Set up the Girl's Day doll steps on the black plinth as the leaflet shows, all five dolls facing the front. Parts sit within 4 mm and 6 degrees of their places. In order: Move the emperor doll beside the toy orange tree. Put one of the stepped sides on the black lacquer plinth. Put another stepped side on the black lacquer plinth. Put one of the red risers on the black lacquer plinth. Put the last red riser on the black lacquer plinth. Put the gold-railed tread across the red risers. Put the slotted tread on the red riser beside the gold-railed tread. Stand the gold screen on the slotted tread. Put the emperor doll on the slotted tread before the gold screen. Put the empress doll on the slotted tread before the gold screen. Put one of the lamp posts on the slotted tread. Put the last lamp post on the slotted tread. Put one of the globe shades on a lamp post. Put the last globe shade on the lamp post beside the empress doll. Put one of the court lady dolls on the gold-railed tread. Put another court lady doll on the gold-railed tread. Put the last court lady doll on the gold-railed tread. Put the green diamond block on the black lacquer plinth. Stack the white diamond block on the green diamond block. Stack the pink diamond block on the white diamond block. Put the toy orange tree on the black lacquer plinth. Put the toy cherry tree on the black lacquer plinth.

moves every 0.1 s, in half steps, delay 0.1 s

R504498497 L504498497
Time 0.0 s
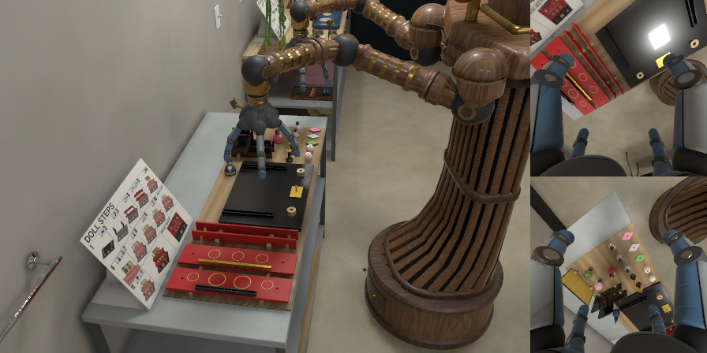C535 R523715740500600500503500400196t500390679i609500679m500609679r391500679e597658812 L483706574500600500497500600195t500610679i610500679m500390679r390500679e556652646

B502502499
B507508496
R499498497 B515515491
L497504494 B523523487
B529530484
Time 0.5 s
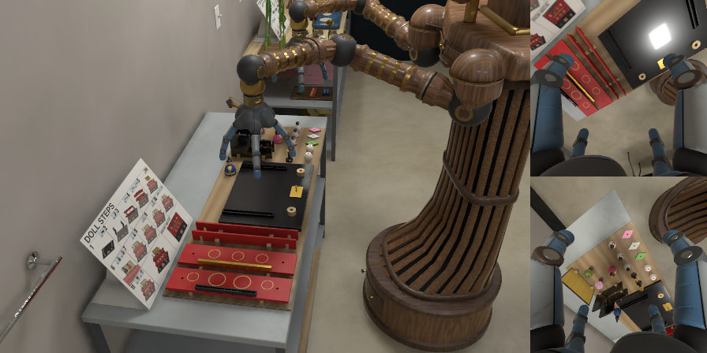C535 R519715738500600499500499400196t500390679i609500679m500609679r391500679e595658807 L476706573500600500500500600195t500610679i610500679m500390679r390500679e550652643

B535535481
B539539478
B542543476
B544545475
L504498497 B546545475
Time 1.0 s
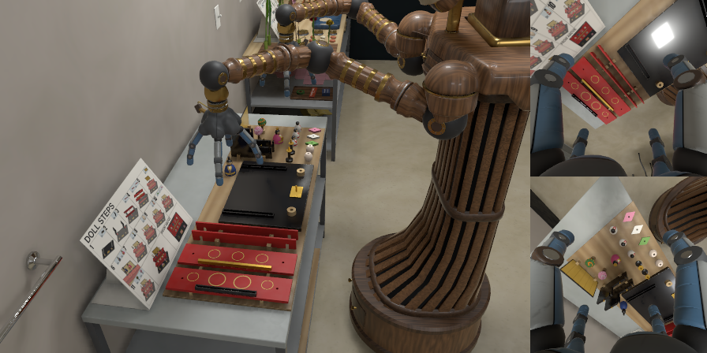C535 R505715728500600500492500400196t500390679i609500679m500609679r391500679e587658791 L448706567500600500508500600195t500610679i610500679m500390679r390500679e528652631

B545544476
B542543477
B539539478
B535535480
B529529484
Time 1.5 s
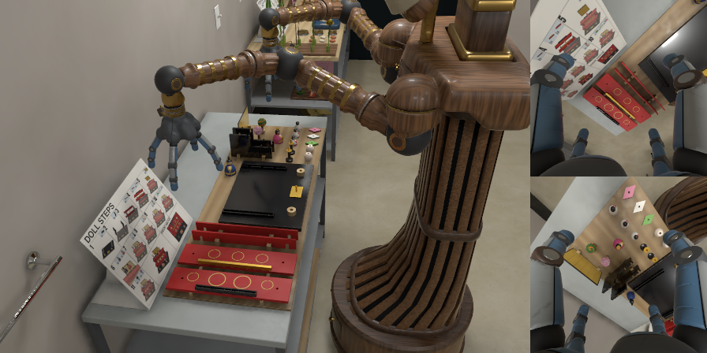C535 R489715719500600500483500401196t500390679i609500679m500609679r391500679e577658776 L418707564500600500517500599195t500610679i610500679m500390679r390500679e505652621

B522523487
B515516491
B508508496
hold
hold
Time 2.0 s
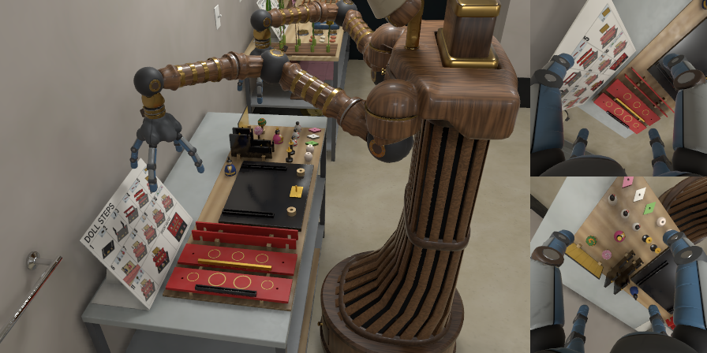C535 R484715717500600500481500402196t500390679i609500679m500609679r391500679e573658771 L409706563500600500519500598195t500610679i610500679m500390679r390500679e497651618

hold
hold
hold
hold
hold
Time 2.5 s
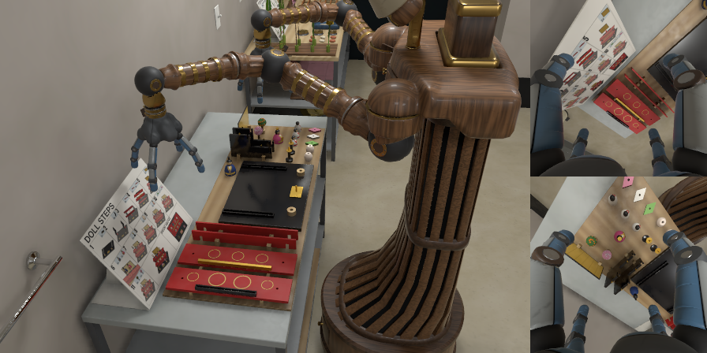C535 R484715717500600500481500402196t500390679i609500679m500609679r391500679e573658771 L409707564500600500519500598195t500610679i610500679m500390679r390500679e497652618

hold
hold
R502494496 L502496496
R500488496e494492499 L500490496e496494495
R502480496e494484499 L502482496e495484497
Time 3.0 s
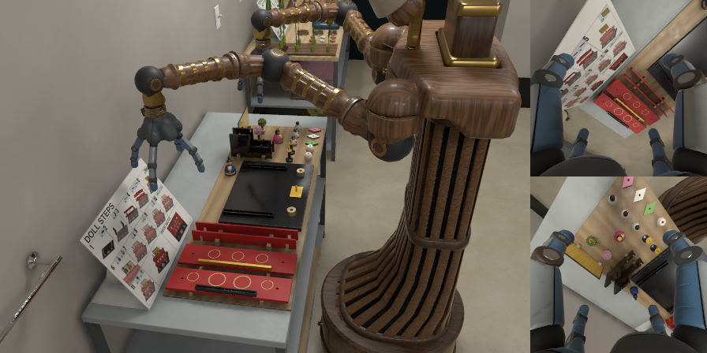C535 R484714717500600500481500402196t500390679i609500679m500609679r391500679e573657771 L409706564500600500519500598195t500610679i610500679m500390679r390500679e497651618

R502474496e494478499 L504474497e495478497
R503468499e494474499 L504468497e495474497
R501462498e494468499 L501462498e495468497
R502456496e494462499 L501458498e495462497
R502450496e494458499 L502452496e496460495
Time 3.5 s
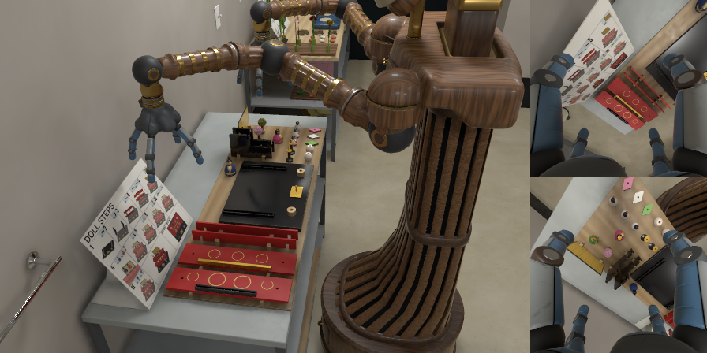C535 R484705717500600500481500402196t500390679i609500679m500609679r391500679e573648771 L409696564500600500519500598195t500610679i610500679m500390679r390500679e497642618

R502446496e494458499 L502448496e496460495
R502448496e494458499 L502448496e496460495
R504454497e494460499 L504456497e496460495
R503458499e494464499 L504460497e496464495
R501462498e494466499 L502462496e495468497
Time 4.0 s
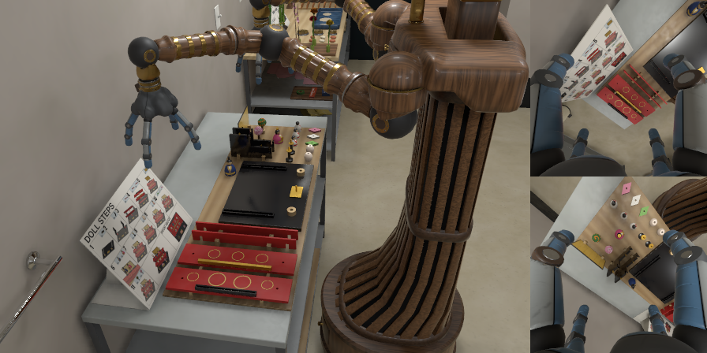C535 R484692717500600500481500402196t500390679i609500679m500609679r391500679e573636770 L409684564500600500519500598195t500610679i610500679m500390679r390500679e497630618

R502460496e494464499 L502460496e495466497
R502458496e494462499 L502458496e495462497
R502454496e494460499 L504456497e495460497
R502454496e494460499 L504454497e495460497
R502456496e494462499 L501458498e495462497
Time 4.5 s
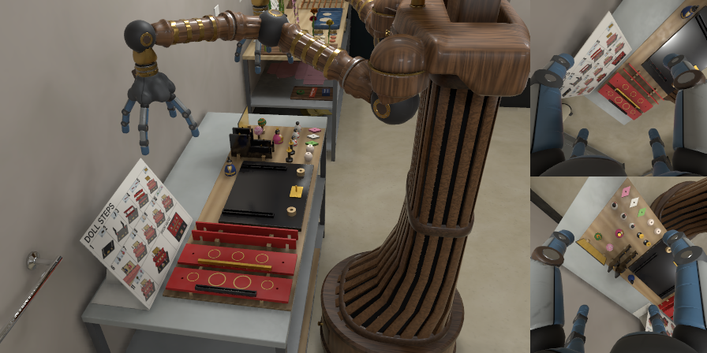C535 R484681717500600500481500402196t500390679i609500679m500609679r391500679e573625770 L409672564500600500519500598195t500610679i610500679m500390679r390500679e497619618

R502456496e494462499 L501458498e496462495
R502460496e494464499 L502462496e496466495
R504462497e494466499 L502462496e495468497
R504460497e494464499 L502460496e495466497
R501458498e494464499 L504460497e495464497
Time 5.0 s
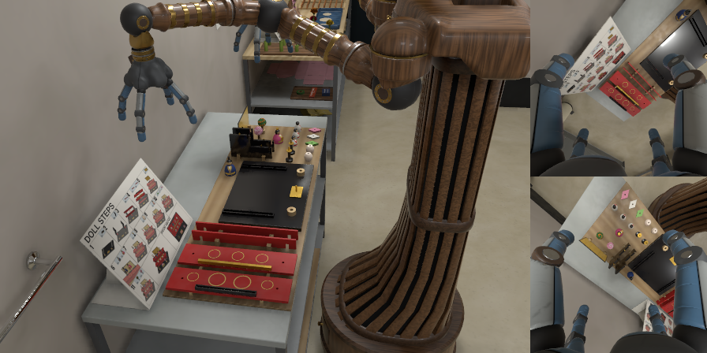C535 R484670717500600500481500402196t500390679i609500679m500609679r391500679e573614770 L409661564500600500519500598195t500610679i610500679m500390679r390500679e497608618

R502458496e494464499 L504460497e495464497
R502456496e494462499 L502456496e496462495
R502460496e494464499 L502460496e496464495
R502462496e494468499 L502462496e495468497
R502460496e494466499 L502462496e495468497
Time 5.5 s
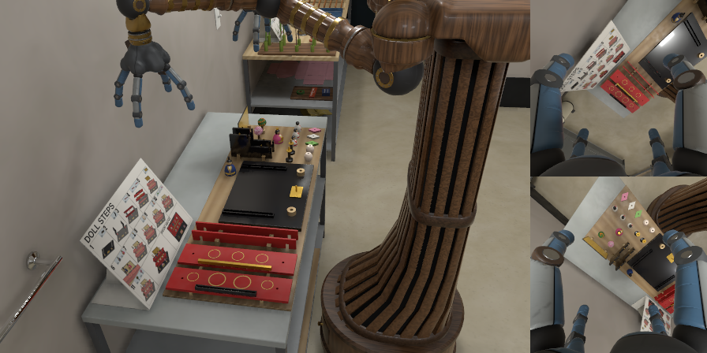C535 R484660717500600500481500402196t500390679i609500679m500609679r391500679e573603770 L409651564500600500519500598195t500610679i610500679m500390679r390500679e497597618

R502458496e494464499 L502460496e495466497
R504456497e494462499 L504458497e496462495
R504458497e494464499 L504458497e496464495
R502464496e493468501 L502464496e495468497
R502460496e491464500 L502460496e493466496
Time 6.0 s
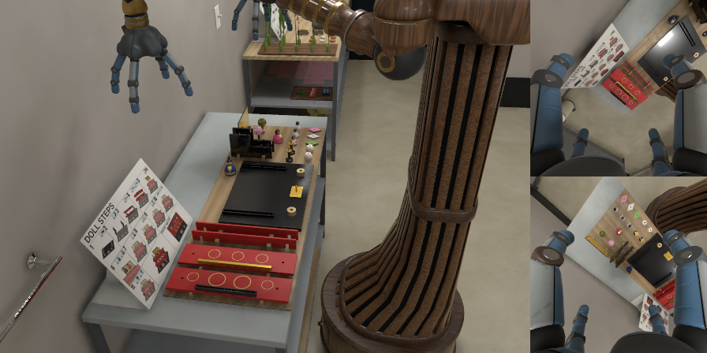C535 R484649717500600500481500402196t500390679i609500679m500609679r391500679e573593770 L409640564500600500519500598195t500610679i610500679m500390679r390500679e497587618

R502456496e494460499 L502456496e495460497
R502452496e494458499 L502454496e496458495
R504454497e494462499 L505458496e496462495
R504458497e494464499 L505460496e495466497
R502458496e492462498 L502458496e493464496
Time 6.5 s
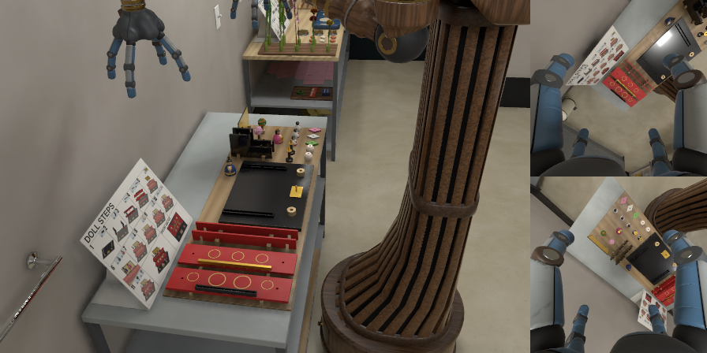C535 R484637717500600500481500402196t500390679i609500679m500609679r391500679e573581770 L409629564500600500519500598195t500610679i610500679m500390679r390500679e497575618

R502454496e492460498 L501454498e494460494
R502456496e492464498 L502458496e496464495
R502462496e494468499 L505464496e495468497
R502464496e493466501 L505464496e495468497
R502462496e493464501 L502462496e495464497
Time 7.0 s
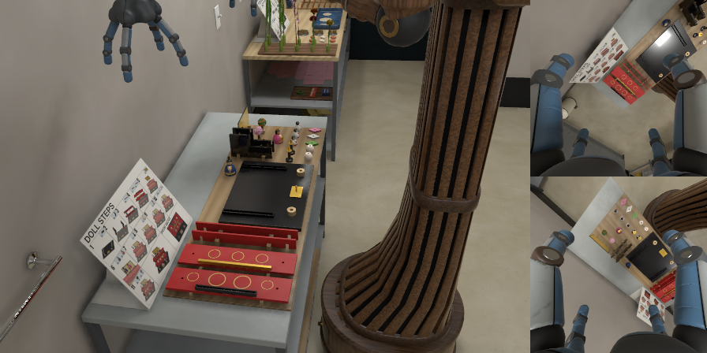C535 R484627717500600500481500402196t500390679i609500679m500609679r391500679e573570770 L409618564500600500519500598195t500610679i610500679m500390679r390500679e497564618

R502464496e493464501 L502466496e495464497
R504470497e494470499 L502472496e495472497
R504478497e494480499 L502478496e495482497
R502484496e492490498 L502484496e495492497
Le494496494
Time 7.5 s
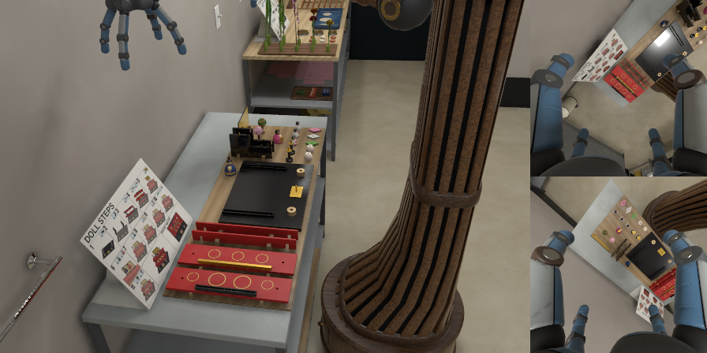C535 R484620717500600500481500402196t500390679i609500679m500609679r391500679e573563771 L409611564500600500519500598195t500610679i610500679m500390679r390500679e497557618

hold
R502496496
hold
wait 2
Ri504500499r496500499
Ri514500494r486500494
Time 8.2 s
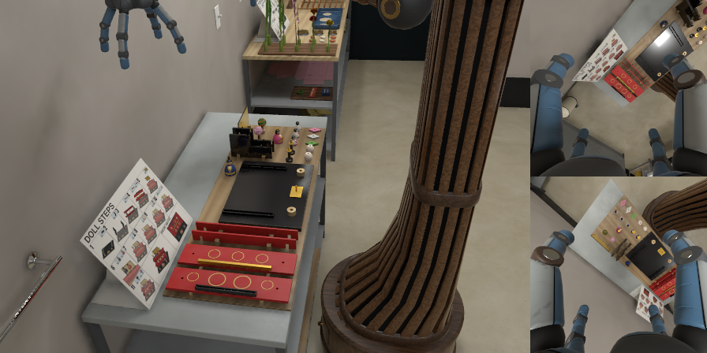C535 R484620717500600500481500402196t500390679i610500679m500609679r390500679e573563771 L409611564500600500519500598195t500610679i610500679m500390679r390500679e497556618

Ri521500489r479500489
Ri523500486r477500486
Ri518500489r482500489
Ri512500492r488500492
Ri509500494r491500494
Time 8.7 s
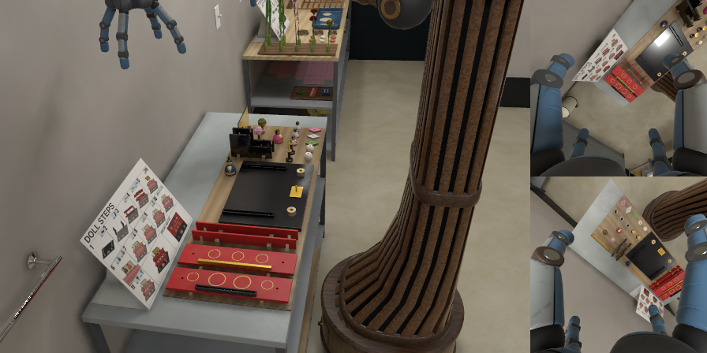C535 R484620717500600500481500402196t500390679i640500663m500609679r360500663e573563771 L409611564500600500519500598195t500610679i610500679m500390679r390500679e497556618

Ri506500495r494500495
Rt500501500m500499500
R499508493500502500500t500507500i502500498m500494500r498500498
R496522486500506500500t500512500m500488500
R488546477500512500500t500511500m500489500
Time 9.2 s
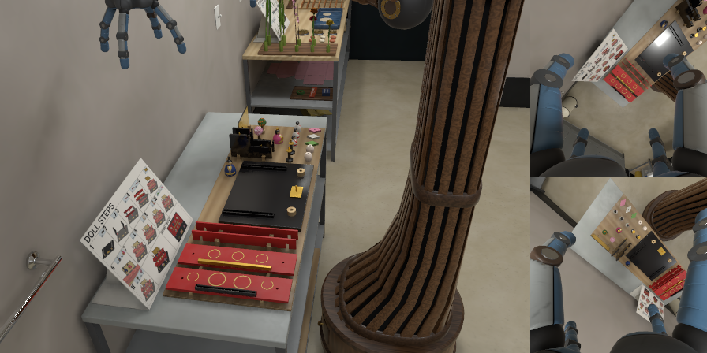C535 R484622716500600500479500402185t500398679i645500658m500602679r355500658e572564771 L409611564500600500519500598195t500610679i610500679m500390679r390500679e497556618

R481568469500518500500t500508500m500489500e462530495
R477582462502520501500t500506500m500489500e456532492
R476588461502522501500t500505500m500489500e451538489
R475592459499522502500t500506500m500489500e449548488
R477590460499522502500t500507500m500489500
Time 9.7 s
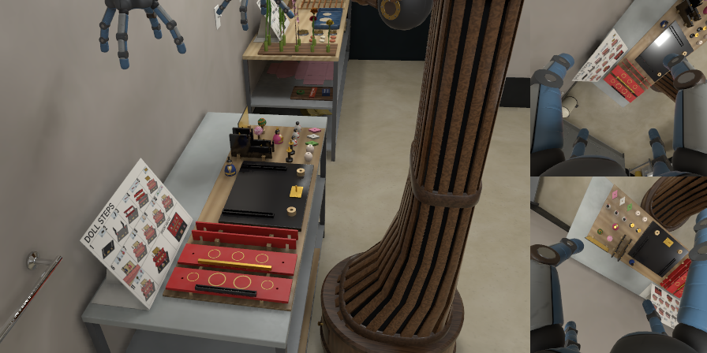C535 R477645707501600500460500408155t500410679i646500657m500585679r354500658e561573769 L409611564500600500519500598195t500610679i610500679m500390679r390500679e497556618

R477590460501522503500t500508500m500489500
R477592460501524503500t500508500m500489500
R477592460499524502500t500508500m500489500e452556480
R475592459499522502500t500508500m500488500e450554475
R474592460502522501500t500508500m500488500e451558473
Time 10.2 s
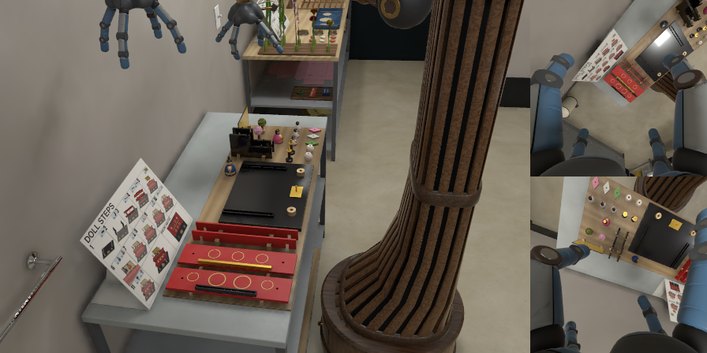C535 R469671697501600499441500419125t500423679i646500657m500567679r354500658e548588764 L409611564500600500519500598195t500610679i610500679m500390679r390500679e497556618

R474592460502522501500t500508500m500488500e455562473
R474590460501522503500t500509500m500487500e457560470
R477592460501522503500t500511500m500487500e459564466
R477592460501524503500t500512500m500487500e459564462
R477592460499524502500t500512500m500487500e462564461
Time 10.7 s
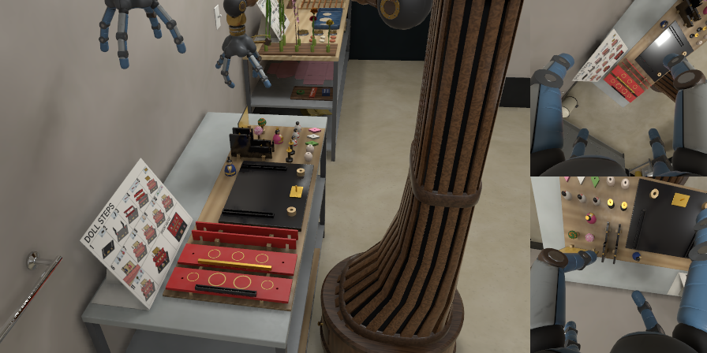C535 R462697687501600500425501434090t500439679i646500657m500548679r354500658e537604755 L409611564500600500519500598195t500610679i610500679m500390679r390500679e497556618

R474592460499522502500t500513499m500487499e464566457
R474592460501522503500t500513499m500486499e466568454
R474590460501524503500t500513500m500487500e469562453
R474592460501524503500t500512500m500488500e469562449
R474592460501522503500t500512500m500495500e471562445
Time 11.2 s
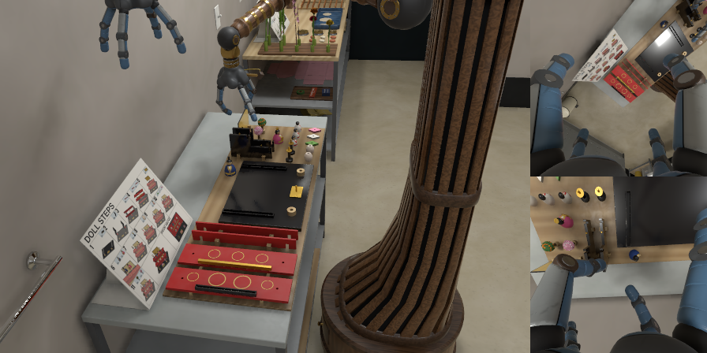C535 R454723677501600500412501453049t500460679i646500657m500528679r354500658e528621743 L409611564500600500519500598195t500610679i610500679m500390679r390500679e497556618

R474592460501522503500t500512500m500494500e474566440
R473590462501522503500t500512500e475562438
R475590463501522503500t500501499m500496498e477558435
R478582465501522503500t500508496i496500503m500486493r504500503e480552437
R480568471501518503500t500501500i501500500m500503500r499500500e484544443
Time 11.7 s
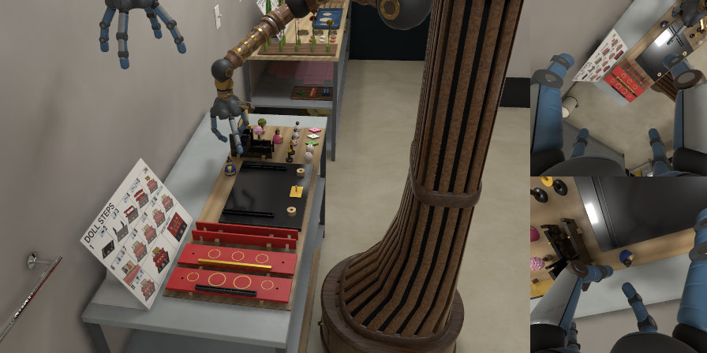C535 R447748667501600500404501472027t500473677i645500658m500519677r355500658e522637727 L409611564500600500519500598195t500610679i610500679m500390679r390500679e497556619

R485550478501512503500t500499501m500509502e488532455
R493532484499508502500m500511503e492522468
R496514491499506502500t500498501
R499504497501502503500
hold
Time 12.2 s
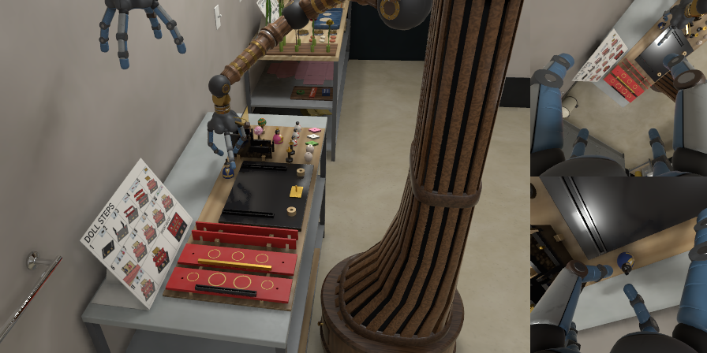C535 R445757663501600500402501479036t500472679i646500657m500528679r354500657e520642720 L409611564500600500519500598195t500610679i610500679m500390679r390500679e497556619

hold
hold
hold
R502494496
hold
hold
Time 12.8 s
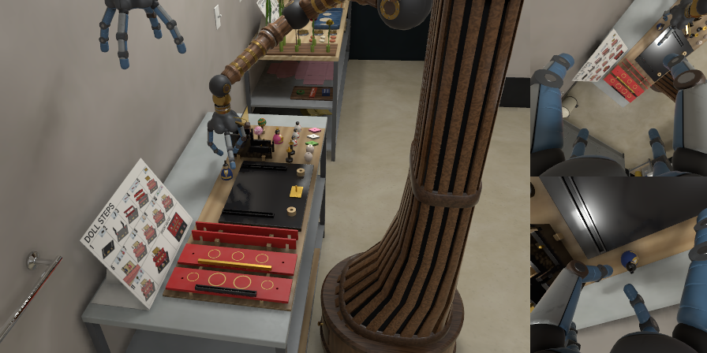C535 R445756663500600500402500479036t500472679i646500657m500528679r354500657e520641720 L409611564500600500519500598195t500610679i610500679m500390679r390500679e497556619

hold
R495500484500504500500
R488502468500506500500
R488502464500506500500
R490500472500506500500
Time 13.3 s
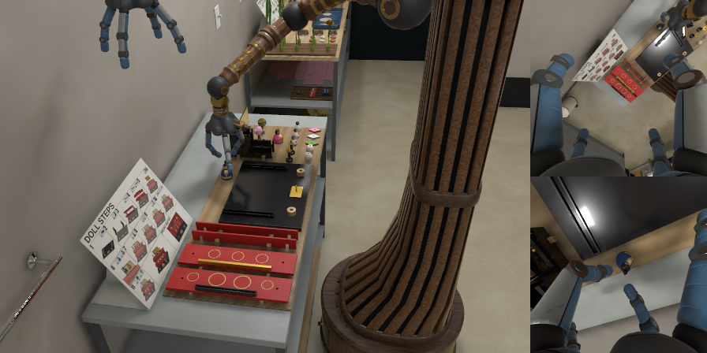C535 R442757658500600500402500482036t500472679i646500657m500528679r354500657e518643716 L409611564500600500519500598195t500610679i610500679m500390679r390500679e497556619

R496498482
R501498494499502502500
R503498499
hold
R503500499
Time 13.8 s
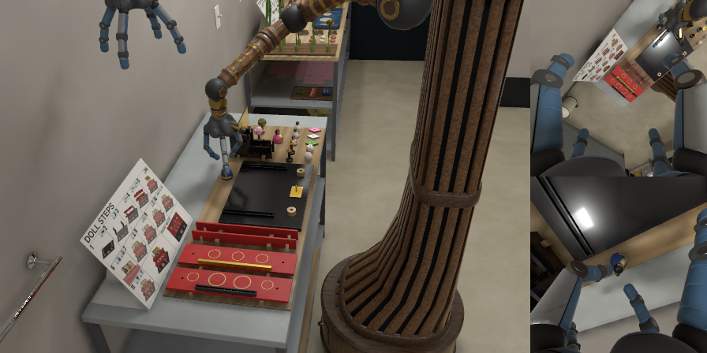C535 R442757656500600500401500484036t500472679i646500657m500528679r354500657e518643714 L409611564500600500519500598195t500610679i610500679m500390679r390500679e497556619

R503510499
R503520499
R501526498500502500500e493510476
R501530498e492510473
R503532499
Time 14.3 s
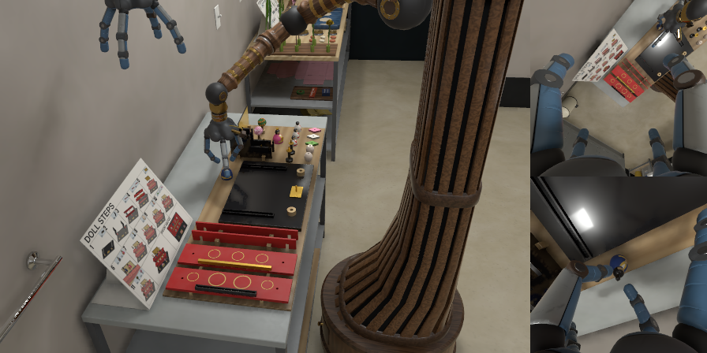C535 R441763656500600500401500485036t500472679i646500657m500528679r354500657e517645711 L409611564500600500519500598195t500610679i610500679m500390679r390500679e497556619

R503530499t500503500m500498500
R503522499t500509500m500492500
R503516499t500503499i499500501m500496499r501500501
R503508499t500511494i495500505m500483491r505500505
Rt500504500i500500501m500496500r500500501
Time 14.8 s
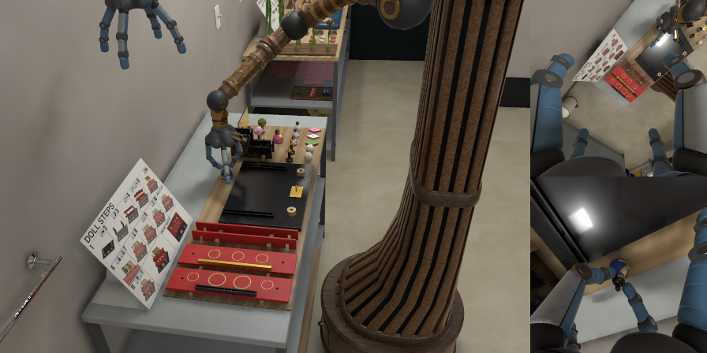C535 R442769656500600500401500485021t500479677i645500658m500520677r355500658e518648708 L409611564500600500519500598195t500610679i610500679m500390679r390500679e497556619

Rt500499501m500502501
Rt500508495i499500501m500487493r501500501
Rt500518487i495500504m500471480r505500504
Rt500523484i491500507m500466475r509500507
Ri492500506r508500506
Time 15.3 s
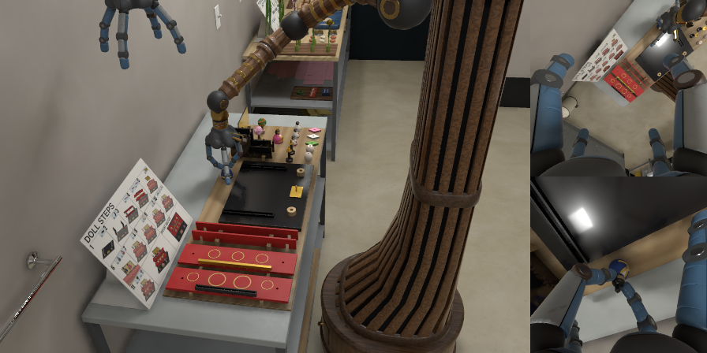C535 R442769656500600500401500485017t500482676i639500663m500518676r361500663e518648708 L409611564500600500519500598195t500610679i610500679m500390679r390500679e497556619

Rt500522486i492500506m500467476r508500506 Li506500498r494500498
Ri492500505r508500505 Li516500493r484500493
Ri492500505r508500505 Li525500487r475500487
Ri492500505r508500505 Li527500483r473500483
Ri492500505r508500505 Li519500487r481500487
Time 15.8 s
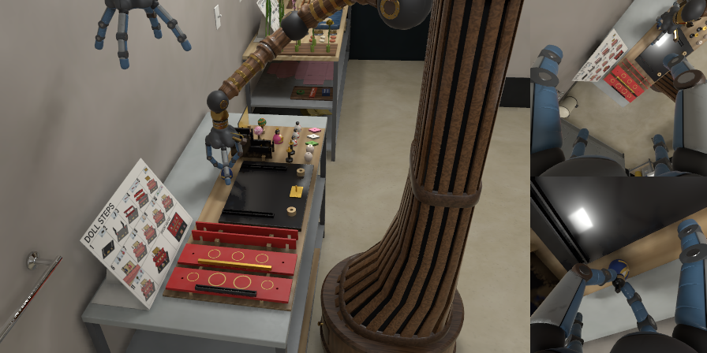C535 R442769656500600500401500485017t500482676i627500671m500518676r373500671e518648708 L409611564500600500519500598195t500610679i634500667m500390679r365500667e497556619

Ri492500504r508500504 Li512500491r489500491
Lr495500496
hold
R501494498i496500502r504500502 Lt500497500m500503500
R501482498 Lt500492500m500509500
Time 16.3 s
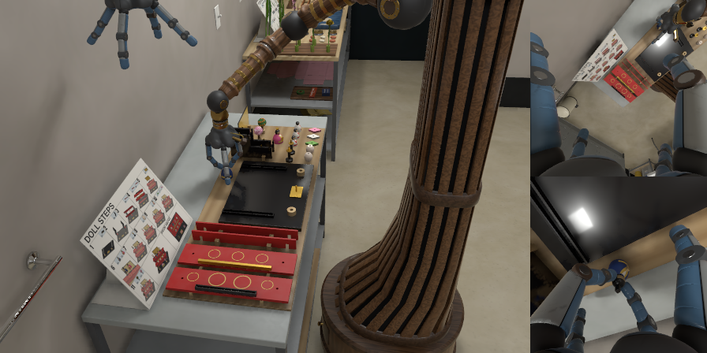C535 R442769656500600500401500485017t500482676i618500676m500518676r382500676e518648708 L409611564500600500519500598195t500609679i645500659m500391679r355500659e497556619

R503464499 Lt500488500m500512500
R503436499e491470525 Lt500490500m500511500
R503414499e488460530 Lt500493500m500511500
R504402502e491456534 Lt500495500m500511500
R508398507501498498500e495454538 Lt500495500m500511500
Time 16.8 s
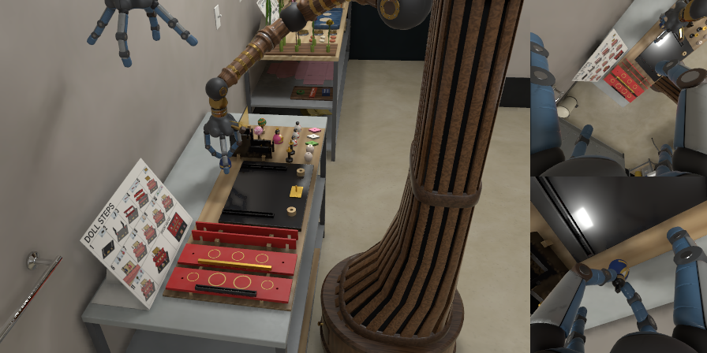C535 R442752657499600500401499485017t500482676i616500677m500518676r384500677e517640718 L409611564500600500519500598164t500594679i645500659m500410679r355500658e497556619

R519404527501494498500e507456550 Lt500494500m500511500
R531420547501488498500e522462560 Lt500492500m500511500
R545448568499484497500e536468568 Lt500492500m500511500
R555474583499482497500e548478570 Lt500492500m500512500
R558490589501480498500e556484568 Lt500492500m500512500
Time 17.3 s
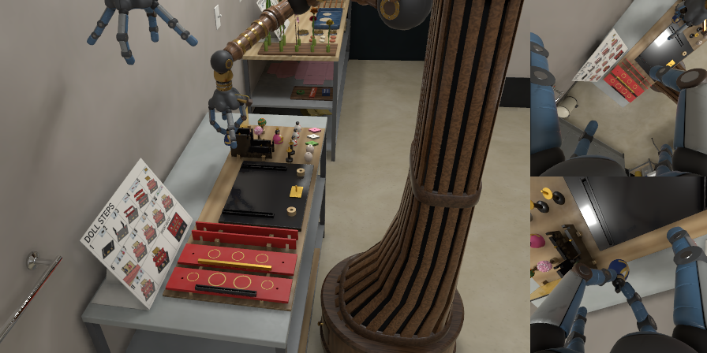C535 R451734671499600500403499474017t500482676i616500677m500518676r384500677e526630736 L409611564500600500519500598135t500582679i645500659m500427679r355500658e497556619

R558500589501478498500e557486561 Lt500492500m500512500
R557502586499478497500e559484558 Lt500492500m500512500
R557500586499480497500e560482553 Lt500492500m500512500
R557500586501480498500e562484550 Lt500490500m500512500
R557500586501480498500e562480548 Lt500489500m500513500
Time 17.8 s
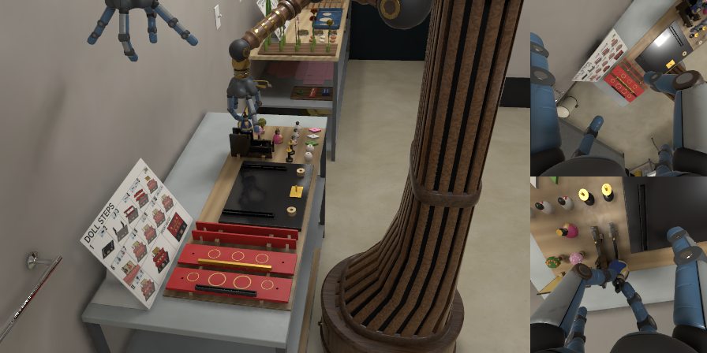C535 R466734696500600500411500455017t500482676i616500677m500518676r384500677e545625754 L409611564500600500519500598103t500568679i645500659m500446679r355500658e497556618

R558500585500480500500e562476545 Lt500488500m500513500
R559498587500480500500 Lt500488500m500513500
R559500587501480498500 Lt500487500m500513500
R557500586501480498500 Lt500487500m500513500
R556500586501480498500e557472529 Lt500487499m500513499
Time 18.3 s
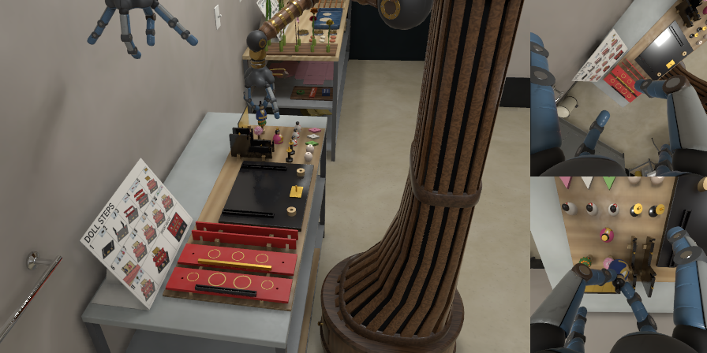C535 R481735720500600500421499439017t500482676i616500677m500518676r384500677e564619766 L409611564500600500519500598063t500548679i645500659m500465680r355500658e497556618

R556500586501480498500e556470526 Lt500487499m500514499
R556508586500482500500e553482520 Lt500487500m500513500
R552524579500482500500e550496514 Lt500489500m500511500
R541552562501486498500e527518501 Lt500488500m500506499
R529578539501492498500e510542490 Lt500488500m500504499
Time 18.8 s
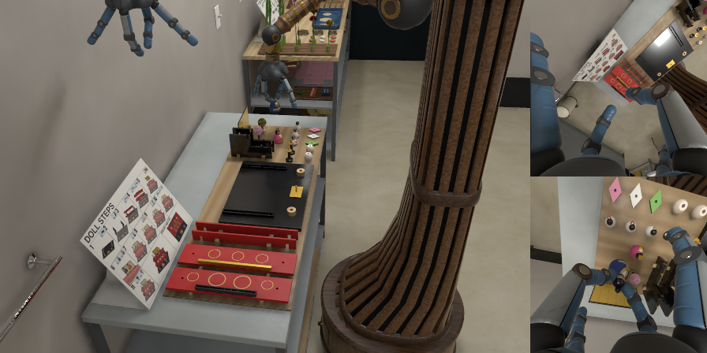C535 R495741742500600499433500426017t500482676i616500677m500518676r384500677e579615771 L409611564500600500519500598026t500528679i645500659m500483679r355500658e497556618

R515592518502496501500e495558481 Lt500488500
R505592503e481562476 Lt500497498i500500499m500506497r501500500
R500578496e477554476 Lt500498500i502500498m500498500r499500499
R502562496 Li503500497r498500498
R501544498 Li503500497r495500496
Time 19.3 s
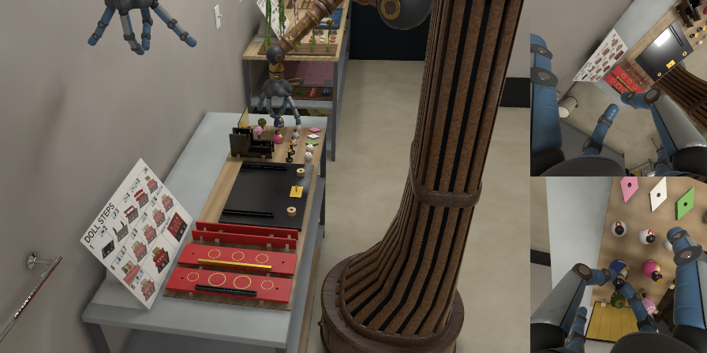C535 R497764745500600499434500425017t500482676i616500677m500518676r384500677e577629766 L409611564500600500519500598015t500518679i643500660m500484678r357500660e497556618

R502532496 Li504500496
R504518497 Li505500496r498500498
R504510497t500517490m500473483 Li503500497
R501504498t500506497m500490495 Li503500497
Rt500499500m500501500 Li501500499
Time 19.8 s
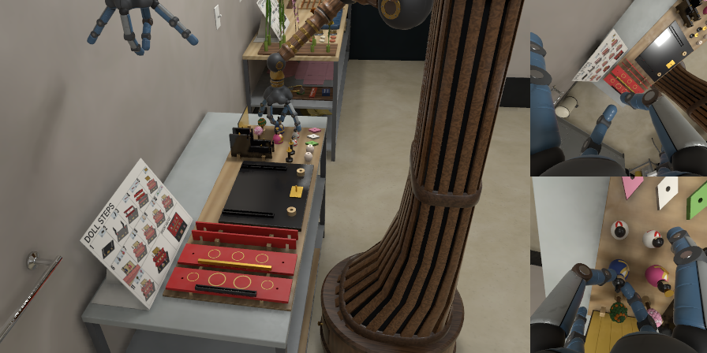C535 R497770745500600500434500425018t500481676i616500677m500519676r384500677e576633764 L409611564500600500519500598016t500518679i645500658m500482679r354500657e497556618

Rm500501500
Rt500499500m500502500
Rt500498500m500502500
Rt500494500i506500497m500506500r494500497
R502498496t500490501i517500491m500510501r483500491
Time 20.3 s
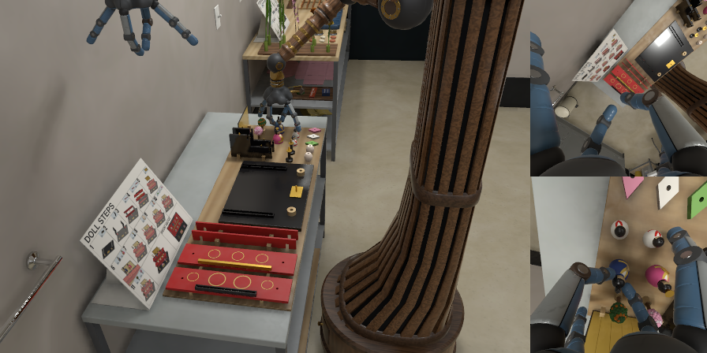C535 R497770745500600500434500425026t500477677i617500677m500523676r383500677e576633764 L409611564500600500519500598016t500518679i646500657m500482679r354500657e497556618

Ri517500490m500509502r483500490
Rt500495502i516500489r484500489
Rt500498501i514500490m500503501r486500490
Ri512500491r488500491
hold
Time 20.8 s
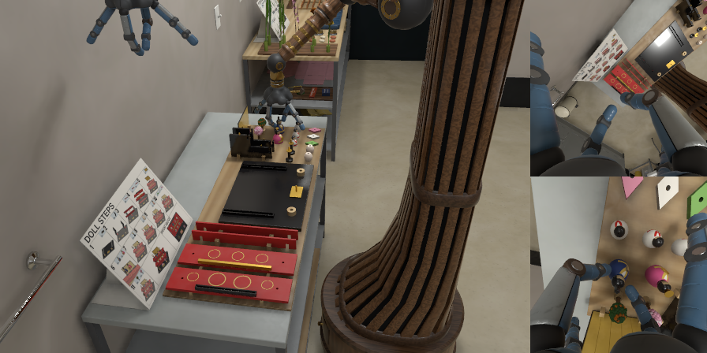C535 R497770745500600500434500425044t500468679i643500660m500532678r357500660e576633764 L409611564500600500519500598016t500518679i646500657m500482679r354500657e497556618

Ri503500497r497500497
hold
Ri501500499r499500499
Ri504500496r496500496
L505498496
Ri504500496r496500496 L506498494
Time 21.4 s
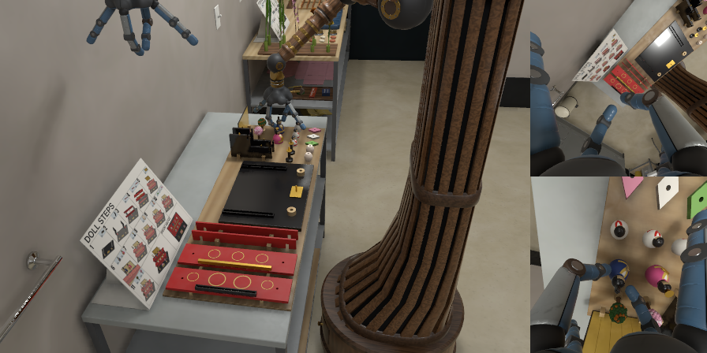C535 R497770745500600500434500425045t500468679i644500660m500532678r356500660e576633764 L409611564500600500519500598016t500518679i646500657m500482679r354500657e497556618

L504498493
hold
hold
R501480498
R501462498
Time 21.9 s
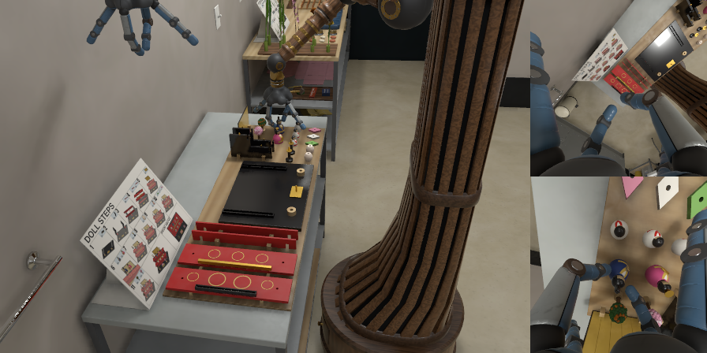C535 R497769745500600500434500425045t500468679i643500660m500532678r357500660e576632764 L409611563500600500519500598016t500518679i646500657m500482679r354500657e497556618

R503446499
R499438493500498500500t500502500i503500498m500498500r497500498e497462514
R482442470498490499500t500508500m500492500e474466506
R464456441498484499500t500511500m500489500e453482494
R449468422500480500500t500503499i500500499m500495498r500500499e434494484
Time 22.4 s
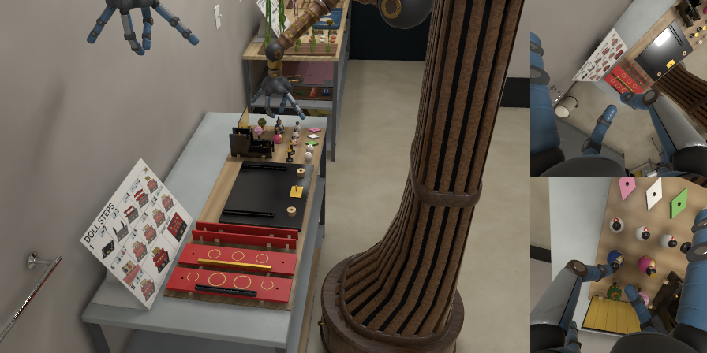C535 R493755739500600499439499421031t500475679i645500658m500526679r355500658e574624767 L410611563500600500519500598016t500518679i646500657m500482679r354500657e497556618

R443474414501476498500t500512494i495500504m500482491r505500504e424500476
R442476411501474498500t500503501i501500499m500497501r499500499e420502472
R442478411500474500500t500506498i499500501m500492497r501500501e420502467
R444476412499476502500t500513492i496500504m500481488r504500504e421496465
R444476412499476502500t500500501i502500499m500501501r498500499
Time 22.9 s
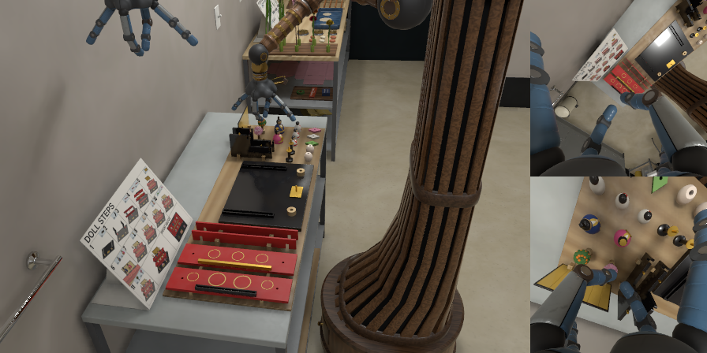C535 R476749715500600500459500409003t500487674i643500660m500510672r357500660e554622760 L409611563500600500519500598016t500518679i646500657m500482679r354500657e497556618

R444476412500476500500t500503499i498500502m500496499r502500502
R445478413500476500500t500491506i503500497m500513509r497500497
R449484422499478502500
R461492435500482500500m500509505e444502457
R478504461500490500500i503500497r497500497
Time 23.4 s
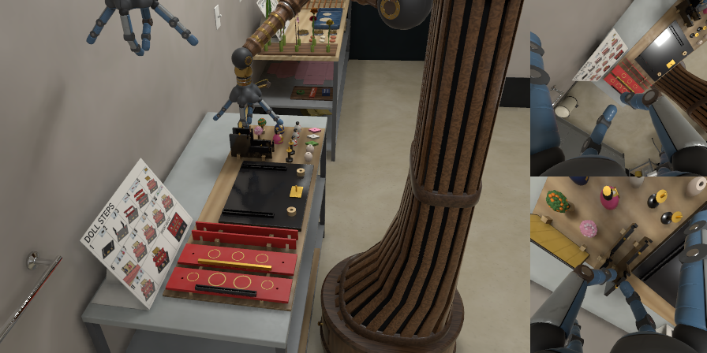C535 R462745694501600500479500402019t500480679i641500662m500519679r359500662e536623749 L409611563500600500519500598016t500518679i646500657m500482679r354500657e497556618

R492514482
R500512496 L505498498
Ri503500497r497500497
Ri503500497r497500497
Ri503500497r497500497
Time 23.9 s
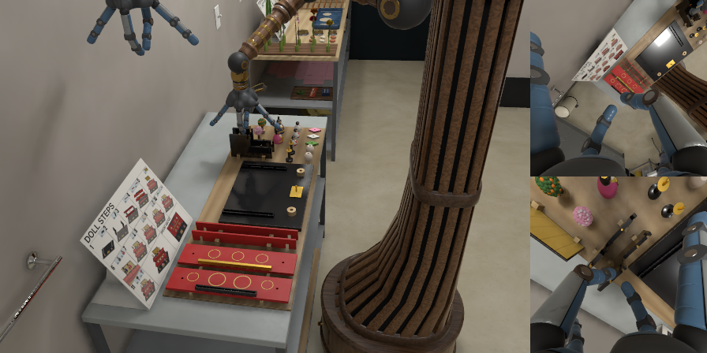C535 R461747692500600500481500402021t500480679i639500664m500520679r361500664e534624747 L410611564500600500519500598016t500518679i646500657m500482679r354500657e497556619

R502500496502498501500i503500497r497500497
R500512496
R500524496i505500496r495500496
R499532497499498502500i506500495r494500495
R501534498t500503500i509500492m500497500r491500492
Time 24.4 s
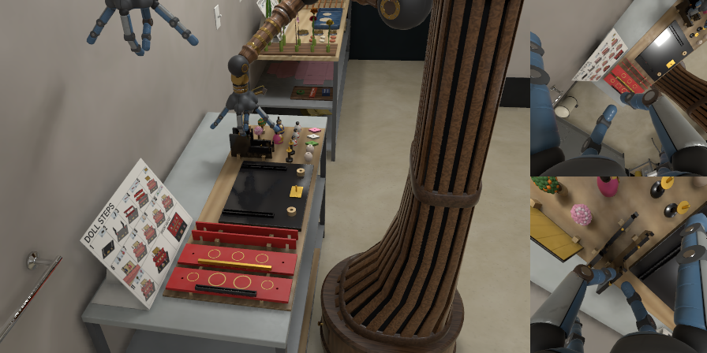C535 R461752692500600500482500402021t500480679i639500663m500520679r360500663e534627745 L409611563500600500519500598016t500518679i646500657m500482679r354500657e497556618

R502530496t500506500m500494500
R502522496
R502510496t500506499m500494499e491506488
Rt500506499m500494499
Rt500502500m500497500
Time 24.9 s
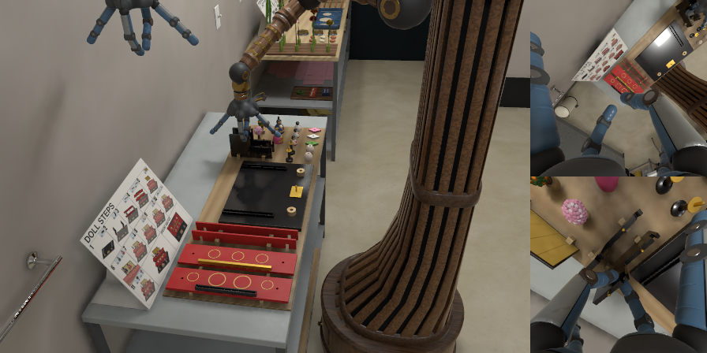C535 R460757692499600500482500402007t500487679i642500661m500514680r358500661e533630743 L409611563500600500519500598016t500518679i646500657m500482679r354500657e497556619

Rt500509494i502500498m500484490r498500498
Rt500520486i499500501m500470478r502500501
Rt500527479i495500504m500461467r505500504
R501496498i493500506m500463469r506500505
R501482498t500526481i492500506m500462469r505500504
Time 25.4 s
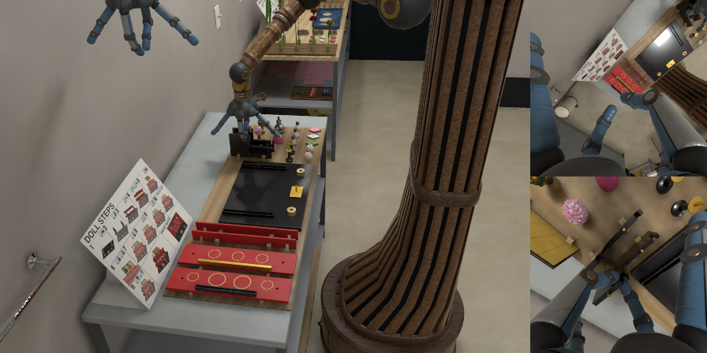C535 R461757692499600500482500402003t500489678i638500665m500511678r366500667e533630743 L409611563500600500519500598016t500518679i646500657m500482679r354500657e497556619

R502464496i493500505r504500503
R501452494i496500503
R502448483
R501462448501500498500e474484485
R501480411i500500499r502500501e452504458
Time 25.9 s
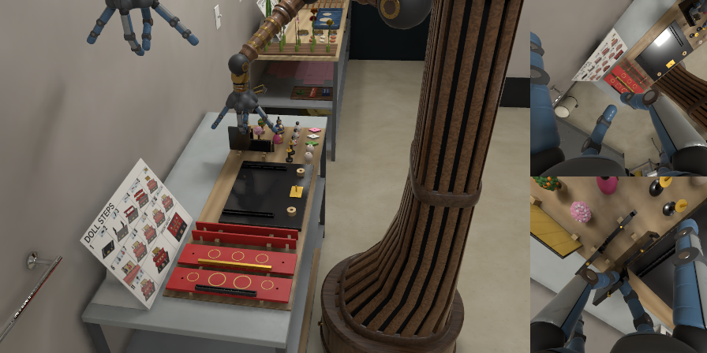C535 R461747687499600500482499402003t500489678i630500671m500511678r369500670e532625745 L410611564500600500519500598016t500518679i646500657m500482679r354500657e497556618

R499490390e448512446
R498492387499500497500i499500501e449516440
R500490388i493500504r503500502e449518435
R502490389499500497500e452516434
R502490389i497500502r503500502e454516431
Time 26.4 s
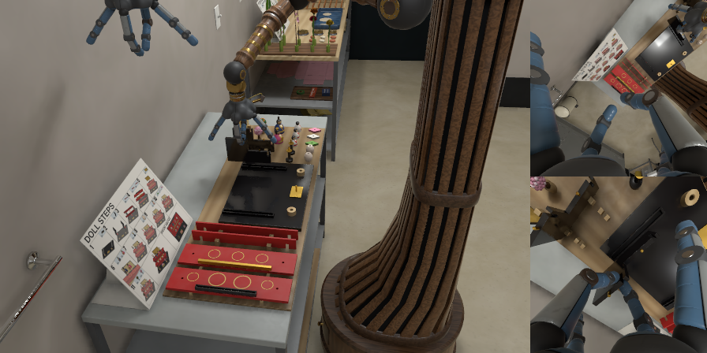C535 R460745657502600500482500402003t500489678i623500674m500511678r373500672e519628730 L409611563500600500519500598016t500518679i646500657m500482679r354500657e497556619

R500490388498502499500t500526482i497500501r501500500e454514426
R500490388
R500490388499500497500i499500500r501500500
R502492389i497500501r504500502e461512414
R499492390e463508413
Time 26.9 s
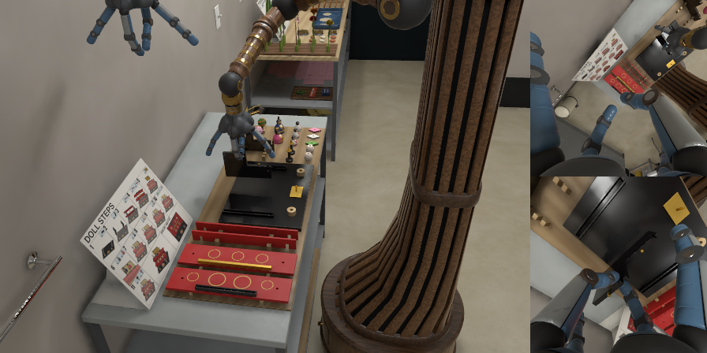C535 R460743627504600499481500402003t500489678i620500675m500511678r376500674e508631709 L409611563500600500519500598016t500518679i646500657m500482679r354500657e497556619

R501490391498500499500i496500502r505500502e467510411
R502490389e471510408
R501490391498500499500i498500501r504500501e474508406
R501492395r504500501e481508407
R502506419e489512421
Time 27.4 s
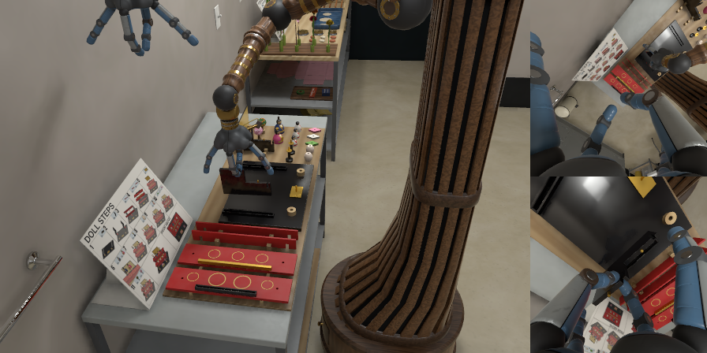C535 R459741598506600499481500402003t500489678i616500677m500511678r384500676e500633685 L409611563500600500519500598016t500518679i646500657m500482679r354500657e497556619

R502520446e496516441
R503526474
R503524495
R501514503
hold
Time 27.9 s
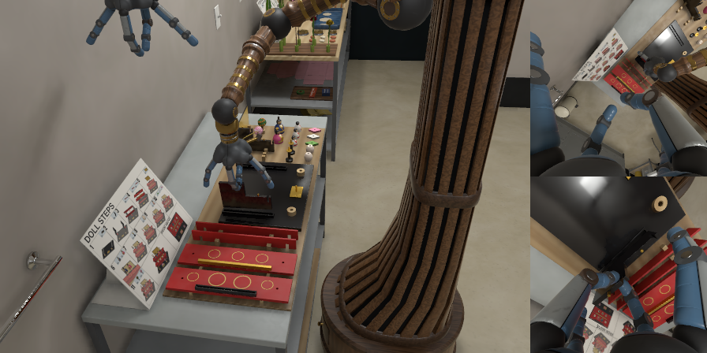C535 R459747590506600499481500402003t500489678i616500677m500511678r385500677e501636676 L409611563500600500519500598016t500518679i646500657m500482679r354500657e497556619

hold
R504498500500500500500
hold
hold
R504498502
hold
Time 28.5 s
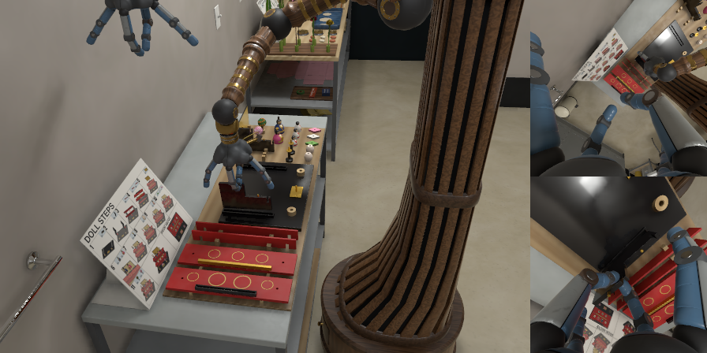C535 R460747590506600499481500402003t500489678i616500677m500511678r385500677e501636677 L409611563500600500519500598016t500518679i646500657m500482679r354500657e497556619

R504498502
R504498502
hold
hold
R503500499
R503504499499500497500
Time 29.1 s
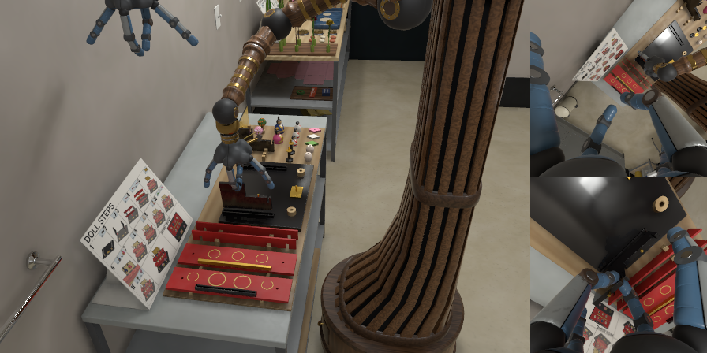C535 R460747590506600499481500402003t500489678i616500677m500511678r385500677e501636677 L409611563500600500519500598016t500518679i646500657m500482679r354500657e497556619

R502508501
R504510502498500499500
R504510502
R502508501
R500508500
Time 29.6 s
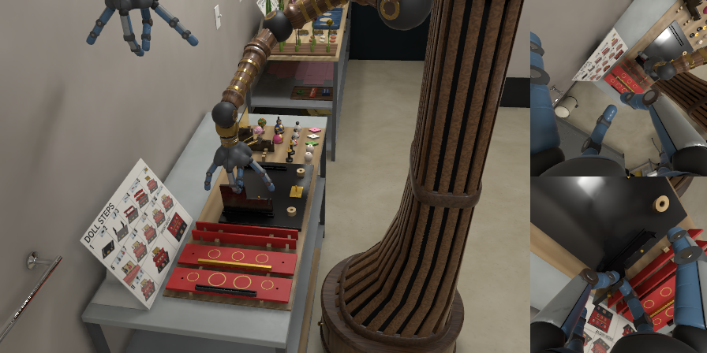C535 R460750591507600498481499402003t500489678i616500677m500511678r385500677e502638676 L409611563500600500519500598016t500518679i646500657m500482679r354500657e497556619

R499508502
R499508502
R502506501501500503500
R504506500500500504500
R507506499502500505500
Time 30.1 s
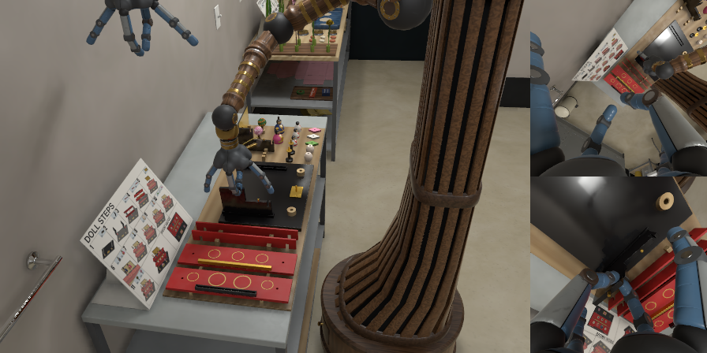C535 R460753591506600498481499402003t500489678i616500677m500511678r385500677e502640675 L409611563500600500519500598016t500518679i646500657m500482679r354500657e497556619

R509506500502500505500
R512506500501500507500
R510504499t500514492m500479487
R504502500t500499500m500499500
Rm500501500
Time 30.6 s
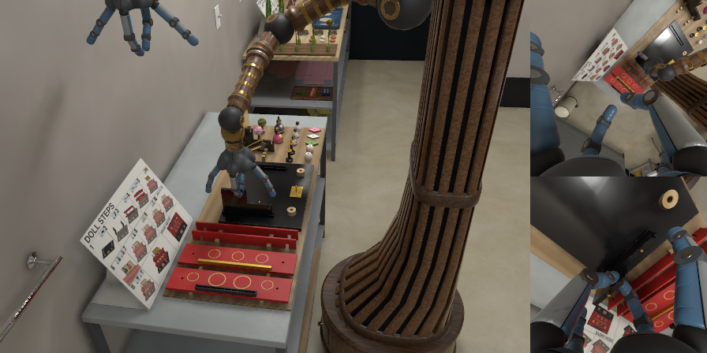C535 R461754590501600498481499402005t500488678i616500677m500512679r385500677e503640676 L409611563500600500519500598016t500518679i646500657m500482679r354500657e497556619

Rt500499499m500501499
Rt500499499m500502499
Rt500498500i502500499m500503500r498500499
Rt500493500i515500492m500507500r486500493
Rt500494501i519500489r483500491
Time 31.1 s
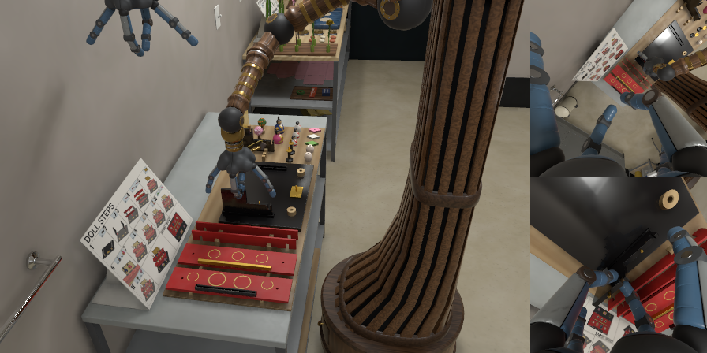C535 R461755590502600498481499402014t500483678i620500675m500516678r381500675e503640676 L409611563500600500519500598016t500518679i646500657m500482679r354500657e497556619

Ri519500489m500504501r479500488
Ri516500489r486500491
Ri511500491r488500491
Ri507500494r493500494
hold
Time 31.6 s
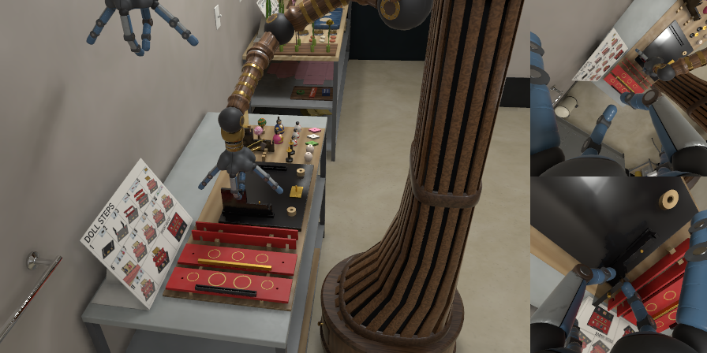C535 R461755590502600498481499402022t500479679i644500659m500521679r356500660e503640676 L409611563500600500519500598016t500518679i646500657m500482679r354500657e497556619

Rr498500498
Ri501500499
R504490500r499500499e495490497
R504474502
R502454501
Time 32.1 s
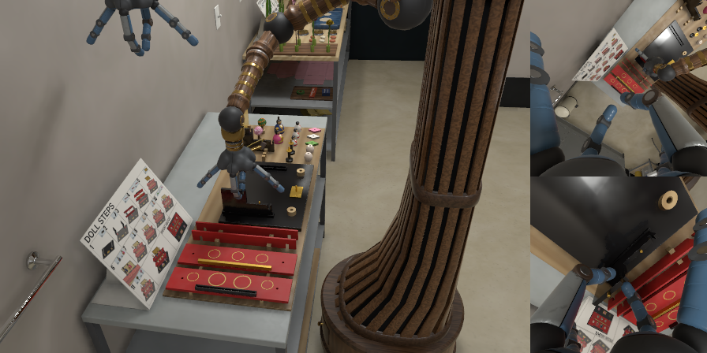C535 R461752590501600498481499402022t500479679i646500658m500521679r354500658e502638677 L409611563500600500519500598016t500518679i646500657m500482679r354500657e497556619

R501438503
R503446524
R504472566e503482561
R506494597e511488579
R505502608500500500500e520494584
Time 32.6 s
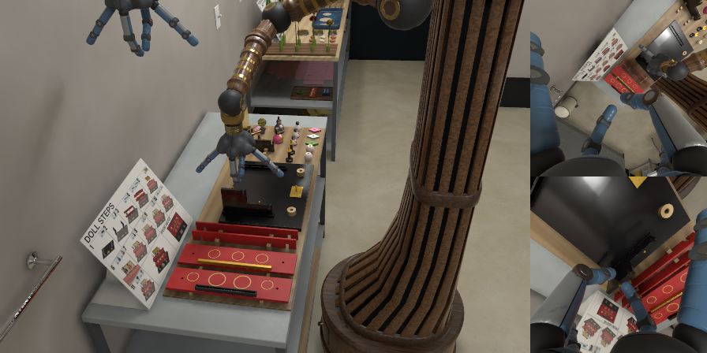C535 R461742602501600498481499402022t500479679i646500657m500521679r354500657e502633691 L409611563500600500519500598016t500518679i646500657m500482679r354500657e497556619

R506504609e525496582
R505504608e527494579
R506504606e529494575
R506504604503500499500e533492573
R506504604e535490569
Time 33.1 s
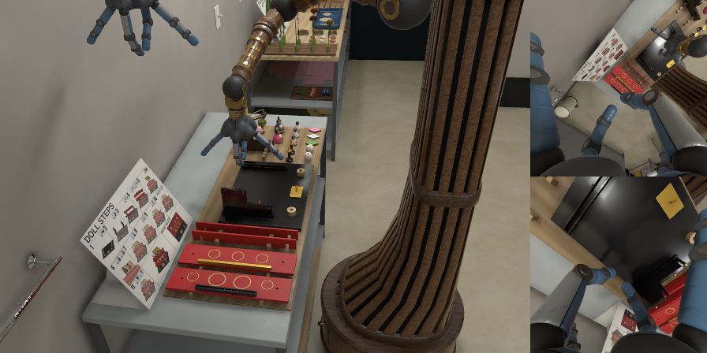C535 R462744632500600498482499402022t500479679i646500657m500521679r354500657e510630715 L409611563500600500519500598016t500518679i646500657m500482679r354500657e497556619

R504504605e535490565
R504502605e538488564
R506504606e538488560
R504504605e540488556
R505504603e540488552
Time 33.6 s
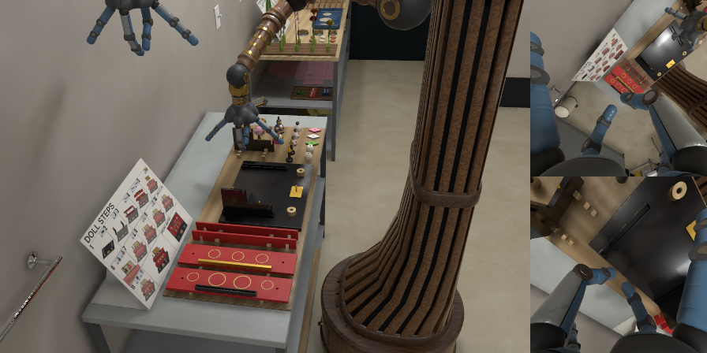C535 R463745661501600499482499402022t500479679i646500657m500521679r354500657e522627733 L409611563500600500519500598016t500518679i646500657m500482679r354500657e497556618

R505502603e540488547
R505502603e541488546
R505504603502500501500e539490542
R505504603e538488539
R505502594e535494531
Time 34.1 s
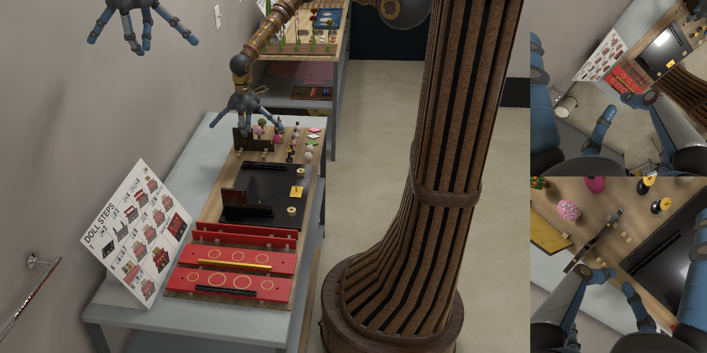C535 R463747690500600499482499402022t500479679i646500657m500521679r354500657e534623747 L409611563500600500519500598016t500518679i646500657m500482679r354500657e497556618

R506500581e529496523
R505500562e519496515
R503500540e510498508
R502500522
hold
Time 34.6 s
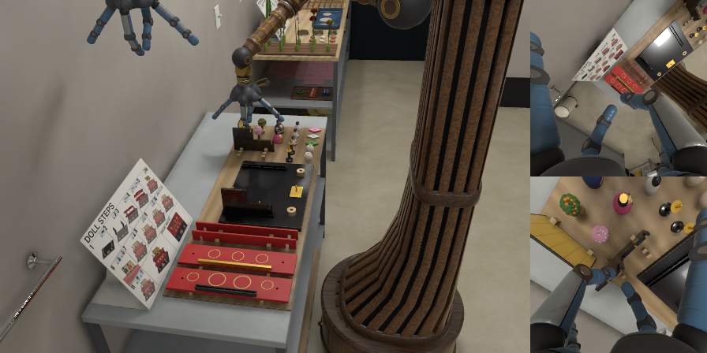C535 R464747706500600499482499402022t500479679i646500657m500521679r354500657e540621752 L409611563500600500519500598016t500518679i646500657m500482679r354500657e497556618

hold
hold
hold
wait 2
R500496496
hold
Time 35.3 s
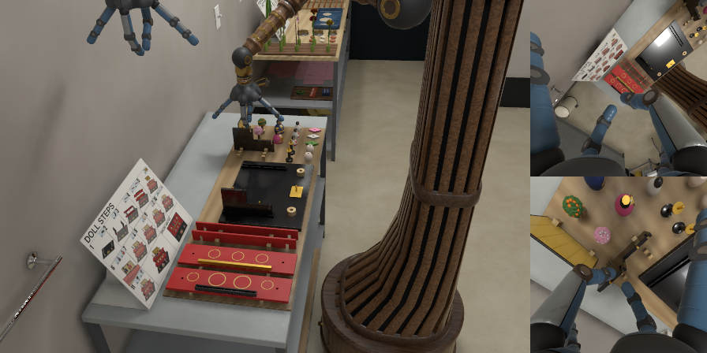C535 R464747706500600500482500402022t500479679i646500657m500521679r354500657e540621752 L409611563500600500519500598016t500518679i646500657m500482679r354500657e497556618

hold
hold
R499512497
R499524497502500501500
R500532496
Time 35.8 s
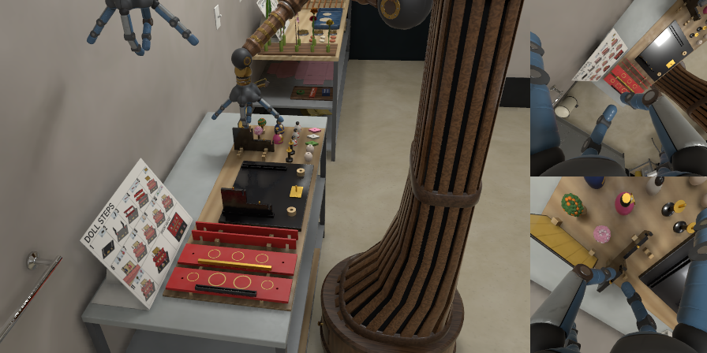C535 R463750706500600500482500402022t500479679i646500657m500521679r354500657e539623751 L409611563500600500519500598016t500518679i646500657m500482679r354500657e497556618

R502534496t500503500m500496500
R503530499t500505500m500494500
R501520498t500505500m500494500
R502510496t500505500m500494499
Rt500505500m500494499
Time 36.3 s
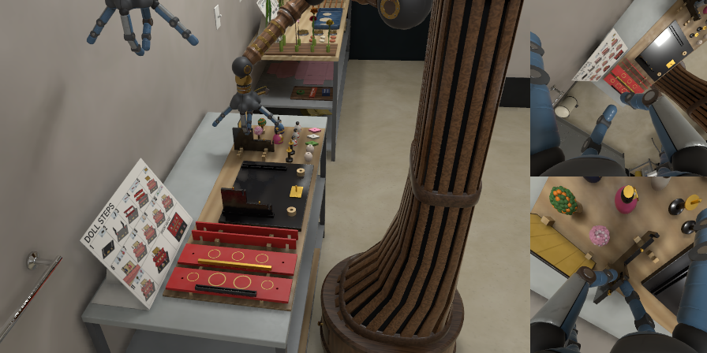C535 R463757705500600500482500402010t500485679i646500657m500514679r354500657e539628748 L409611563500600500519500598016t500518679i646500657m500482679r354500657e497556618

Rt500505500m500494500
Rt500505497i499500501m500492496r501500501
Rt500515489i494500505m500477483r506500505
Rt500525481i492500506m500464470r508500506
R501494498t500527480i492500506m500462468r508500506
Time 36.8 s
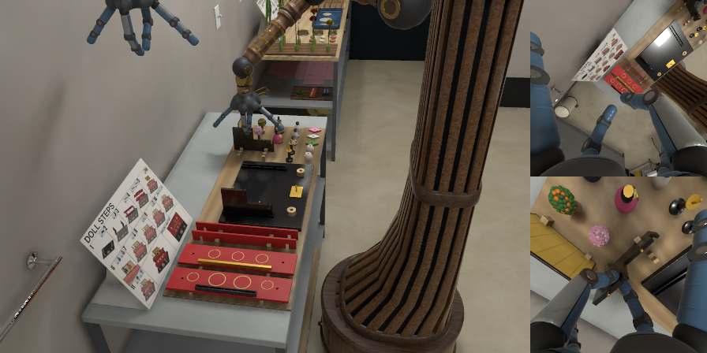C535 R463757705500600500482500402003t500488678i641500662m500511678r359500662e539628749 L409611563500600500519500598016t500518679i646500657m500482679r354500657e497556618

R501482498i492500506r508500506e493490501
R502470496t500526482i492500505m500463470r508500505e495484504
R502458496i492500505r508500505e498478508
R504452493i492500505r508500505e498476508
R510458469i492500504r508500505e490480501
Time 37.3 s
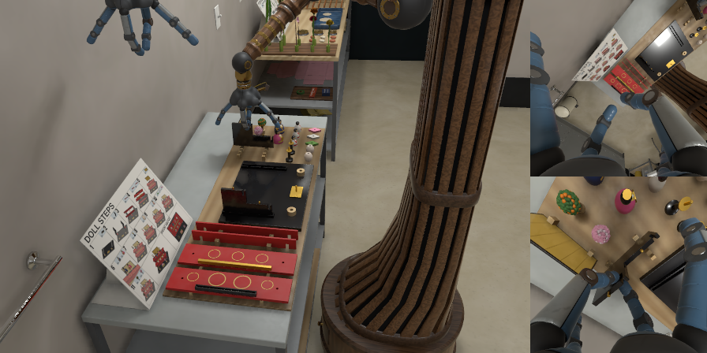C535 R463749705500600500482500402003t500488678i629500670m500511678r371500670e539623751 L409611563500600500519500598016t500518679i646500657m500482679r354500657e497556618

R517470436499500497500i492500504r508500504e479492488
R522478414498500495500i494500504r508500504e471502477
R524480406r507500504e467506473
R524484403500500496500i495500503e465508469
R525484404498500495500i494500503r504500502e464510466
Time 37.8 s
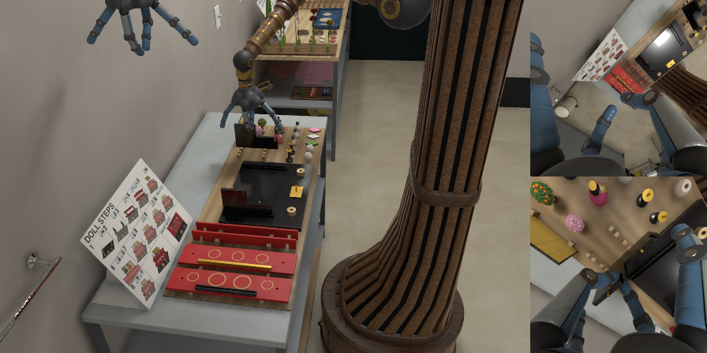C535 R469743684503600500481500402003t500488678i620500675m500511678r382500676e533622747 L409611563500600500519500598016t500518679i646500657m500482679r354500657e497556618

R526484407498500495500e465510465
R525486413e467512464
R517504436499500497500e475520466
R511522460e483524472
R505528482
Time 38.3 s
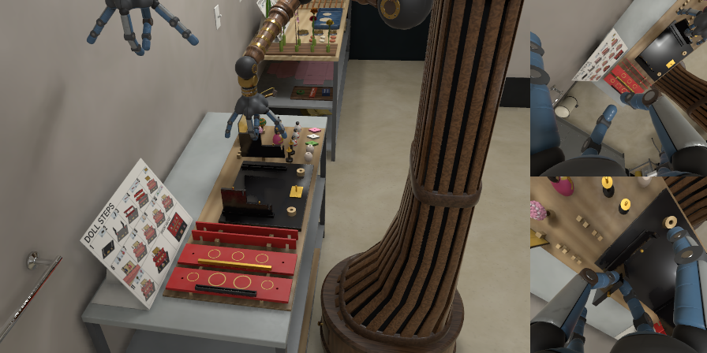C535 R474744665506600499481500402003t500488678i616500677m500511678r385500677e526625739 L410611563500600500519500598016t500518679i646500657m500482679r354500657e497556619

R503522495498500499500
R503512499
hold
hold
hold
hold
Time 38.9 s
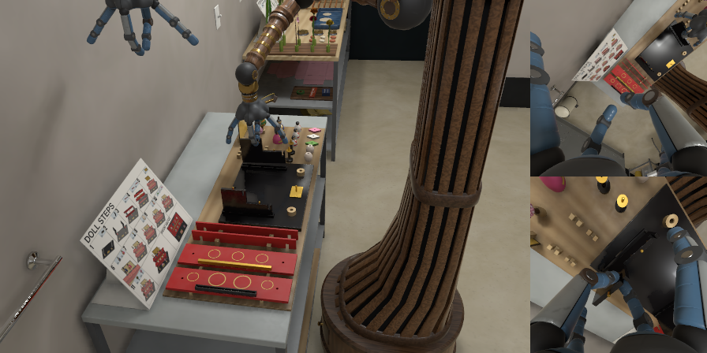C535 R474747664506600498481500402003t500488678i616500677m500511678r385500677e526628738 L410611563500600500519500598016t500518679i646500657m500482679r354500657e497556619

R500502496
R500506496501500498500
R500508496
R499508497503498499500
R501508498
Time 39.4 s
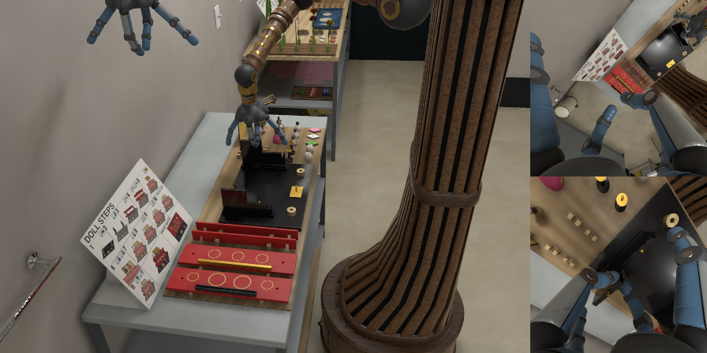C535 R474749664507600499482501402003t500488678i616500677m500511678r385500677e525629736 L409611563500600500519500598016t500518679i646500657m500482679r354500657e497556618

R501508498
R499508497
R499508497
R501508498
R503508499501500503500
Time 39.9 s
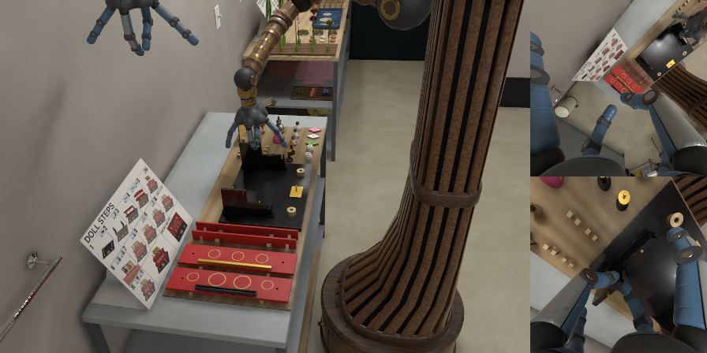C535 R473752664507600500482501402003t500488678i616500677m500511678r385500677e525630735 L409611563500600500519500598016t500518679i646500657m500482679r354500657e497556619

R506506497502500505500
R509506496501500507500
R509504496501500507500
R508504498502500505500t500520487m500470478
Rt500507496m500489494
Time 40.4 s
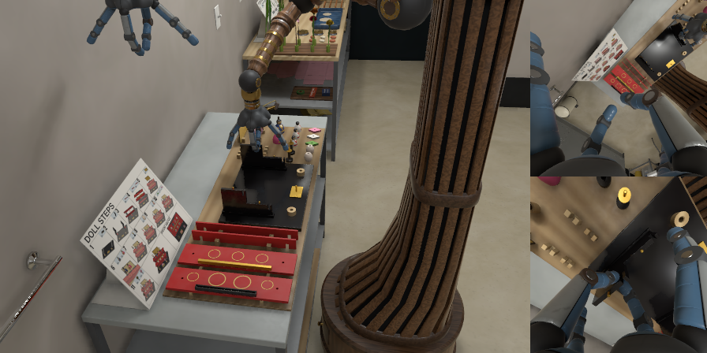C535 R474754664502600500482501402003t500488678i616500677m500511678r385500677e527632736 L410611563500600500519500598016t500518679i646500657m500482679r354500657e497556619

Rt500499500m500501500
R502500496t500499500m500501500
Rt500499499m500501499
Rt500498499m500502499
Rt500495500i506500497m500506500r494500497
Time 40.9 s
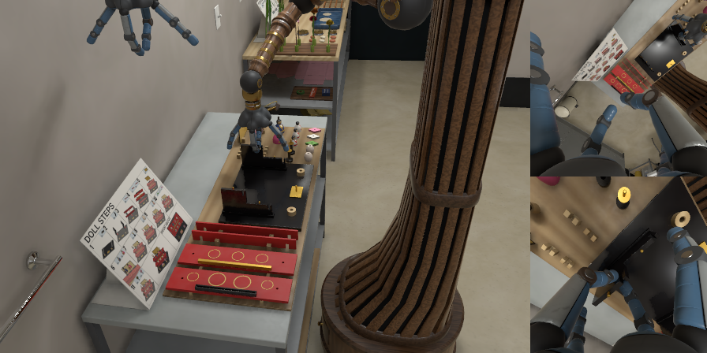C535 R475754664502600501482501402009t500485678i616500677m500514678r385500677e527632736 L409611563500600500519500598016t500518679i646500657m500482679r354500657e497556618

Rt500494500i517500491m500507500r482500491
Rt500496501i517500490m500505501r480500489
Ri516500489r482500488
Ri515500489r487500490
Ri511500492r490500492
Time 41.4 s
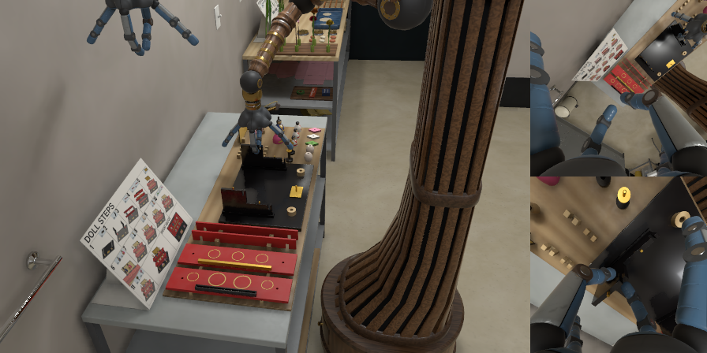C535 R475754664502600501482501402021t500480679i638500664m500520679r361500663e527632736 L409611563500600500519500598016t500518679i646500657m500482679r354500657e497556619

Ri507500494
Ri503500497
Rr499500499
R501496498r499500499 L505502496
R501480498 L509514496
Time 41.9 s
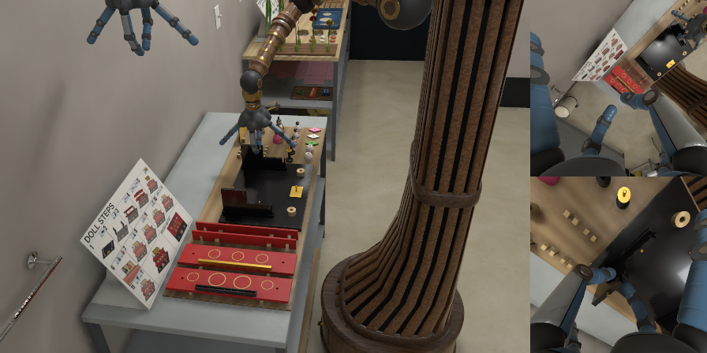C535 R475754664502600501482501402021t500480679i645500658m500520679r355500658e527632736 L410611563500600500519500598016t500518679i646500657m500482679r354500657e497556619

R501462498e493476508 L515532494
R502446501500502500500e493466512 L523556492
R503438504500506500500t500497500m500503500 L530576491
R505458516500518500500t500493500m500508500 L534590492e506546522
R506486531500530500500m500507500 L536596493e505546519
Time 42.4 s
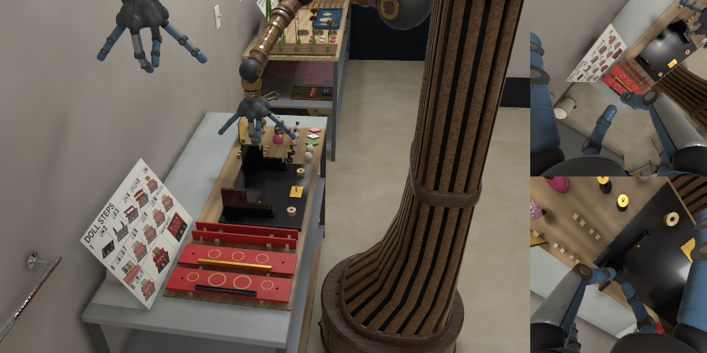C535 R475742666501600500475501403027t500476679i645500658m500523679r354500658e528625741 L415628562500600500520500598016t500518679i646500657m500482679r354500657e500564624

R506498540500536500500 L539596492e507552520
R506500540502538501500 L539598492e505556516
R506500540502538501500 L537598491e506556515
R507500538500536500500 L535598490e505556512
R506498540500536500500 L538598489e504554509
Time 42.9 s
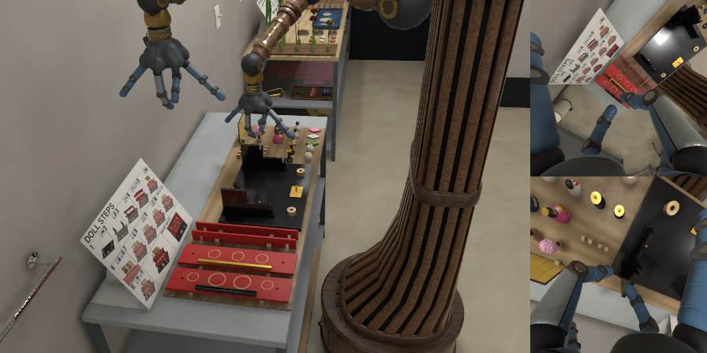C535 R476742677501600500444501417035t500473679i645500658m500527679r354500658e537627748 L425655561500600500520500598016t500518679i646500657m500482679r354500657e503578630

R508498539502538501500 L538598489e509554512
R508498539502538501500e516506509 L537598491e509558509
R506498540500536500500e529510514 L536596493e508558507
R505498541500536500500e533514514 L537596491e507556504
R507500538500536500500e532514513 L537598491e508558502
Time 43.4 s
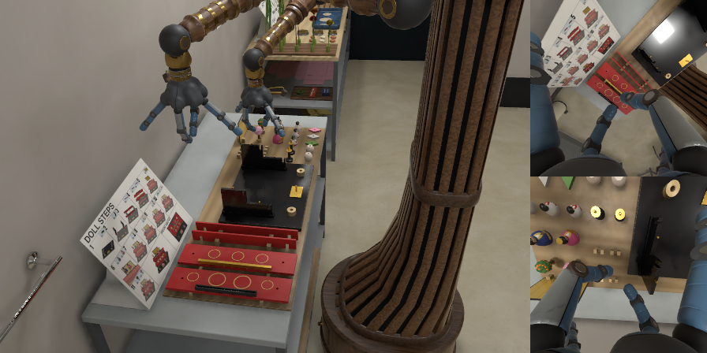C535 R477742688501600500418501443035t500473679i645500658m500528679r354500658e547629753 L434683559500600500520500598016t500518679i646500657m500482679r354500657e506592632

R507500538502536501500e528512511 L537598491e509558500
R506500540502538501500e529512509 L537598491e507558499
R506498540500538500500e529512509 L537598491e510558499
R506498540500536500500e529510509 L537598491e511558497
R506498540502536501500e527510508 L537598491e512558495
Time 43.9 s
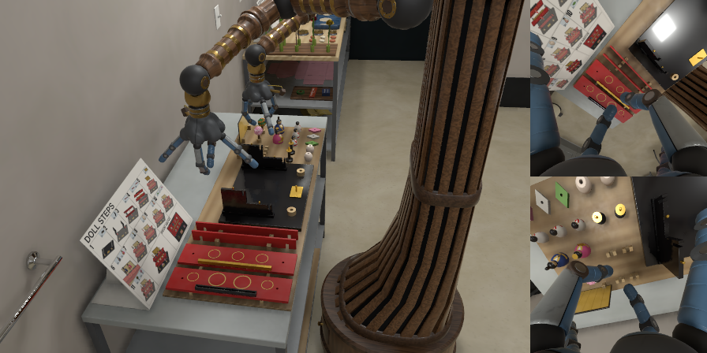C535 R478742700501600500403501475035t500473679i645500658m500528679r354500658e556632757 L444710557501600500519500598016t500518679i646500657m500482679r354500657e508608632

R507498538502536501500e526512507 L537596491e511558492
R507500538500538500500e527512506 L537596491e512560491
R507500538500536500500 L536598493e513558489
R506498535502532501500 L536598493501498503500
R505498528502526501500 L537596491
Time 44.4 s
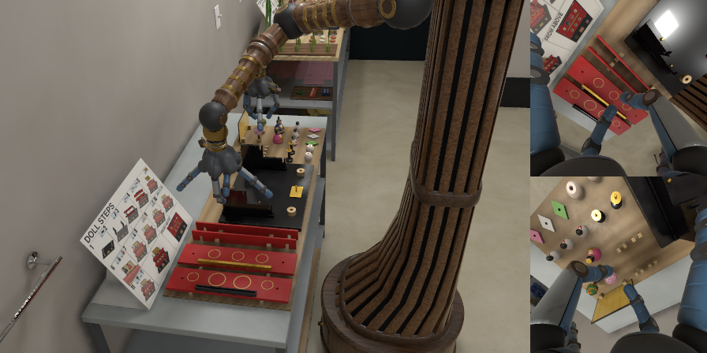C535 R479743711500600500400500509035t500473679i645500658m500528679r354500658e564635759 L454737556500600500519500598016t500518679i646500657m500482679r354500657e512624630

R504498518500518500500 L537596491
R501498510500512500500 L535594490500500500500
R503498504 L532584492e511546481
L526568494e509536484
L518548496e507526488
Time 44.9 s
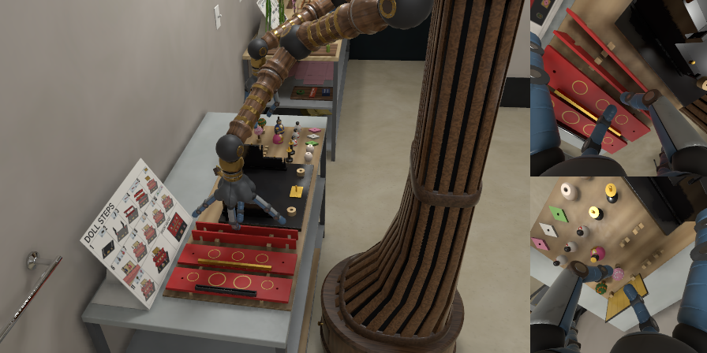C535 R479743714500600500402500519035t500473679i645500658m500528679r354500658e567636759 L462761554500600500518500598016t500518679i646500657m500482679r354500657e516638625

L514530496
L508512498
hold
hold
L501500498
hold
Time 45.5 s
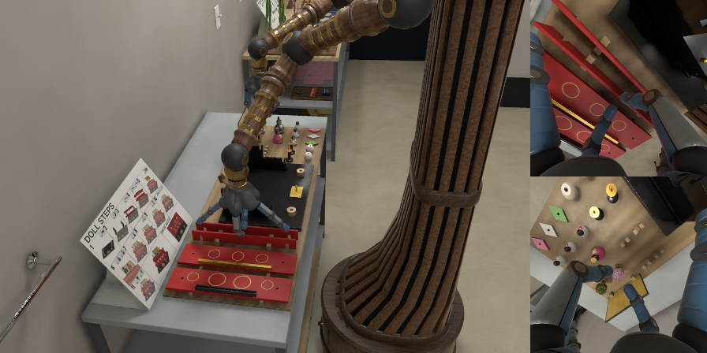C535 R480743714500600500402500519035t500473679i645500658m500528679r354500658e566636759 L463766554500600500519500598016t500518679i646500657m500482679r354500657e517640624

L499504497
L498514499
L497522501
L497528501
L500526500t500494500m500505500
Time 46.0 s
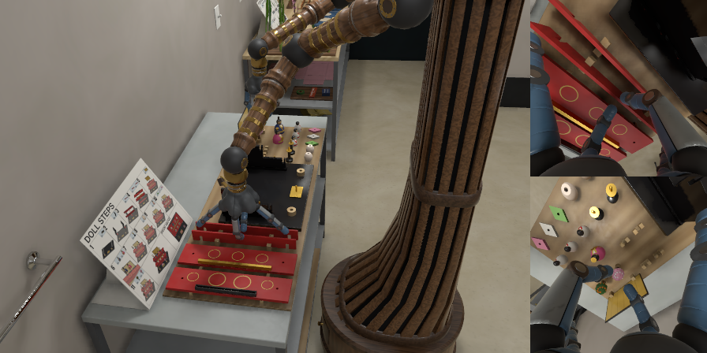C535 R480743714500600500402500519035t500473679i645500658m500528679r354500658e566636759 L463770554500600500519500598016t500518679i646500657m500482679r354500657e517643622

L501520498
L501512498t500494500m500505500
Lt500494500m500505500
Lm500505500
Lt500500499
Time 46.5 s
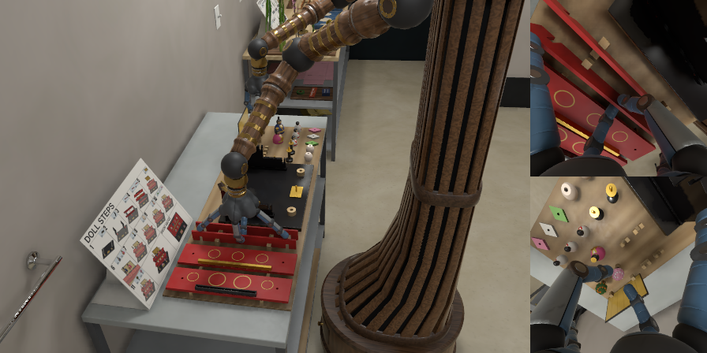C535 R480743714500600500402500519035t500473679i645500658m500528679r354500658e566636759 L463773554500600500518500598003t500510680i646500657m500488680r354500657e517644621

Lt500488493i497500503m500516490r503500503
Lt500477484i493500506m500530477r507500506
Lt500470478i493500506m500538467r507500506
Li492500506r508500506
L502496496i492500506r508500506
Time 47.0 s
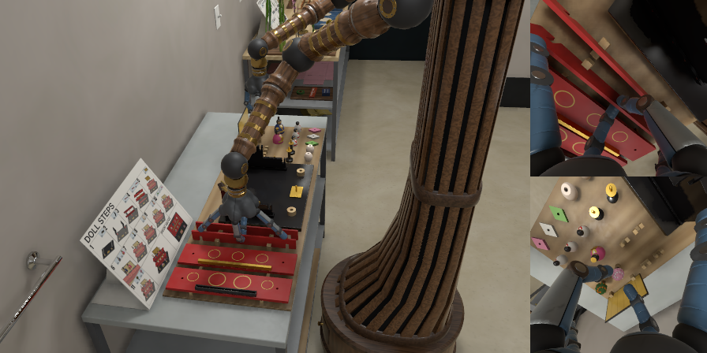C535 R480743714500600500402500519035t500473679i645500658m500528679r354500658e566636759 L463773555500600500519500598000t500509679i642500661m500490678r358500661e517644621

L502484496
L502468496i492500506r508500506
L501454498
L501442498e494466519
L503424499e493456526
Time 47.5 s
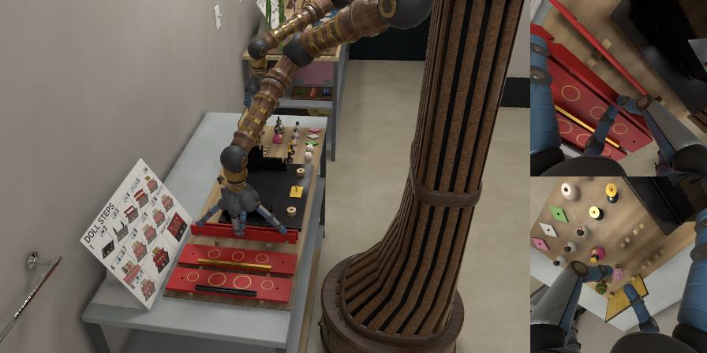C535 R480743714500600500402500519035t500473679i645500658m500528679r354500658e566636759 L462764554500600500518500598000t500508679i641500662m500490678r359500662e517639625

L504408502500504500500e497448530
L504406518500512500500
L505416532501522498500
L506442547501530498500
L507466554499534497500
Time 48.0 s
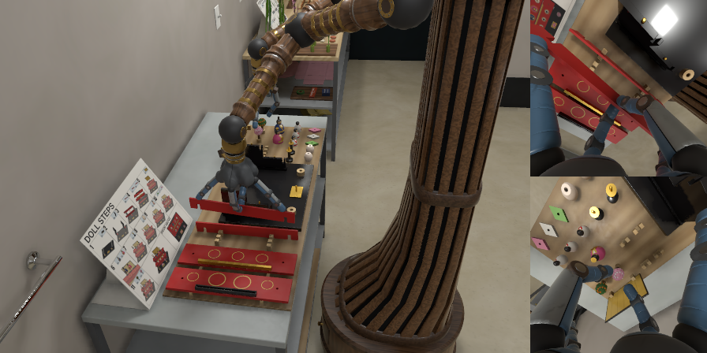C535 R480743714500600500402500519035t500473679i645500658m500528679r354500658e566636759 L463742561499600500533500594000t500508679i641500662m500490678r359500662e522628635

L508478557498538499500
L508478557500538500500
L509478558501536498500e541488525
L508478557501536498500e538488523
L508478557500536500500e541492520
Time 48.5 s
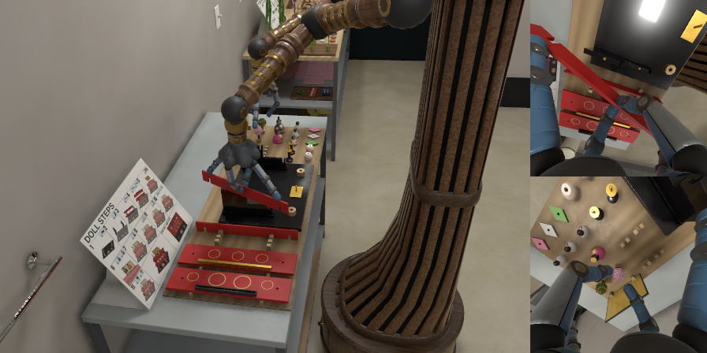C535 R480743714500600500402500519035t500473679i645500658m500528679r354500658e566636759 L465736578500600500564500577000t500508679i641500662m500490678r359500662e535625643

L508478555502536501500e544494520
L508478557502536501500e540492518
L508478557500536500500
L508478557501536498500
L509478558501536498500
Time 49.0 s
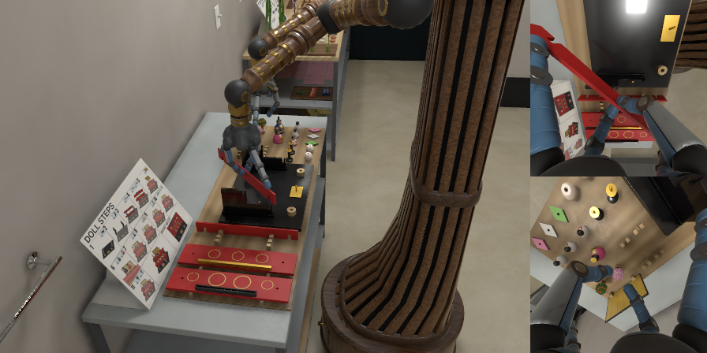C535 R480743714500600500402500519035t500473679i645500658m500528679r354500658e566636759 L467730594500600500586500551000t500508679i641500662m500490678r359500662e548624648

L508478557500536500500
L508478555500536500500
L508478555502536501500e531490510
L508476557502538501500e529488509
L508478557501536498500e527492508
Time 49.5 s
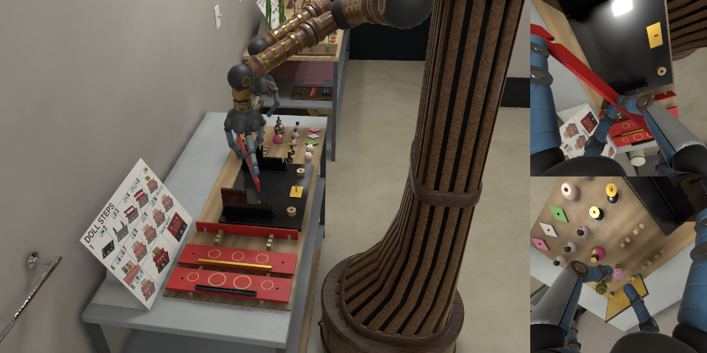C535 R480743714500600500402500519035t500473679i645500658m500528679r354500658e566636759 L469724610499600500598501518000t500508679i641500662m500490678r359500662e559621652

L508478555501536498500e527496506
L508480555500536500500e527496506
L508488552500534500500
L506526542500528500500
L504564530502520501500
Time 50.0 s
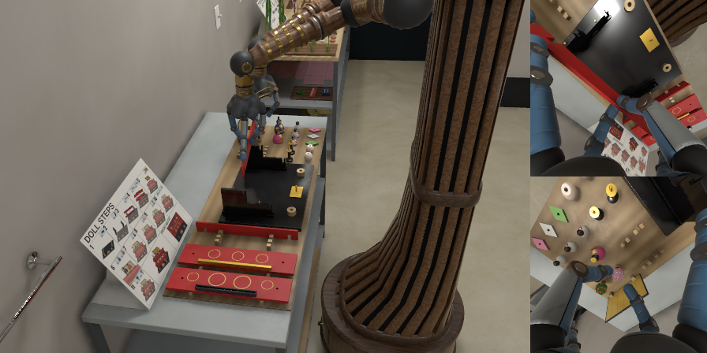C535 R480742714500600500402500519035t500473679i645500658m500528679r354500658e566636759 L470723625500600499599500486000t500508679i641500662m500490678r359500662e566622652

L502578513502510501500e495542484
L502570501e487532486
L502550496
L503532495
L503514499
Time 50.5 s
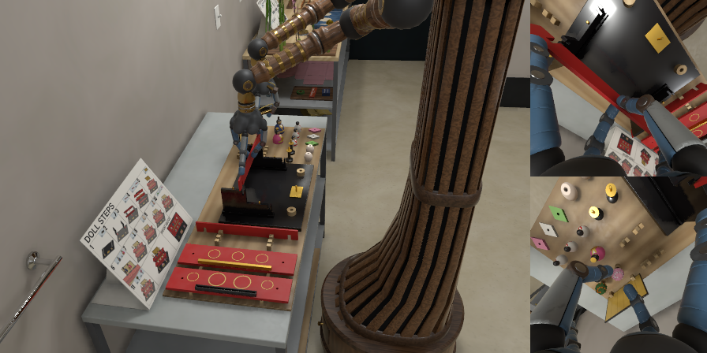C535 R479743714500600500402500519035t500473679i645500658m500528679r354500658e566636759 L470739627500600500598500481000t500508679i641500662m500490678r359500662e565631649

hold
hold
L502498496
Lt500472480m500539467
hold
hold
L501498498
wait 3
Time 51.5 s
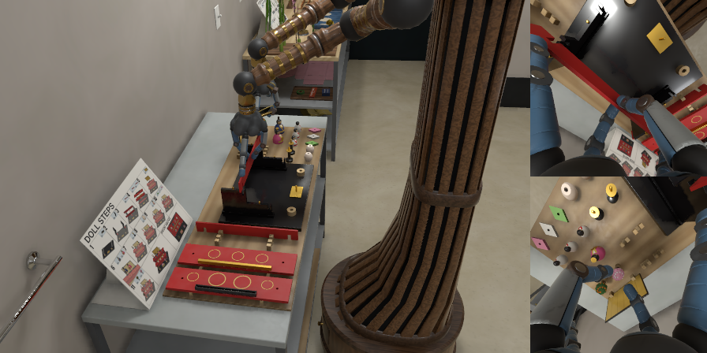C535 R480743714500600500402500519035t500473679i645500658m500528679r354500658e566636759 L470740627500600500598500481000t500509679i641500662m500490678r359500662e565631649

L501500498
L503504499
L503508499
L504508500501500503500
L504508497
L502508496
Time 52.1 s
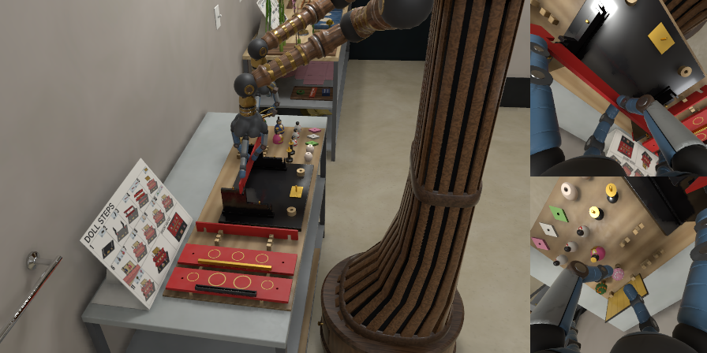C535 R480743714500600500402500519035t500473679i645500658m500528679r354500658e566636759 L471742627499600500598501481000t500509679i641500662m500490678r359500662e566633648

L501508498
L501508498
L501508498
L502508496
L502508496
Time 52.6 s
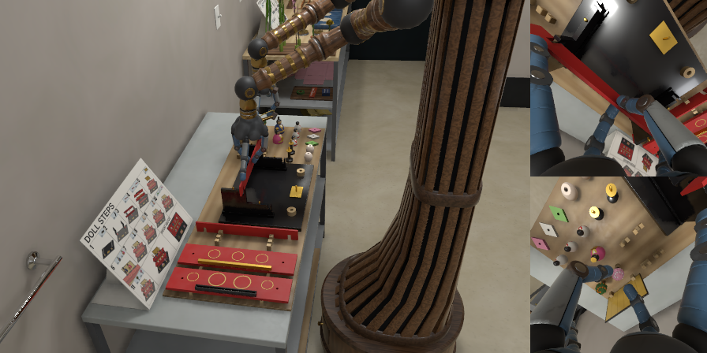C535 R480743714500600500402500519035t500473679i645500658m500528679r354500658e566636759 L470745627499600500598501481000t500509679i641500662m500490678r359500662e566634648

L502510496
L503510499
L503508499
L502508496
L502510496
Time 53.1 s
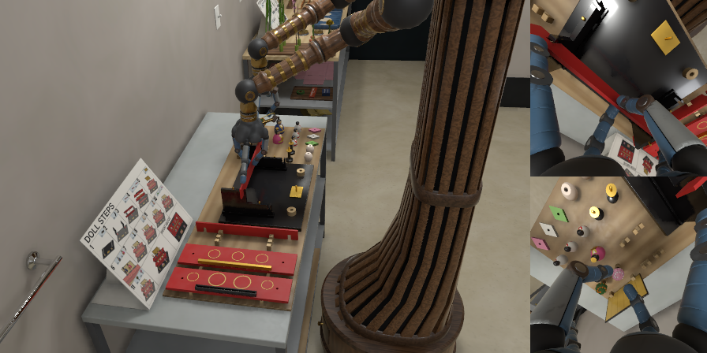C535 R480743714500600500402500519035t500473679i645500658m500528679r354500658e566636759 L471748627499600500598501481000t500509679i641500662m500490678r359500662e565636647

L501510498
L501508498
L501508498
L501508498
L501508498
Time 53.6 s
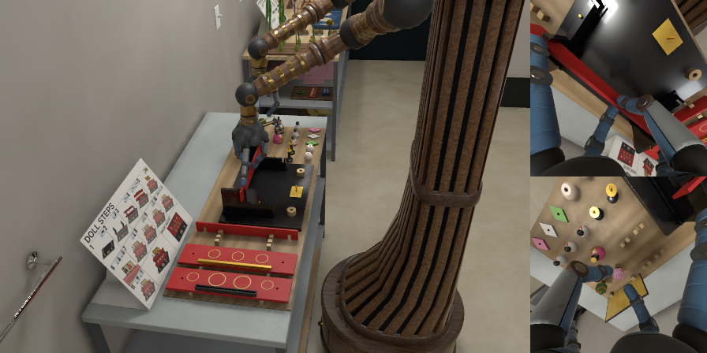C535 R480743714500600500402500519035t500473679i645500658m500528679r354500658e566636759 L470751627499600500598501481000t500509679i641500662m500490678r359500662e565637646

L502508496
L502510496
L502510496
L502506496t500485491i496500503m500522486r504500503e489498499
L501502498t500500499i500500501m500501500r500500501
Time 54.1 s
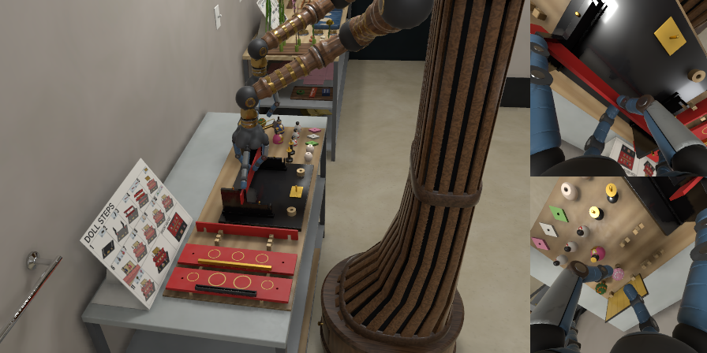C535 R480743714500600500402500519035t500473679i645500658m500528679r354500658e566636759 L470753627499600500598501481000t500509679i641500662m500490679r359500662e564638645

Lt500501500m500499500
L502502496t500501499m500499499
Lt500501499m500498499
Lt500502499m500498499
Lt500507500i501500499m500494500r499500499
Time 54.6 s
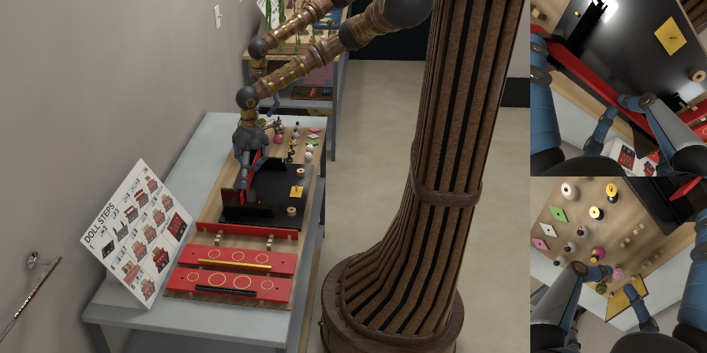C535 R480743714500600500402500519035t500473679i645500658m500528679r354500658e566636759 L470753627499600500598501481006t500512678i642500661m500487678r358500661e564638645

Li503500497r497500497
Lt500504501i504500497m500497501r496500496
Li504500497r496500497
hold
hold
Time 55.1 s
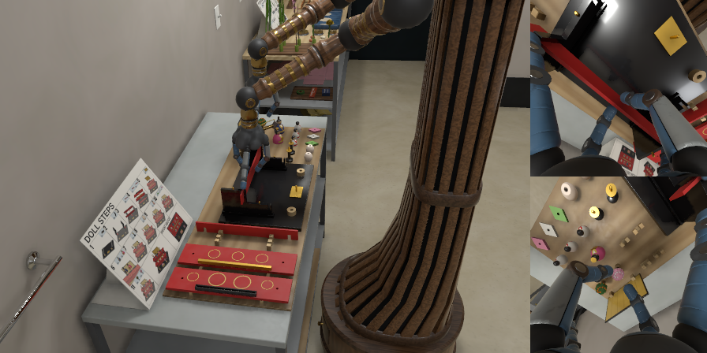C535 R480743714500600500402500519035t500473679i645500658m500528679r354500658e566636759 L470754627499600500598501481016t500518679i647500657m500482679r353500656e564638645

L503482499i499500501r501500501
L502462496
L501440494500498500500
L502434488501492498500
L499456472500480500500
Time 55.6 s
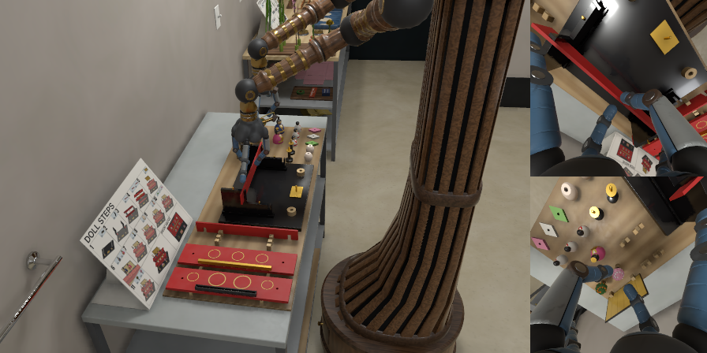C535 R480743714500600500402500519035t500473679i645500658m500528679r354500658e566636759 L471743626499600501599502484016t500518679i646500657m500482679r354500657e566633648

L497486455500468500500e475484504
L496504445501464498500e466490500
L496506445501464498500e465494497
L497504448498464499500e467492498
L499504449500464500500e468496496
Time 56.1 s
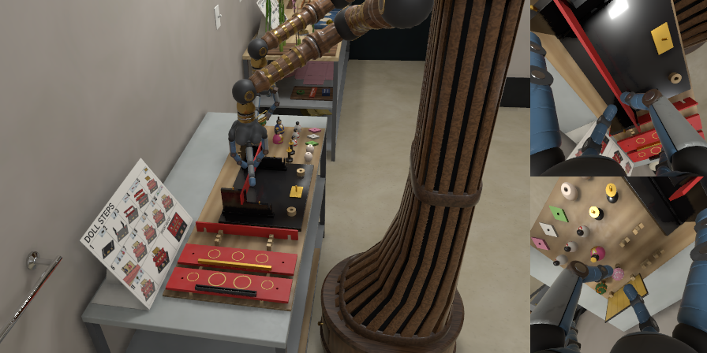C535 R479743714500600500402500519035t500473679i645500658m500528679r354500658e566636759 L469742613499600500599501516016t500518679i646500657m500482679r354500657e559630648

L499504449500464500500e466498495
L498504446500464500500
L497504448500464500500
L497506448500462500500
L495504447500464500500
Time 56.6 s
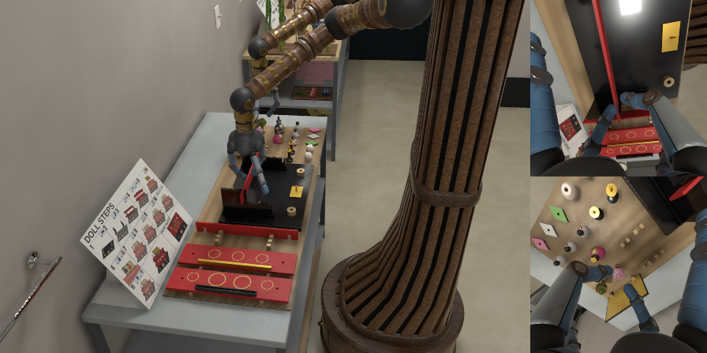C535 R480743714500600500402500519035t500473679i645500658m500528679r354500658e566636759 L468744600499600500587501549016t500518679i646500657m500482679r354500657e550629647

L495504447500464500500
L499504449500464500500
L499504447500464500500e457492487
L497504448500464500500
L495504447500464500500
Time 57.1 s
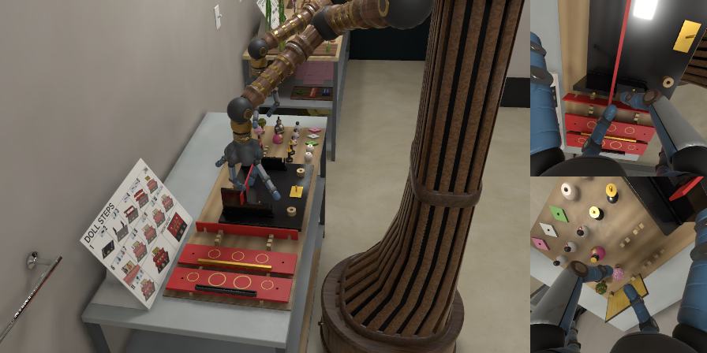C535 R480743714500600500402500519035t500473679i645500658m500528679r354500658e566636759 L467745586499600500565500576016t500518679i646500657m500482679r354500657e540628644

L497504448500464500500
L497504448500464500500
L497506448500464500500
L497512448500464500500
L498536451500466500500
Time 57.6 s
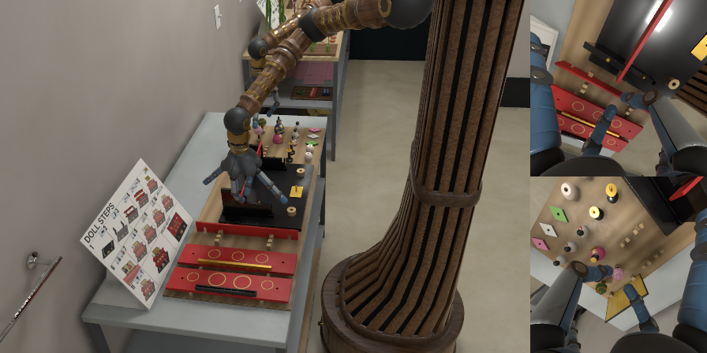C535 R480743714500600500402500519035t500473679i645500658m500528679r354500658e566636759 L465747572499600500535500594016t500518679i646500657m500482679r354500657e528628639

L497560455500470500500e459526463
L500570468500480500500
L501566482500490500500
L503552495499496502500
L504532497
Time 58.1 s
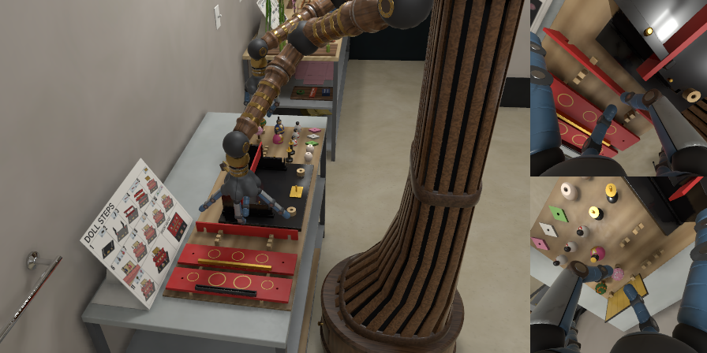C535 R479743714500600500402500519035t500473679i645500658m500528679r354500658e566636759 L465764565500600500518500598016t500518679i646500657m500482679r354500657e522636630

L503514499
hold
hold
hold
L502508496
L502518496501500498500
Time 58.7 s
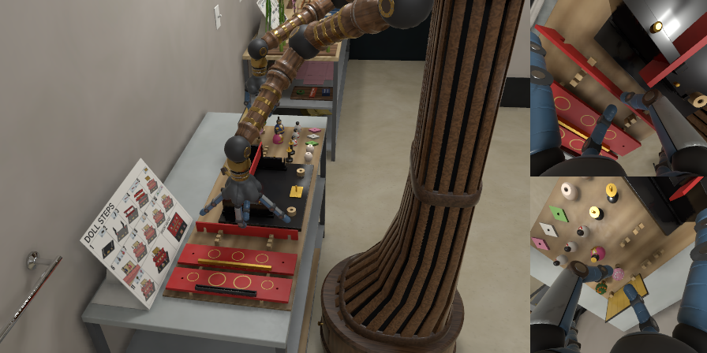C535 R480743714500600500402500519035t500473679i645500658m500528679r354500658e566636759 L465766565499600500519500598016t500518679i646500657m500482679r354500657e523638630

L504526497
L501528498t500496500m500503500
L502522496t500494500m500506500
L501514498t500494500
L501508498t500494499m500506499
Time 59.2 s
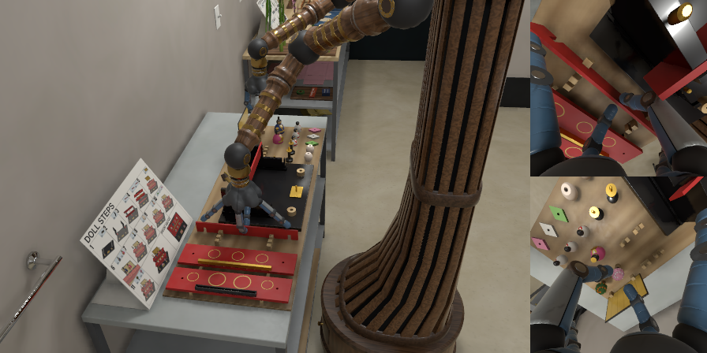C535 R480743714500600500402500519035t500473679i645500658m500528679r354500658e566636759 L465773565501600500519500598008t500513679i646500657m500486680r354500657e522642627

Lt500494499m500506499
Lt500499499m500502499
Lt500489493i498500502m500516490r502500502
Lt500479485i494500505m500530477r506500505
Lt500472479i491500508m500539467r509500508
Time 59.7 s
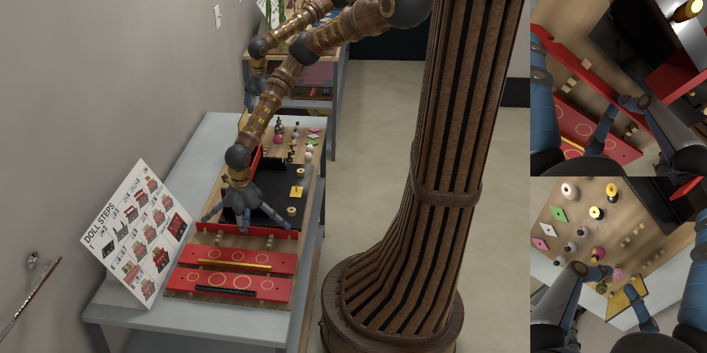C535 R480743714500600500402500519035t500473679i645500658m500528679r354500658e566636759 L465774565500600500519500598001t500510679i645500658m500490679r355500658e522642627

L501496498t500473480i492500507m500538469r508500506
L501482498i492500506r508500506
L502466496i490500508e493476512
L504452497i489500508
L503440499
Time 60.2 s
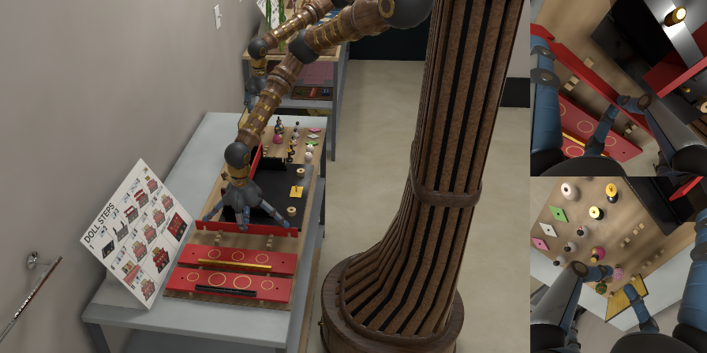C535 R480743714500600500402500519035t500473679i645500658m500528679r354500658e566636759 L465769565500600500519500598000t500509678i640500663m500490678r358500661e522638629

L500422500
L503406499i492500506
L506396506500506500500
L510400515500512500500e513440535
L517426528501524498500
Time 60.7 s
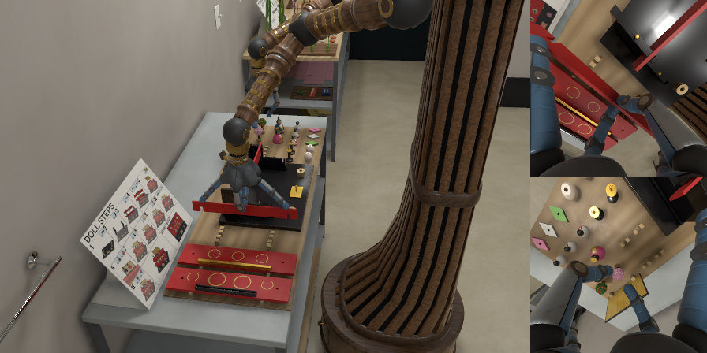C535 R479743714500600500402500519035t500473679i645500658m500528679r354500658e566636759 L465745567499600500522500598000t500509678i640500662m500490678r358500661e525624638

L522458539499532497500
L523482545499536497500
L523494545500538500500
L523498545500538500500
L525498546501538498500
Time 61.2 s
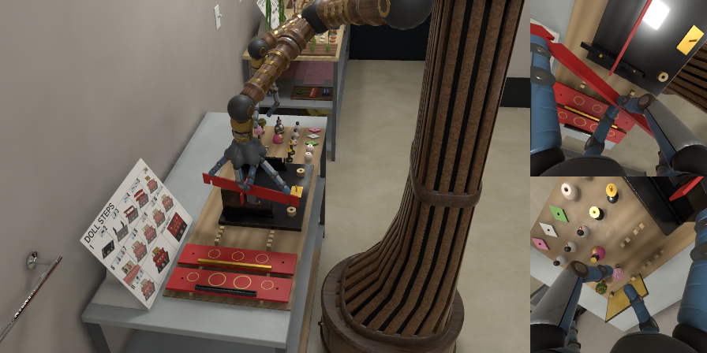C535 R480743714500600500402500519035t500473679i645500658m500528679r354500658e566636759 L471737578499600500551500586000t500509678i640500663m500490678r358500661e539622646

L526498544501536498500
L524498543500536500500
L524498543500536500500e548502513
L523498545502536501500e544500511
L523498545503536499500
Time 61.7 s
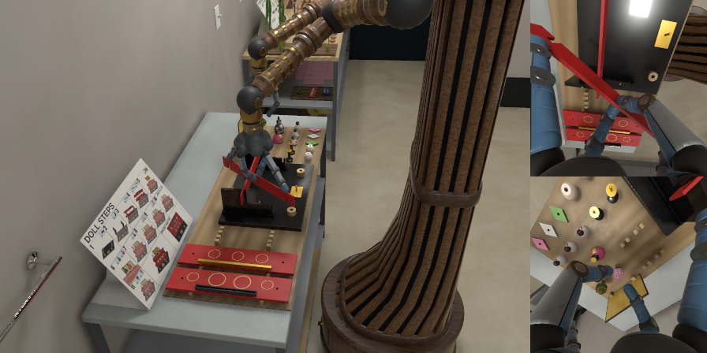C535 R480743714500600500402500519035t500473679i645500658m500528679r354500658e566636759 L477736591500600500578500563000t500509678i640500663m500490678r358500661e554623650

L526498544501536498500
L525498546500538500500
L523498545500538500500
L523498545502536501500
L523498545502536501500
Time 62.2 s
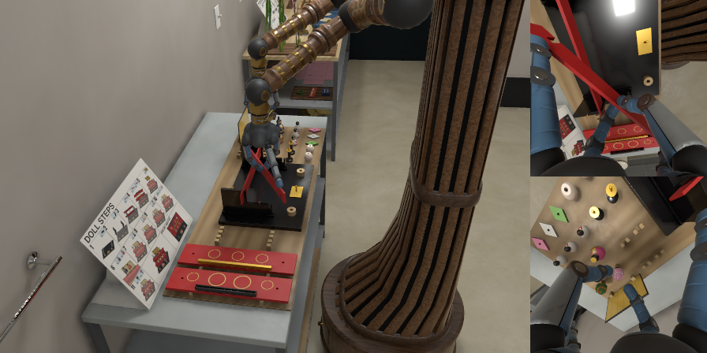C535 R480743714500600500402500519035t500473679i645500658m500528679r354500658e566636759 L483736604500600500595500532000t500509678i640500663m500490678r358500661e568626651

L524498543500536500500
L524498543500536500500
L523498545500536500500e539502499
L523502545502536501500e538502498
L522524539503532499500e530520491
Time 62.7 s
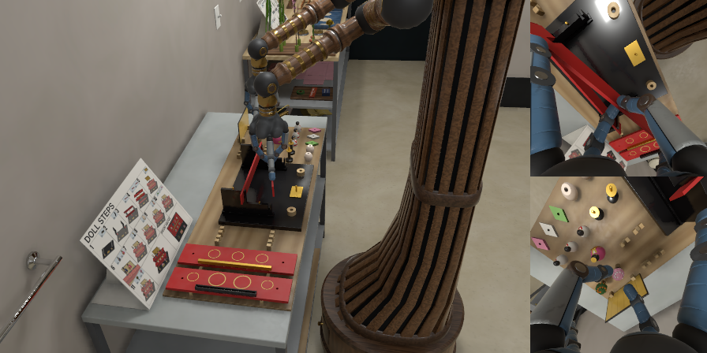C535 R480743714500600500402500519035t500473679i645500658m500528679r354500658e566636759 L489736617500600500600500497000t500509678i640500663m500490678r358500661e581627651

L518550530501526498500e519534486
L510564515500516500500e504536484
L505566503e493534484
L502552496e491528488
L501532498e490518492
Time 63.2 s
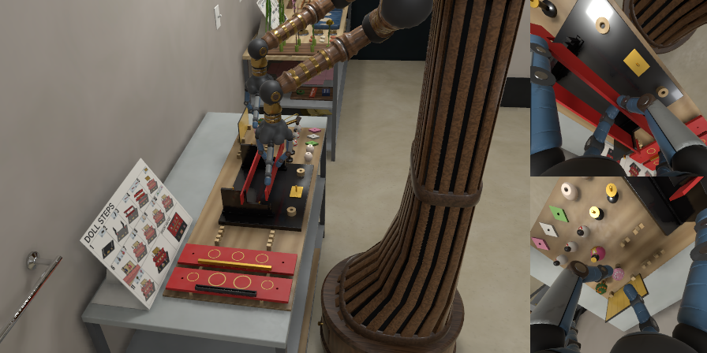C535 R480743714500600500402500519035t500473679i645500658m500528679r354500658e566636759 L492750623500600500598500481000t500509678i640500663m500490678r358500661e583636647

L504514497
hold
hold
hold
L499500497
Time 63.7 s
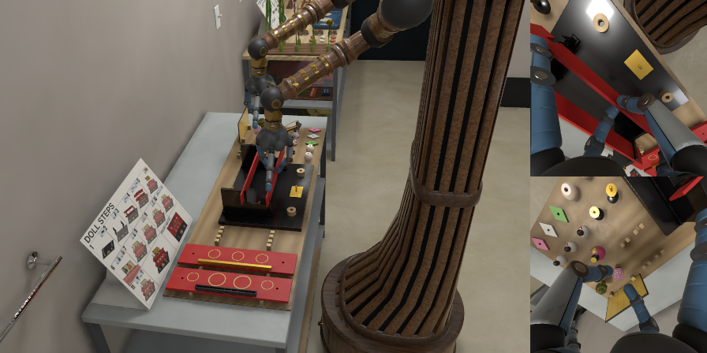C535 R480743714500600500402500519035t500473679i645500658m500528679r354500658e566636759 L492753623500600500598500481000t500509678i640500663m500490678r358500661e583637647

L501502498501500503500
L503504499
L503506499503500504500
L503508499
L504508497501500503500
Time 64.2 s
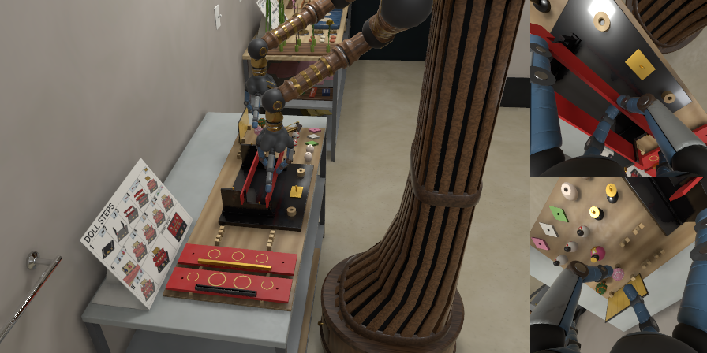C535 R480743714500600500402500519035t500473679i645500658m500528679r354500658e566636759 L492755623498600501598502481000t500509678i640500663m500490678r358500661e584638646

L503508499
L501510498
L502510496
L502510496
L502508496
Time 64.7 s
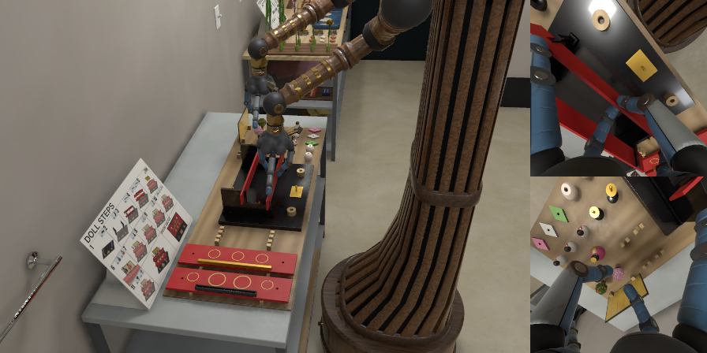C535 R480743714500600500402500519035t500473679i645500658m500528679r354500658e566636759 L492758623497600501598503481000t500509678i640500663m500490678r358500661e584640645

L502508496
L501510498
L501510498
L503508499
L503508499
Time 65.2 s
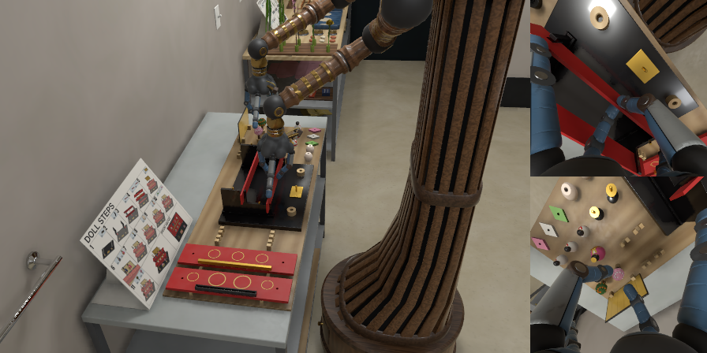C535 R480743714500600500402500519035t500473679i645500658m500528679r354500658e566636759 L492761623497600501598503481000t500509678i640500662m500490678r358500661e584641644

L502510496
L502510496
L501508498
L501508498
L501510498
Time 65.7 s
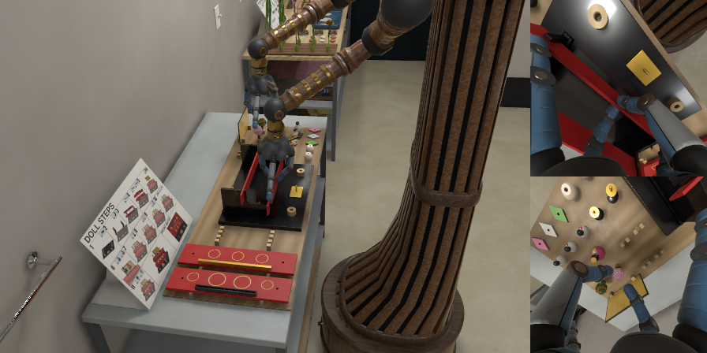C535 R480743714500600500402500519035t500473679i645500658m500528679r354500658e566636759 L493764623497600501598503481000t500509678i640500662m500490678r358500661e583643643

L501510498
L502508496
L502508496
L501510498t500480487i495500504m500530478r505500504
Lt500493496i498500502m500511494r502500502
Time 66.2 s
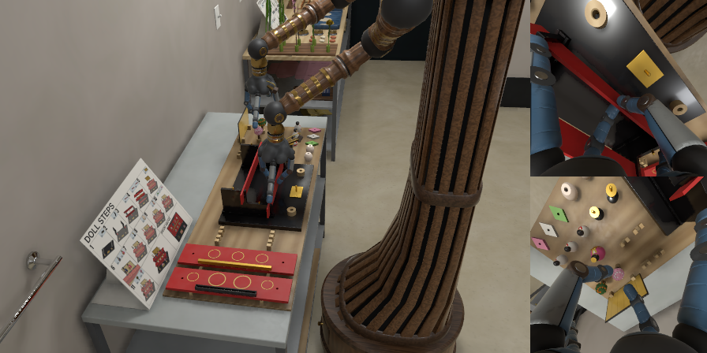C535 R480743714500600500402500519035t500473679i645500658m500528679r354500658e566636759 L492767623497600501598503481000t500509678i641500662m500490678r358500661e583645642

Lt500501500i499500500m500499500r500501500
Li500500499m500499500r501500500
Lt500501499i502500498m500498499r499500499
Lt500502499i501500499m500498499r501500500
L502502496t500505499i505500496m500495499r500500501
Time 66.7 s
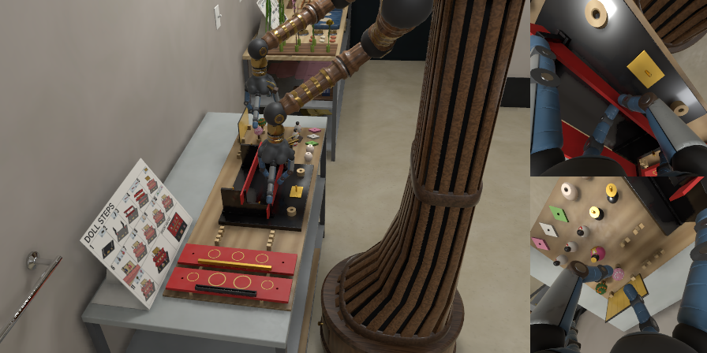C535 R480743714500600500402500519035t500473679i645500658m500528679r354500658e566636759 L492767623497600502598503481005t500512678i639500663m500487678r357500659e583645642

L502502496t500505500i506500495m500495500r499500500
Li504500496m500496501
Li504500496r499499499
Lt500501501i502500498r498499499
Lr496499496
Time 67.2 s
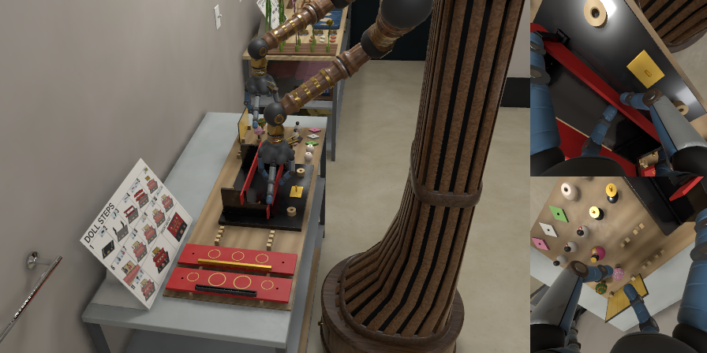C535 R480743714500600500402500519035t500473679i645500658m500528679r354500658e566636759 L492767623497600501598503481016t500518678i645500658m500482679r355500659e583645642

Lr495500495
Lr500500499
hold
L501496498r502500502
L502482496
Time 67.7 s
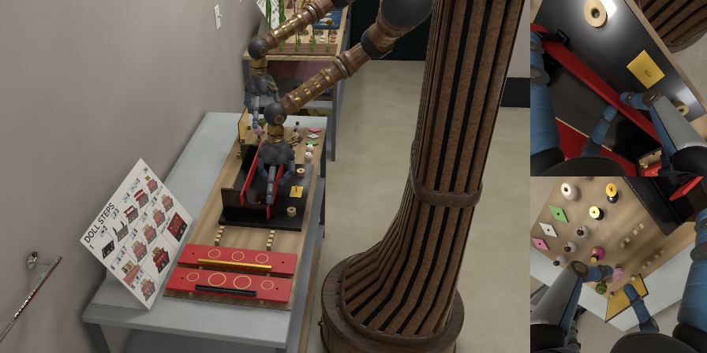C535 R480743714500600500402500519035t500473679i645500658m500528679r354500658e566636759 L492767623497600501598503481016t500518679i646500658m500482679r354500657e583645642

L504464497e502478513
L503440499e505464521
L500422496t500503500m500497500
L497412485500494500500t500508500m500491500
L491414470498484499500t500513500m500486500
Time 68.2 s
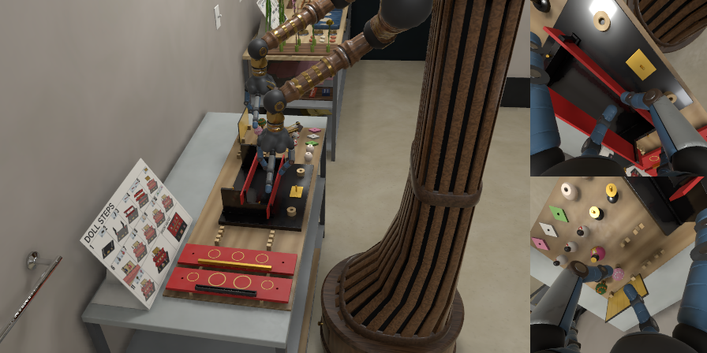C535 R480743714500600500402500519035t500473679i645500658m500528679r354500658e566636759 L492750622497600501598504483023t500522679i646500658m500479678r354500658e585636647

L482444449498474499500t500516500m500483501
L477480435496468498500t500517500m500482501e448486508
L473500425496464500500t500517500m500482500e439496503
L473502425497462501500t500517500m500482500
L474502426497462501500t500515500m500483500
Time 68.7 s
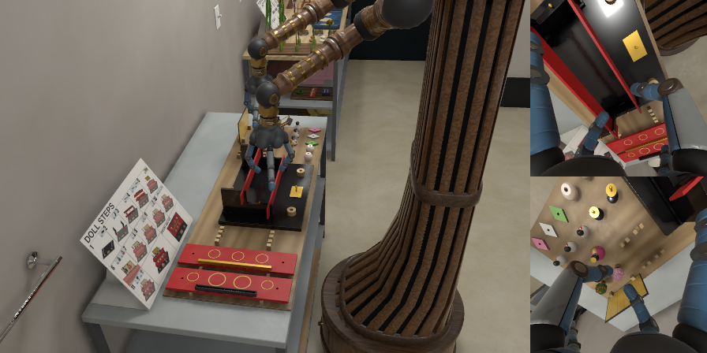C535 R479743714500600500402500519035t500473679i645500658m500528679r354500658e566636759 L486744605497600498599503513076t500548679i646500658m500453679r354500658e573632649

L476500427497464501500
L476502427496464503500
L476502427496464503500
L475502429496464503500t500501500
L473502428496464503500e434500487
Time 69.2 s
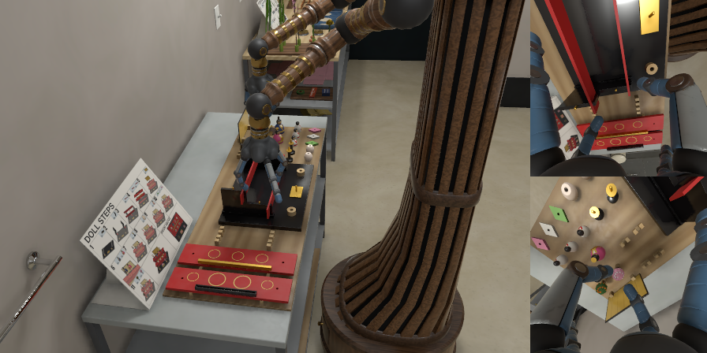C535 R480743714500600500402500519035t500473679i645500658m500528679r354500658e566636759 L479744586497600494589505546097t500558679i646500658m500442679r354500658e558633647

L473502428496464503500
L474502426496464503500
L474502426495464504500
L476500427497464505500
L476500427497466505500
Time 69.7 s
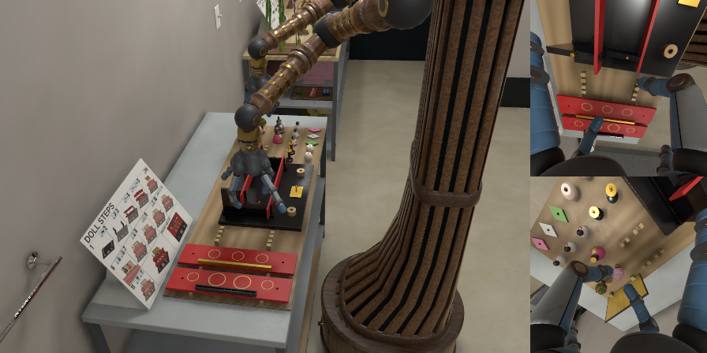C535 R480743714500600500402500519035t500473679i645500658m500528679r354500658e566636759 L471745566497599490567509573097t500558679i646500658m500442679r354500658e540634641

L473502428497466505500e436500471
L473502428497464505500
L475504429497464505500
L476510427497464505500
L475522429497466505500
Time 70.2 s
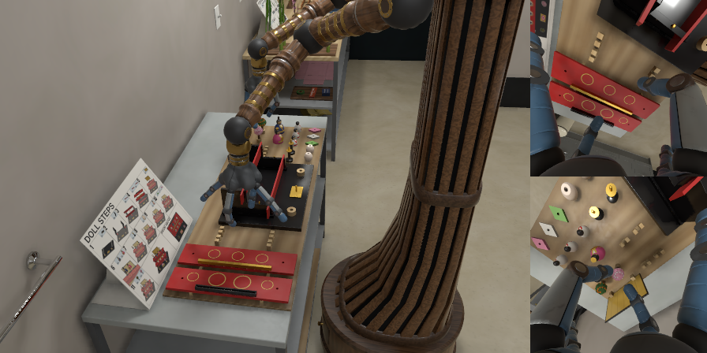C535 R479743714500600500402500519035t500473679i645500658m500528679r354500658e566636759 L463747547497599487538513591097t500558679i646500658m500442679r354500658e523635632

L478548436497470505500
L483572447497474505500e462534449
L489578466498484504500e477536455
L495572484498492504500e493536467
L501552494
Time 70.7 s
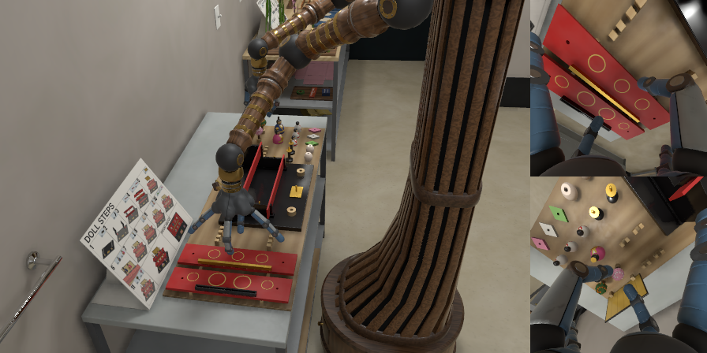C535 R479743714500600500402500519035t500473679i645500658m500528679r354500658e567636759 L459764535498599484518516597097t500558679i646500658m500442679r354500658e515644620

L503532499
L504516502
L503506499
hold
hold
L502510496
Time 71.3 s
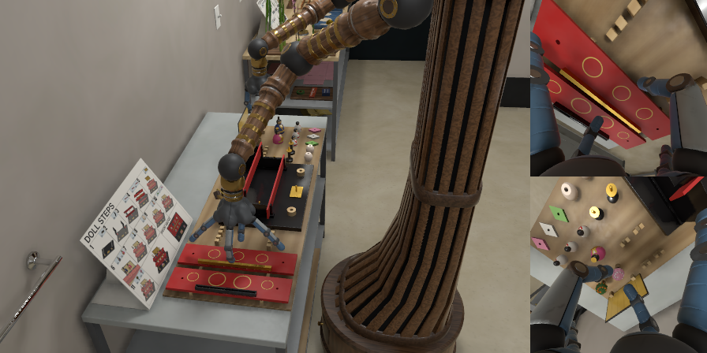C535 R480743714500600500402500519035t500473679i645500658m500528679r354500658e566636759 L459769535497599484518517597097t500558679i646500658m500442679r354500658e515646618

L503520495
L501526494503500499500
L501528494
L501526494
L503518495
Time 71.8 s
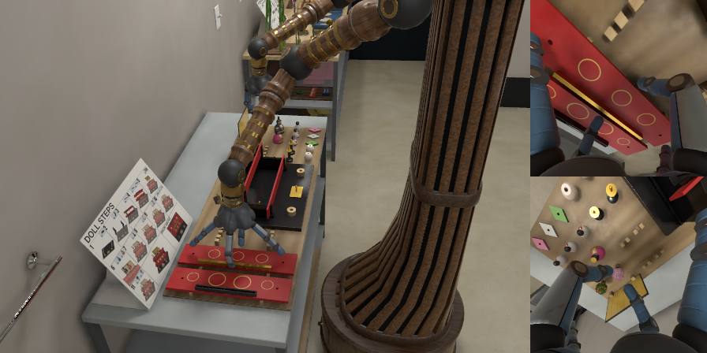C535 R480743714500600500402500519035t500473679i645500658m500528679r354500658e567636759 L459775534497599485519516597097t500558679i646500658m500442679r354500658e515650614

L502508496
hold
hold
Lt500497500m500503500
Lt500491500m500509500
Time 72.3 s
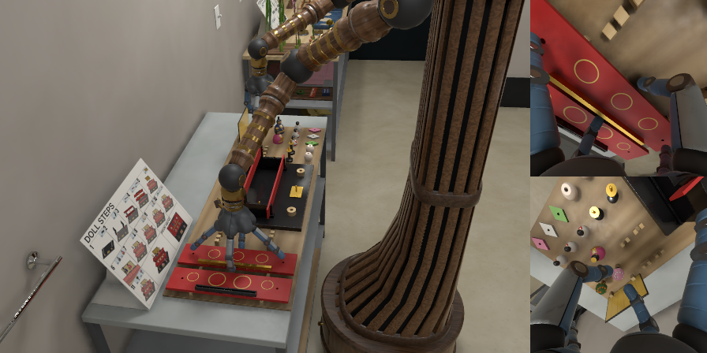C535 R480743714500600500402500519035t500473679i645500658m500528679r354500658e567636759 L459777534497599485519515597096t500558679i646500658m500442679r354500658e515651614

Lt500487500m500512500
Lt500487500m500512500
Lt500495498m500507498
Lt500484494i494500505m500525491r506500505
Lt500474488i493500506m500540482r508500506
Lt500470486i492500506m500543479r508500506
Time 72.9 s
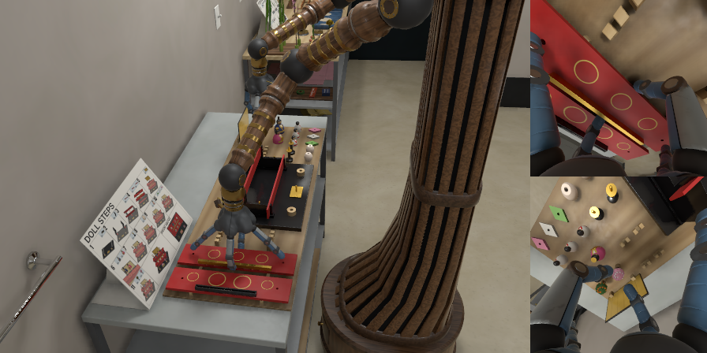C535 R480743714500600500402500519035t500473679i645500658m500528679r354500658e567636759 L459777534497599485519515597081t500550679i643500660m500449679r357500660e515651614

Lt500469486i492500506m500544479r508500506
Lt500469487i492500506r508501506
Li492500505r508501505
Li492500505r508500505
Li492500505r508500505
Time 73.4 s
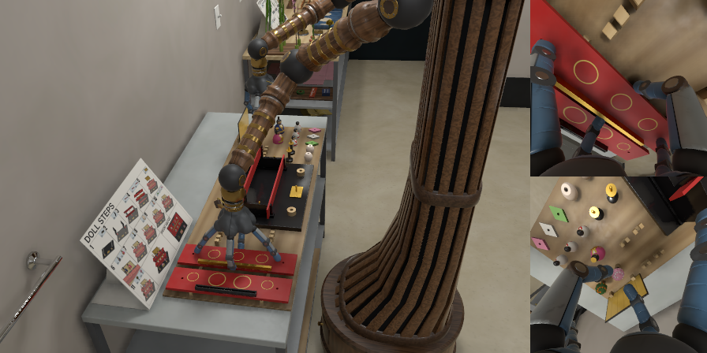C535 R480743714500600500402500519035t500473679i645500658m500528679r354500658e567636759 L459777534497599485519515597080t500549678i630500669m500449679r370500669e515651614

L503496499i492500505r508500505
L501482498i491500505r509500505
L501466498
L501442498e493468521
L502422501r508500504e492458530
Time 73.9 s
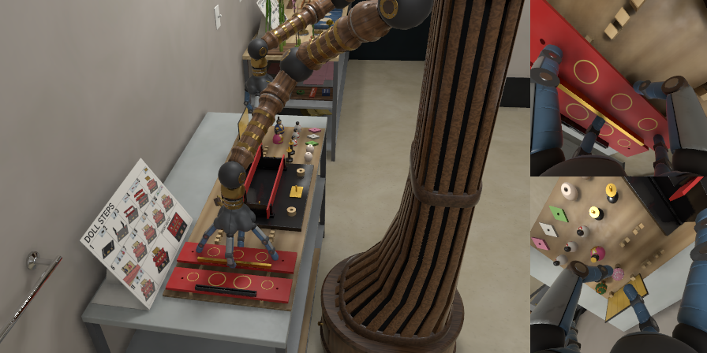C535 R479743714500600500402500519035t500473679i645500658m500528679r354500658e567636759 L459772534497599485519515597080t500549679i625500672m500450679r375500672e515647617

L504412514500508500500e502454538
L503412531501516498500
L503430552501524498500
L504456564502532496500i492500504r508500504
L503468570502536496500
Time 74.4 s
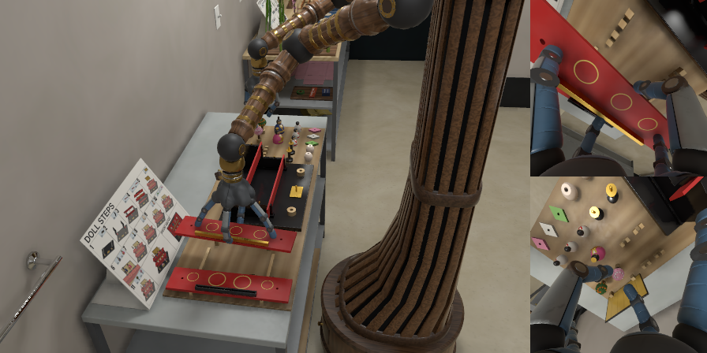C535 R480743714500600500402500519035t500473679i645500658m500528679r354500658e567636759 L459751543495599486532515593080t500549679i625500672m500450679r376500673e521638629

L504470571504536497500
L504470571503534499500e541480537
L504470571503534499500
L504470571501536498500
L504468571501534498500
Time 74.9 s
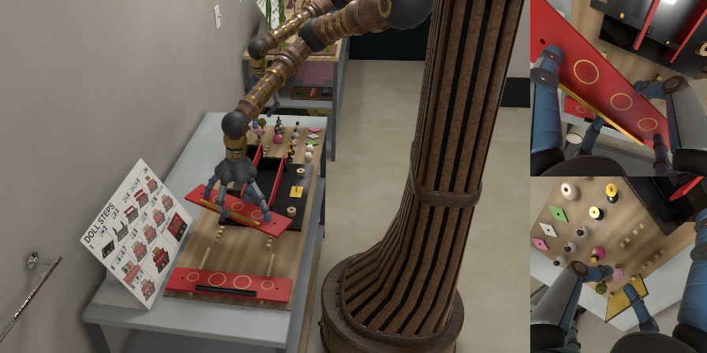C535 R480743714500600500402500519035t500473679i645500658m500528679r354500658e566636759 L460743563492599490562512577080t500549679i624500673m500450679r376500673e535634639

L504468571503534499500
L504470571503534499500
L505470569502536501500e543484521
L503468568502536501500
L504468571502534501500
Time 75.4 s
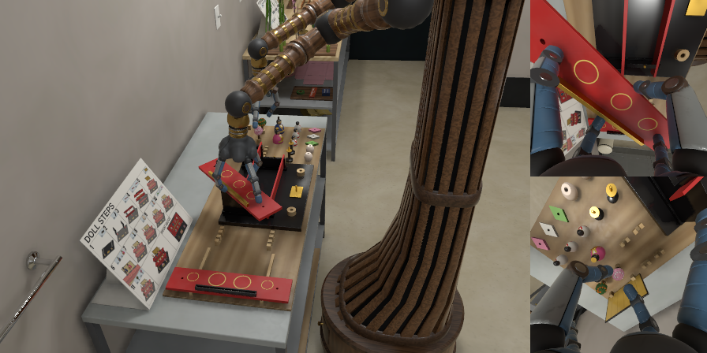C535 R480743714500600500402500519035t500473679i645500658m500528679r354500658e566636759 L461735583490599494584512552080t500549679i624500673m500450679r376500673e548630646

L504470571502534501500
L504468571501534503500
L505470569499534502500e538486514
L505470569499536502500
L504468571501536503500
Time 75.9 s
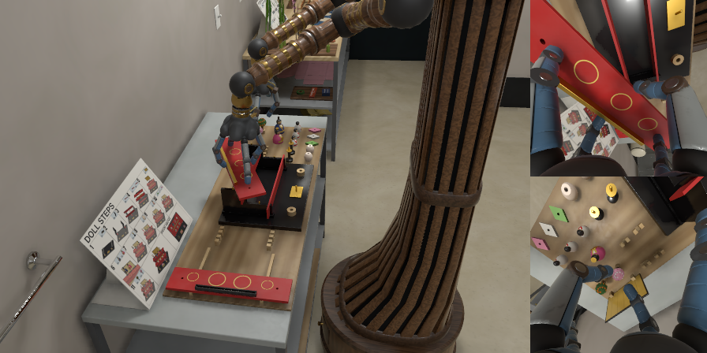C535 R480743714500600500402500519035t500473679i645500658m500528679r354500658e566636759 L461727604487599497597513522080t500549679i624500673m500450679r376500673e561627650

L504468571501534503500
L504470571501534503500
L505484569501534503500e525494505
L504506564501532503500
L501544544501522503500
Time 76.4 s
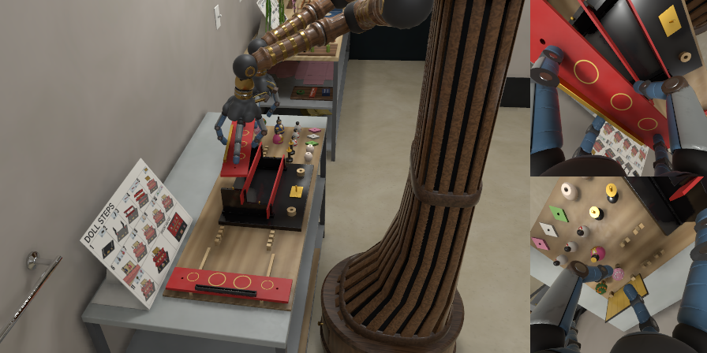C535 R480743714500600500402500519035t500473679i645500658m500528679r354500658e566636759 L462721624485599502598515489080t500549679i624500673m500450679r376500673e570626651

L501576519501510503500
L503582504502504501500e492542482
L504570497e488532484
L502548496
L503530495
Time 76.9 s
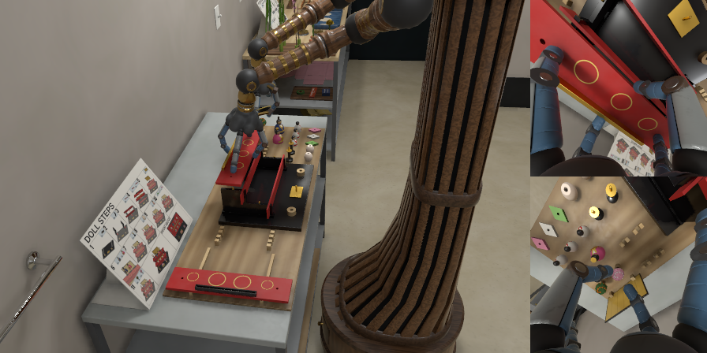C535 R479743714500600500402500519035t500473679i645500658m500528679r354500658e566636759 L462740628484599503597516481080t500549679i624500673m500450679r376500673e569636647

hold
L504500497
hold
hold
L500498496
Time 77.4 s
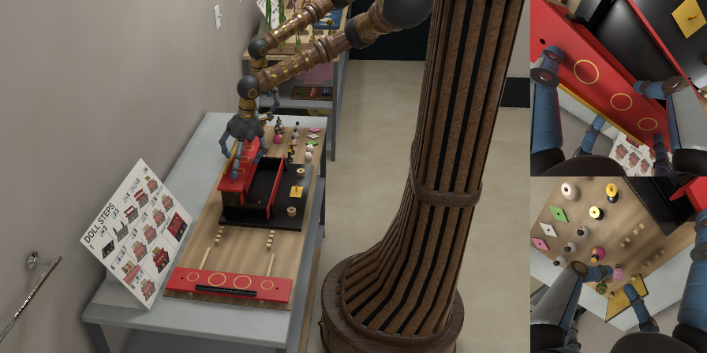C535 R480743714500600500402500519035t500473679i645500658m500528679r354500658e566636759 L462743628484599503597516481080t500549679i624500673m500450679r376500673e569637646

L501502498
L503506499498500499500
L504508497499500497500
L504508497
L504508497
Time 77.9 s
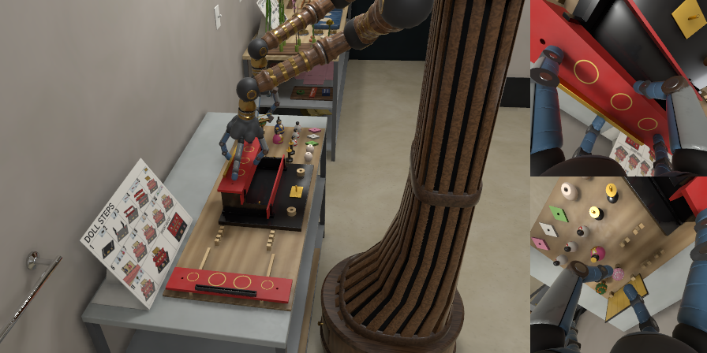C535 R480743714500600500402500519035t500473679i645500658m500528679r354500658e566636759 L462745628485599503597515481080t500549679i624500673m500450679r376500673e568638646

L503506499
L501506498500500500500
L501508498
L504508497
L504508497t500477491i494500503m500534486r506500503
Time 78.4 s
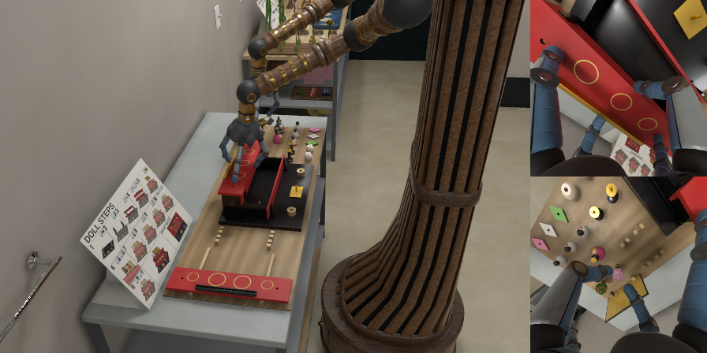C535 R480743714500600500402500519035t500473679i645500658m500528679r354500658e566636759 L462748629486599503597515481080t500549679i624500673m500450679r376500673e568639645

L501504498t500492498i498500501m500512497r502500501
Lt500501500i499500500m500500501r501500500
Lt500501500i499500500m500499500r501500500
Lt500501500m500499500
Lt500502499i499500501m500498499r501500501
Lt500505500i501500500m500495500r497500499
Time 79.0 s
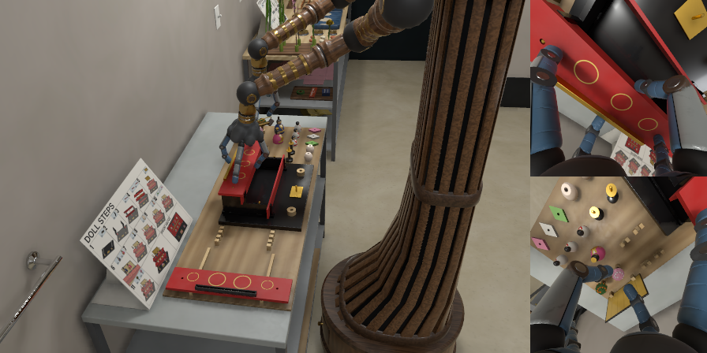C535 R480743714500600500402500519035t500473679i645500658m500528679r354500658e566636759 L462748629486599503597515481086t500552679i625500672m500447679r375500672e568640645

Lt500507500i512500493m500494500r491500495
Lt500505500i516500490m500496500r486500491
L502502496t500502500i516500488r485500489
Li510500491r487500490
Li505500495r493500494
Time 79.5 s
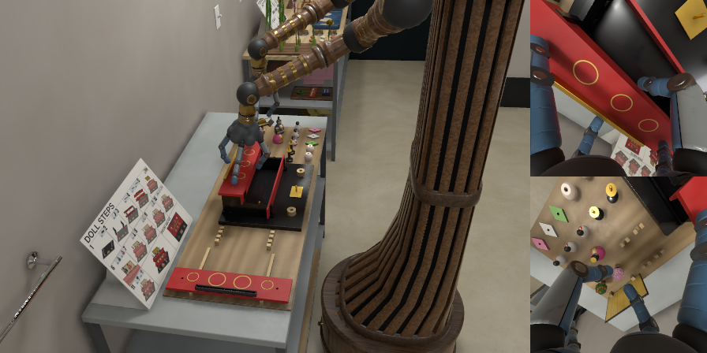C535 R479743714500600500402500519035t500473679i645500658m500528679r354500658e566636759 L462749629486599503597515481098t500559679i643500660m500441679r357500660e568640645

Li503500498
hold
Lr499500499
L501496498
L504484497
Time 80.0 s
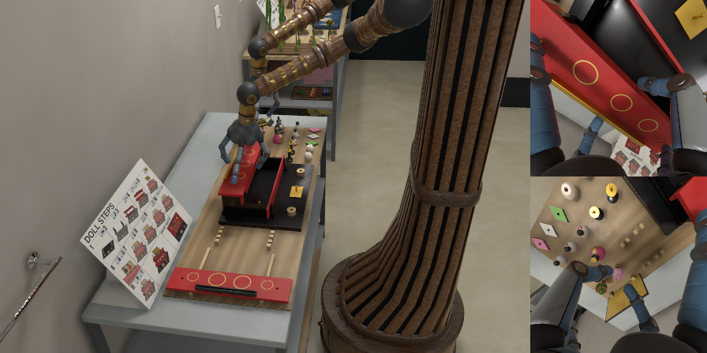C535 R480743714500600500402500519035t500473679i645500658m500528679r354500658e566636759 L462748629485599503597515481098t500558679i646500658m500441679r355500658e568640645

L507468495
L505454487e498474512
R500498496 L500448475501500498500t500498500m500503500
R496500482499500502500 L488466443504500493500t500492500m500509500
R493500464496500503500 L479488413506500489500t500488500m500513500
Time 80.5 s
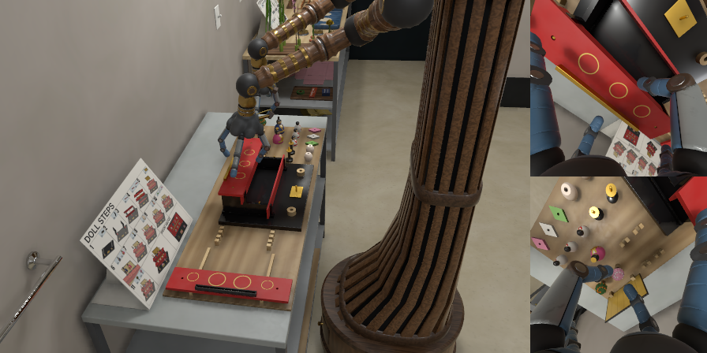C535 R479743713500600499402500519035t500473679i645500658m500528679r354500658e566636759 L462738623487599504597513481091t500555679i646500658m500445679r354500658e566635647

R485502439493500501500 L475498397506500489500t500488500m500513500e419514481
R481504419490500501500e468522475 L475498397506500489500t500488500m500513500e415512476
R480504404490500501500e464526471 L475498397508500490500t500489500m500513499e413516470
R480504404489500503500e464528466 L476498398508502490500t500488500m500513499e413516463
R482504412491500504500e468528466 L480498400505500491500t500488500m500513500e413516459
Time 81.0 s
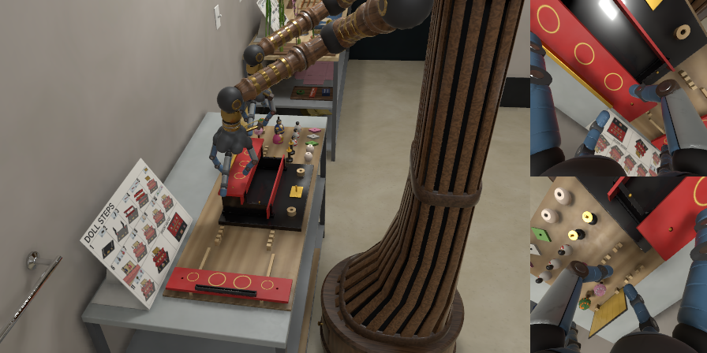C535 R474744691499600491402501519035t500473679i645500658m500528679r354500658e558643752 L455738595497599510598505481051t500535679i646500658m500465679r354500658e544640640

R485502428492500502500e473522471 L480500404505500491500t500488500m500512500e416516454
R491502447 L483516422504500493500t500497499m500505498r500500501e431520455
R495502468496500503500 L489532446503500495500t500501500m500500499r499500500
R500500484 L497532473t500502500m500497500
L501524489m500498501
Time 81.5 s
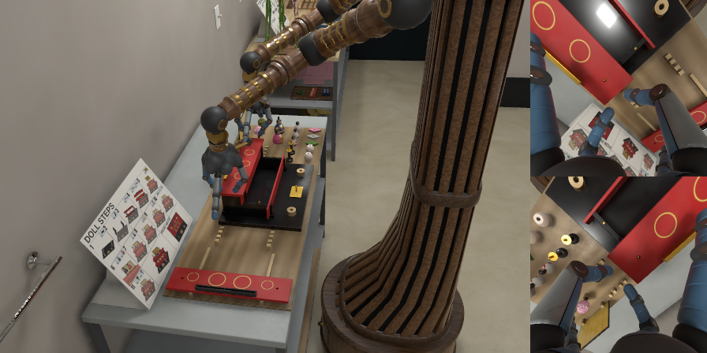C535 R471745679497599487402500519035t500473679i645500658m500528679r354500658e554646748 L451743578503599514598500481035t500528679i646500658m500473678r354500658e529645630

L502512496
L501504498
L501500498
hold
R499500497 L502500496
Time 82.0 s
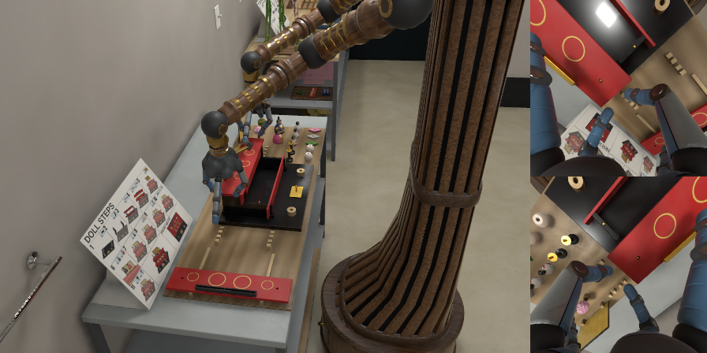C535 R471745679497599486402500519035t500473679i645500658m500528679r354500658e554646748 L451745578502599513598500481036t500528679i646500658m500472679r354500657e529646629

R499510497498500499500 L502510496
R499520497 L503520499503500499500
R499522493 L504524502
R497518489 L504520502
R497510489 L503510506
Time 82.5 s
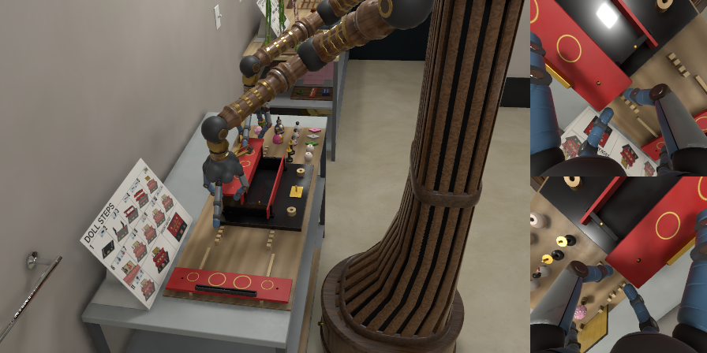C535 R470750678498599485402501519035t500473679i645500658m500528679r354500658e553649745 L451750579503599514598500481036t500528679i646500658m500472679r354500657e529648627

R500502488 L504502509
R501498487 L504498509
R501498487 L504498509
R501498487t500499500
Lm502500500
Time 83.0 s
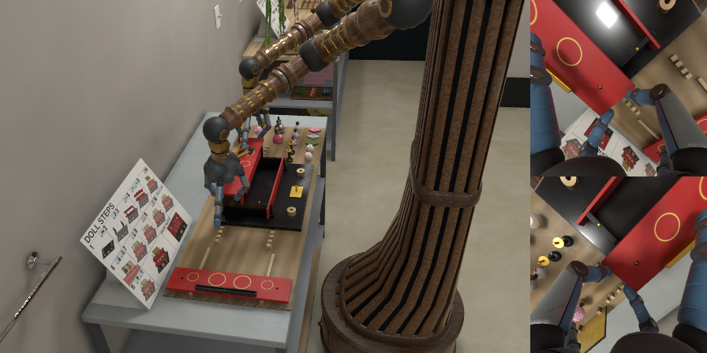C535 R470750677498599486402500518035t500473679i645500658m499527679r354500658e552649744 L452750580503599514598500481036t500528678i646500658m498472679r354500657e530648628

Rm502501500 Lt500500501
Lm503500501
R502496488m503501501 L502496508
R502488488t500499501 L502490508m504501500
R502480488 L502482508
R508472486e494488506 L509474505t500501500e498482512
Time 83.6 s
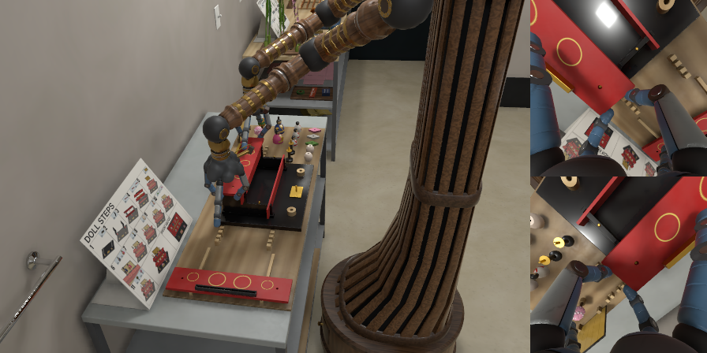C535 R470749677498599486402500518036t500472679i645500658m499528679r354500658e553649745 L452749580503599513598500481036t500527679i646500658m499472679r354500657e531647629

R518470485m504501500 L520470504
R537478482 L540480502503498499500m505501500
R558490477 L557492497
R566496475m504501500 L566498496
R565498474e531506510 L566498496m505500499
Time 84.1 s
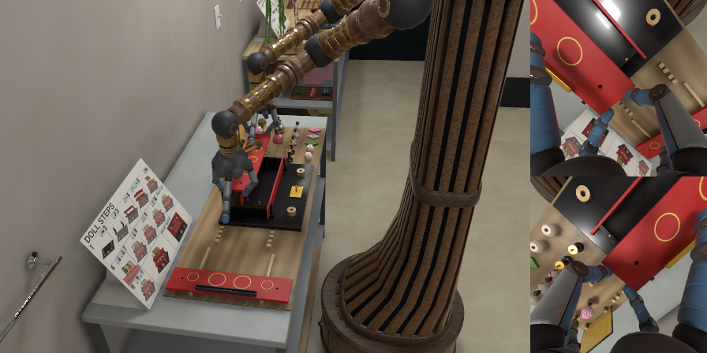C535 R481745675497599487402500518036t500472679i645500658m499528679r354500658e560648749 L463745578502599514598500482036t500528679i646500658m499473679r354500657e538646633

R562500475 L565502495
R556506476498500499500m504501500 L559508496e530500512
R541522479m505501500 L541524500e518504505
R520538484 L520540504e507510495
R505546487 L508550507m505500500
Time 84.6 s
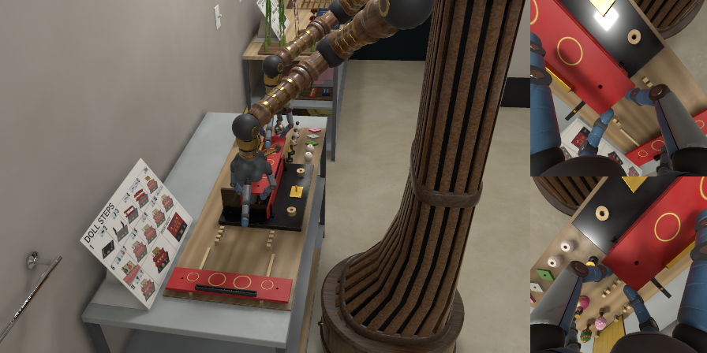C535 R493750673498599487402500518036t500472679i645500658m499528679r354500658e567650750 L475750575502599514598500481036t500528679i646500658m499472679r354500657e545649634

R501546487t500499500 L501548507
R501538487 L501540507t500500499m506500500
R500526488 L502530508
R502514488 L502516508
Rm505501501
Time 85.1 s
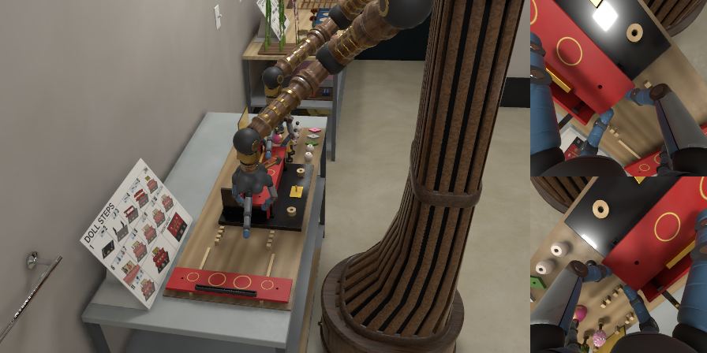C535 R492759672498599486402501518036t500472679i645500658m499528679r354500658e567654747 L474759575503599514598500482036t500528678i646500658m499472679r354500657e545653631

hold
Lt500499500m502503499r501500501
Rm506501500 Lt500496499i497500503m501508497r506500505
R500500488 L501502510t500495498i492500507m501509496r507500506
R499504490 L499506511502500501500r508500506
R501506489 L499508511t500498499i491500507m501502499r508500506
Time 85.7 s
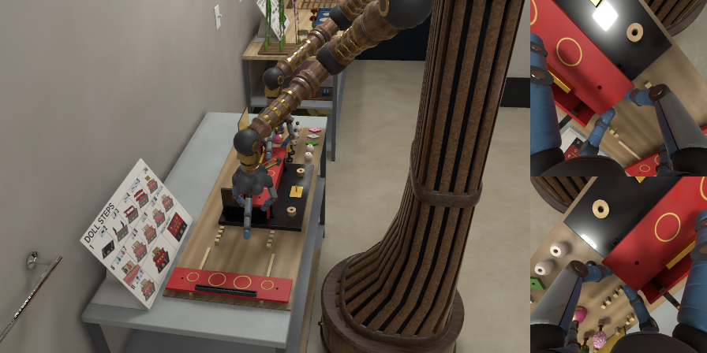C535 R492760673498599487402501518036t500472679i645500658m499528679r354500658e567655747 L474760576503599514598500481027t500525677i641500662m499479676r359500662e545653631

R501506489 L500508509t500500501i495500504m501498501r508500506
R501506489499500502500 L501508510t500501501i499500501m501497502r508500505
R501506489 L501508510i502500499m501496502r503500502
R502506488t500498501 L501508507t500501500i503500497r498500499
R502506488 L501508507i504500496m501496501r494500496
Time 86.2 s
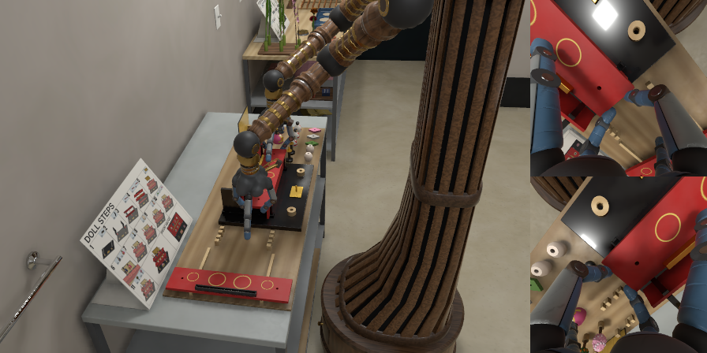C535 R492763673498599487402500519036t500472679i645500658m499528679r354500658e567656746 L474762576503599513598500481028t500526678i636500666m499478677r369500669e545654630

R501506487m507501500 L501510507i503500498r494500496
R500506488 L502510508r495500496
Li501500499r495500496
R502500488 Li502500498m502499501r497500498
Lt500499500i500500499m502501500r501500500
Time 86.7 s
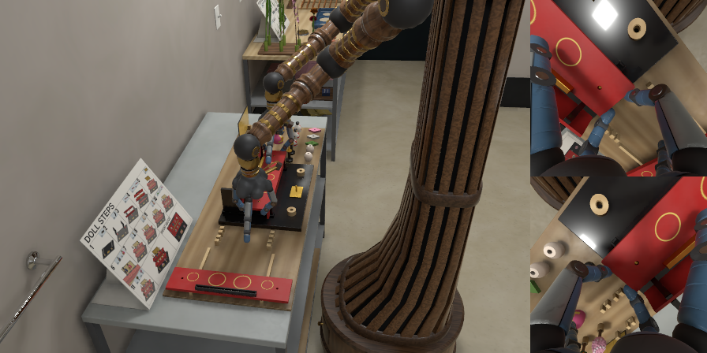C535 R492764673498599487402500519036t500472679i645500658m500527678r354500658e567656746 L474764576502599513598500481032t500526678i640500663m498475677r361500663e545655629

Lt500498500i496500503m502502500r504500503
R501498489t500496501m507504501 L501500507i494500504r502500501
R504498497t500495501m507505501 L499498497t500500499i498500501m501500500r498500498
R506494506 L497494489t500502500i506500496m501496500r494500495
R505474507m506504501e501484514 L500472488t500504501i508500494m501494501r492500494e486488504
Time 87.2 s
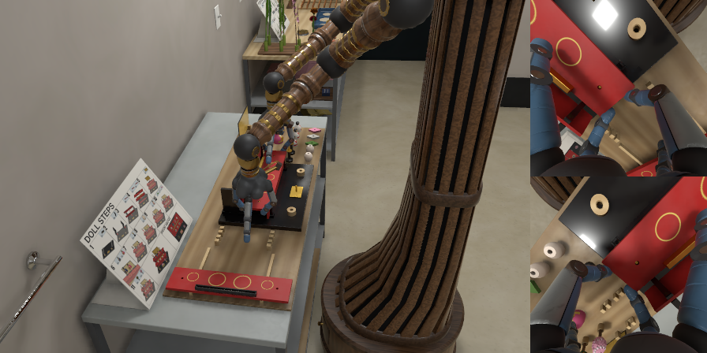C535 R492764673498599486402500519041t500469679i645500658m502530679r354500658e568656746 L474764575503599514598500481031t500526678i636500665m499476678r362500663e544655629

R500452509t500504500m500498500e497474521 L500446491t500504501i507500494e490476515
R489448528502500501500t500511499m496490499 L501424494t500508501i503500497m500491501e493470521
R476456551503500499500t500505498m495494498 L500416491500494500500t500512500m500487500r499500499e489468519
R468466571505500498500t500512494i497500503m497482492r504500504 L495440472499482497500t500516500m500484500e473474508
R462474582506500497500t500504500i501500500m498496500r500500499 L487474454497472496500t500517500i505500496m500482500e455484491
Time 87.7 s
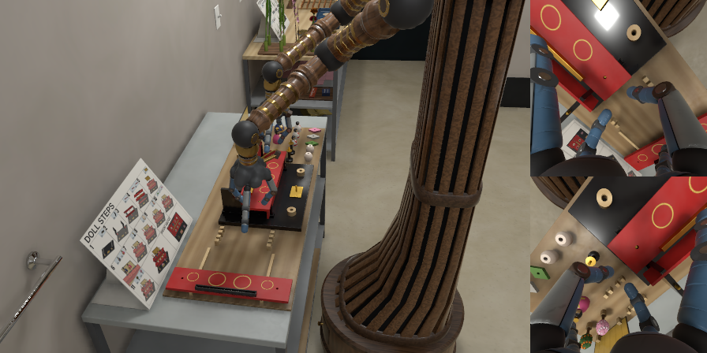C535 R489753682497599488402500519029t500476678i645500658m501524678r354500658e567648753 L473747573501599514599501485057t500539679i642500661m500462678r355500658e541648633

R458478584506500497500t500501502r499500499 L485498444497466494500t500517500i505500496m500482501
R457478586507500499500t500499503m500502504 L485508444496464495500t500512500i503500497m500486500
R460478585507500499500t500504498i499500501m500494497r500500501 L485512444496466495500
R462476586507500499500t500515491i495500504m500478487r507500506e480466512 L487512445496466498500
R463476584507500499500t500502499i499500500m500497499r501500501e476466510 L487512445496464498500i503500497
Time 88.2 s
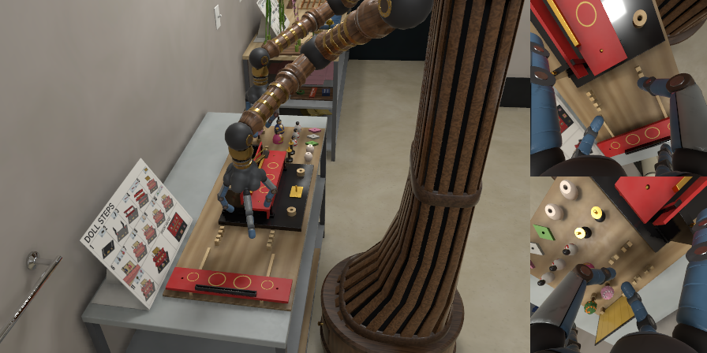C535 R477748706499600493402500519014t500482677i646500658m500516676r354500658e564639757 L469748559502599512598496517099t500559679i643500660m500441679r355500659e528647627

R463478584507500499500t500504499i497500502m500494498r501500501e477472505 L487512445496464498500i504500496
R467482573507500499500t500507496i492500506m500490494r501500501e478480502 L486512447495466497500
R473484558507500499500t500495504i503500498m500509505r496500496e479484500 L486514447495466497500
R483488539e484486500 L485512444496466498500i503500497
R489490524e488492498 L485512444496466500500
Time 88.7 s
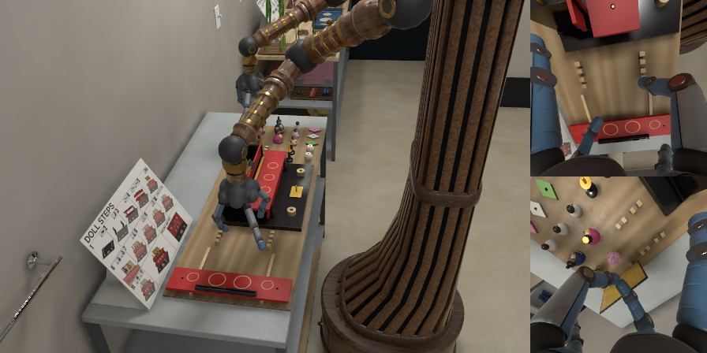C535 R468743727500600499402501518005t500486676i643500661m500511675r358500662e560632759 L465752544502600508587494549100t500559679i643500660m500440679r355500659e516646619

R497494510r495500496 L487512445496464500500
R502496501t500499500 L486512447496464500500
L486512447496466500500i503500497
R501498498 L486512447496466500500e459494462
L487512445496466500500
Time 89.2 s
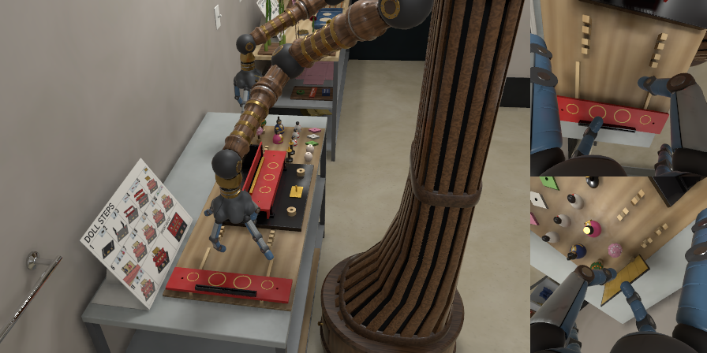C535 R467742729500600499402500518018t500481679i646500658m500519679r354500658e560632759 L460755530501600505566496575100t500559679i642500661m500440679r355500659e505645609

L485512444496466500500i503500497
L487512445496464500500
L487512445497464501500i503500497
L486514447497466501500i503500497
L488516448496468500500i503500497e470496456
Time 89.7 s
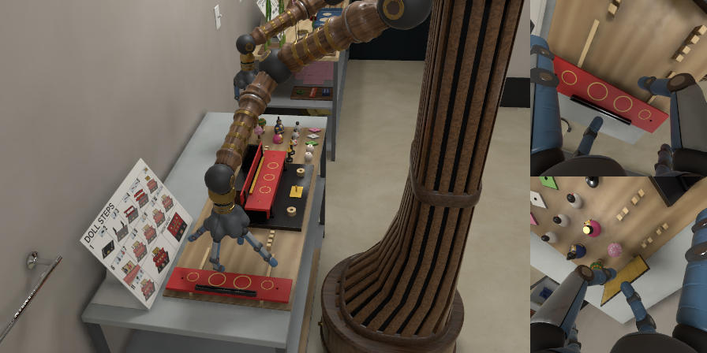C535 R467743729500600499402500518018t500481679i646500658m500519679r354500657e560632759 L456759515500600502537498593100t500559679i640500663m500440679r355500659e496645597

L491528458497474501500i507500494
L492538468497480501500
L498538483497488501500i507500493
L499528493i503500497
L501514498i502500498
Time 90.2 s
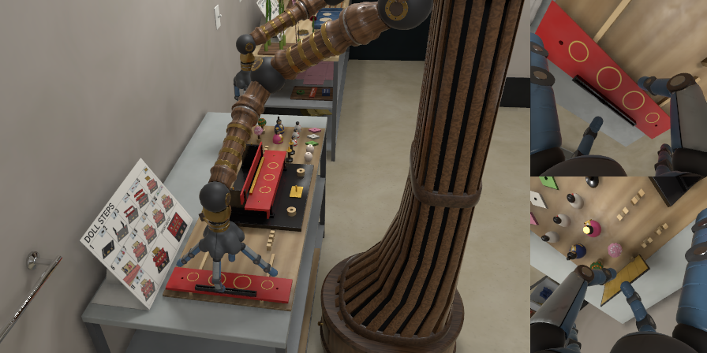C535 R467743729500600499402500518018t500481679i646500658m500519679r354500657e560632759 L453768507501600500518500598100t500559679i644500659m500440679r355500659e493648588

Li503500498
Li504500496
Li502500498
L504502497
L504514497
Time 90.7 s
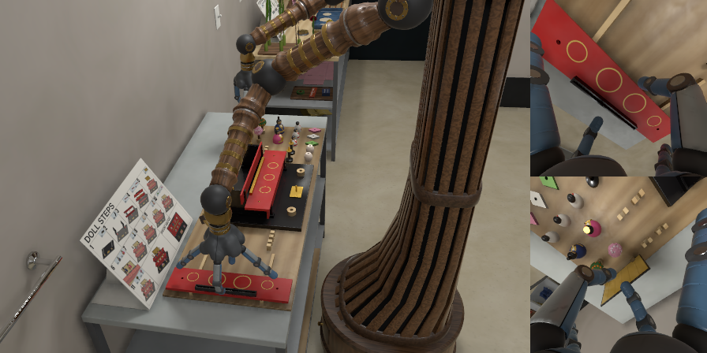C535 R467743729500600499402500518018t500481679i646500658m500519679r354500657e560632759 L453769507500600500519500598100t500559679i646500657m500440679r355500659e493648588

L505526498
L505534498
L503534499501500503500
L501530498
L501524498e500508484
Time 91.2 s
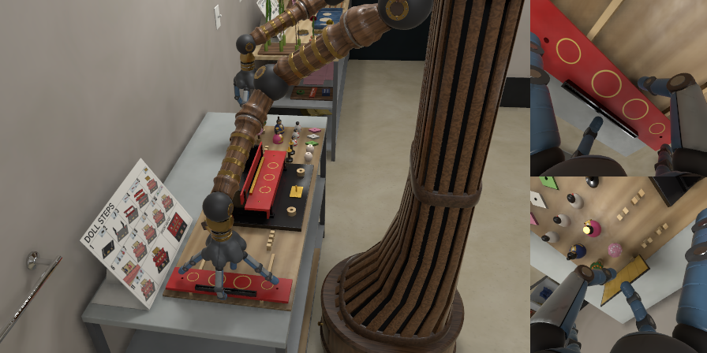C535 R467743729500600499402500518018t500481679i646500658m500519679r354500657e560632759 L454777507500600500519500598100t500559679i646500657m500440679r355500659e495653585

L501514498
hold
hold
Lt500497500m500502500
Lt500491500m500508500
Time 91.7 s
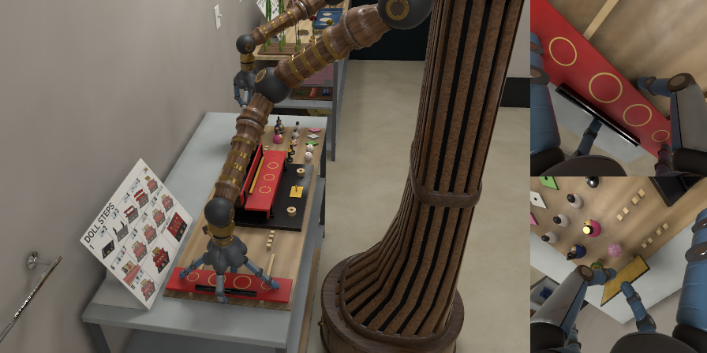C535 R467743729500600499402500518018t500481679i646500658m500519679r354500657e560632759 L454779507499600500519500598099t500559679i646500657m500440679r355500659e495653584

Lt500488500m500512500
Lt500487500m500512500
Lt500499499m500503500
Lt500489496i496500503m500516495r501500500
Lt500477491i493500506m500532488r504500503
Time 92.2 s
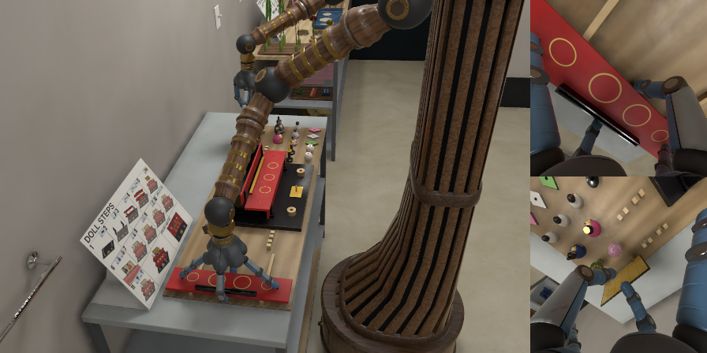C535 R467743729500600499402500518018t500481679i646500658m500519679r354500657e560632759 L454779507499600500519500598083t500551679i645500658m500448679r356500660e495653584

Lt500469486i492500506m500542480r507500506
Lt500469487i492500506r507500506
Lt500469487i492500506m500543481r508500506
Li492500506r509500507
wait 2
L501484498i492500506r510500507
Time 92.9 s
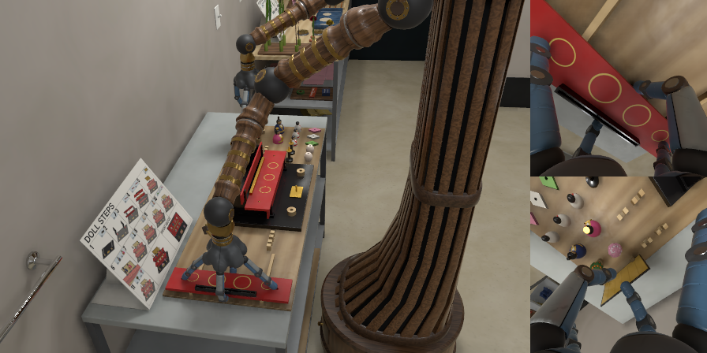C535 R467743729500600499402500518018t500481679i646500658m500519679r354500657e560632759 L454779507500600500518500598081t500549678i638500664m500449679r361500663e495653584

L501464498
L501440498
L502422505500504500500e487464532
L504422530500512500500e499462552
L506432560501522498500e517468569
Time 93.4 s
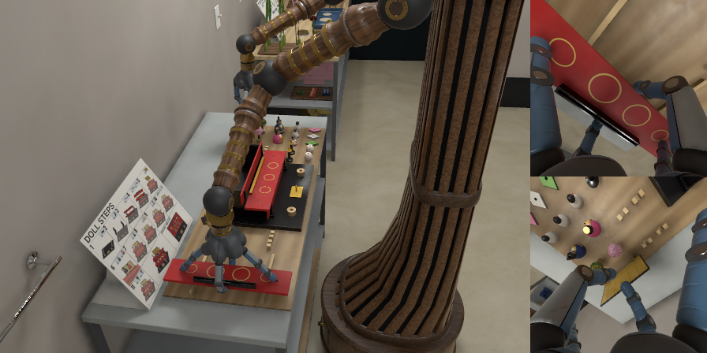C535 R467743729500600499402500518018t500481679i646500658m500519679r354500657e560632759 L454765508499600500521500598081t500549678i638500664m500448679r362500664e494645593

L507450582501530498500e533476577
L509464592501536498500e544484577
L509472596501536498500e550486575
R502498496502500501500 L509472596498536499500e552484572
L509472596500536500500e554482568
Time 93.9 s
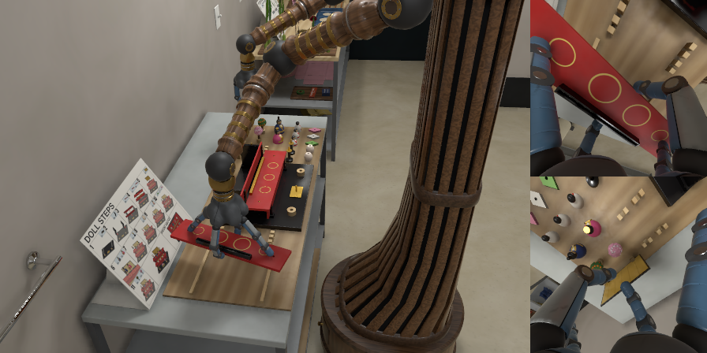C535 R467743729500600499402500518018t500481679i646500658m500519679r354500657e560632759 L456754532499600500549501587081t500549678i638500664m500448679r362500664e507640615

L507472595501536498500e553482561
L508474593501536498500e553484557
L510472594501536498500e557484554
L510470594501536498500e557482550
L507470595500536500500e556478547
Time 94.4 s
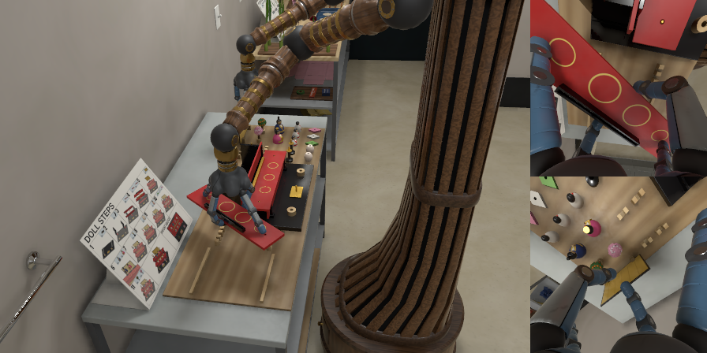C535 R467743729500600500402500518018t500481679i646500658m500519679r354500657e560632759 L458746558499600500576501565081t500549678i638500664m500448679r362500664e524635632

L508472593500534500500
L508472593500534500500
L507472595503536499500
L509472596503536499500e550480530
L510472594500536500500e548478529
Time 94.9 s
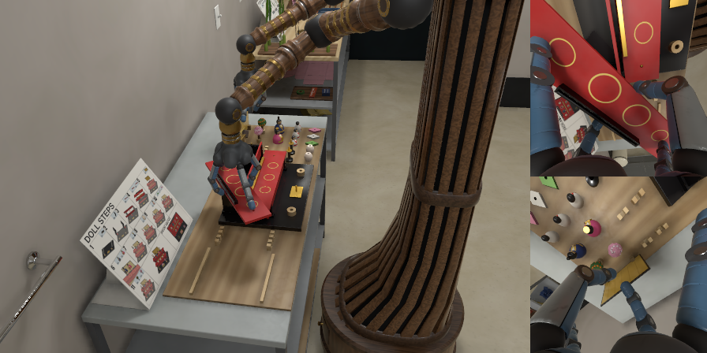C535 R467743729500600500402500518018t500481679i646500658m500519679r354500657e559632759 L459739585499600500593501536081t500549678i638500664m500448679r362500664e540631643

L507470595500536500500
L510470594501536498500t500470488m500544480r508500506
L510470594500534500500
L508472593502534501500e539482517
L506476592502536501500e530484512
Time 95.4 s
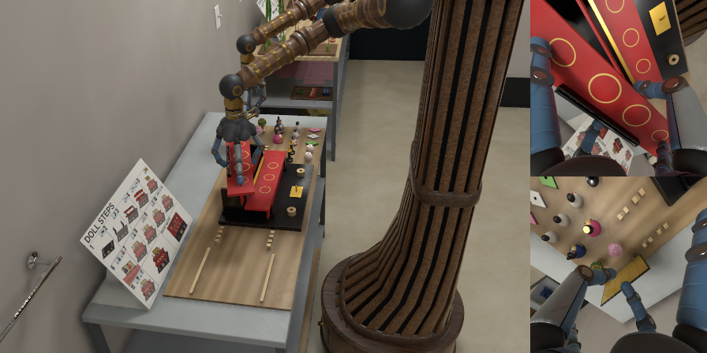C535 R467743729500600500402500518018t500481679i646500658m500519679r354500657e559632759 L461732612499600499600501502081t500549679i638500664m500448679r361500664e554626649

L507504579501530498500e519500503
L507536561501522498500e510520494
L503556531502512501500e498532487
L500560509e490530485
L502550496502500501500
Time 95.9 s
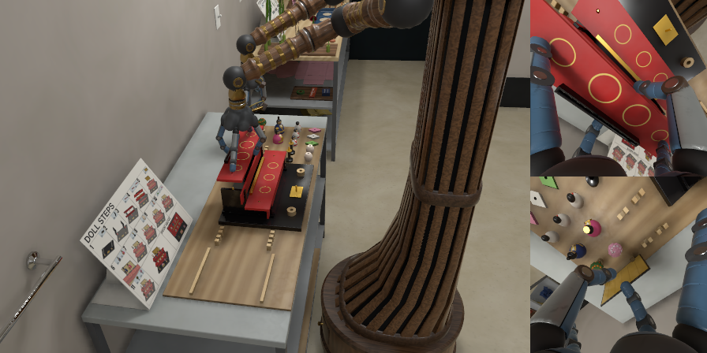C535 R467743729500600500402500518018t500481679i646500658m500519679r354500657e559632759 L462739628500600499598500481081t500549679i638500664m500448679r362499664e557631648

L503530495
L503512495
hold
hold
hold
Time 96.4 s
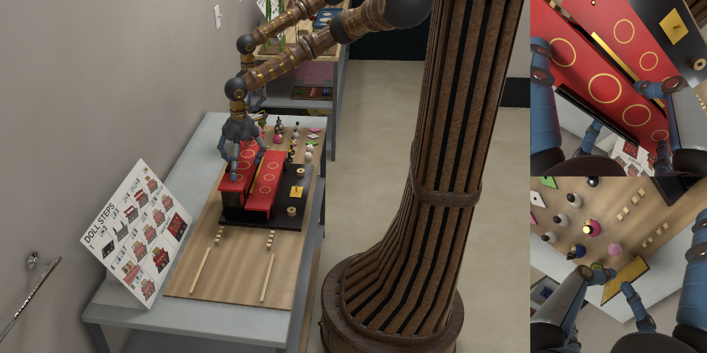C535 R467743729500600500402500518018t500481679i646500658m500519679r354500657e559632759 L462745628500600500598500481081t500549679i638500664m500448679r362499664e557633647

L501500498
L501504498
L501506498
L501506498
L501506498
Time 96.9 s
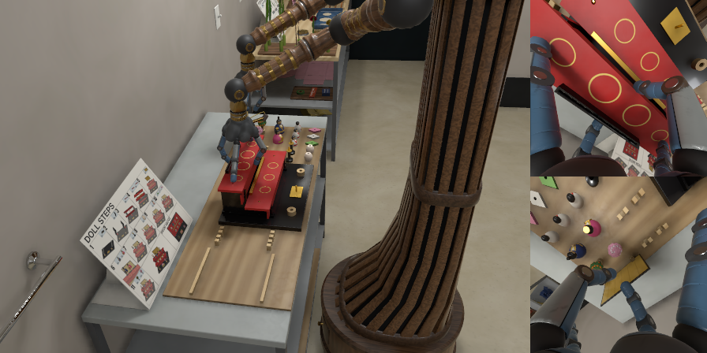C535 R467743729500600500402500518018t500481679i646500658m500519679r354500657e559632759 L462747628500600500598500481081t500549679i638500664m500448679r362499664e557634646

L501508498
L502508496
L502508496
L502506496
L502506496
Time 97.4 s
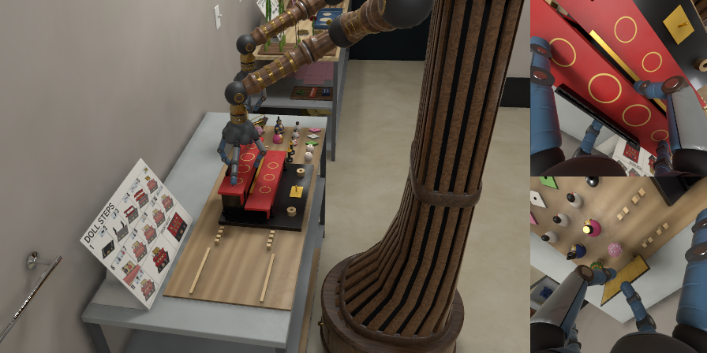C535 R467743729500600500402500518018t500481679i646500658m500519679r354500657e559632759 L462749628499600500598501481081t500549679i638500664m500448679r362499664e556636645

L503506499t500485495i496500503m500524492r504500503
Lt500501500i500500501m500501500r501500500
Lm500499500r501500500
Lt500501500i499500500m500499500r501500501
Lt500501500i497500502m500499500r501500501
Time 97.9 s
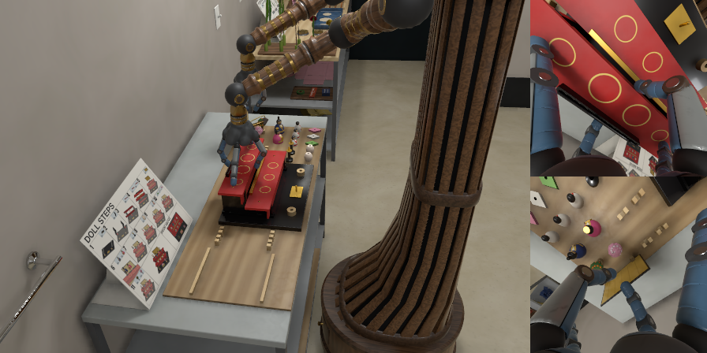C535 R467743729500600500402500518018t500481679i646500658m500519679r354500657e559632759 L462750629499600500598501481086t500551679i638500664m500446679r360500663e556636645

Lt500502500i496500503m500498500r498500499
Lt500509500i504500496m500493500
L502504496i507500494r496500497
Lt500505500i508500493m500497500r495501496
Li508500493r495501495
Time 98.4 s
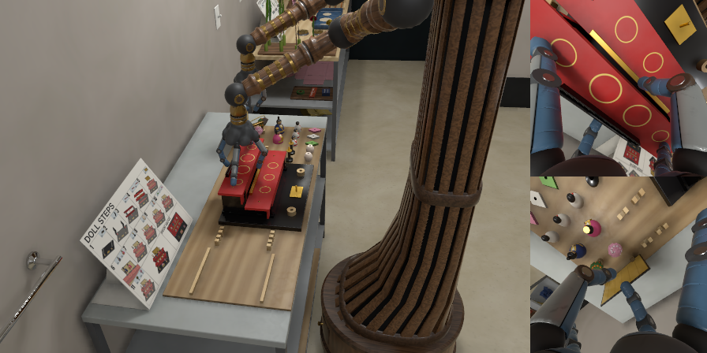C535 R467743729500600500402500518018t500481679i646500658m500519679r354500657e559632759 L462750628499600501598501481101t500560679i639500663m500440679r357500660e556636645

Li507500493r496500495
R503496499 Li507500493r497500497
Li507500493
Li508500492r496500496
Li508500492
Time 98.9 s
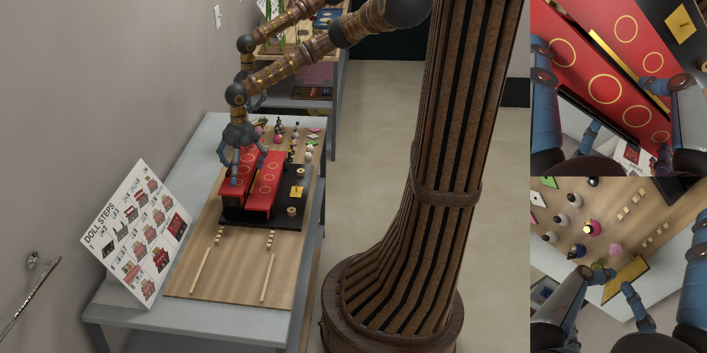C535 R467743729500600500402500518018t500481679i646500658m500519679r354500657e559632759 L462750629499600500598501481101t500560679i643500660m500440679r357500660e556636645

R497500501 L502490496r497500497
R491504509 L502472496i505500495
R481510517 L501452498i504500496r497500497e502474513
R473516528 L501436498r497500497e500466516
R468520533 L509442480i503500497r497500497e507474513
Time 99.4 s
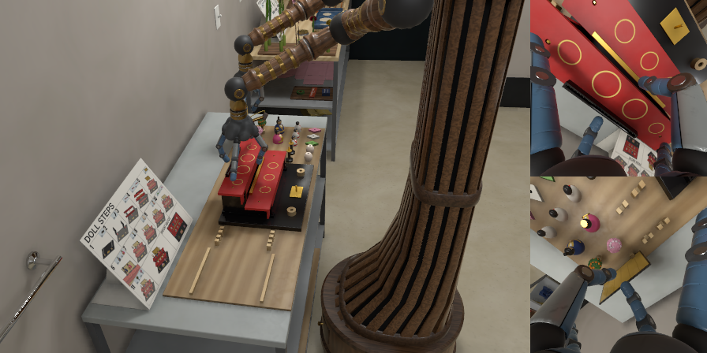C535 R463745733500600500402500518018t500481679i646500658m500519679r354500657e556633757 L462741629499600500598501481100t500560679i644500659m500440679r358500661e558631648

R469518531 L524462445r497500497e508488507
R476512523 L535486416r497500497e509504500
R485506515 L540504403r497500497e504518493
R492502507 L543516398r497500497e504528489
L543518398r494500494e502532485
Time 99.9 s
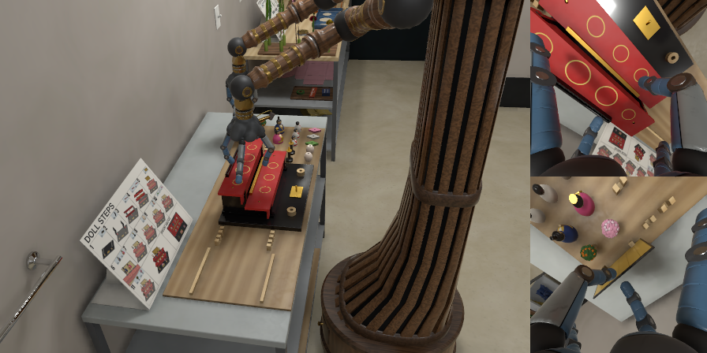C535 R457749740500600499402500518018t500481679i646500658m500519679r354500657e551634753 L470738608499600501598501481100t500560679i644500659m500440679r361500664e561633648

L544518399e498534483
L543518401e494534483
L543518398e491536479
R501498498 L543516398e488538477
L541516397e485540473
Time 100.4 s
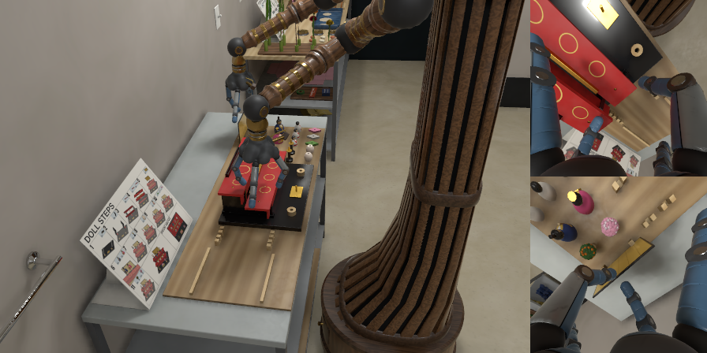C535 R457749740500600500402500518018t500481679i646500658m500519679r354500657e551634753 L482743581499600500598501481100t500560679i644500659m500440679r360500663e560642642

L543518398e484544471
L542518400e483544468
L543518401e481546464
L543516398e481546460
L543516398e481548455
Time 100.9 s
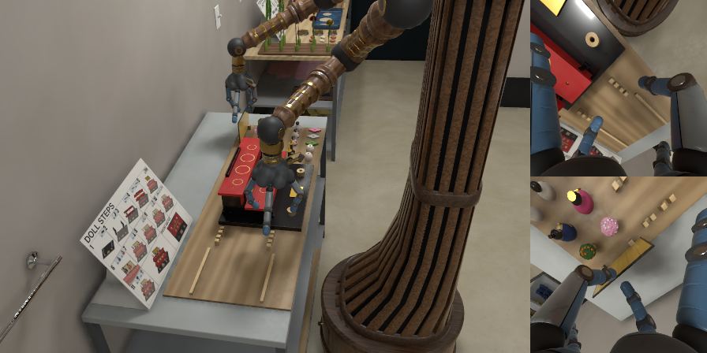C535 R457749740500600500402500518018t500481679i646500658m500519679r354500657e551635753 L493748554499600500598501481100t500560679i644500659m500440679r360500663e556655633

L542518400e479548452
L542518400
L544518399
L544516399
L543516401
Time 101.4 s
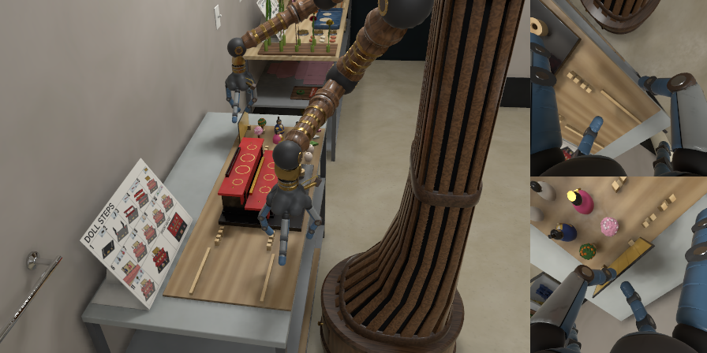C535 R457749740500600500402500518018t500481679i646500658m500519679r354500657e551634753 L504753527499600500598501481100t500560679i644500659m500440679r360500663e551669618

L542516400
L539516405
L534514418
L527512439
L519508458
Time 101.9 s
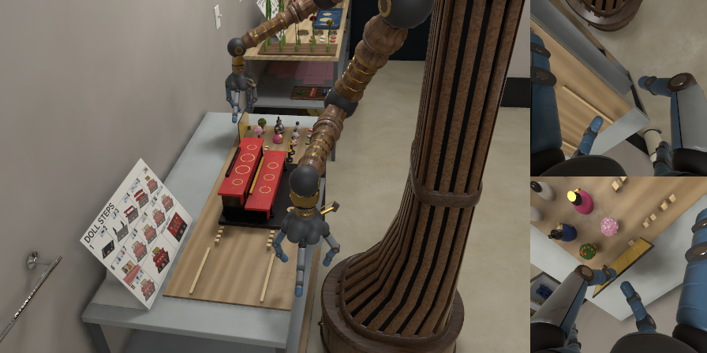C535 R457749740500600500402500518018t500481679i646500658m500519679r354500657e551634753 L514757504500600501598501481100t500560679i644500659m500440679r360500663e549680601

L511504476
L506500489498500499500
hold
hold
hold
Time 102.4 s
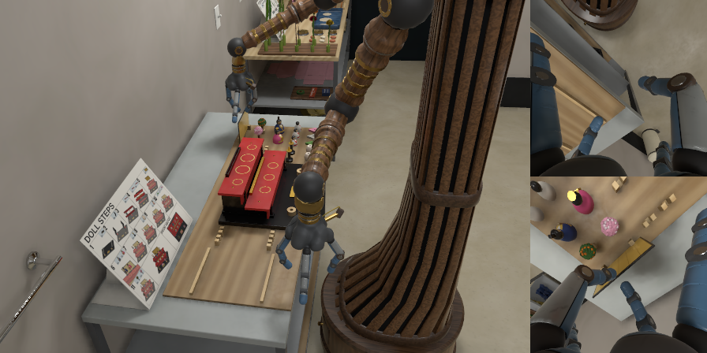C535 R457749740500600500402500518018t500481679i646500658m500519679r354500657e551635753 L515757501500600500598500481100t500560679i644500659m500440679r360500663e549682599

hold
hold
L501502498
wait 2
L503500499
hold
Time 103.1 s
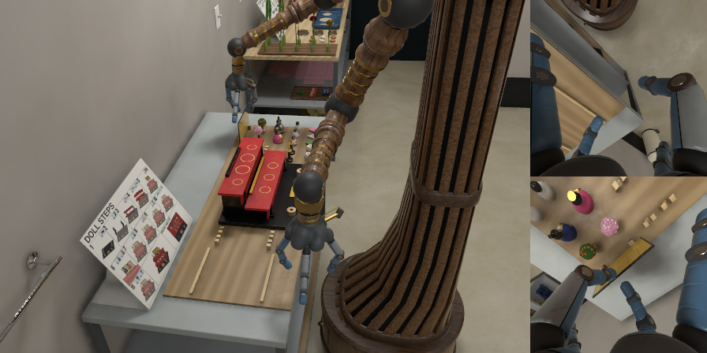C535 R457749740500600500402500518018t500481679i646500658m500519679r354500657e551635753 L515758501500600500598500481100t500560679i644500659m500440679r360500663e549682599

R502498496
R501508498
R499518497
R499524497
R500524500t500503500m500497500
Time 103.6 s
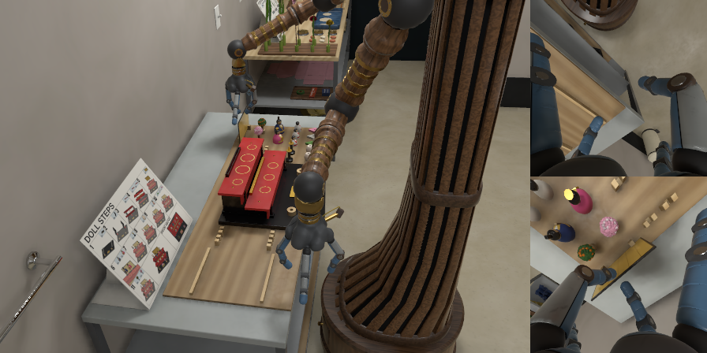C535 R456753740500600500402500518018t500481679i646500658m500519679r354500657e550637751 L515758501500600500598500481100t500560679i644500659m500440679r360500663e549681599

R501522498t500505500m500495500
R502516496t500505500m500495500
R502506496t500505500m500495500
Rt500505500m500495500
Rt500505500m500494500
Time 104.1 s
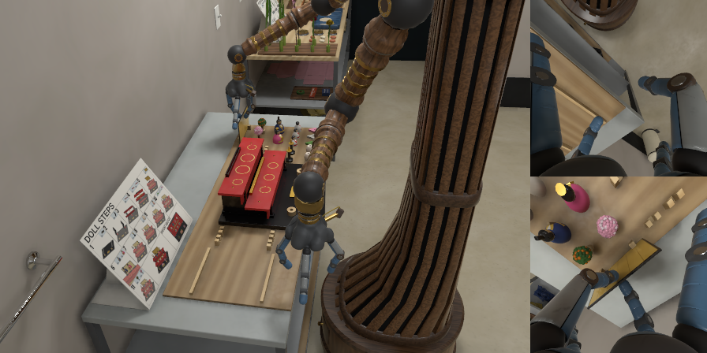C535 R456757740500600500402500518004t500489679i646500658m500512679r354500657e549639749 L515758501500600500598500481100t500560679i644500659m500440679r360500663e549681599

Rt500506500m500494500
Rt500505497m500492495r501500501
Rt500515489i496500503m500476483r505500504
R503496499t500525480i493500506m500463469r507500506
R501482498t500527479i492500506m500462467r508500506
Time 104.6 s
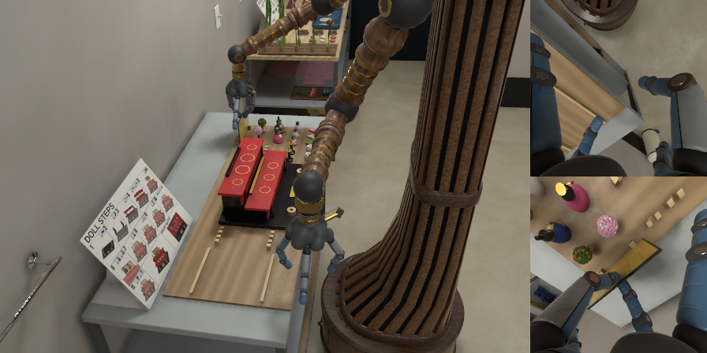C535 R456757740500600500402500518000t500492678i642500661m500509678r358500661e549639750 L515758501500600500598500481100t500560679i644500659m500440679r360500663e549682599

R501466498t500527480i492500506m500462468r508500506
R502454496t500526481i492500506r508500506e498474515
R502446492i492500505r508500505
R500442470i492500505r508500505
R501442444i492500505r508500505
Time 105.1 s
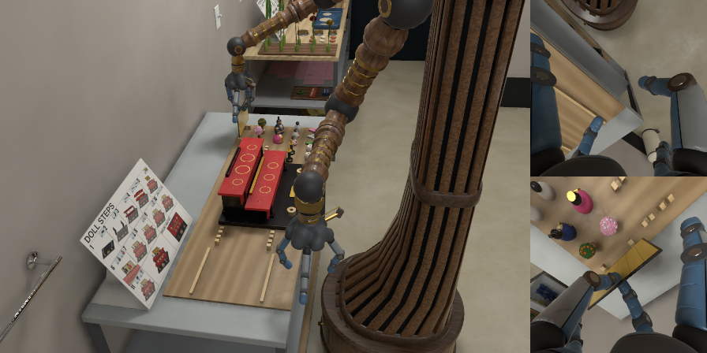C535 R456745738499600500402499518000t500492678i629500670m500509678r371500670e551633754 L515758501500600500598500481100t500560679i644500659m500440679r360500663e549682599

R499452419i492500505r508500505e483484498
R498462405498500499500i491500505r509500505e475490491
R498468396e469494485
R499468399498500499500e470498484
R499468399i496500501r504500501e468500480
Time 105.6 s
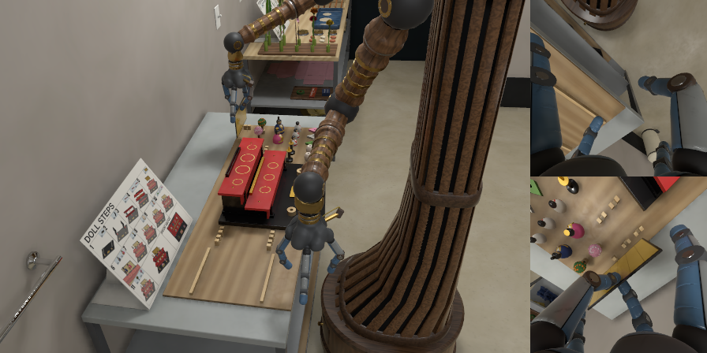C535 R455735713500600500402500519000t500492678i619500676m500509678r381500676e546630753 L515758501500600500598500481100t500560679i644500659m500440679r360500663e549682599

R499468399496500500500e467502477
R500468397e463500475
R500468397e459500471
R499468399e458500468
R497468398497500501500e456500464
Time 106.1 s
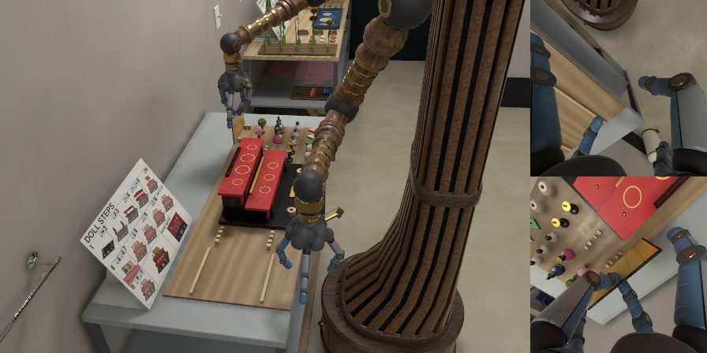C535 R455726686499600498402500519000t500492678i616500677m500509678r384500677e537629746 L515758501500600500598500481100t500560679i644500659m500440679r360500663e549681599

R500470397e454500463
R499468399e453498460
R499468399497500501500e453500456
R499468399e454500452
R499468399e453500449
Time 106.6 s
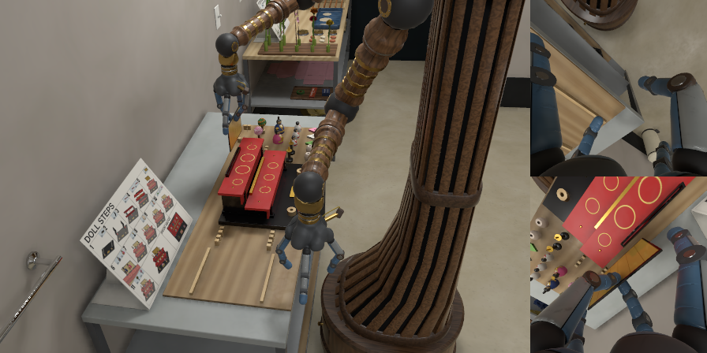C535 R454718658499600496402500519000t500492678i616500677m500509678r384500677e525629736 L515758501500600500598500481100t500560679i644500659m500440679r360500663e549681599

R499468399497500501500e452498446
R501470400e453498444
R499472406497500501500e458498445
R499492427e469502453
R500512454
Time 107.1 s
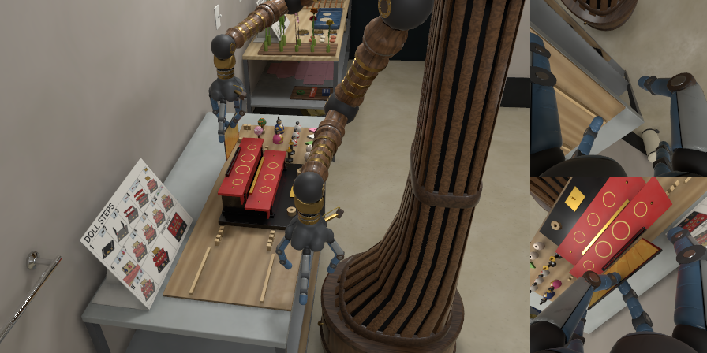C535 R453712633499600495402500519000t500492678i616500677m500509678r384500677e513628722 L515758501500600500598500481100t500560679i644500659m500440679r360500663e549682599

R503522479
R503522495
R502514501
hold
hold
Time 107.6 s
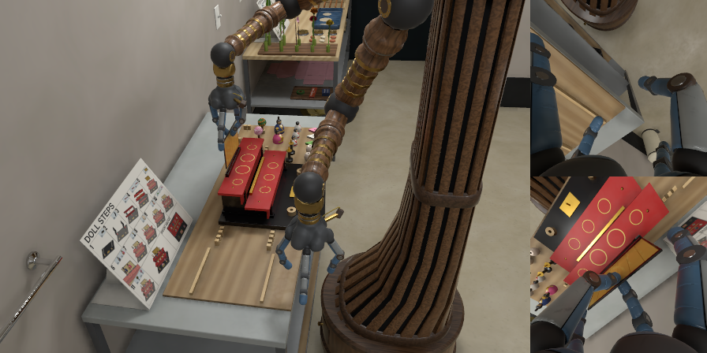C535 R453717631499600495402500519000t500492678i616500677m500509678r384500677e513631719 L515758501500600500598500481100t500560679i644500659m500440679r360500663e549682599

R503498499
hold
hold
R504498502
hold
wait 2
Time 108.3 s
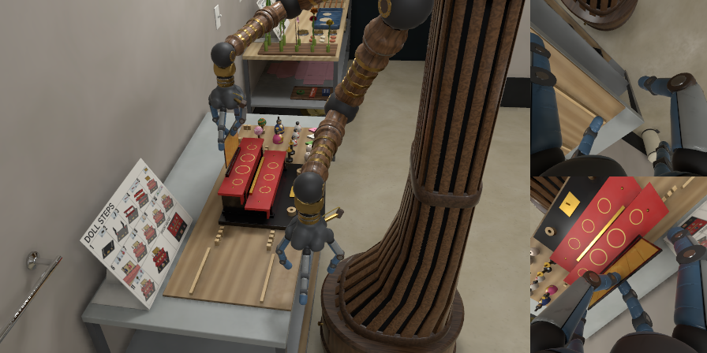C535 R453717631499600494402500519000t500492678i616500677m500509678r384500677e513631719 L515758501500600500598500481100t500560679i644500659m500440679r360500663e549682599

R503500499
R503506499499500502500
R505508498
R505510498499498502500
R504510500
R503510499
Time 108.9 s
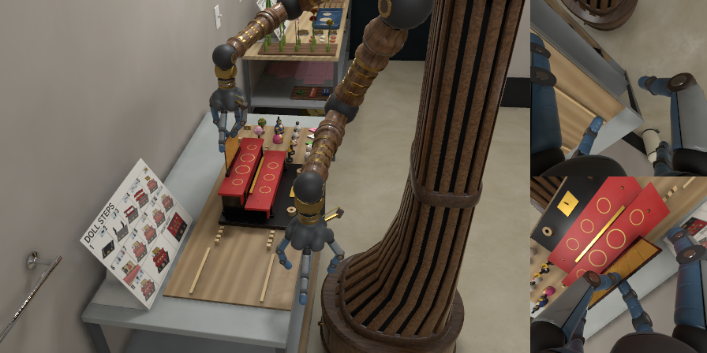C535 R453719631498600494402499518000t500492678i616500677m500509678r384500677e514633719 L515758501500600500598500481100t500560679i644500659m500440679r360500663e549682599

R503508499
R504508502
R503508504502500501500
R502508501
R502508496504500500500
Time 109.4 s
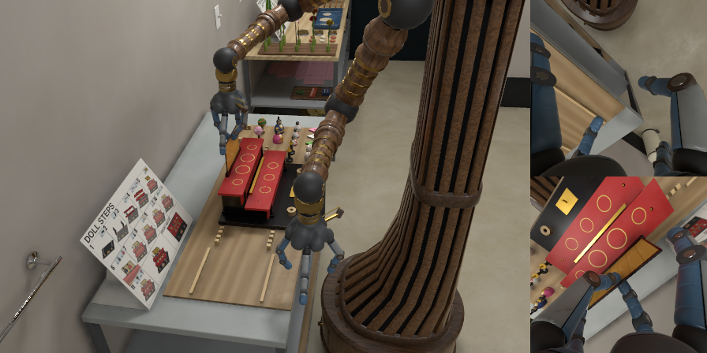C535 R453722631498600494402499518000t500492678i616500677m500509678r384500677e515634719 L515758501500600500598500481100t500560679i644500659m500440679r360500663e549682599

R501508494
R501508494505500498500
R502506492507500499500
R501504494t500514492m500479486
R501502498503500499500t500499500m500499500
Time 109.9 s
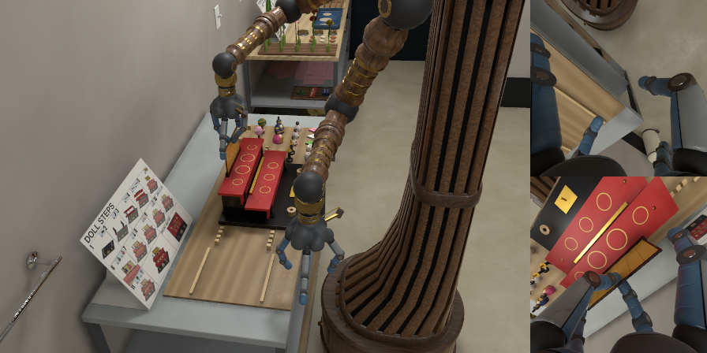C535 R453724630498600499402498518000t500492678i616500677m500509678r384500677e512634715 L515758501500600500598500481100t500560679i644500659m500440679r360500663e549682599

Rm500501500
R503504499t500499499m500501499
Rt500499499m500502499
Rt500498500i502500499m500502500r498500499
Rt500492500i513500493m500508500r487500493
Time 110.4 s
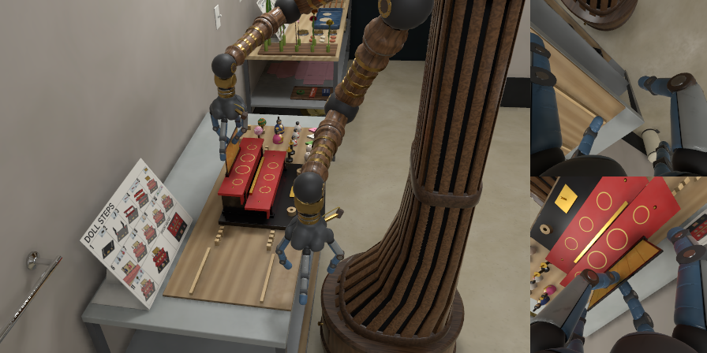C535 R453725630499600500402499518004t500489678i616500676m500512678r384500676e512634714 L515758501500600500598500481100t500560679i644500659m500440679r360500663e549682599

Ri517500491r483500491
Rt500495501i521500487r479500487
Ri513500491m500502501r487500491
Ri510500492r490500492
Ri507500495r493500495
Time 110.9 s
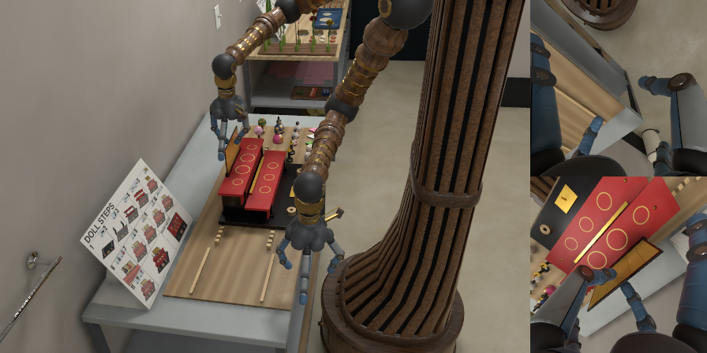C535 R453725630499600500402499518018t500482679i640500662m500519679r360500662e512634714 L515758501500600500598500481100t500560679i644500659m500440679r360500663e549682599

hold
Ri503500498r497500498
hold
R502490501t500495500i501500499m500505500r499500499e496490500
R502474501t500491500m500509500e494484503
R503452499t500492500e492478507
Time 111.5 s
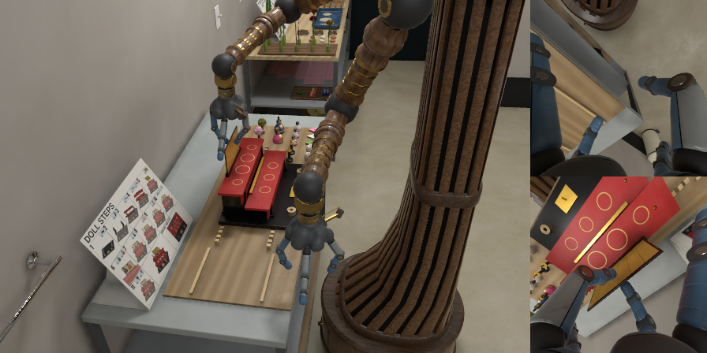C535 R453723630498600500402499518023t500479679i645500658m500521679r355500658e511632715 L515758501500600500598500481100t500560679i644500659m500440679r360500663e549681599

R504434500e489470508
R508434518500498500500
R521458548500492500500
R531488576500488500500e538490564
R537514594501486498500e548496570
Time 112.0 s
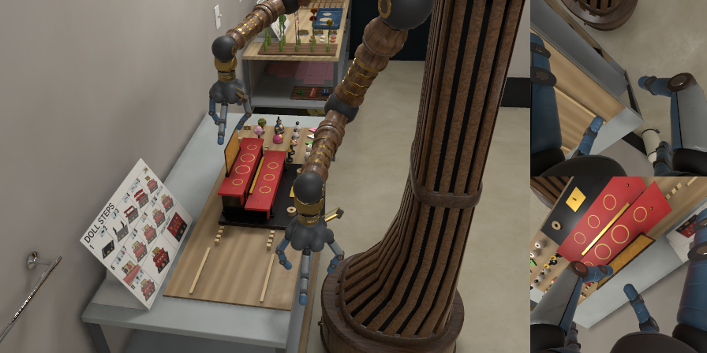C535 R456710636498600500401498514036t500472679i646500658m500528679r354500658e515626726 L515758501500600500598500481100t500560679i644500659m500440679r360500663e549682599

R540528597501486498500e556504568 L502498501
R538532596501486498500e560504565
R537532594501484498500e560500561
R538532592501484498500e559498558
R537532594501486498500e561496554
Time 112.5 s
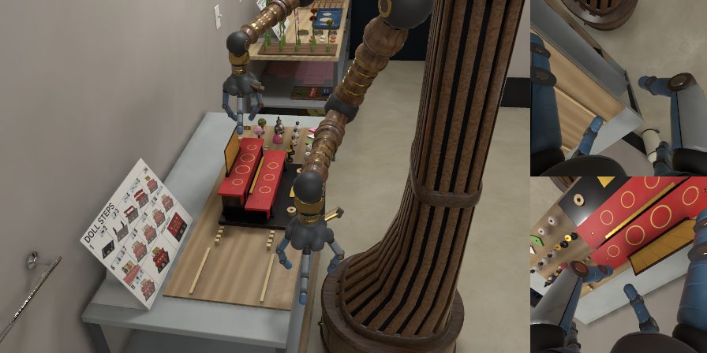C535 R466718663498600500400498500036t500472679i646500658m500528679r354500658e532626744 L515758501500600500598500481100t500560679i644500659m500440679r360500663e549682599

R537530594501486498500e562494550
R537530594501486498500e561492547
R537530594500486500500e563492544
R537530594500484500500e563494539
R538530592501484498500e559490535
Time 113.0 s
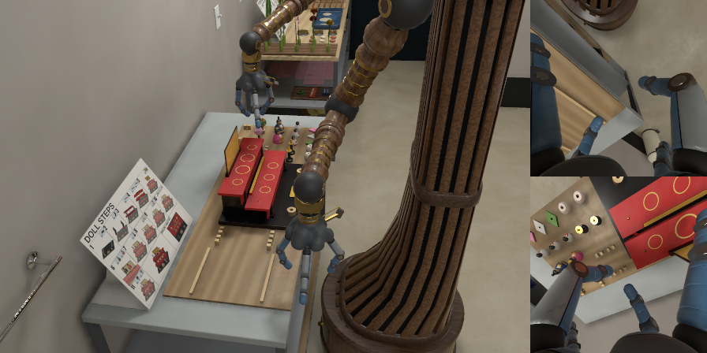C535 R476727689499600499401499486036t500472679i646500658m500528679r354500658e551624758 L515758501500600500598500481100t500560679i644500659m500440679r360500663e549682599

R538532592501486498500e556490531
R536530593503486499500e555490528
R538530592503486499500e553486527
R538530592500486500500e551488524
R537528594500486500500e548488520
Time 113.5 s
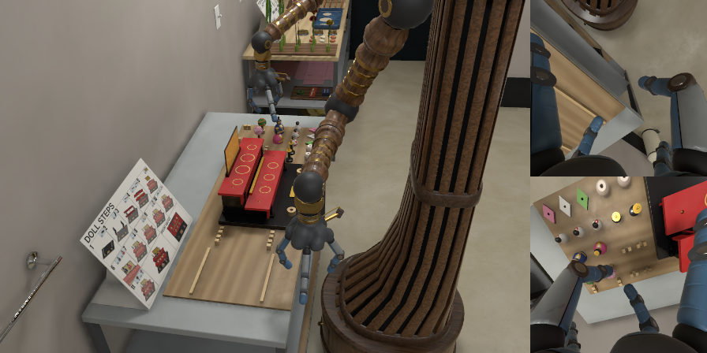C535 R485736715500600500404500471036t500472679i646500658m500528679r354500658e567621766 L515758501500600500598500481100t500560679i644500659m500440679r360500663e549682599

R537528594500486500500
R537534591500486500500
R535540586503486499500
R530548569503488499500
R519556545500492500500e506522494
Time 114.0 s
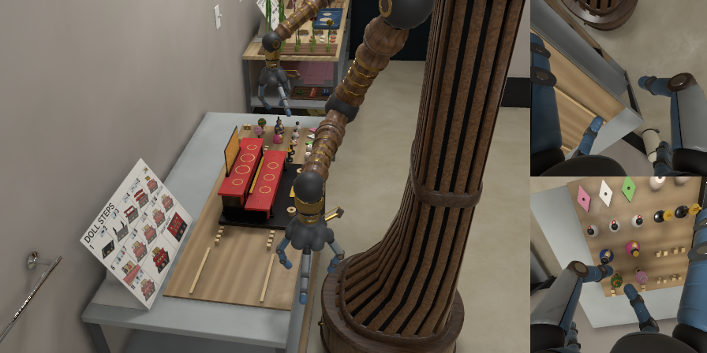C535 R495746740500600500409500458036t500472679i646500658m500528679r354500658e579621769 L515758501500600500598500481100t500560679i644500659m500440679r360500663e549682599

R511554522
R505538507
R503520499
R503506499
R504500497502500501500
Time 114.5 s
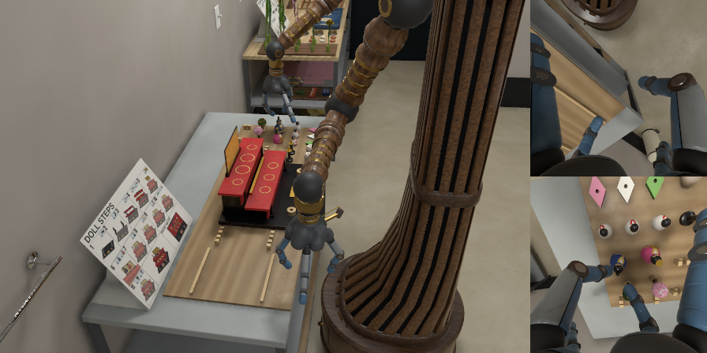C535 R497757745500600499410500456036t500472679i646500658m500528679r354500658e579626767 L515758501500600500598500481100t500560679i644500659m500440679r360500663e549682599

hold
hold
hold
R499496497
hold
R499496497
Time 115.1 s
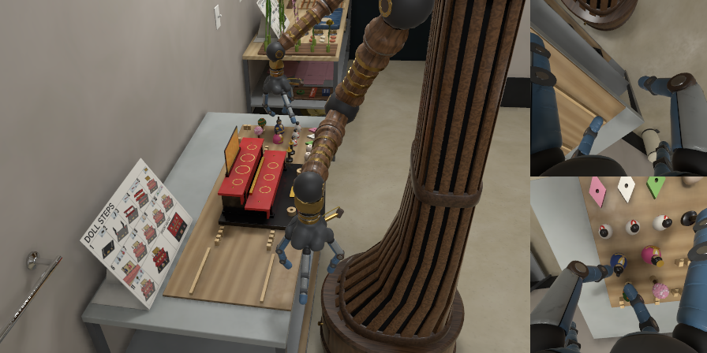C535 R497757745500600500410500456036t500472679i646500658m500528679r354500658e579626767 L515758501500600500598500481100t500560679i644500659m500440679r360500663e549682599

hold
hold
hold
R504508497
R504520497
R504530497500502500500
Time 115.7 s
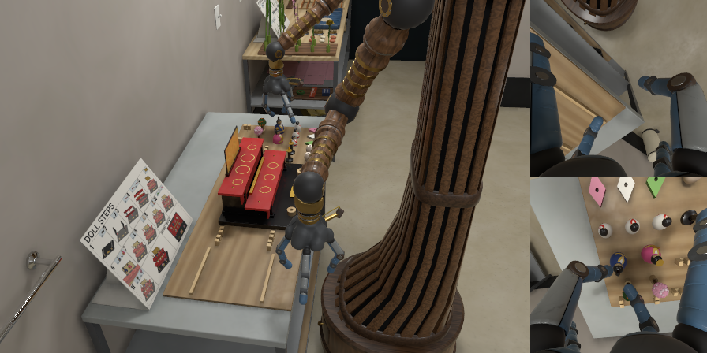C535 R497759745500600500410500456036t500472679i646500658m500528679r354500658e578628767 L515758501500600500598500481100t500560679i644500659m500440679r360500663e549682599

R503532499
R501530498
R501528498t500503500m500497500e485516490
R502524496502500501500t500505500m500495500
R501516498t500505500m500494500
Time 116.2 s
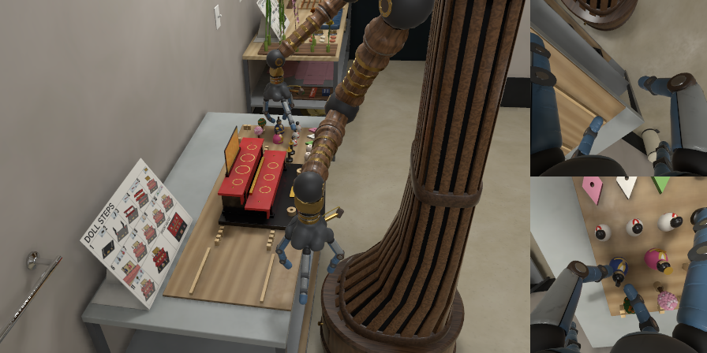C535 R497768745501600500410500457033t500474679i646500658m500526679r354500658e576633764 L515758501500600500598500481100t500560679i644500659m500440679r360500663e549682599

Rt500505500m500494500
R503500499t500505500m500494500
Rt500507497i498500502m500490495r502500502
Rt500513492i493500506m500481488r507500506
Rt500514491i492500506m500479486r508500506
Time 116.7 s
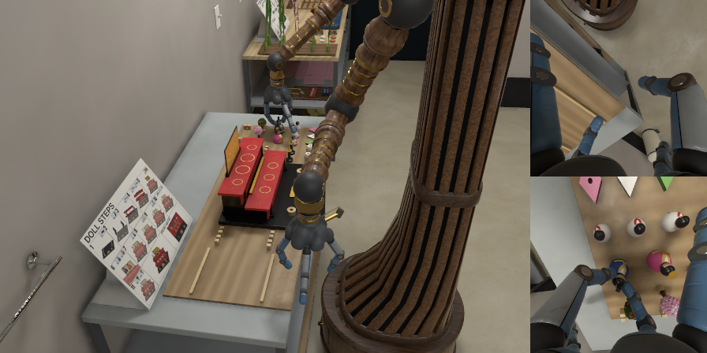C535 R497769745500600500410500457020t500480679i645500658m500520679r355500658e576633764 L515758501500600500598500481100t500560679i644500659m500440679r360500663e549682599

Rt500512493i492500506m500482490r508500506
R502494496t500515491i492500506m500478487r508500506
R502480496t500517490i492500505m501476485r508500505
R501460498i492500505r508500505
R499434497i492500505r508500505
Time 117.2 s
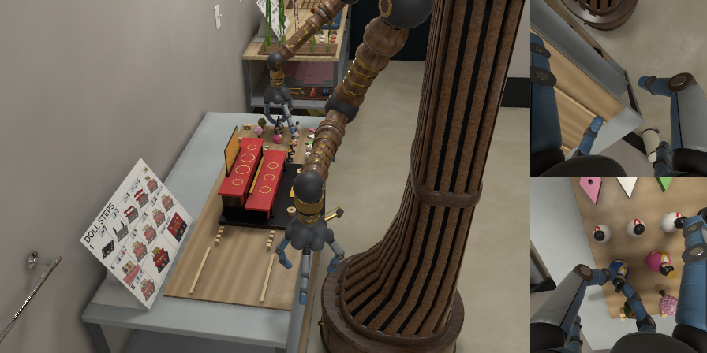C535 R497767745500600500410500457018t500481678i631500669m500519678r369500669e577631765 L515758501500600500598500481100t500560679i644500659m500440679r360500663e549682599

R499414490i492500505r508500505e506448522
R494412465500496500500i491500505r509500505e492448518
R486424438498490499500i492500504r508500504
R477446414498486499500i493500503r507500503
R473462400501486498500
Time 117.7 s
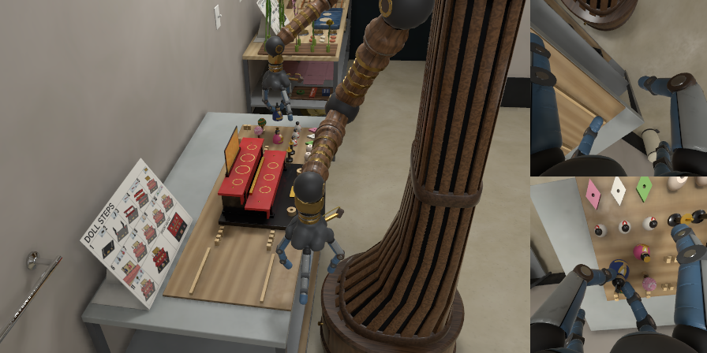C535 R494746736499600500412500453018t500481678i619500676m500519678r381500675e575620769 L515758501500600500598500481100t500560679i644500659m500440679r360500663e549682599

R472472393501486498500e435502480
R472472393498484499500e434498479
R474472394498484499500e433498477
R475472397500484500500e433504472
R475472397500484500500e431504469
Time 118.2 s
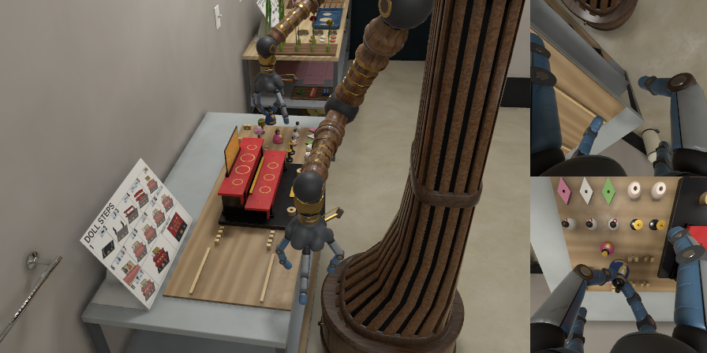C535 R487739708500600501420501441018t500481678i616500677m500519678r384500677e558620763 L515758501500600500598500481100t500560679i644500659m500440679r360500663e549682599

R474472394498484499500e427506462
R473472396498484499500e428504460
R473472396499484502500e428504456
R473472396499484502500e429504451
R475470397500484500500e427502446
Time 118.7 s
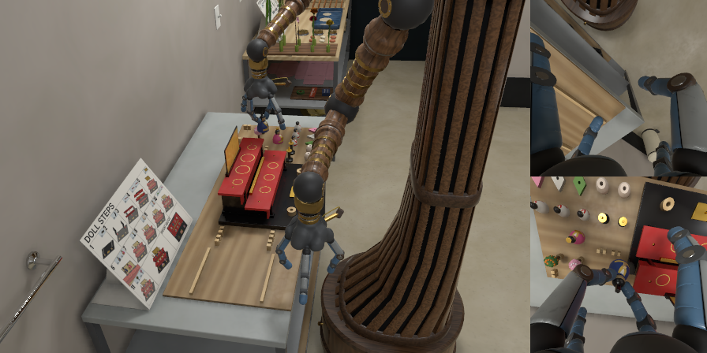C535 R479732680500600500430500429018t500481678i616500677m500519678r384500677e539621752 L515758501500600500598500481100t500560679i644500659m500440679r360500663e549682599

R475470397500486500500e427502442
R473472396500486500500e429500438
R473472396499484502500e431500435
R472472398499484502500e433496431
R474472399500484500500
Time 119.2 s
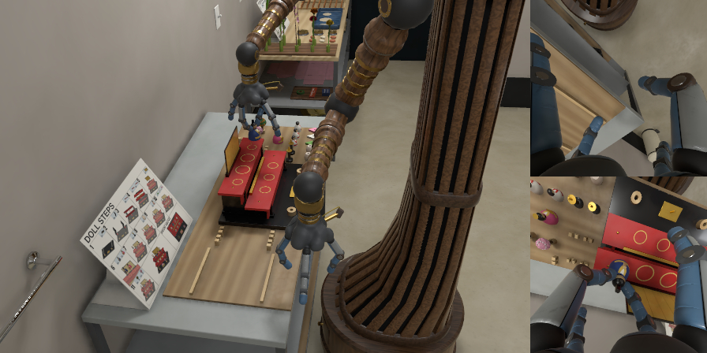C535 R471724652500600500441500420018t500481678i616500677m500519678r384500677e520620735 L515758501500600500598500481100t500560679i644500659m500440679r360500663e549682599

R475470397500484500500
R475472397499484502500e443496421
R475478400499486502500e447494418
R479502411497488501500e458508419
R482532429497488501500
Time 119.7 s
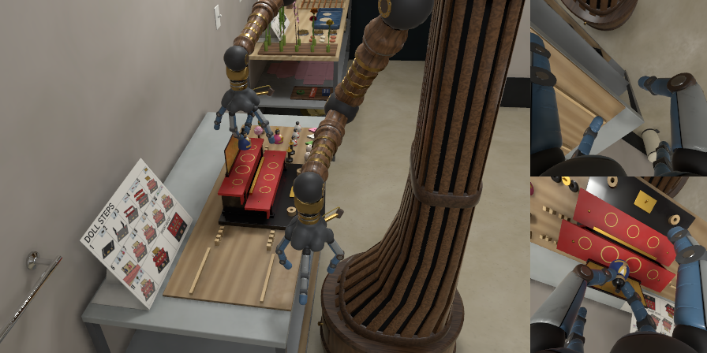C535 R464718625500600500453501412018t500481678i616500677m500519678r384500677e505619713 L515758501500600500598500481100t500560679i644500659m500440679r360500663e549681599

R490554460
R500562488499498502500
R503552504
R504534505
R503516504
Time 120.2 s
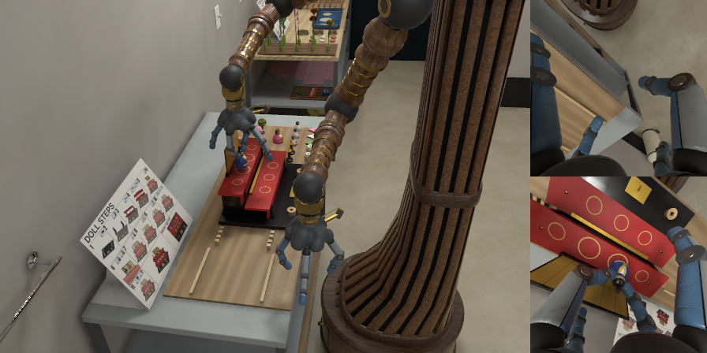C535 R461732617501600500456500410018t500481678i616500677m500519678r384500677e505628706 L515758501500600500598500481100t500560679i644500659m500440679r360500663e549681599

Re496498495
hold
hold
hold
hold
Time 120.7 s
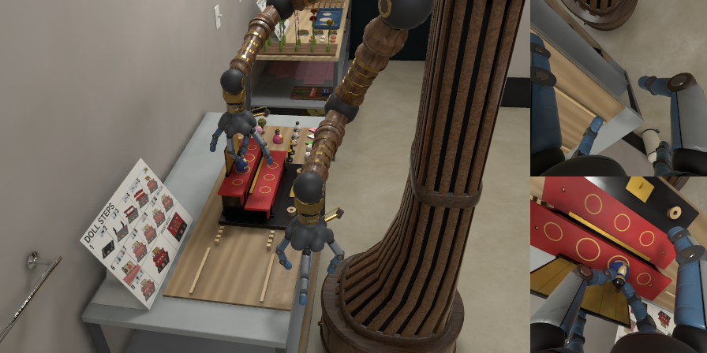C535 R462733618500600500456500410018t500481678i616500677m500519678r384500677e505628706 L515758501500600500598500481100t500560679i644500659m500440679r360500663e549681599

R504498502
hold
R504498502
hold
hold
R503502499503498499500
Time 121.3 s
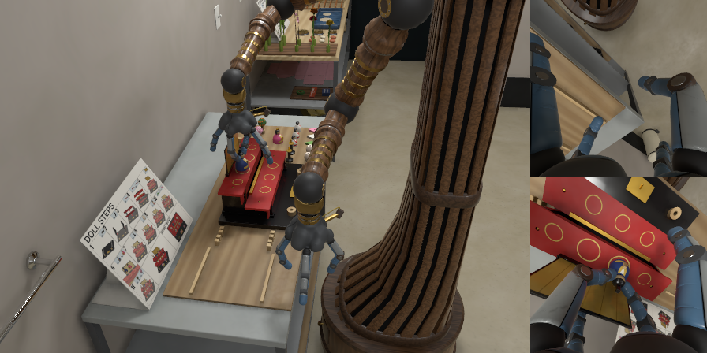C535 R462733618500600500456500410018t500481678i616500677m500519678r384500677e505628706 L515758501500600500598500481100t500560679i644500659m500440679r360500663e549681599

R504504500503496499500
R504504500503496499500
R504504500502496501500
R503506499
R503506499t500513493m501482490
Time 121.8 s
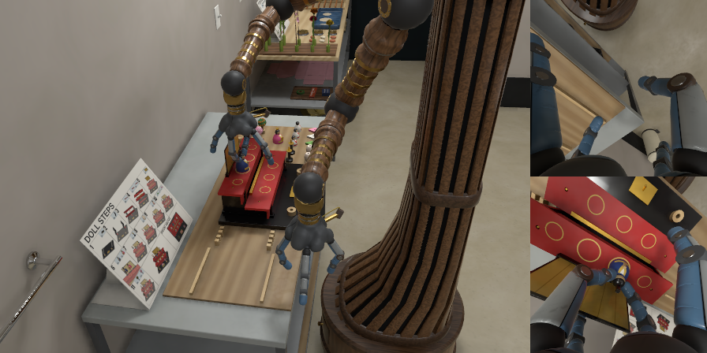C535 R462735618500600502459502409018t500481678i616500677m500519678r384500677e505628705 L515758501500600500598500481100t500560679i644500659m500440679r360500663e549681599

Rt500504498m500494497
R504502502t500499500m500501500
Rt500499500m500501500
Rt500498500m500501500
Rt500498500m500502500
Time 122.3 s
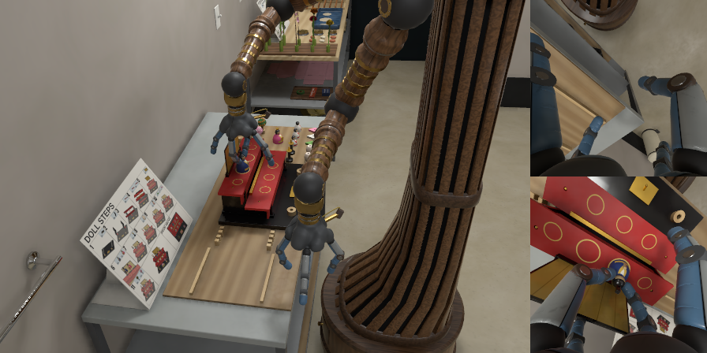C535 R462736618500600502459502409022t500479678i616500677m500521678r384500677e505629705 L515758501500600500598500481100t500560679i644500659m500440679r360500663e549681599

Rt500494500i505500497m500506500r495500497
Ri517500491r483500491
Ri521500488r479500488
Ri516500490r484500490
Rt500499500i513500490m500501500r487500490
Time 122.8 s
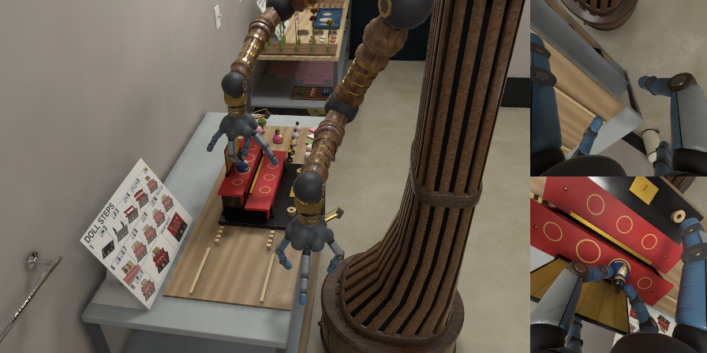C535 R462736618500600502459502409034t500473678i636500666m500527678r364500666e505629705 L515758501500600500598500481100t500560679i644500659m500440679r360500663e549681599

Ri509500493r491500493
Ri507500495r493500495
hold
Ri501500499r499500499
R503496499
R503482499t500503499i498500501m500495498r502500502
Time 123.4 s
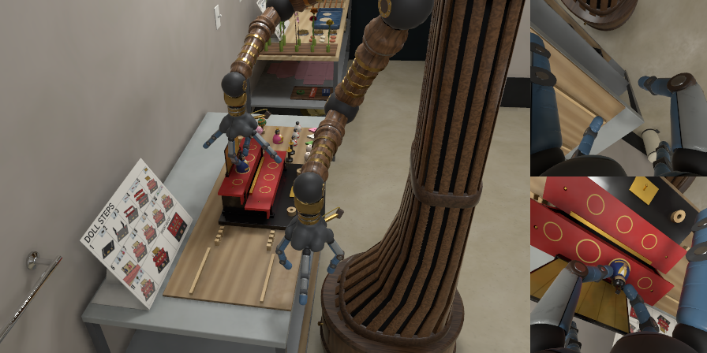C535 R462736618500600502459502409035t500473678i645500658m500527678r355500658e505628705 L515758501500600500598500481100t500560679i644500659m500440679r360500663e549681599

R501466498t500500501i501500499m500500501r499500499e492478502
R503448499t500501499i500500501m500497499r501500501
R504438502t500499501i502500499m500502501r500500499
R507442520r497500497
R514456542501502498500
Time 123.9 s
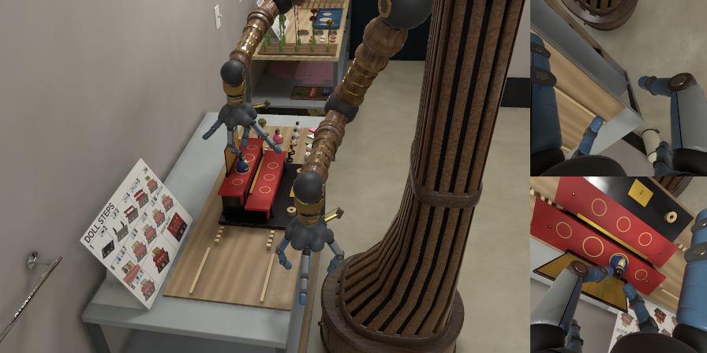C535 R463723619500600502459501409033t500473679i646500658m500526678r358500661e504621709 L515758501500600500598500481100t500560679i644500659m500440679r360500663e549681599

R522488567e524488556
R531520585500502500500r495500496e537500569
R534534596500504500500e548508574
R534534596r498500498e552508572
R533532594498502499500e554506568
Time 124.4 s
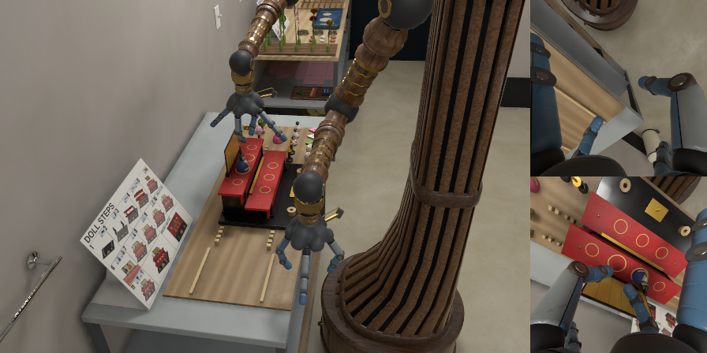C535 R470726642500600501457501410034t500473679i646500658m500527679r354500657e515621728 L515758501500600500598500481100t500560679i644500659m500440679r360500663e549682599

R531532593500504500500e556506565
R531532593501504498500e556504560
R531534593501504498500e556502556
R530534594e557498554
R533532594500502500500
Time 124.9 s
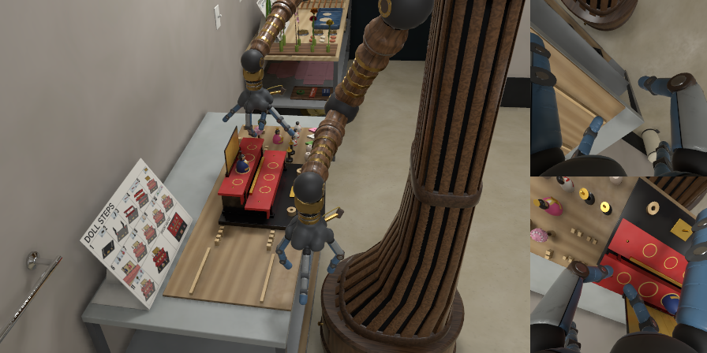C535 R478736668500600501455501411034t500473679i646500658m500527679r354500658e531621745 L515758501500600500598500481100t500560679i644500659m500440679r360500663e549682599

R531532593500504500500
R531532593500504500500
R531532593500504500500e555498537
R531532593e554496534
R531532593500504500500e553496532
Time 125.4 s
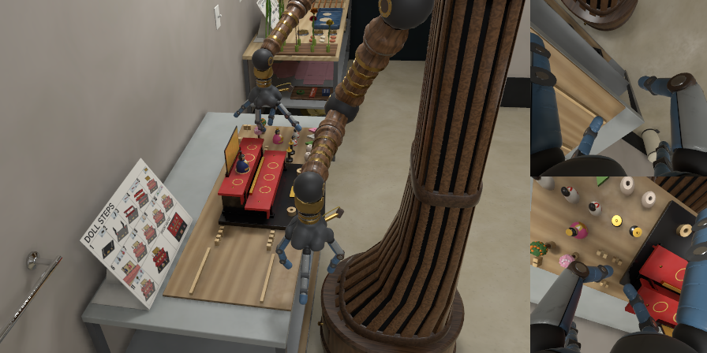C535 R486745694500600500452500412034t500473679i646500658m500527679r354500658e548621758 L515758501500600500598500481100t500560679i644500659m500440679r360500663e549682599

R532532591e553496529
R532532591500504500500e550496525
R530532587
R525530575502502501500
R520528559502502501500
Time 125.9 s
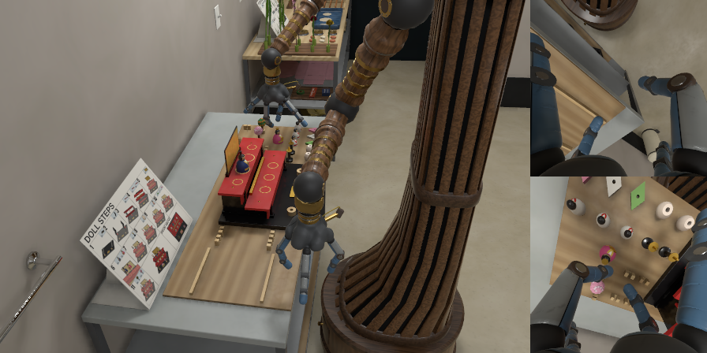C535 R493755718500600500449500414034t500473679i646500658m500527679r354500658e562621764 L515758501500600500598500481100t500560679i644500659m500440679r360500663e549682599

R514526533
R507522513
R503512499
R501502498
hold
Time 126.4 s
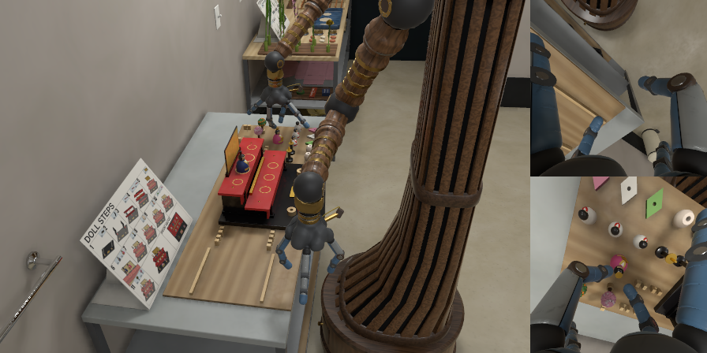C535 R495760723500600500449500414034t500473679i646500658m500527679r354500658e564623764 L515758501500600500598500481100t500560679i644500659m500440679r360500663e549682599

hold
hold
hold
R500498496
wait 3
R501510498
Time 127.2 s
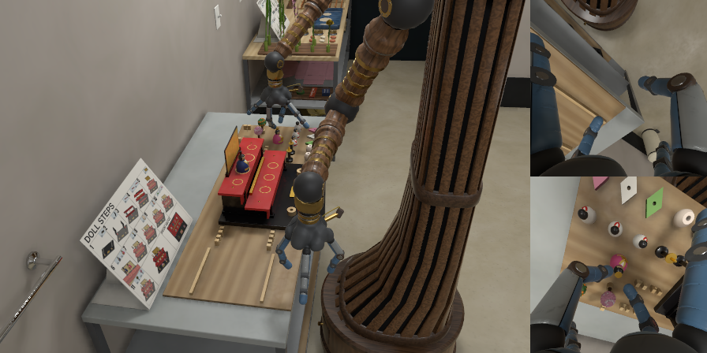C535 R495760722500600500449500414034t500473679i646500658m500527679r354500658e564623764 L515758501500600500598500481100t500560679i644500659m500440679r360500663e549682599

R501526498e506534489
R502534496e518552485
R501534498t500503500m500498500e513546484
R501528498t500506500m500495500
R502524496
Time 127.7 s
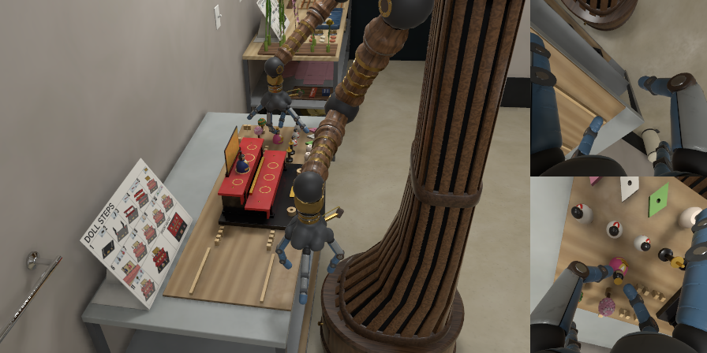C535 R495767723500600500449500414032t500475679i646500658m500526679r354500658e567633761 L515758501500600500598500481100t500560679i644500659m500440679r360500663e549682599

R501512498t500506500m500495500
Rt500505500m500495500
Rt500501499m500499499
Rt500505497i499500501m500493496r502500502
Rt500510494i495500504m500486492r507500506
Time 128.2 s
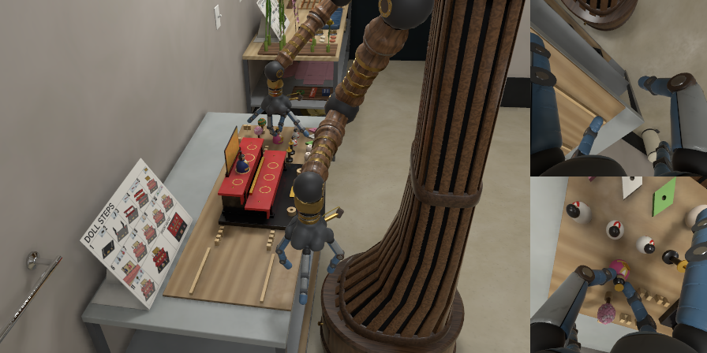C535 R495770723500600500449500414021t500481679i646500658m500521679r354500658e567634761 L515758501500600500598500481100t500560679i644500659m500440679r360500663e549682599

Rt500515492i492500507m500479488
R502494496t500518489i492500506m500474484r508500506
R502480496i492500506r508500506
R501462498i492500506r508500506
R501438498i492500505r508500505
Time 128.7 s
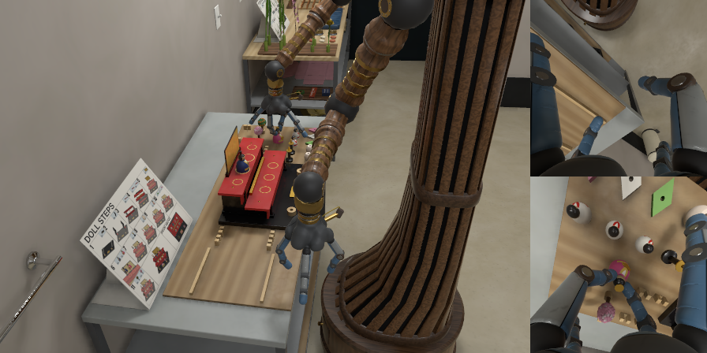C535 R495767722500600500449500414016t500483678i635500666m500519678r365500667e567632762 L515758501500600500598500481100t500560679i644500659m500440679r360500663e549682599

R499418493i492500505r508500505e502450522
R492412473498498499500i493500505r508500505e487448516
R483418447498494499500t500516490i492500504r508500505
R476436423501490498500i496500502
R470452410501490498500
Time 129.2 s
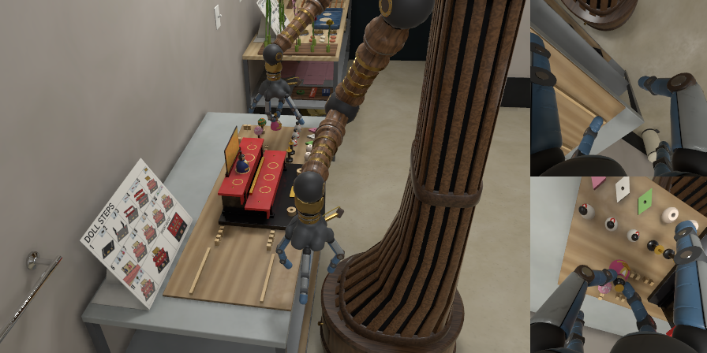C535 R492747715500600500451500413016t500483678i622500675m500519678r377500674e563620765 L515758501500600500598500481100t500560679i644500659m500440679r360500663e549682599

R469462403498490499500i497500501e433498472
R469462403500488500500
R471462404500488500500
R471462404500490500500i496500502
R471462404500488500500e427498458
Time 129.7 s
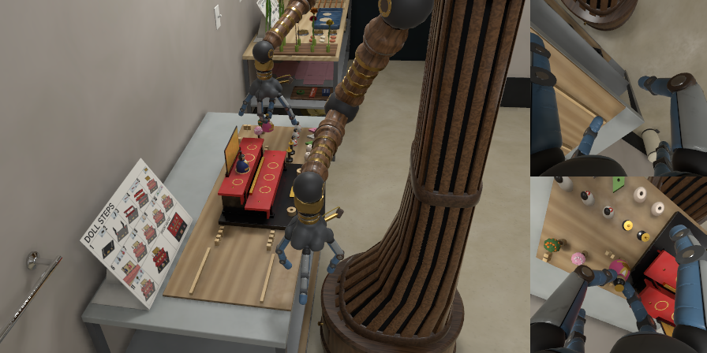C535 R484736690500600500460500408016t500483678i619500676m500519678r379500676e546620757 L515758501500600500598500481100t500560679i644500659m500440679r360500663e549681599

R469462403500488500500e427494455
R468460405500488500500e430496450
R468462405500490500500e431496446
R469462403497490501500e432494442
R471462404498488499500
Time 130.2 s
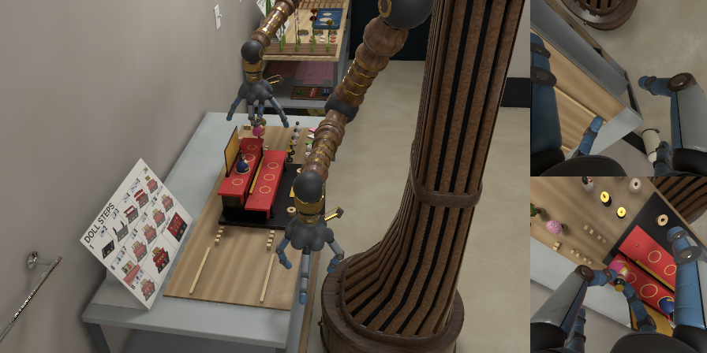C535 R475726664500600500470500405016t500483678i616500677m500519678r379500676e527618743 L515758501500600500598500481100t500560679i644500659m500440679r360500663e549682599

R470462406500488500500
R471468408499490502500
R475496418499490502500e451506436
R481530435499492502500
R491552463
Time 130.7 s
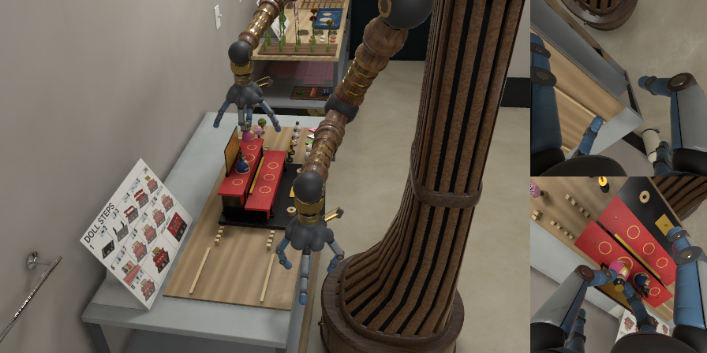C535 R467721640501600500480500402016t500483678i616500677m500519678r379500676e513619726 L515758501500600500598500481100t500560679i644500659m500440679r360500663e549682599

R500558488
R504548502
R503532504
R502514501
hold
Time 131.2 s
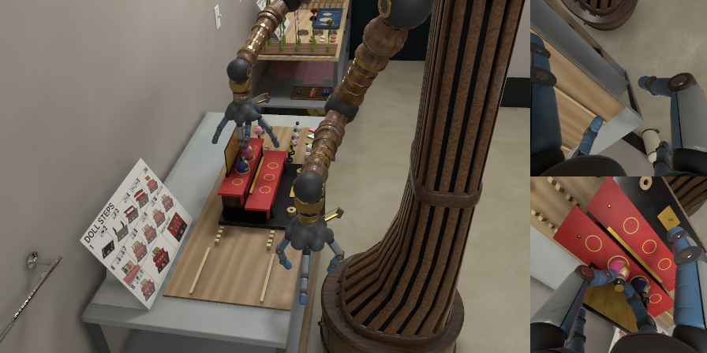C535 R466734637500600500481500402016t500483678i616500677m500519678r379500676e513626722 L515758501500600500598500481100t500560679i644500659m500440679r360500663e549682599

hold
R502504501
R503510504501500498500
R503510504e495500493
R502506501t500513493m500481489
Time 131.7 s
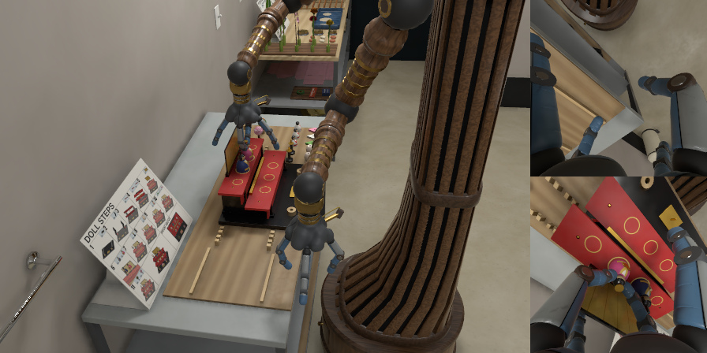C535 R466735638501600500481500402016t500483678i616500677m500519678r379500676e513627722 L515758501500600500598500481100t500560679i644500659m500440679r360500663e549682599

R502504501t500504498m500493497
Rt500499500m500501500
Rt500499500m500501500
R503502499t500498500m500502500
Rt500498499m500502499
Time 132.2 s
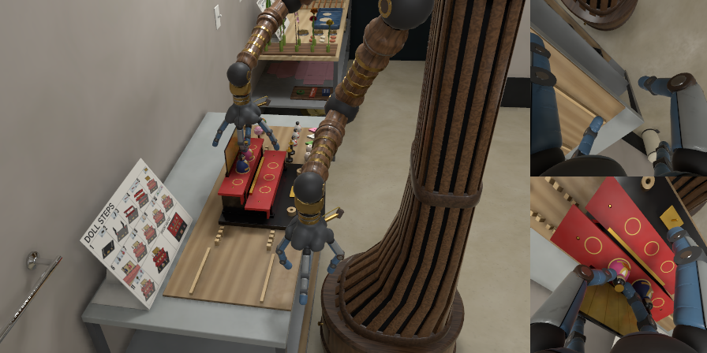C535 R466736638501600500481500402021t500481678i616500677m500521678r379500676e513627722 L515758501500600500598500481100t500560679i644500659m500440679r360500663e549682599

Rt500494500i506500497m500505500r495500497
Rt500494500i517500491m500505500r486500491
Rt500495501i517500490m500504501r481500487
Ri516500489
Ri513500490r488500491
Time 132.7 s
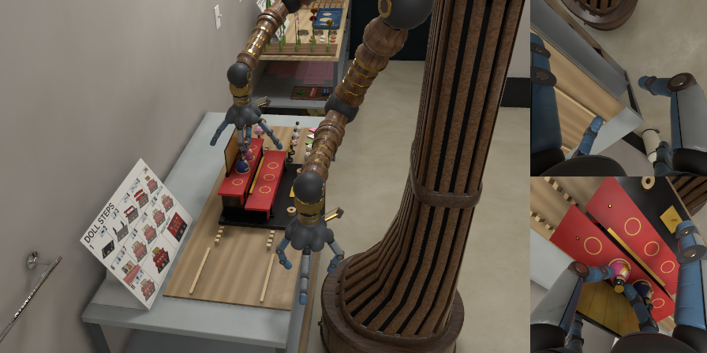C535 R466736638501600500481500402033t500474678i631500669m500526678r364500666e513627722 L515758501500600500598500481100t500560679i644500659m500440679r360500663e549682599

Ri512500491r493500494
Rr496500496
Rr499500499
Ri501500499r497500497
Rr497500497
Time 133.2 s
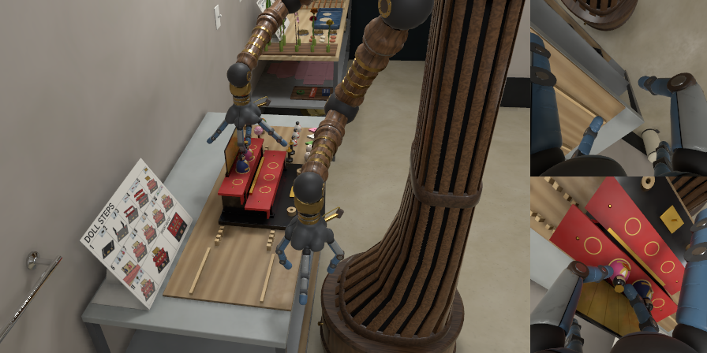C535 R466736638501600500481500402034t500473679i645500658m500527678r358500662e513627722 L515758501500600500598500481100t500560679i644500659m500440679r360500663e549682599

Rr495500496
Ri502500498r497500497
hold
Rr495500496
Rr495500496
hold
Rr497500497
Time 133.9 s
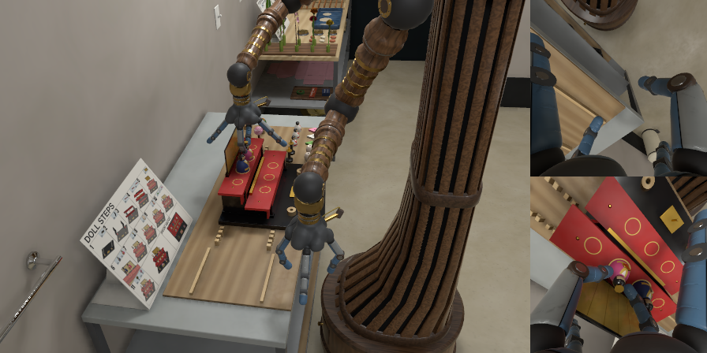C535 R466736638501600500481500402034t500473679i644500659m500527678r356500660e513627722 L515758501500600500598500481100t500560679i644500659m500440679r360500663e549682599

R502490501
R502474501
R503454499
R503438499
R503428499e491460511
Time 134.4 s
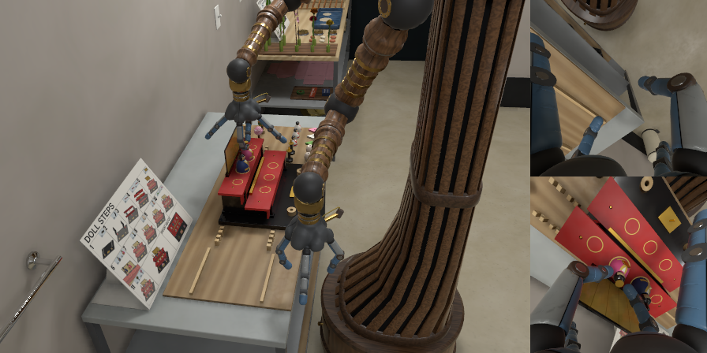C535 R466729638500600500481500402034t500473679i644500659m500527678r354500658e513623724 L515758501500600500598500481100t500560679i644500659m500440679r360500663e549682599

R503424499502502501500e490454510
R503434499
R503454499
R501474498
hold
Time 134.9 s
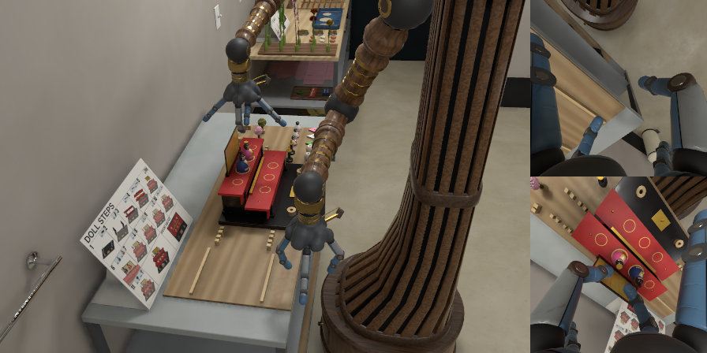C535 R466713638499600500480500402034t500473679i644500659m500527678r354500657e512614727 L515758501500600500598500481100t500560679i644500659m500440679r360500663e549682599

R503498499
hold
hold
Rt500495502i501500499m500505502r502500502
Rt500476507i492500506m500524507r510500508
Rt500448507i479500513m500553507r523500515
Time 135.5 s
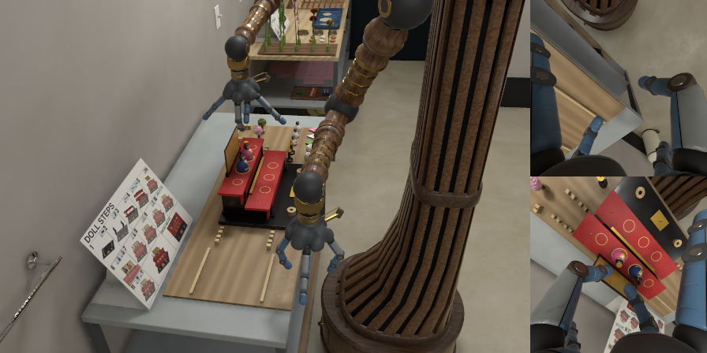C535 R466713638500600501480501402051t500464682i641500662m500534682r357500660e512614727 L515758501500600500598500481100t500560679i644500659m500440679r360500663e549682599

Rt500438501i477500514m500569499r530500517
Rt500449494i476500511m500558493r525500513
Rt500468492
Rt500483495
hold
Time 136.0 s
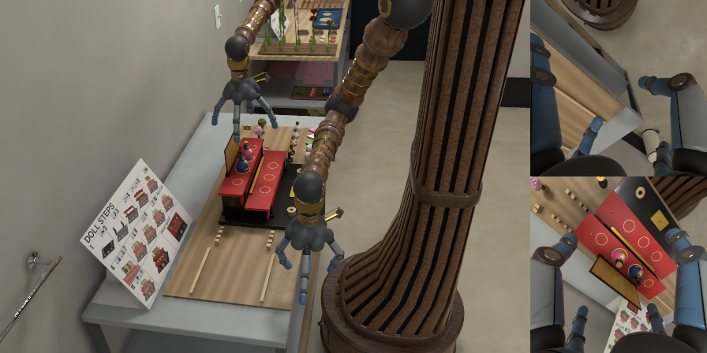C535 R466713638500600501480501402196t500391679i611500678m500608679r389500679e512614727 L515758501500600500598500481100t500560679i644500659m500440679r360500663e549682599

hold
Rt500501500
R503490499t500511500i494500500m500495500r506500500
R504474500500498500500t500514500i488500500m500489500r512500500
R513464509500496500500t500511500i488500500m500488500r511500500
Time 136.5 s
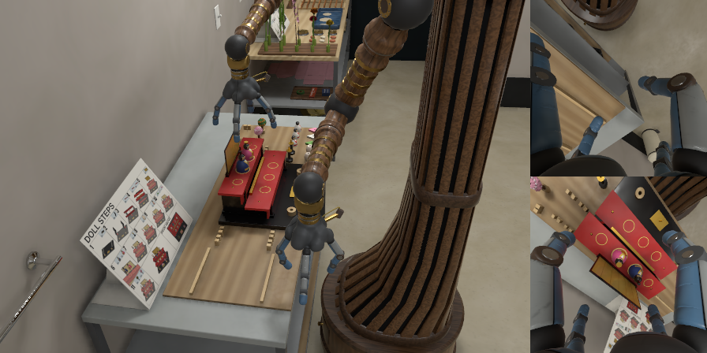C535 R466710638500600501481501402185t500399679i603500679m500603679r397500679e512613727 L515758501500600500598500481100t500560679i644500659m500440679r360500663e549682599

R525464525500492500500t500507500i488500500m500489500r511500500
R536478538500486500500t500505500i488500500m500489500r511500500e524480539
R544504545500484500500t500504500i488500500m500489500r511500500e530486541
R545524547500484500500t500506500i488500500m500489500r511500500
R545530547501484498500t500507500i488500500m500489500r511500500
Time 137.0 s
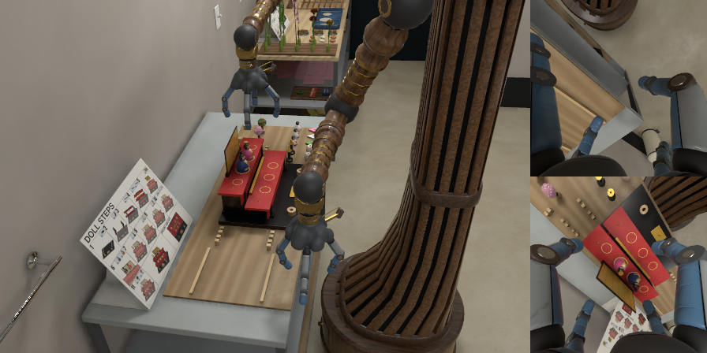C535 R475708648499600501493500400157t500409679i584500679m500585679r414500679e519609738 L515758501500600500598500481100t500560679i644500659m500440679r360500663e549682599

R546530546501484498500t500508500i488500500m500489500r511500500
R544530545500484500500t500508500i488500500m500489500r511500500
R546530546500484500500t500509500i488500500m500489500r511500500
R546530546500484500500t500509500i488500500m500488500r512500500
R546530546501486498500t500509500i488500500m500488500r512500500e535496531
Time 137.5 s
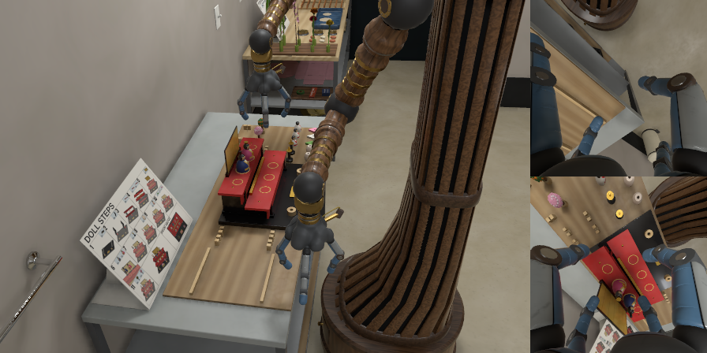C535 R487717661499600500509500400125t500423679i565500679m500568679r432500679e530611749 L515758501500600500598500481100t500560679i644500659m500440679r360500663e549682599

R546528546501486498500t500509500i488500500m500488500r512500500e535492531
R544528545500484500500t500511500i488500500m500488500r512500500e538496530
R544530545500484500500t500512500i488500500m500487500r513500500e539498528
R546530546501484498500t500512500i488500500m500487500r513500500
R546530546501484498500t500513500i488500500m500487500r513500500
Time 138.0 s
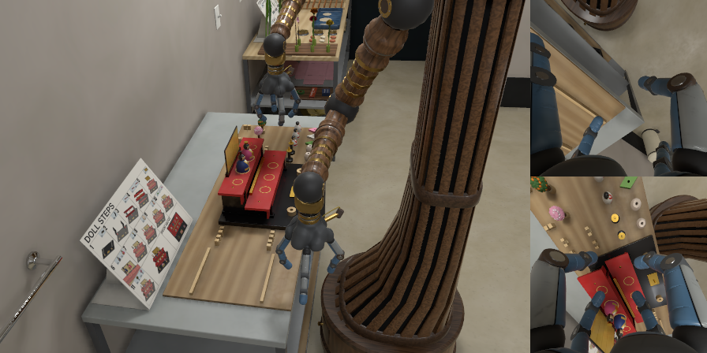C535 R499726674500600500523500403089t500440679i547500679m500549679r451500679e541609757 L515758501500600500598500481100t500560679i644500659m500440679r360500663e549682599

R541534541500486500500t500513500i488500500m500487500r513500500
R537542536500488500500t500513500i487500500m500487500r513500500
R525552525500490500500t500513500i487500500m500487500r513500500
R512560511t500513499i487500499m500486499r514500499
R506566501t500513499i487500499m500486499r514500499
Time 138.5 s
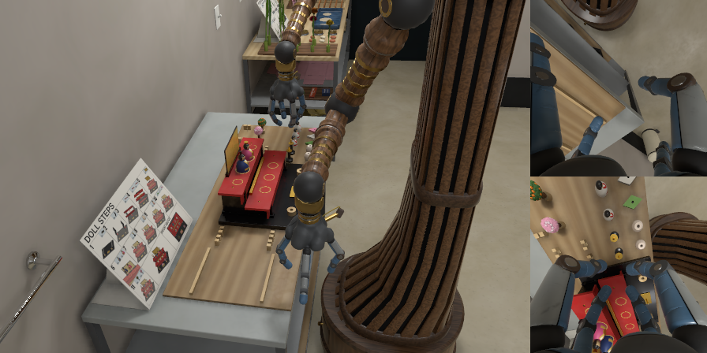C535 R506739683500600500533500406048t500462679i528500679m500529680r471500680e549614760 L515758501500600500598500481100t500560679i644500659m500440679r360500663e549682599

R504568497502500501500t500512500i488500500m500487500r514500500
R502568496t500511500i495500500m500494500r506500500
R501566498t500512500i495500499m500495499r505500499
R501554498t500505497i492500495m500492495r508500495
R503538499t500501500i501500500m500501500r499500500
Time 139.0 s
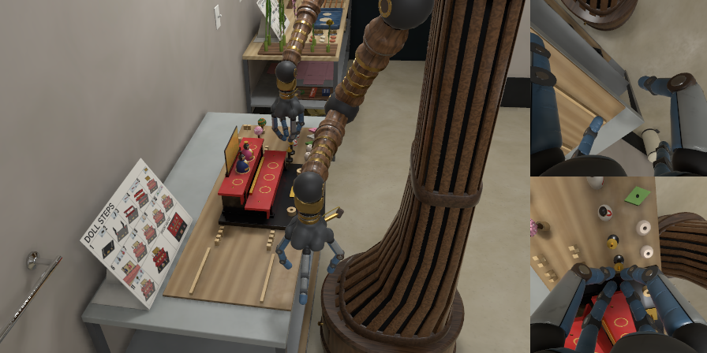C535 R506757683500600500533500406016t500480678i516500678m500516678r484500678e549626756 L515758501500600500598500481100t500560679i644500659m500440679r360500663e549682599

R504520497t500501501
R501506498m500505502r495500502
hold
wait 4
R500498496
hold
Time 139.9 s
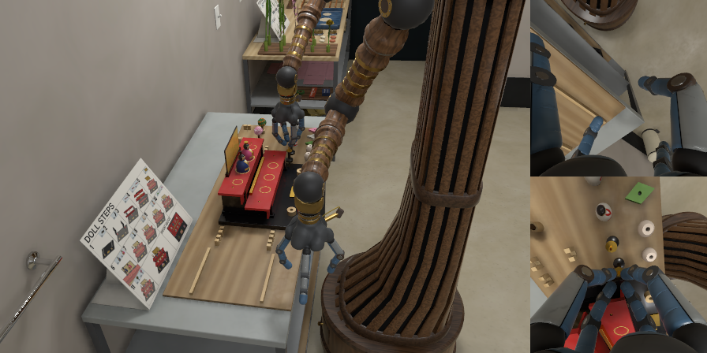C535 R506760683500600500533500406019t500481679i519500679m500519679r481500679e549628755 L515758501500600500598500481100t500560679i644500659m500440679r360500663e549682599

hold
hold
R502512496
R500526496t500503500i497500500m500497500r503500500
R500530496t500506500i495500500m500495500r505500500
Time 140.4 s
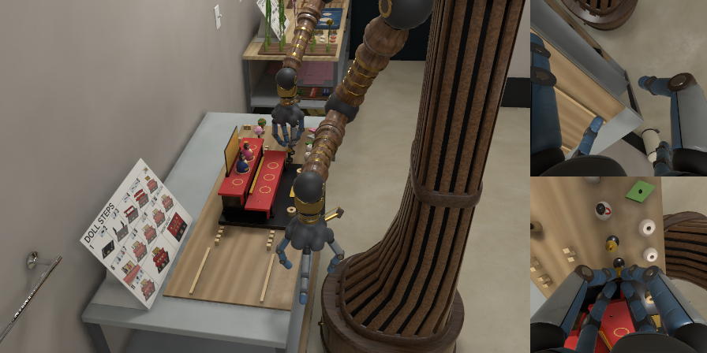C535 R506763682500600500533500406018t500482679i518500679m500519679r481500679e549630754 L515758501500600500598500481100t500560679i644500659m500440679r360500663e549682599

R501524498500500500500i495500500m500495500r505500500
R504512497t500506500i495500500m500494500r506500500
Rt500506500i495500500m500494500r506500500
Rt500506500i494500500m500494500r506500500
Rt500504499i493500499m500493499r507500499
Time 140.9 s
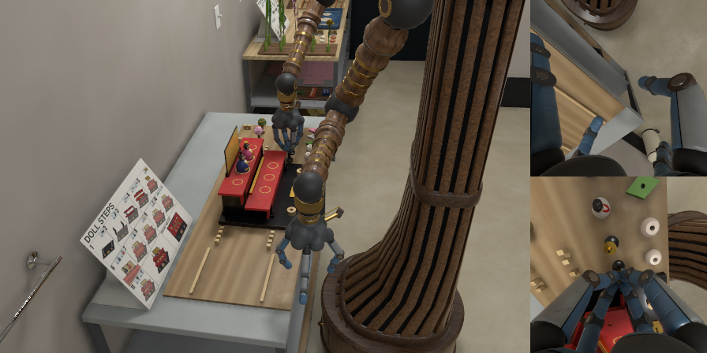C535 R506766682500600500533500406003t500489680i512500680m500512681r488500681e549632753 L515758501500600500598500481100t500560679i644500659m500440679r360500663e549682599

Rt500506497i493500496m500492496r508500496
Rt500513491i483500488m500481487r518500488
Rt500517489i478500484m500476483r522500484
Ri479500486m500477485r521500486
R501490498t500515491e493490501
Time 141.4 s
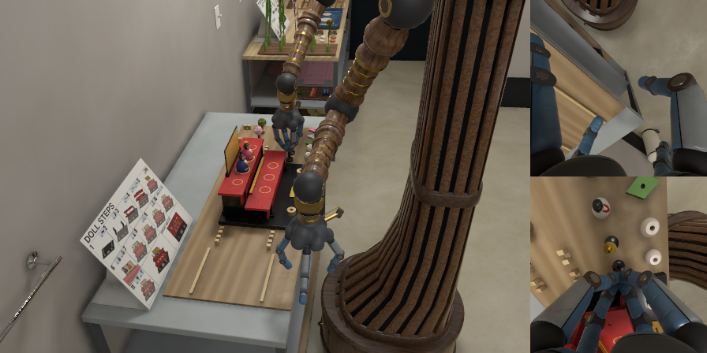C535 R506766682500600500533500406000t500491679i510500679m500511680r491500679e549632753 L515758501500600500598500481100t500560679i644500659m500440679r360500663e549682599

R501474498m501477485r520500487
R501452498
R502428496
R499410493500502500500i478500486m501476484r521500486
R494400485t500518489i475500484m501473482r524500484
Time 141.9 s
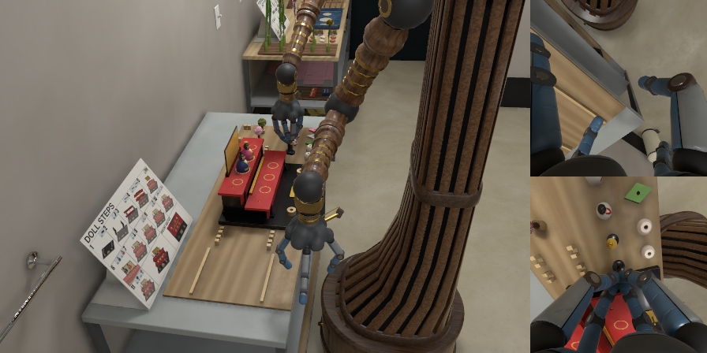C535 R506751682499600500533500406000t500491679i510500679m500511680r491500679e548623757 L515758501500600500598500481100t500560679i644500659m500440679r360500663e549682599

R485406469501506498500t500519487i473500481m501471479r527500481
R472420448501510498500t500520487i471501480m501469478r528501480
R460436428501512498500e442490468
R454450418500514500500e434502454
R453458412500514500500
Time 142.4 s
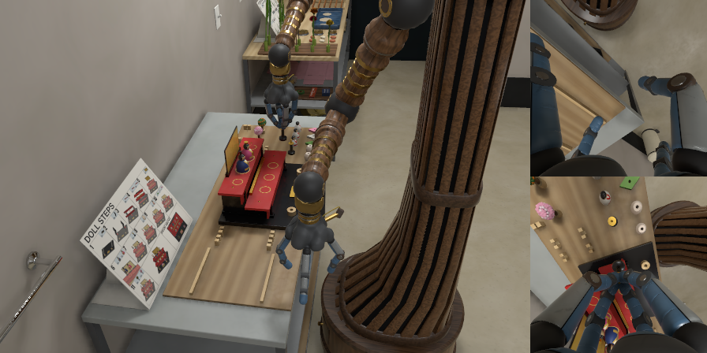C535 R498731667500600500524500403000t500492679i510500679m500511679r491500679e537616752 L515758501500600500598500481100t500560679i644500659m500440679r360500663e549682599

R453462412500514500500
R454462413500514500500
R454460413500516500500
R454460413500516500500e438504434
R453462412499514502500e439498432
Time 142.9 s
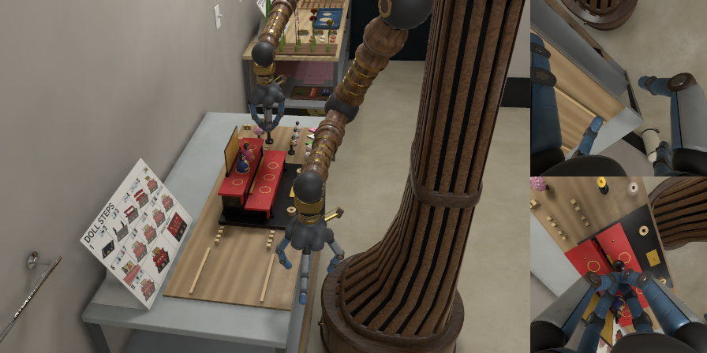C535 R484721644501600501509501400000t500492679i510500679m500511679r491500679e520619736 L515758501500600500598500481100t500560679i644500659m500440679r360500663e549682599

R453462412499514502500e443498430
R454460413500516500500e447500427
R453460415499516502500t500518489i474501482m502472480r525501483e450498425
R453462415499514502500t500520487i472501479m502469477r527501480e453494424
R453462415499514502500r527501481e455492420
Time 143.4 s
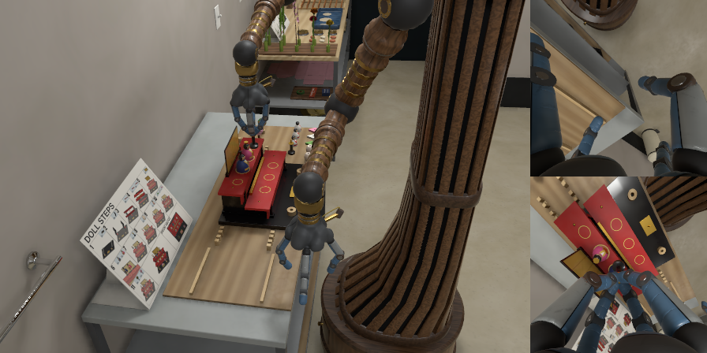C535 R471711620501600500495500400000t500492679i510500679m500511679r491500679e506618716 L515758501500600500598500481100t500560679i644500659m500440679r360500663e549682599

R453460415499516502500t500517489i475501482m501472481r524501484e459492418
R456478419499516502500t500515491i478501486m501476484r520501487e466498417
R458508422499514502500e473510417
R470544442499510502500t500517489i475501483m502473481r523501484
R486576472t500519487i472501480m502470478r526501482
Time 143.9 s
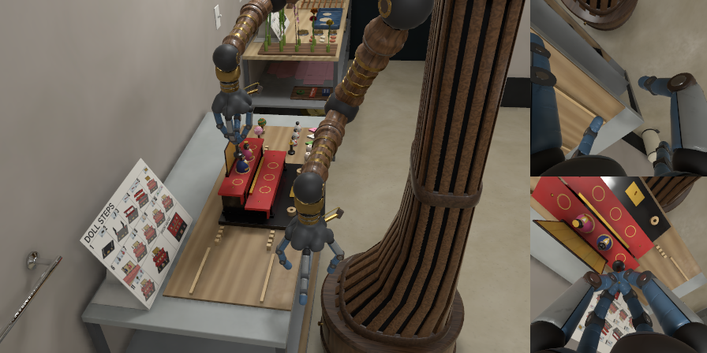C535 R459710599501600501482501402000t500491679i510500679m500511679r491500679e497619694 L515758501500600500598500481100t500560679i644500659m500440679r360500663e549682599

R498588495t500520487i471501479m501469477r527501481
R503580504e510540485
R503562506e508526490
R503542504
R505524503
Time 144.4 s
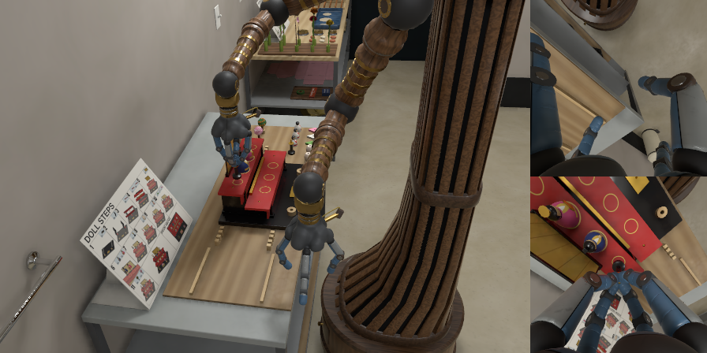C535 R458729598501600500482500402000t500492679i510500679m500511679r491500679e500629689 L515758501500600500598500481100t500560679i644500659m500440679r360500663e549682599

Rt500517489i474502482m502472480r523501484
Rt500513492i479502487m502477485r518501489
R502498501i479502486
Rm502476484
R504500502r519501488
R503504504498500504500
R503508504
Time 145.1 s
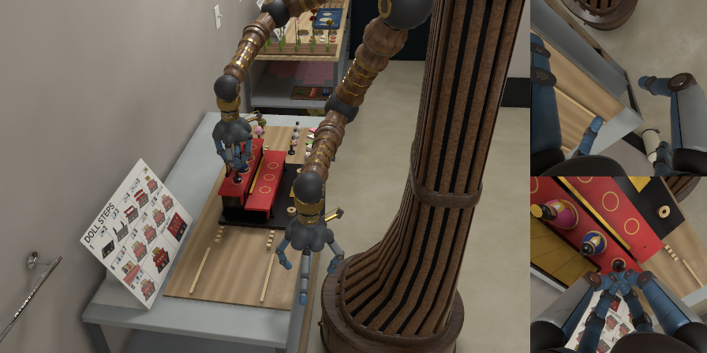C535 R459730599500600500482500402000t500491679i510500679m500511679r490500679e500630690 L515758501500600500598500481100t500560679i644500659m500440679r360500663e549682599

R504510505497500501500
R504506502t500507496i489501493m501487492r510501494
Rt500500501i499500500m500499500r501500500
Rt500499500i501500500m500501500r499500500
Rt500499500i501500500m500501500r499500500
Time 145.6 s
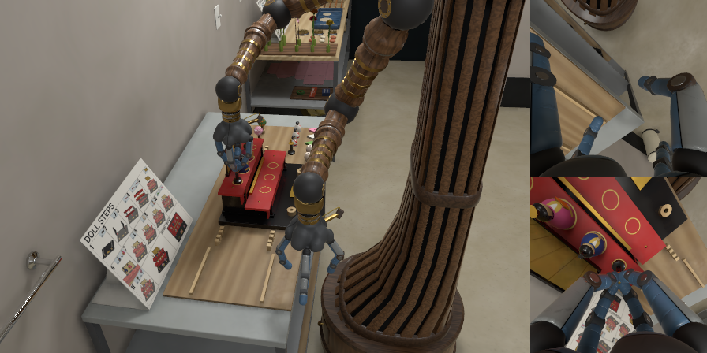C535 R458732599499600498482498402003t500490680i511500679m500512680r489500680e501631691 L515758501500600500598500481100t500560679i644500659m500440679r360500663e549682599

Rt500498499i502500499m500502499r498500499
Rt500498499i502500499m500502499r498500499
Rt500491499i509500499m500508499r491500499
Rt500492500i507500500m500506500r493500500
R504498502t500495500i504500501m500504500
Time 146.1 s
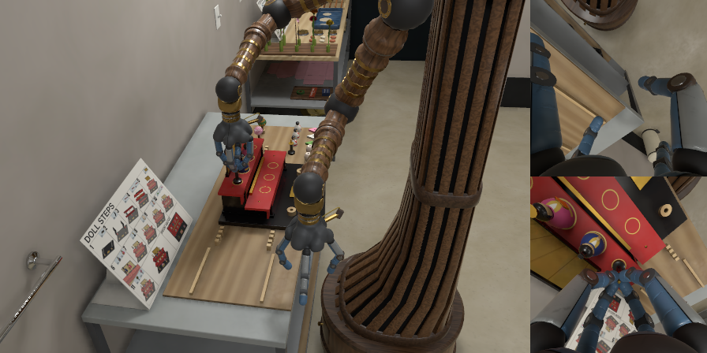C535 R458732599499600498482498402014t500484679i517500678m500517679r484500678e501631691 L515758501500600500598500481100t500560679i644500659m500440679r360500663e549682599

R505498503
hold
R504498502
hold
hold
R502482501
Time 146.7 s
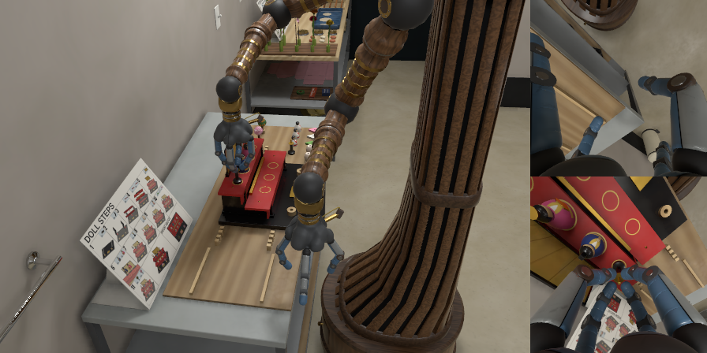C535 R459732599499600498482498402019t500481679i519500679m500519679r481500679e501631691 L515758501500600500598500481100t500560679i644500659m500440679r360500663e549682599

R504460502
R503434504e491468513
R506422510500502500500e490460522
R520438538500504500500e503470548
R539472570501504498500e521488573
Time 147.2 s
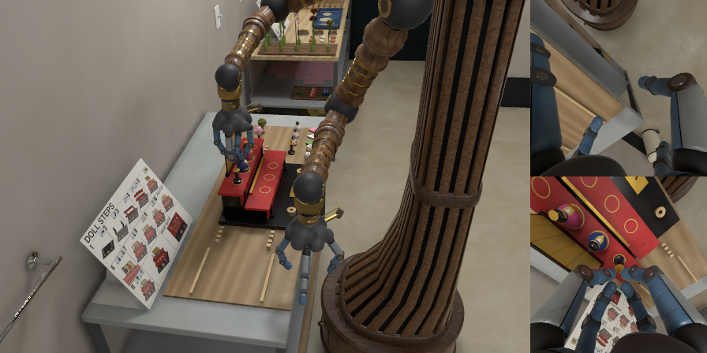C535 R460718601498600498481498402019t500481679i519500679m500519679r481500679e500623698 L515758501500600500598500481100t500560679i644500659m500440679r360500663e549682599

R547500588501506498500e535502586
R551518594501508498500e542510585
R551526594501508498500e548512583
R551526594501506498500e551510581
R550526592501506498500e555508578
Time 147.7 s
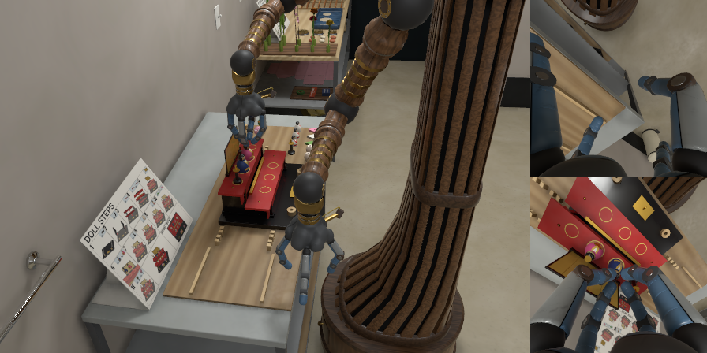C535 R472720625498600499475498403019t500481679i519500679m500519679r481500679e512625722 L515758501500600500598500481100t500560679i644500659m500440679r360500663e549682599

R550526592501508498500e559506576
R550526592501508498500e560504570
R550524592503506499500e563500569
R550524592501506498500e564496565
R548526591501508498500
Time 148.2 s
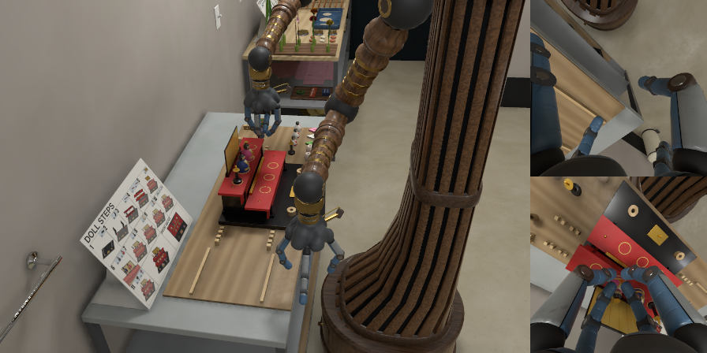C535 R485728650498600499469499405019t500481679i519500679m500519679r481500679e530626743 L515758501500600500598500481100t500560679i644500659m500440679r360500663e549682599

R548526591501508498500
R550524592503506499500
R550524592503508499500
R549526589501508498500e570484548
R547530588501506498500
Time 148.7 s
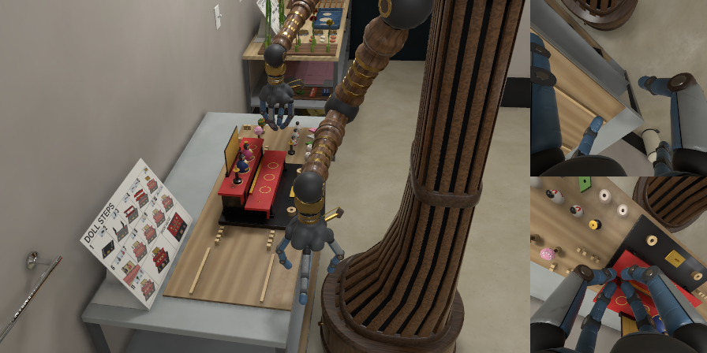C535 R498735676499600500462499408019t500481679i519500679m500519679r481500679e552623759 L515758501500600500598500481100t500560679i644500659m500440679r360500663e549682599

R547536585501506498500
R541552575503506499500
R533568560503506499500
R521574537
R511568517
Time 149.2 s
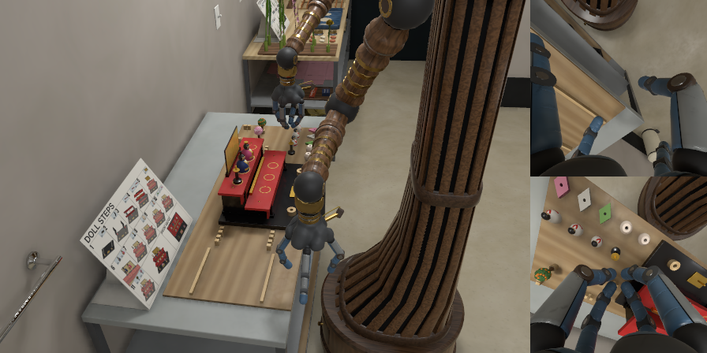C535 R509750696500600500457500410019t500481679i519500679m500519679r481500679e566627764 L515758501500600500598500481100t500560679i644500659m500440679r360500663e549682599

R505550507
R504532500
R503514499
hold
hold
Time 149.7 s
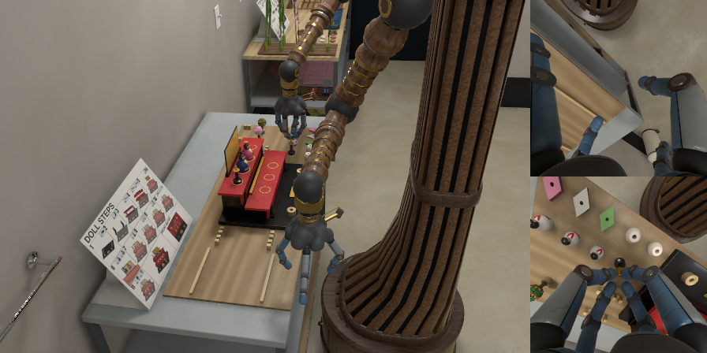C535 R509760698500600501457501410019t500481679i519500679m500519679r481500679e567631762 L515758501500600500598500481100t500560679i644500659m500440679r360500663e549682599

hold
hold
R500498496
R499498493
hold
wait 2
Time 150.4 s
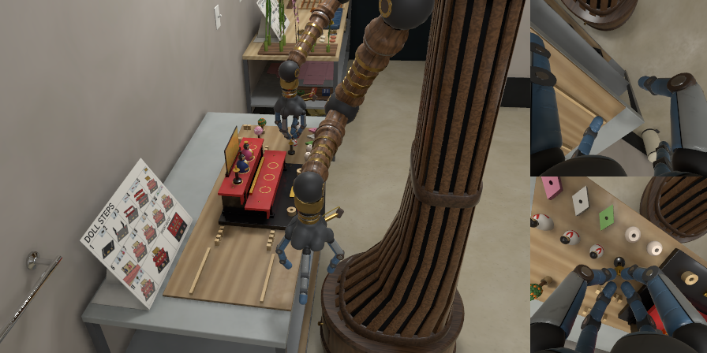C535 R509760697500600501457501410019t500481679i519500679m500519679r481500679e567632762 L515758501500600500598500481100t500560679i644500659m500440679r360500663e549682599

R502512496
R500526496497502501500t500502500i497500500m500497500r503500500
R500530496t500505500i495500500m500495500r505500500
R501524498500500500500i494500500m500495500r505500500
R503512499t500505500i494500500m500494500r505500500
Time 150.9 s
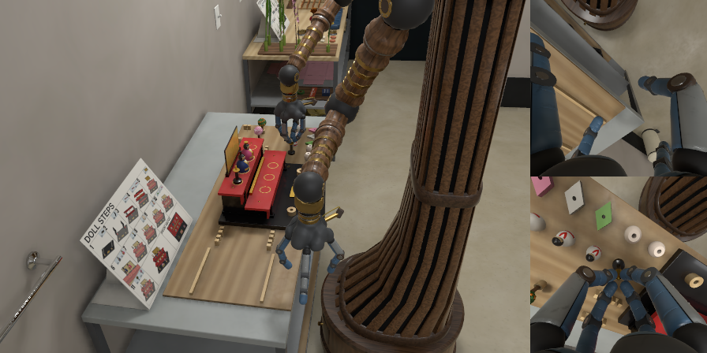C535 R509766697500600499456500410011t500485679i515500679m500516679r485500679e567636760 L515758501500600500598500481100t500560679i644500659m500440679r360500663e549682599

Rt500505500i494500500m500494500r505500500
R501498498t500505500i494500499m500494499r506500499
Rt500505500i493500499m500493499r506500499
Rt500502499i496500498m500496498r503500498
Rt500508494i486500491m500486491r513500492
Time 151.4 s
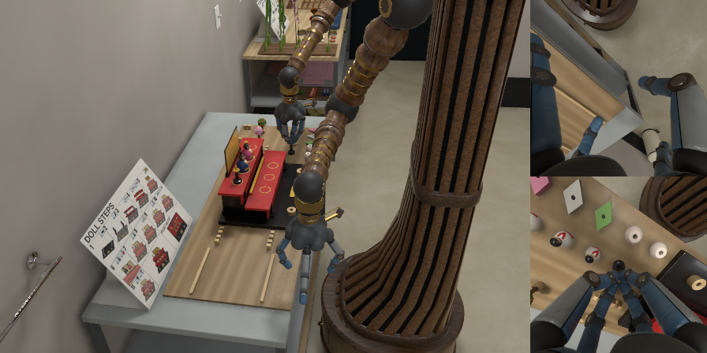C535 R509766697500600500457500410002t500489680i511500681m500511681r489500680e567636760 L515758501500600500598500481100t500560679i644500659m500440679r360500663e549682599

R501496498t500516489i475500483m500476483r523500484
R502482496t500520486i470500478m500470478r529500479
R502464496m500472480
R502438496m500472480e496460516
R498418495t500519488e493446521
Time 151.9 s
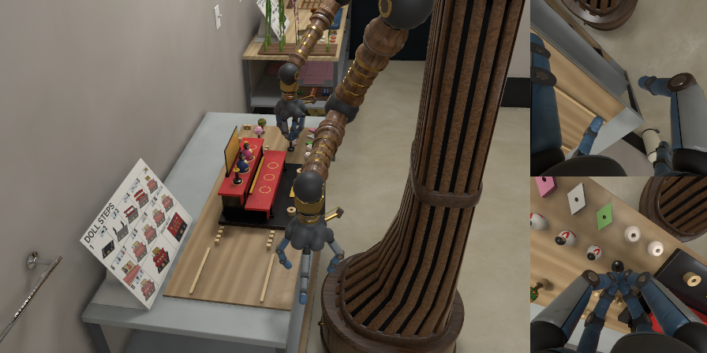C535 R509759697500600500457500410000t500491678i509500679m500510679r490500678e567631762 L515758501500600500598500481100t500560679i644500659m500440679r360500663e549682599

R485410482
R469414465
R451426448
R440440435
R434448429
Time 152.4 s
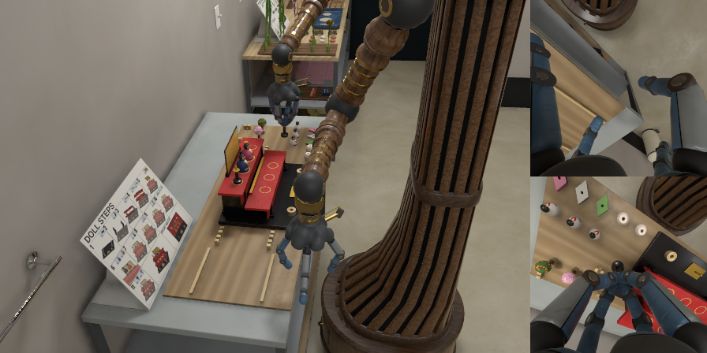C535 R499738687500600500457500410000t500491678i509500679m500510679r490500678e556623761 L515758501500600500598500481100t500560679i644500659m500440679r360500663e549682599

R434450429
R437448431e420488458
R437448431
R437448433
R437452433502500501500
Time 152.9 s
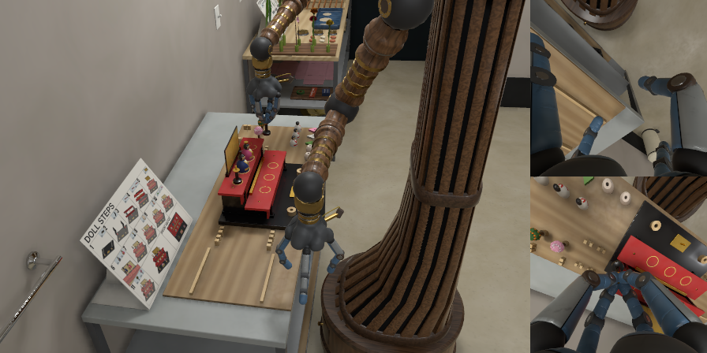C535 R481724668500600500456500410000t500491678i509500679m500510679r490500678e536620750 L515758501500600500598500481100t500560679i644500659m500440679r360500663e549682599

R438466434
R445486438e442500447
R467520461e465514460
R489548487e490528476
R503548499e503528490
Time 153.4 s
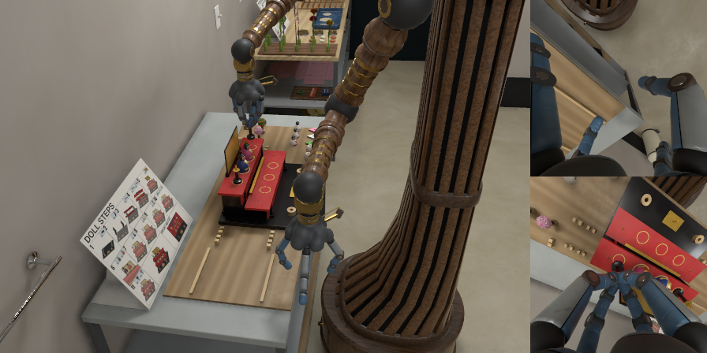C535 R469725656501600501456501410000t500491678i509500679m500510679r490500678e524622738 L515758501500600500598500481100t500560679i644500659m500440679r360500663e549682599

R505532503
R504514502
hold
hold
R502504496497500501500
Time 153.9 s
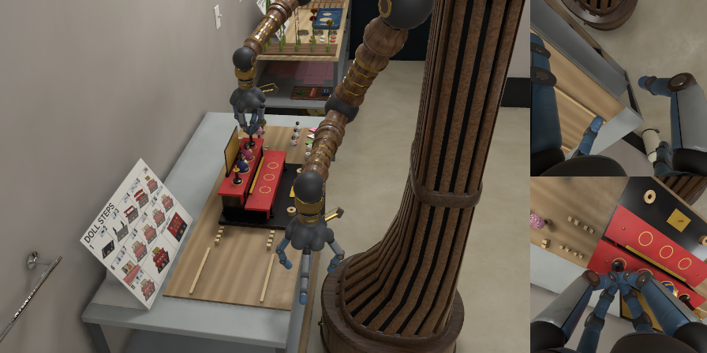C535 R469730657500600501457501410000t500491678i509500679m500510679r490500678e525625738 L515758501500600500598500481100t500560679i644500659m500440679r360500663e549682599

R504506497496500500500
R503508499496500500500
R503508499496500500500
R503506499
R503504499t500514491i478500485m500478486r521500486
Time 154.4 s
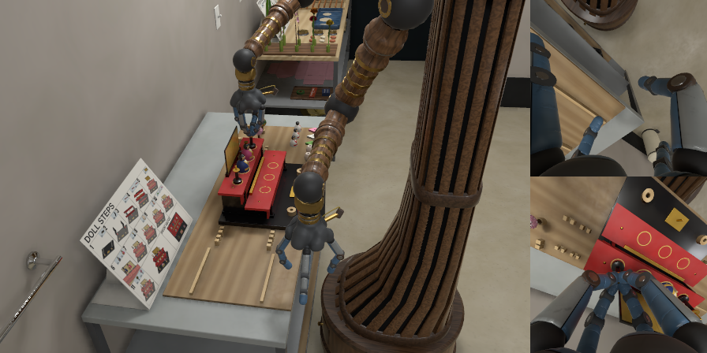C535 R470732657501600497457497410000t500491678i509500679m500510679r490500678e526627739 L515758501500600500598500481100t500560679i644500659m500440679r360500663e549682599

Rt500505497i492500496m500492496r508500496
Rt500499500i501500500m500501500r499500500
Rt500499500i501500500r499500500
Rt500499499i501500499m500501499r499500499
Rt500498499i502500499m500502499r498500499
R501498498t500494500i507500500m500506500r495500500
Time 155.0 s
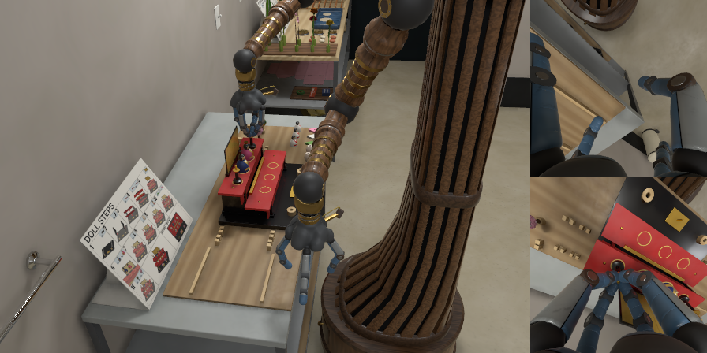C535 R470732657500600497457497410004t500488678i511500679m500512679r488500679e527627739 L515758501500600500598500481100t500560679i644500659m500440679r360500663e549682599

Rt500492501i509500500m500509500r492500500
Rt500495500i507500500m500506500r494500500
Rt500498500i503500500r497500500
hold
hold
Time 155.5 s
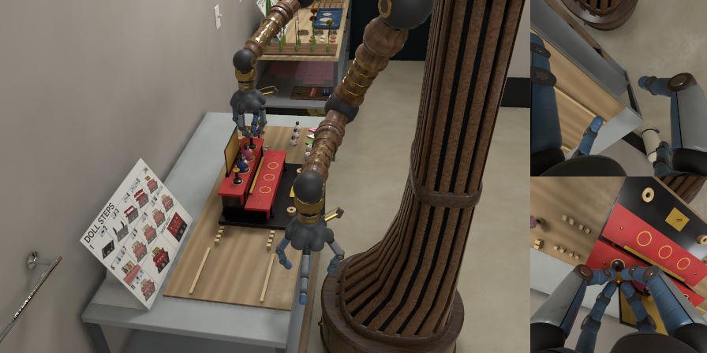C535 R469732656500600497456497410019t500481679i519500679m500519679r481500678e527627738 L515758501500600500598500481100t500560679i644500659m500440679r360500663e549682599

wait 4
R504500500
hold
hold
hold
R503482499
R503462499t500497500i503500500m500503500r496500500
R504440500t500491500i509500500m500509500r491500500e496468511
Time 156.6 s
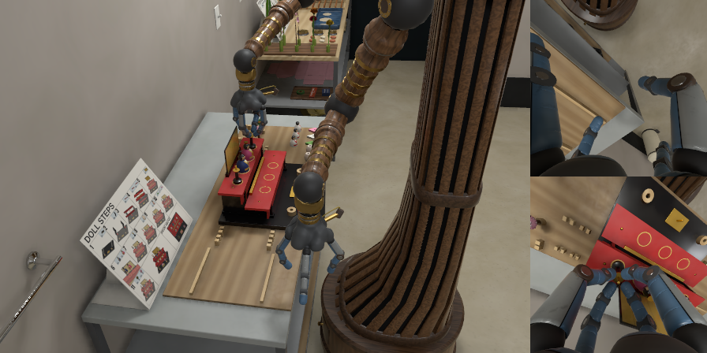C535 R470730657500600497457497410020t500481679i520500679m500520678r481500678e527625740 L515758501500600500598500481100t500560679i644500659m500440679r360500663e549682599

R514434503500502500500t500487500i513500500m500513500r487500500e501462519
R540476515500510500500r490500501
R566528525501518498500r494500501
R577558531501520498500
R577564531501518498500
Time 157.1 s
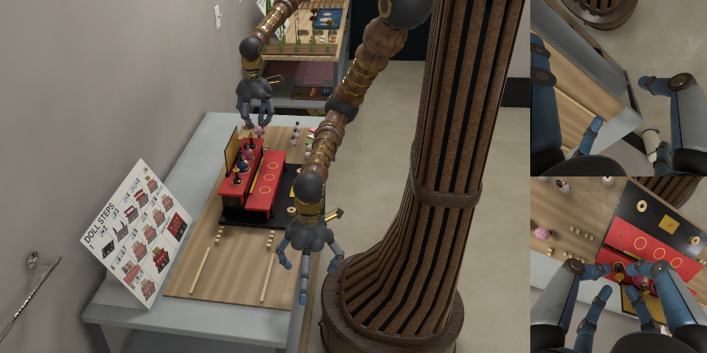C535 R480726661500600497448498414046t500467678i532500679m500532678r468500679e535626747 L515758501500600500598500481100t500560679i644500659m500440679r360500663e549682599

R577566531503518499500e556538522
R575566530503520499500e557536520
R576566528503520499500e560536519
R575564530502520501500
R575564530502520501500
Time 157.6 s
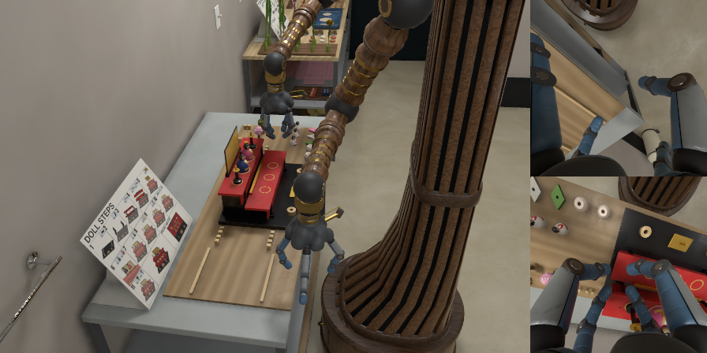C535 R500744670500600499434499425046t500467678i533500679m500533678r467500679e553636753 L515758501500600500598500481100t500560679i644500659m500440679r360500663e549682599

R575564530503518499500
R575564530503518499500
R571562528503518499500
R563554523500516500500
R553544520500514500500
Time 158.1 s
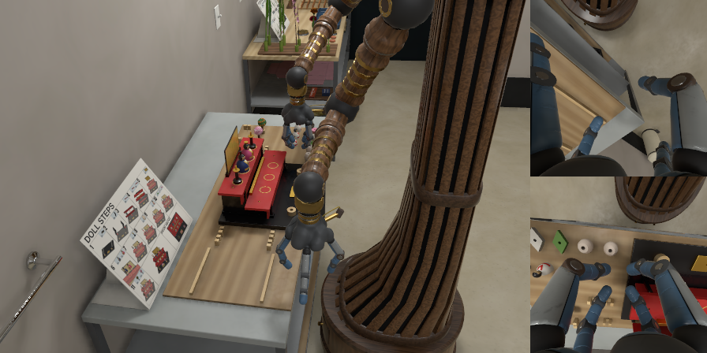C535 R519762678500600500422500438046t500467678i533500679m500533678r467500679e572645756 L515758501500600500598500481100t500560679i644500659m500440679r360500663e549682599

R538530514502510501500
R525518509503506499500
R512508502
hold
R501498498500500500500
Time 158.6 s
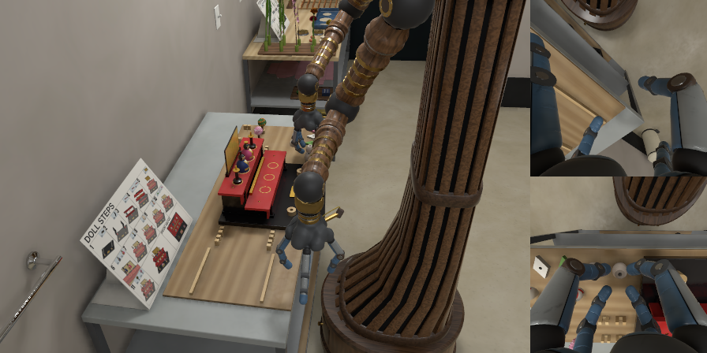C535 R527768681500600501418500443046t500467678i533500679m500533678r467500679e577647756 L515758501500600500598500481100t500560679i644500659m500440679r360500663e549682599

hold
R501500498
R502512496
R500526496499502502500
R498534495
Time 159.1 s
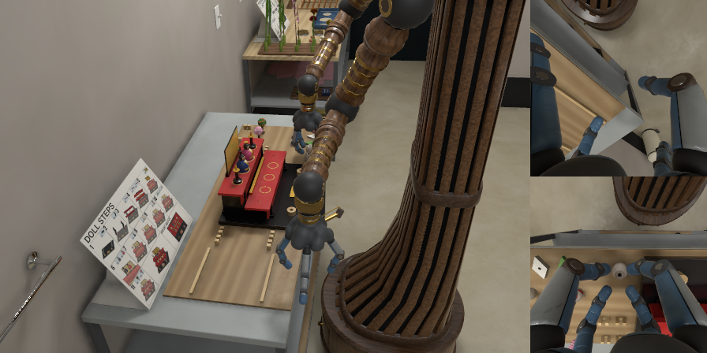C535 R526770681500600500418500443046t500467678i533500679m500533678r467500679e578649755 L515758501500600500598500481100t500560679i644500659m500440679r360500663e549682599

R500534496500500500500t500502500i497500500m500498500r503500500
R502528496t500508500i492500500m500492500r508500500
R501522498t500501500i498500499m500498500r503500499
R503512499t500507497i488500495m500488495r512500495
R503502499t500504500i496500500m500497500r504500500
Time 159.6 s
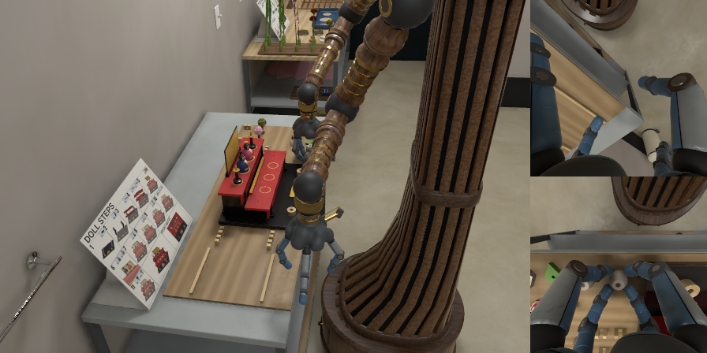C535 R526778681500600500417500444038t500471678i528500678m500528678r473500678e577652753 L515758501500600500598500481100t500560679i644500659m500440679r360500663e549682599

Rt500503501i503500501m500498501r497500501
Rt500502499i495500497m500495498r505500497
Rt500509493i483500490m500484490r518500490
Rt500516489i474500485m500474484r526500485
R501496498t500516491i476500487m500476486r524500487
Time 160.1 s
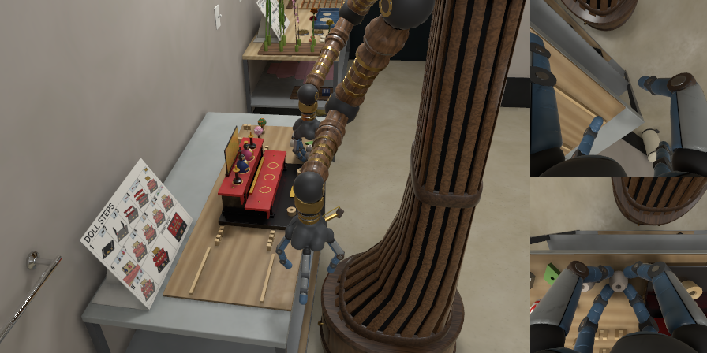C535 R526778681500600500417500444030t500474677i525500676m500524677r476500677e577652753 L515758501500600500598500481100t500560679i644500659m500440679r360500663e549682599

R501482498m500477487
R499462497
R495438493500502500500r522500488
R488422480500504500500e483474514
R469428458500508500500
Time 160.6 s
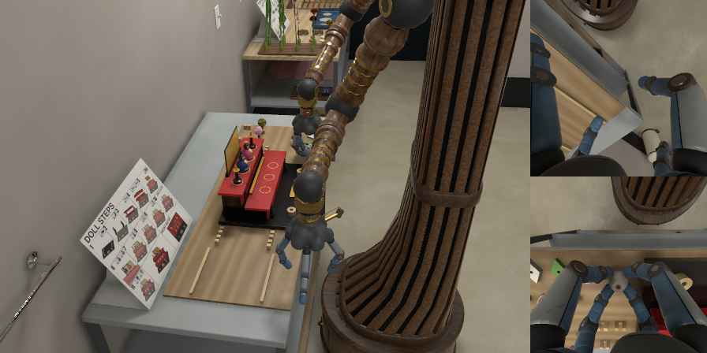C535 R525768680500600500417500445029t500475677i525500676m500523676r476500677e577647756 L515758501500600500598500481100t500560679i644500659m500440679r360500663e549682599

R450440433500510500500
R440448423501512498500
R440450423501514498500
R442450422500514500500
R441450424501514503500
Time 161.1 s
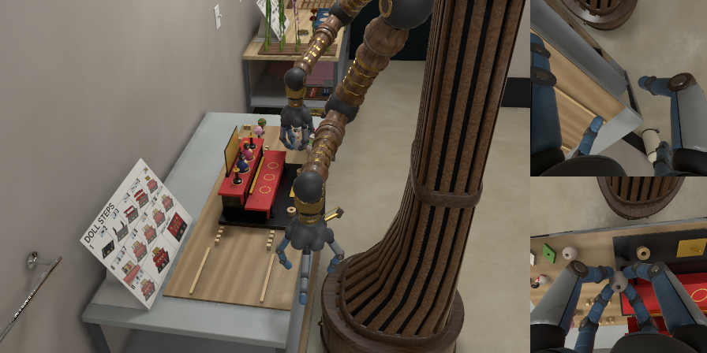C535 R511753663501600500411500454029t500475677i525500676m500523676r476500677e562654746 L515758501500600500598500481100t500560679i644500659m500440679r360500663e549682599

R441450424501514503500i478501488m499477486r522499488e434520445
R441452424500512500500
R440452423500512500500
R440450423499514502500
R440450426499514502500
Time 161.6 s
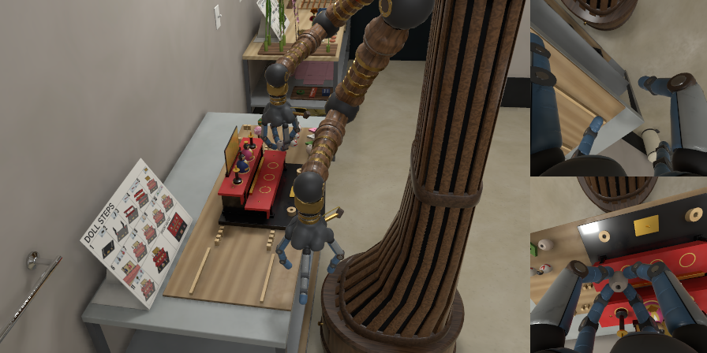C535 R494739642501600500406501466029t500475677i525500676m500523676r476500677e545659730 L515758501500600500598500481100t500560679i644500659m500440679r360500663e549681599

R442450427501512503500e430498436
R442450427501512503500e428490435
R440450426499514502500e433486431
R440450426499514502500e436482430
R440450426499514502500e437478428
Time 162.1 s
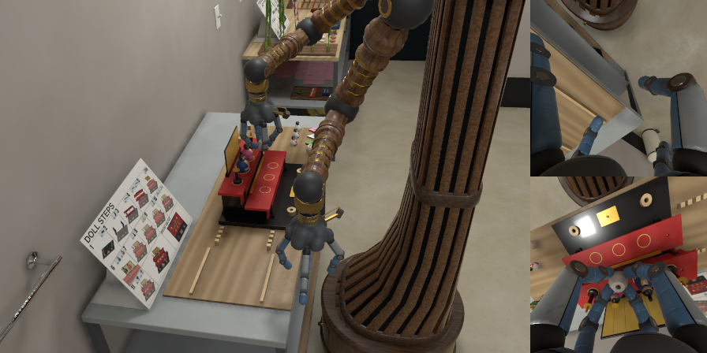C535 R477726622501600500402501478029t500475677i525500676m500523676r476500677e526656711 L515758501500600500598500481100t500560679i644500659m500440679r360500663e549681599

R443450425499512502500e438474429
R442452427499512502500e442470427
R443464430499514502500e449472426
R449484435498512504500e460478432
R469520460498506504500
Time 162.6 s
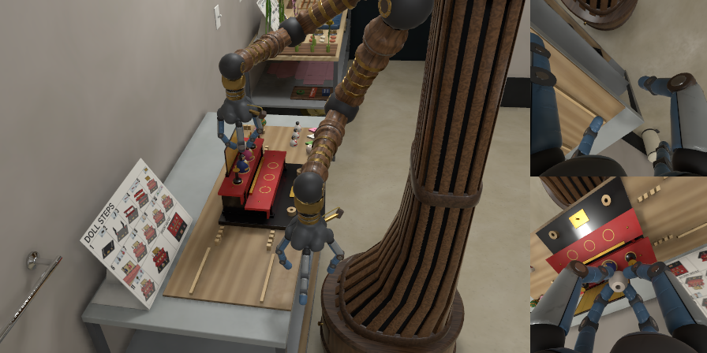C535 R461715602501600500400501491029t500475677i525500676m500523676r476500677e511649691 L515758501500600500598500481100t500560679i644500659m500440679r360500663e549682599

R491548488
R501550503
R503534506
R504516505
R504506502t500516491i479501489m500477486r521500489
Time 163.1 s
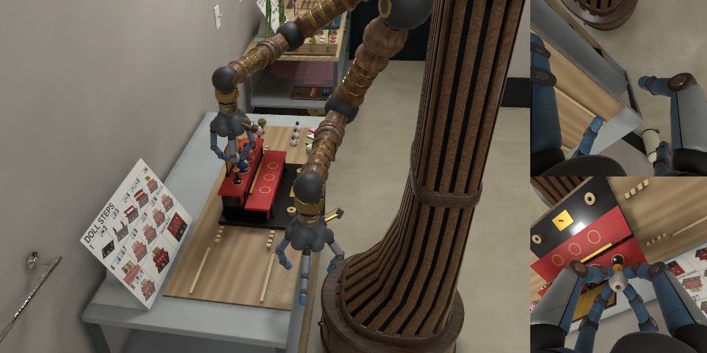C535 R458724599500600500400500492029t500475677i525500676m500523676r476500677e513652688 L515758501500600500598500481100t500560679i644500659m500440679r360500663e549682599

hold
hold
hold
hold
R503498504
hold
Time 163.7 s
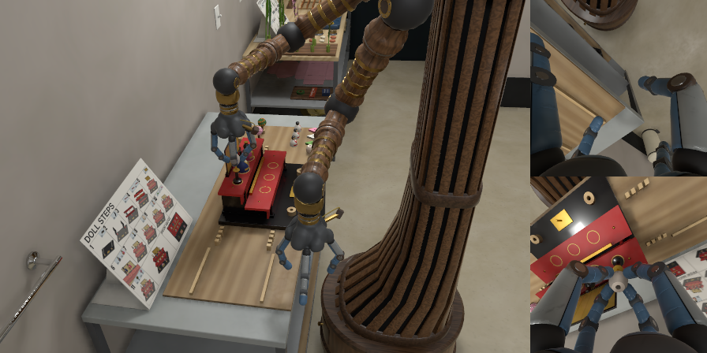C535 R458725599500600500400500492029t500475677i525500676m500523676r476500677e513653688 L515758501500600500598500481100t500560679i644500659m500440679r360500663e549682599

R503498504
Rm500476485r521499489
hold
hold
R503502499
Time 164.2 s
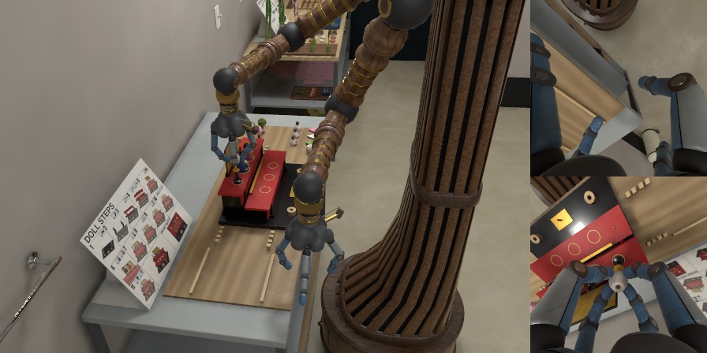C535 R458725599500600500400500492029t500475677i525500676m500523676r476500677e513653688 L515758501500600500598500481100t500560679i644500659m500440679r360500663e549682599

R503506499501500498500
R503508499
R503508499
R503508499
R502508501
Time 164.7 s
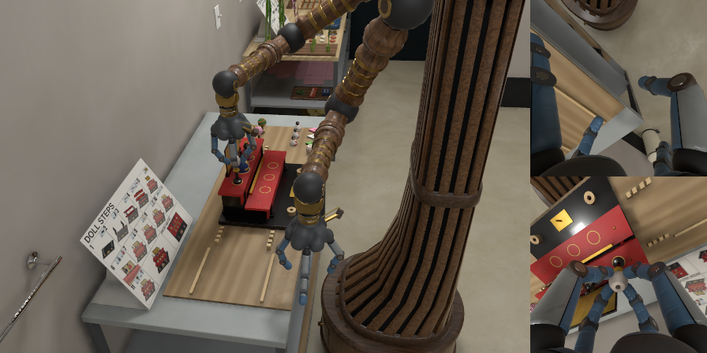C535 R458727599501600500400501492029t500475677i525500676m500523676r476500677e513653687 L515758501500600500598500481100t500560679i644500659m500440679r360500663e549682599

R502508501
R504508502
R504508502
R502510501t500517490e496496495
R503510499
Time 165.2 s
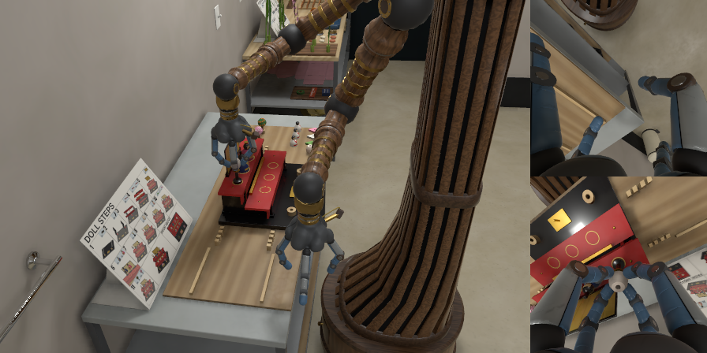C535 R458730599501600500400501492029t500475677i525500676m500523676r476500677e513654687 L515758501500600500598500481100t500560679i644500659m500440679r360500663e549682599

R502508501
R504506502500500500500t500509495i489500495m500487493r511500495
Rt500500501i499500500m500499500r501500500
Rt500499500i501500500m500501500r499500500
Rt500498500i501500500m500501500r499500500
Rt500498499i501500499m500502499r498500499
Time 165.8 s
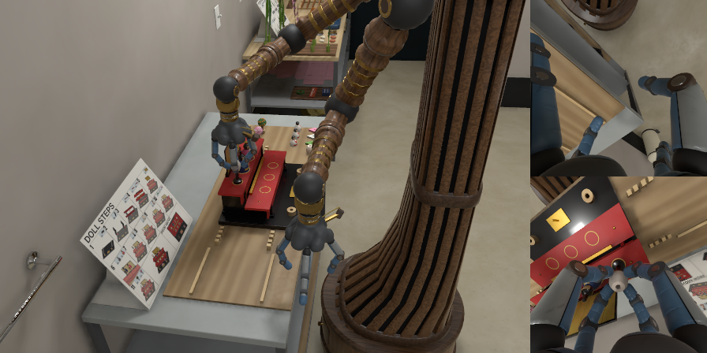C535 R458731599501600500400501492033t500473677i527500677m500525677r475500677e514654686 L515758501500600500598500481100t500560679i644500659m500440679r360500663e549682599

Rt500498500i502500500m500502500r498500500
Rt500492501i509500501m500510501r490500501
Ri509500502m500510502r490500502
Rt500494501i507500501
Rt500497501m500504501r496500501
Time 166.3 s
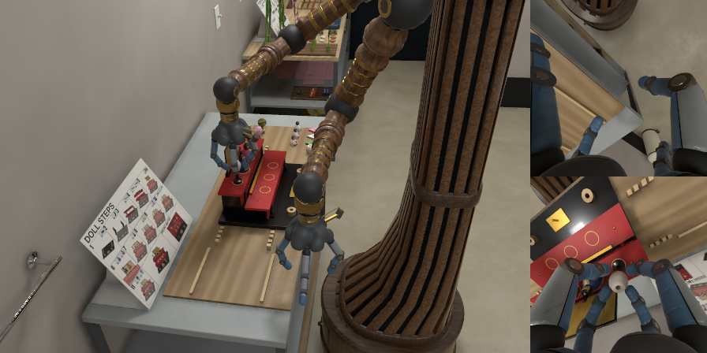C535 R458732599501600500400501492050t500465678i535500678m500534678r465500678e514654686 L515758501500600500598500481100t500560679i644500659m500440679r360500663e549682599

Ri502500501
hold
Rm500501500r499500500
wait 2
R502482501t500501500i499500499m500499500r501500500
R502464501t500505498i491500497m500493498r508500497
R502446501t500502500i497500500m500499501r502500500
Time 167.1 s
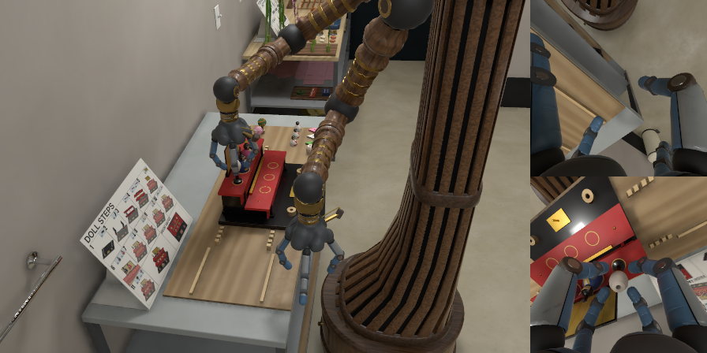C535 R458729599501600500400501492054t500463679i537500679m500536678r463500679e513653687 L515758501500600500598500481100t500560679i644500659m500440679r360500663e549682599

R504434502t500502499i497500499m500498499r503500499e483474506
R509422509500502500500t500509497i489500495m500488495r512500495e482470515
R520422522t500500501i499500500m500499500r500500501
R537460548501504498500t500504498i492500497m500492497r507500497
R554506571501506498500t500496502i506500503m500506503r494500503
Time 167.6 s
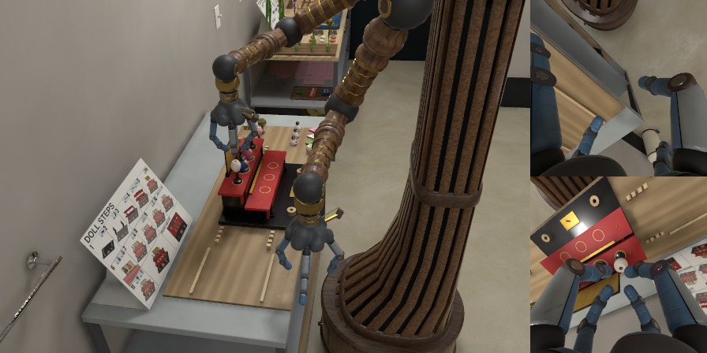C535 R461711602500600500400500493040t500469677i528500676m500529676r471500676e513649695 L515758501500600500598500481100t500560679i644500659m500440679r360500663e549682599

R562532582501506498500e558536573
R564536583501506498500e562532573
R562536582501506498500e567532569
R561538579501506498500i501500501e572532567
R561538579501506498500e573526566
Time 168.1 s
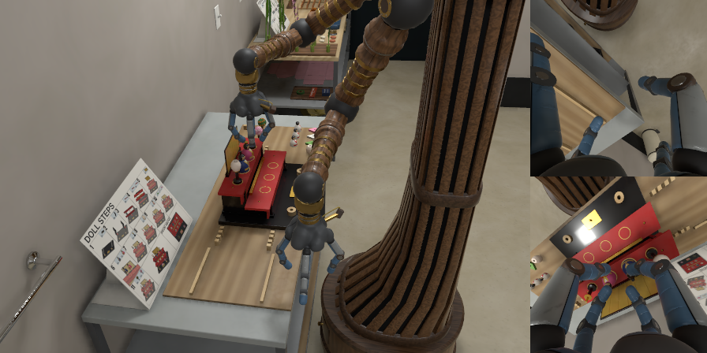C535 R476719624500600500400500499047t500467679i533500678m500533678r467500678e531659715 L515758501500600500598500481100t500560679i644500659m500440679r360500663e549682599

R561538579503506499500e577522563
R563538580503506499500e578516561
R564538579501506498500e581510561
R561536579501506498500e582504559
R561536579501508498500e582498554
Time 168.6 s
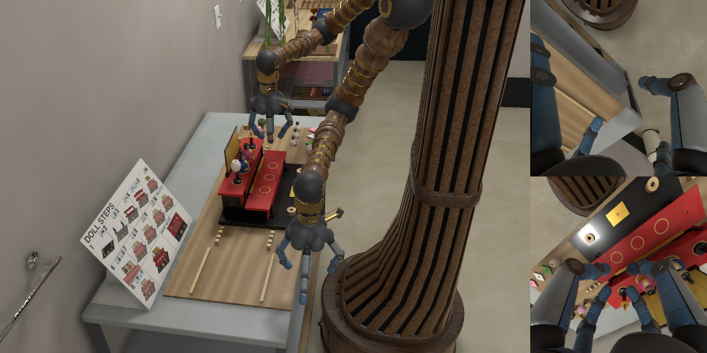C535 R493730645500600500400500505047t500467679i533500679m500533678r467500678e554663733 L515758501500600500598500481100t500560679i644500659m500440679r360500663e549682599

R559536579501508498500
R559536579501506498500
R559534579501506498500
R562534578501506498500
R560534577501506498500
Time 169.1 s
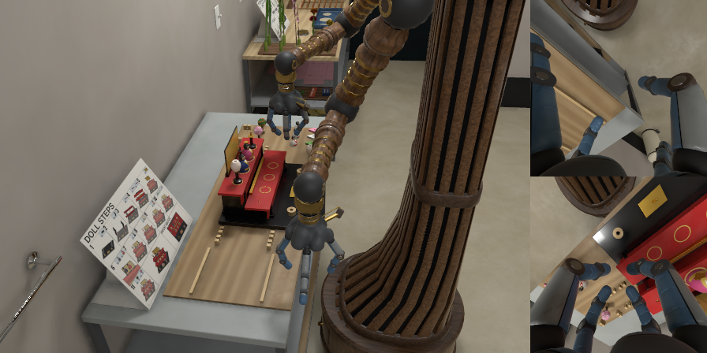C535 R509740667500600500401500511047t500467679i533500679m500533678r467500678e579660747 L515758501500600500598500481100t500560679i644500659m500440679r360500663e549682599

R560536577501506498500e577468543
R560536577500506500500
R559538576500506500500
R552550567500506500500
R544564556
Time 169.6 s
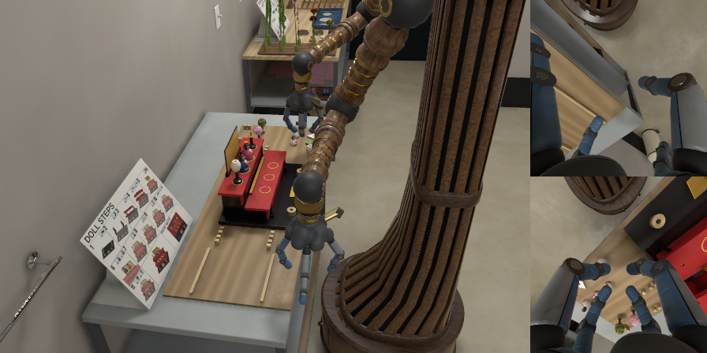C535 R524751689500600500401500517047t500467679i533500679m500533678r467500678e601652756 L515758501500600500598500481100t500560679i644500659m500440679r360500663e549682599

R530568537501502498500
R516564520
R508548507502502501500
R503530499
R504512497
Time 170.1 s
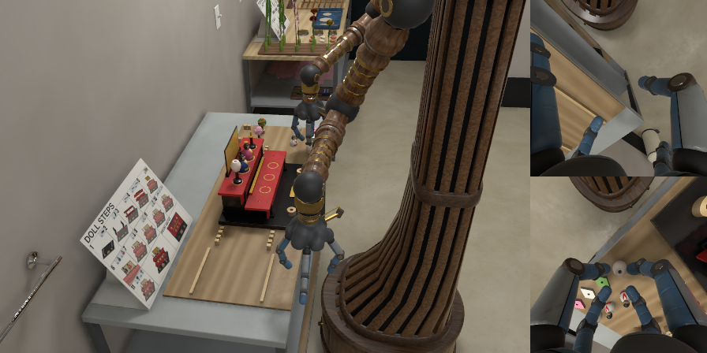C535 R530767696500600500402500519047t500467679i533500679m500533678r467500678e605654754 L515758501500600500598500481100t500560679i644500659m500440679r360500663e549682599

R503502499500500500500
hold
hold
hold
hold
R500498496
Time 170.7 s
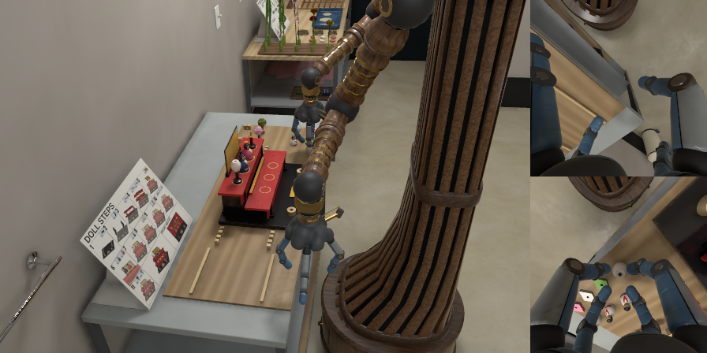C535 R530768697500600500402500519047t500467679i533500679m500533678r467500678e605654754 L515758501500600500598500481100t500560679i644500659m500440679r360500663e549682599

R499498493
hold
hold
hold
R500512500
R499526502
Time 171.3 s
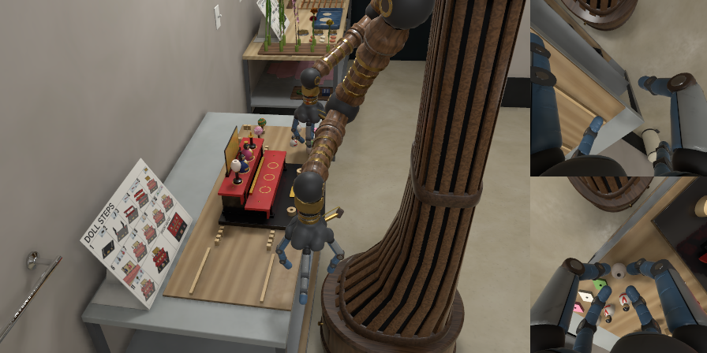C535 R530768696500600500402500519047t500467679i533500679m500533678r467500678e605655753 L515758501500600500598500481100t500560679i644500659m500440679r360500663e549682599

R500534500
R501534498t500502500i497500500m500498500r502500500
R501530498t500508500i491500500m500493500r507500500
R501522498500498500500t500510500i495500500m500490500r510500500
R501512498t500505500i494500499m500496500r504500500
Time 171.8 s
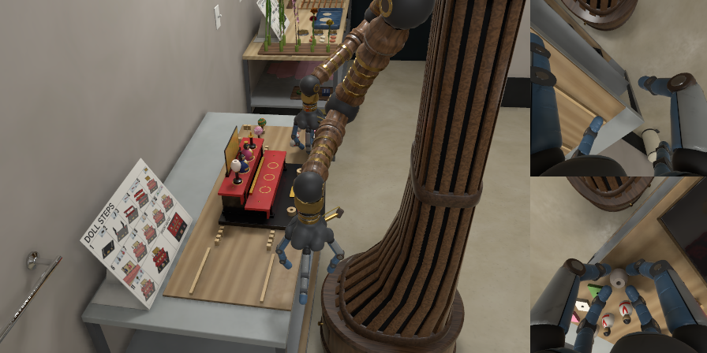C535 R529777697500600500402500519038t500472679i528500679m500529679r471500679e603659751 L515758501500600500598500481100t500560679i644500659m500440679r360500663e549682599

Rt500504500i495500500m500495500r505500500
Rt500507496i489500495m500491495r509500495
Rt500513493i481500490m500481490r519500490
Rt500514493i480500489m500480489r520500489
Rt500510495i485500492m500484492r515500492
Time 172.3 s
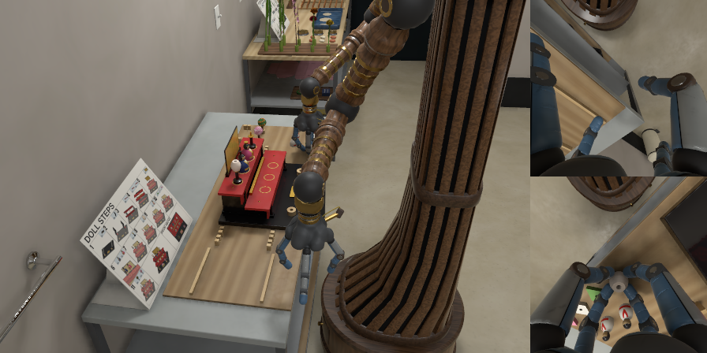C535 R529778696500600500402500518030t500476678i524500679m500525678r475500678e603659751 L515758501500600500598500481100t500560679i644500659m500440679r360500663e549682599

R501496498t500510494i484500491
R502482496r516500492
R500466496
R490446490500502500500t500512494i483500490m500482490r518500490
R476432482500504500500
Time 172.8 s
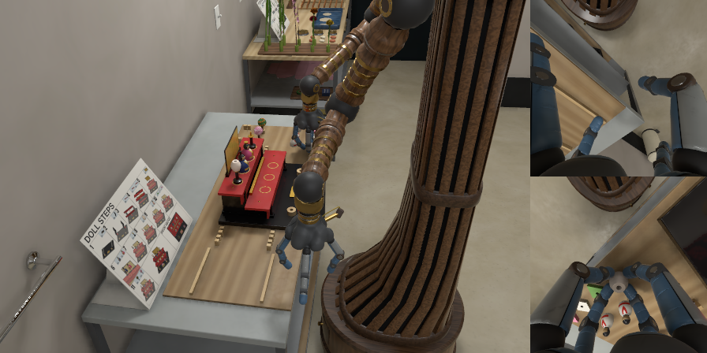C535 R529773696500600500402500518030t500476678i524500678m500525678r475500678e603657752 L515758501500600500598500481100t500560679i644500659m500440679r360500663e549682599

R454430468500506500500t500513493i481500489m500480489r520501489
R437436456500508500500t500515492i478500488m500477487r522501487
R431440451501510498500t500517490i475500486m500475485r525501485
R430440450501510498500t500518490i474500485m500474484r526501484e429518479
R430440450500508500500
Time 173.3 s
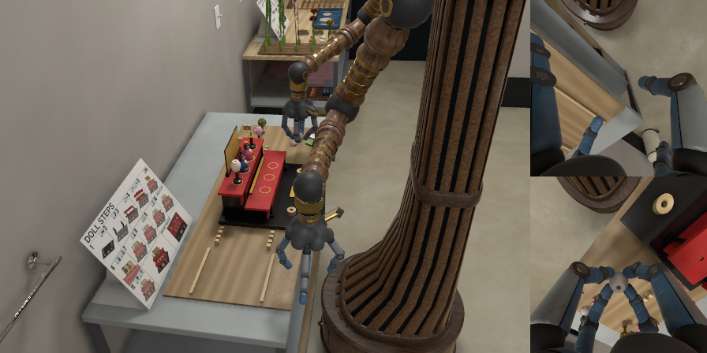C535 R514756686501600500403501525029t500476677i524500678m500525678r476500678e590660749 L515758501500600500598500481100t500560679i644500659m500440679r360500663e549682599

R431440451502508501500r526501485
R433440452502508501500
R433440452501508503500
R431440451499510502500t500515492i477499488m501477487r523501487
R431440451500510500500t500517491i476499486m501475486r525501486
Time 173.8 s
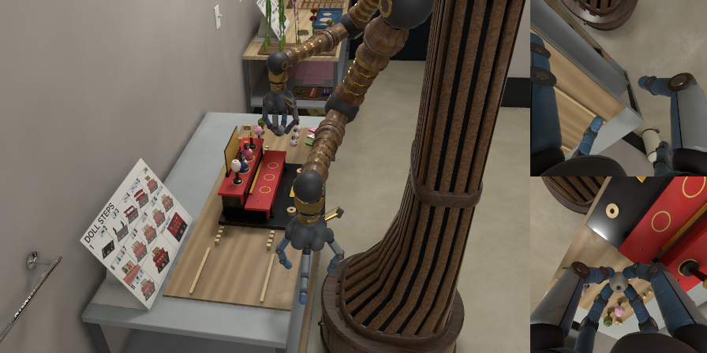C535 R495739673500600500406500533029t500476678i524500678m500525677r476500678e571664741 L515758501500600500598500481100t500560679i644500659m500440679r360500663e549682599

R431440451502508501500t500518490i474500485m500474485r526501485e414494466
R431440451501508503500e414486469
R433440452499508502500
R438446455499508502500
R453472465501506503500
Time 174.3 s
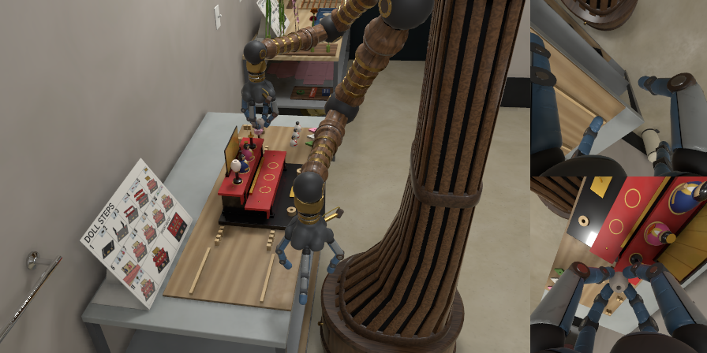C535 R476723661501600500409501541029t500476678i524500678m500525678r476500678e549661731 L515758501500600500598500481100t500560679i644500659m500440679r360500663e549682599

R469500478501504503500
R485516490
R497520496t500513494i482499490m501481490r519502490
R503514499t500512494i482499491m501482491r518502491
hold
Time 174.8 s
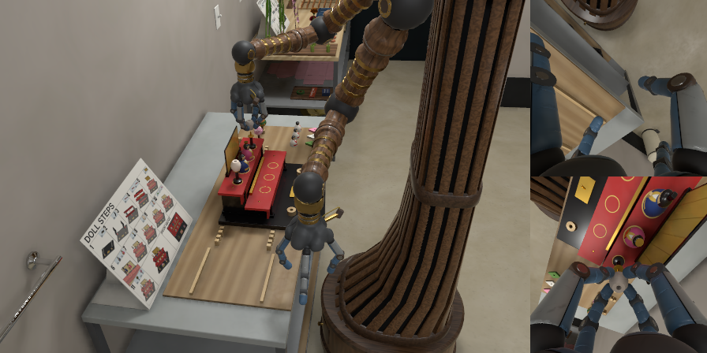C535 R469725656500600500410500543029t500476678i524500678m500525678r476500678e545662727 L515758501500600500598500481100t500560679i644500659m500440679r360500663e549682599

hold
Rr518501490
hold
R503500499499500497500
R503502499
R503506499
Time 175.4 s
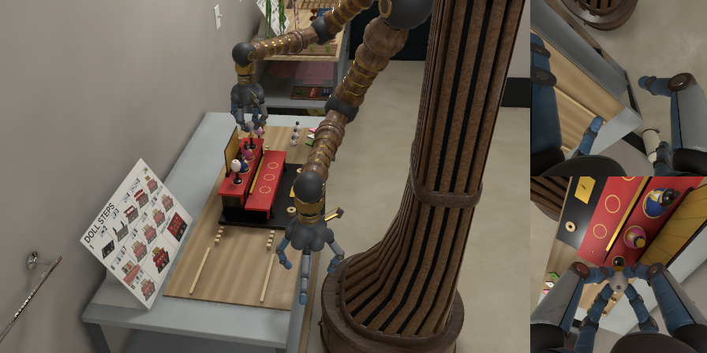C535 R470725656501600500410501543029t500476678i524499678m500525678r476500678e545662727 L515758501500600500598500481100t500560679i644500659m500440679r360500663e549682599

R503508499
R503508499
R503508499
R501510498e496496500
R501510498
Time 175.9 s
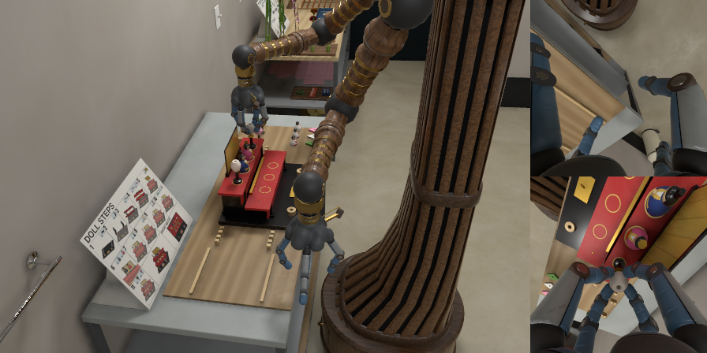C535 R470728656501600500410501543029t500476678i524499678m500525678r476500678e546662727 L515758501500600500598500481100t500560679i644500659m500440679r360500663e549682599

R503508499
R503508499
R503508499
R503508499t500509495i486500493m499486493r514501493
R503506499500500500500t500503499i495500498m500495498r505500498
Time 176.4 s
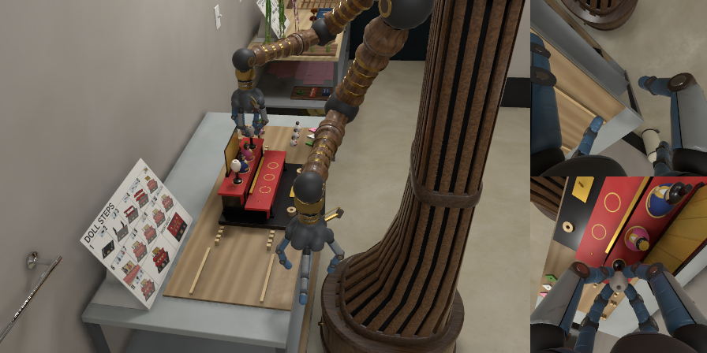C535 R470731656501600500410501543029t500476678i524500678m500525678r476500678e546663727 L515758501500600500598500481100t500560679i644500659m500440679r360500663e549682599

Rt500499500i501500500m500501500r499500500
R501500498t500499500i501500500m500501500r499500500
Rt500498500i502500500m500502500r499500500
Rt500498500i502500500m500502500r498500500
Rt500494500i506500500m500506500r494500500
Rm500505500r494500500
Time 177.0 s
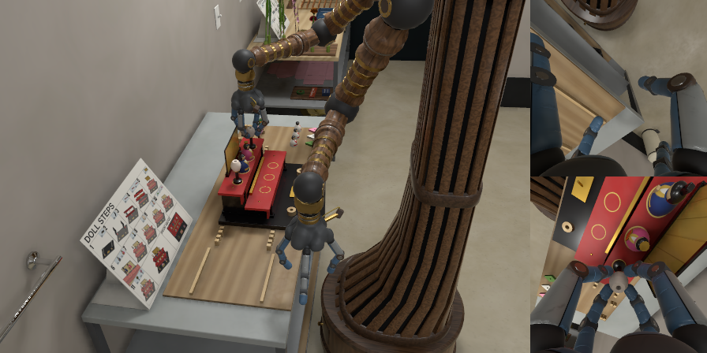C535 R470731656501600500410501543038t500471678i529500678m500529678r472500678e546663726 L515758501500600500598500481100t500560679i644500659m500440679r360500663e549682599

Rt500496500
Ri502500500
Rt500499500
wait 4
R504498500
hold
hold
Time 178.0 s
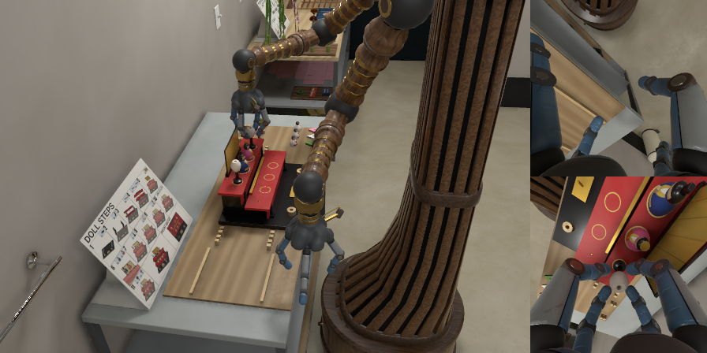C535 R470731657501600500410501543046t500467678i533500678m500533678r467500678e547663727 L515758501500600500598500481100t500560679i644500659m500440679r360500663e549682599

hold
R501482498
R501462498
R501444498
R505436503t500502500i498500500m500499500r502500500e483476514
R518448521500494500500t500504500i496500500m500496500r504500500
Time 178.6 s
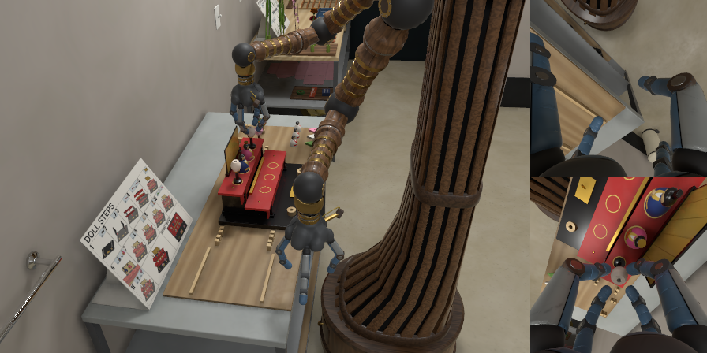C535 R470722656501600500410501543046t500467678i533500678m500533678r467500678e545660729 L515758501500600500598500481100t500560679i644500659m500440679r360500663e549682599

R534472542500486500500
R549510561501482498500t500504500i496500500m500496500r504500500
R555542569499480497500t500504500i496500500m500496500r504500500
R558558573498478499500t500504500i496500500m500496500r504500500e577500547
R556558572500478500500t500501500i499500500m500499500r501500500e574492548
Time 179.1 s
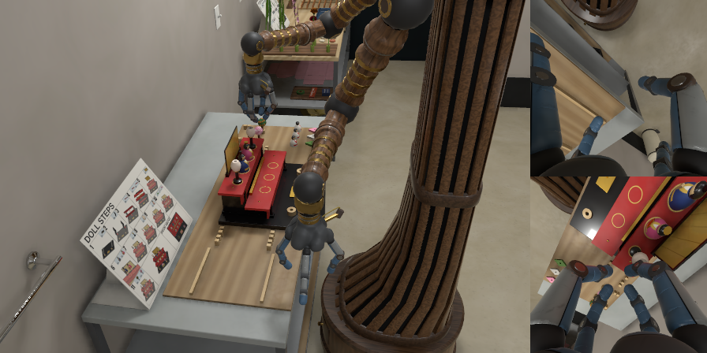C535 R480723671501600499404501529034t500474678i527500679m500527678r473500678e561659741 L515758501500600500598500481100t500560679i644500659m500440679r360500663e549682599

R556558572500478500500t500505498i492500497m500493497r508500497e573488542
R557556570500478500500t500501500i498500500m500499500r501500500
R557556570500478500500t500503499i495500498m500496498r504500498
R557556570500478500500t500507497i489500495m500489495r510500495
R556556572502478501500t500499500i500501500m500500501r500500501
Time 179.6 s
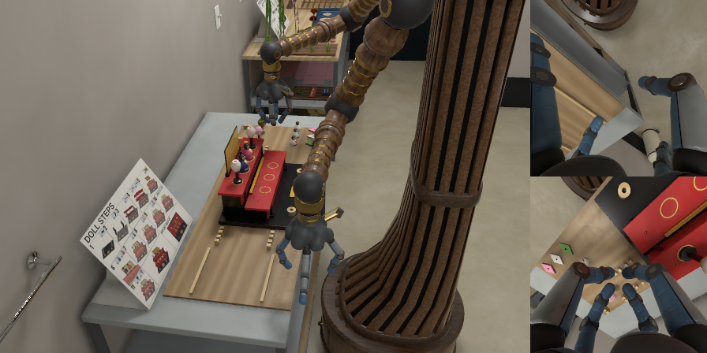C535 R495740691500600499400500508025t500478677i521500677m500522677r478500677e582655751 L515758501500600500598500481100t500560679i644500659m500440679r360500663e549682599

R557556570503478499500t500502499i497500499m500497499r503500499e554474530
R555556569501478498500t500495503i508500504m500507504r493500504e549472527
R553556566500480500500e547476522
R542558553500484500500e535490510
R529556534500490500500e519502499
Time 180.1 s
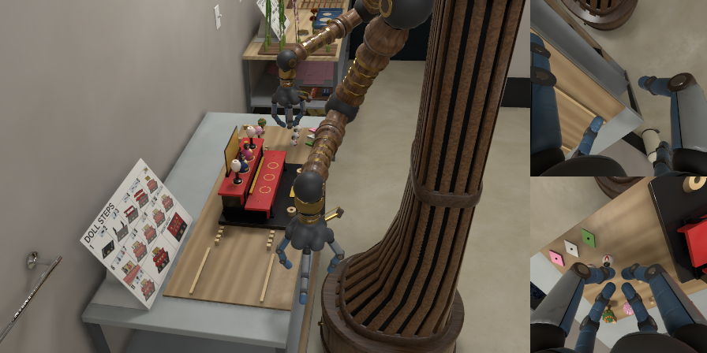C535 R510756710500600500401500488027t500476679i523500678m500523678r477500678e596650757 L515758501500600500598500481100t500560679i644500659m500440679r360500663e549682599

R515546515500494500500
R505530503
R502514496
hold
hold
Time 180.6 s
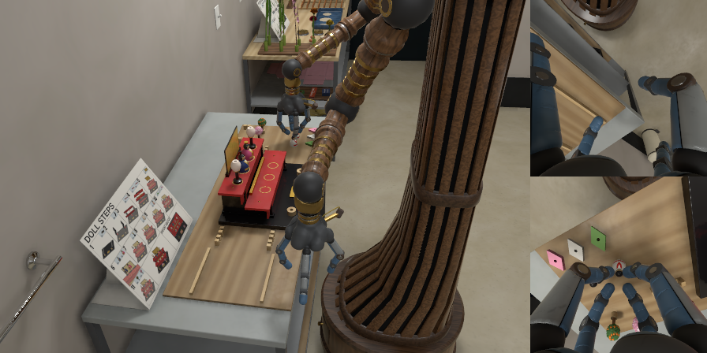C535 R512765713500600500401500484029t500476679i524500679m500524679r476500679e597651756 L515758501500600500598500481100t500560679i644500659m500440679r360500663e549682599

R503498499
hold
R501502498
R499512497
R499522497
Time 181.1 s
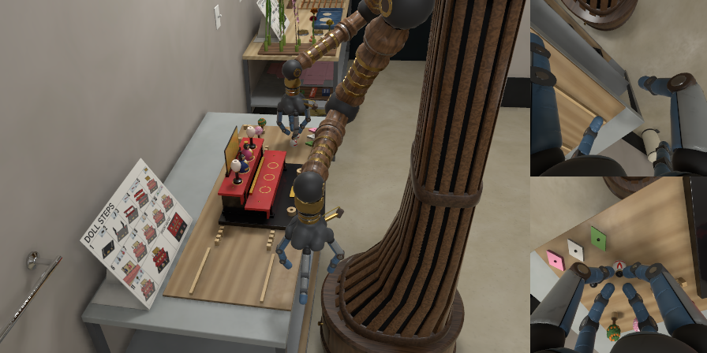C535 R512767714500600500401500484029t500476679i524500679m500524679r476500679e597652756 L515758501500600500598500481100t500560679i644500659m500440679r360500663e549682599

R499526497502498501500
R500524500t500506500i495500500m500495500r506500500
R501518498t500511500i490500500m500490500r510500500
R501512498t500505497i492500496m500492496r508500496
R502504496t500502500i498500500m500498500r502500500
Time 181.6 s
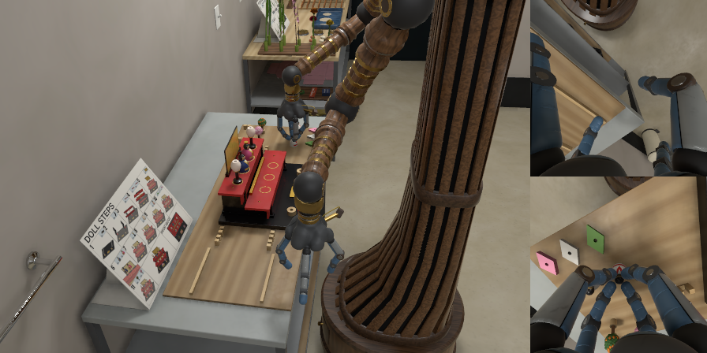C535 R512773714500600501401500483015t500483679i517500679m500517679r483500678e596655754 L515758501500600500598500481100t500560679i644500659m500440679r360500663e549682599

Rt500503499i497500499m500497499r502500499
Rt500511496i486500494m500487494r513500494
Rt500517490i475500485m500475485r524500485
Rt500519488i472500482m500471481r528500482
Ri474500483m500473482r526500483
R501490498r525500484
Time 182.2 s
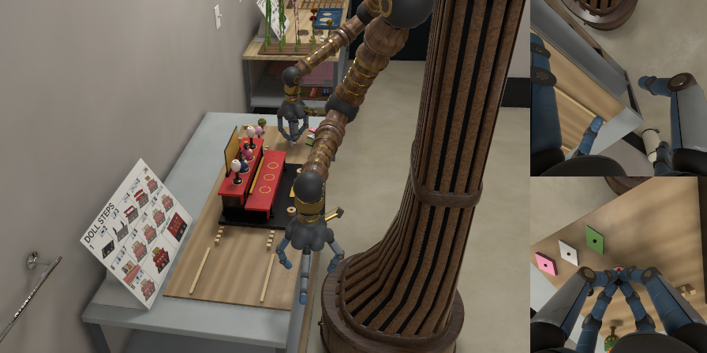C535 R512773714500600501401500483011t500485678i515500678m500516678r485500678e596655754 L515758501500600500598500481100t500560679i644500659m500440679r360500663e549682599

R501474498t500517489i475500483m500474483
R501450498
R502428496
R496418482500498500500
R490424456498496499500
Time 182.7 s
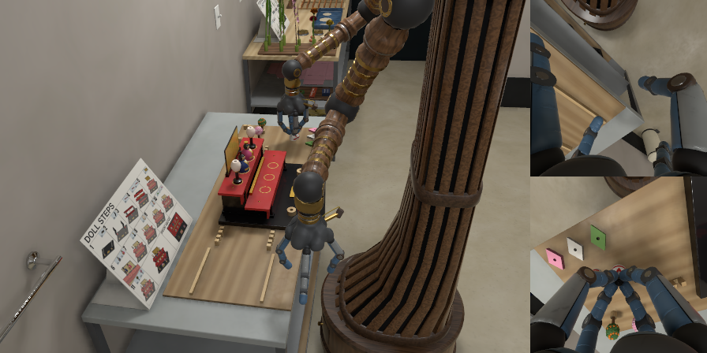C535 R512761713499600501401500483011t500486678i515500678m500516678r485500678e597649758 L515758501500600500598500481100t500560679i644500659m500440679r360500663e549682599

R482444429498492499500
R477470410501490498500t500518489i474500483m500473482e437512486
R474486399501488498500e427524476
R473492396500488500500e429530468
R475492397500488500500e430530461
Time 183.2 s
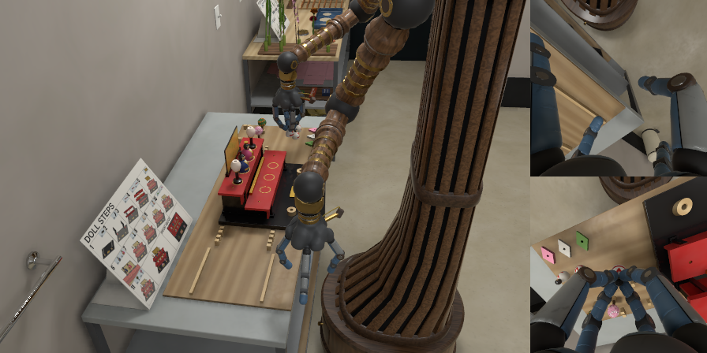C535 R506751692500600500403500475011t500486678i515500678m500516678r485500678e583653753 L515758501500600500598500481100t500560679i644500659m500440679r360500663e549682599

R476490398500488500500e429528459
R475490397500490500500e429530454
R475492397499490502500e430530450
R475492397499488502500
R474492399500488500500
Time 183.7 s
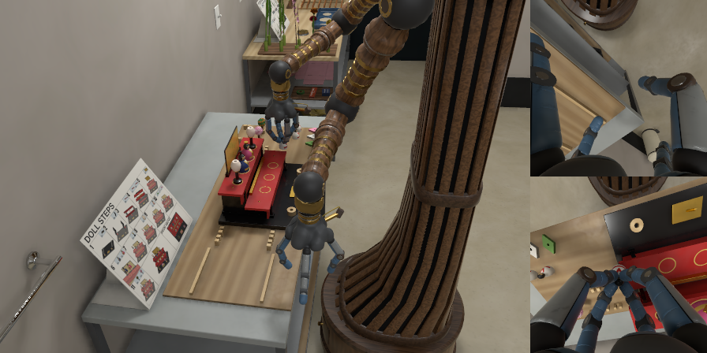C535 R499749664500600500406500465011t500486678i515500678m500516678r485500678e563661740 L515758501500600500598500481100t500560679i644500659m500440679r360500663e549682599

R474490399500488500500
R476490398499488502500
R475492400501490503500
R475492400499490502500e432510428
R474490399499488502500e433502427
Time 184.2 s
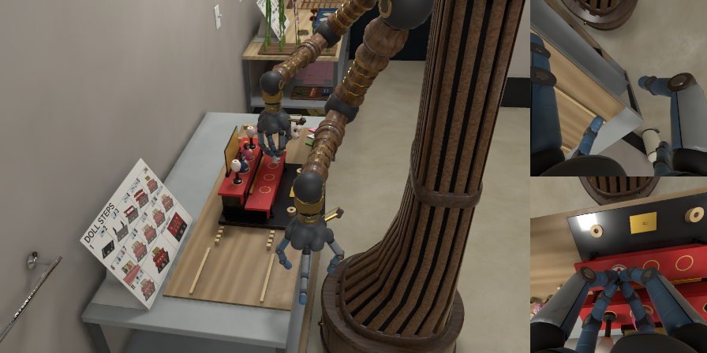C535 R491747637501600501411501455011t500486678i515500678m500516678r485500678e545666722 L515758501500600500598500481100t500560679i644500659m500440679r360500663e549682599

R474490399499488502500e438502422
R475492400499488502500t500517489i475500483m501473482r524501484e441500421
R476492402499488502500e444496423
R479500418498490504500e457496433
R486516442498494504500
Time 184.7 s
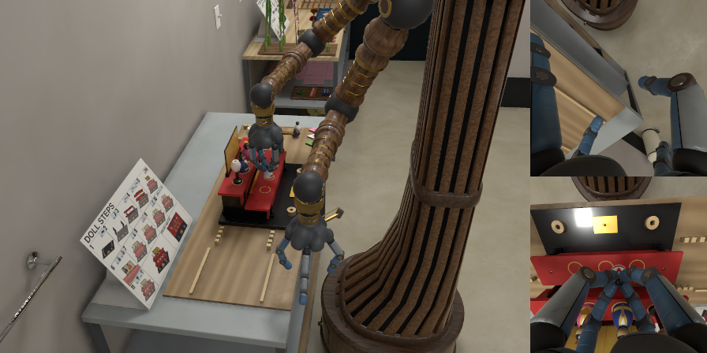C535 R484745610501600501416501445011t500486678i515500678m500516678r485500678e529665700 L515758501500600500598500481100t500560679i644500659m500440679r360500663e549681599

R493526471
R498526492
R500518500
hold
hold
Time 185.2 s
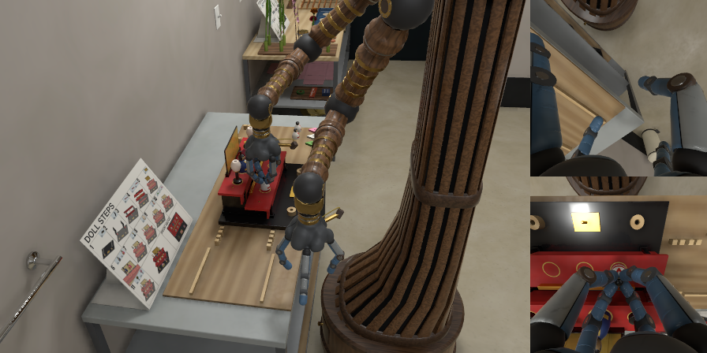C535 R483751604500600501417500444011t500486678i515500678m500516678r485500678e529667696 L515758501500600500598500481100t500560679i644500659m500440679r360500663e549682599

R502500501
hold
R502502501498498499500t500518489i474500483m501472481r525501484
R499506502499498497500
R497510501499500497500
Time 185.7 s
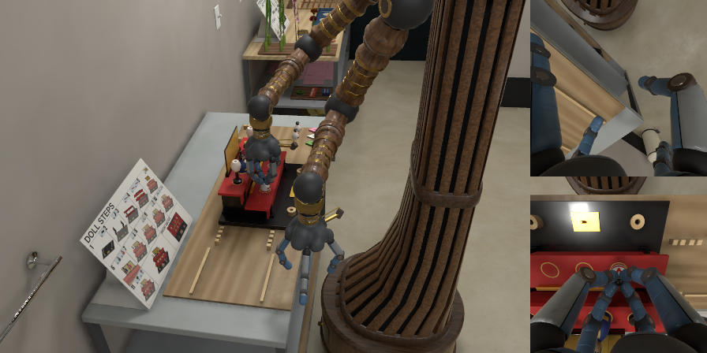C535 R482752604500600500418500443011t500486678i515500678m500516678r485500678e529667696 L515758501500600500598500481100t500560679i644500659m500440679r360500663e549682599

R500508500
R502506501t500509495i486500492m500485492r513500493
Rt500501500i499500500m500500501r501500500
Rt500499500i501500500m500501500r499500500
Rt500499500i501500500m500502500r499500500
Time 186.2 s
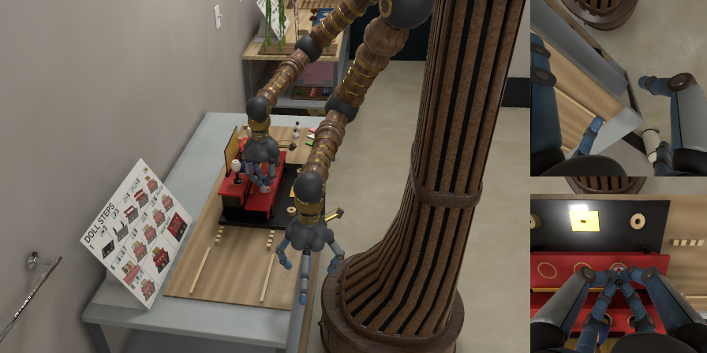C535 R482753604501600499418501443013t500484679i517500679m500517679r484500678e529667695 L515758501500600500598500481100t500560679i644500659m500440679r360500663e549681599

Rt500498499i501500499m500501499r498500499
Rt500497499i502500499m500502499r497500499
Rt500494500i506500500m500506500r494500500
Rt500494501
Rr496500501
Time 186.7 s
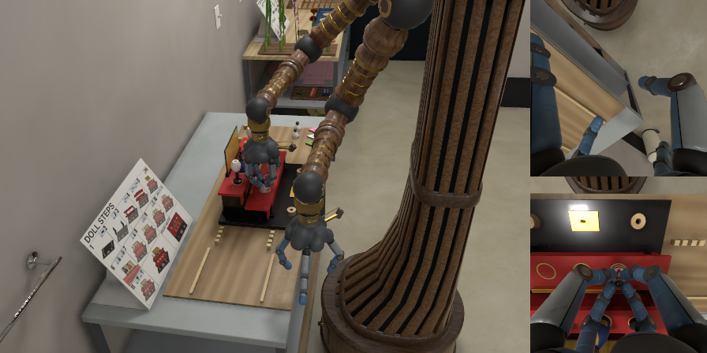C535 R482754604501600499418501443023t500479678i521500678m500522678r479500677e529667695 L515758501500600500598500481100t500560679i644500659m500440679r360500663e549682599

Ri502500501
Rt500499500
Rr499500501
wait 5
R504498502
hold
R502500501
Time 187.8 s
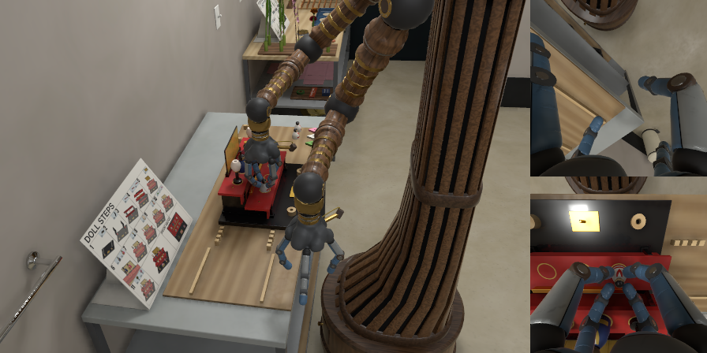C535 R482753604501600499418501443029t500476679i524500679m500524678r476500679e529667696 L515758501500600500598500481100t500560679i644500659m500440679r360500663e549682599

hold
R502496501
R502482501
R503466504
R506456515e493486521
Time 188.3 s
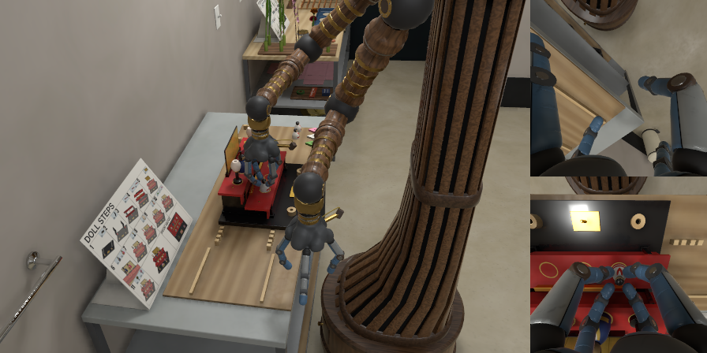C535 R482750604501600499418501443029t500476679i524500679m500524678r476500679e529667697 L515758501500600500598500481100t500560679i644500659m500440679r360500663e549682599

R510456531e499484536
R518478563e522494556
R526504590e544500573
R530518603e554500580
R530518603e555496578
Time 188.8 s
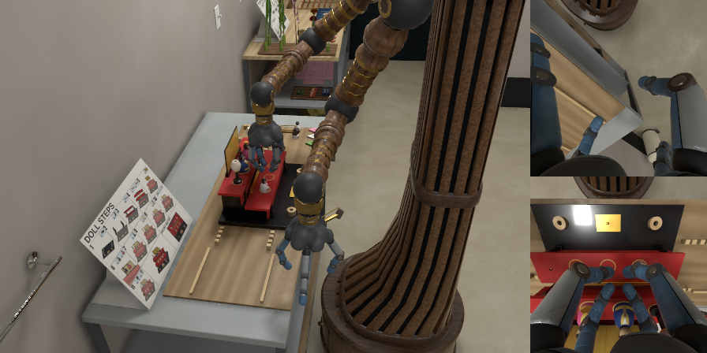C535 R487746623501600499418500443029t500476679i524500679m500524678r476500679e537665714 L515758501500600500598500481100t500560679i644500659m500440679r360500663e549682599

R531518602e556492577
R531516602e556486572
R528516602e555482569
R529518601e555478567
R529518601
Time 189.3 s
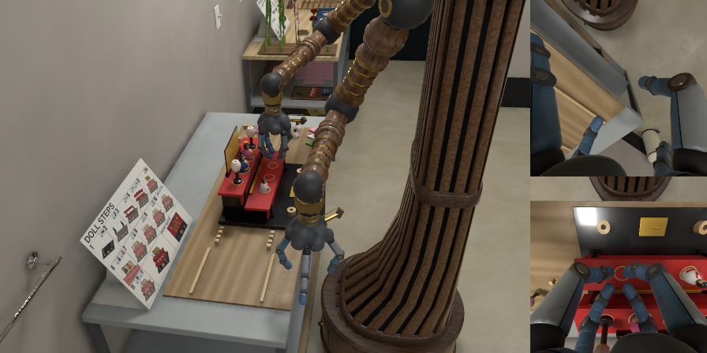C535 R494751651501600499418500443029t500476679i524500679m500524678r476500679e554661734 L515758501500600500598500481100t500560679i644500659m500440679r360500663e549682599

R529516601
R528516602
R529516601
R529516601502500501500
R529516601e553464545
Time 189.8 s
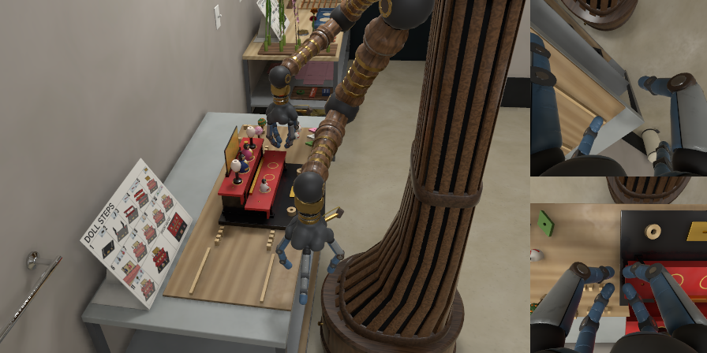C535 R502756679500600499418500443029t500476679i524500679m500524678r476500679e571654750 L515758501500600500598500481100t500560679i644500659m500440679r360500663e549682599

R530516599e549462543
R529516601
R527516600
R527516600
R530516599
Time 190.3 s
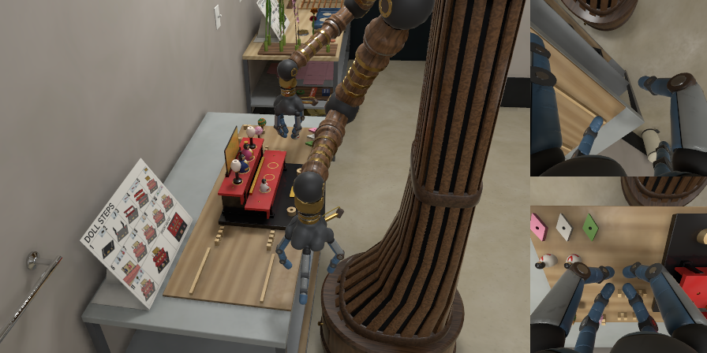C535 R509761707500600500418500443029t500476679i524500679m500524678r476500679e586645760 L515758501500600500598500481100t500560679i644500659m500440679r360500663e549682599

R529514596
R524512584
R520510571
R516506550
R510504531
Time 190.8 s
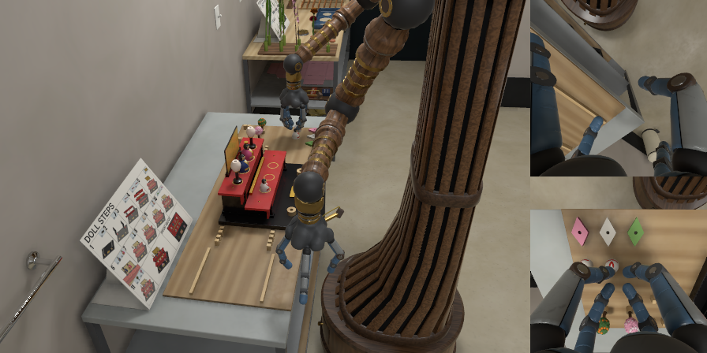C535 R515765728500600499418500443029t500476679i524500679m500524678r476500679e596639764 L515758501500600500598500481100t500560679i644500659m500440679r360500663e549682599

R506500515502500501500
R504498502
hold
hold
hold
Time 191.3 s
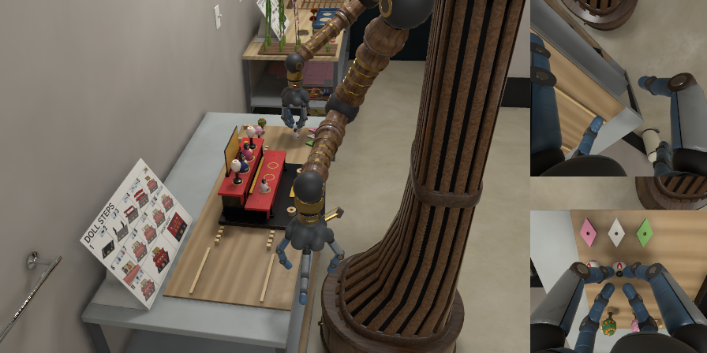C535 R516765730500600500418500443029t500476679i524500679m500524678r476500679e597638764 L515758501500600500598500481100t500560679i644500659m500440679r360500663e549682599

hold
R499498497
R500498496
R500498496
hold
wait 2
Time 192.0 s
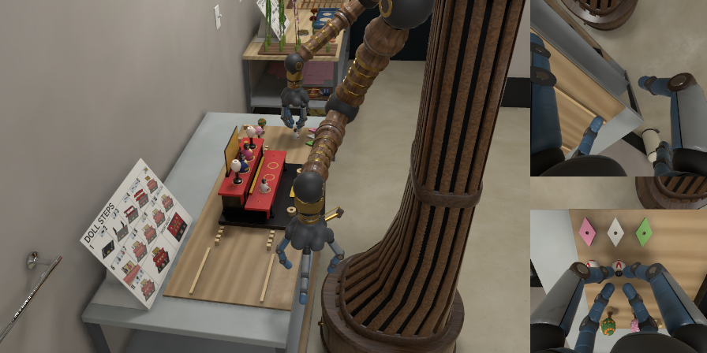C535 R515765730500600500418500443029t500476679i524500679m500524678r476500679e596639764 L515758501500600500598500481100t500560679i644500659m500440679r360500663e549682599

R501508498e489500499
R501518498
R501524498
R499526497t500502500i497500500m500498500r503500500
R501522498t500508500i491500500m500492500r509500500
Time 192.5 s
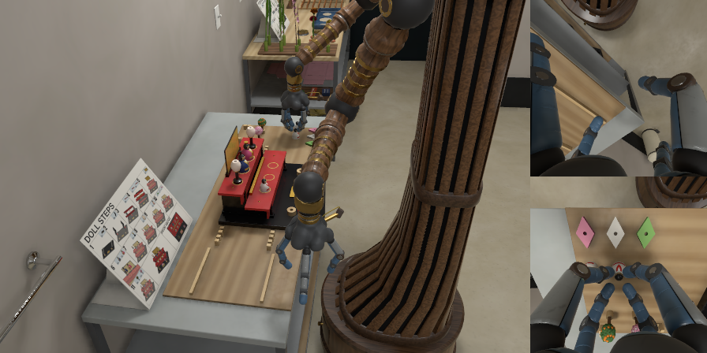C535 R515771730500600500418500443028t500476679i524500679m500524678r476500679e594641763 L515758501500600500598500481100t500560679i644500659m500440679r360500663e549682599

R502516496t500510500i495500500m500490500r506500500
Rt500505500i494500499m500495500r506500499
Ri498500499m500498499r502500499
Rt500507496i489500494m500490494r511500494
Rt500514492i480500488m500480488r520500488
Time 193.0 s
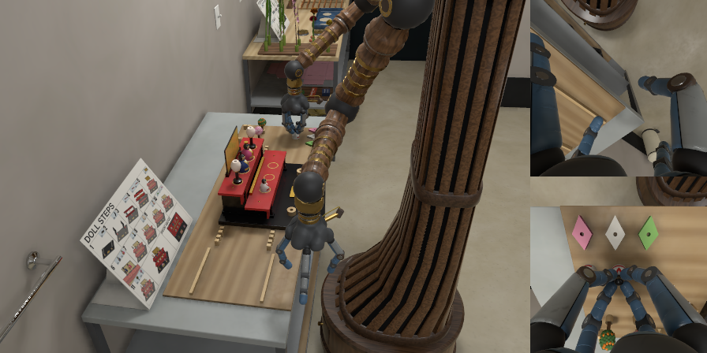C535 R515773730500600500418500443014t500484679i517500679m500517679r484500679e594642762 L515758501500600500598500481100t500560679i644500659m500440679r360500663e549682599

Rt500517489i475500484m500475484r525500484
Rt500517489i474500484m500474484r525500484
R501496498t500517489i474500483m500474483r526500483
R501482498t500518489
R501464494i474500483
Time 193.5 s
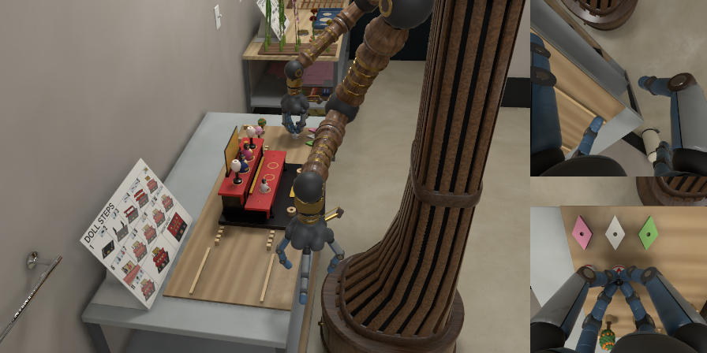C535 R515772730500600500418500443011t500485678i515500678m500516678r485500678e594642762 L515758501500600500598500481100t500560679i644500659m500440679r360500663e549682599

R496448475
R487444449
R481454423
R475466404
R471472395
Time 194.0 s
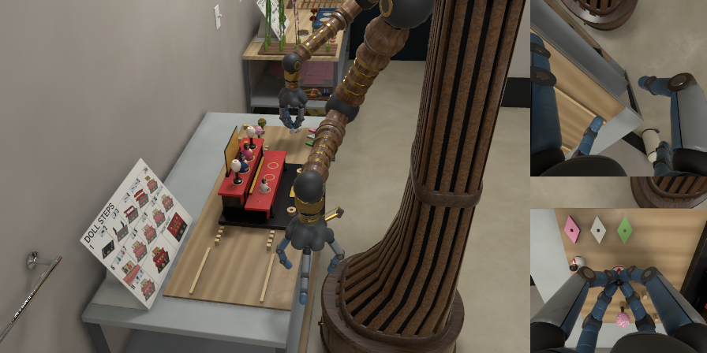C535 R511760715500600500418500443011t500485678i515500678m500516678r485500678e590641762 L515758501500600500598500481100t500560679i644500659m500440679r360500663e549682599

R472474393e440526476
R473474396e437526474
R475472397e438528468
R476472395e438530463
R474474394
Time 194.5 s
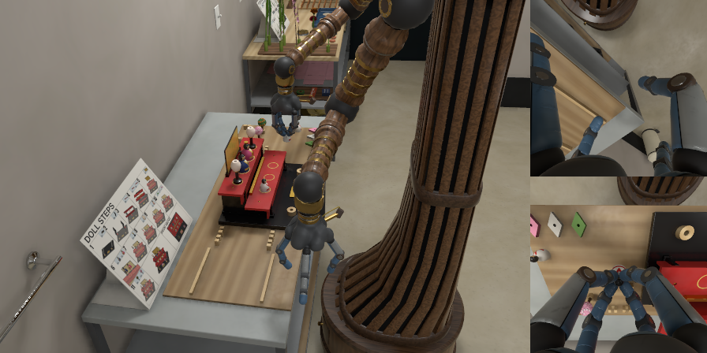C535 R503752686500600500418500443011t500485678i515500678m500516678r485500678e574648755 L515758501500600500598500481100t500560679i644500659m500440679r360500663e549682599

R473474396
R473472396
R473474396
R473474396
R475474397e429522438
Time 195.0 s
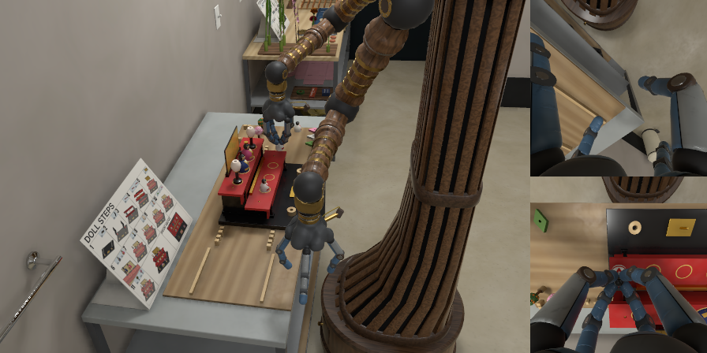C535 R495745658500600500418500443011t500485678i515500678m500516678r485500678e556657740 L515758501500600500598500481100t500560679i644500659m500440679r360500663e549682599

R475472397e429518434
R473472396e431516430
R474476394e436516426
R475488400e441514424
R479502411e451514427
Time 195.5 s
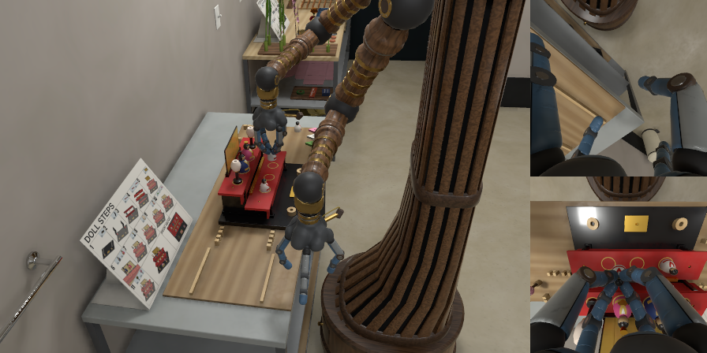C535 R488740630501600501418501443011t500485678i515500678m500516678r485500678e538661721 L515758501500600500598500481100t500560679i644500659m500440679r360500663e549682599

R487532445e477516451
R496554482e502518476
R502550501e512514491
R503534504e509510496
R501516503t500518488m500473482
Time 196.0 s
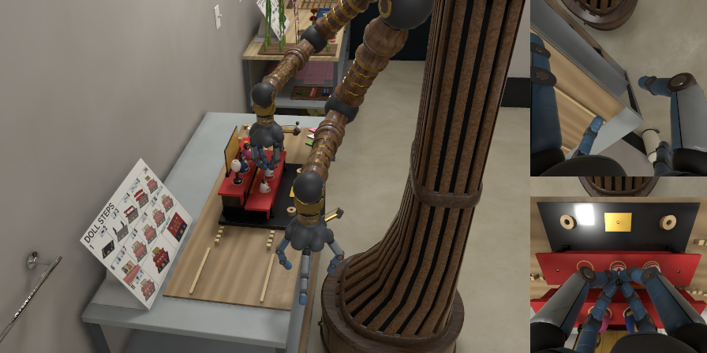C535 R486750623501600501418501443011t500485678i515500678m500516678r485500678e536665713 L515758501500600500598500481100t500560679i644500659m500440679r360500663e549682599

hold
hold
hold
hold
hold
R504500502
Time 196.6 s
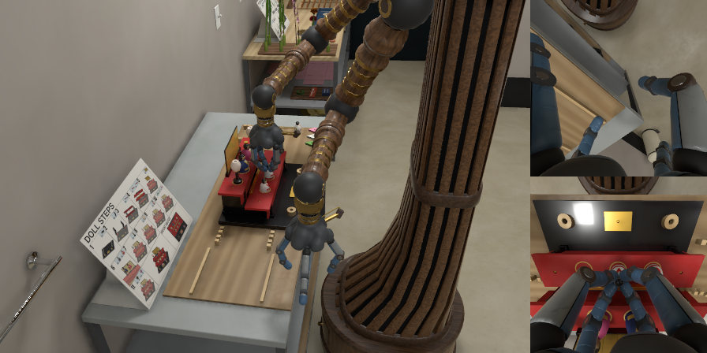C535 R486751623500600500418500443011t500485678i515500678m500516678r485500678e537665713 L515758501500600500598500481100t500560679i644500659m500440679r360500663e549682599

hold
hold
hold
R502502501500502500500
R502508501
R502508501
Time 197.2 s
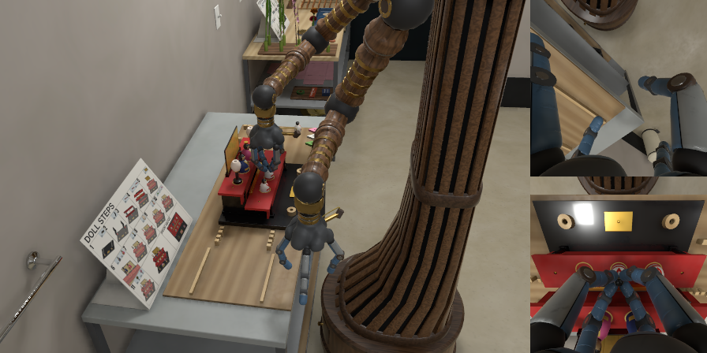C535 R486752624500600500417500444011t500485678i515500678m500516678r485500678e537666713 L515758501500600500598500481100t500560679i644500659m500440679r360500663e549682599

R502506501t500514492i480500488m500479487r520500488
Rt500505497i493500496m500493496r507500496
R503500499t500499500i501500500m500501500r499500500
Rt500499500i501500500m500501500r499500500
R503502499501500498500t500498500i501500500m500501500r499500500
Ri502500500m500502500r498500500
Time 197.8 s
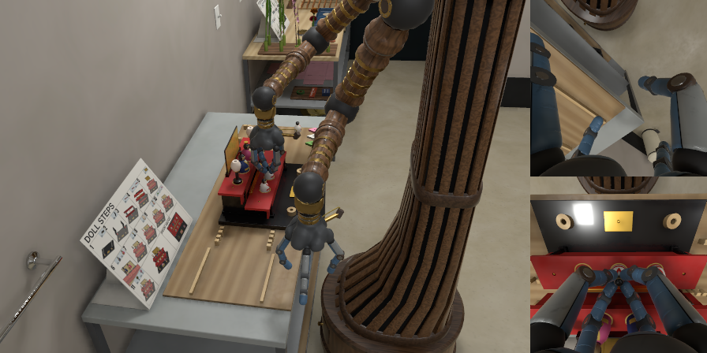C535 R486753624500600500417500444015t500483678i518500678m500518678r483500678e537666712 L515758501500600500598500481100t500560679i644500659m500440679r360500663e549682599

Rt500494500i505500500m500505500r494500500
Ri506500500m500506500r494500500
Rt500495500m500504500
hold
Rt500499501
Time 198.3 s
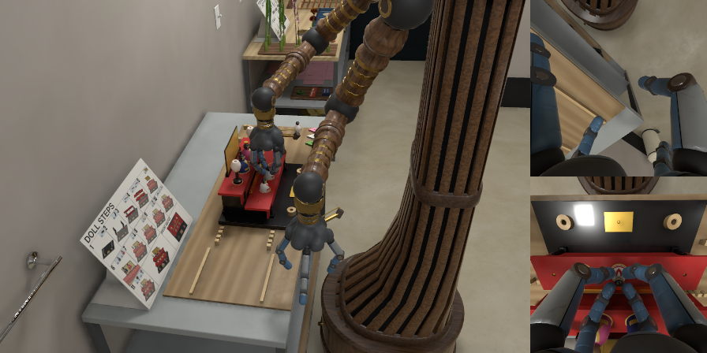C535 R486753624501600500417501444028t500476678i524500678m500524678r477500678e537666712 L515758501500600500598500481100t500560679i644500659m500440679r360500663e549682599

hold
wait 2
R502482501
R503466504
R506456515500498500500
R510458531500496500500
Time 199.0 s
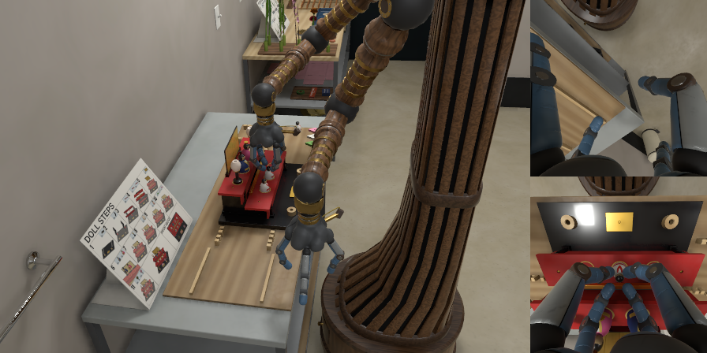C535 R486747625501600500418501443028t500476679i524500678m500524678r476500678e537664715 L515758501500600500598500481100t500560679i644500659m500440679r360500663e549682599

R516480562500494500500e522478556
R525506587500492500500e539478570
R529518601500490500500e550478575
R529518601500490500500e552476572
R528516598501490498500
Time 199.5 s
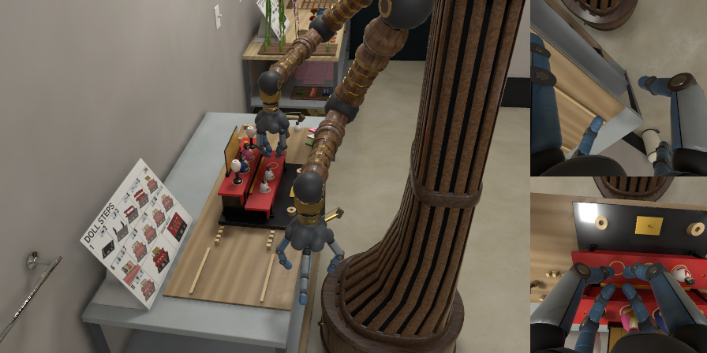C535 R492748647500600500422500437028t500476679i524500678m500524678r476500678e548659733 L515758501500600500598500481100t500560679i644500659m500440679r360500663e549682599

R528516598501488498500
R528516598501488498500
R528516598501490498500
R528516598500490500500
R528516598500490500500e549458552
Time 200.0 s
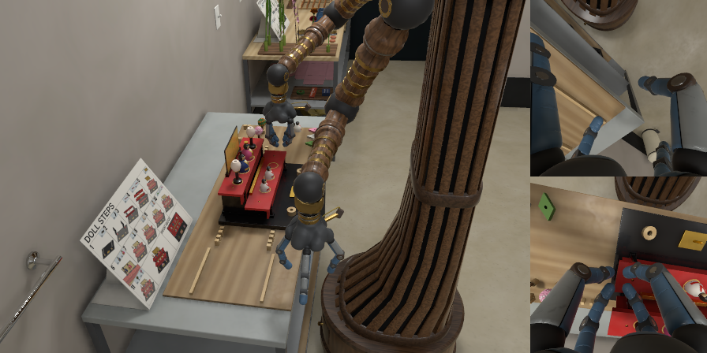C535 R499752675500600500429500429028t500476679i524500678m500524678r476500678e564650750 L515758501500600500598500481100t500560679i644500659m500440679r360500663e549682599

R528516598501490498500
R528516598501490498500
R528516598500490500500
R528516598500490500500
R529516596500490500500
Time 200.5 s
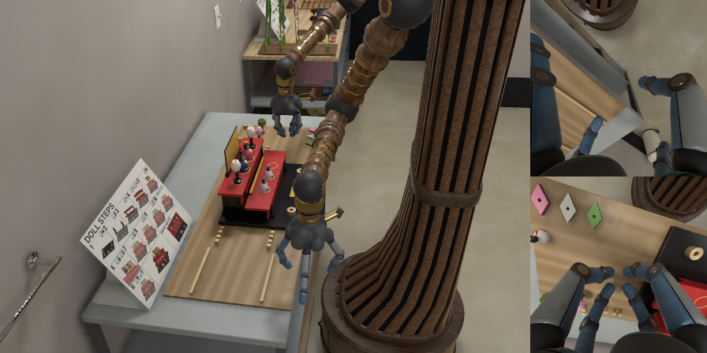C535 R507757702500600500437500423028t500476679i524500678m500524678r476500678e578639761 L515758501500600500598500481100t500560679i644500659m500440679r360500663e549682599

R527516595500490500500
R526514597500490500500
R528516598500490500500e530464521
R527516595502490501500e526466519
R527514595502490501500e529476514
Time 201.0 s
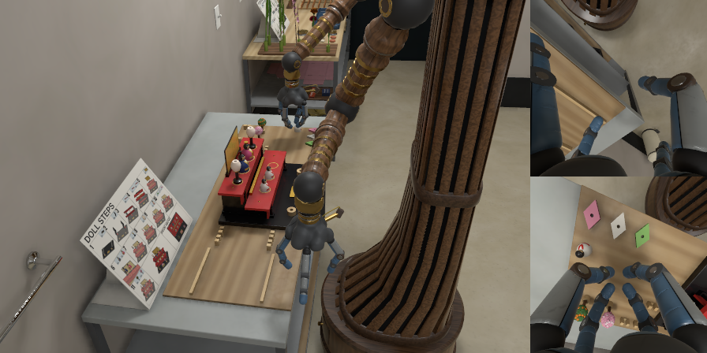C535 R514763729500600500445500417028t500476679i524500678m500524678r476500678e588630768 L515758501500600500598500481100t500560679i644500659m500440679r360500663e549682599

R524512582500492500500e544502504
R521510566500494500500e542512498
R516506545500496500500e523506499
R509502530502496501500
R504500514
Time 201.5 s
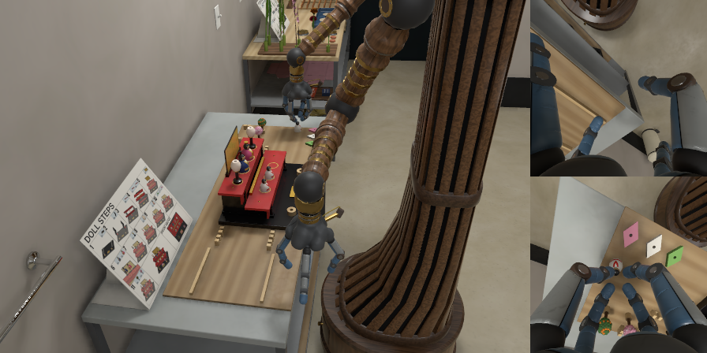C535 R518765746500600500450499414028t500476679i524500678m500524678r476500678e597629768 L515758501500600500598500481100t500560679i644500659m500440679r360500663e549682599

hold
hold
hold
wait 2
R502498496
R501498494
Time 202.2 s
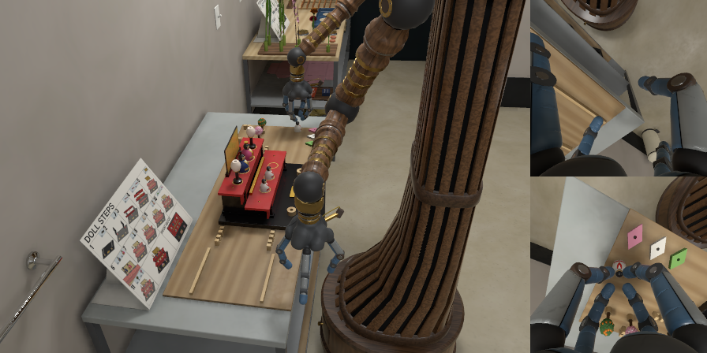C535 R519765746500600500450500413028t500476679i524500678m500524678r476500678e597629768 L515758501500600500598500481100t500560679i644500659m500440679r360500663e549682599

hold
hold
hold
R501508498
R498518499501500498500
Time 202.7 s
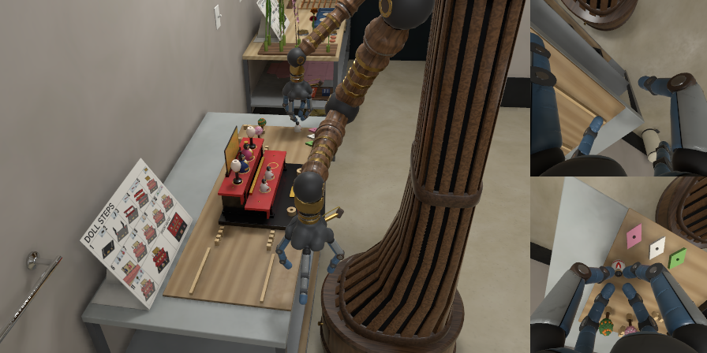C535 R518766746500600500450500413028t500476679i524500678m500524678r476500678e597630768 L515758501500600500598500481100t500560679i644500659m500440679r360500663e549682599

R498524499
R499526497t500504500i498500501m500498501r502500501
R502522496t500506500i493500501m500493501r507500501e500526488
R503516499t500506499i490500500m500490500r507500500e507526488
Rt500506499i494500499m500494499r507500499e505518491
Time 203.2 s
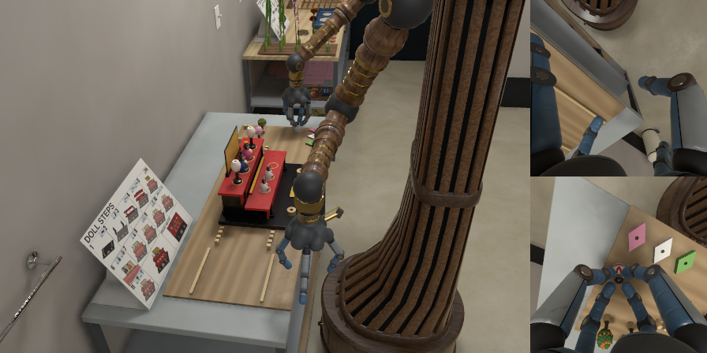C535 R518773746501600500450500413017t500482679i519500680m500518680r481500680e596636766 L515758501500600500598500481100t500560679i644500659m500440679r360500663e549682599

Rt500502499i496500498m500496498r504500498
R501498498t500508496i488500493m500488493r512500493
Rt500513492i480500487m500480487r520500487
Rr519500488
Rt500513493
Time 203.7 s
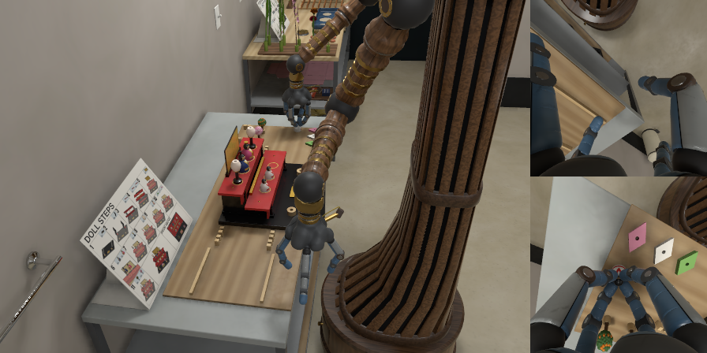C535 R518773746501600500450501413012t500484678i516500678m500515678r484500678e596636765 L515758501500600500598500481100t500560679i644500659m500440679r360500663e549682599

R501494498
R501482498
R501468494500502500500
R495462468500504500500
R485464439500508500500
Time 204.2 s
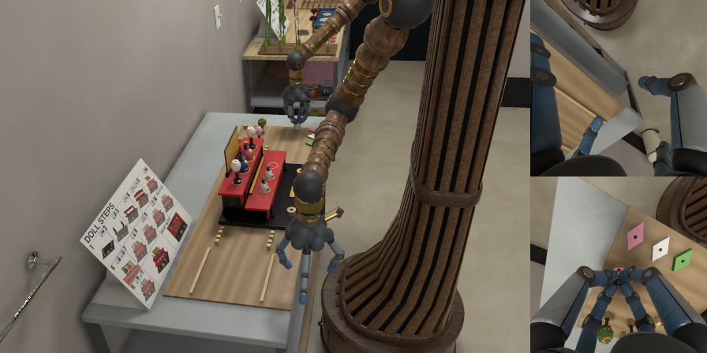C535 R518768744500600500449501414012t500484678i516500678m500515678r484500678e597634766 L515758501500600500598500481100t500560679i644500659m500440679r360500663e549682599

R476468416500510500500t500514492i480500488m500480488r520500488
R474472406500510500500t500516490i478500486m500478486r522500486
R475474401500512500500t500517489i475500484m500475484r525500484
R475474401500512500500t500518488i474500483m500474483r526500483
R475474401500512500500e458526481
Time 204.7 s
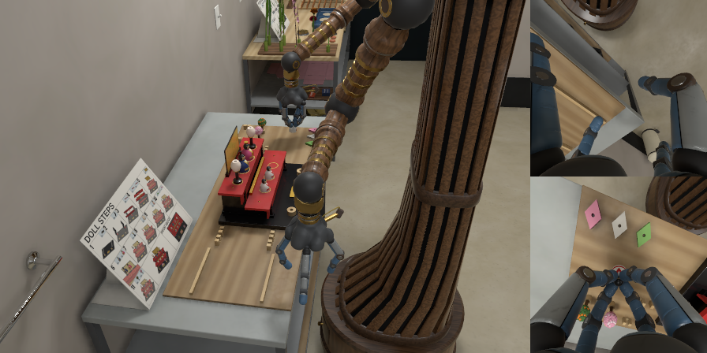C535 R510760719500600500440500420011t500485678i515500678m500515678r485500678e591640763 L515758501500600500598500481100t500560679i644500659m500440679r360500663e549682599

R476474402500512500500
R475474401500512500500
R475474401500510500500
R475474401500510500500
R475474401500512500500
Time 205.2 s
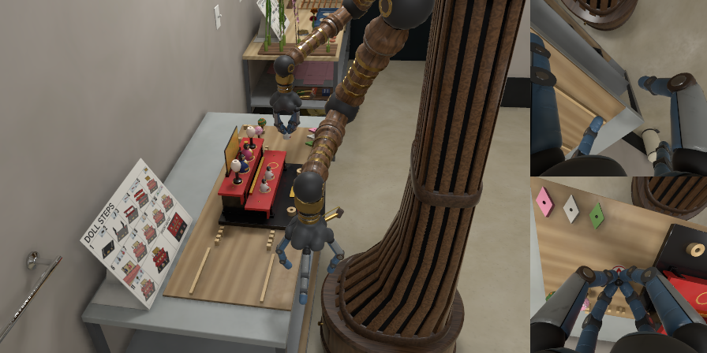C535 R503753693501600500432501427011t500485677i515500678m500515678r485500678e578649756 L515758501500600500598500481100t500560679i644500659m500440679r360500663e549682599

R475474404499512502500
R475474404499512502500
R476474402500512500500
R476474402500512500500
R475474401500510500500e437528445
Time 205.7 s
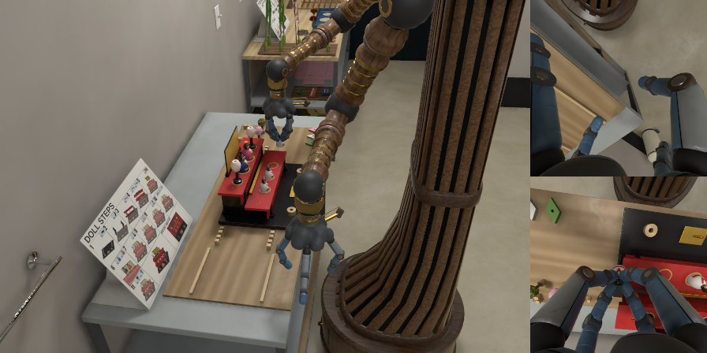C535 R496746667501600500423500436011t500485677i515500678m500515678r485500678e565659743 L515758501500600500598500481100t500560679i644500659m500440679r360500663e549682599

R475474401502510501500e437526440
R475478404501512503500e442526436
R479486411499512502500
R486514442
R496542475499502502500
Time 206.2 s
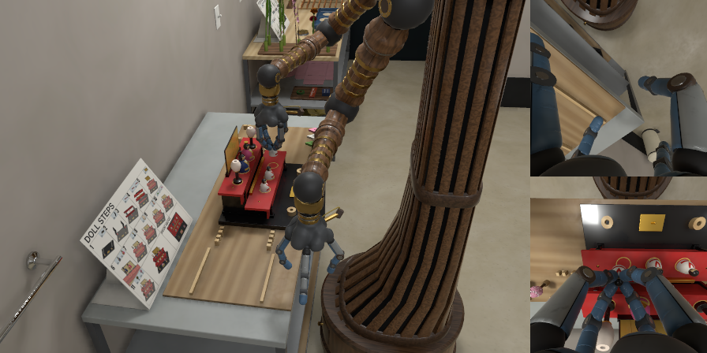C535 R490744644501600500418501443011t500485677i515500678m500515678r485500678e551665727 L515758501500600500598500481100t500560679i644500659m500440679r360500663e549682599

R500544496
R503530499
R502514501
Rt500513492i481500489m501481489r519500489
Rt500513493i482500490m501482490r518500490
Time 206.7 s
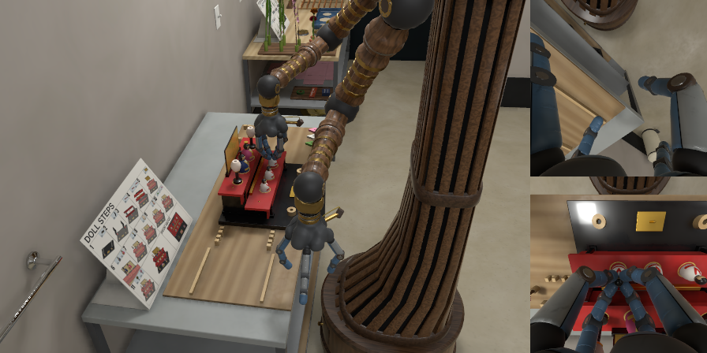C535 R490751643500600500418500443011t500485678i515500678m500515678r485500678e552668725 L515758501500600500598500481100t500560679i644500659m500440679r360500663e549682599

Rm501482489
hold
hold
R502498501
R504498502
hold
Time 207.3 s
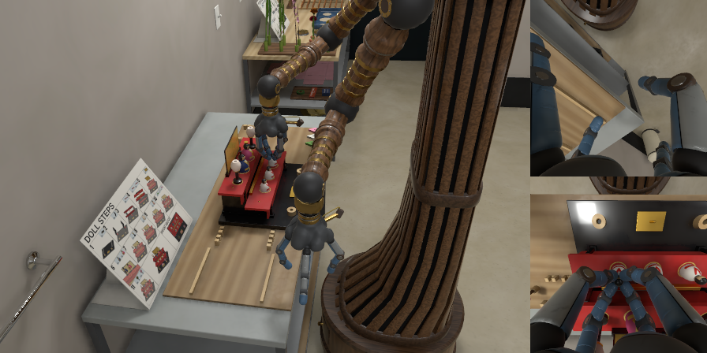C535 R490751643500600500418500443012t500485678i516500678m500516678r485500678e552668726 L515758501500600500598500481100t500560679i644500659m500440679r360500663e549682599

hold
hold
R500502500501502498500
R498504499502502496500
R499504497503500495500
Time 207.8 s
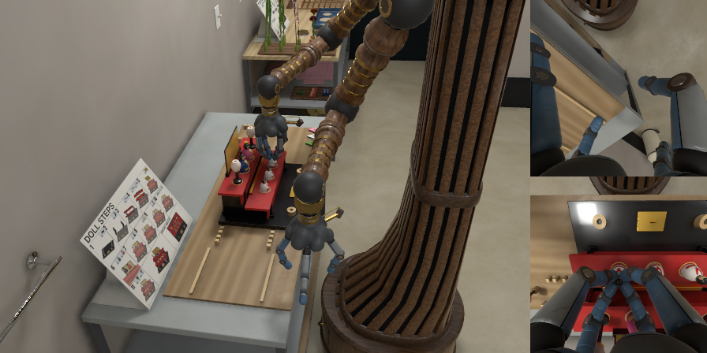C535 R489751643501600500417501444012t500485678i516500678m500516678r485500678e552668725 L515758501500600500598500481100t500560679i644500659m500440679r360500663e549682599

R499504497503500495500
R501506498
R503506499t500510494i486501492m500486492r514500492
R503504499t500503498i495500498m500495498r505500498
Rt500499500i501500500m500501500r499500500
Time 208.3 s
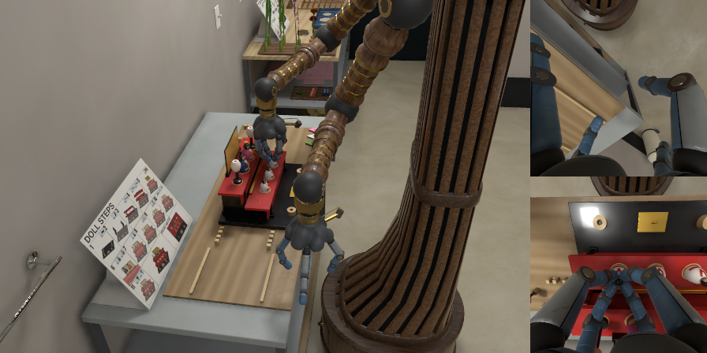C535 R489753643504600502417504444012t500484678i516500678m500516678r484500678e550668723 L515758501500600500598500481100t500560679i644500659m500440679r360500663e549682599

Rt500499500i501500500m500501500r499500500
Rt500498500i502500500m500502500r498500500
Rt500498500i502500500m500502500r498500500
Rt500494500i506500500m500505500r494500500
Rm500505500
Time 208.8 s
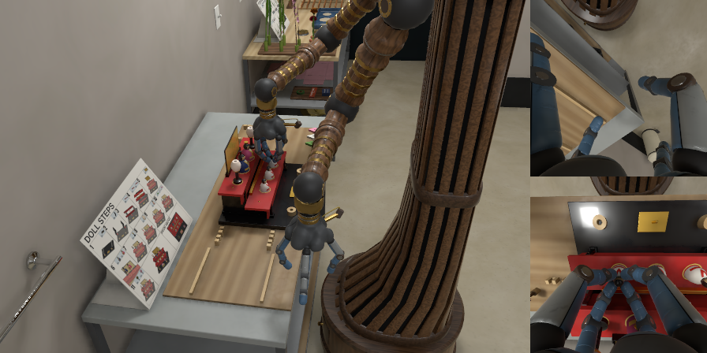C535 R489753643504600502417504444020t500480678i520500679m500520678r481500678e550668723 L515758501500600500598500481100t500560679i644500659m500440679r360500663e549682599

Rm500504500
hold
Rr499500500
Rm500501500
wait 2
R501482498
R501464498
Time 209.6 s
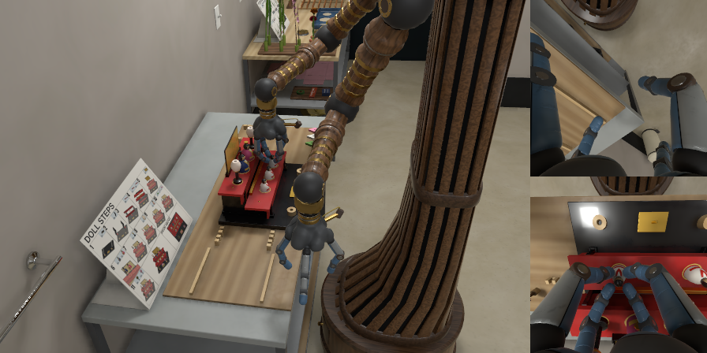C535 R489752643504600502417504444028t500477678i524500679m500524678r476500678e550668723 L515758501500600500598500481100t500560679i644500659m500440679r360500663e549682599

R502446501t500499500
R509440509t500496500i504500500m500503500r496500500
R524470539t500492500i508500500m500508500r492500500e520484538
R541508566e550486555
R552532579500500500500e568488558
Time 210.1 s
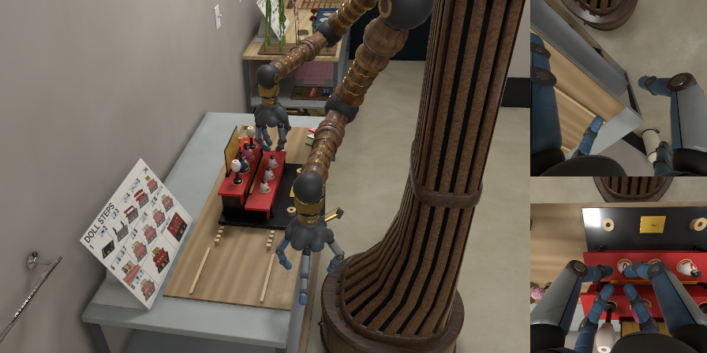C535 R494744651503600502417503444041t500469678i530500679m500530678r470500678e555664732 L515758501500600500598500481100t500560679i644500659m500440679r360500663e549682599

R555538583e572486556
R554540580499500502500
R552540579
R551538578
R551538578
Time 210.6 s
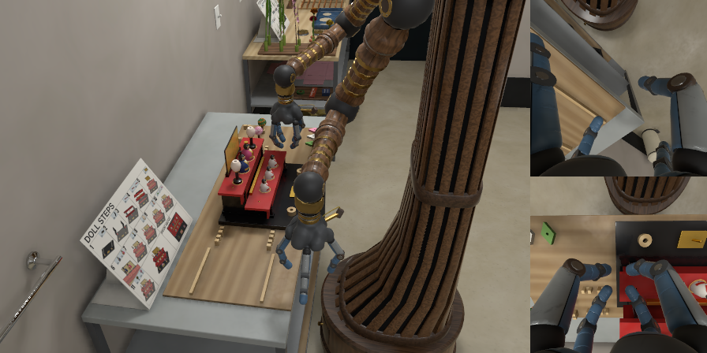C535 R508755673501600501417502444044t500468678i532500679m500532679r469500678e576660746 L515758501500600500598500481100t500560679i644500659m500440679r360500663e549682599

R552538579500500500500
R552538579
R552538579
R551538578500500500500
R551538578499500502500
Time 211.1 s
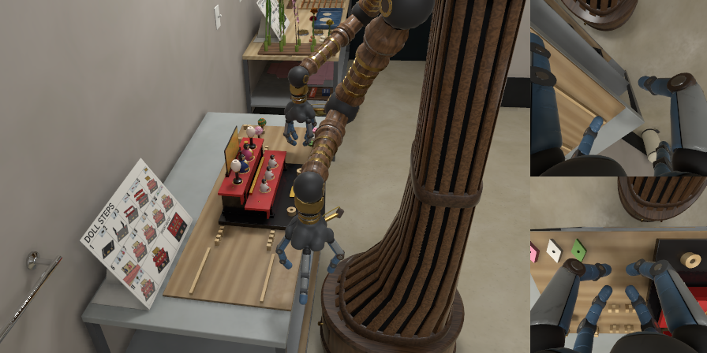C535 R521766695501600500417501444044t500468678i532500679m500532679r469500678e594653755 L515758501500600500598500481100t500560679i644500659m500440679r360500663e549682599

R550538575
R544532565
R535524552
R527516538
R517510523
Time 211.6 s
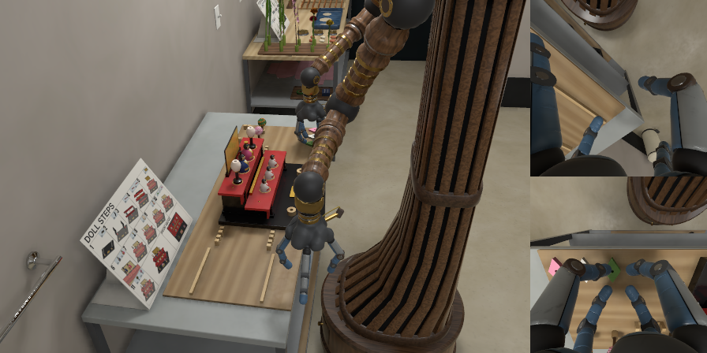C535 R532774712500600500417500444044t500468678i532500679m500532679r469500678e605647759 L515758501500600500598500481100t500560679i644500659m500440679r360500663e549682599

R509504509
hold
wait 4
R500498496
hold
hold
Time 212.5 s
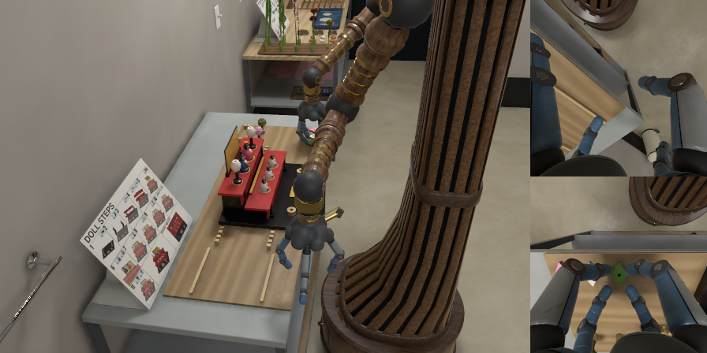C535 R533775713500600500417500444044t500468678i532500679m500532679r469500678e606647759 L515758501500600500598500481100t500560679i644500659m500440679r360500663e549682599

hold
R501510498499500502500
R499522497t500502500i497500500m500498500r502500500
R499524497t500507500i492500500m500492500r508500500
R499518497t500511500i489500500m500489500r511500500
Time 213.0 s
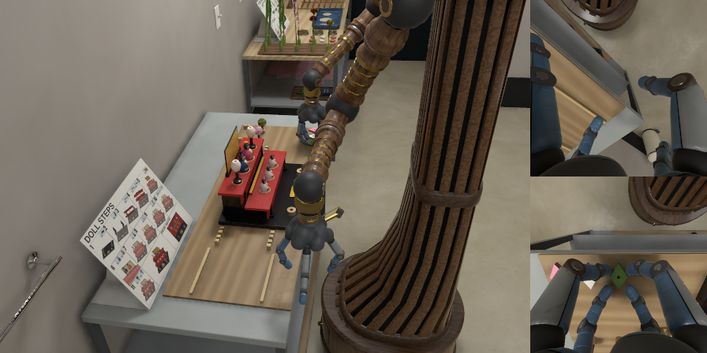C535 R532779713500600499417500444039t500471678i529500679m500530679r471500679e605649758 L515758501500600500598500481100t500560679i644500659m500440679r360500663e549682599

R502508501502498501500t500501500i496500499m500497499r503500499
Rt500507496i487500493m500488494r512500494
R501500498t500514492i478500487m500479488r521500488
Rt500519490i472500483m500473484r527500484
Ri473500484m500475485
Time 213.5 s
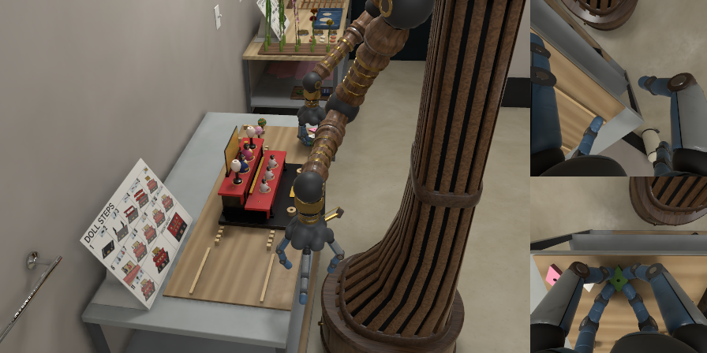C535 R532780713500600500418500443025t500477677i522500677m501522677r477500677e605649758 L515758501500600500598500481100t500560679i644500659m500440679r360500663e549682599

hold
R501496498t500516491
R501482498i474499485
R501468494500502500500t500514492i477499486m499479487r522501487
R496466477500512500500
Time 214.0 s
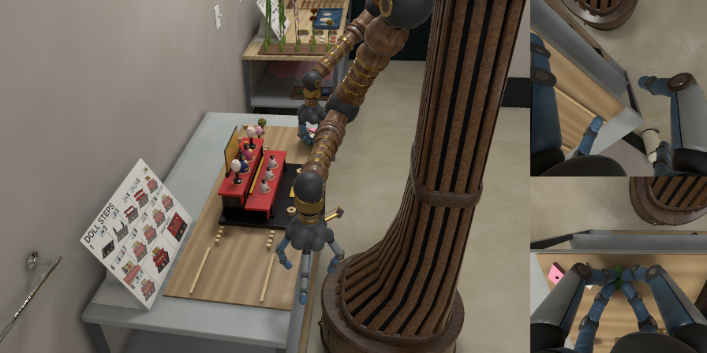C535 R532776713500600500417500444017t500482675i519502676m502518675r480497676e606648759 L515758501500600500598500481100t500560679i644500659m500440679r360500663e549682599

R491468454500522500500i477498485m498479487r523503486
R488474434500530500500
R484482425500534500500
R483486420500536500500
R484486421500538500500
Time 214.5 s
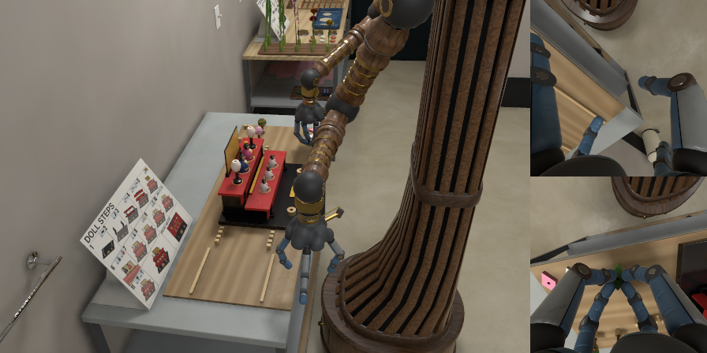C535 R528770696500600500405500469017t500482675i519502676m502518675r480497676e607658751 L515758501500600500598500481100t500560679i644500659m500440679r360500663e549682599

R484486421502538501500
R484486421502536501500
R483486420500536500500
R483486420500536500500
R484486421500536500500
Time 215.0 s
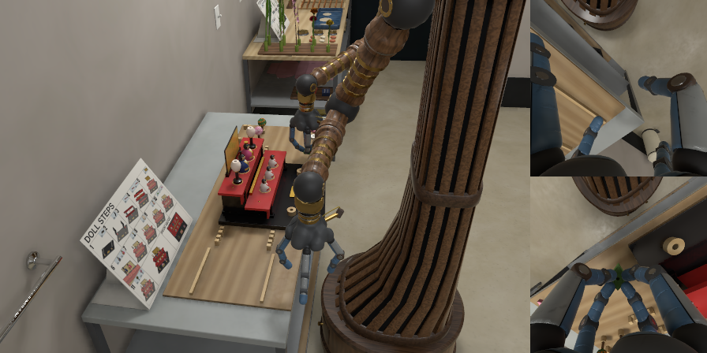C535 R524767675500600500400500504017t500482675i519502676m502518675r480497676e606674735 L515758501500600500598500481100t500560679i644500659m500440679r360500663e549682599

R484486421500538500500
R484486421502538501500e469540444
R484486421502536501500e465534448
R483486422500536500500
R483486422500536500500
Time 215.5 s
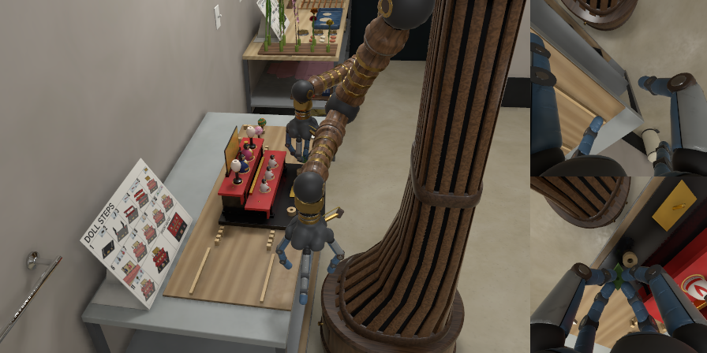C535 R519763654500600500408500539017t500482675i519502676m502518675r480497676e600685719 L515758501500600500598500481100t500560679i644500659m500440679r360500663e549682599

R484486421500536500500e470532435
R484486421500536500500e466526438
R484486421502536501500
R484486421502536501500
R485486423500536500500
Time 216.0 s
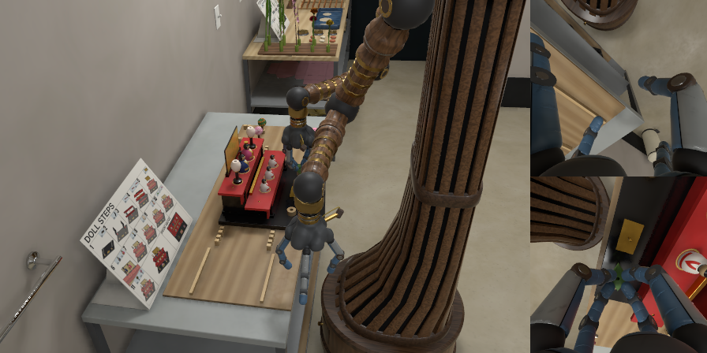C535 R514760632500600500427500568017t500482675i519502676m502518675r480497676e594694698 L515758501500600500598500481100t500560679i644500659m500440679r360500663e549682599

R486488426499534502500e483518427
R489504441501528503500e484512446
R494520460501518503500
R498526483499510502500
R500524496
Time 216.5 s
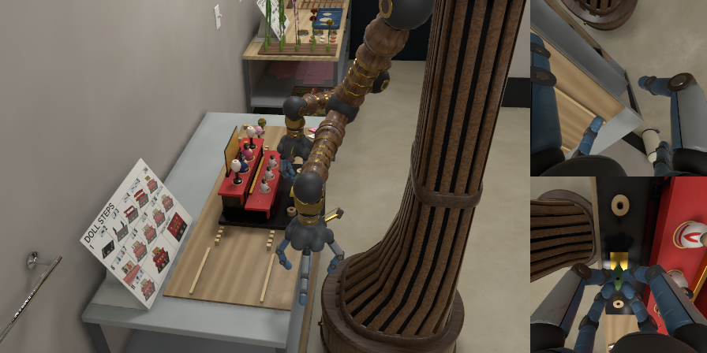C535 R511762619500600500444500583017t500482675i519502676m502518675r480497676e592697684 L515758501500600500598500481100t500560679i644500659m500440679r360500663e549682599

R502514501
R502504501
hold
hold
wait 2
R504500502
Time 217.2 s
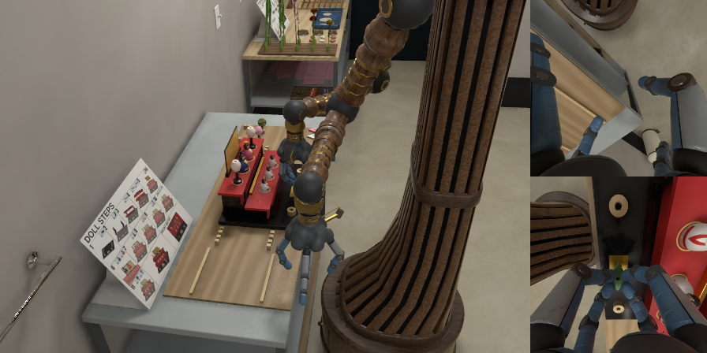C535 R511764619500600500444500583017t500482675i519502676m502518675r480497676e592697685 L515758501500600500598500481100t500560679i644500659m500440679r360500663e549682599

hold
hold
hold
R502500501
R501504503
R499508502500502500500
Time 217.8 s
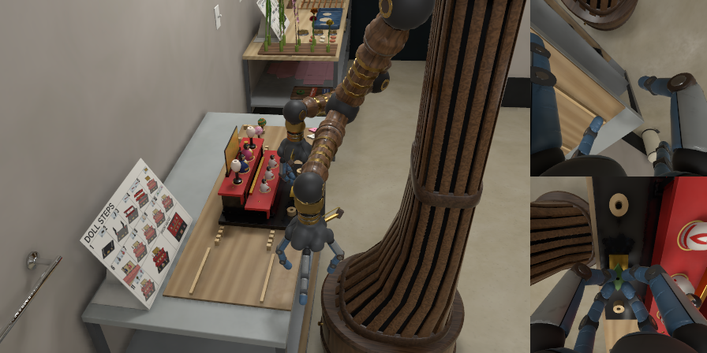C535 R511765619500600500444500583017t500482675i519502676m502518675r480497676e592697685 L515758501500600500598500481100t500560679i644500659m500440679r360500663e549682599

R500508500
R503508499
R502508501
R502510501
R502510501
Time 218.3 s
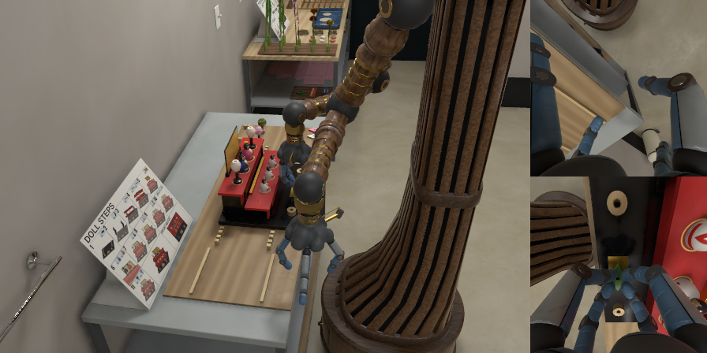C535 R511768619500600500444500583017t500482675i519502676m502518675r480497676e592697685 L515758501500600500598500481100t500560679i644500659m500440679r360500663e549682599

R503508499
R503508499
R503508499
R502508501
R502510501
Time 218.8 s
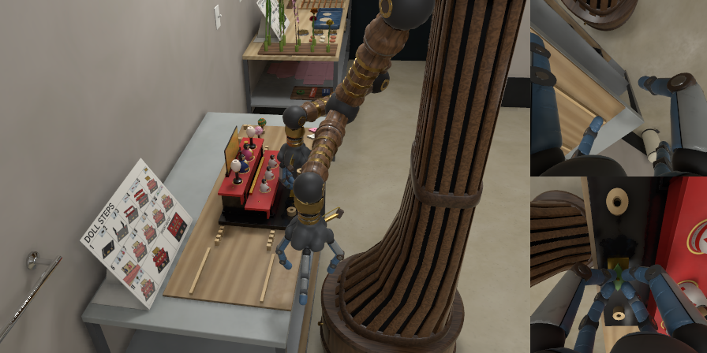C535 R511770619500600500444500583017t500482675i519502676m502518675r480497676e592697685 L515758501500600500598500481100t500560679i644500659m500440679r360500663e549682599

R502510501
R503508499
R503508499
R503508499t500510494i480498488m498483489r520503488
Rt500501499i492498495m498494496r508503495
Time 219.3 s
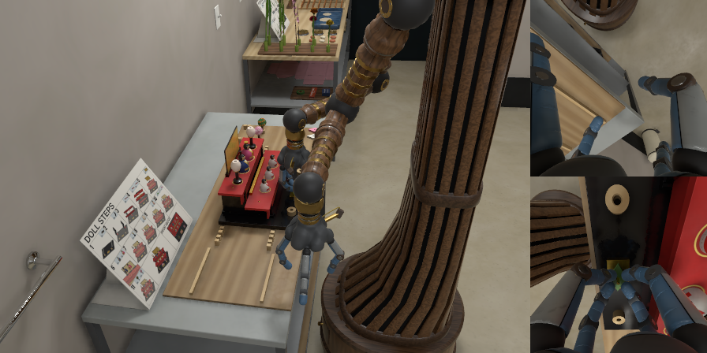C535 R511773619500600500445500583017t500482675i519502676m501518675r480497676e591697685 L515758501500600500598500481100t500560679i644500659m500440679r360500663e549682599

R502500501t500490503i507498501m499508502r494503501
Rt500487504i513498503m499513504r488503503
Rt500485504i514499503m499515504r486503503
Rt500493502i508500502m499508502r492501502
Rt500499500
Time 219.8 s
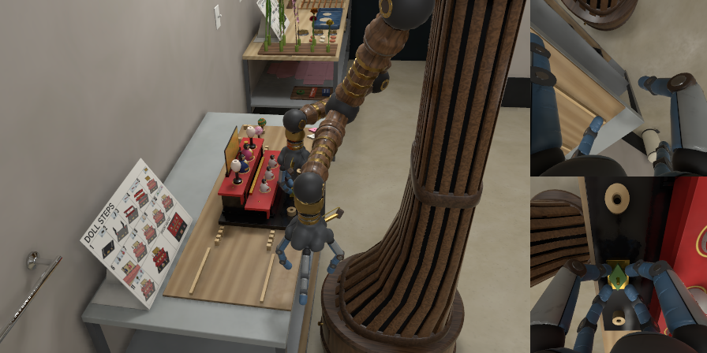C535 R511773619500600500444500583045t500467679i532500679m500532679r468500679e591697685 L515758501500600500598500481100t500560679i644500659m500440679r360500663e549682599

hold
Rr501500500
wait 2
R503482499
R503466504
R509466530e505494528
R515474561e511486559
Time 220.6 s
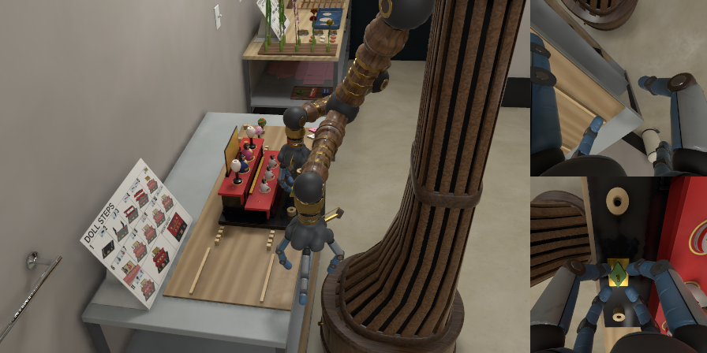C535 R511768620500600500444500583044t500468679i532500679m500532679r468500679e592696688 L515758501500600500598500481100t500560679i644500659m500440679r360500663e549682599

R521488589e516478587
R525500603e521472594
R525504608e527468592
R526504606e531464585
R527504604e534462578
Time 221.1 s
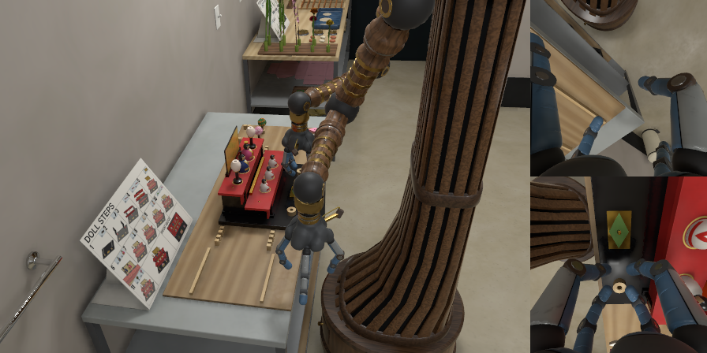C535 R517767645499600500444500583044t500468679i532500679m500532679r468500679e599688713 L515758501500600500598500481100t500560679i644500659m500440679r360500663e549682599

R527506604e538460571
R524506605e538460567
R524504605e540458561
R526504606e540458556
R527504604e527444567
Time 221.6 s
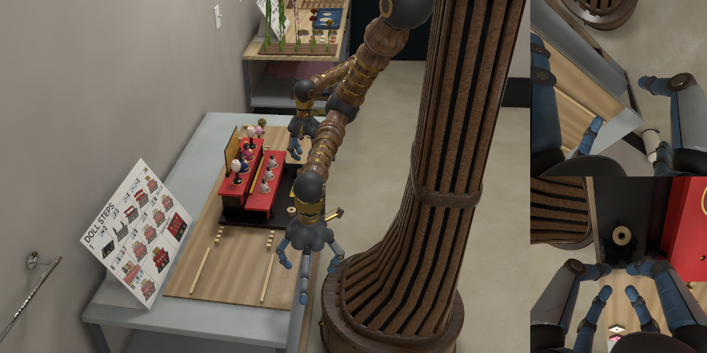C535 R523768674499600500444500583044t500468679i532500679m500532679r468500679e610676732 L515758501500600500598500481100t500560679i644500659m500440679r360500663e549682599

R525504603500498500500e515434577
R525504603e520438563
R525504603
R525502603
R525502603
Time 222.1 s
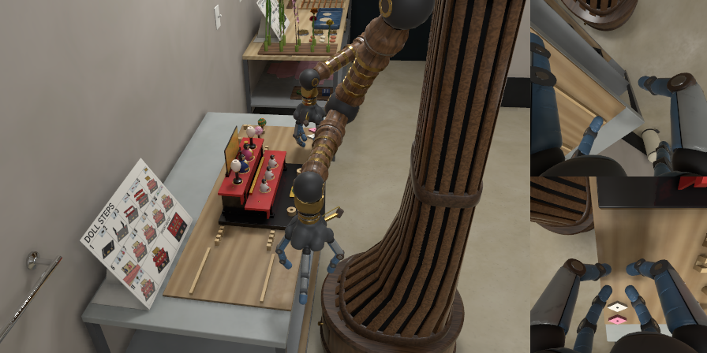C535 R530770703500600500444500583044t500468679i532500679m500532679r468500679e618661747 L515758501500600500598500481100t500560679i644500659m500440679r360500663e549682599

R525504600
R522506588
R519510570501500498500
R511516543
R506520517
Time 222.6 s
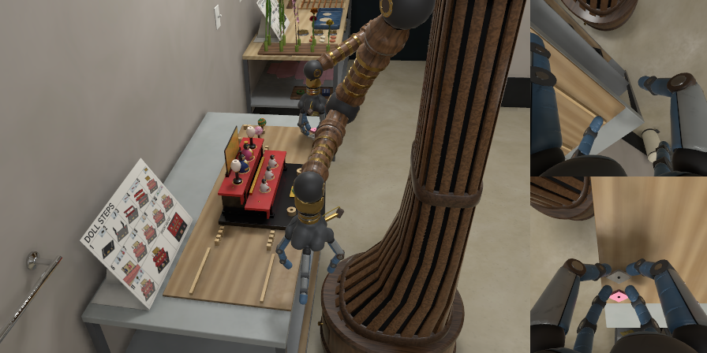C535 R535772727500600500444500583044t500468679i532500679m500532679r468500679e624653752 L515758501500600500598500481100t500560679i644500659m500440679r360500663e549682599

R504512502
hold
R501498498
hold
hold
hold
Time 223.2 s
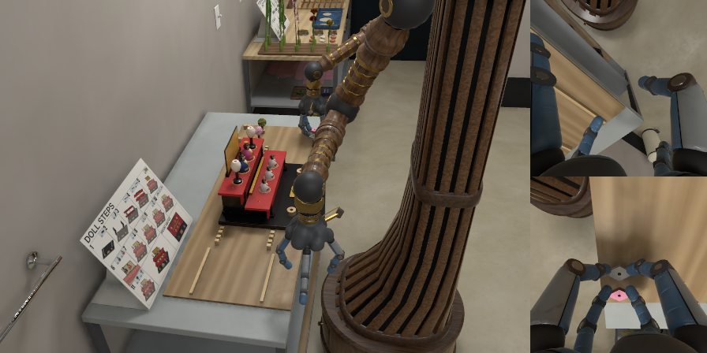C535 R536775728500600500444500583044t500468679i532500679m500532679r468500679e623654752 L515758501500600500598500481100t500560679i644500659m500440679r360500663e549682599

hold
R500498496
hold
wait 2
R501508498
R501520498t500503500i497500500m500497500r503500500
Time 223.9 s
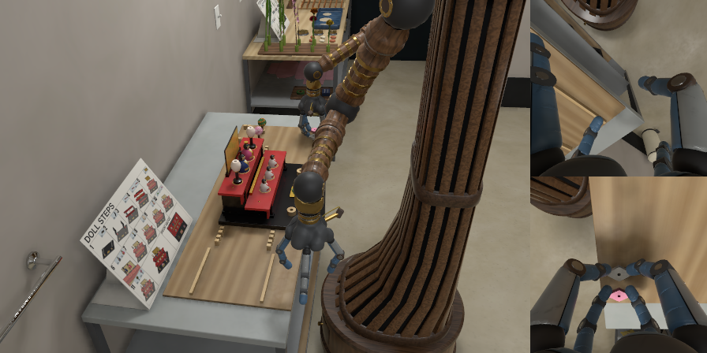C535 R535775728500600500444500583044t500468679i532500679m500532679r468500679e623655751 L515758501500600500598500481100t500560679i644500659m500440679r360500663e549682599

R501522498t500508500i492500500m500492500r508500500
R499516497501500503500i493500500m500494500r506500500
R499508497t500506497i491500496m500491496r509500496
Rt500502500i498500500m500498500r502500500
R503498499500500500500i499500500m500499500r501500500
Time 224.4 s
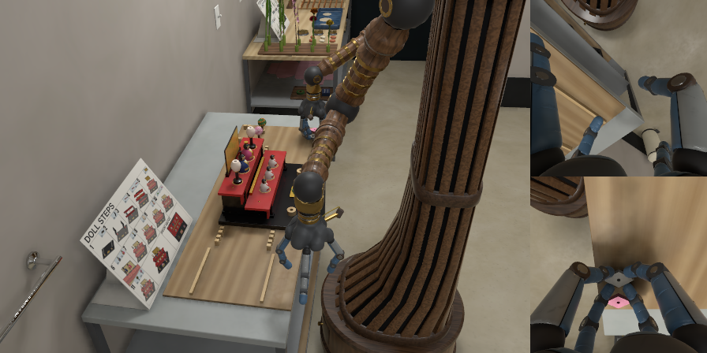C535 R535780728499600500444500583029t500476678i524500678m500524678r476500678e623657750 L515758501500600500598500481100t500560679i644500659m500440679r360500663e549682599

Rt500508497i489500495m500489495r511500495
Rt500515491i477500487m500478487r522500487
Rt500518489i473500484m500473484r527499484
R501498498t500514492i480501489m501480489r521499489
R502488496t500509495r519499489
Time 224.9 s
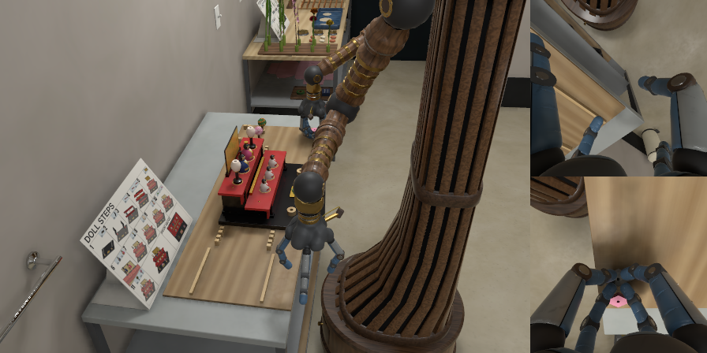C535 R535779728499600500444500583017t500482675i520498676m499519676r480501676e623656750 L515758501500600500598500481100t500560679i644500659m500440679r360500663e549682599

R502472492500498500500t500510494i480502488m501482489r520499488e499486511
R497464473500490500500t500511494i479502487m501481488r521499487e490484515
R491466447500480500500t500512493i478502486m501480487r522499486
R484474425500470500500
R481480414500464500500
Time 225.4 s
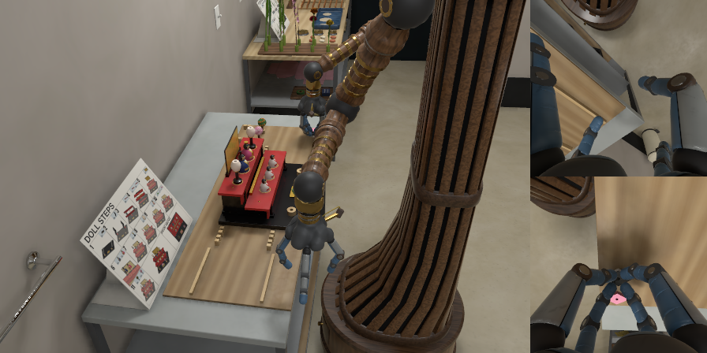C535 R534772720499600500435500576017t500482676i520498676m499519676r480501677e619654753 L515758501500600500598500481100t500560679i644500659m500440679r360500663e549682599

R480486409500462500500
R482486408501464498500
R482486408500464500500
R480486409500464500500e429510497
R480486409500462500500
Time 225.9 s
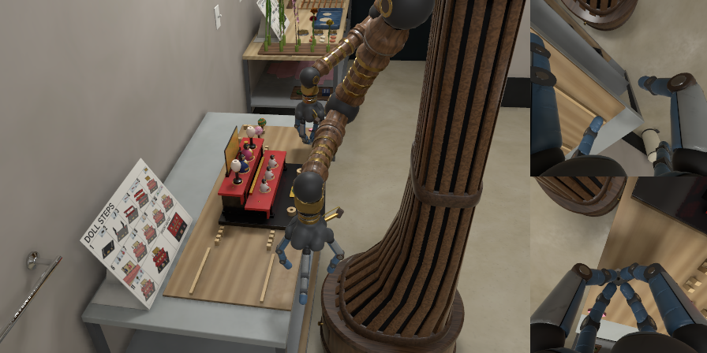C535 R528769696499600500413499549017t500482676i520498676m499519676r480501677e603657753 L515758501500600500598500481100t500560679i644500659m500440679r360500663e549682599

R482484408498462499500
R482484408498464499500
R481486410500464500500
R481486407500464500500
R482486408500462500500
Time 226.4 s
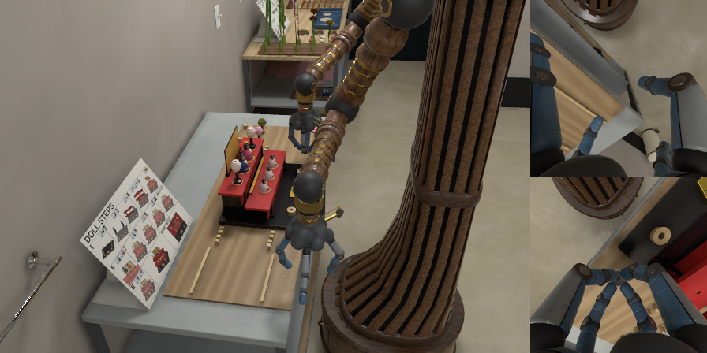C535 R523765671500600500401500516017t500482676i520498676m499519676r480501676e582661747 L515758501500600500598500481100t500560679i644500659m500440679r360500663e549682599

R482486408500462500500
R481486410500464500500
R480486409499464502500
R482486408499462502500
R481486410500462500500
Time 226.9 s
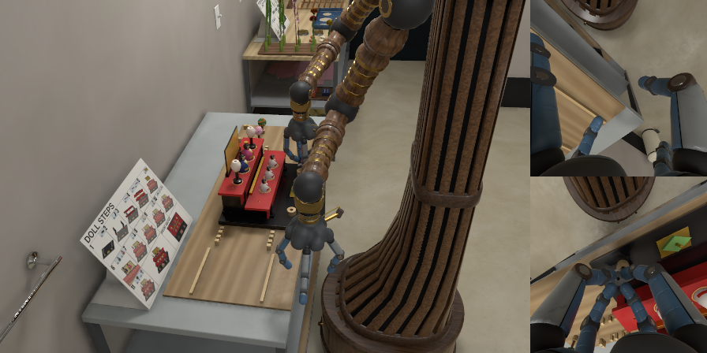C535 R517761647500600500402500480017t500482676i520498676m499519676r480501676e562665734 L515758501500600500598500481100t500560679i644500659m500440679r360500663e549682599

R481486410500464500500e424506440
R481486410499464502500
R483488415499466502500
R488502431499472502500
R491518454499482502500
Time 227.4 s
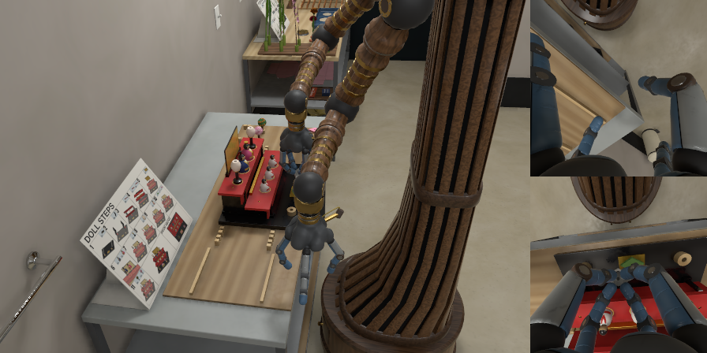C535 R512758623500600500414500449017t500482676i520498676m499519676r480501676e544667718 L515758501500600500598500481100t500560679i644500659m500440679r360500663e549681599

R498526478497490501500
R501526494
R501516503499500502500
R502504501
hold
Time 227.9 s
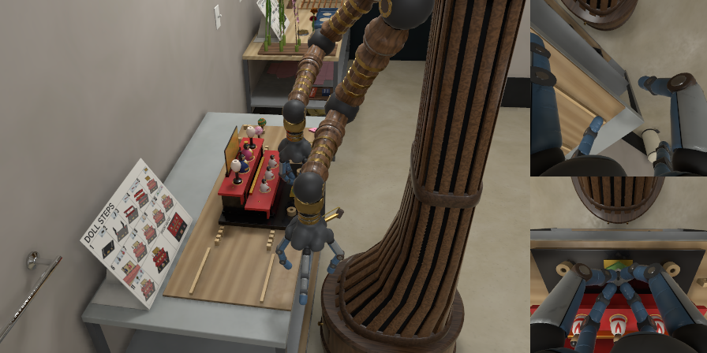C535 R511764619500600500417500443017t500482676i520498676m499519676r480501676e543669715 L515758501500600500598500481100t500560679i644500659m500440679r360500663e549681599

hold
hold
hold
R504500502
hold
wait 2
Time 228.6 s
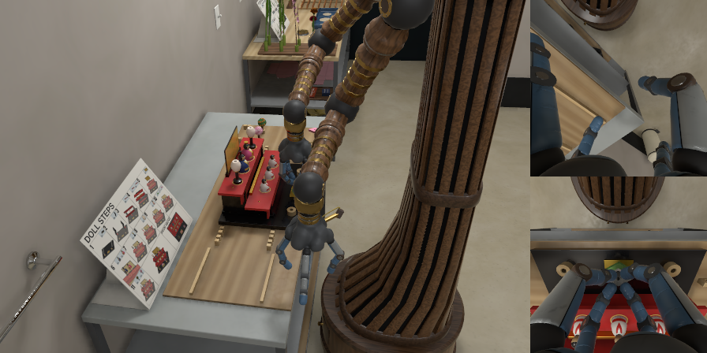C535 R511764619500600500417500444017t500482676i520498676m499519676r480501676e543669715 L515758501500600500598500481100t500560679i644500659m500440679r360500663e549681599

hold
R501504498
R500508500
R500510500
R503508499499498502500
R503508499
R501508498
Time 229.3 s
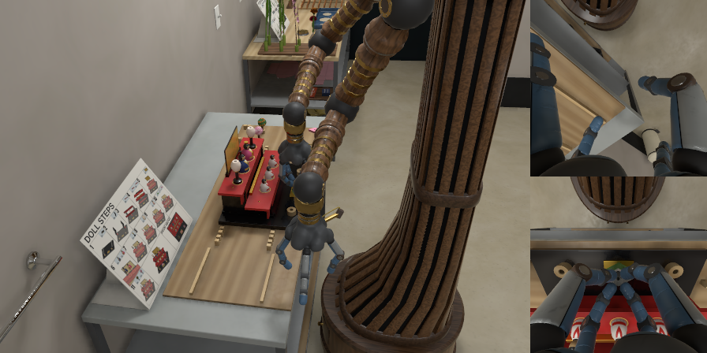C535 R511767619499600499418499443017t500482676i520498676m499519676r480501676e544669715 L515758501500600500598500481100t500560679i644500659m500440679r360500663e549681599

R501508498
R503508499
R502510501
R502510501
R502508501
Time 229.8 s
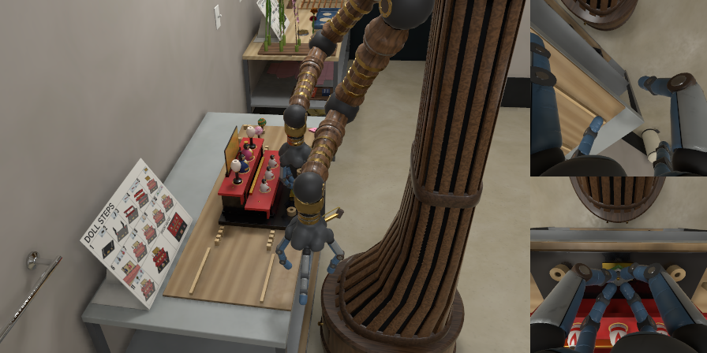C535 R511769619499600499418499443017t500482676i520498676m499519676r480501676e544670714 L515758501500600500598500481100t500560679i644500659m500440679r360500663e549681599

R501506498t500510494i480502488m501482489r520499488
Rt500501499i492502495m501494496r508499495
Rt500490502i507502500m501508501r493499500
Rt500486503i512502502m501513503r488499502
Rt500485504i514502503m501514504r486499503
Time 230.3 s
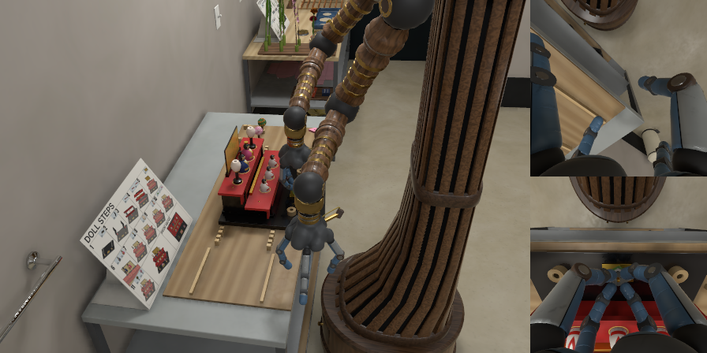C535 R511771619499600499418499443025t500477676i522499676m499521676r478500676e544671713 L515758501500600500598500481100t500560679i644500659m500440679r360500663e549681599

R502500501t500493502i508501502m500508502r492500502
Rt500499501i502500501r498500501
Rt500501500
hold
hold
R503482499
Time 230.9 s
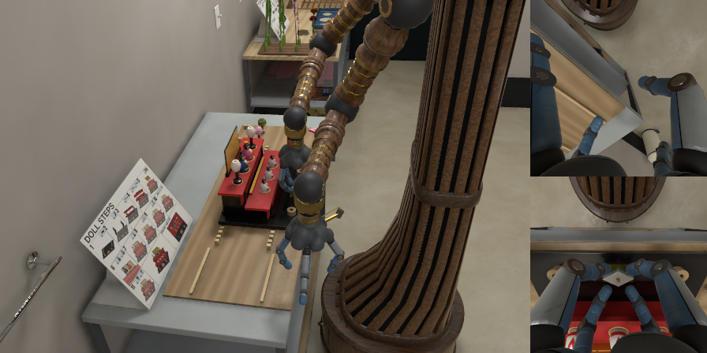C535 R511771619499600499418499443045t500468679i532500679m500532679r468500679e545671713 L515758501500600500598500481100t500560679i644500659m500440679r360500663e549681599

R504466505e489486512
R508466532m500499500
R515476561
R521492587
R526504601501500498500
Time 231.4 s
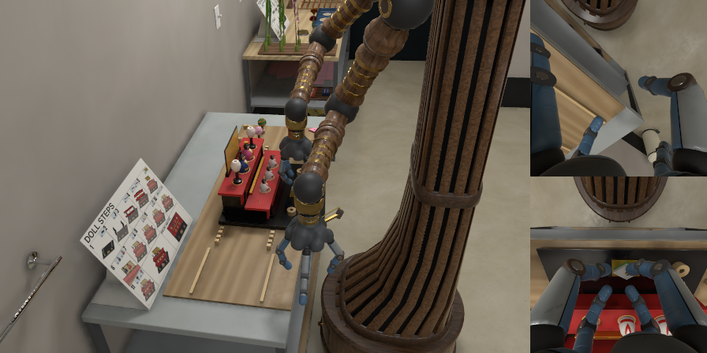C535 R513764628499600499418498443044t500468679i532500679m500532679r468500679e547665725 L515758501500600500598500481100t500560679i644500659m500440679r360500663e549682599

R526508606
R526510606
R526510606e539452570
R524508605501502498500
R524508605
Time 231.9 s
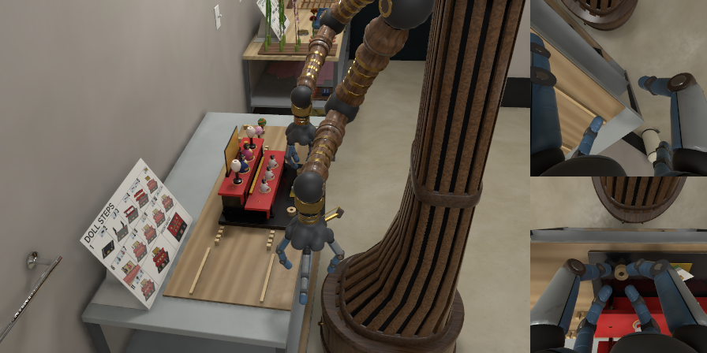C535 R519767657499600499418499443044t500468679i532500679m500531679r468500679e560653746 L515758501500600500598500481100t500560679i644500659m500440679r360500663e549682599

R524508605
R524508605
R524508605
R525508603
R525508603e556462535
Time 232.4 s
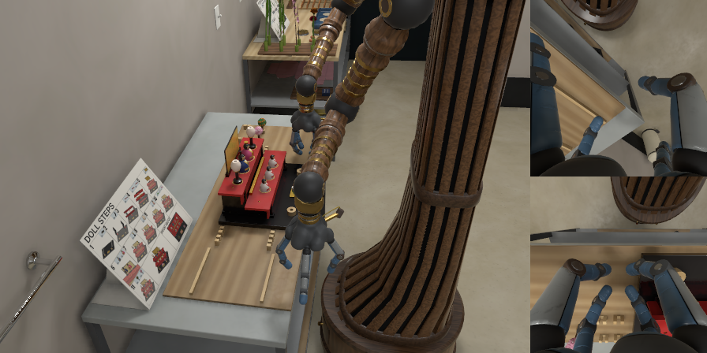C535 R526770686499600499418499443044t500468679i532500679m500531679r468500679e574639760 L515758501500600500598500481100t500560679i644500659m500440679r360500663e549682599

R524508605e578478529
R524508605e599496520
R525508603e607506509
R527508604e599506502
R525508603e577500501
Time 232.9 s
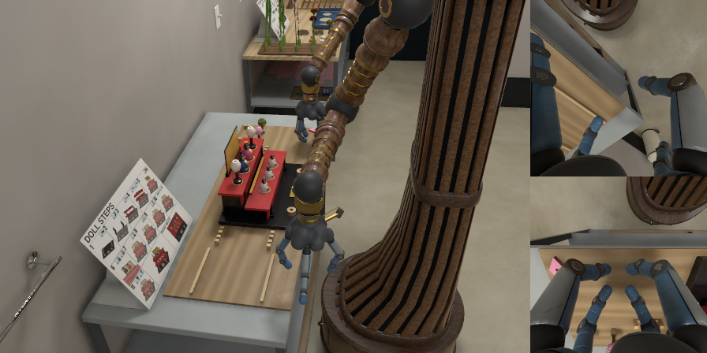C535 R532772715500600499418499443044t500468679i532500679m500531679r468500679e600637765 L515757501500600500598500481100t500560679i644500659m500440679r360500663e549682599

R525508600e546484507
R521508589503500499500e524474511
R517506576
R514502553
R509500533
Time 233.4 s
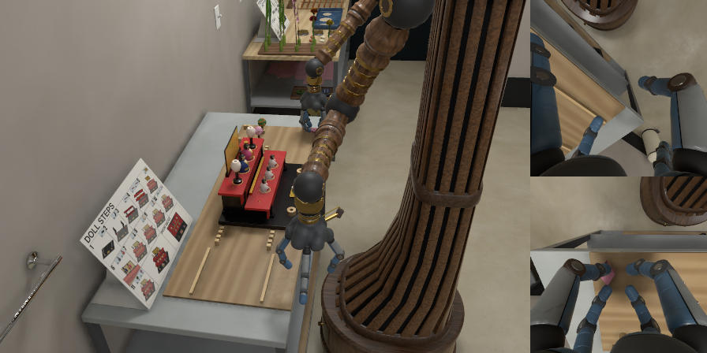C535 R538775740500600500418500443044t500468679i532500679m500531679r468500679e608632767 L515758501500600500598500481100t500560679i644500659m500440679r360500663e549682599

R505500512
R502498501
hold
R501498498
hold
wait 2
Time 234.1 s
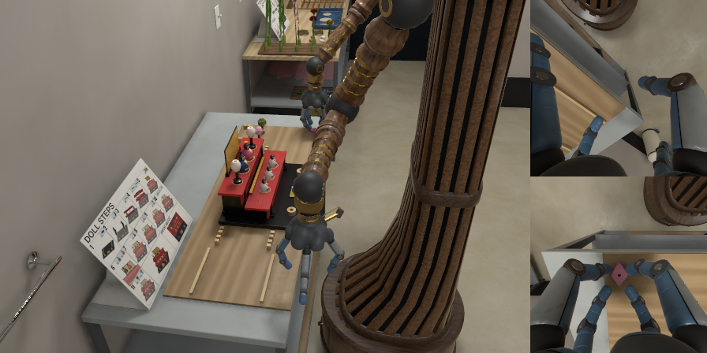C535 R538775743500600500418500443044t500468679i532500679m500531679r468500679e608631767 L515758501500600500598500481100t500560679i644500659m500440679r360500663e549682599

R500498496
hold
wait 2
R501508498
R499518497t500503500i498500500m500498500r502500500
R499520497t500509500i492500500m500492500r508500500
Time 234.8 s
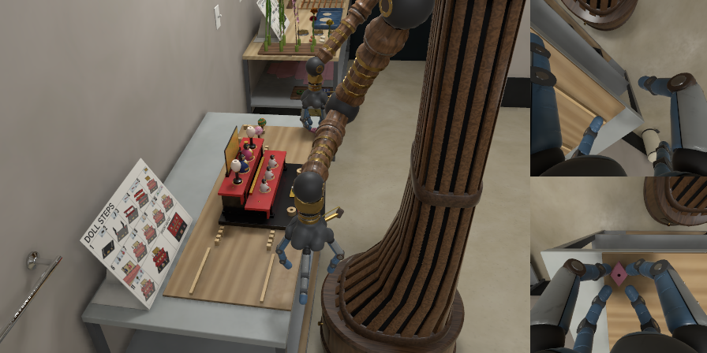C535 R538777743500600500418500443044t500468679i532500679m500531679r468500679e607633767 L515758501500600500598500481100t500560679i644500659m500440679r360500663e549682599

R501516498t500509500i491500500m500491500r509500500
R503508499t500505498i492500497m500492497r508500497
Rt500502500i498500500m500499500r502500500
Rt500504498i495500498m500495498r505500498
R501500498t500512495i484500493m500485493r515500493
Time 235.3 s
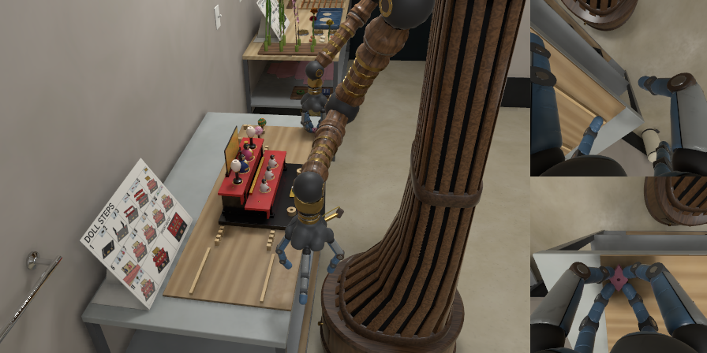C535 R538779742500600500418500443028t500477679i524500679m500524678r476500679e607634766 L515758501500600500598500481100t500560679i644500659m500440679r360500663e549682599

Rt500518490i474500485m500474485r525500485
Rt500514492i480500489m500480489r519500489
R501500498t500508496i489499494m499490495r510502495
R503488499t500505497i488499493m499489494r512502493
R501472494t500506497i487499493m499488494r513502493
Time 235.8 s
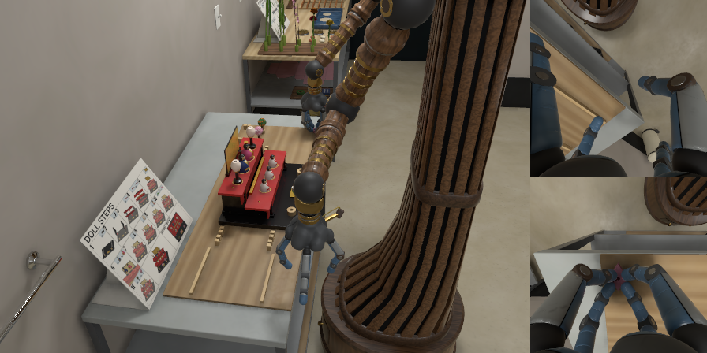C535 R538778742500600500418500443017t500483676i520501677m501519676r480498677e607634766 L515758501500600500598500481100t500560679i644500659m500440679r360500663e549682599

R496464470500490500500t500507496i486499492m499487493r514502492
R490466440500480500500t500508495i485499491m499486492r516502491
R483474415500470500500t500509495i484499491m499485491e489520491
R479482402500464500500m499486492e480532487
R478486394500464500500t500510494i482499489m499483490r519502489
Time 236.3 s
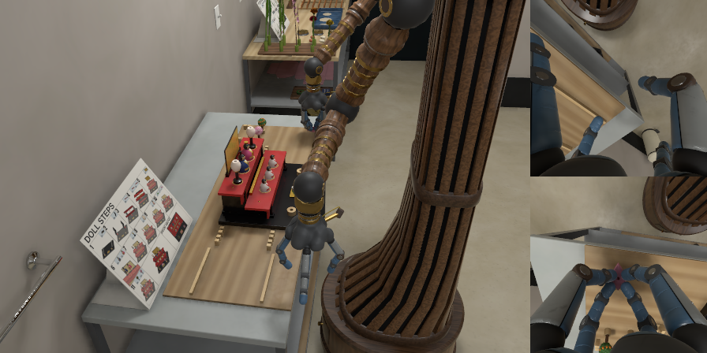C535 R534771726500600500431500428017t500482676i520501677m501518676r480498677e604635766 L515758501500600500598500481100t500560679i644500659m500440679r360500663e549682599

R477486396500464500500t500511493i480499488m499482489r520502488
R477486396498462499500t500510494i482499489m499483490r519502489
R479486397500462500500t500509495i484499491m499486492r516503491
R480486395500464500500
R481486394500464500500
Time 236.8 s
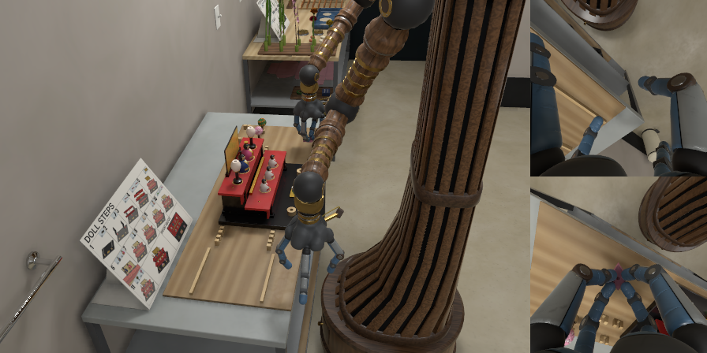C535 R528767698500600500460500408017t500482676i520501677m501519676r480498677e586639763 L515758501500600500598500481100t500560679i644500659m500440679r360500663e549682599

R480486395500462500500
R479486397500462500500
R479486397498464499500
R479484397500464500500
R479484397499462502500
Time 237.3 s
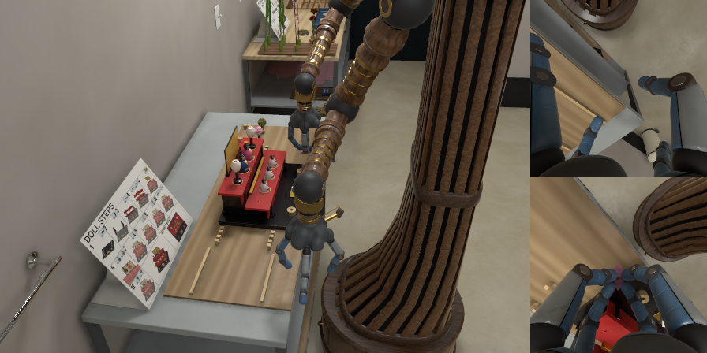C535 R522764670500600500495500400017t500482676i520501677m501519676r480498677e562645753 L515758501500600500598500481100t500560679i644500659m500440679r360500663e549682599

R480486395499462502500
R479486397500464500500i483499490m499484491r517502490
R477486396500464500500i484499491m499485492r516502491
R480486395500464500500
R479486397499462502500i483499490m499484491r517503490
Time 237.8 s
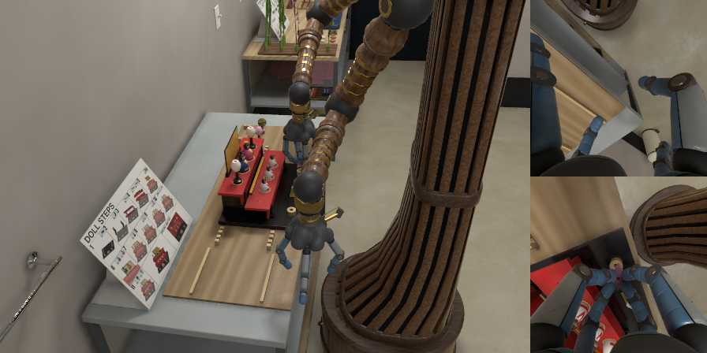C535 R516760642500600500530500404017t500482676i520501677m501518676r480497677e539649734 L515758501500600500598500481100t500560679i644500659m500440679r360500663e549682599

R480486400499462502500t500512493i480499488m499481488r520503488
R481488403499466502500t500510494i483499490m499484490r517503490
R486504422500474500500t500511493i480499488m499481488r520503488
R492520448498482499500t500513492i478499486m499479487r523503486
R496526477497490501500t500514491i476499485m499478485r524503485
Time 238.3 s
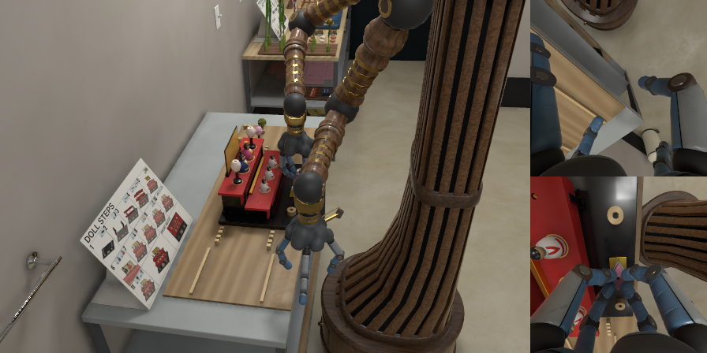C535 R511761620501600501555500417017t500482676i520501677m501518676r480497677e524651715 L515758501500600500598500481100t500560679i644500659m500440679r360500663e549682599

R500524496
R502514501t500512493i480499487m499481488r521503487
R502504501t500509495i484499491m499486491r516503491
hold
hold
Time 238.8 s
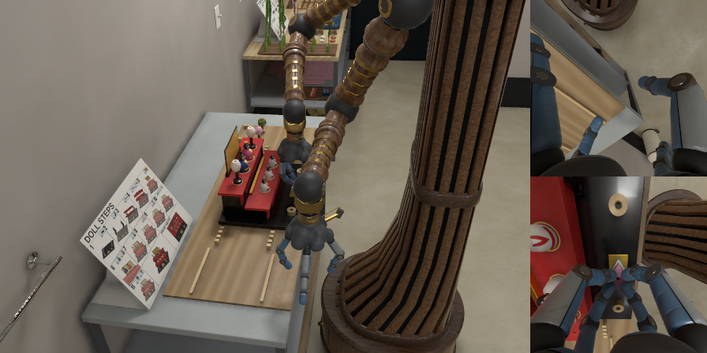C535 R511764619500600500556500417017t500482676i520501677m501519676r480498677e524653714 L515758501500600500598500481100t500560679i644500659m500440679r360500663e549682599

hold
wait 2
R504500502
hold
R502498501
hold
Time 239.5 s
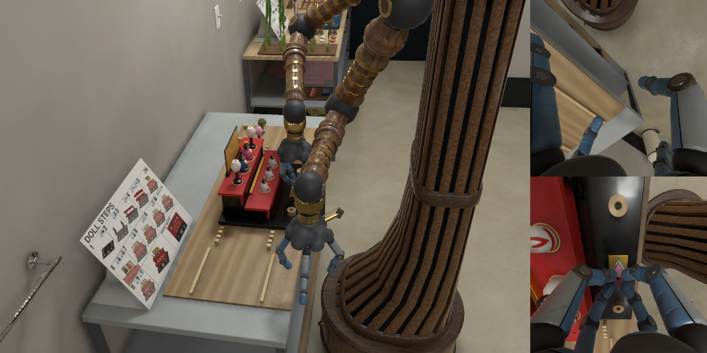C535 R511764619500600500556500417017t500482676i520501677m501519676r480498677e525653714 L515758501500600500598500481100t500560679i644500659m500440679r360500663e549682599

hold
R501500498502500501500
R502502496
R502506496502500501500
R501508498
R503508499
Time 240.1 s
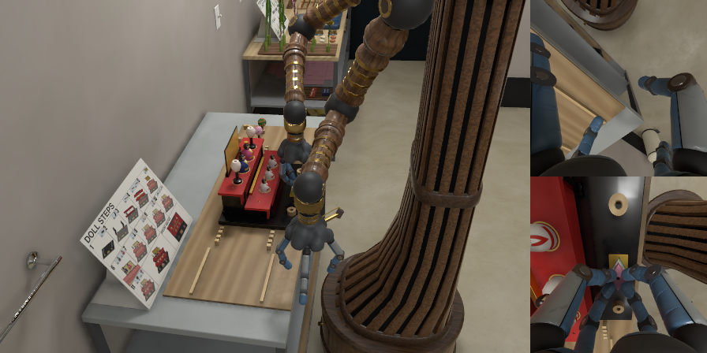C535 R511765619500600501556501417017t500482676i520501677m501519676r480498677e524653712 L515758501500600500598500481100t500560679i644500659m500440679r360500663e549682599

R502508501
R502508501
R503508499
R503506499t500507496i487499492m499488493r513502492
Rt500499499i497499497m499498498r503502497
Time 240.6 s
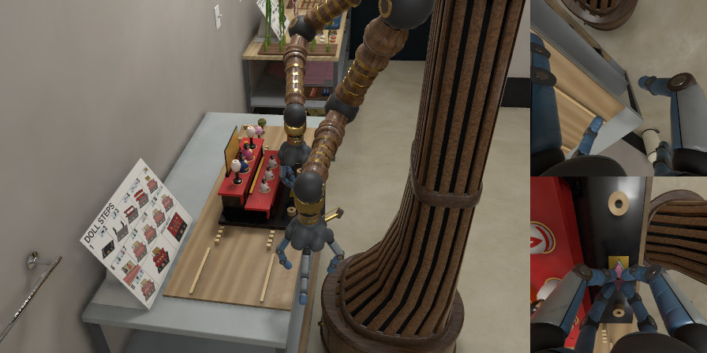C535 R511768619500600501556501417017t500482676i520501677m501519676r480498677e525654712 L515758501500600500598500481100t500560679i644500659m500440679r360500663e549682599

Rt500489502i508499501m499509502r492502501
Rt500486503i512499502m499513503r488503502
Rt500487503i512500503m500513503r488502503
Rt500495501m500507501
hold
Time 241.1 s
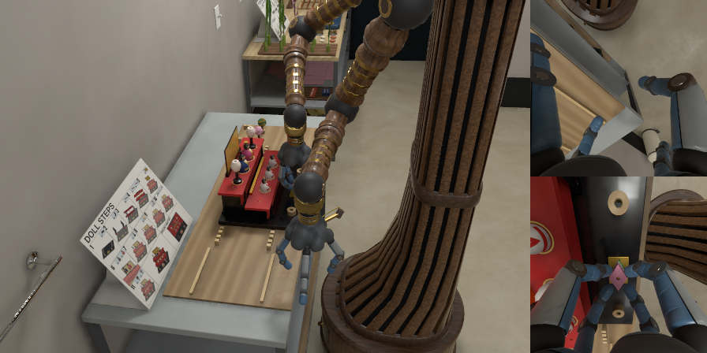C535 R511768619500600501556501417043t500468679i531500678m500531679r469500678e525654712 L515758501500600500598500481100t500560679i644500659m500440679r360500663e549682599

R503500499t500501500
hold
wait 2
R500482500t500496500i504500500m500504500r496500500
R502460501
R502434501
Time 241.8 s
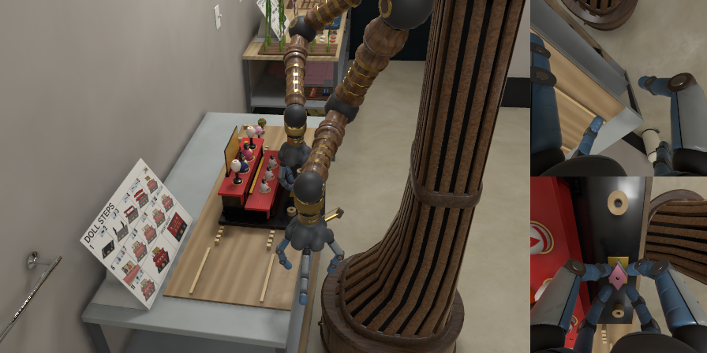C535 R511765619499600501556501417048t500466679i534500679m500534678r466500679e524653713 L515758501500600500598500481100t500560679i644500659m500440679r360500663e549682599

R502416505
R493416528500502500500
R486430559500504500500
R478458586500504500500
R474484600501506498500
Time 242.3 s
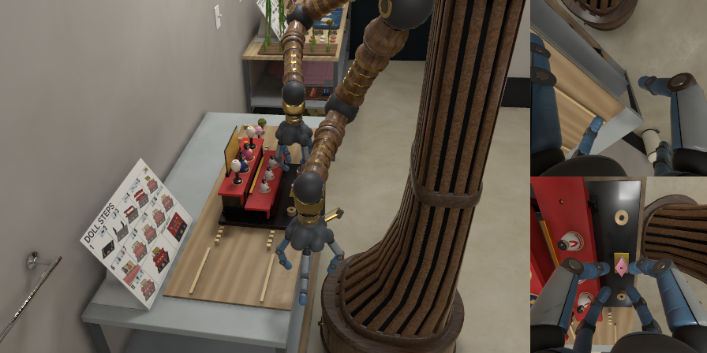C535 R509746627499600500555501416052t500464679i536500679m500536679r464500679e525641727 L515758501500600500598500481100t500560679i644500659m500440679r360500663e549682599

R475496607501506498500
R473496606500506500500
R473496606500506500500
R474498605501506498500
R474496605501508498500
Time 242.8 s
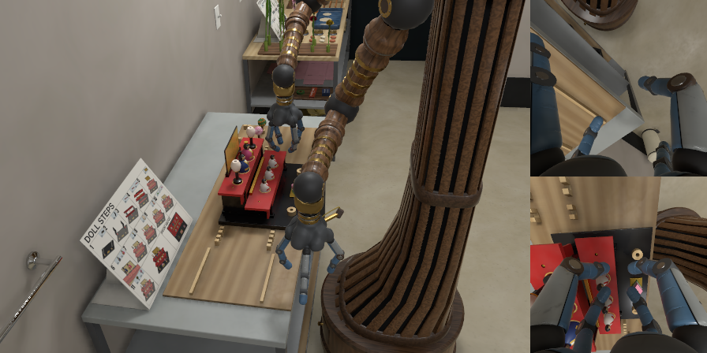C535 R501745656499600500550500413052t500464679i536500679m500536679r464500679e537630746 L515758501500600500598500481100t500560679i644500659m500440679r360500663e549682599

R472496604500508500500
R472496604502506501500
R474496605502506501500
R474496605500506500500e532462534
R474496605500506500500
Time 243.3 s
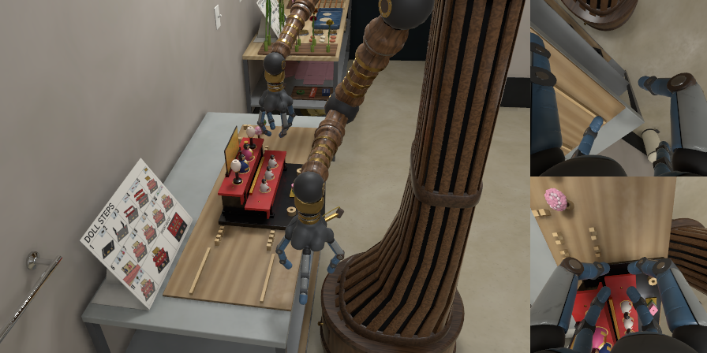C535 R493744685500600500544500410052t500464679i536500679m500536679r464500679e548620758 L515758501500600500598500481100t500560679i644500659m500440679r360500663e549682599

R472496604500506500500
R472494604500508500500
R473494602500508500500
R473496602502506501500
R473496602502506501500e513484509
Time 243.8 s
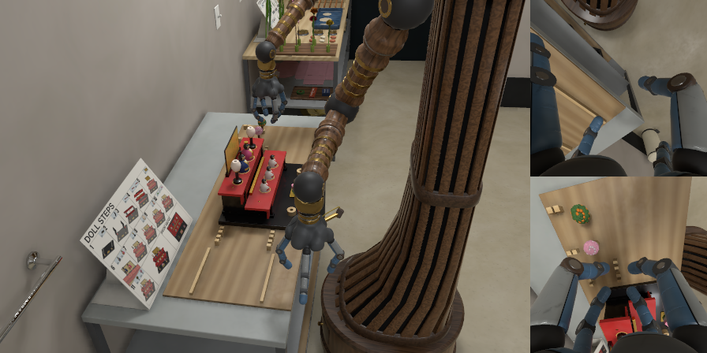C535 R485744714500600500539500408052t500464679i536500679m500536679r464500679e557614764 L515758501500600500598500481100t500560679i644500659m500440679r360500663e549682599

R473498602500506500500e508486507
R474510600500506500500
R477528590502506501500
R486548563
R492558535502502501500
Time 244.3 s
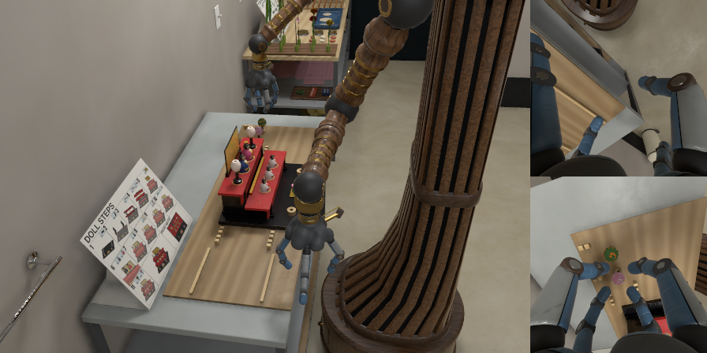C535 R478748741500600499534499406052t500464679i536500679m500536679r464500679e559617764 L515758501500600500598500481100t500560679i644500659m500440679r360500663e549682599

R498548512
R500532500
R502516496
hold
hold
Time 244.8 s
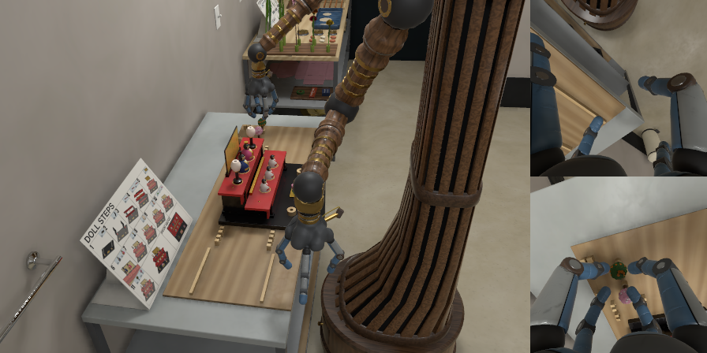C535 R477758744500600500533500406052t500464679i536500679m500536679r464500679e558623762 L515758501500600500598500481100t500560679i644500659m500440679r360500663e549682599

hold
hold
hold
R500496496
R501496494
Re490496497
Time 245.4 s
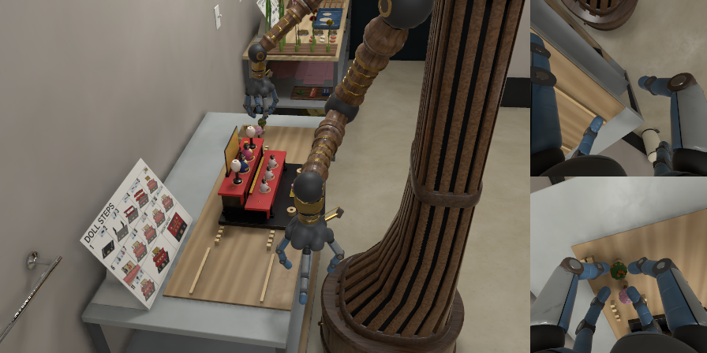C535 R477758744500600500533500406052t500464679i536500679m500536679r464500679e558623762 L515758501500600500598500481100t500560679i644500659m500440679r360500663e549682599

hold
hold
hold
R501510498
R499526497500502500500
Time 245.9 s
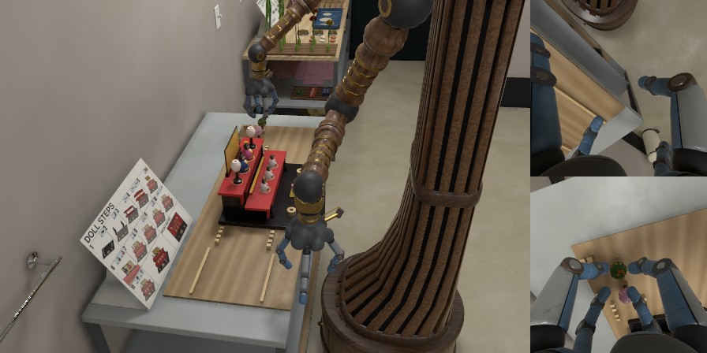C535 R477759744500600500533500406052t500464679i536500679m500536679r464500679e557623761 L515758501500600500598500481100t500560679i644500659m500440679r360500663e549682599

R500534496
R502534496t500503500i497500500m500498500r503500500
R503530499t500509500i492500500m500492500r508500500
R502522496t500511500i488500500m500489500r512500500
R501510498t500506500i495500500m500490500r505500500
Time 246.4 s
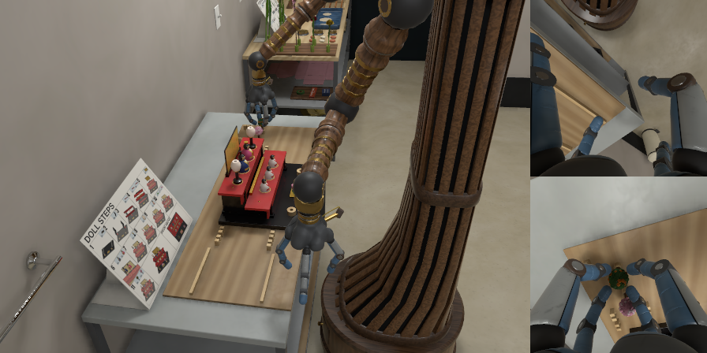C535 R477768744500600500533499405038t500472679i529500679m500530679r471500679e556630758 L515758501500600500598500481100t500560679i644500659m500440679r360500663e549682599

Ri494500500m500495500r506500500
Rt500508496i490500495m500491495r510499495
Rt500515492i480500489m500481489r520499489
Rt500517491i478500487m501478487r523500487
Rt500515492m501479489r521500489
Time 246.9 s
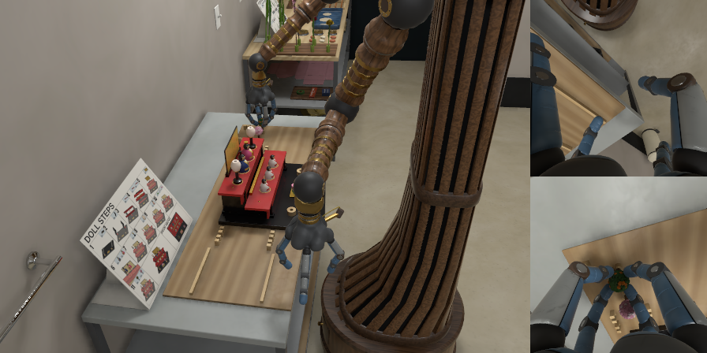C535 R477768744500600500533500405033t500475679i526500678m499527678r474500679e556630758 L515758501500600500598500481100t500560679i644500659m500440679r360500663e549682599

R502494496t500517491i477500487m501477487r524499487
R502482496i476501487m501476487r524499486
R501466498t500518490i476501486m501476486
R501450498e498462515
R504436497r525499486e501454519
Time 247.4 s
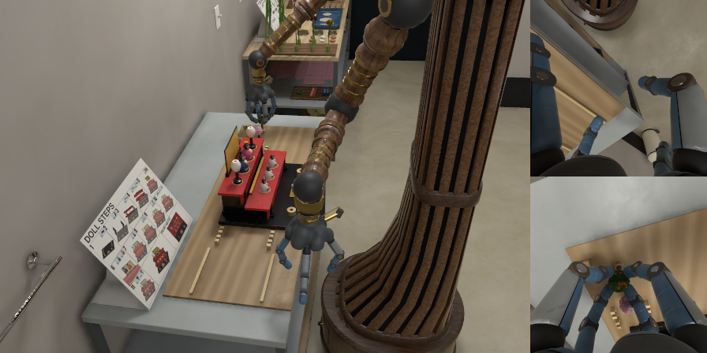C535 R477762744500600500533500405032t500475678i526500678m500527678r474501678e556625760 L515758501500600500598500481100t500560679i644500659m500440679r360500663e549682599

R502416496i475500485m501475485r526499485e508446523
R503402490t500518490m501474485e512440525
R507406467498506499500e507444520
R511422442498512499500
R516450417501516498500t500519489i474501485r527498484
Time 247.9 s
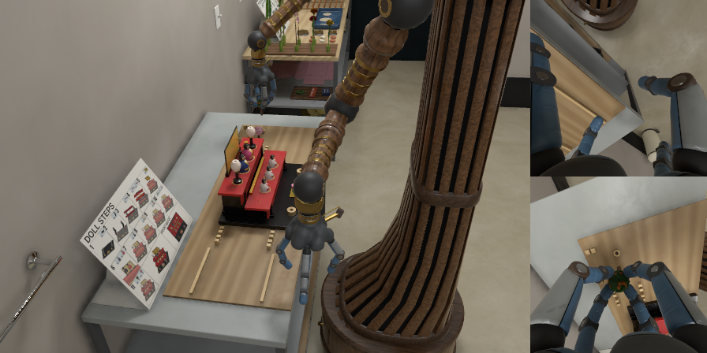C535 R478739737499600500528500404032t500475678i526500678m500526678r474501678e560609767 L515758501500600500598500481100t500560679i644500659m500440679r360500663e549682599

R518476400501518498500
R519490392498518499500e477512487
R521494393498520499500e472514485
R522496393498520499500m501473485e469520481
R521498393498520499500
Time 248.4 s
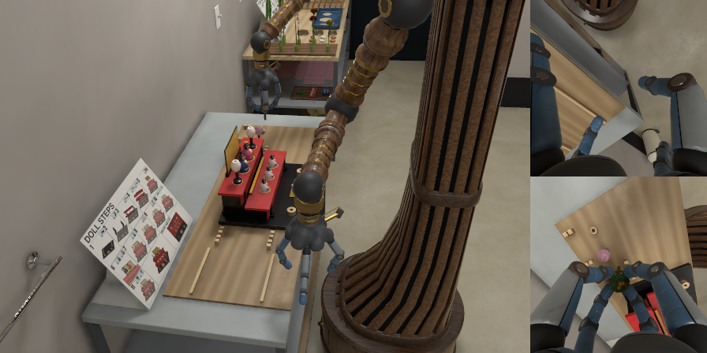C535 R483736710500600500511500401032t500475678i526500678m500527678r474501678e554611764 L515758501500600500598500481100t500560679i644500659m500440679r360500663e549682599

R520496394500520500500
R520494394500520500500
R520494394500518500500
R521496393498518499500e459536463
R521496393498520499500
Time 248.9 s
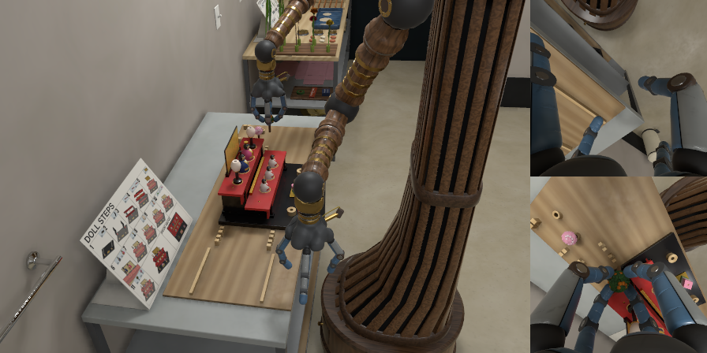C535 R488735681500600500492500400032t500475678i526500678m500527678r474501678e546621756 L515758501500600500598500481100t500560679i644500659m500440679r360500663e549682599

R520496394500520500500
R521496395500520500500
R521496395500518500500
R520496394500518500500e457544442
R521496393500520500500e455544436
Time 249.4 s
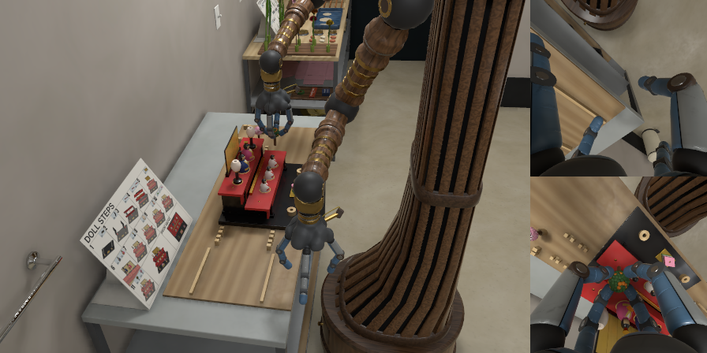C535 R493734653500600500473500404032t500475678i526500678m500527678r474501678e535633743 L515758501500600500598500481100t500560679i644500659m500440679r360500663e549682599

R521496393500520500500e459546434
R520496394499520502500e463546430
R521496395499520502500
R521496395500518500500
R521496395500518500500
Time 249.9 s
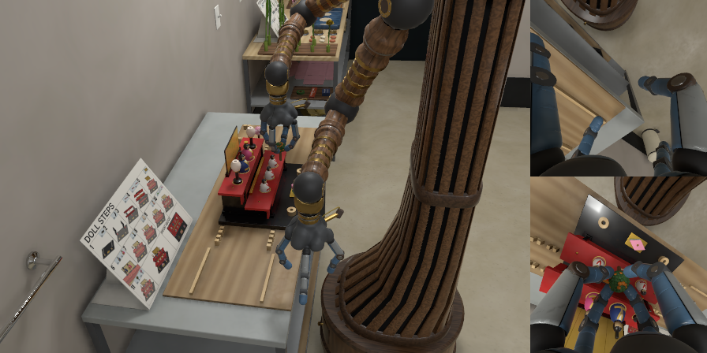C535 R499733624500600500455500411032t500475678i526500678m500527678r474501678e525646723 L515758501500600500598500481100t500560679i644500659m500440679r360500663e549682599

R520496397499520502500e471538416
R520496397499520502500e475534413
R520498397499520502500e480534409
R520512401499518502500i474501485m502473485r527497484e486536410
R520530410497516501500e495536417
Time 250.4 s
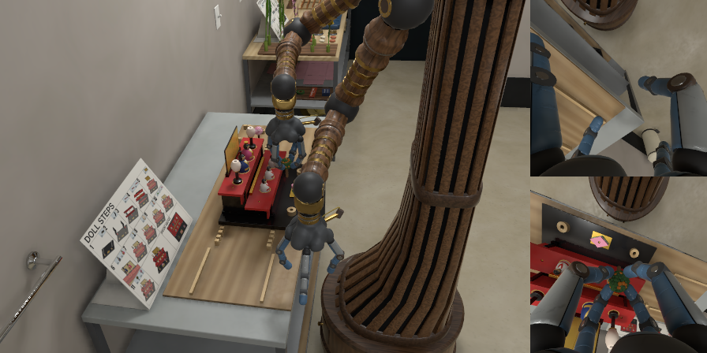C535 R503734596500600501439501420032t500475678i526500678m500527678r474500678e519656698 L515758501500600500598500481100t500560679i644500659m500440679r360500663e549682599

R514560441497512501500e510534441
R506584473e518532467
R503586495e520528484
R502570501
R503548504
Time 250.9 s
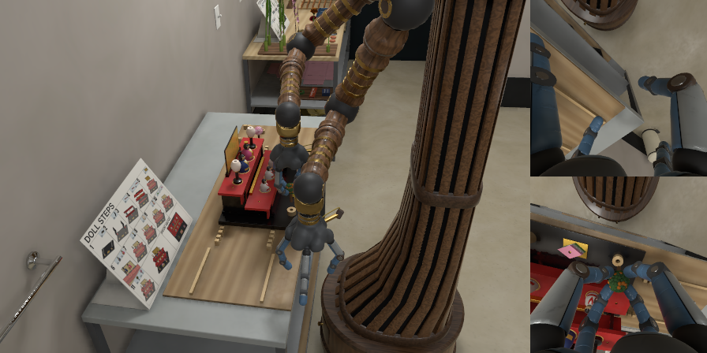C535 R505753588501600500435501424032t500475678i526500678m500527678r474500678e523664688 L515758501500600500598500481100t500560679i644500659m500440679r360500663e549682599

R503532504499500502500
R501514503
hold
hold
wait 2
R503500504
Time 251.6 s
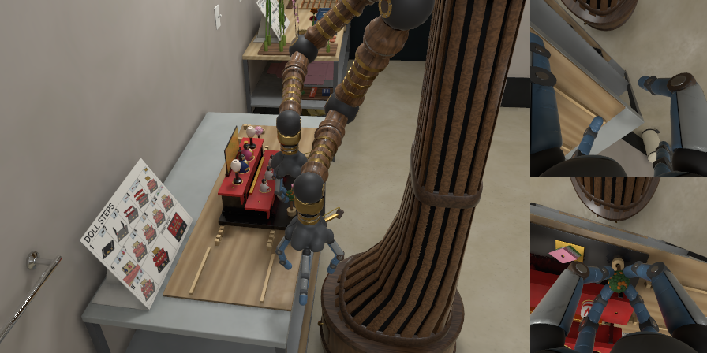C535 R505758588500600500435500424032t500475678i526500678m500526678r474500678e524665688 L515758501500600500598500481100t500560679i644500659m500440679r360500663e549682599

hold
hold
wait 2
R502500501501500503500
hold
R504502502501500503500
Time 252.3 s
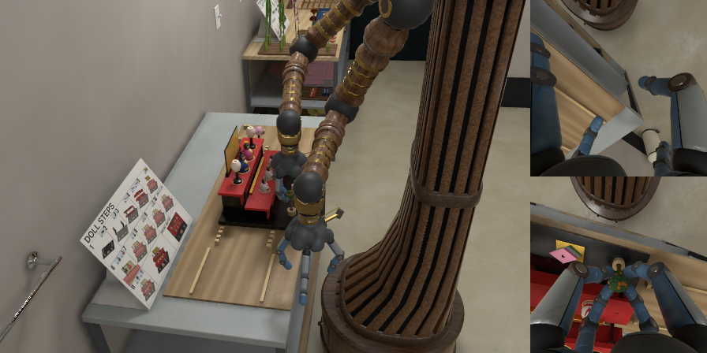C535 R505758588499600500435499424032t500475678i526500678m500526678r474500678e524665688 L515758501500600500598500481100t500560679i644500659m500440679r360500663e549682599

R502502501500500504500
R502500501500500504500
R502500501500500504500
R502502501500500504500i474502485m503473484r527496483
R502504501
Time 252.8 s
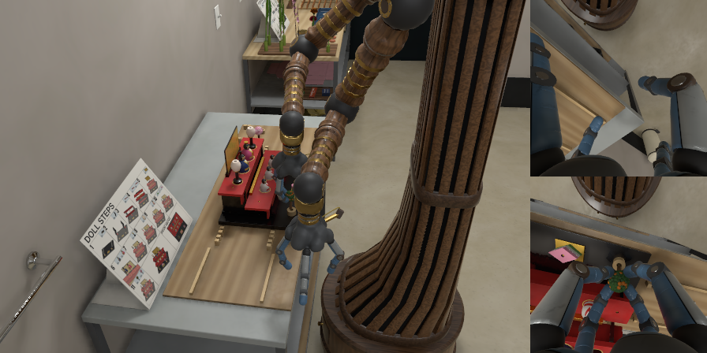C535 R505759588495600500435497424032t500475678i526500678m500526678r474500678e525666688 L515758501500600500598500481100t500560679i644500659m500440679r360500663e549682599

R502506501501500503500
R502508501
R503508499
R502512501
R502498501
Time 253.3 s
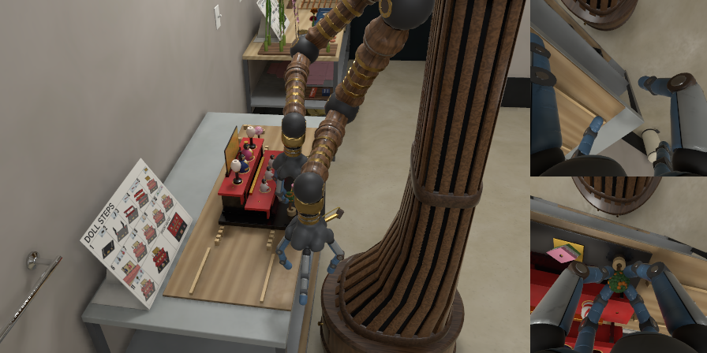C535 R505760588494600501435497424032t500475678i526500678m500526678r474500678e525666688 L515758501500600500598500481100t500560679i644500659m500440679r360500663e549682599

Rm503474485r527496485
hold
hold
hold
hold
R504492502
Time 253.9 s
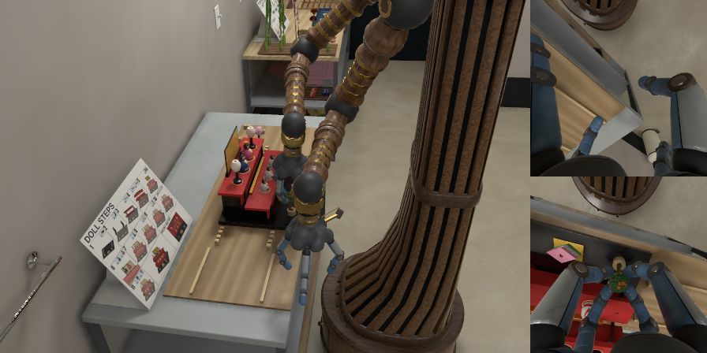C535 R505760588494600501435497424032t500475678i526500678m500526678r474500678e525666688 L515758501500600500598500481100t500560679i644500659m500440679r360500663e549682599

R502486501
R502488501
hold
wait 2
R502500501
R500504500499500497500
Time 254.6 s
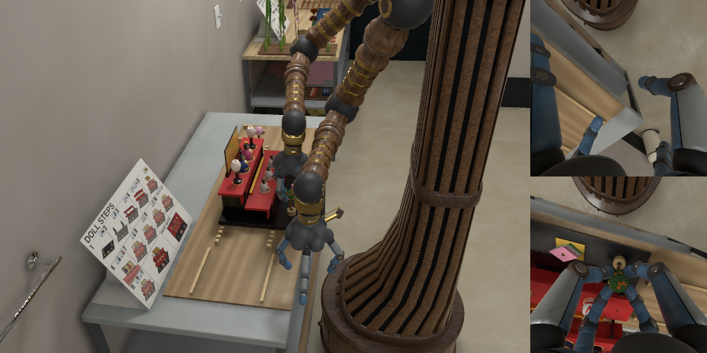C535 R505758588494600501435497424032t500475678i526500678m500526678r474500678e525666688 L515758501500600500598500481100t500560679i644500659m500440679r360500663e549682599

R500506500
R500506500499500497500
R502506501
R503506499
R503508499498500499500
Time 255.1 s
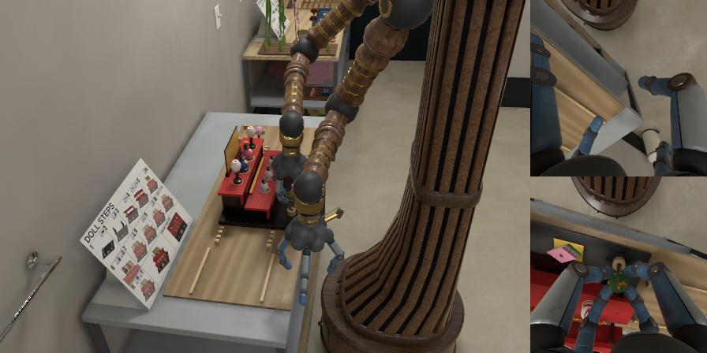C535 R505760588496600500435498424032t500475678i526500678m500526678r474500678e525666688 L515758501500600500598500481100t500560679i644500659m500440679r360500663e549682599

R502512501
R502498501500500500500
Ri473500484m500474485r527500485
hold
hold
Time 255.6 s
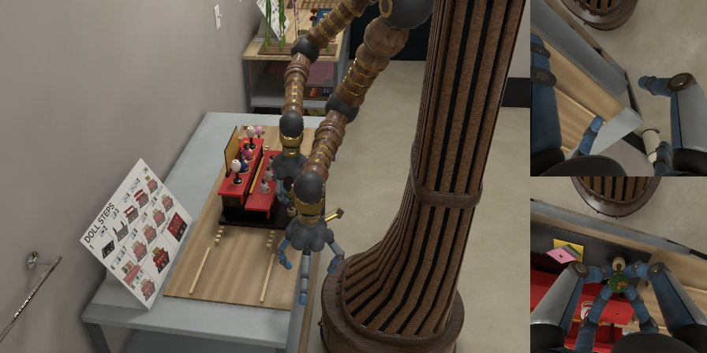C535 R505760588497600500435498424032t500475678i526500678m499526678r474500678e525666688 L515758501500600500598500481100t500560679i644500659m500440679r360500663e549682599

hold
hold
R502492501
R502486501
R502488501
hold
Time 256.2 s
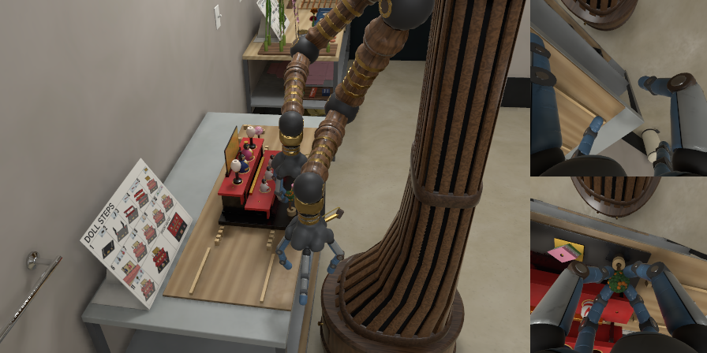C535 R505758588496600500435498424032t500475678i526500678m499526678r474500678e525666688 L515758501500600500598500481100t500560679i644500659m500440679r360500663e549682599

hold
hold
R502500501501500498500
R502502501500500496500
hold
R503502499499500497500
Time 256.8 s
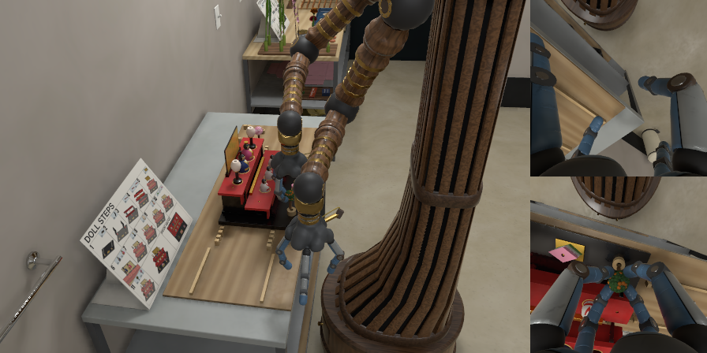C535 R505758588499600500435499424032t500475678i526500678m499526678r474500678e525666688 L515758501500600500598500481100t500560679i644500659m500440679r360500663e549682599

R503502499500500496500
Ri473501484m501473485r528498484
R500500500502500496500
R500502500
R502504501499500497500
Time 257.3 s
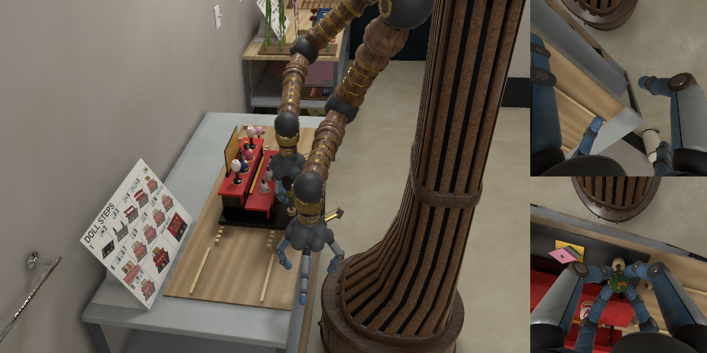C535 R505759588502600501435502424032t500475678i526500678m499526678r474500678e524666687 L515758501500600500598500481100t500560679i644500659m500440679r360500663e549682599

R504506502499500497500
R501508503
R502510501
R502510501
R502510501
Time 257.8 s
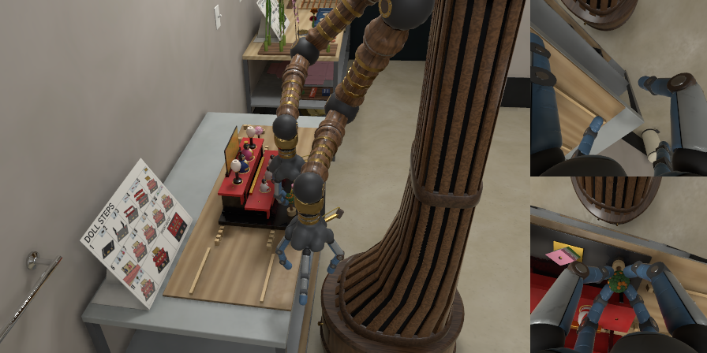C535 R505762588503600501435503424032t500475678i526500678m499526678r474500678e525667686 L515758501500600500598500481100t500560679i644500659m500440679r360500663e549682599

R502510501
R502510501
R502510501
R502508501t500515493i479501489m501479489r521499489
R502498501t500505498i493500497m500493497r508500497
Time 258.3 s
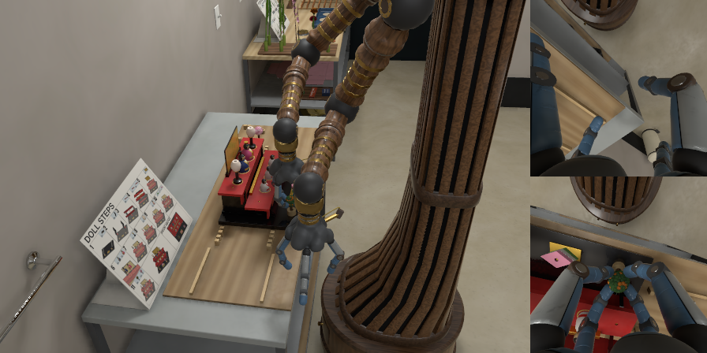C535 R505764588503600501435503424032t500475678i526500678m499526678r474500678e526668685 L515758501500600500598500481100t500560679i644500659m500440679r360500663e549682599

Rt500499500i501500500m500501500r499500500
Ri501500500m500501500
Rt500499500i501500500m500501500r499500500
Rt500498500i502500500m500502500r498500500
Rt500494500i506500500m500506500r494500500
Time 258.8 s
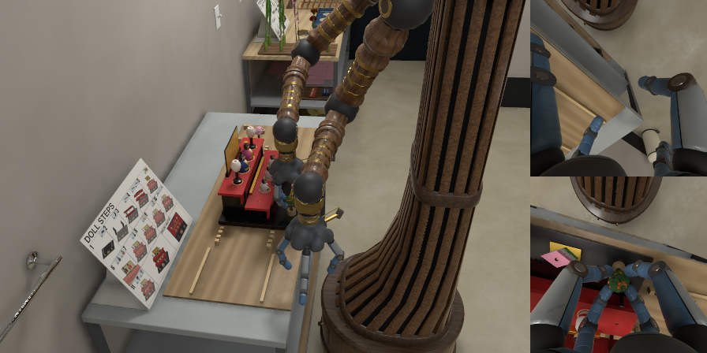C535 R505764588503600501435503424038t500472679i529499679m499529678r471500679e526668686 L515758501500600500598500481100t500560679i644500659m500440679r360500663e549682599

Rt500492500i507501500m500507500r493500500
Rt500494500m500505500
hold
Ri501500500
hold
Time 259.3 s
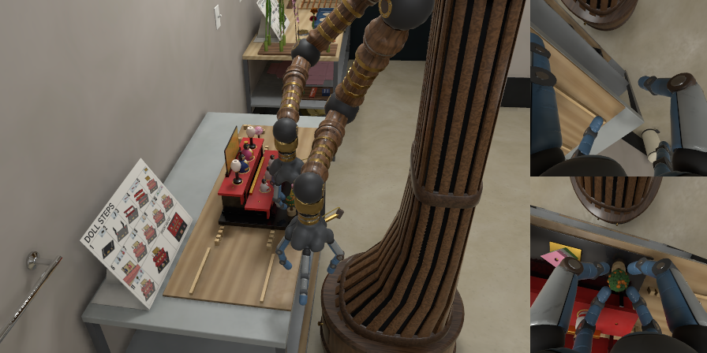C535 R505764588503600501435503424052t500464679i535500679m499535678r465500679e526668686 L515758501500600500598500481100t500560679i644500659m500440679r360500663e549682599

hold
hold
hold
R502484501 L501494487
R502464501 L497488469
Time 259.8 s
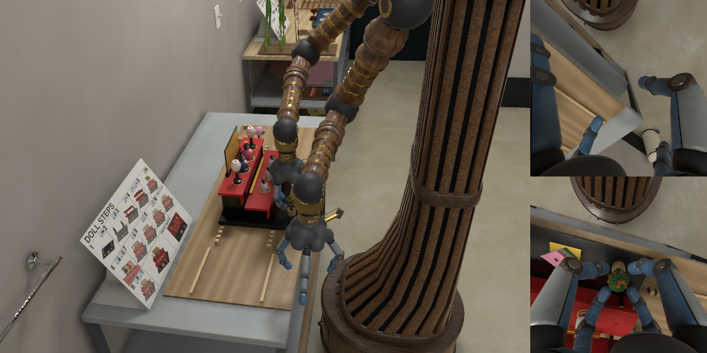C535 R505763588503600501435503424052t500464679i535500679m499535678r464500679e526667686 L515757500500600500598500481100t500560679i644500659m500440679r360500663e549682598

R500446500 L491482447
R501434498 L488476427
R501418498e476474510 L486472414
R502404501e473468512 L485472412
R500398512e474466518 L488474423
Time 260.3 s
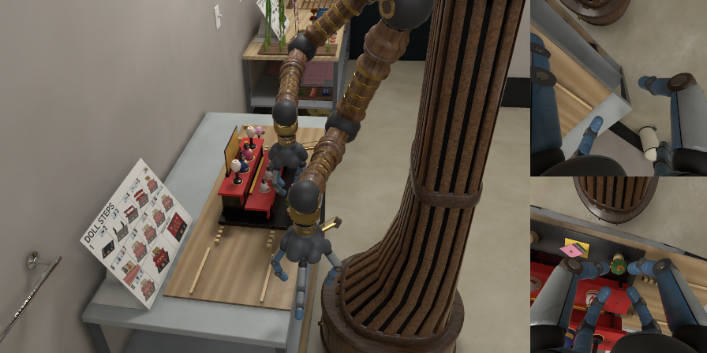C535 R504743588503600500435502424052t500464679i535500679m499535678r464500679e521662690 L511751480501600500598499481100t500560679i644500659m500440679r360500663e548691576

R497404526e480468528 L492478436
R490426556e493472551 L495484456
R484450583e507474570 L496488475
R482474600e519478581 L499492490
R480492603e527480583
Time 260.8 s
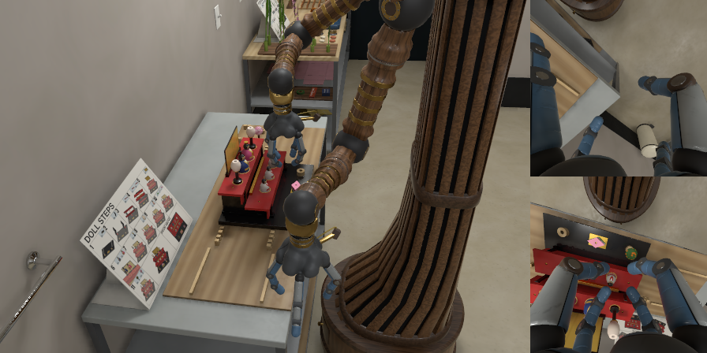C535 R501726604503600500435502424052t500464679i535500679m499535678r464500679e522655706 L509748469501600500598499481100t500560679i644500659m500440679r360500663e552695562

R479500605502500501500e531480584
R480500603e535476581
R480502603e537474578
R480502603e540472577
R479500605e542472573
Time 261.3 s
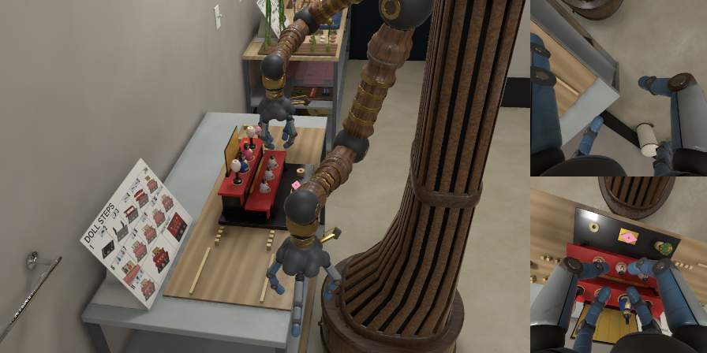C535 R495726632502600500435502424052t500464679i535500679m499535678r464500679e532648728 L509748469500600500598500481100t500560679i644500659m500440679r360500663e552695562

R480500603500502500500e543472567
R480500603
R480500603
R480500603502500501500
R479500600
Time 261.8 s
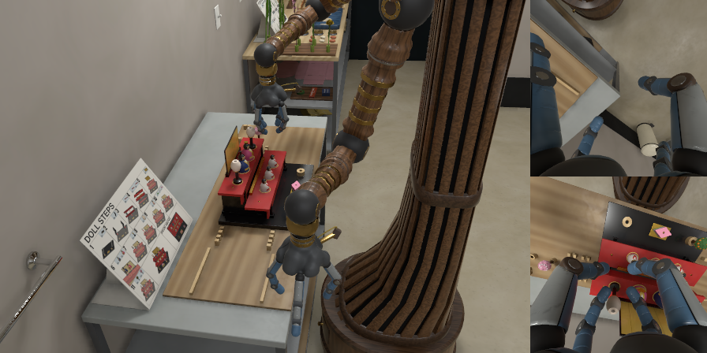C535 R488727661501600500435501424052t500464679i535500679m499535678r464500679e545641746 L509748469500600500598500481100t500560679i644500659m500440679r360500663e552695562

R481500601e539468545
R481500601e539466542
R478500602e539470537
R479500600499500502500e537474532
R479498600e534474530
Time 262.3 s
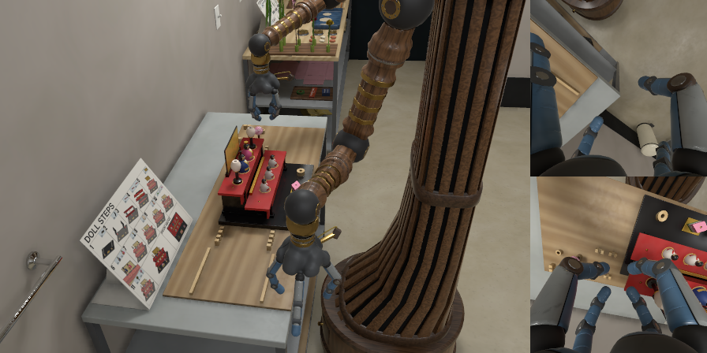C535 R482727688501600500435501424052t500464679i535500679m499535678r464500679e557633757 L509748469500600500598500481100t500560679i644500659m500440679r360500663e552695562

R480500603
R479506600
R481514597
R481534588
R484556578e506512497
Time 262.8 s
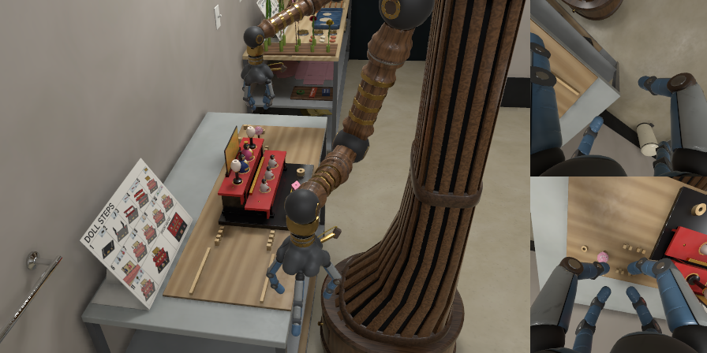C535 R476731715501600499435500424052t500464679i535500679m499535678r464500679e564630761 L509748469500600500598500481100t500560679i644500659m500440679r360500663e552695562

R491578554501500503500e500526488
R493588533
R498584512
R500570500
R503550495
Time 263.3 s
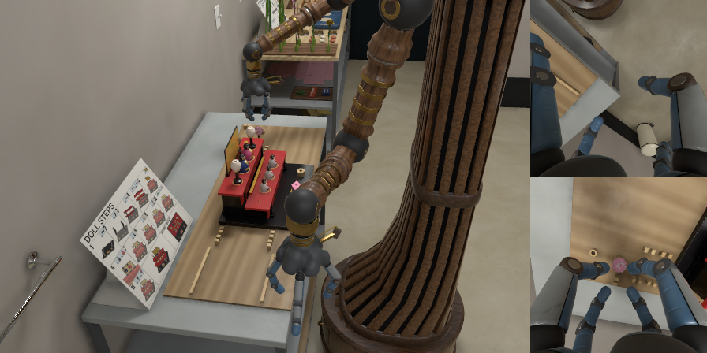C535 R474753725501600499435500424052t500464679i535500679m499535678r464500679e564639757 L509748469500600500598500481100t500560679i644500659m500440679r360500663e552695562

R503532495
R504514497
R502504496502500501500
hold
hold
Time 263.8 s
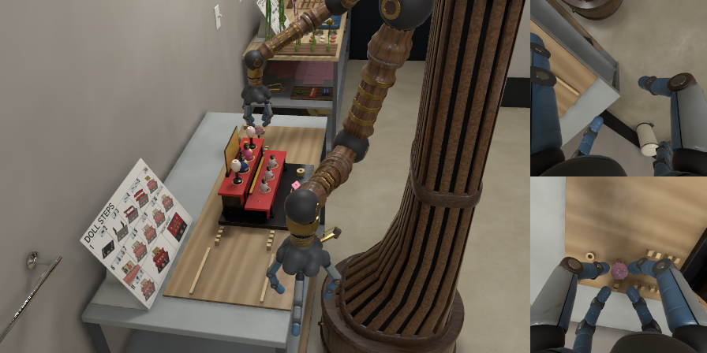C535 R474758724500600500435500424052t500464679i535500679m499535678r464500679e563642755 L509748469500600500598500481100t500560679i644500659m500440679r360500663e552695562

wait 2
R502498496
R502496496
hold
R501498498
hold
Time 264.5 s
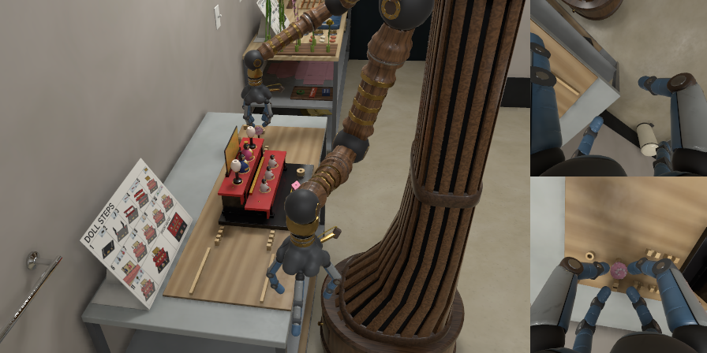C535 R474758724500600500435500424052t500464679i535500679m499535678r464500679e563642755 L509748469500600500598500481100t500560679i644500659m500440679r360500663e552695562

hold
R499512497
R499526497e486510488
R499536497e484512484
R500534500t500502500i498500500m501498500r502500500
R501530498t500508500i492500500m501493500r508500500
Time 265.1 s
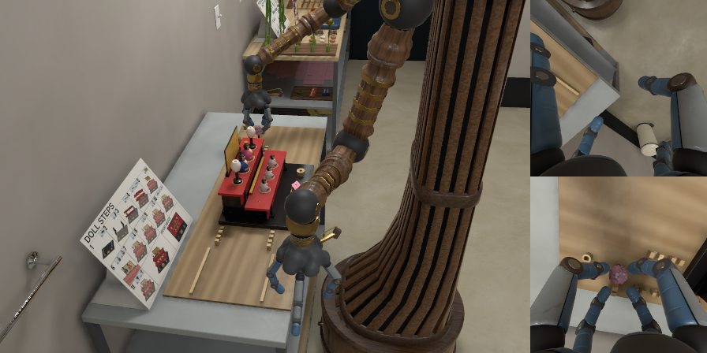C535 R473765724500600500435500424051t500464679i535500679m500535678r465500679e561644752 L509748469500600500598500481100t500560679i644500659m500440679r360500663e552695562

R503524499t500511500i489500500m500489500r511500500
R503512499t500502499i497500499m500497499r503500499
R501502498t500508497i488500495m500488495r512500495
Rt500515493i479500489m500479489r521500489
Rt500519490i472500484m500473485r528500484
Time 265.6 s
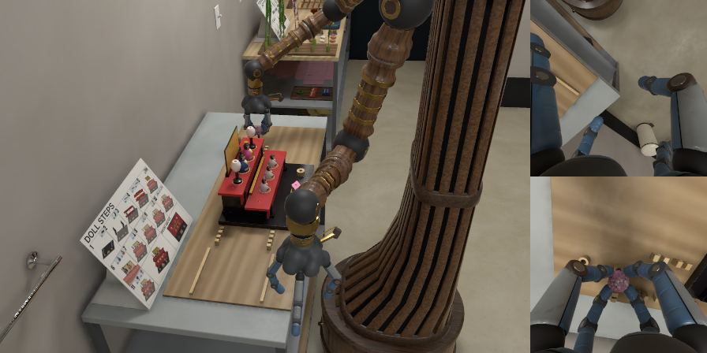C535 R473768724500600500435500424034t500474678i526500678m500527677r474500678e560647751 L509748469500600500598500481100t500560679i644500659m500440679r360500663e552695562

Ri473500485r526500485
hold
R503494499
R503482499
R501466498
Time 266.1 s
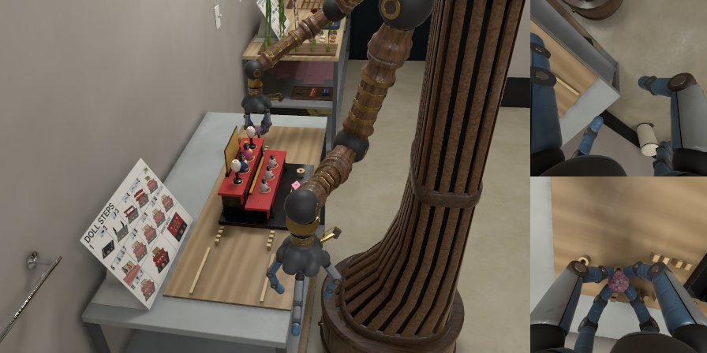C535 R473767724500600500435500424033t500474677i526501677m500526677r474500677e561646751 L509748469500600500598500481100t500560679i644500659m500440679r360500663e552695562

R502450496
R508442490
R523448462e511480517
R540460431e514490512
R551472412e513500505
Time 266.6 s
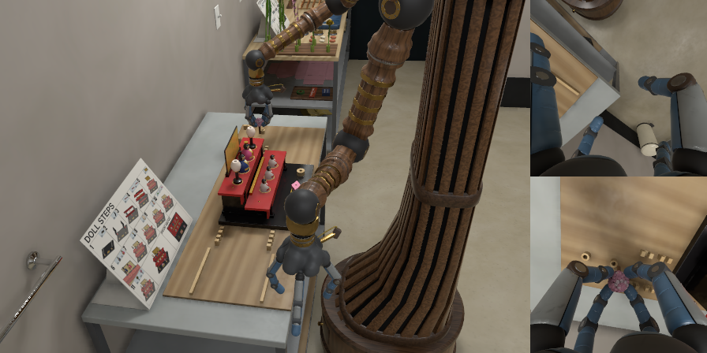C535 R478754716499600500435500424033t500474677i526501677m500526677r474500677e565641756 L509748469500600500598500481100t500560679i644500659m500440679r360500663e552695562

R555478409
R555480409
R553482408
R553482408
R555480409i474498486r526501486
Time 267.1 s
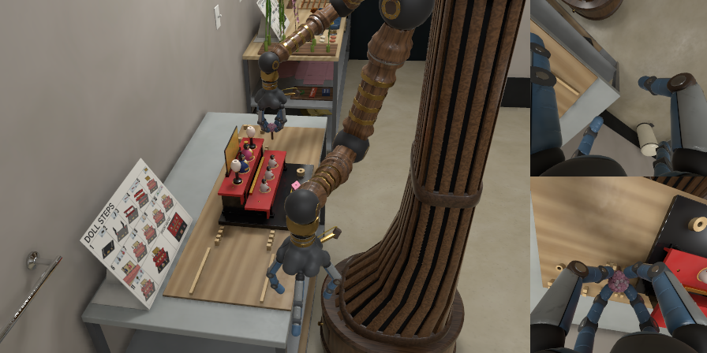C535 R492749692499600500435500424032t500474677i526501677m500526677r474500677e568645755 L509748469500600500598500481100t500560679i644500659m500440679r360500663e552695562

R555480409
R553480408e487520482
R555480409e484522480
R555480409e482526474
R555480409
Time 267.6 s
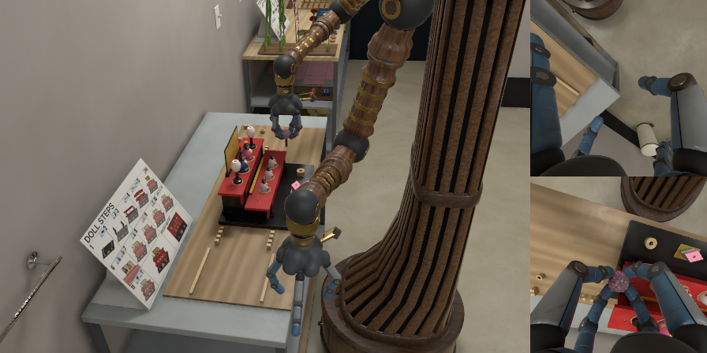C535 R507744667499600500435500424033t500474677i526500678m500526677r474500677e566651750 L509748469500600500598500481100t500560679i644500659m500440679r360500663e552695562

R553486413
R544514424
R535542441
R520560468
R508562490
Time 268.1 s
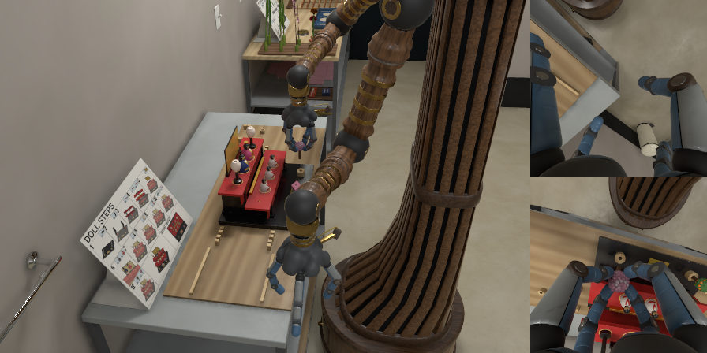C535 R517750649500600501435501424033t500474677i526500678m500526677r474500677e563660740 L509748469500600500598500481100t500560679i644500659m500440679r360500663e552695562

R502548501
R502530501
R502514501
hold
hold
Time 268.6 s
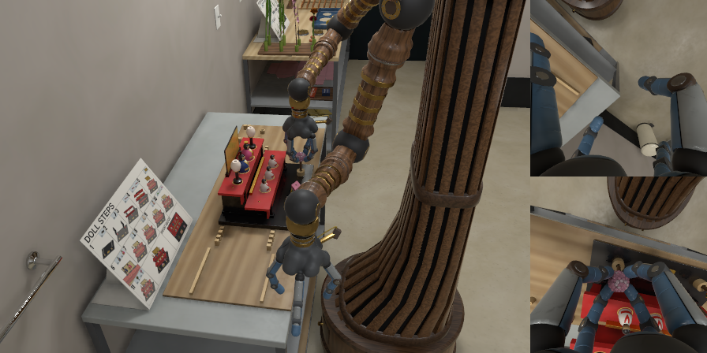C535 R517758649500600500435500424033t500474677i526500678m500526677r474500677e564662739 L509748469500600500598500481100t500560679i644500659m500440679r360500663e552695562

hold
hold
hold
R504500502i474499485m498474486r525502486
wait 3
R500500500
R500500500501500503500
R502500501500500504500
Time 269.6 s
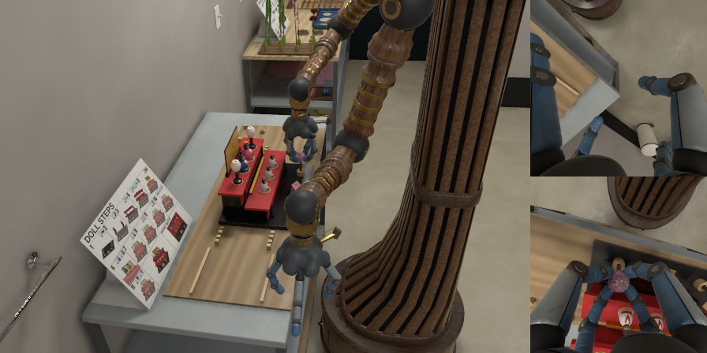C535 R517758650499600500435500424033t500474677i526501678m500526677r474500677e564662739 L509748469500600500598500481100t500560679i644500659m500440679r360500663e552695562

R502502501500500504500
R502502501498500504500
R502502501498500504500
R500504500500500504500
R501506498
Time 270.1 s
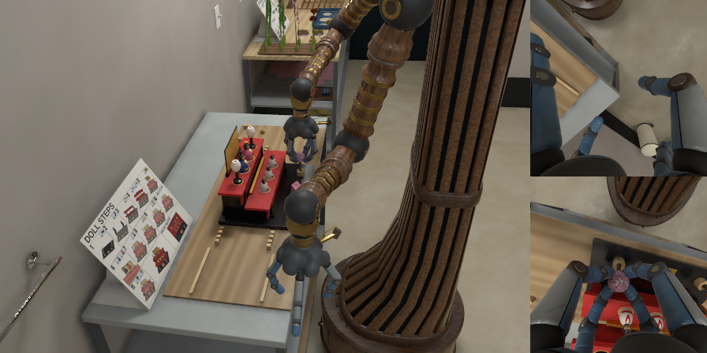C535 R516759650496600500435497424033t500474677i526501678m500526677r474500677e566662740 L509748469500600500598500481100t500560679i644500659m500440679r360500663e552695562

R503508499
R502510501
R502512501
R502498501
R502498501
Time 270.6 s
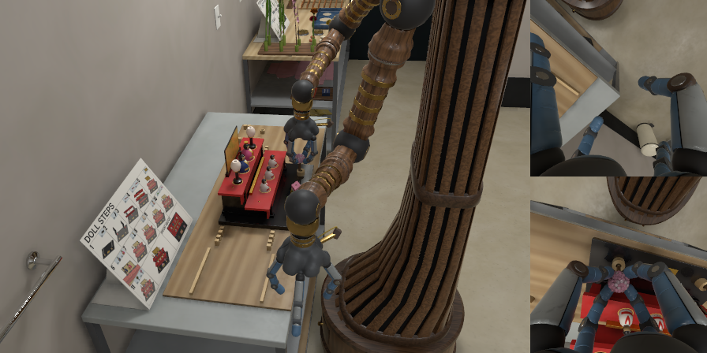C535 R517760650495600500435497424032t500474677i526501677m500526677r474500677e566663740 L509748469500600500598500481100t500560679i644500659m500440679r360500663e552695562

hold
hold
hold
hold
R503492499
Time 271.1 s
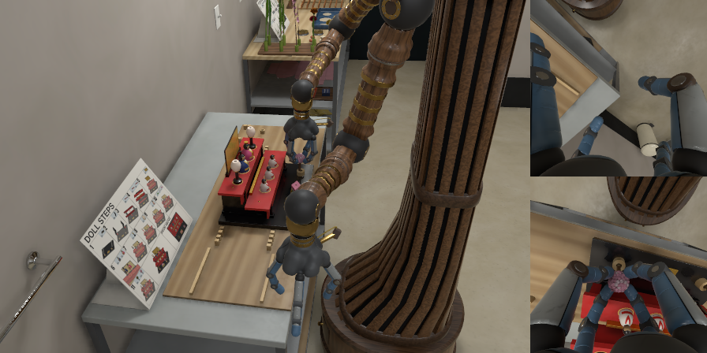C535 R516760650495600500435497424032t500474677i526501677m500526677r474500677e566663740 L509748469500600500598500481100t500560679i644500659m500440679r360500663e552695562

R503486499
R502488501
hold
hold
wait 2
R501500498499500497500
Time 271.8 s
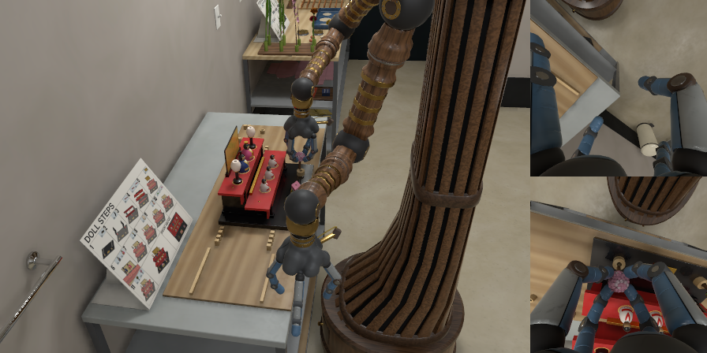C535 R516758650495600500435497424032t500474677i526501677m500526677r474500677e566662740 L509748469500600500598500481100t500560679i644500659m500440679r360500663e552695562

R501502498500500496500t500516491i474498485m499474485r526503485
hold
R500502500501500498500
R503502499500500496500
R503502499
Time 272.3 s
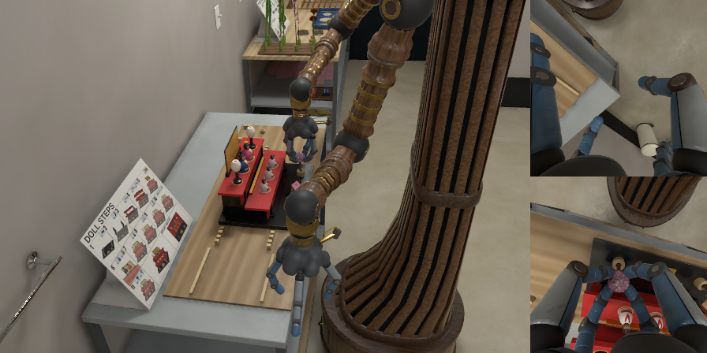C535 R516759650498600500435499424033t500474677i526501677m500526677r474501677e564662739 L509748469500600500598500481100t500560679i644500659m500440679r360500663e552695562

R503502499501500498500
R501504498501500498500
R501506498
R502508501
R502508501
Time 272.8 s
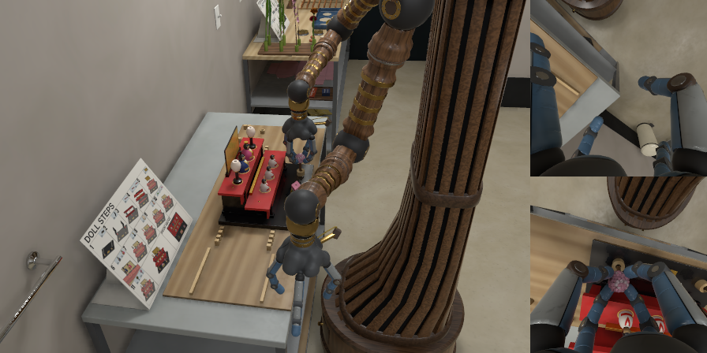C535 R516760649500600500435500424033t500474677i526501677m500526677r474501677e564663738 L509748469500600500598500481100t500560679i644500659m500440679r360500663e552695562

R502510501
R503510499
R503510499500500500500
R501508498
R503508499
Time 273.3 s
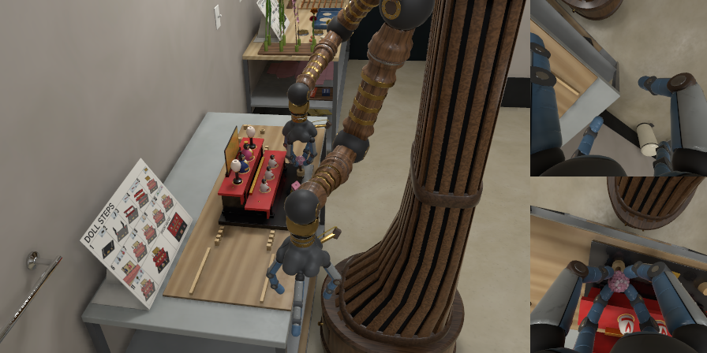C535 R516763650501600500435501424033t500474677i526501677m500526677r474501677e564664737 L509748469500600500598500481100t500560679i644500659m500440679r360500663e552695562

R502510501
R502508501t500508496i486499493m499486493r513502493
R503498499t500500501i499500500m500500501r501500500
R502500501t500499500i501500500m500501500r499500500
Rt500499500i501500500m500501500r499500500
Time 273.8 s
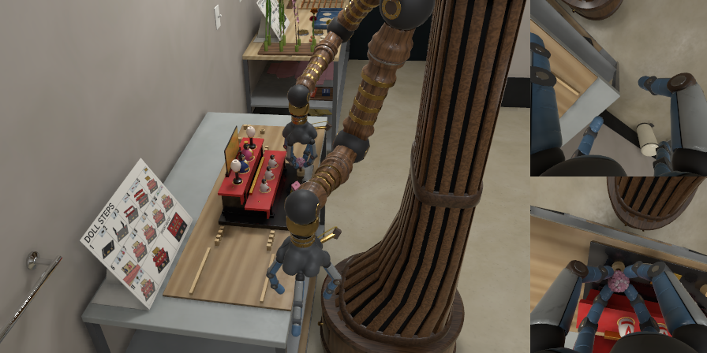C535 R517764649501600500435501424035t500473678i527500678m500528678r473500678e564664737 L509748469500600500598500481100t500560679i644500659m500440679r360500663e552695562

Rt500498499i501500499m500502499r498500499
Rt500498499i502500499m500502499r498500499
Rt500492500i508500500m500508500r492500500
Rt500493501i508500501m500507501r492500501
Rt500495501
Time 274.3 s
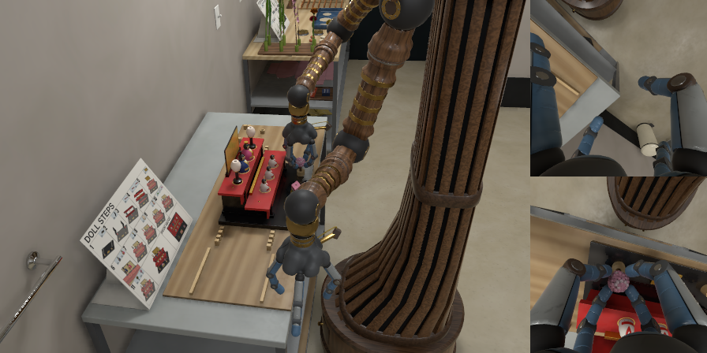C535 R516764650501600500435501424047t500467678i533500678m500533677r467500677e564664737 L509748469500600500598500481100t500560679i644500659m500440679r360500663e552695562

Rt500498501m500503501r497500501
Ri502500501
hold
Rt500499500
hold
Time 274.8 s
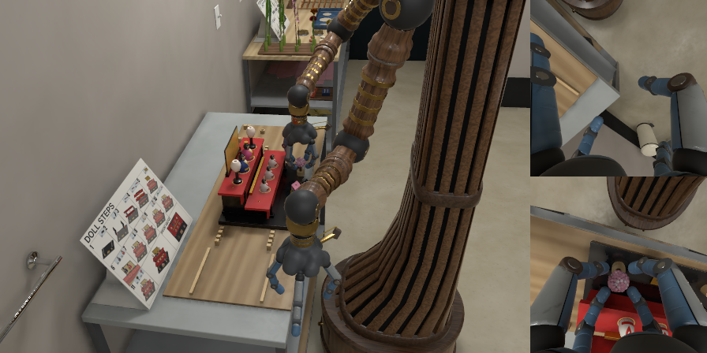C535 R516764650501600500435501424055t500463679i537500679m500537679r463500678e564664737 L509748469500600500598500481100t500560679i644500659m500440679r360500663e552695562

hold
R501482498t500502499i497500499m500498499r501500499
R501462498t500505498i492500497m500493498r507500498
R502446501t500501500i497500499m500498500r502500500
R504440509t500504499i493500498m500493498r507500498
R507460545t500499501i504500501m500503501r497500501
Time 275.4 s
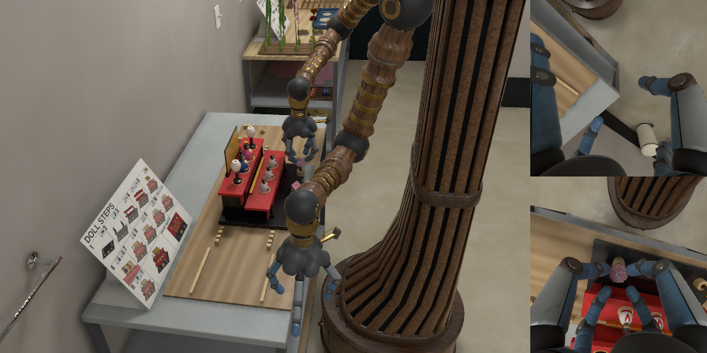C535 R517754650500600500435500424047t500466678i532500677m500533678r467500677e564661740 L509748469500600500598500481100t500560679i644500659m500440679r360500663e552695562

R514490583
R516506603i505500502r496500502
R518508608
R516508607
R517508605
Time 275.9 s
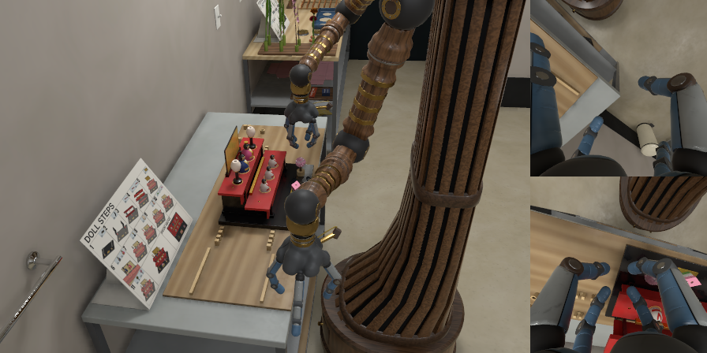C535 R520754676500600500435500424051t500465678i536500679m500536678r464500679e577648756 L509748469500600500598500481100t500560679i644500659m500440679r360500663e552695562

R515506604
R515506604
R516506603
R517508601
R515506588
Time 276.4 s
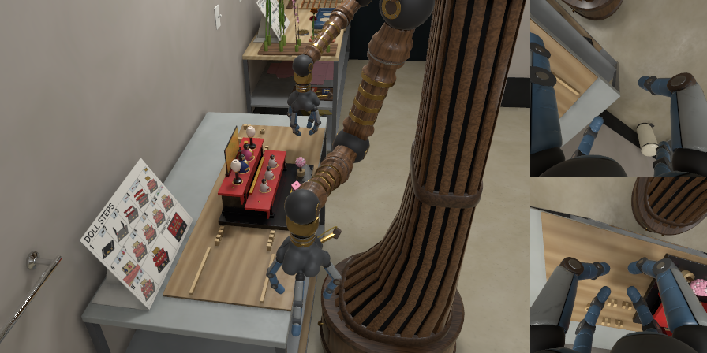C535 R524756705500600500435500424051t500465678i536500679m500536678r464500679e590634766 L509748469500600500598500481100t500560679i644500659m500440679r360500663e552695562

R511504575
R508502552
R508500532
R504498514
hold
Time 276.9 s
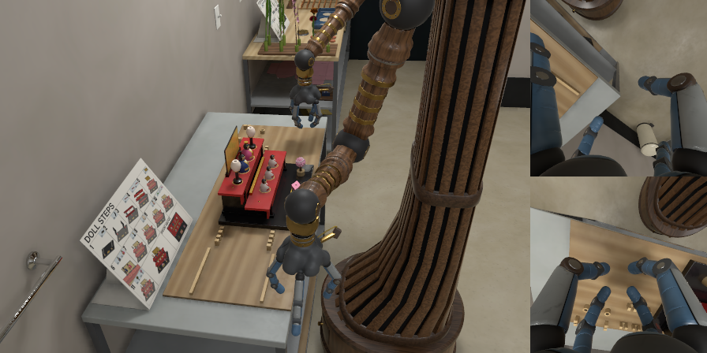C535 R526757718501600500435500424051t500465678i536500679m500536678r464500679e596628769 L509748469500600500598500481100t500560679i644500659m500440679r360500663e552695562

hold
hold
hold
hold
R502498496
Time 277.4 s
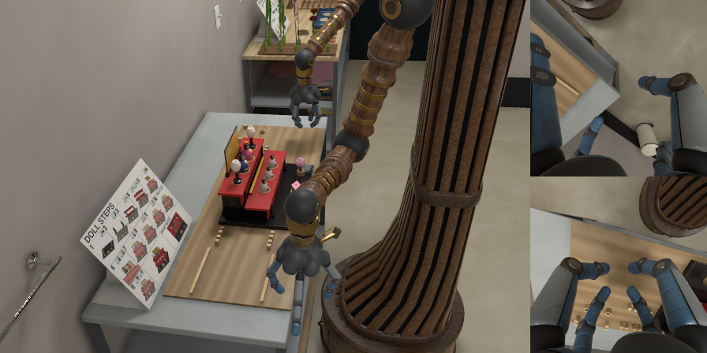C535 R526757718501600500435501424051t500465678i536500679m500536678r464500679e595628769 L509748469500600500598500481100t500560679i644500659m500440679r360500663e552695562

hold
R502498496
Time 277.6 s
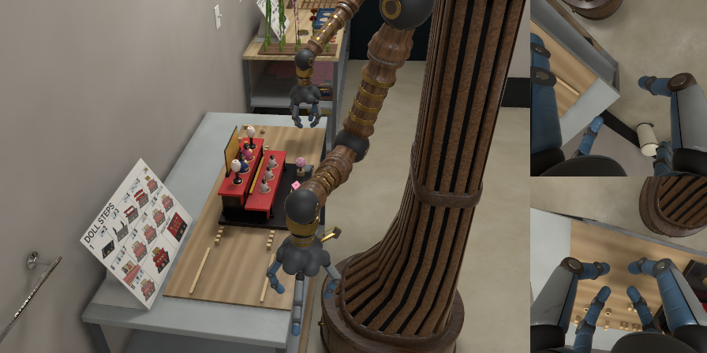C535 R526757718501600500435501424051t500465678i536500679m500536678r464500679e595629769 L509748469500600500598500481100t500560679i644500659m500440679r360500663e552695562

hold
hold
hold
hold
hold
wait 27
done
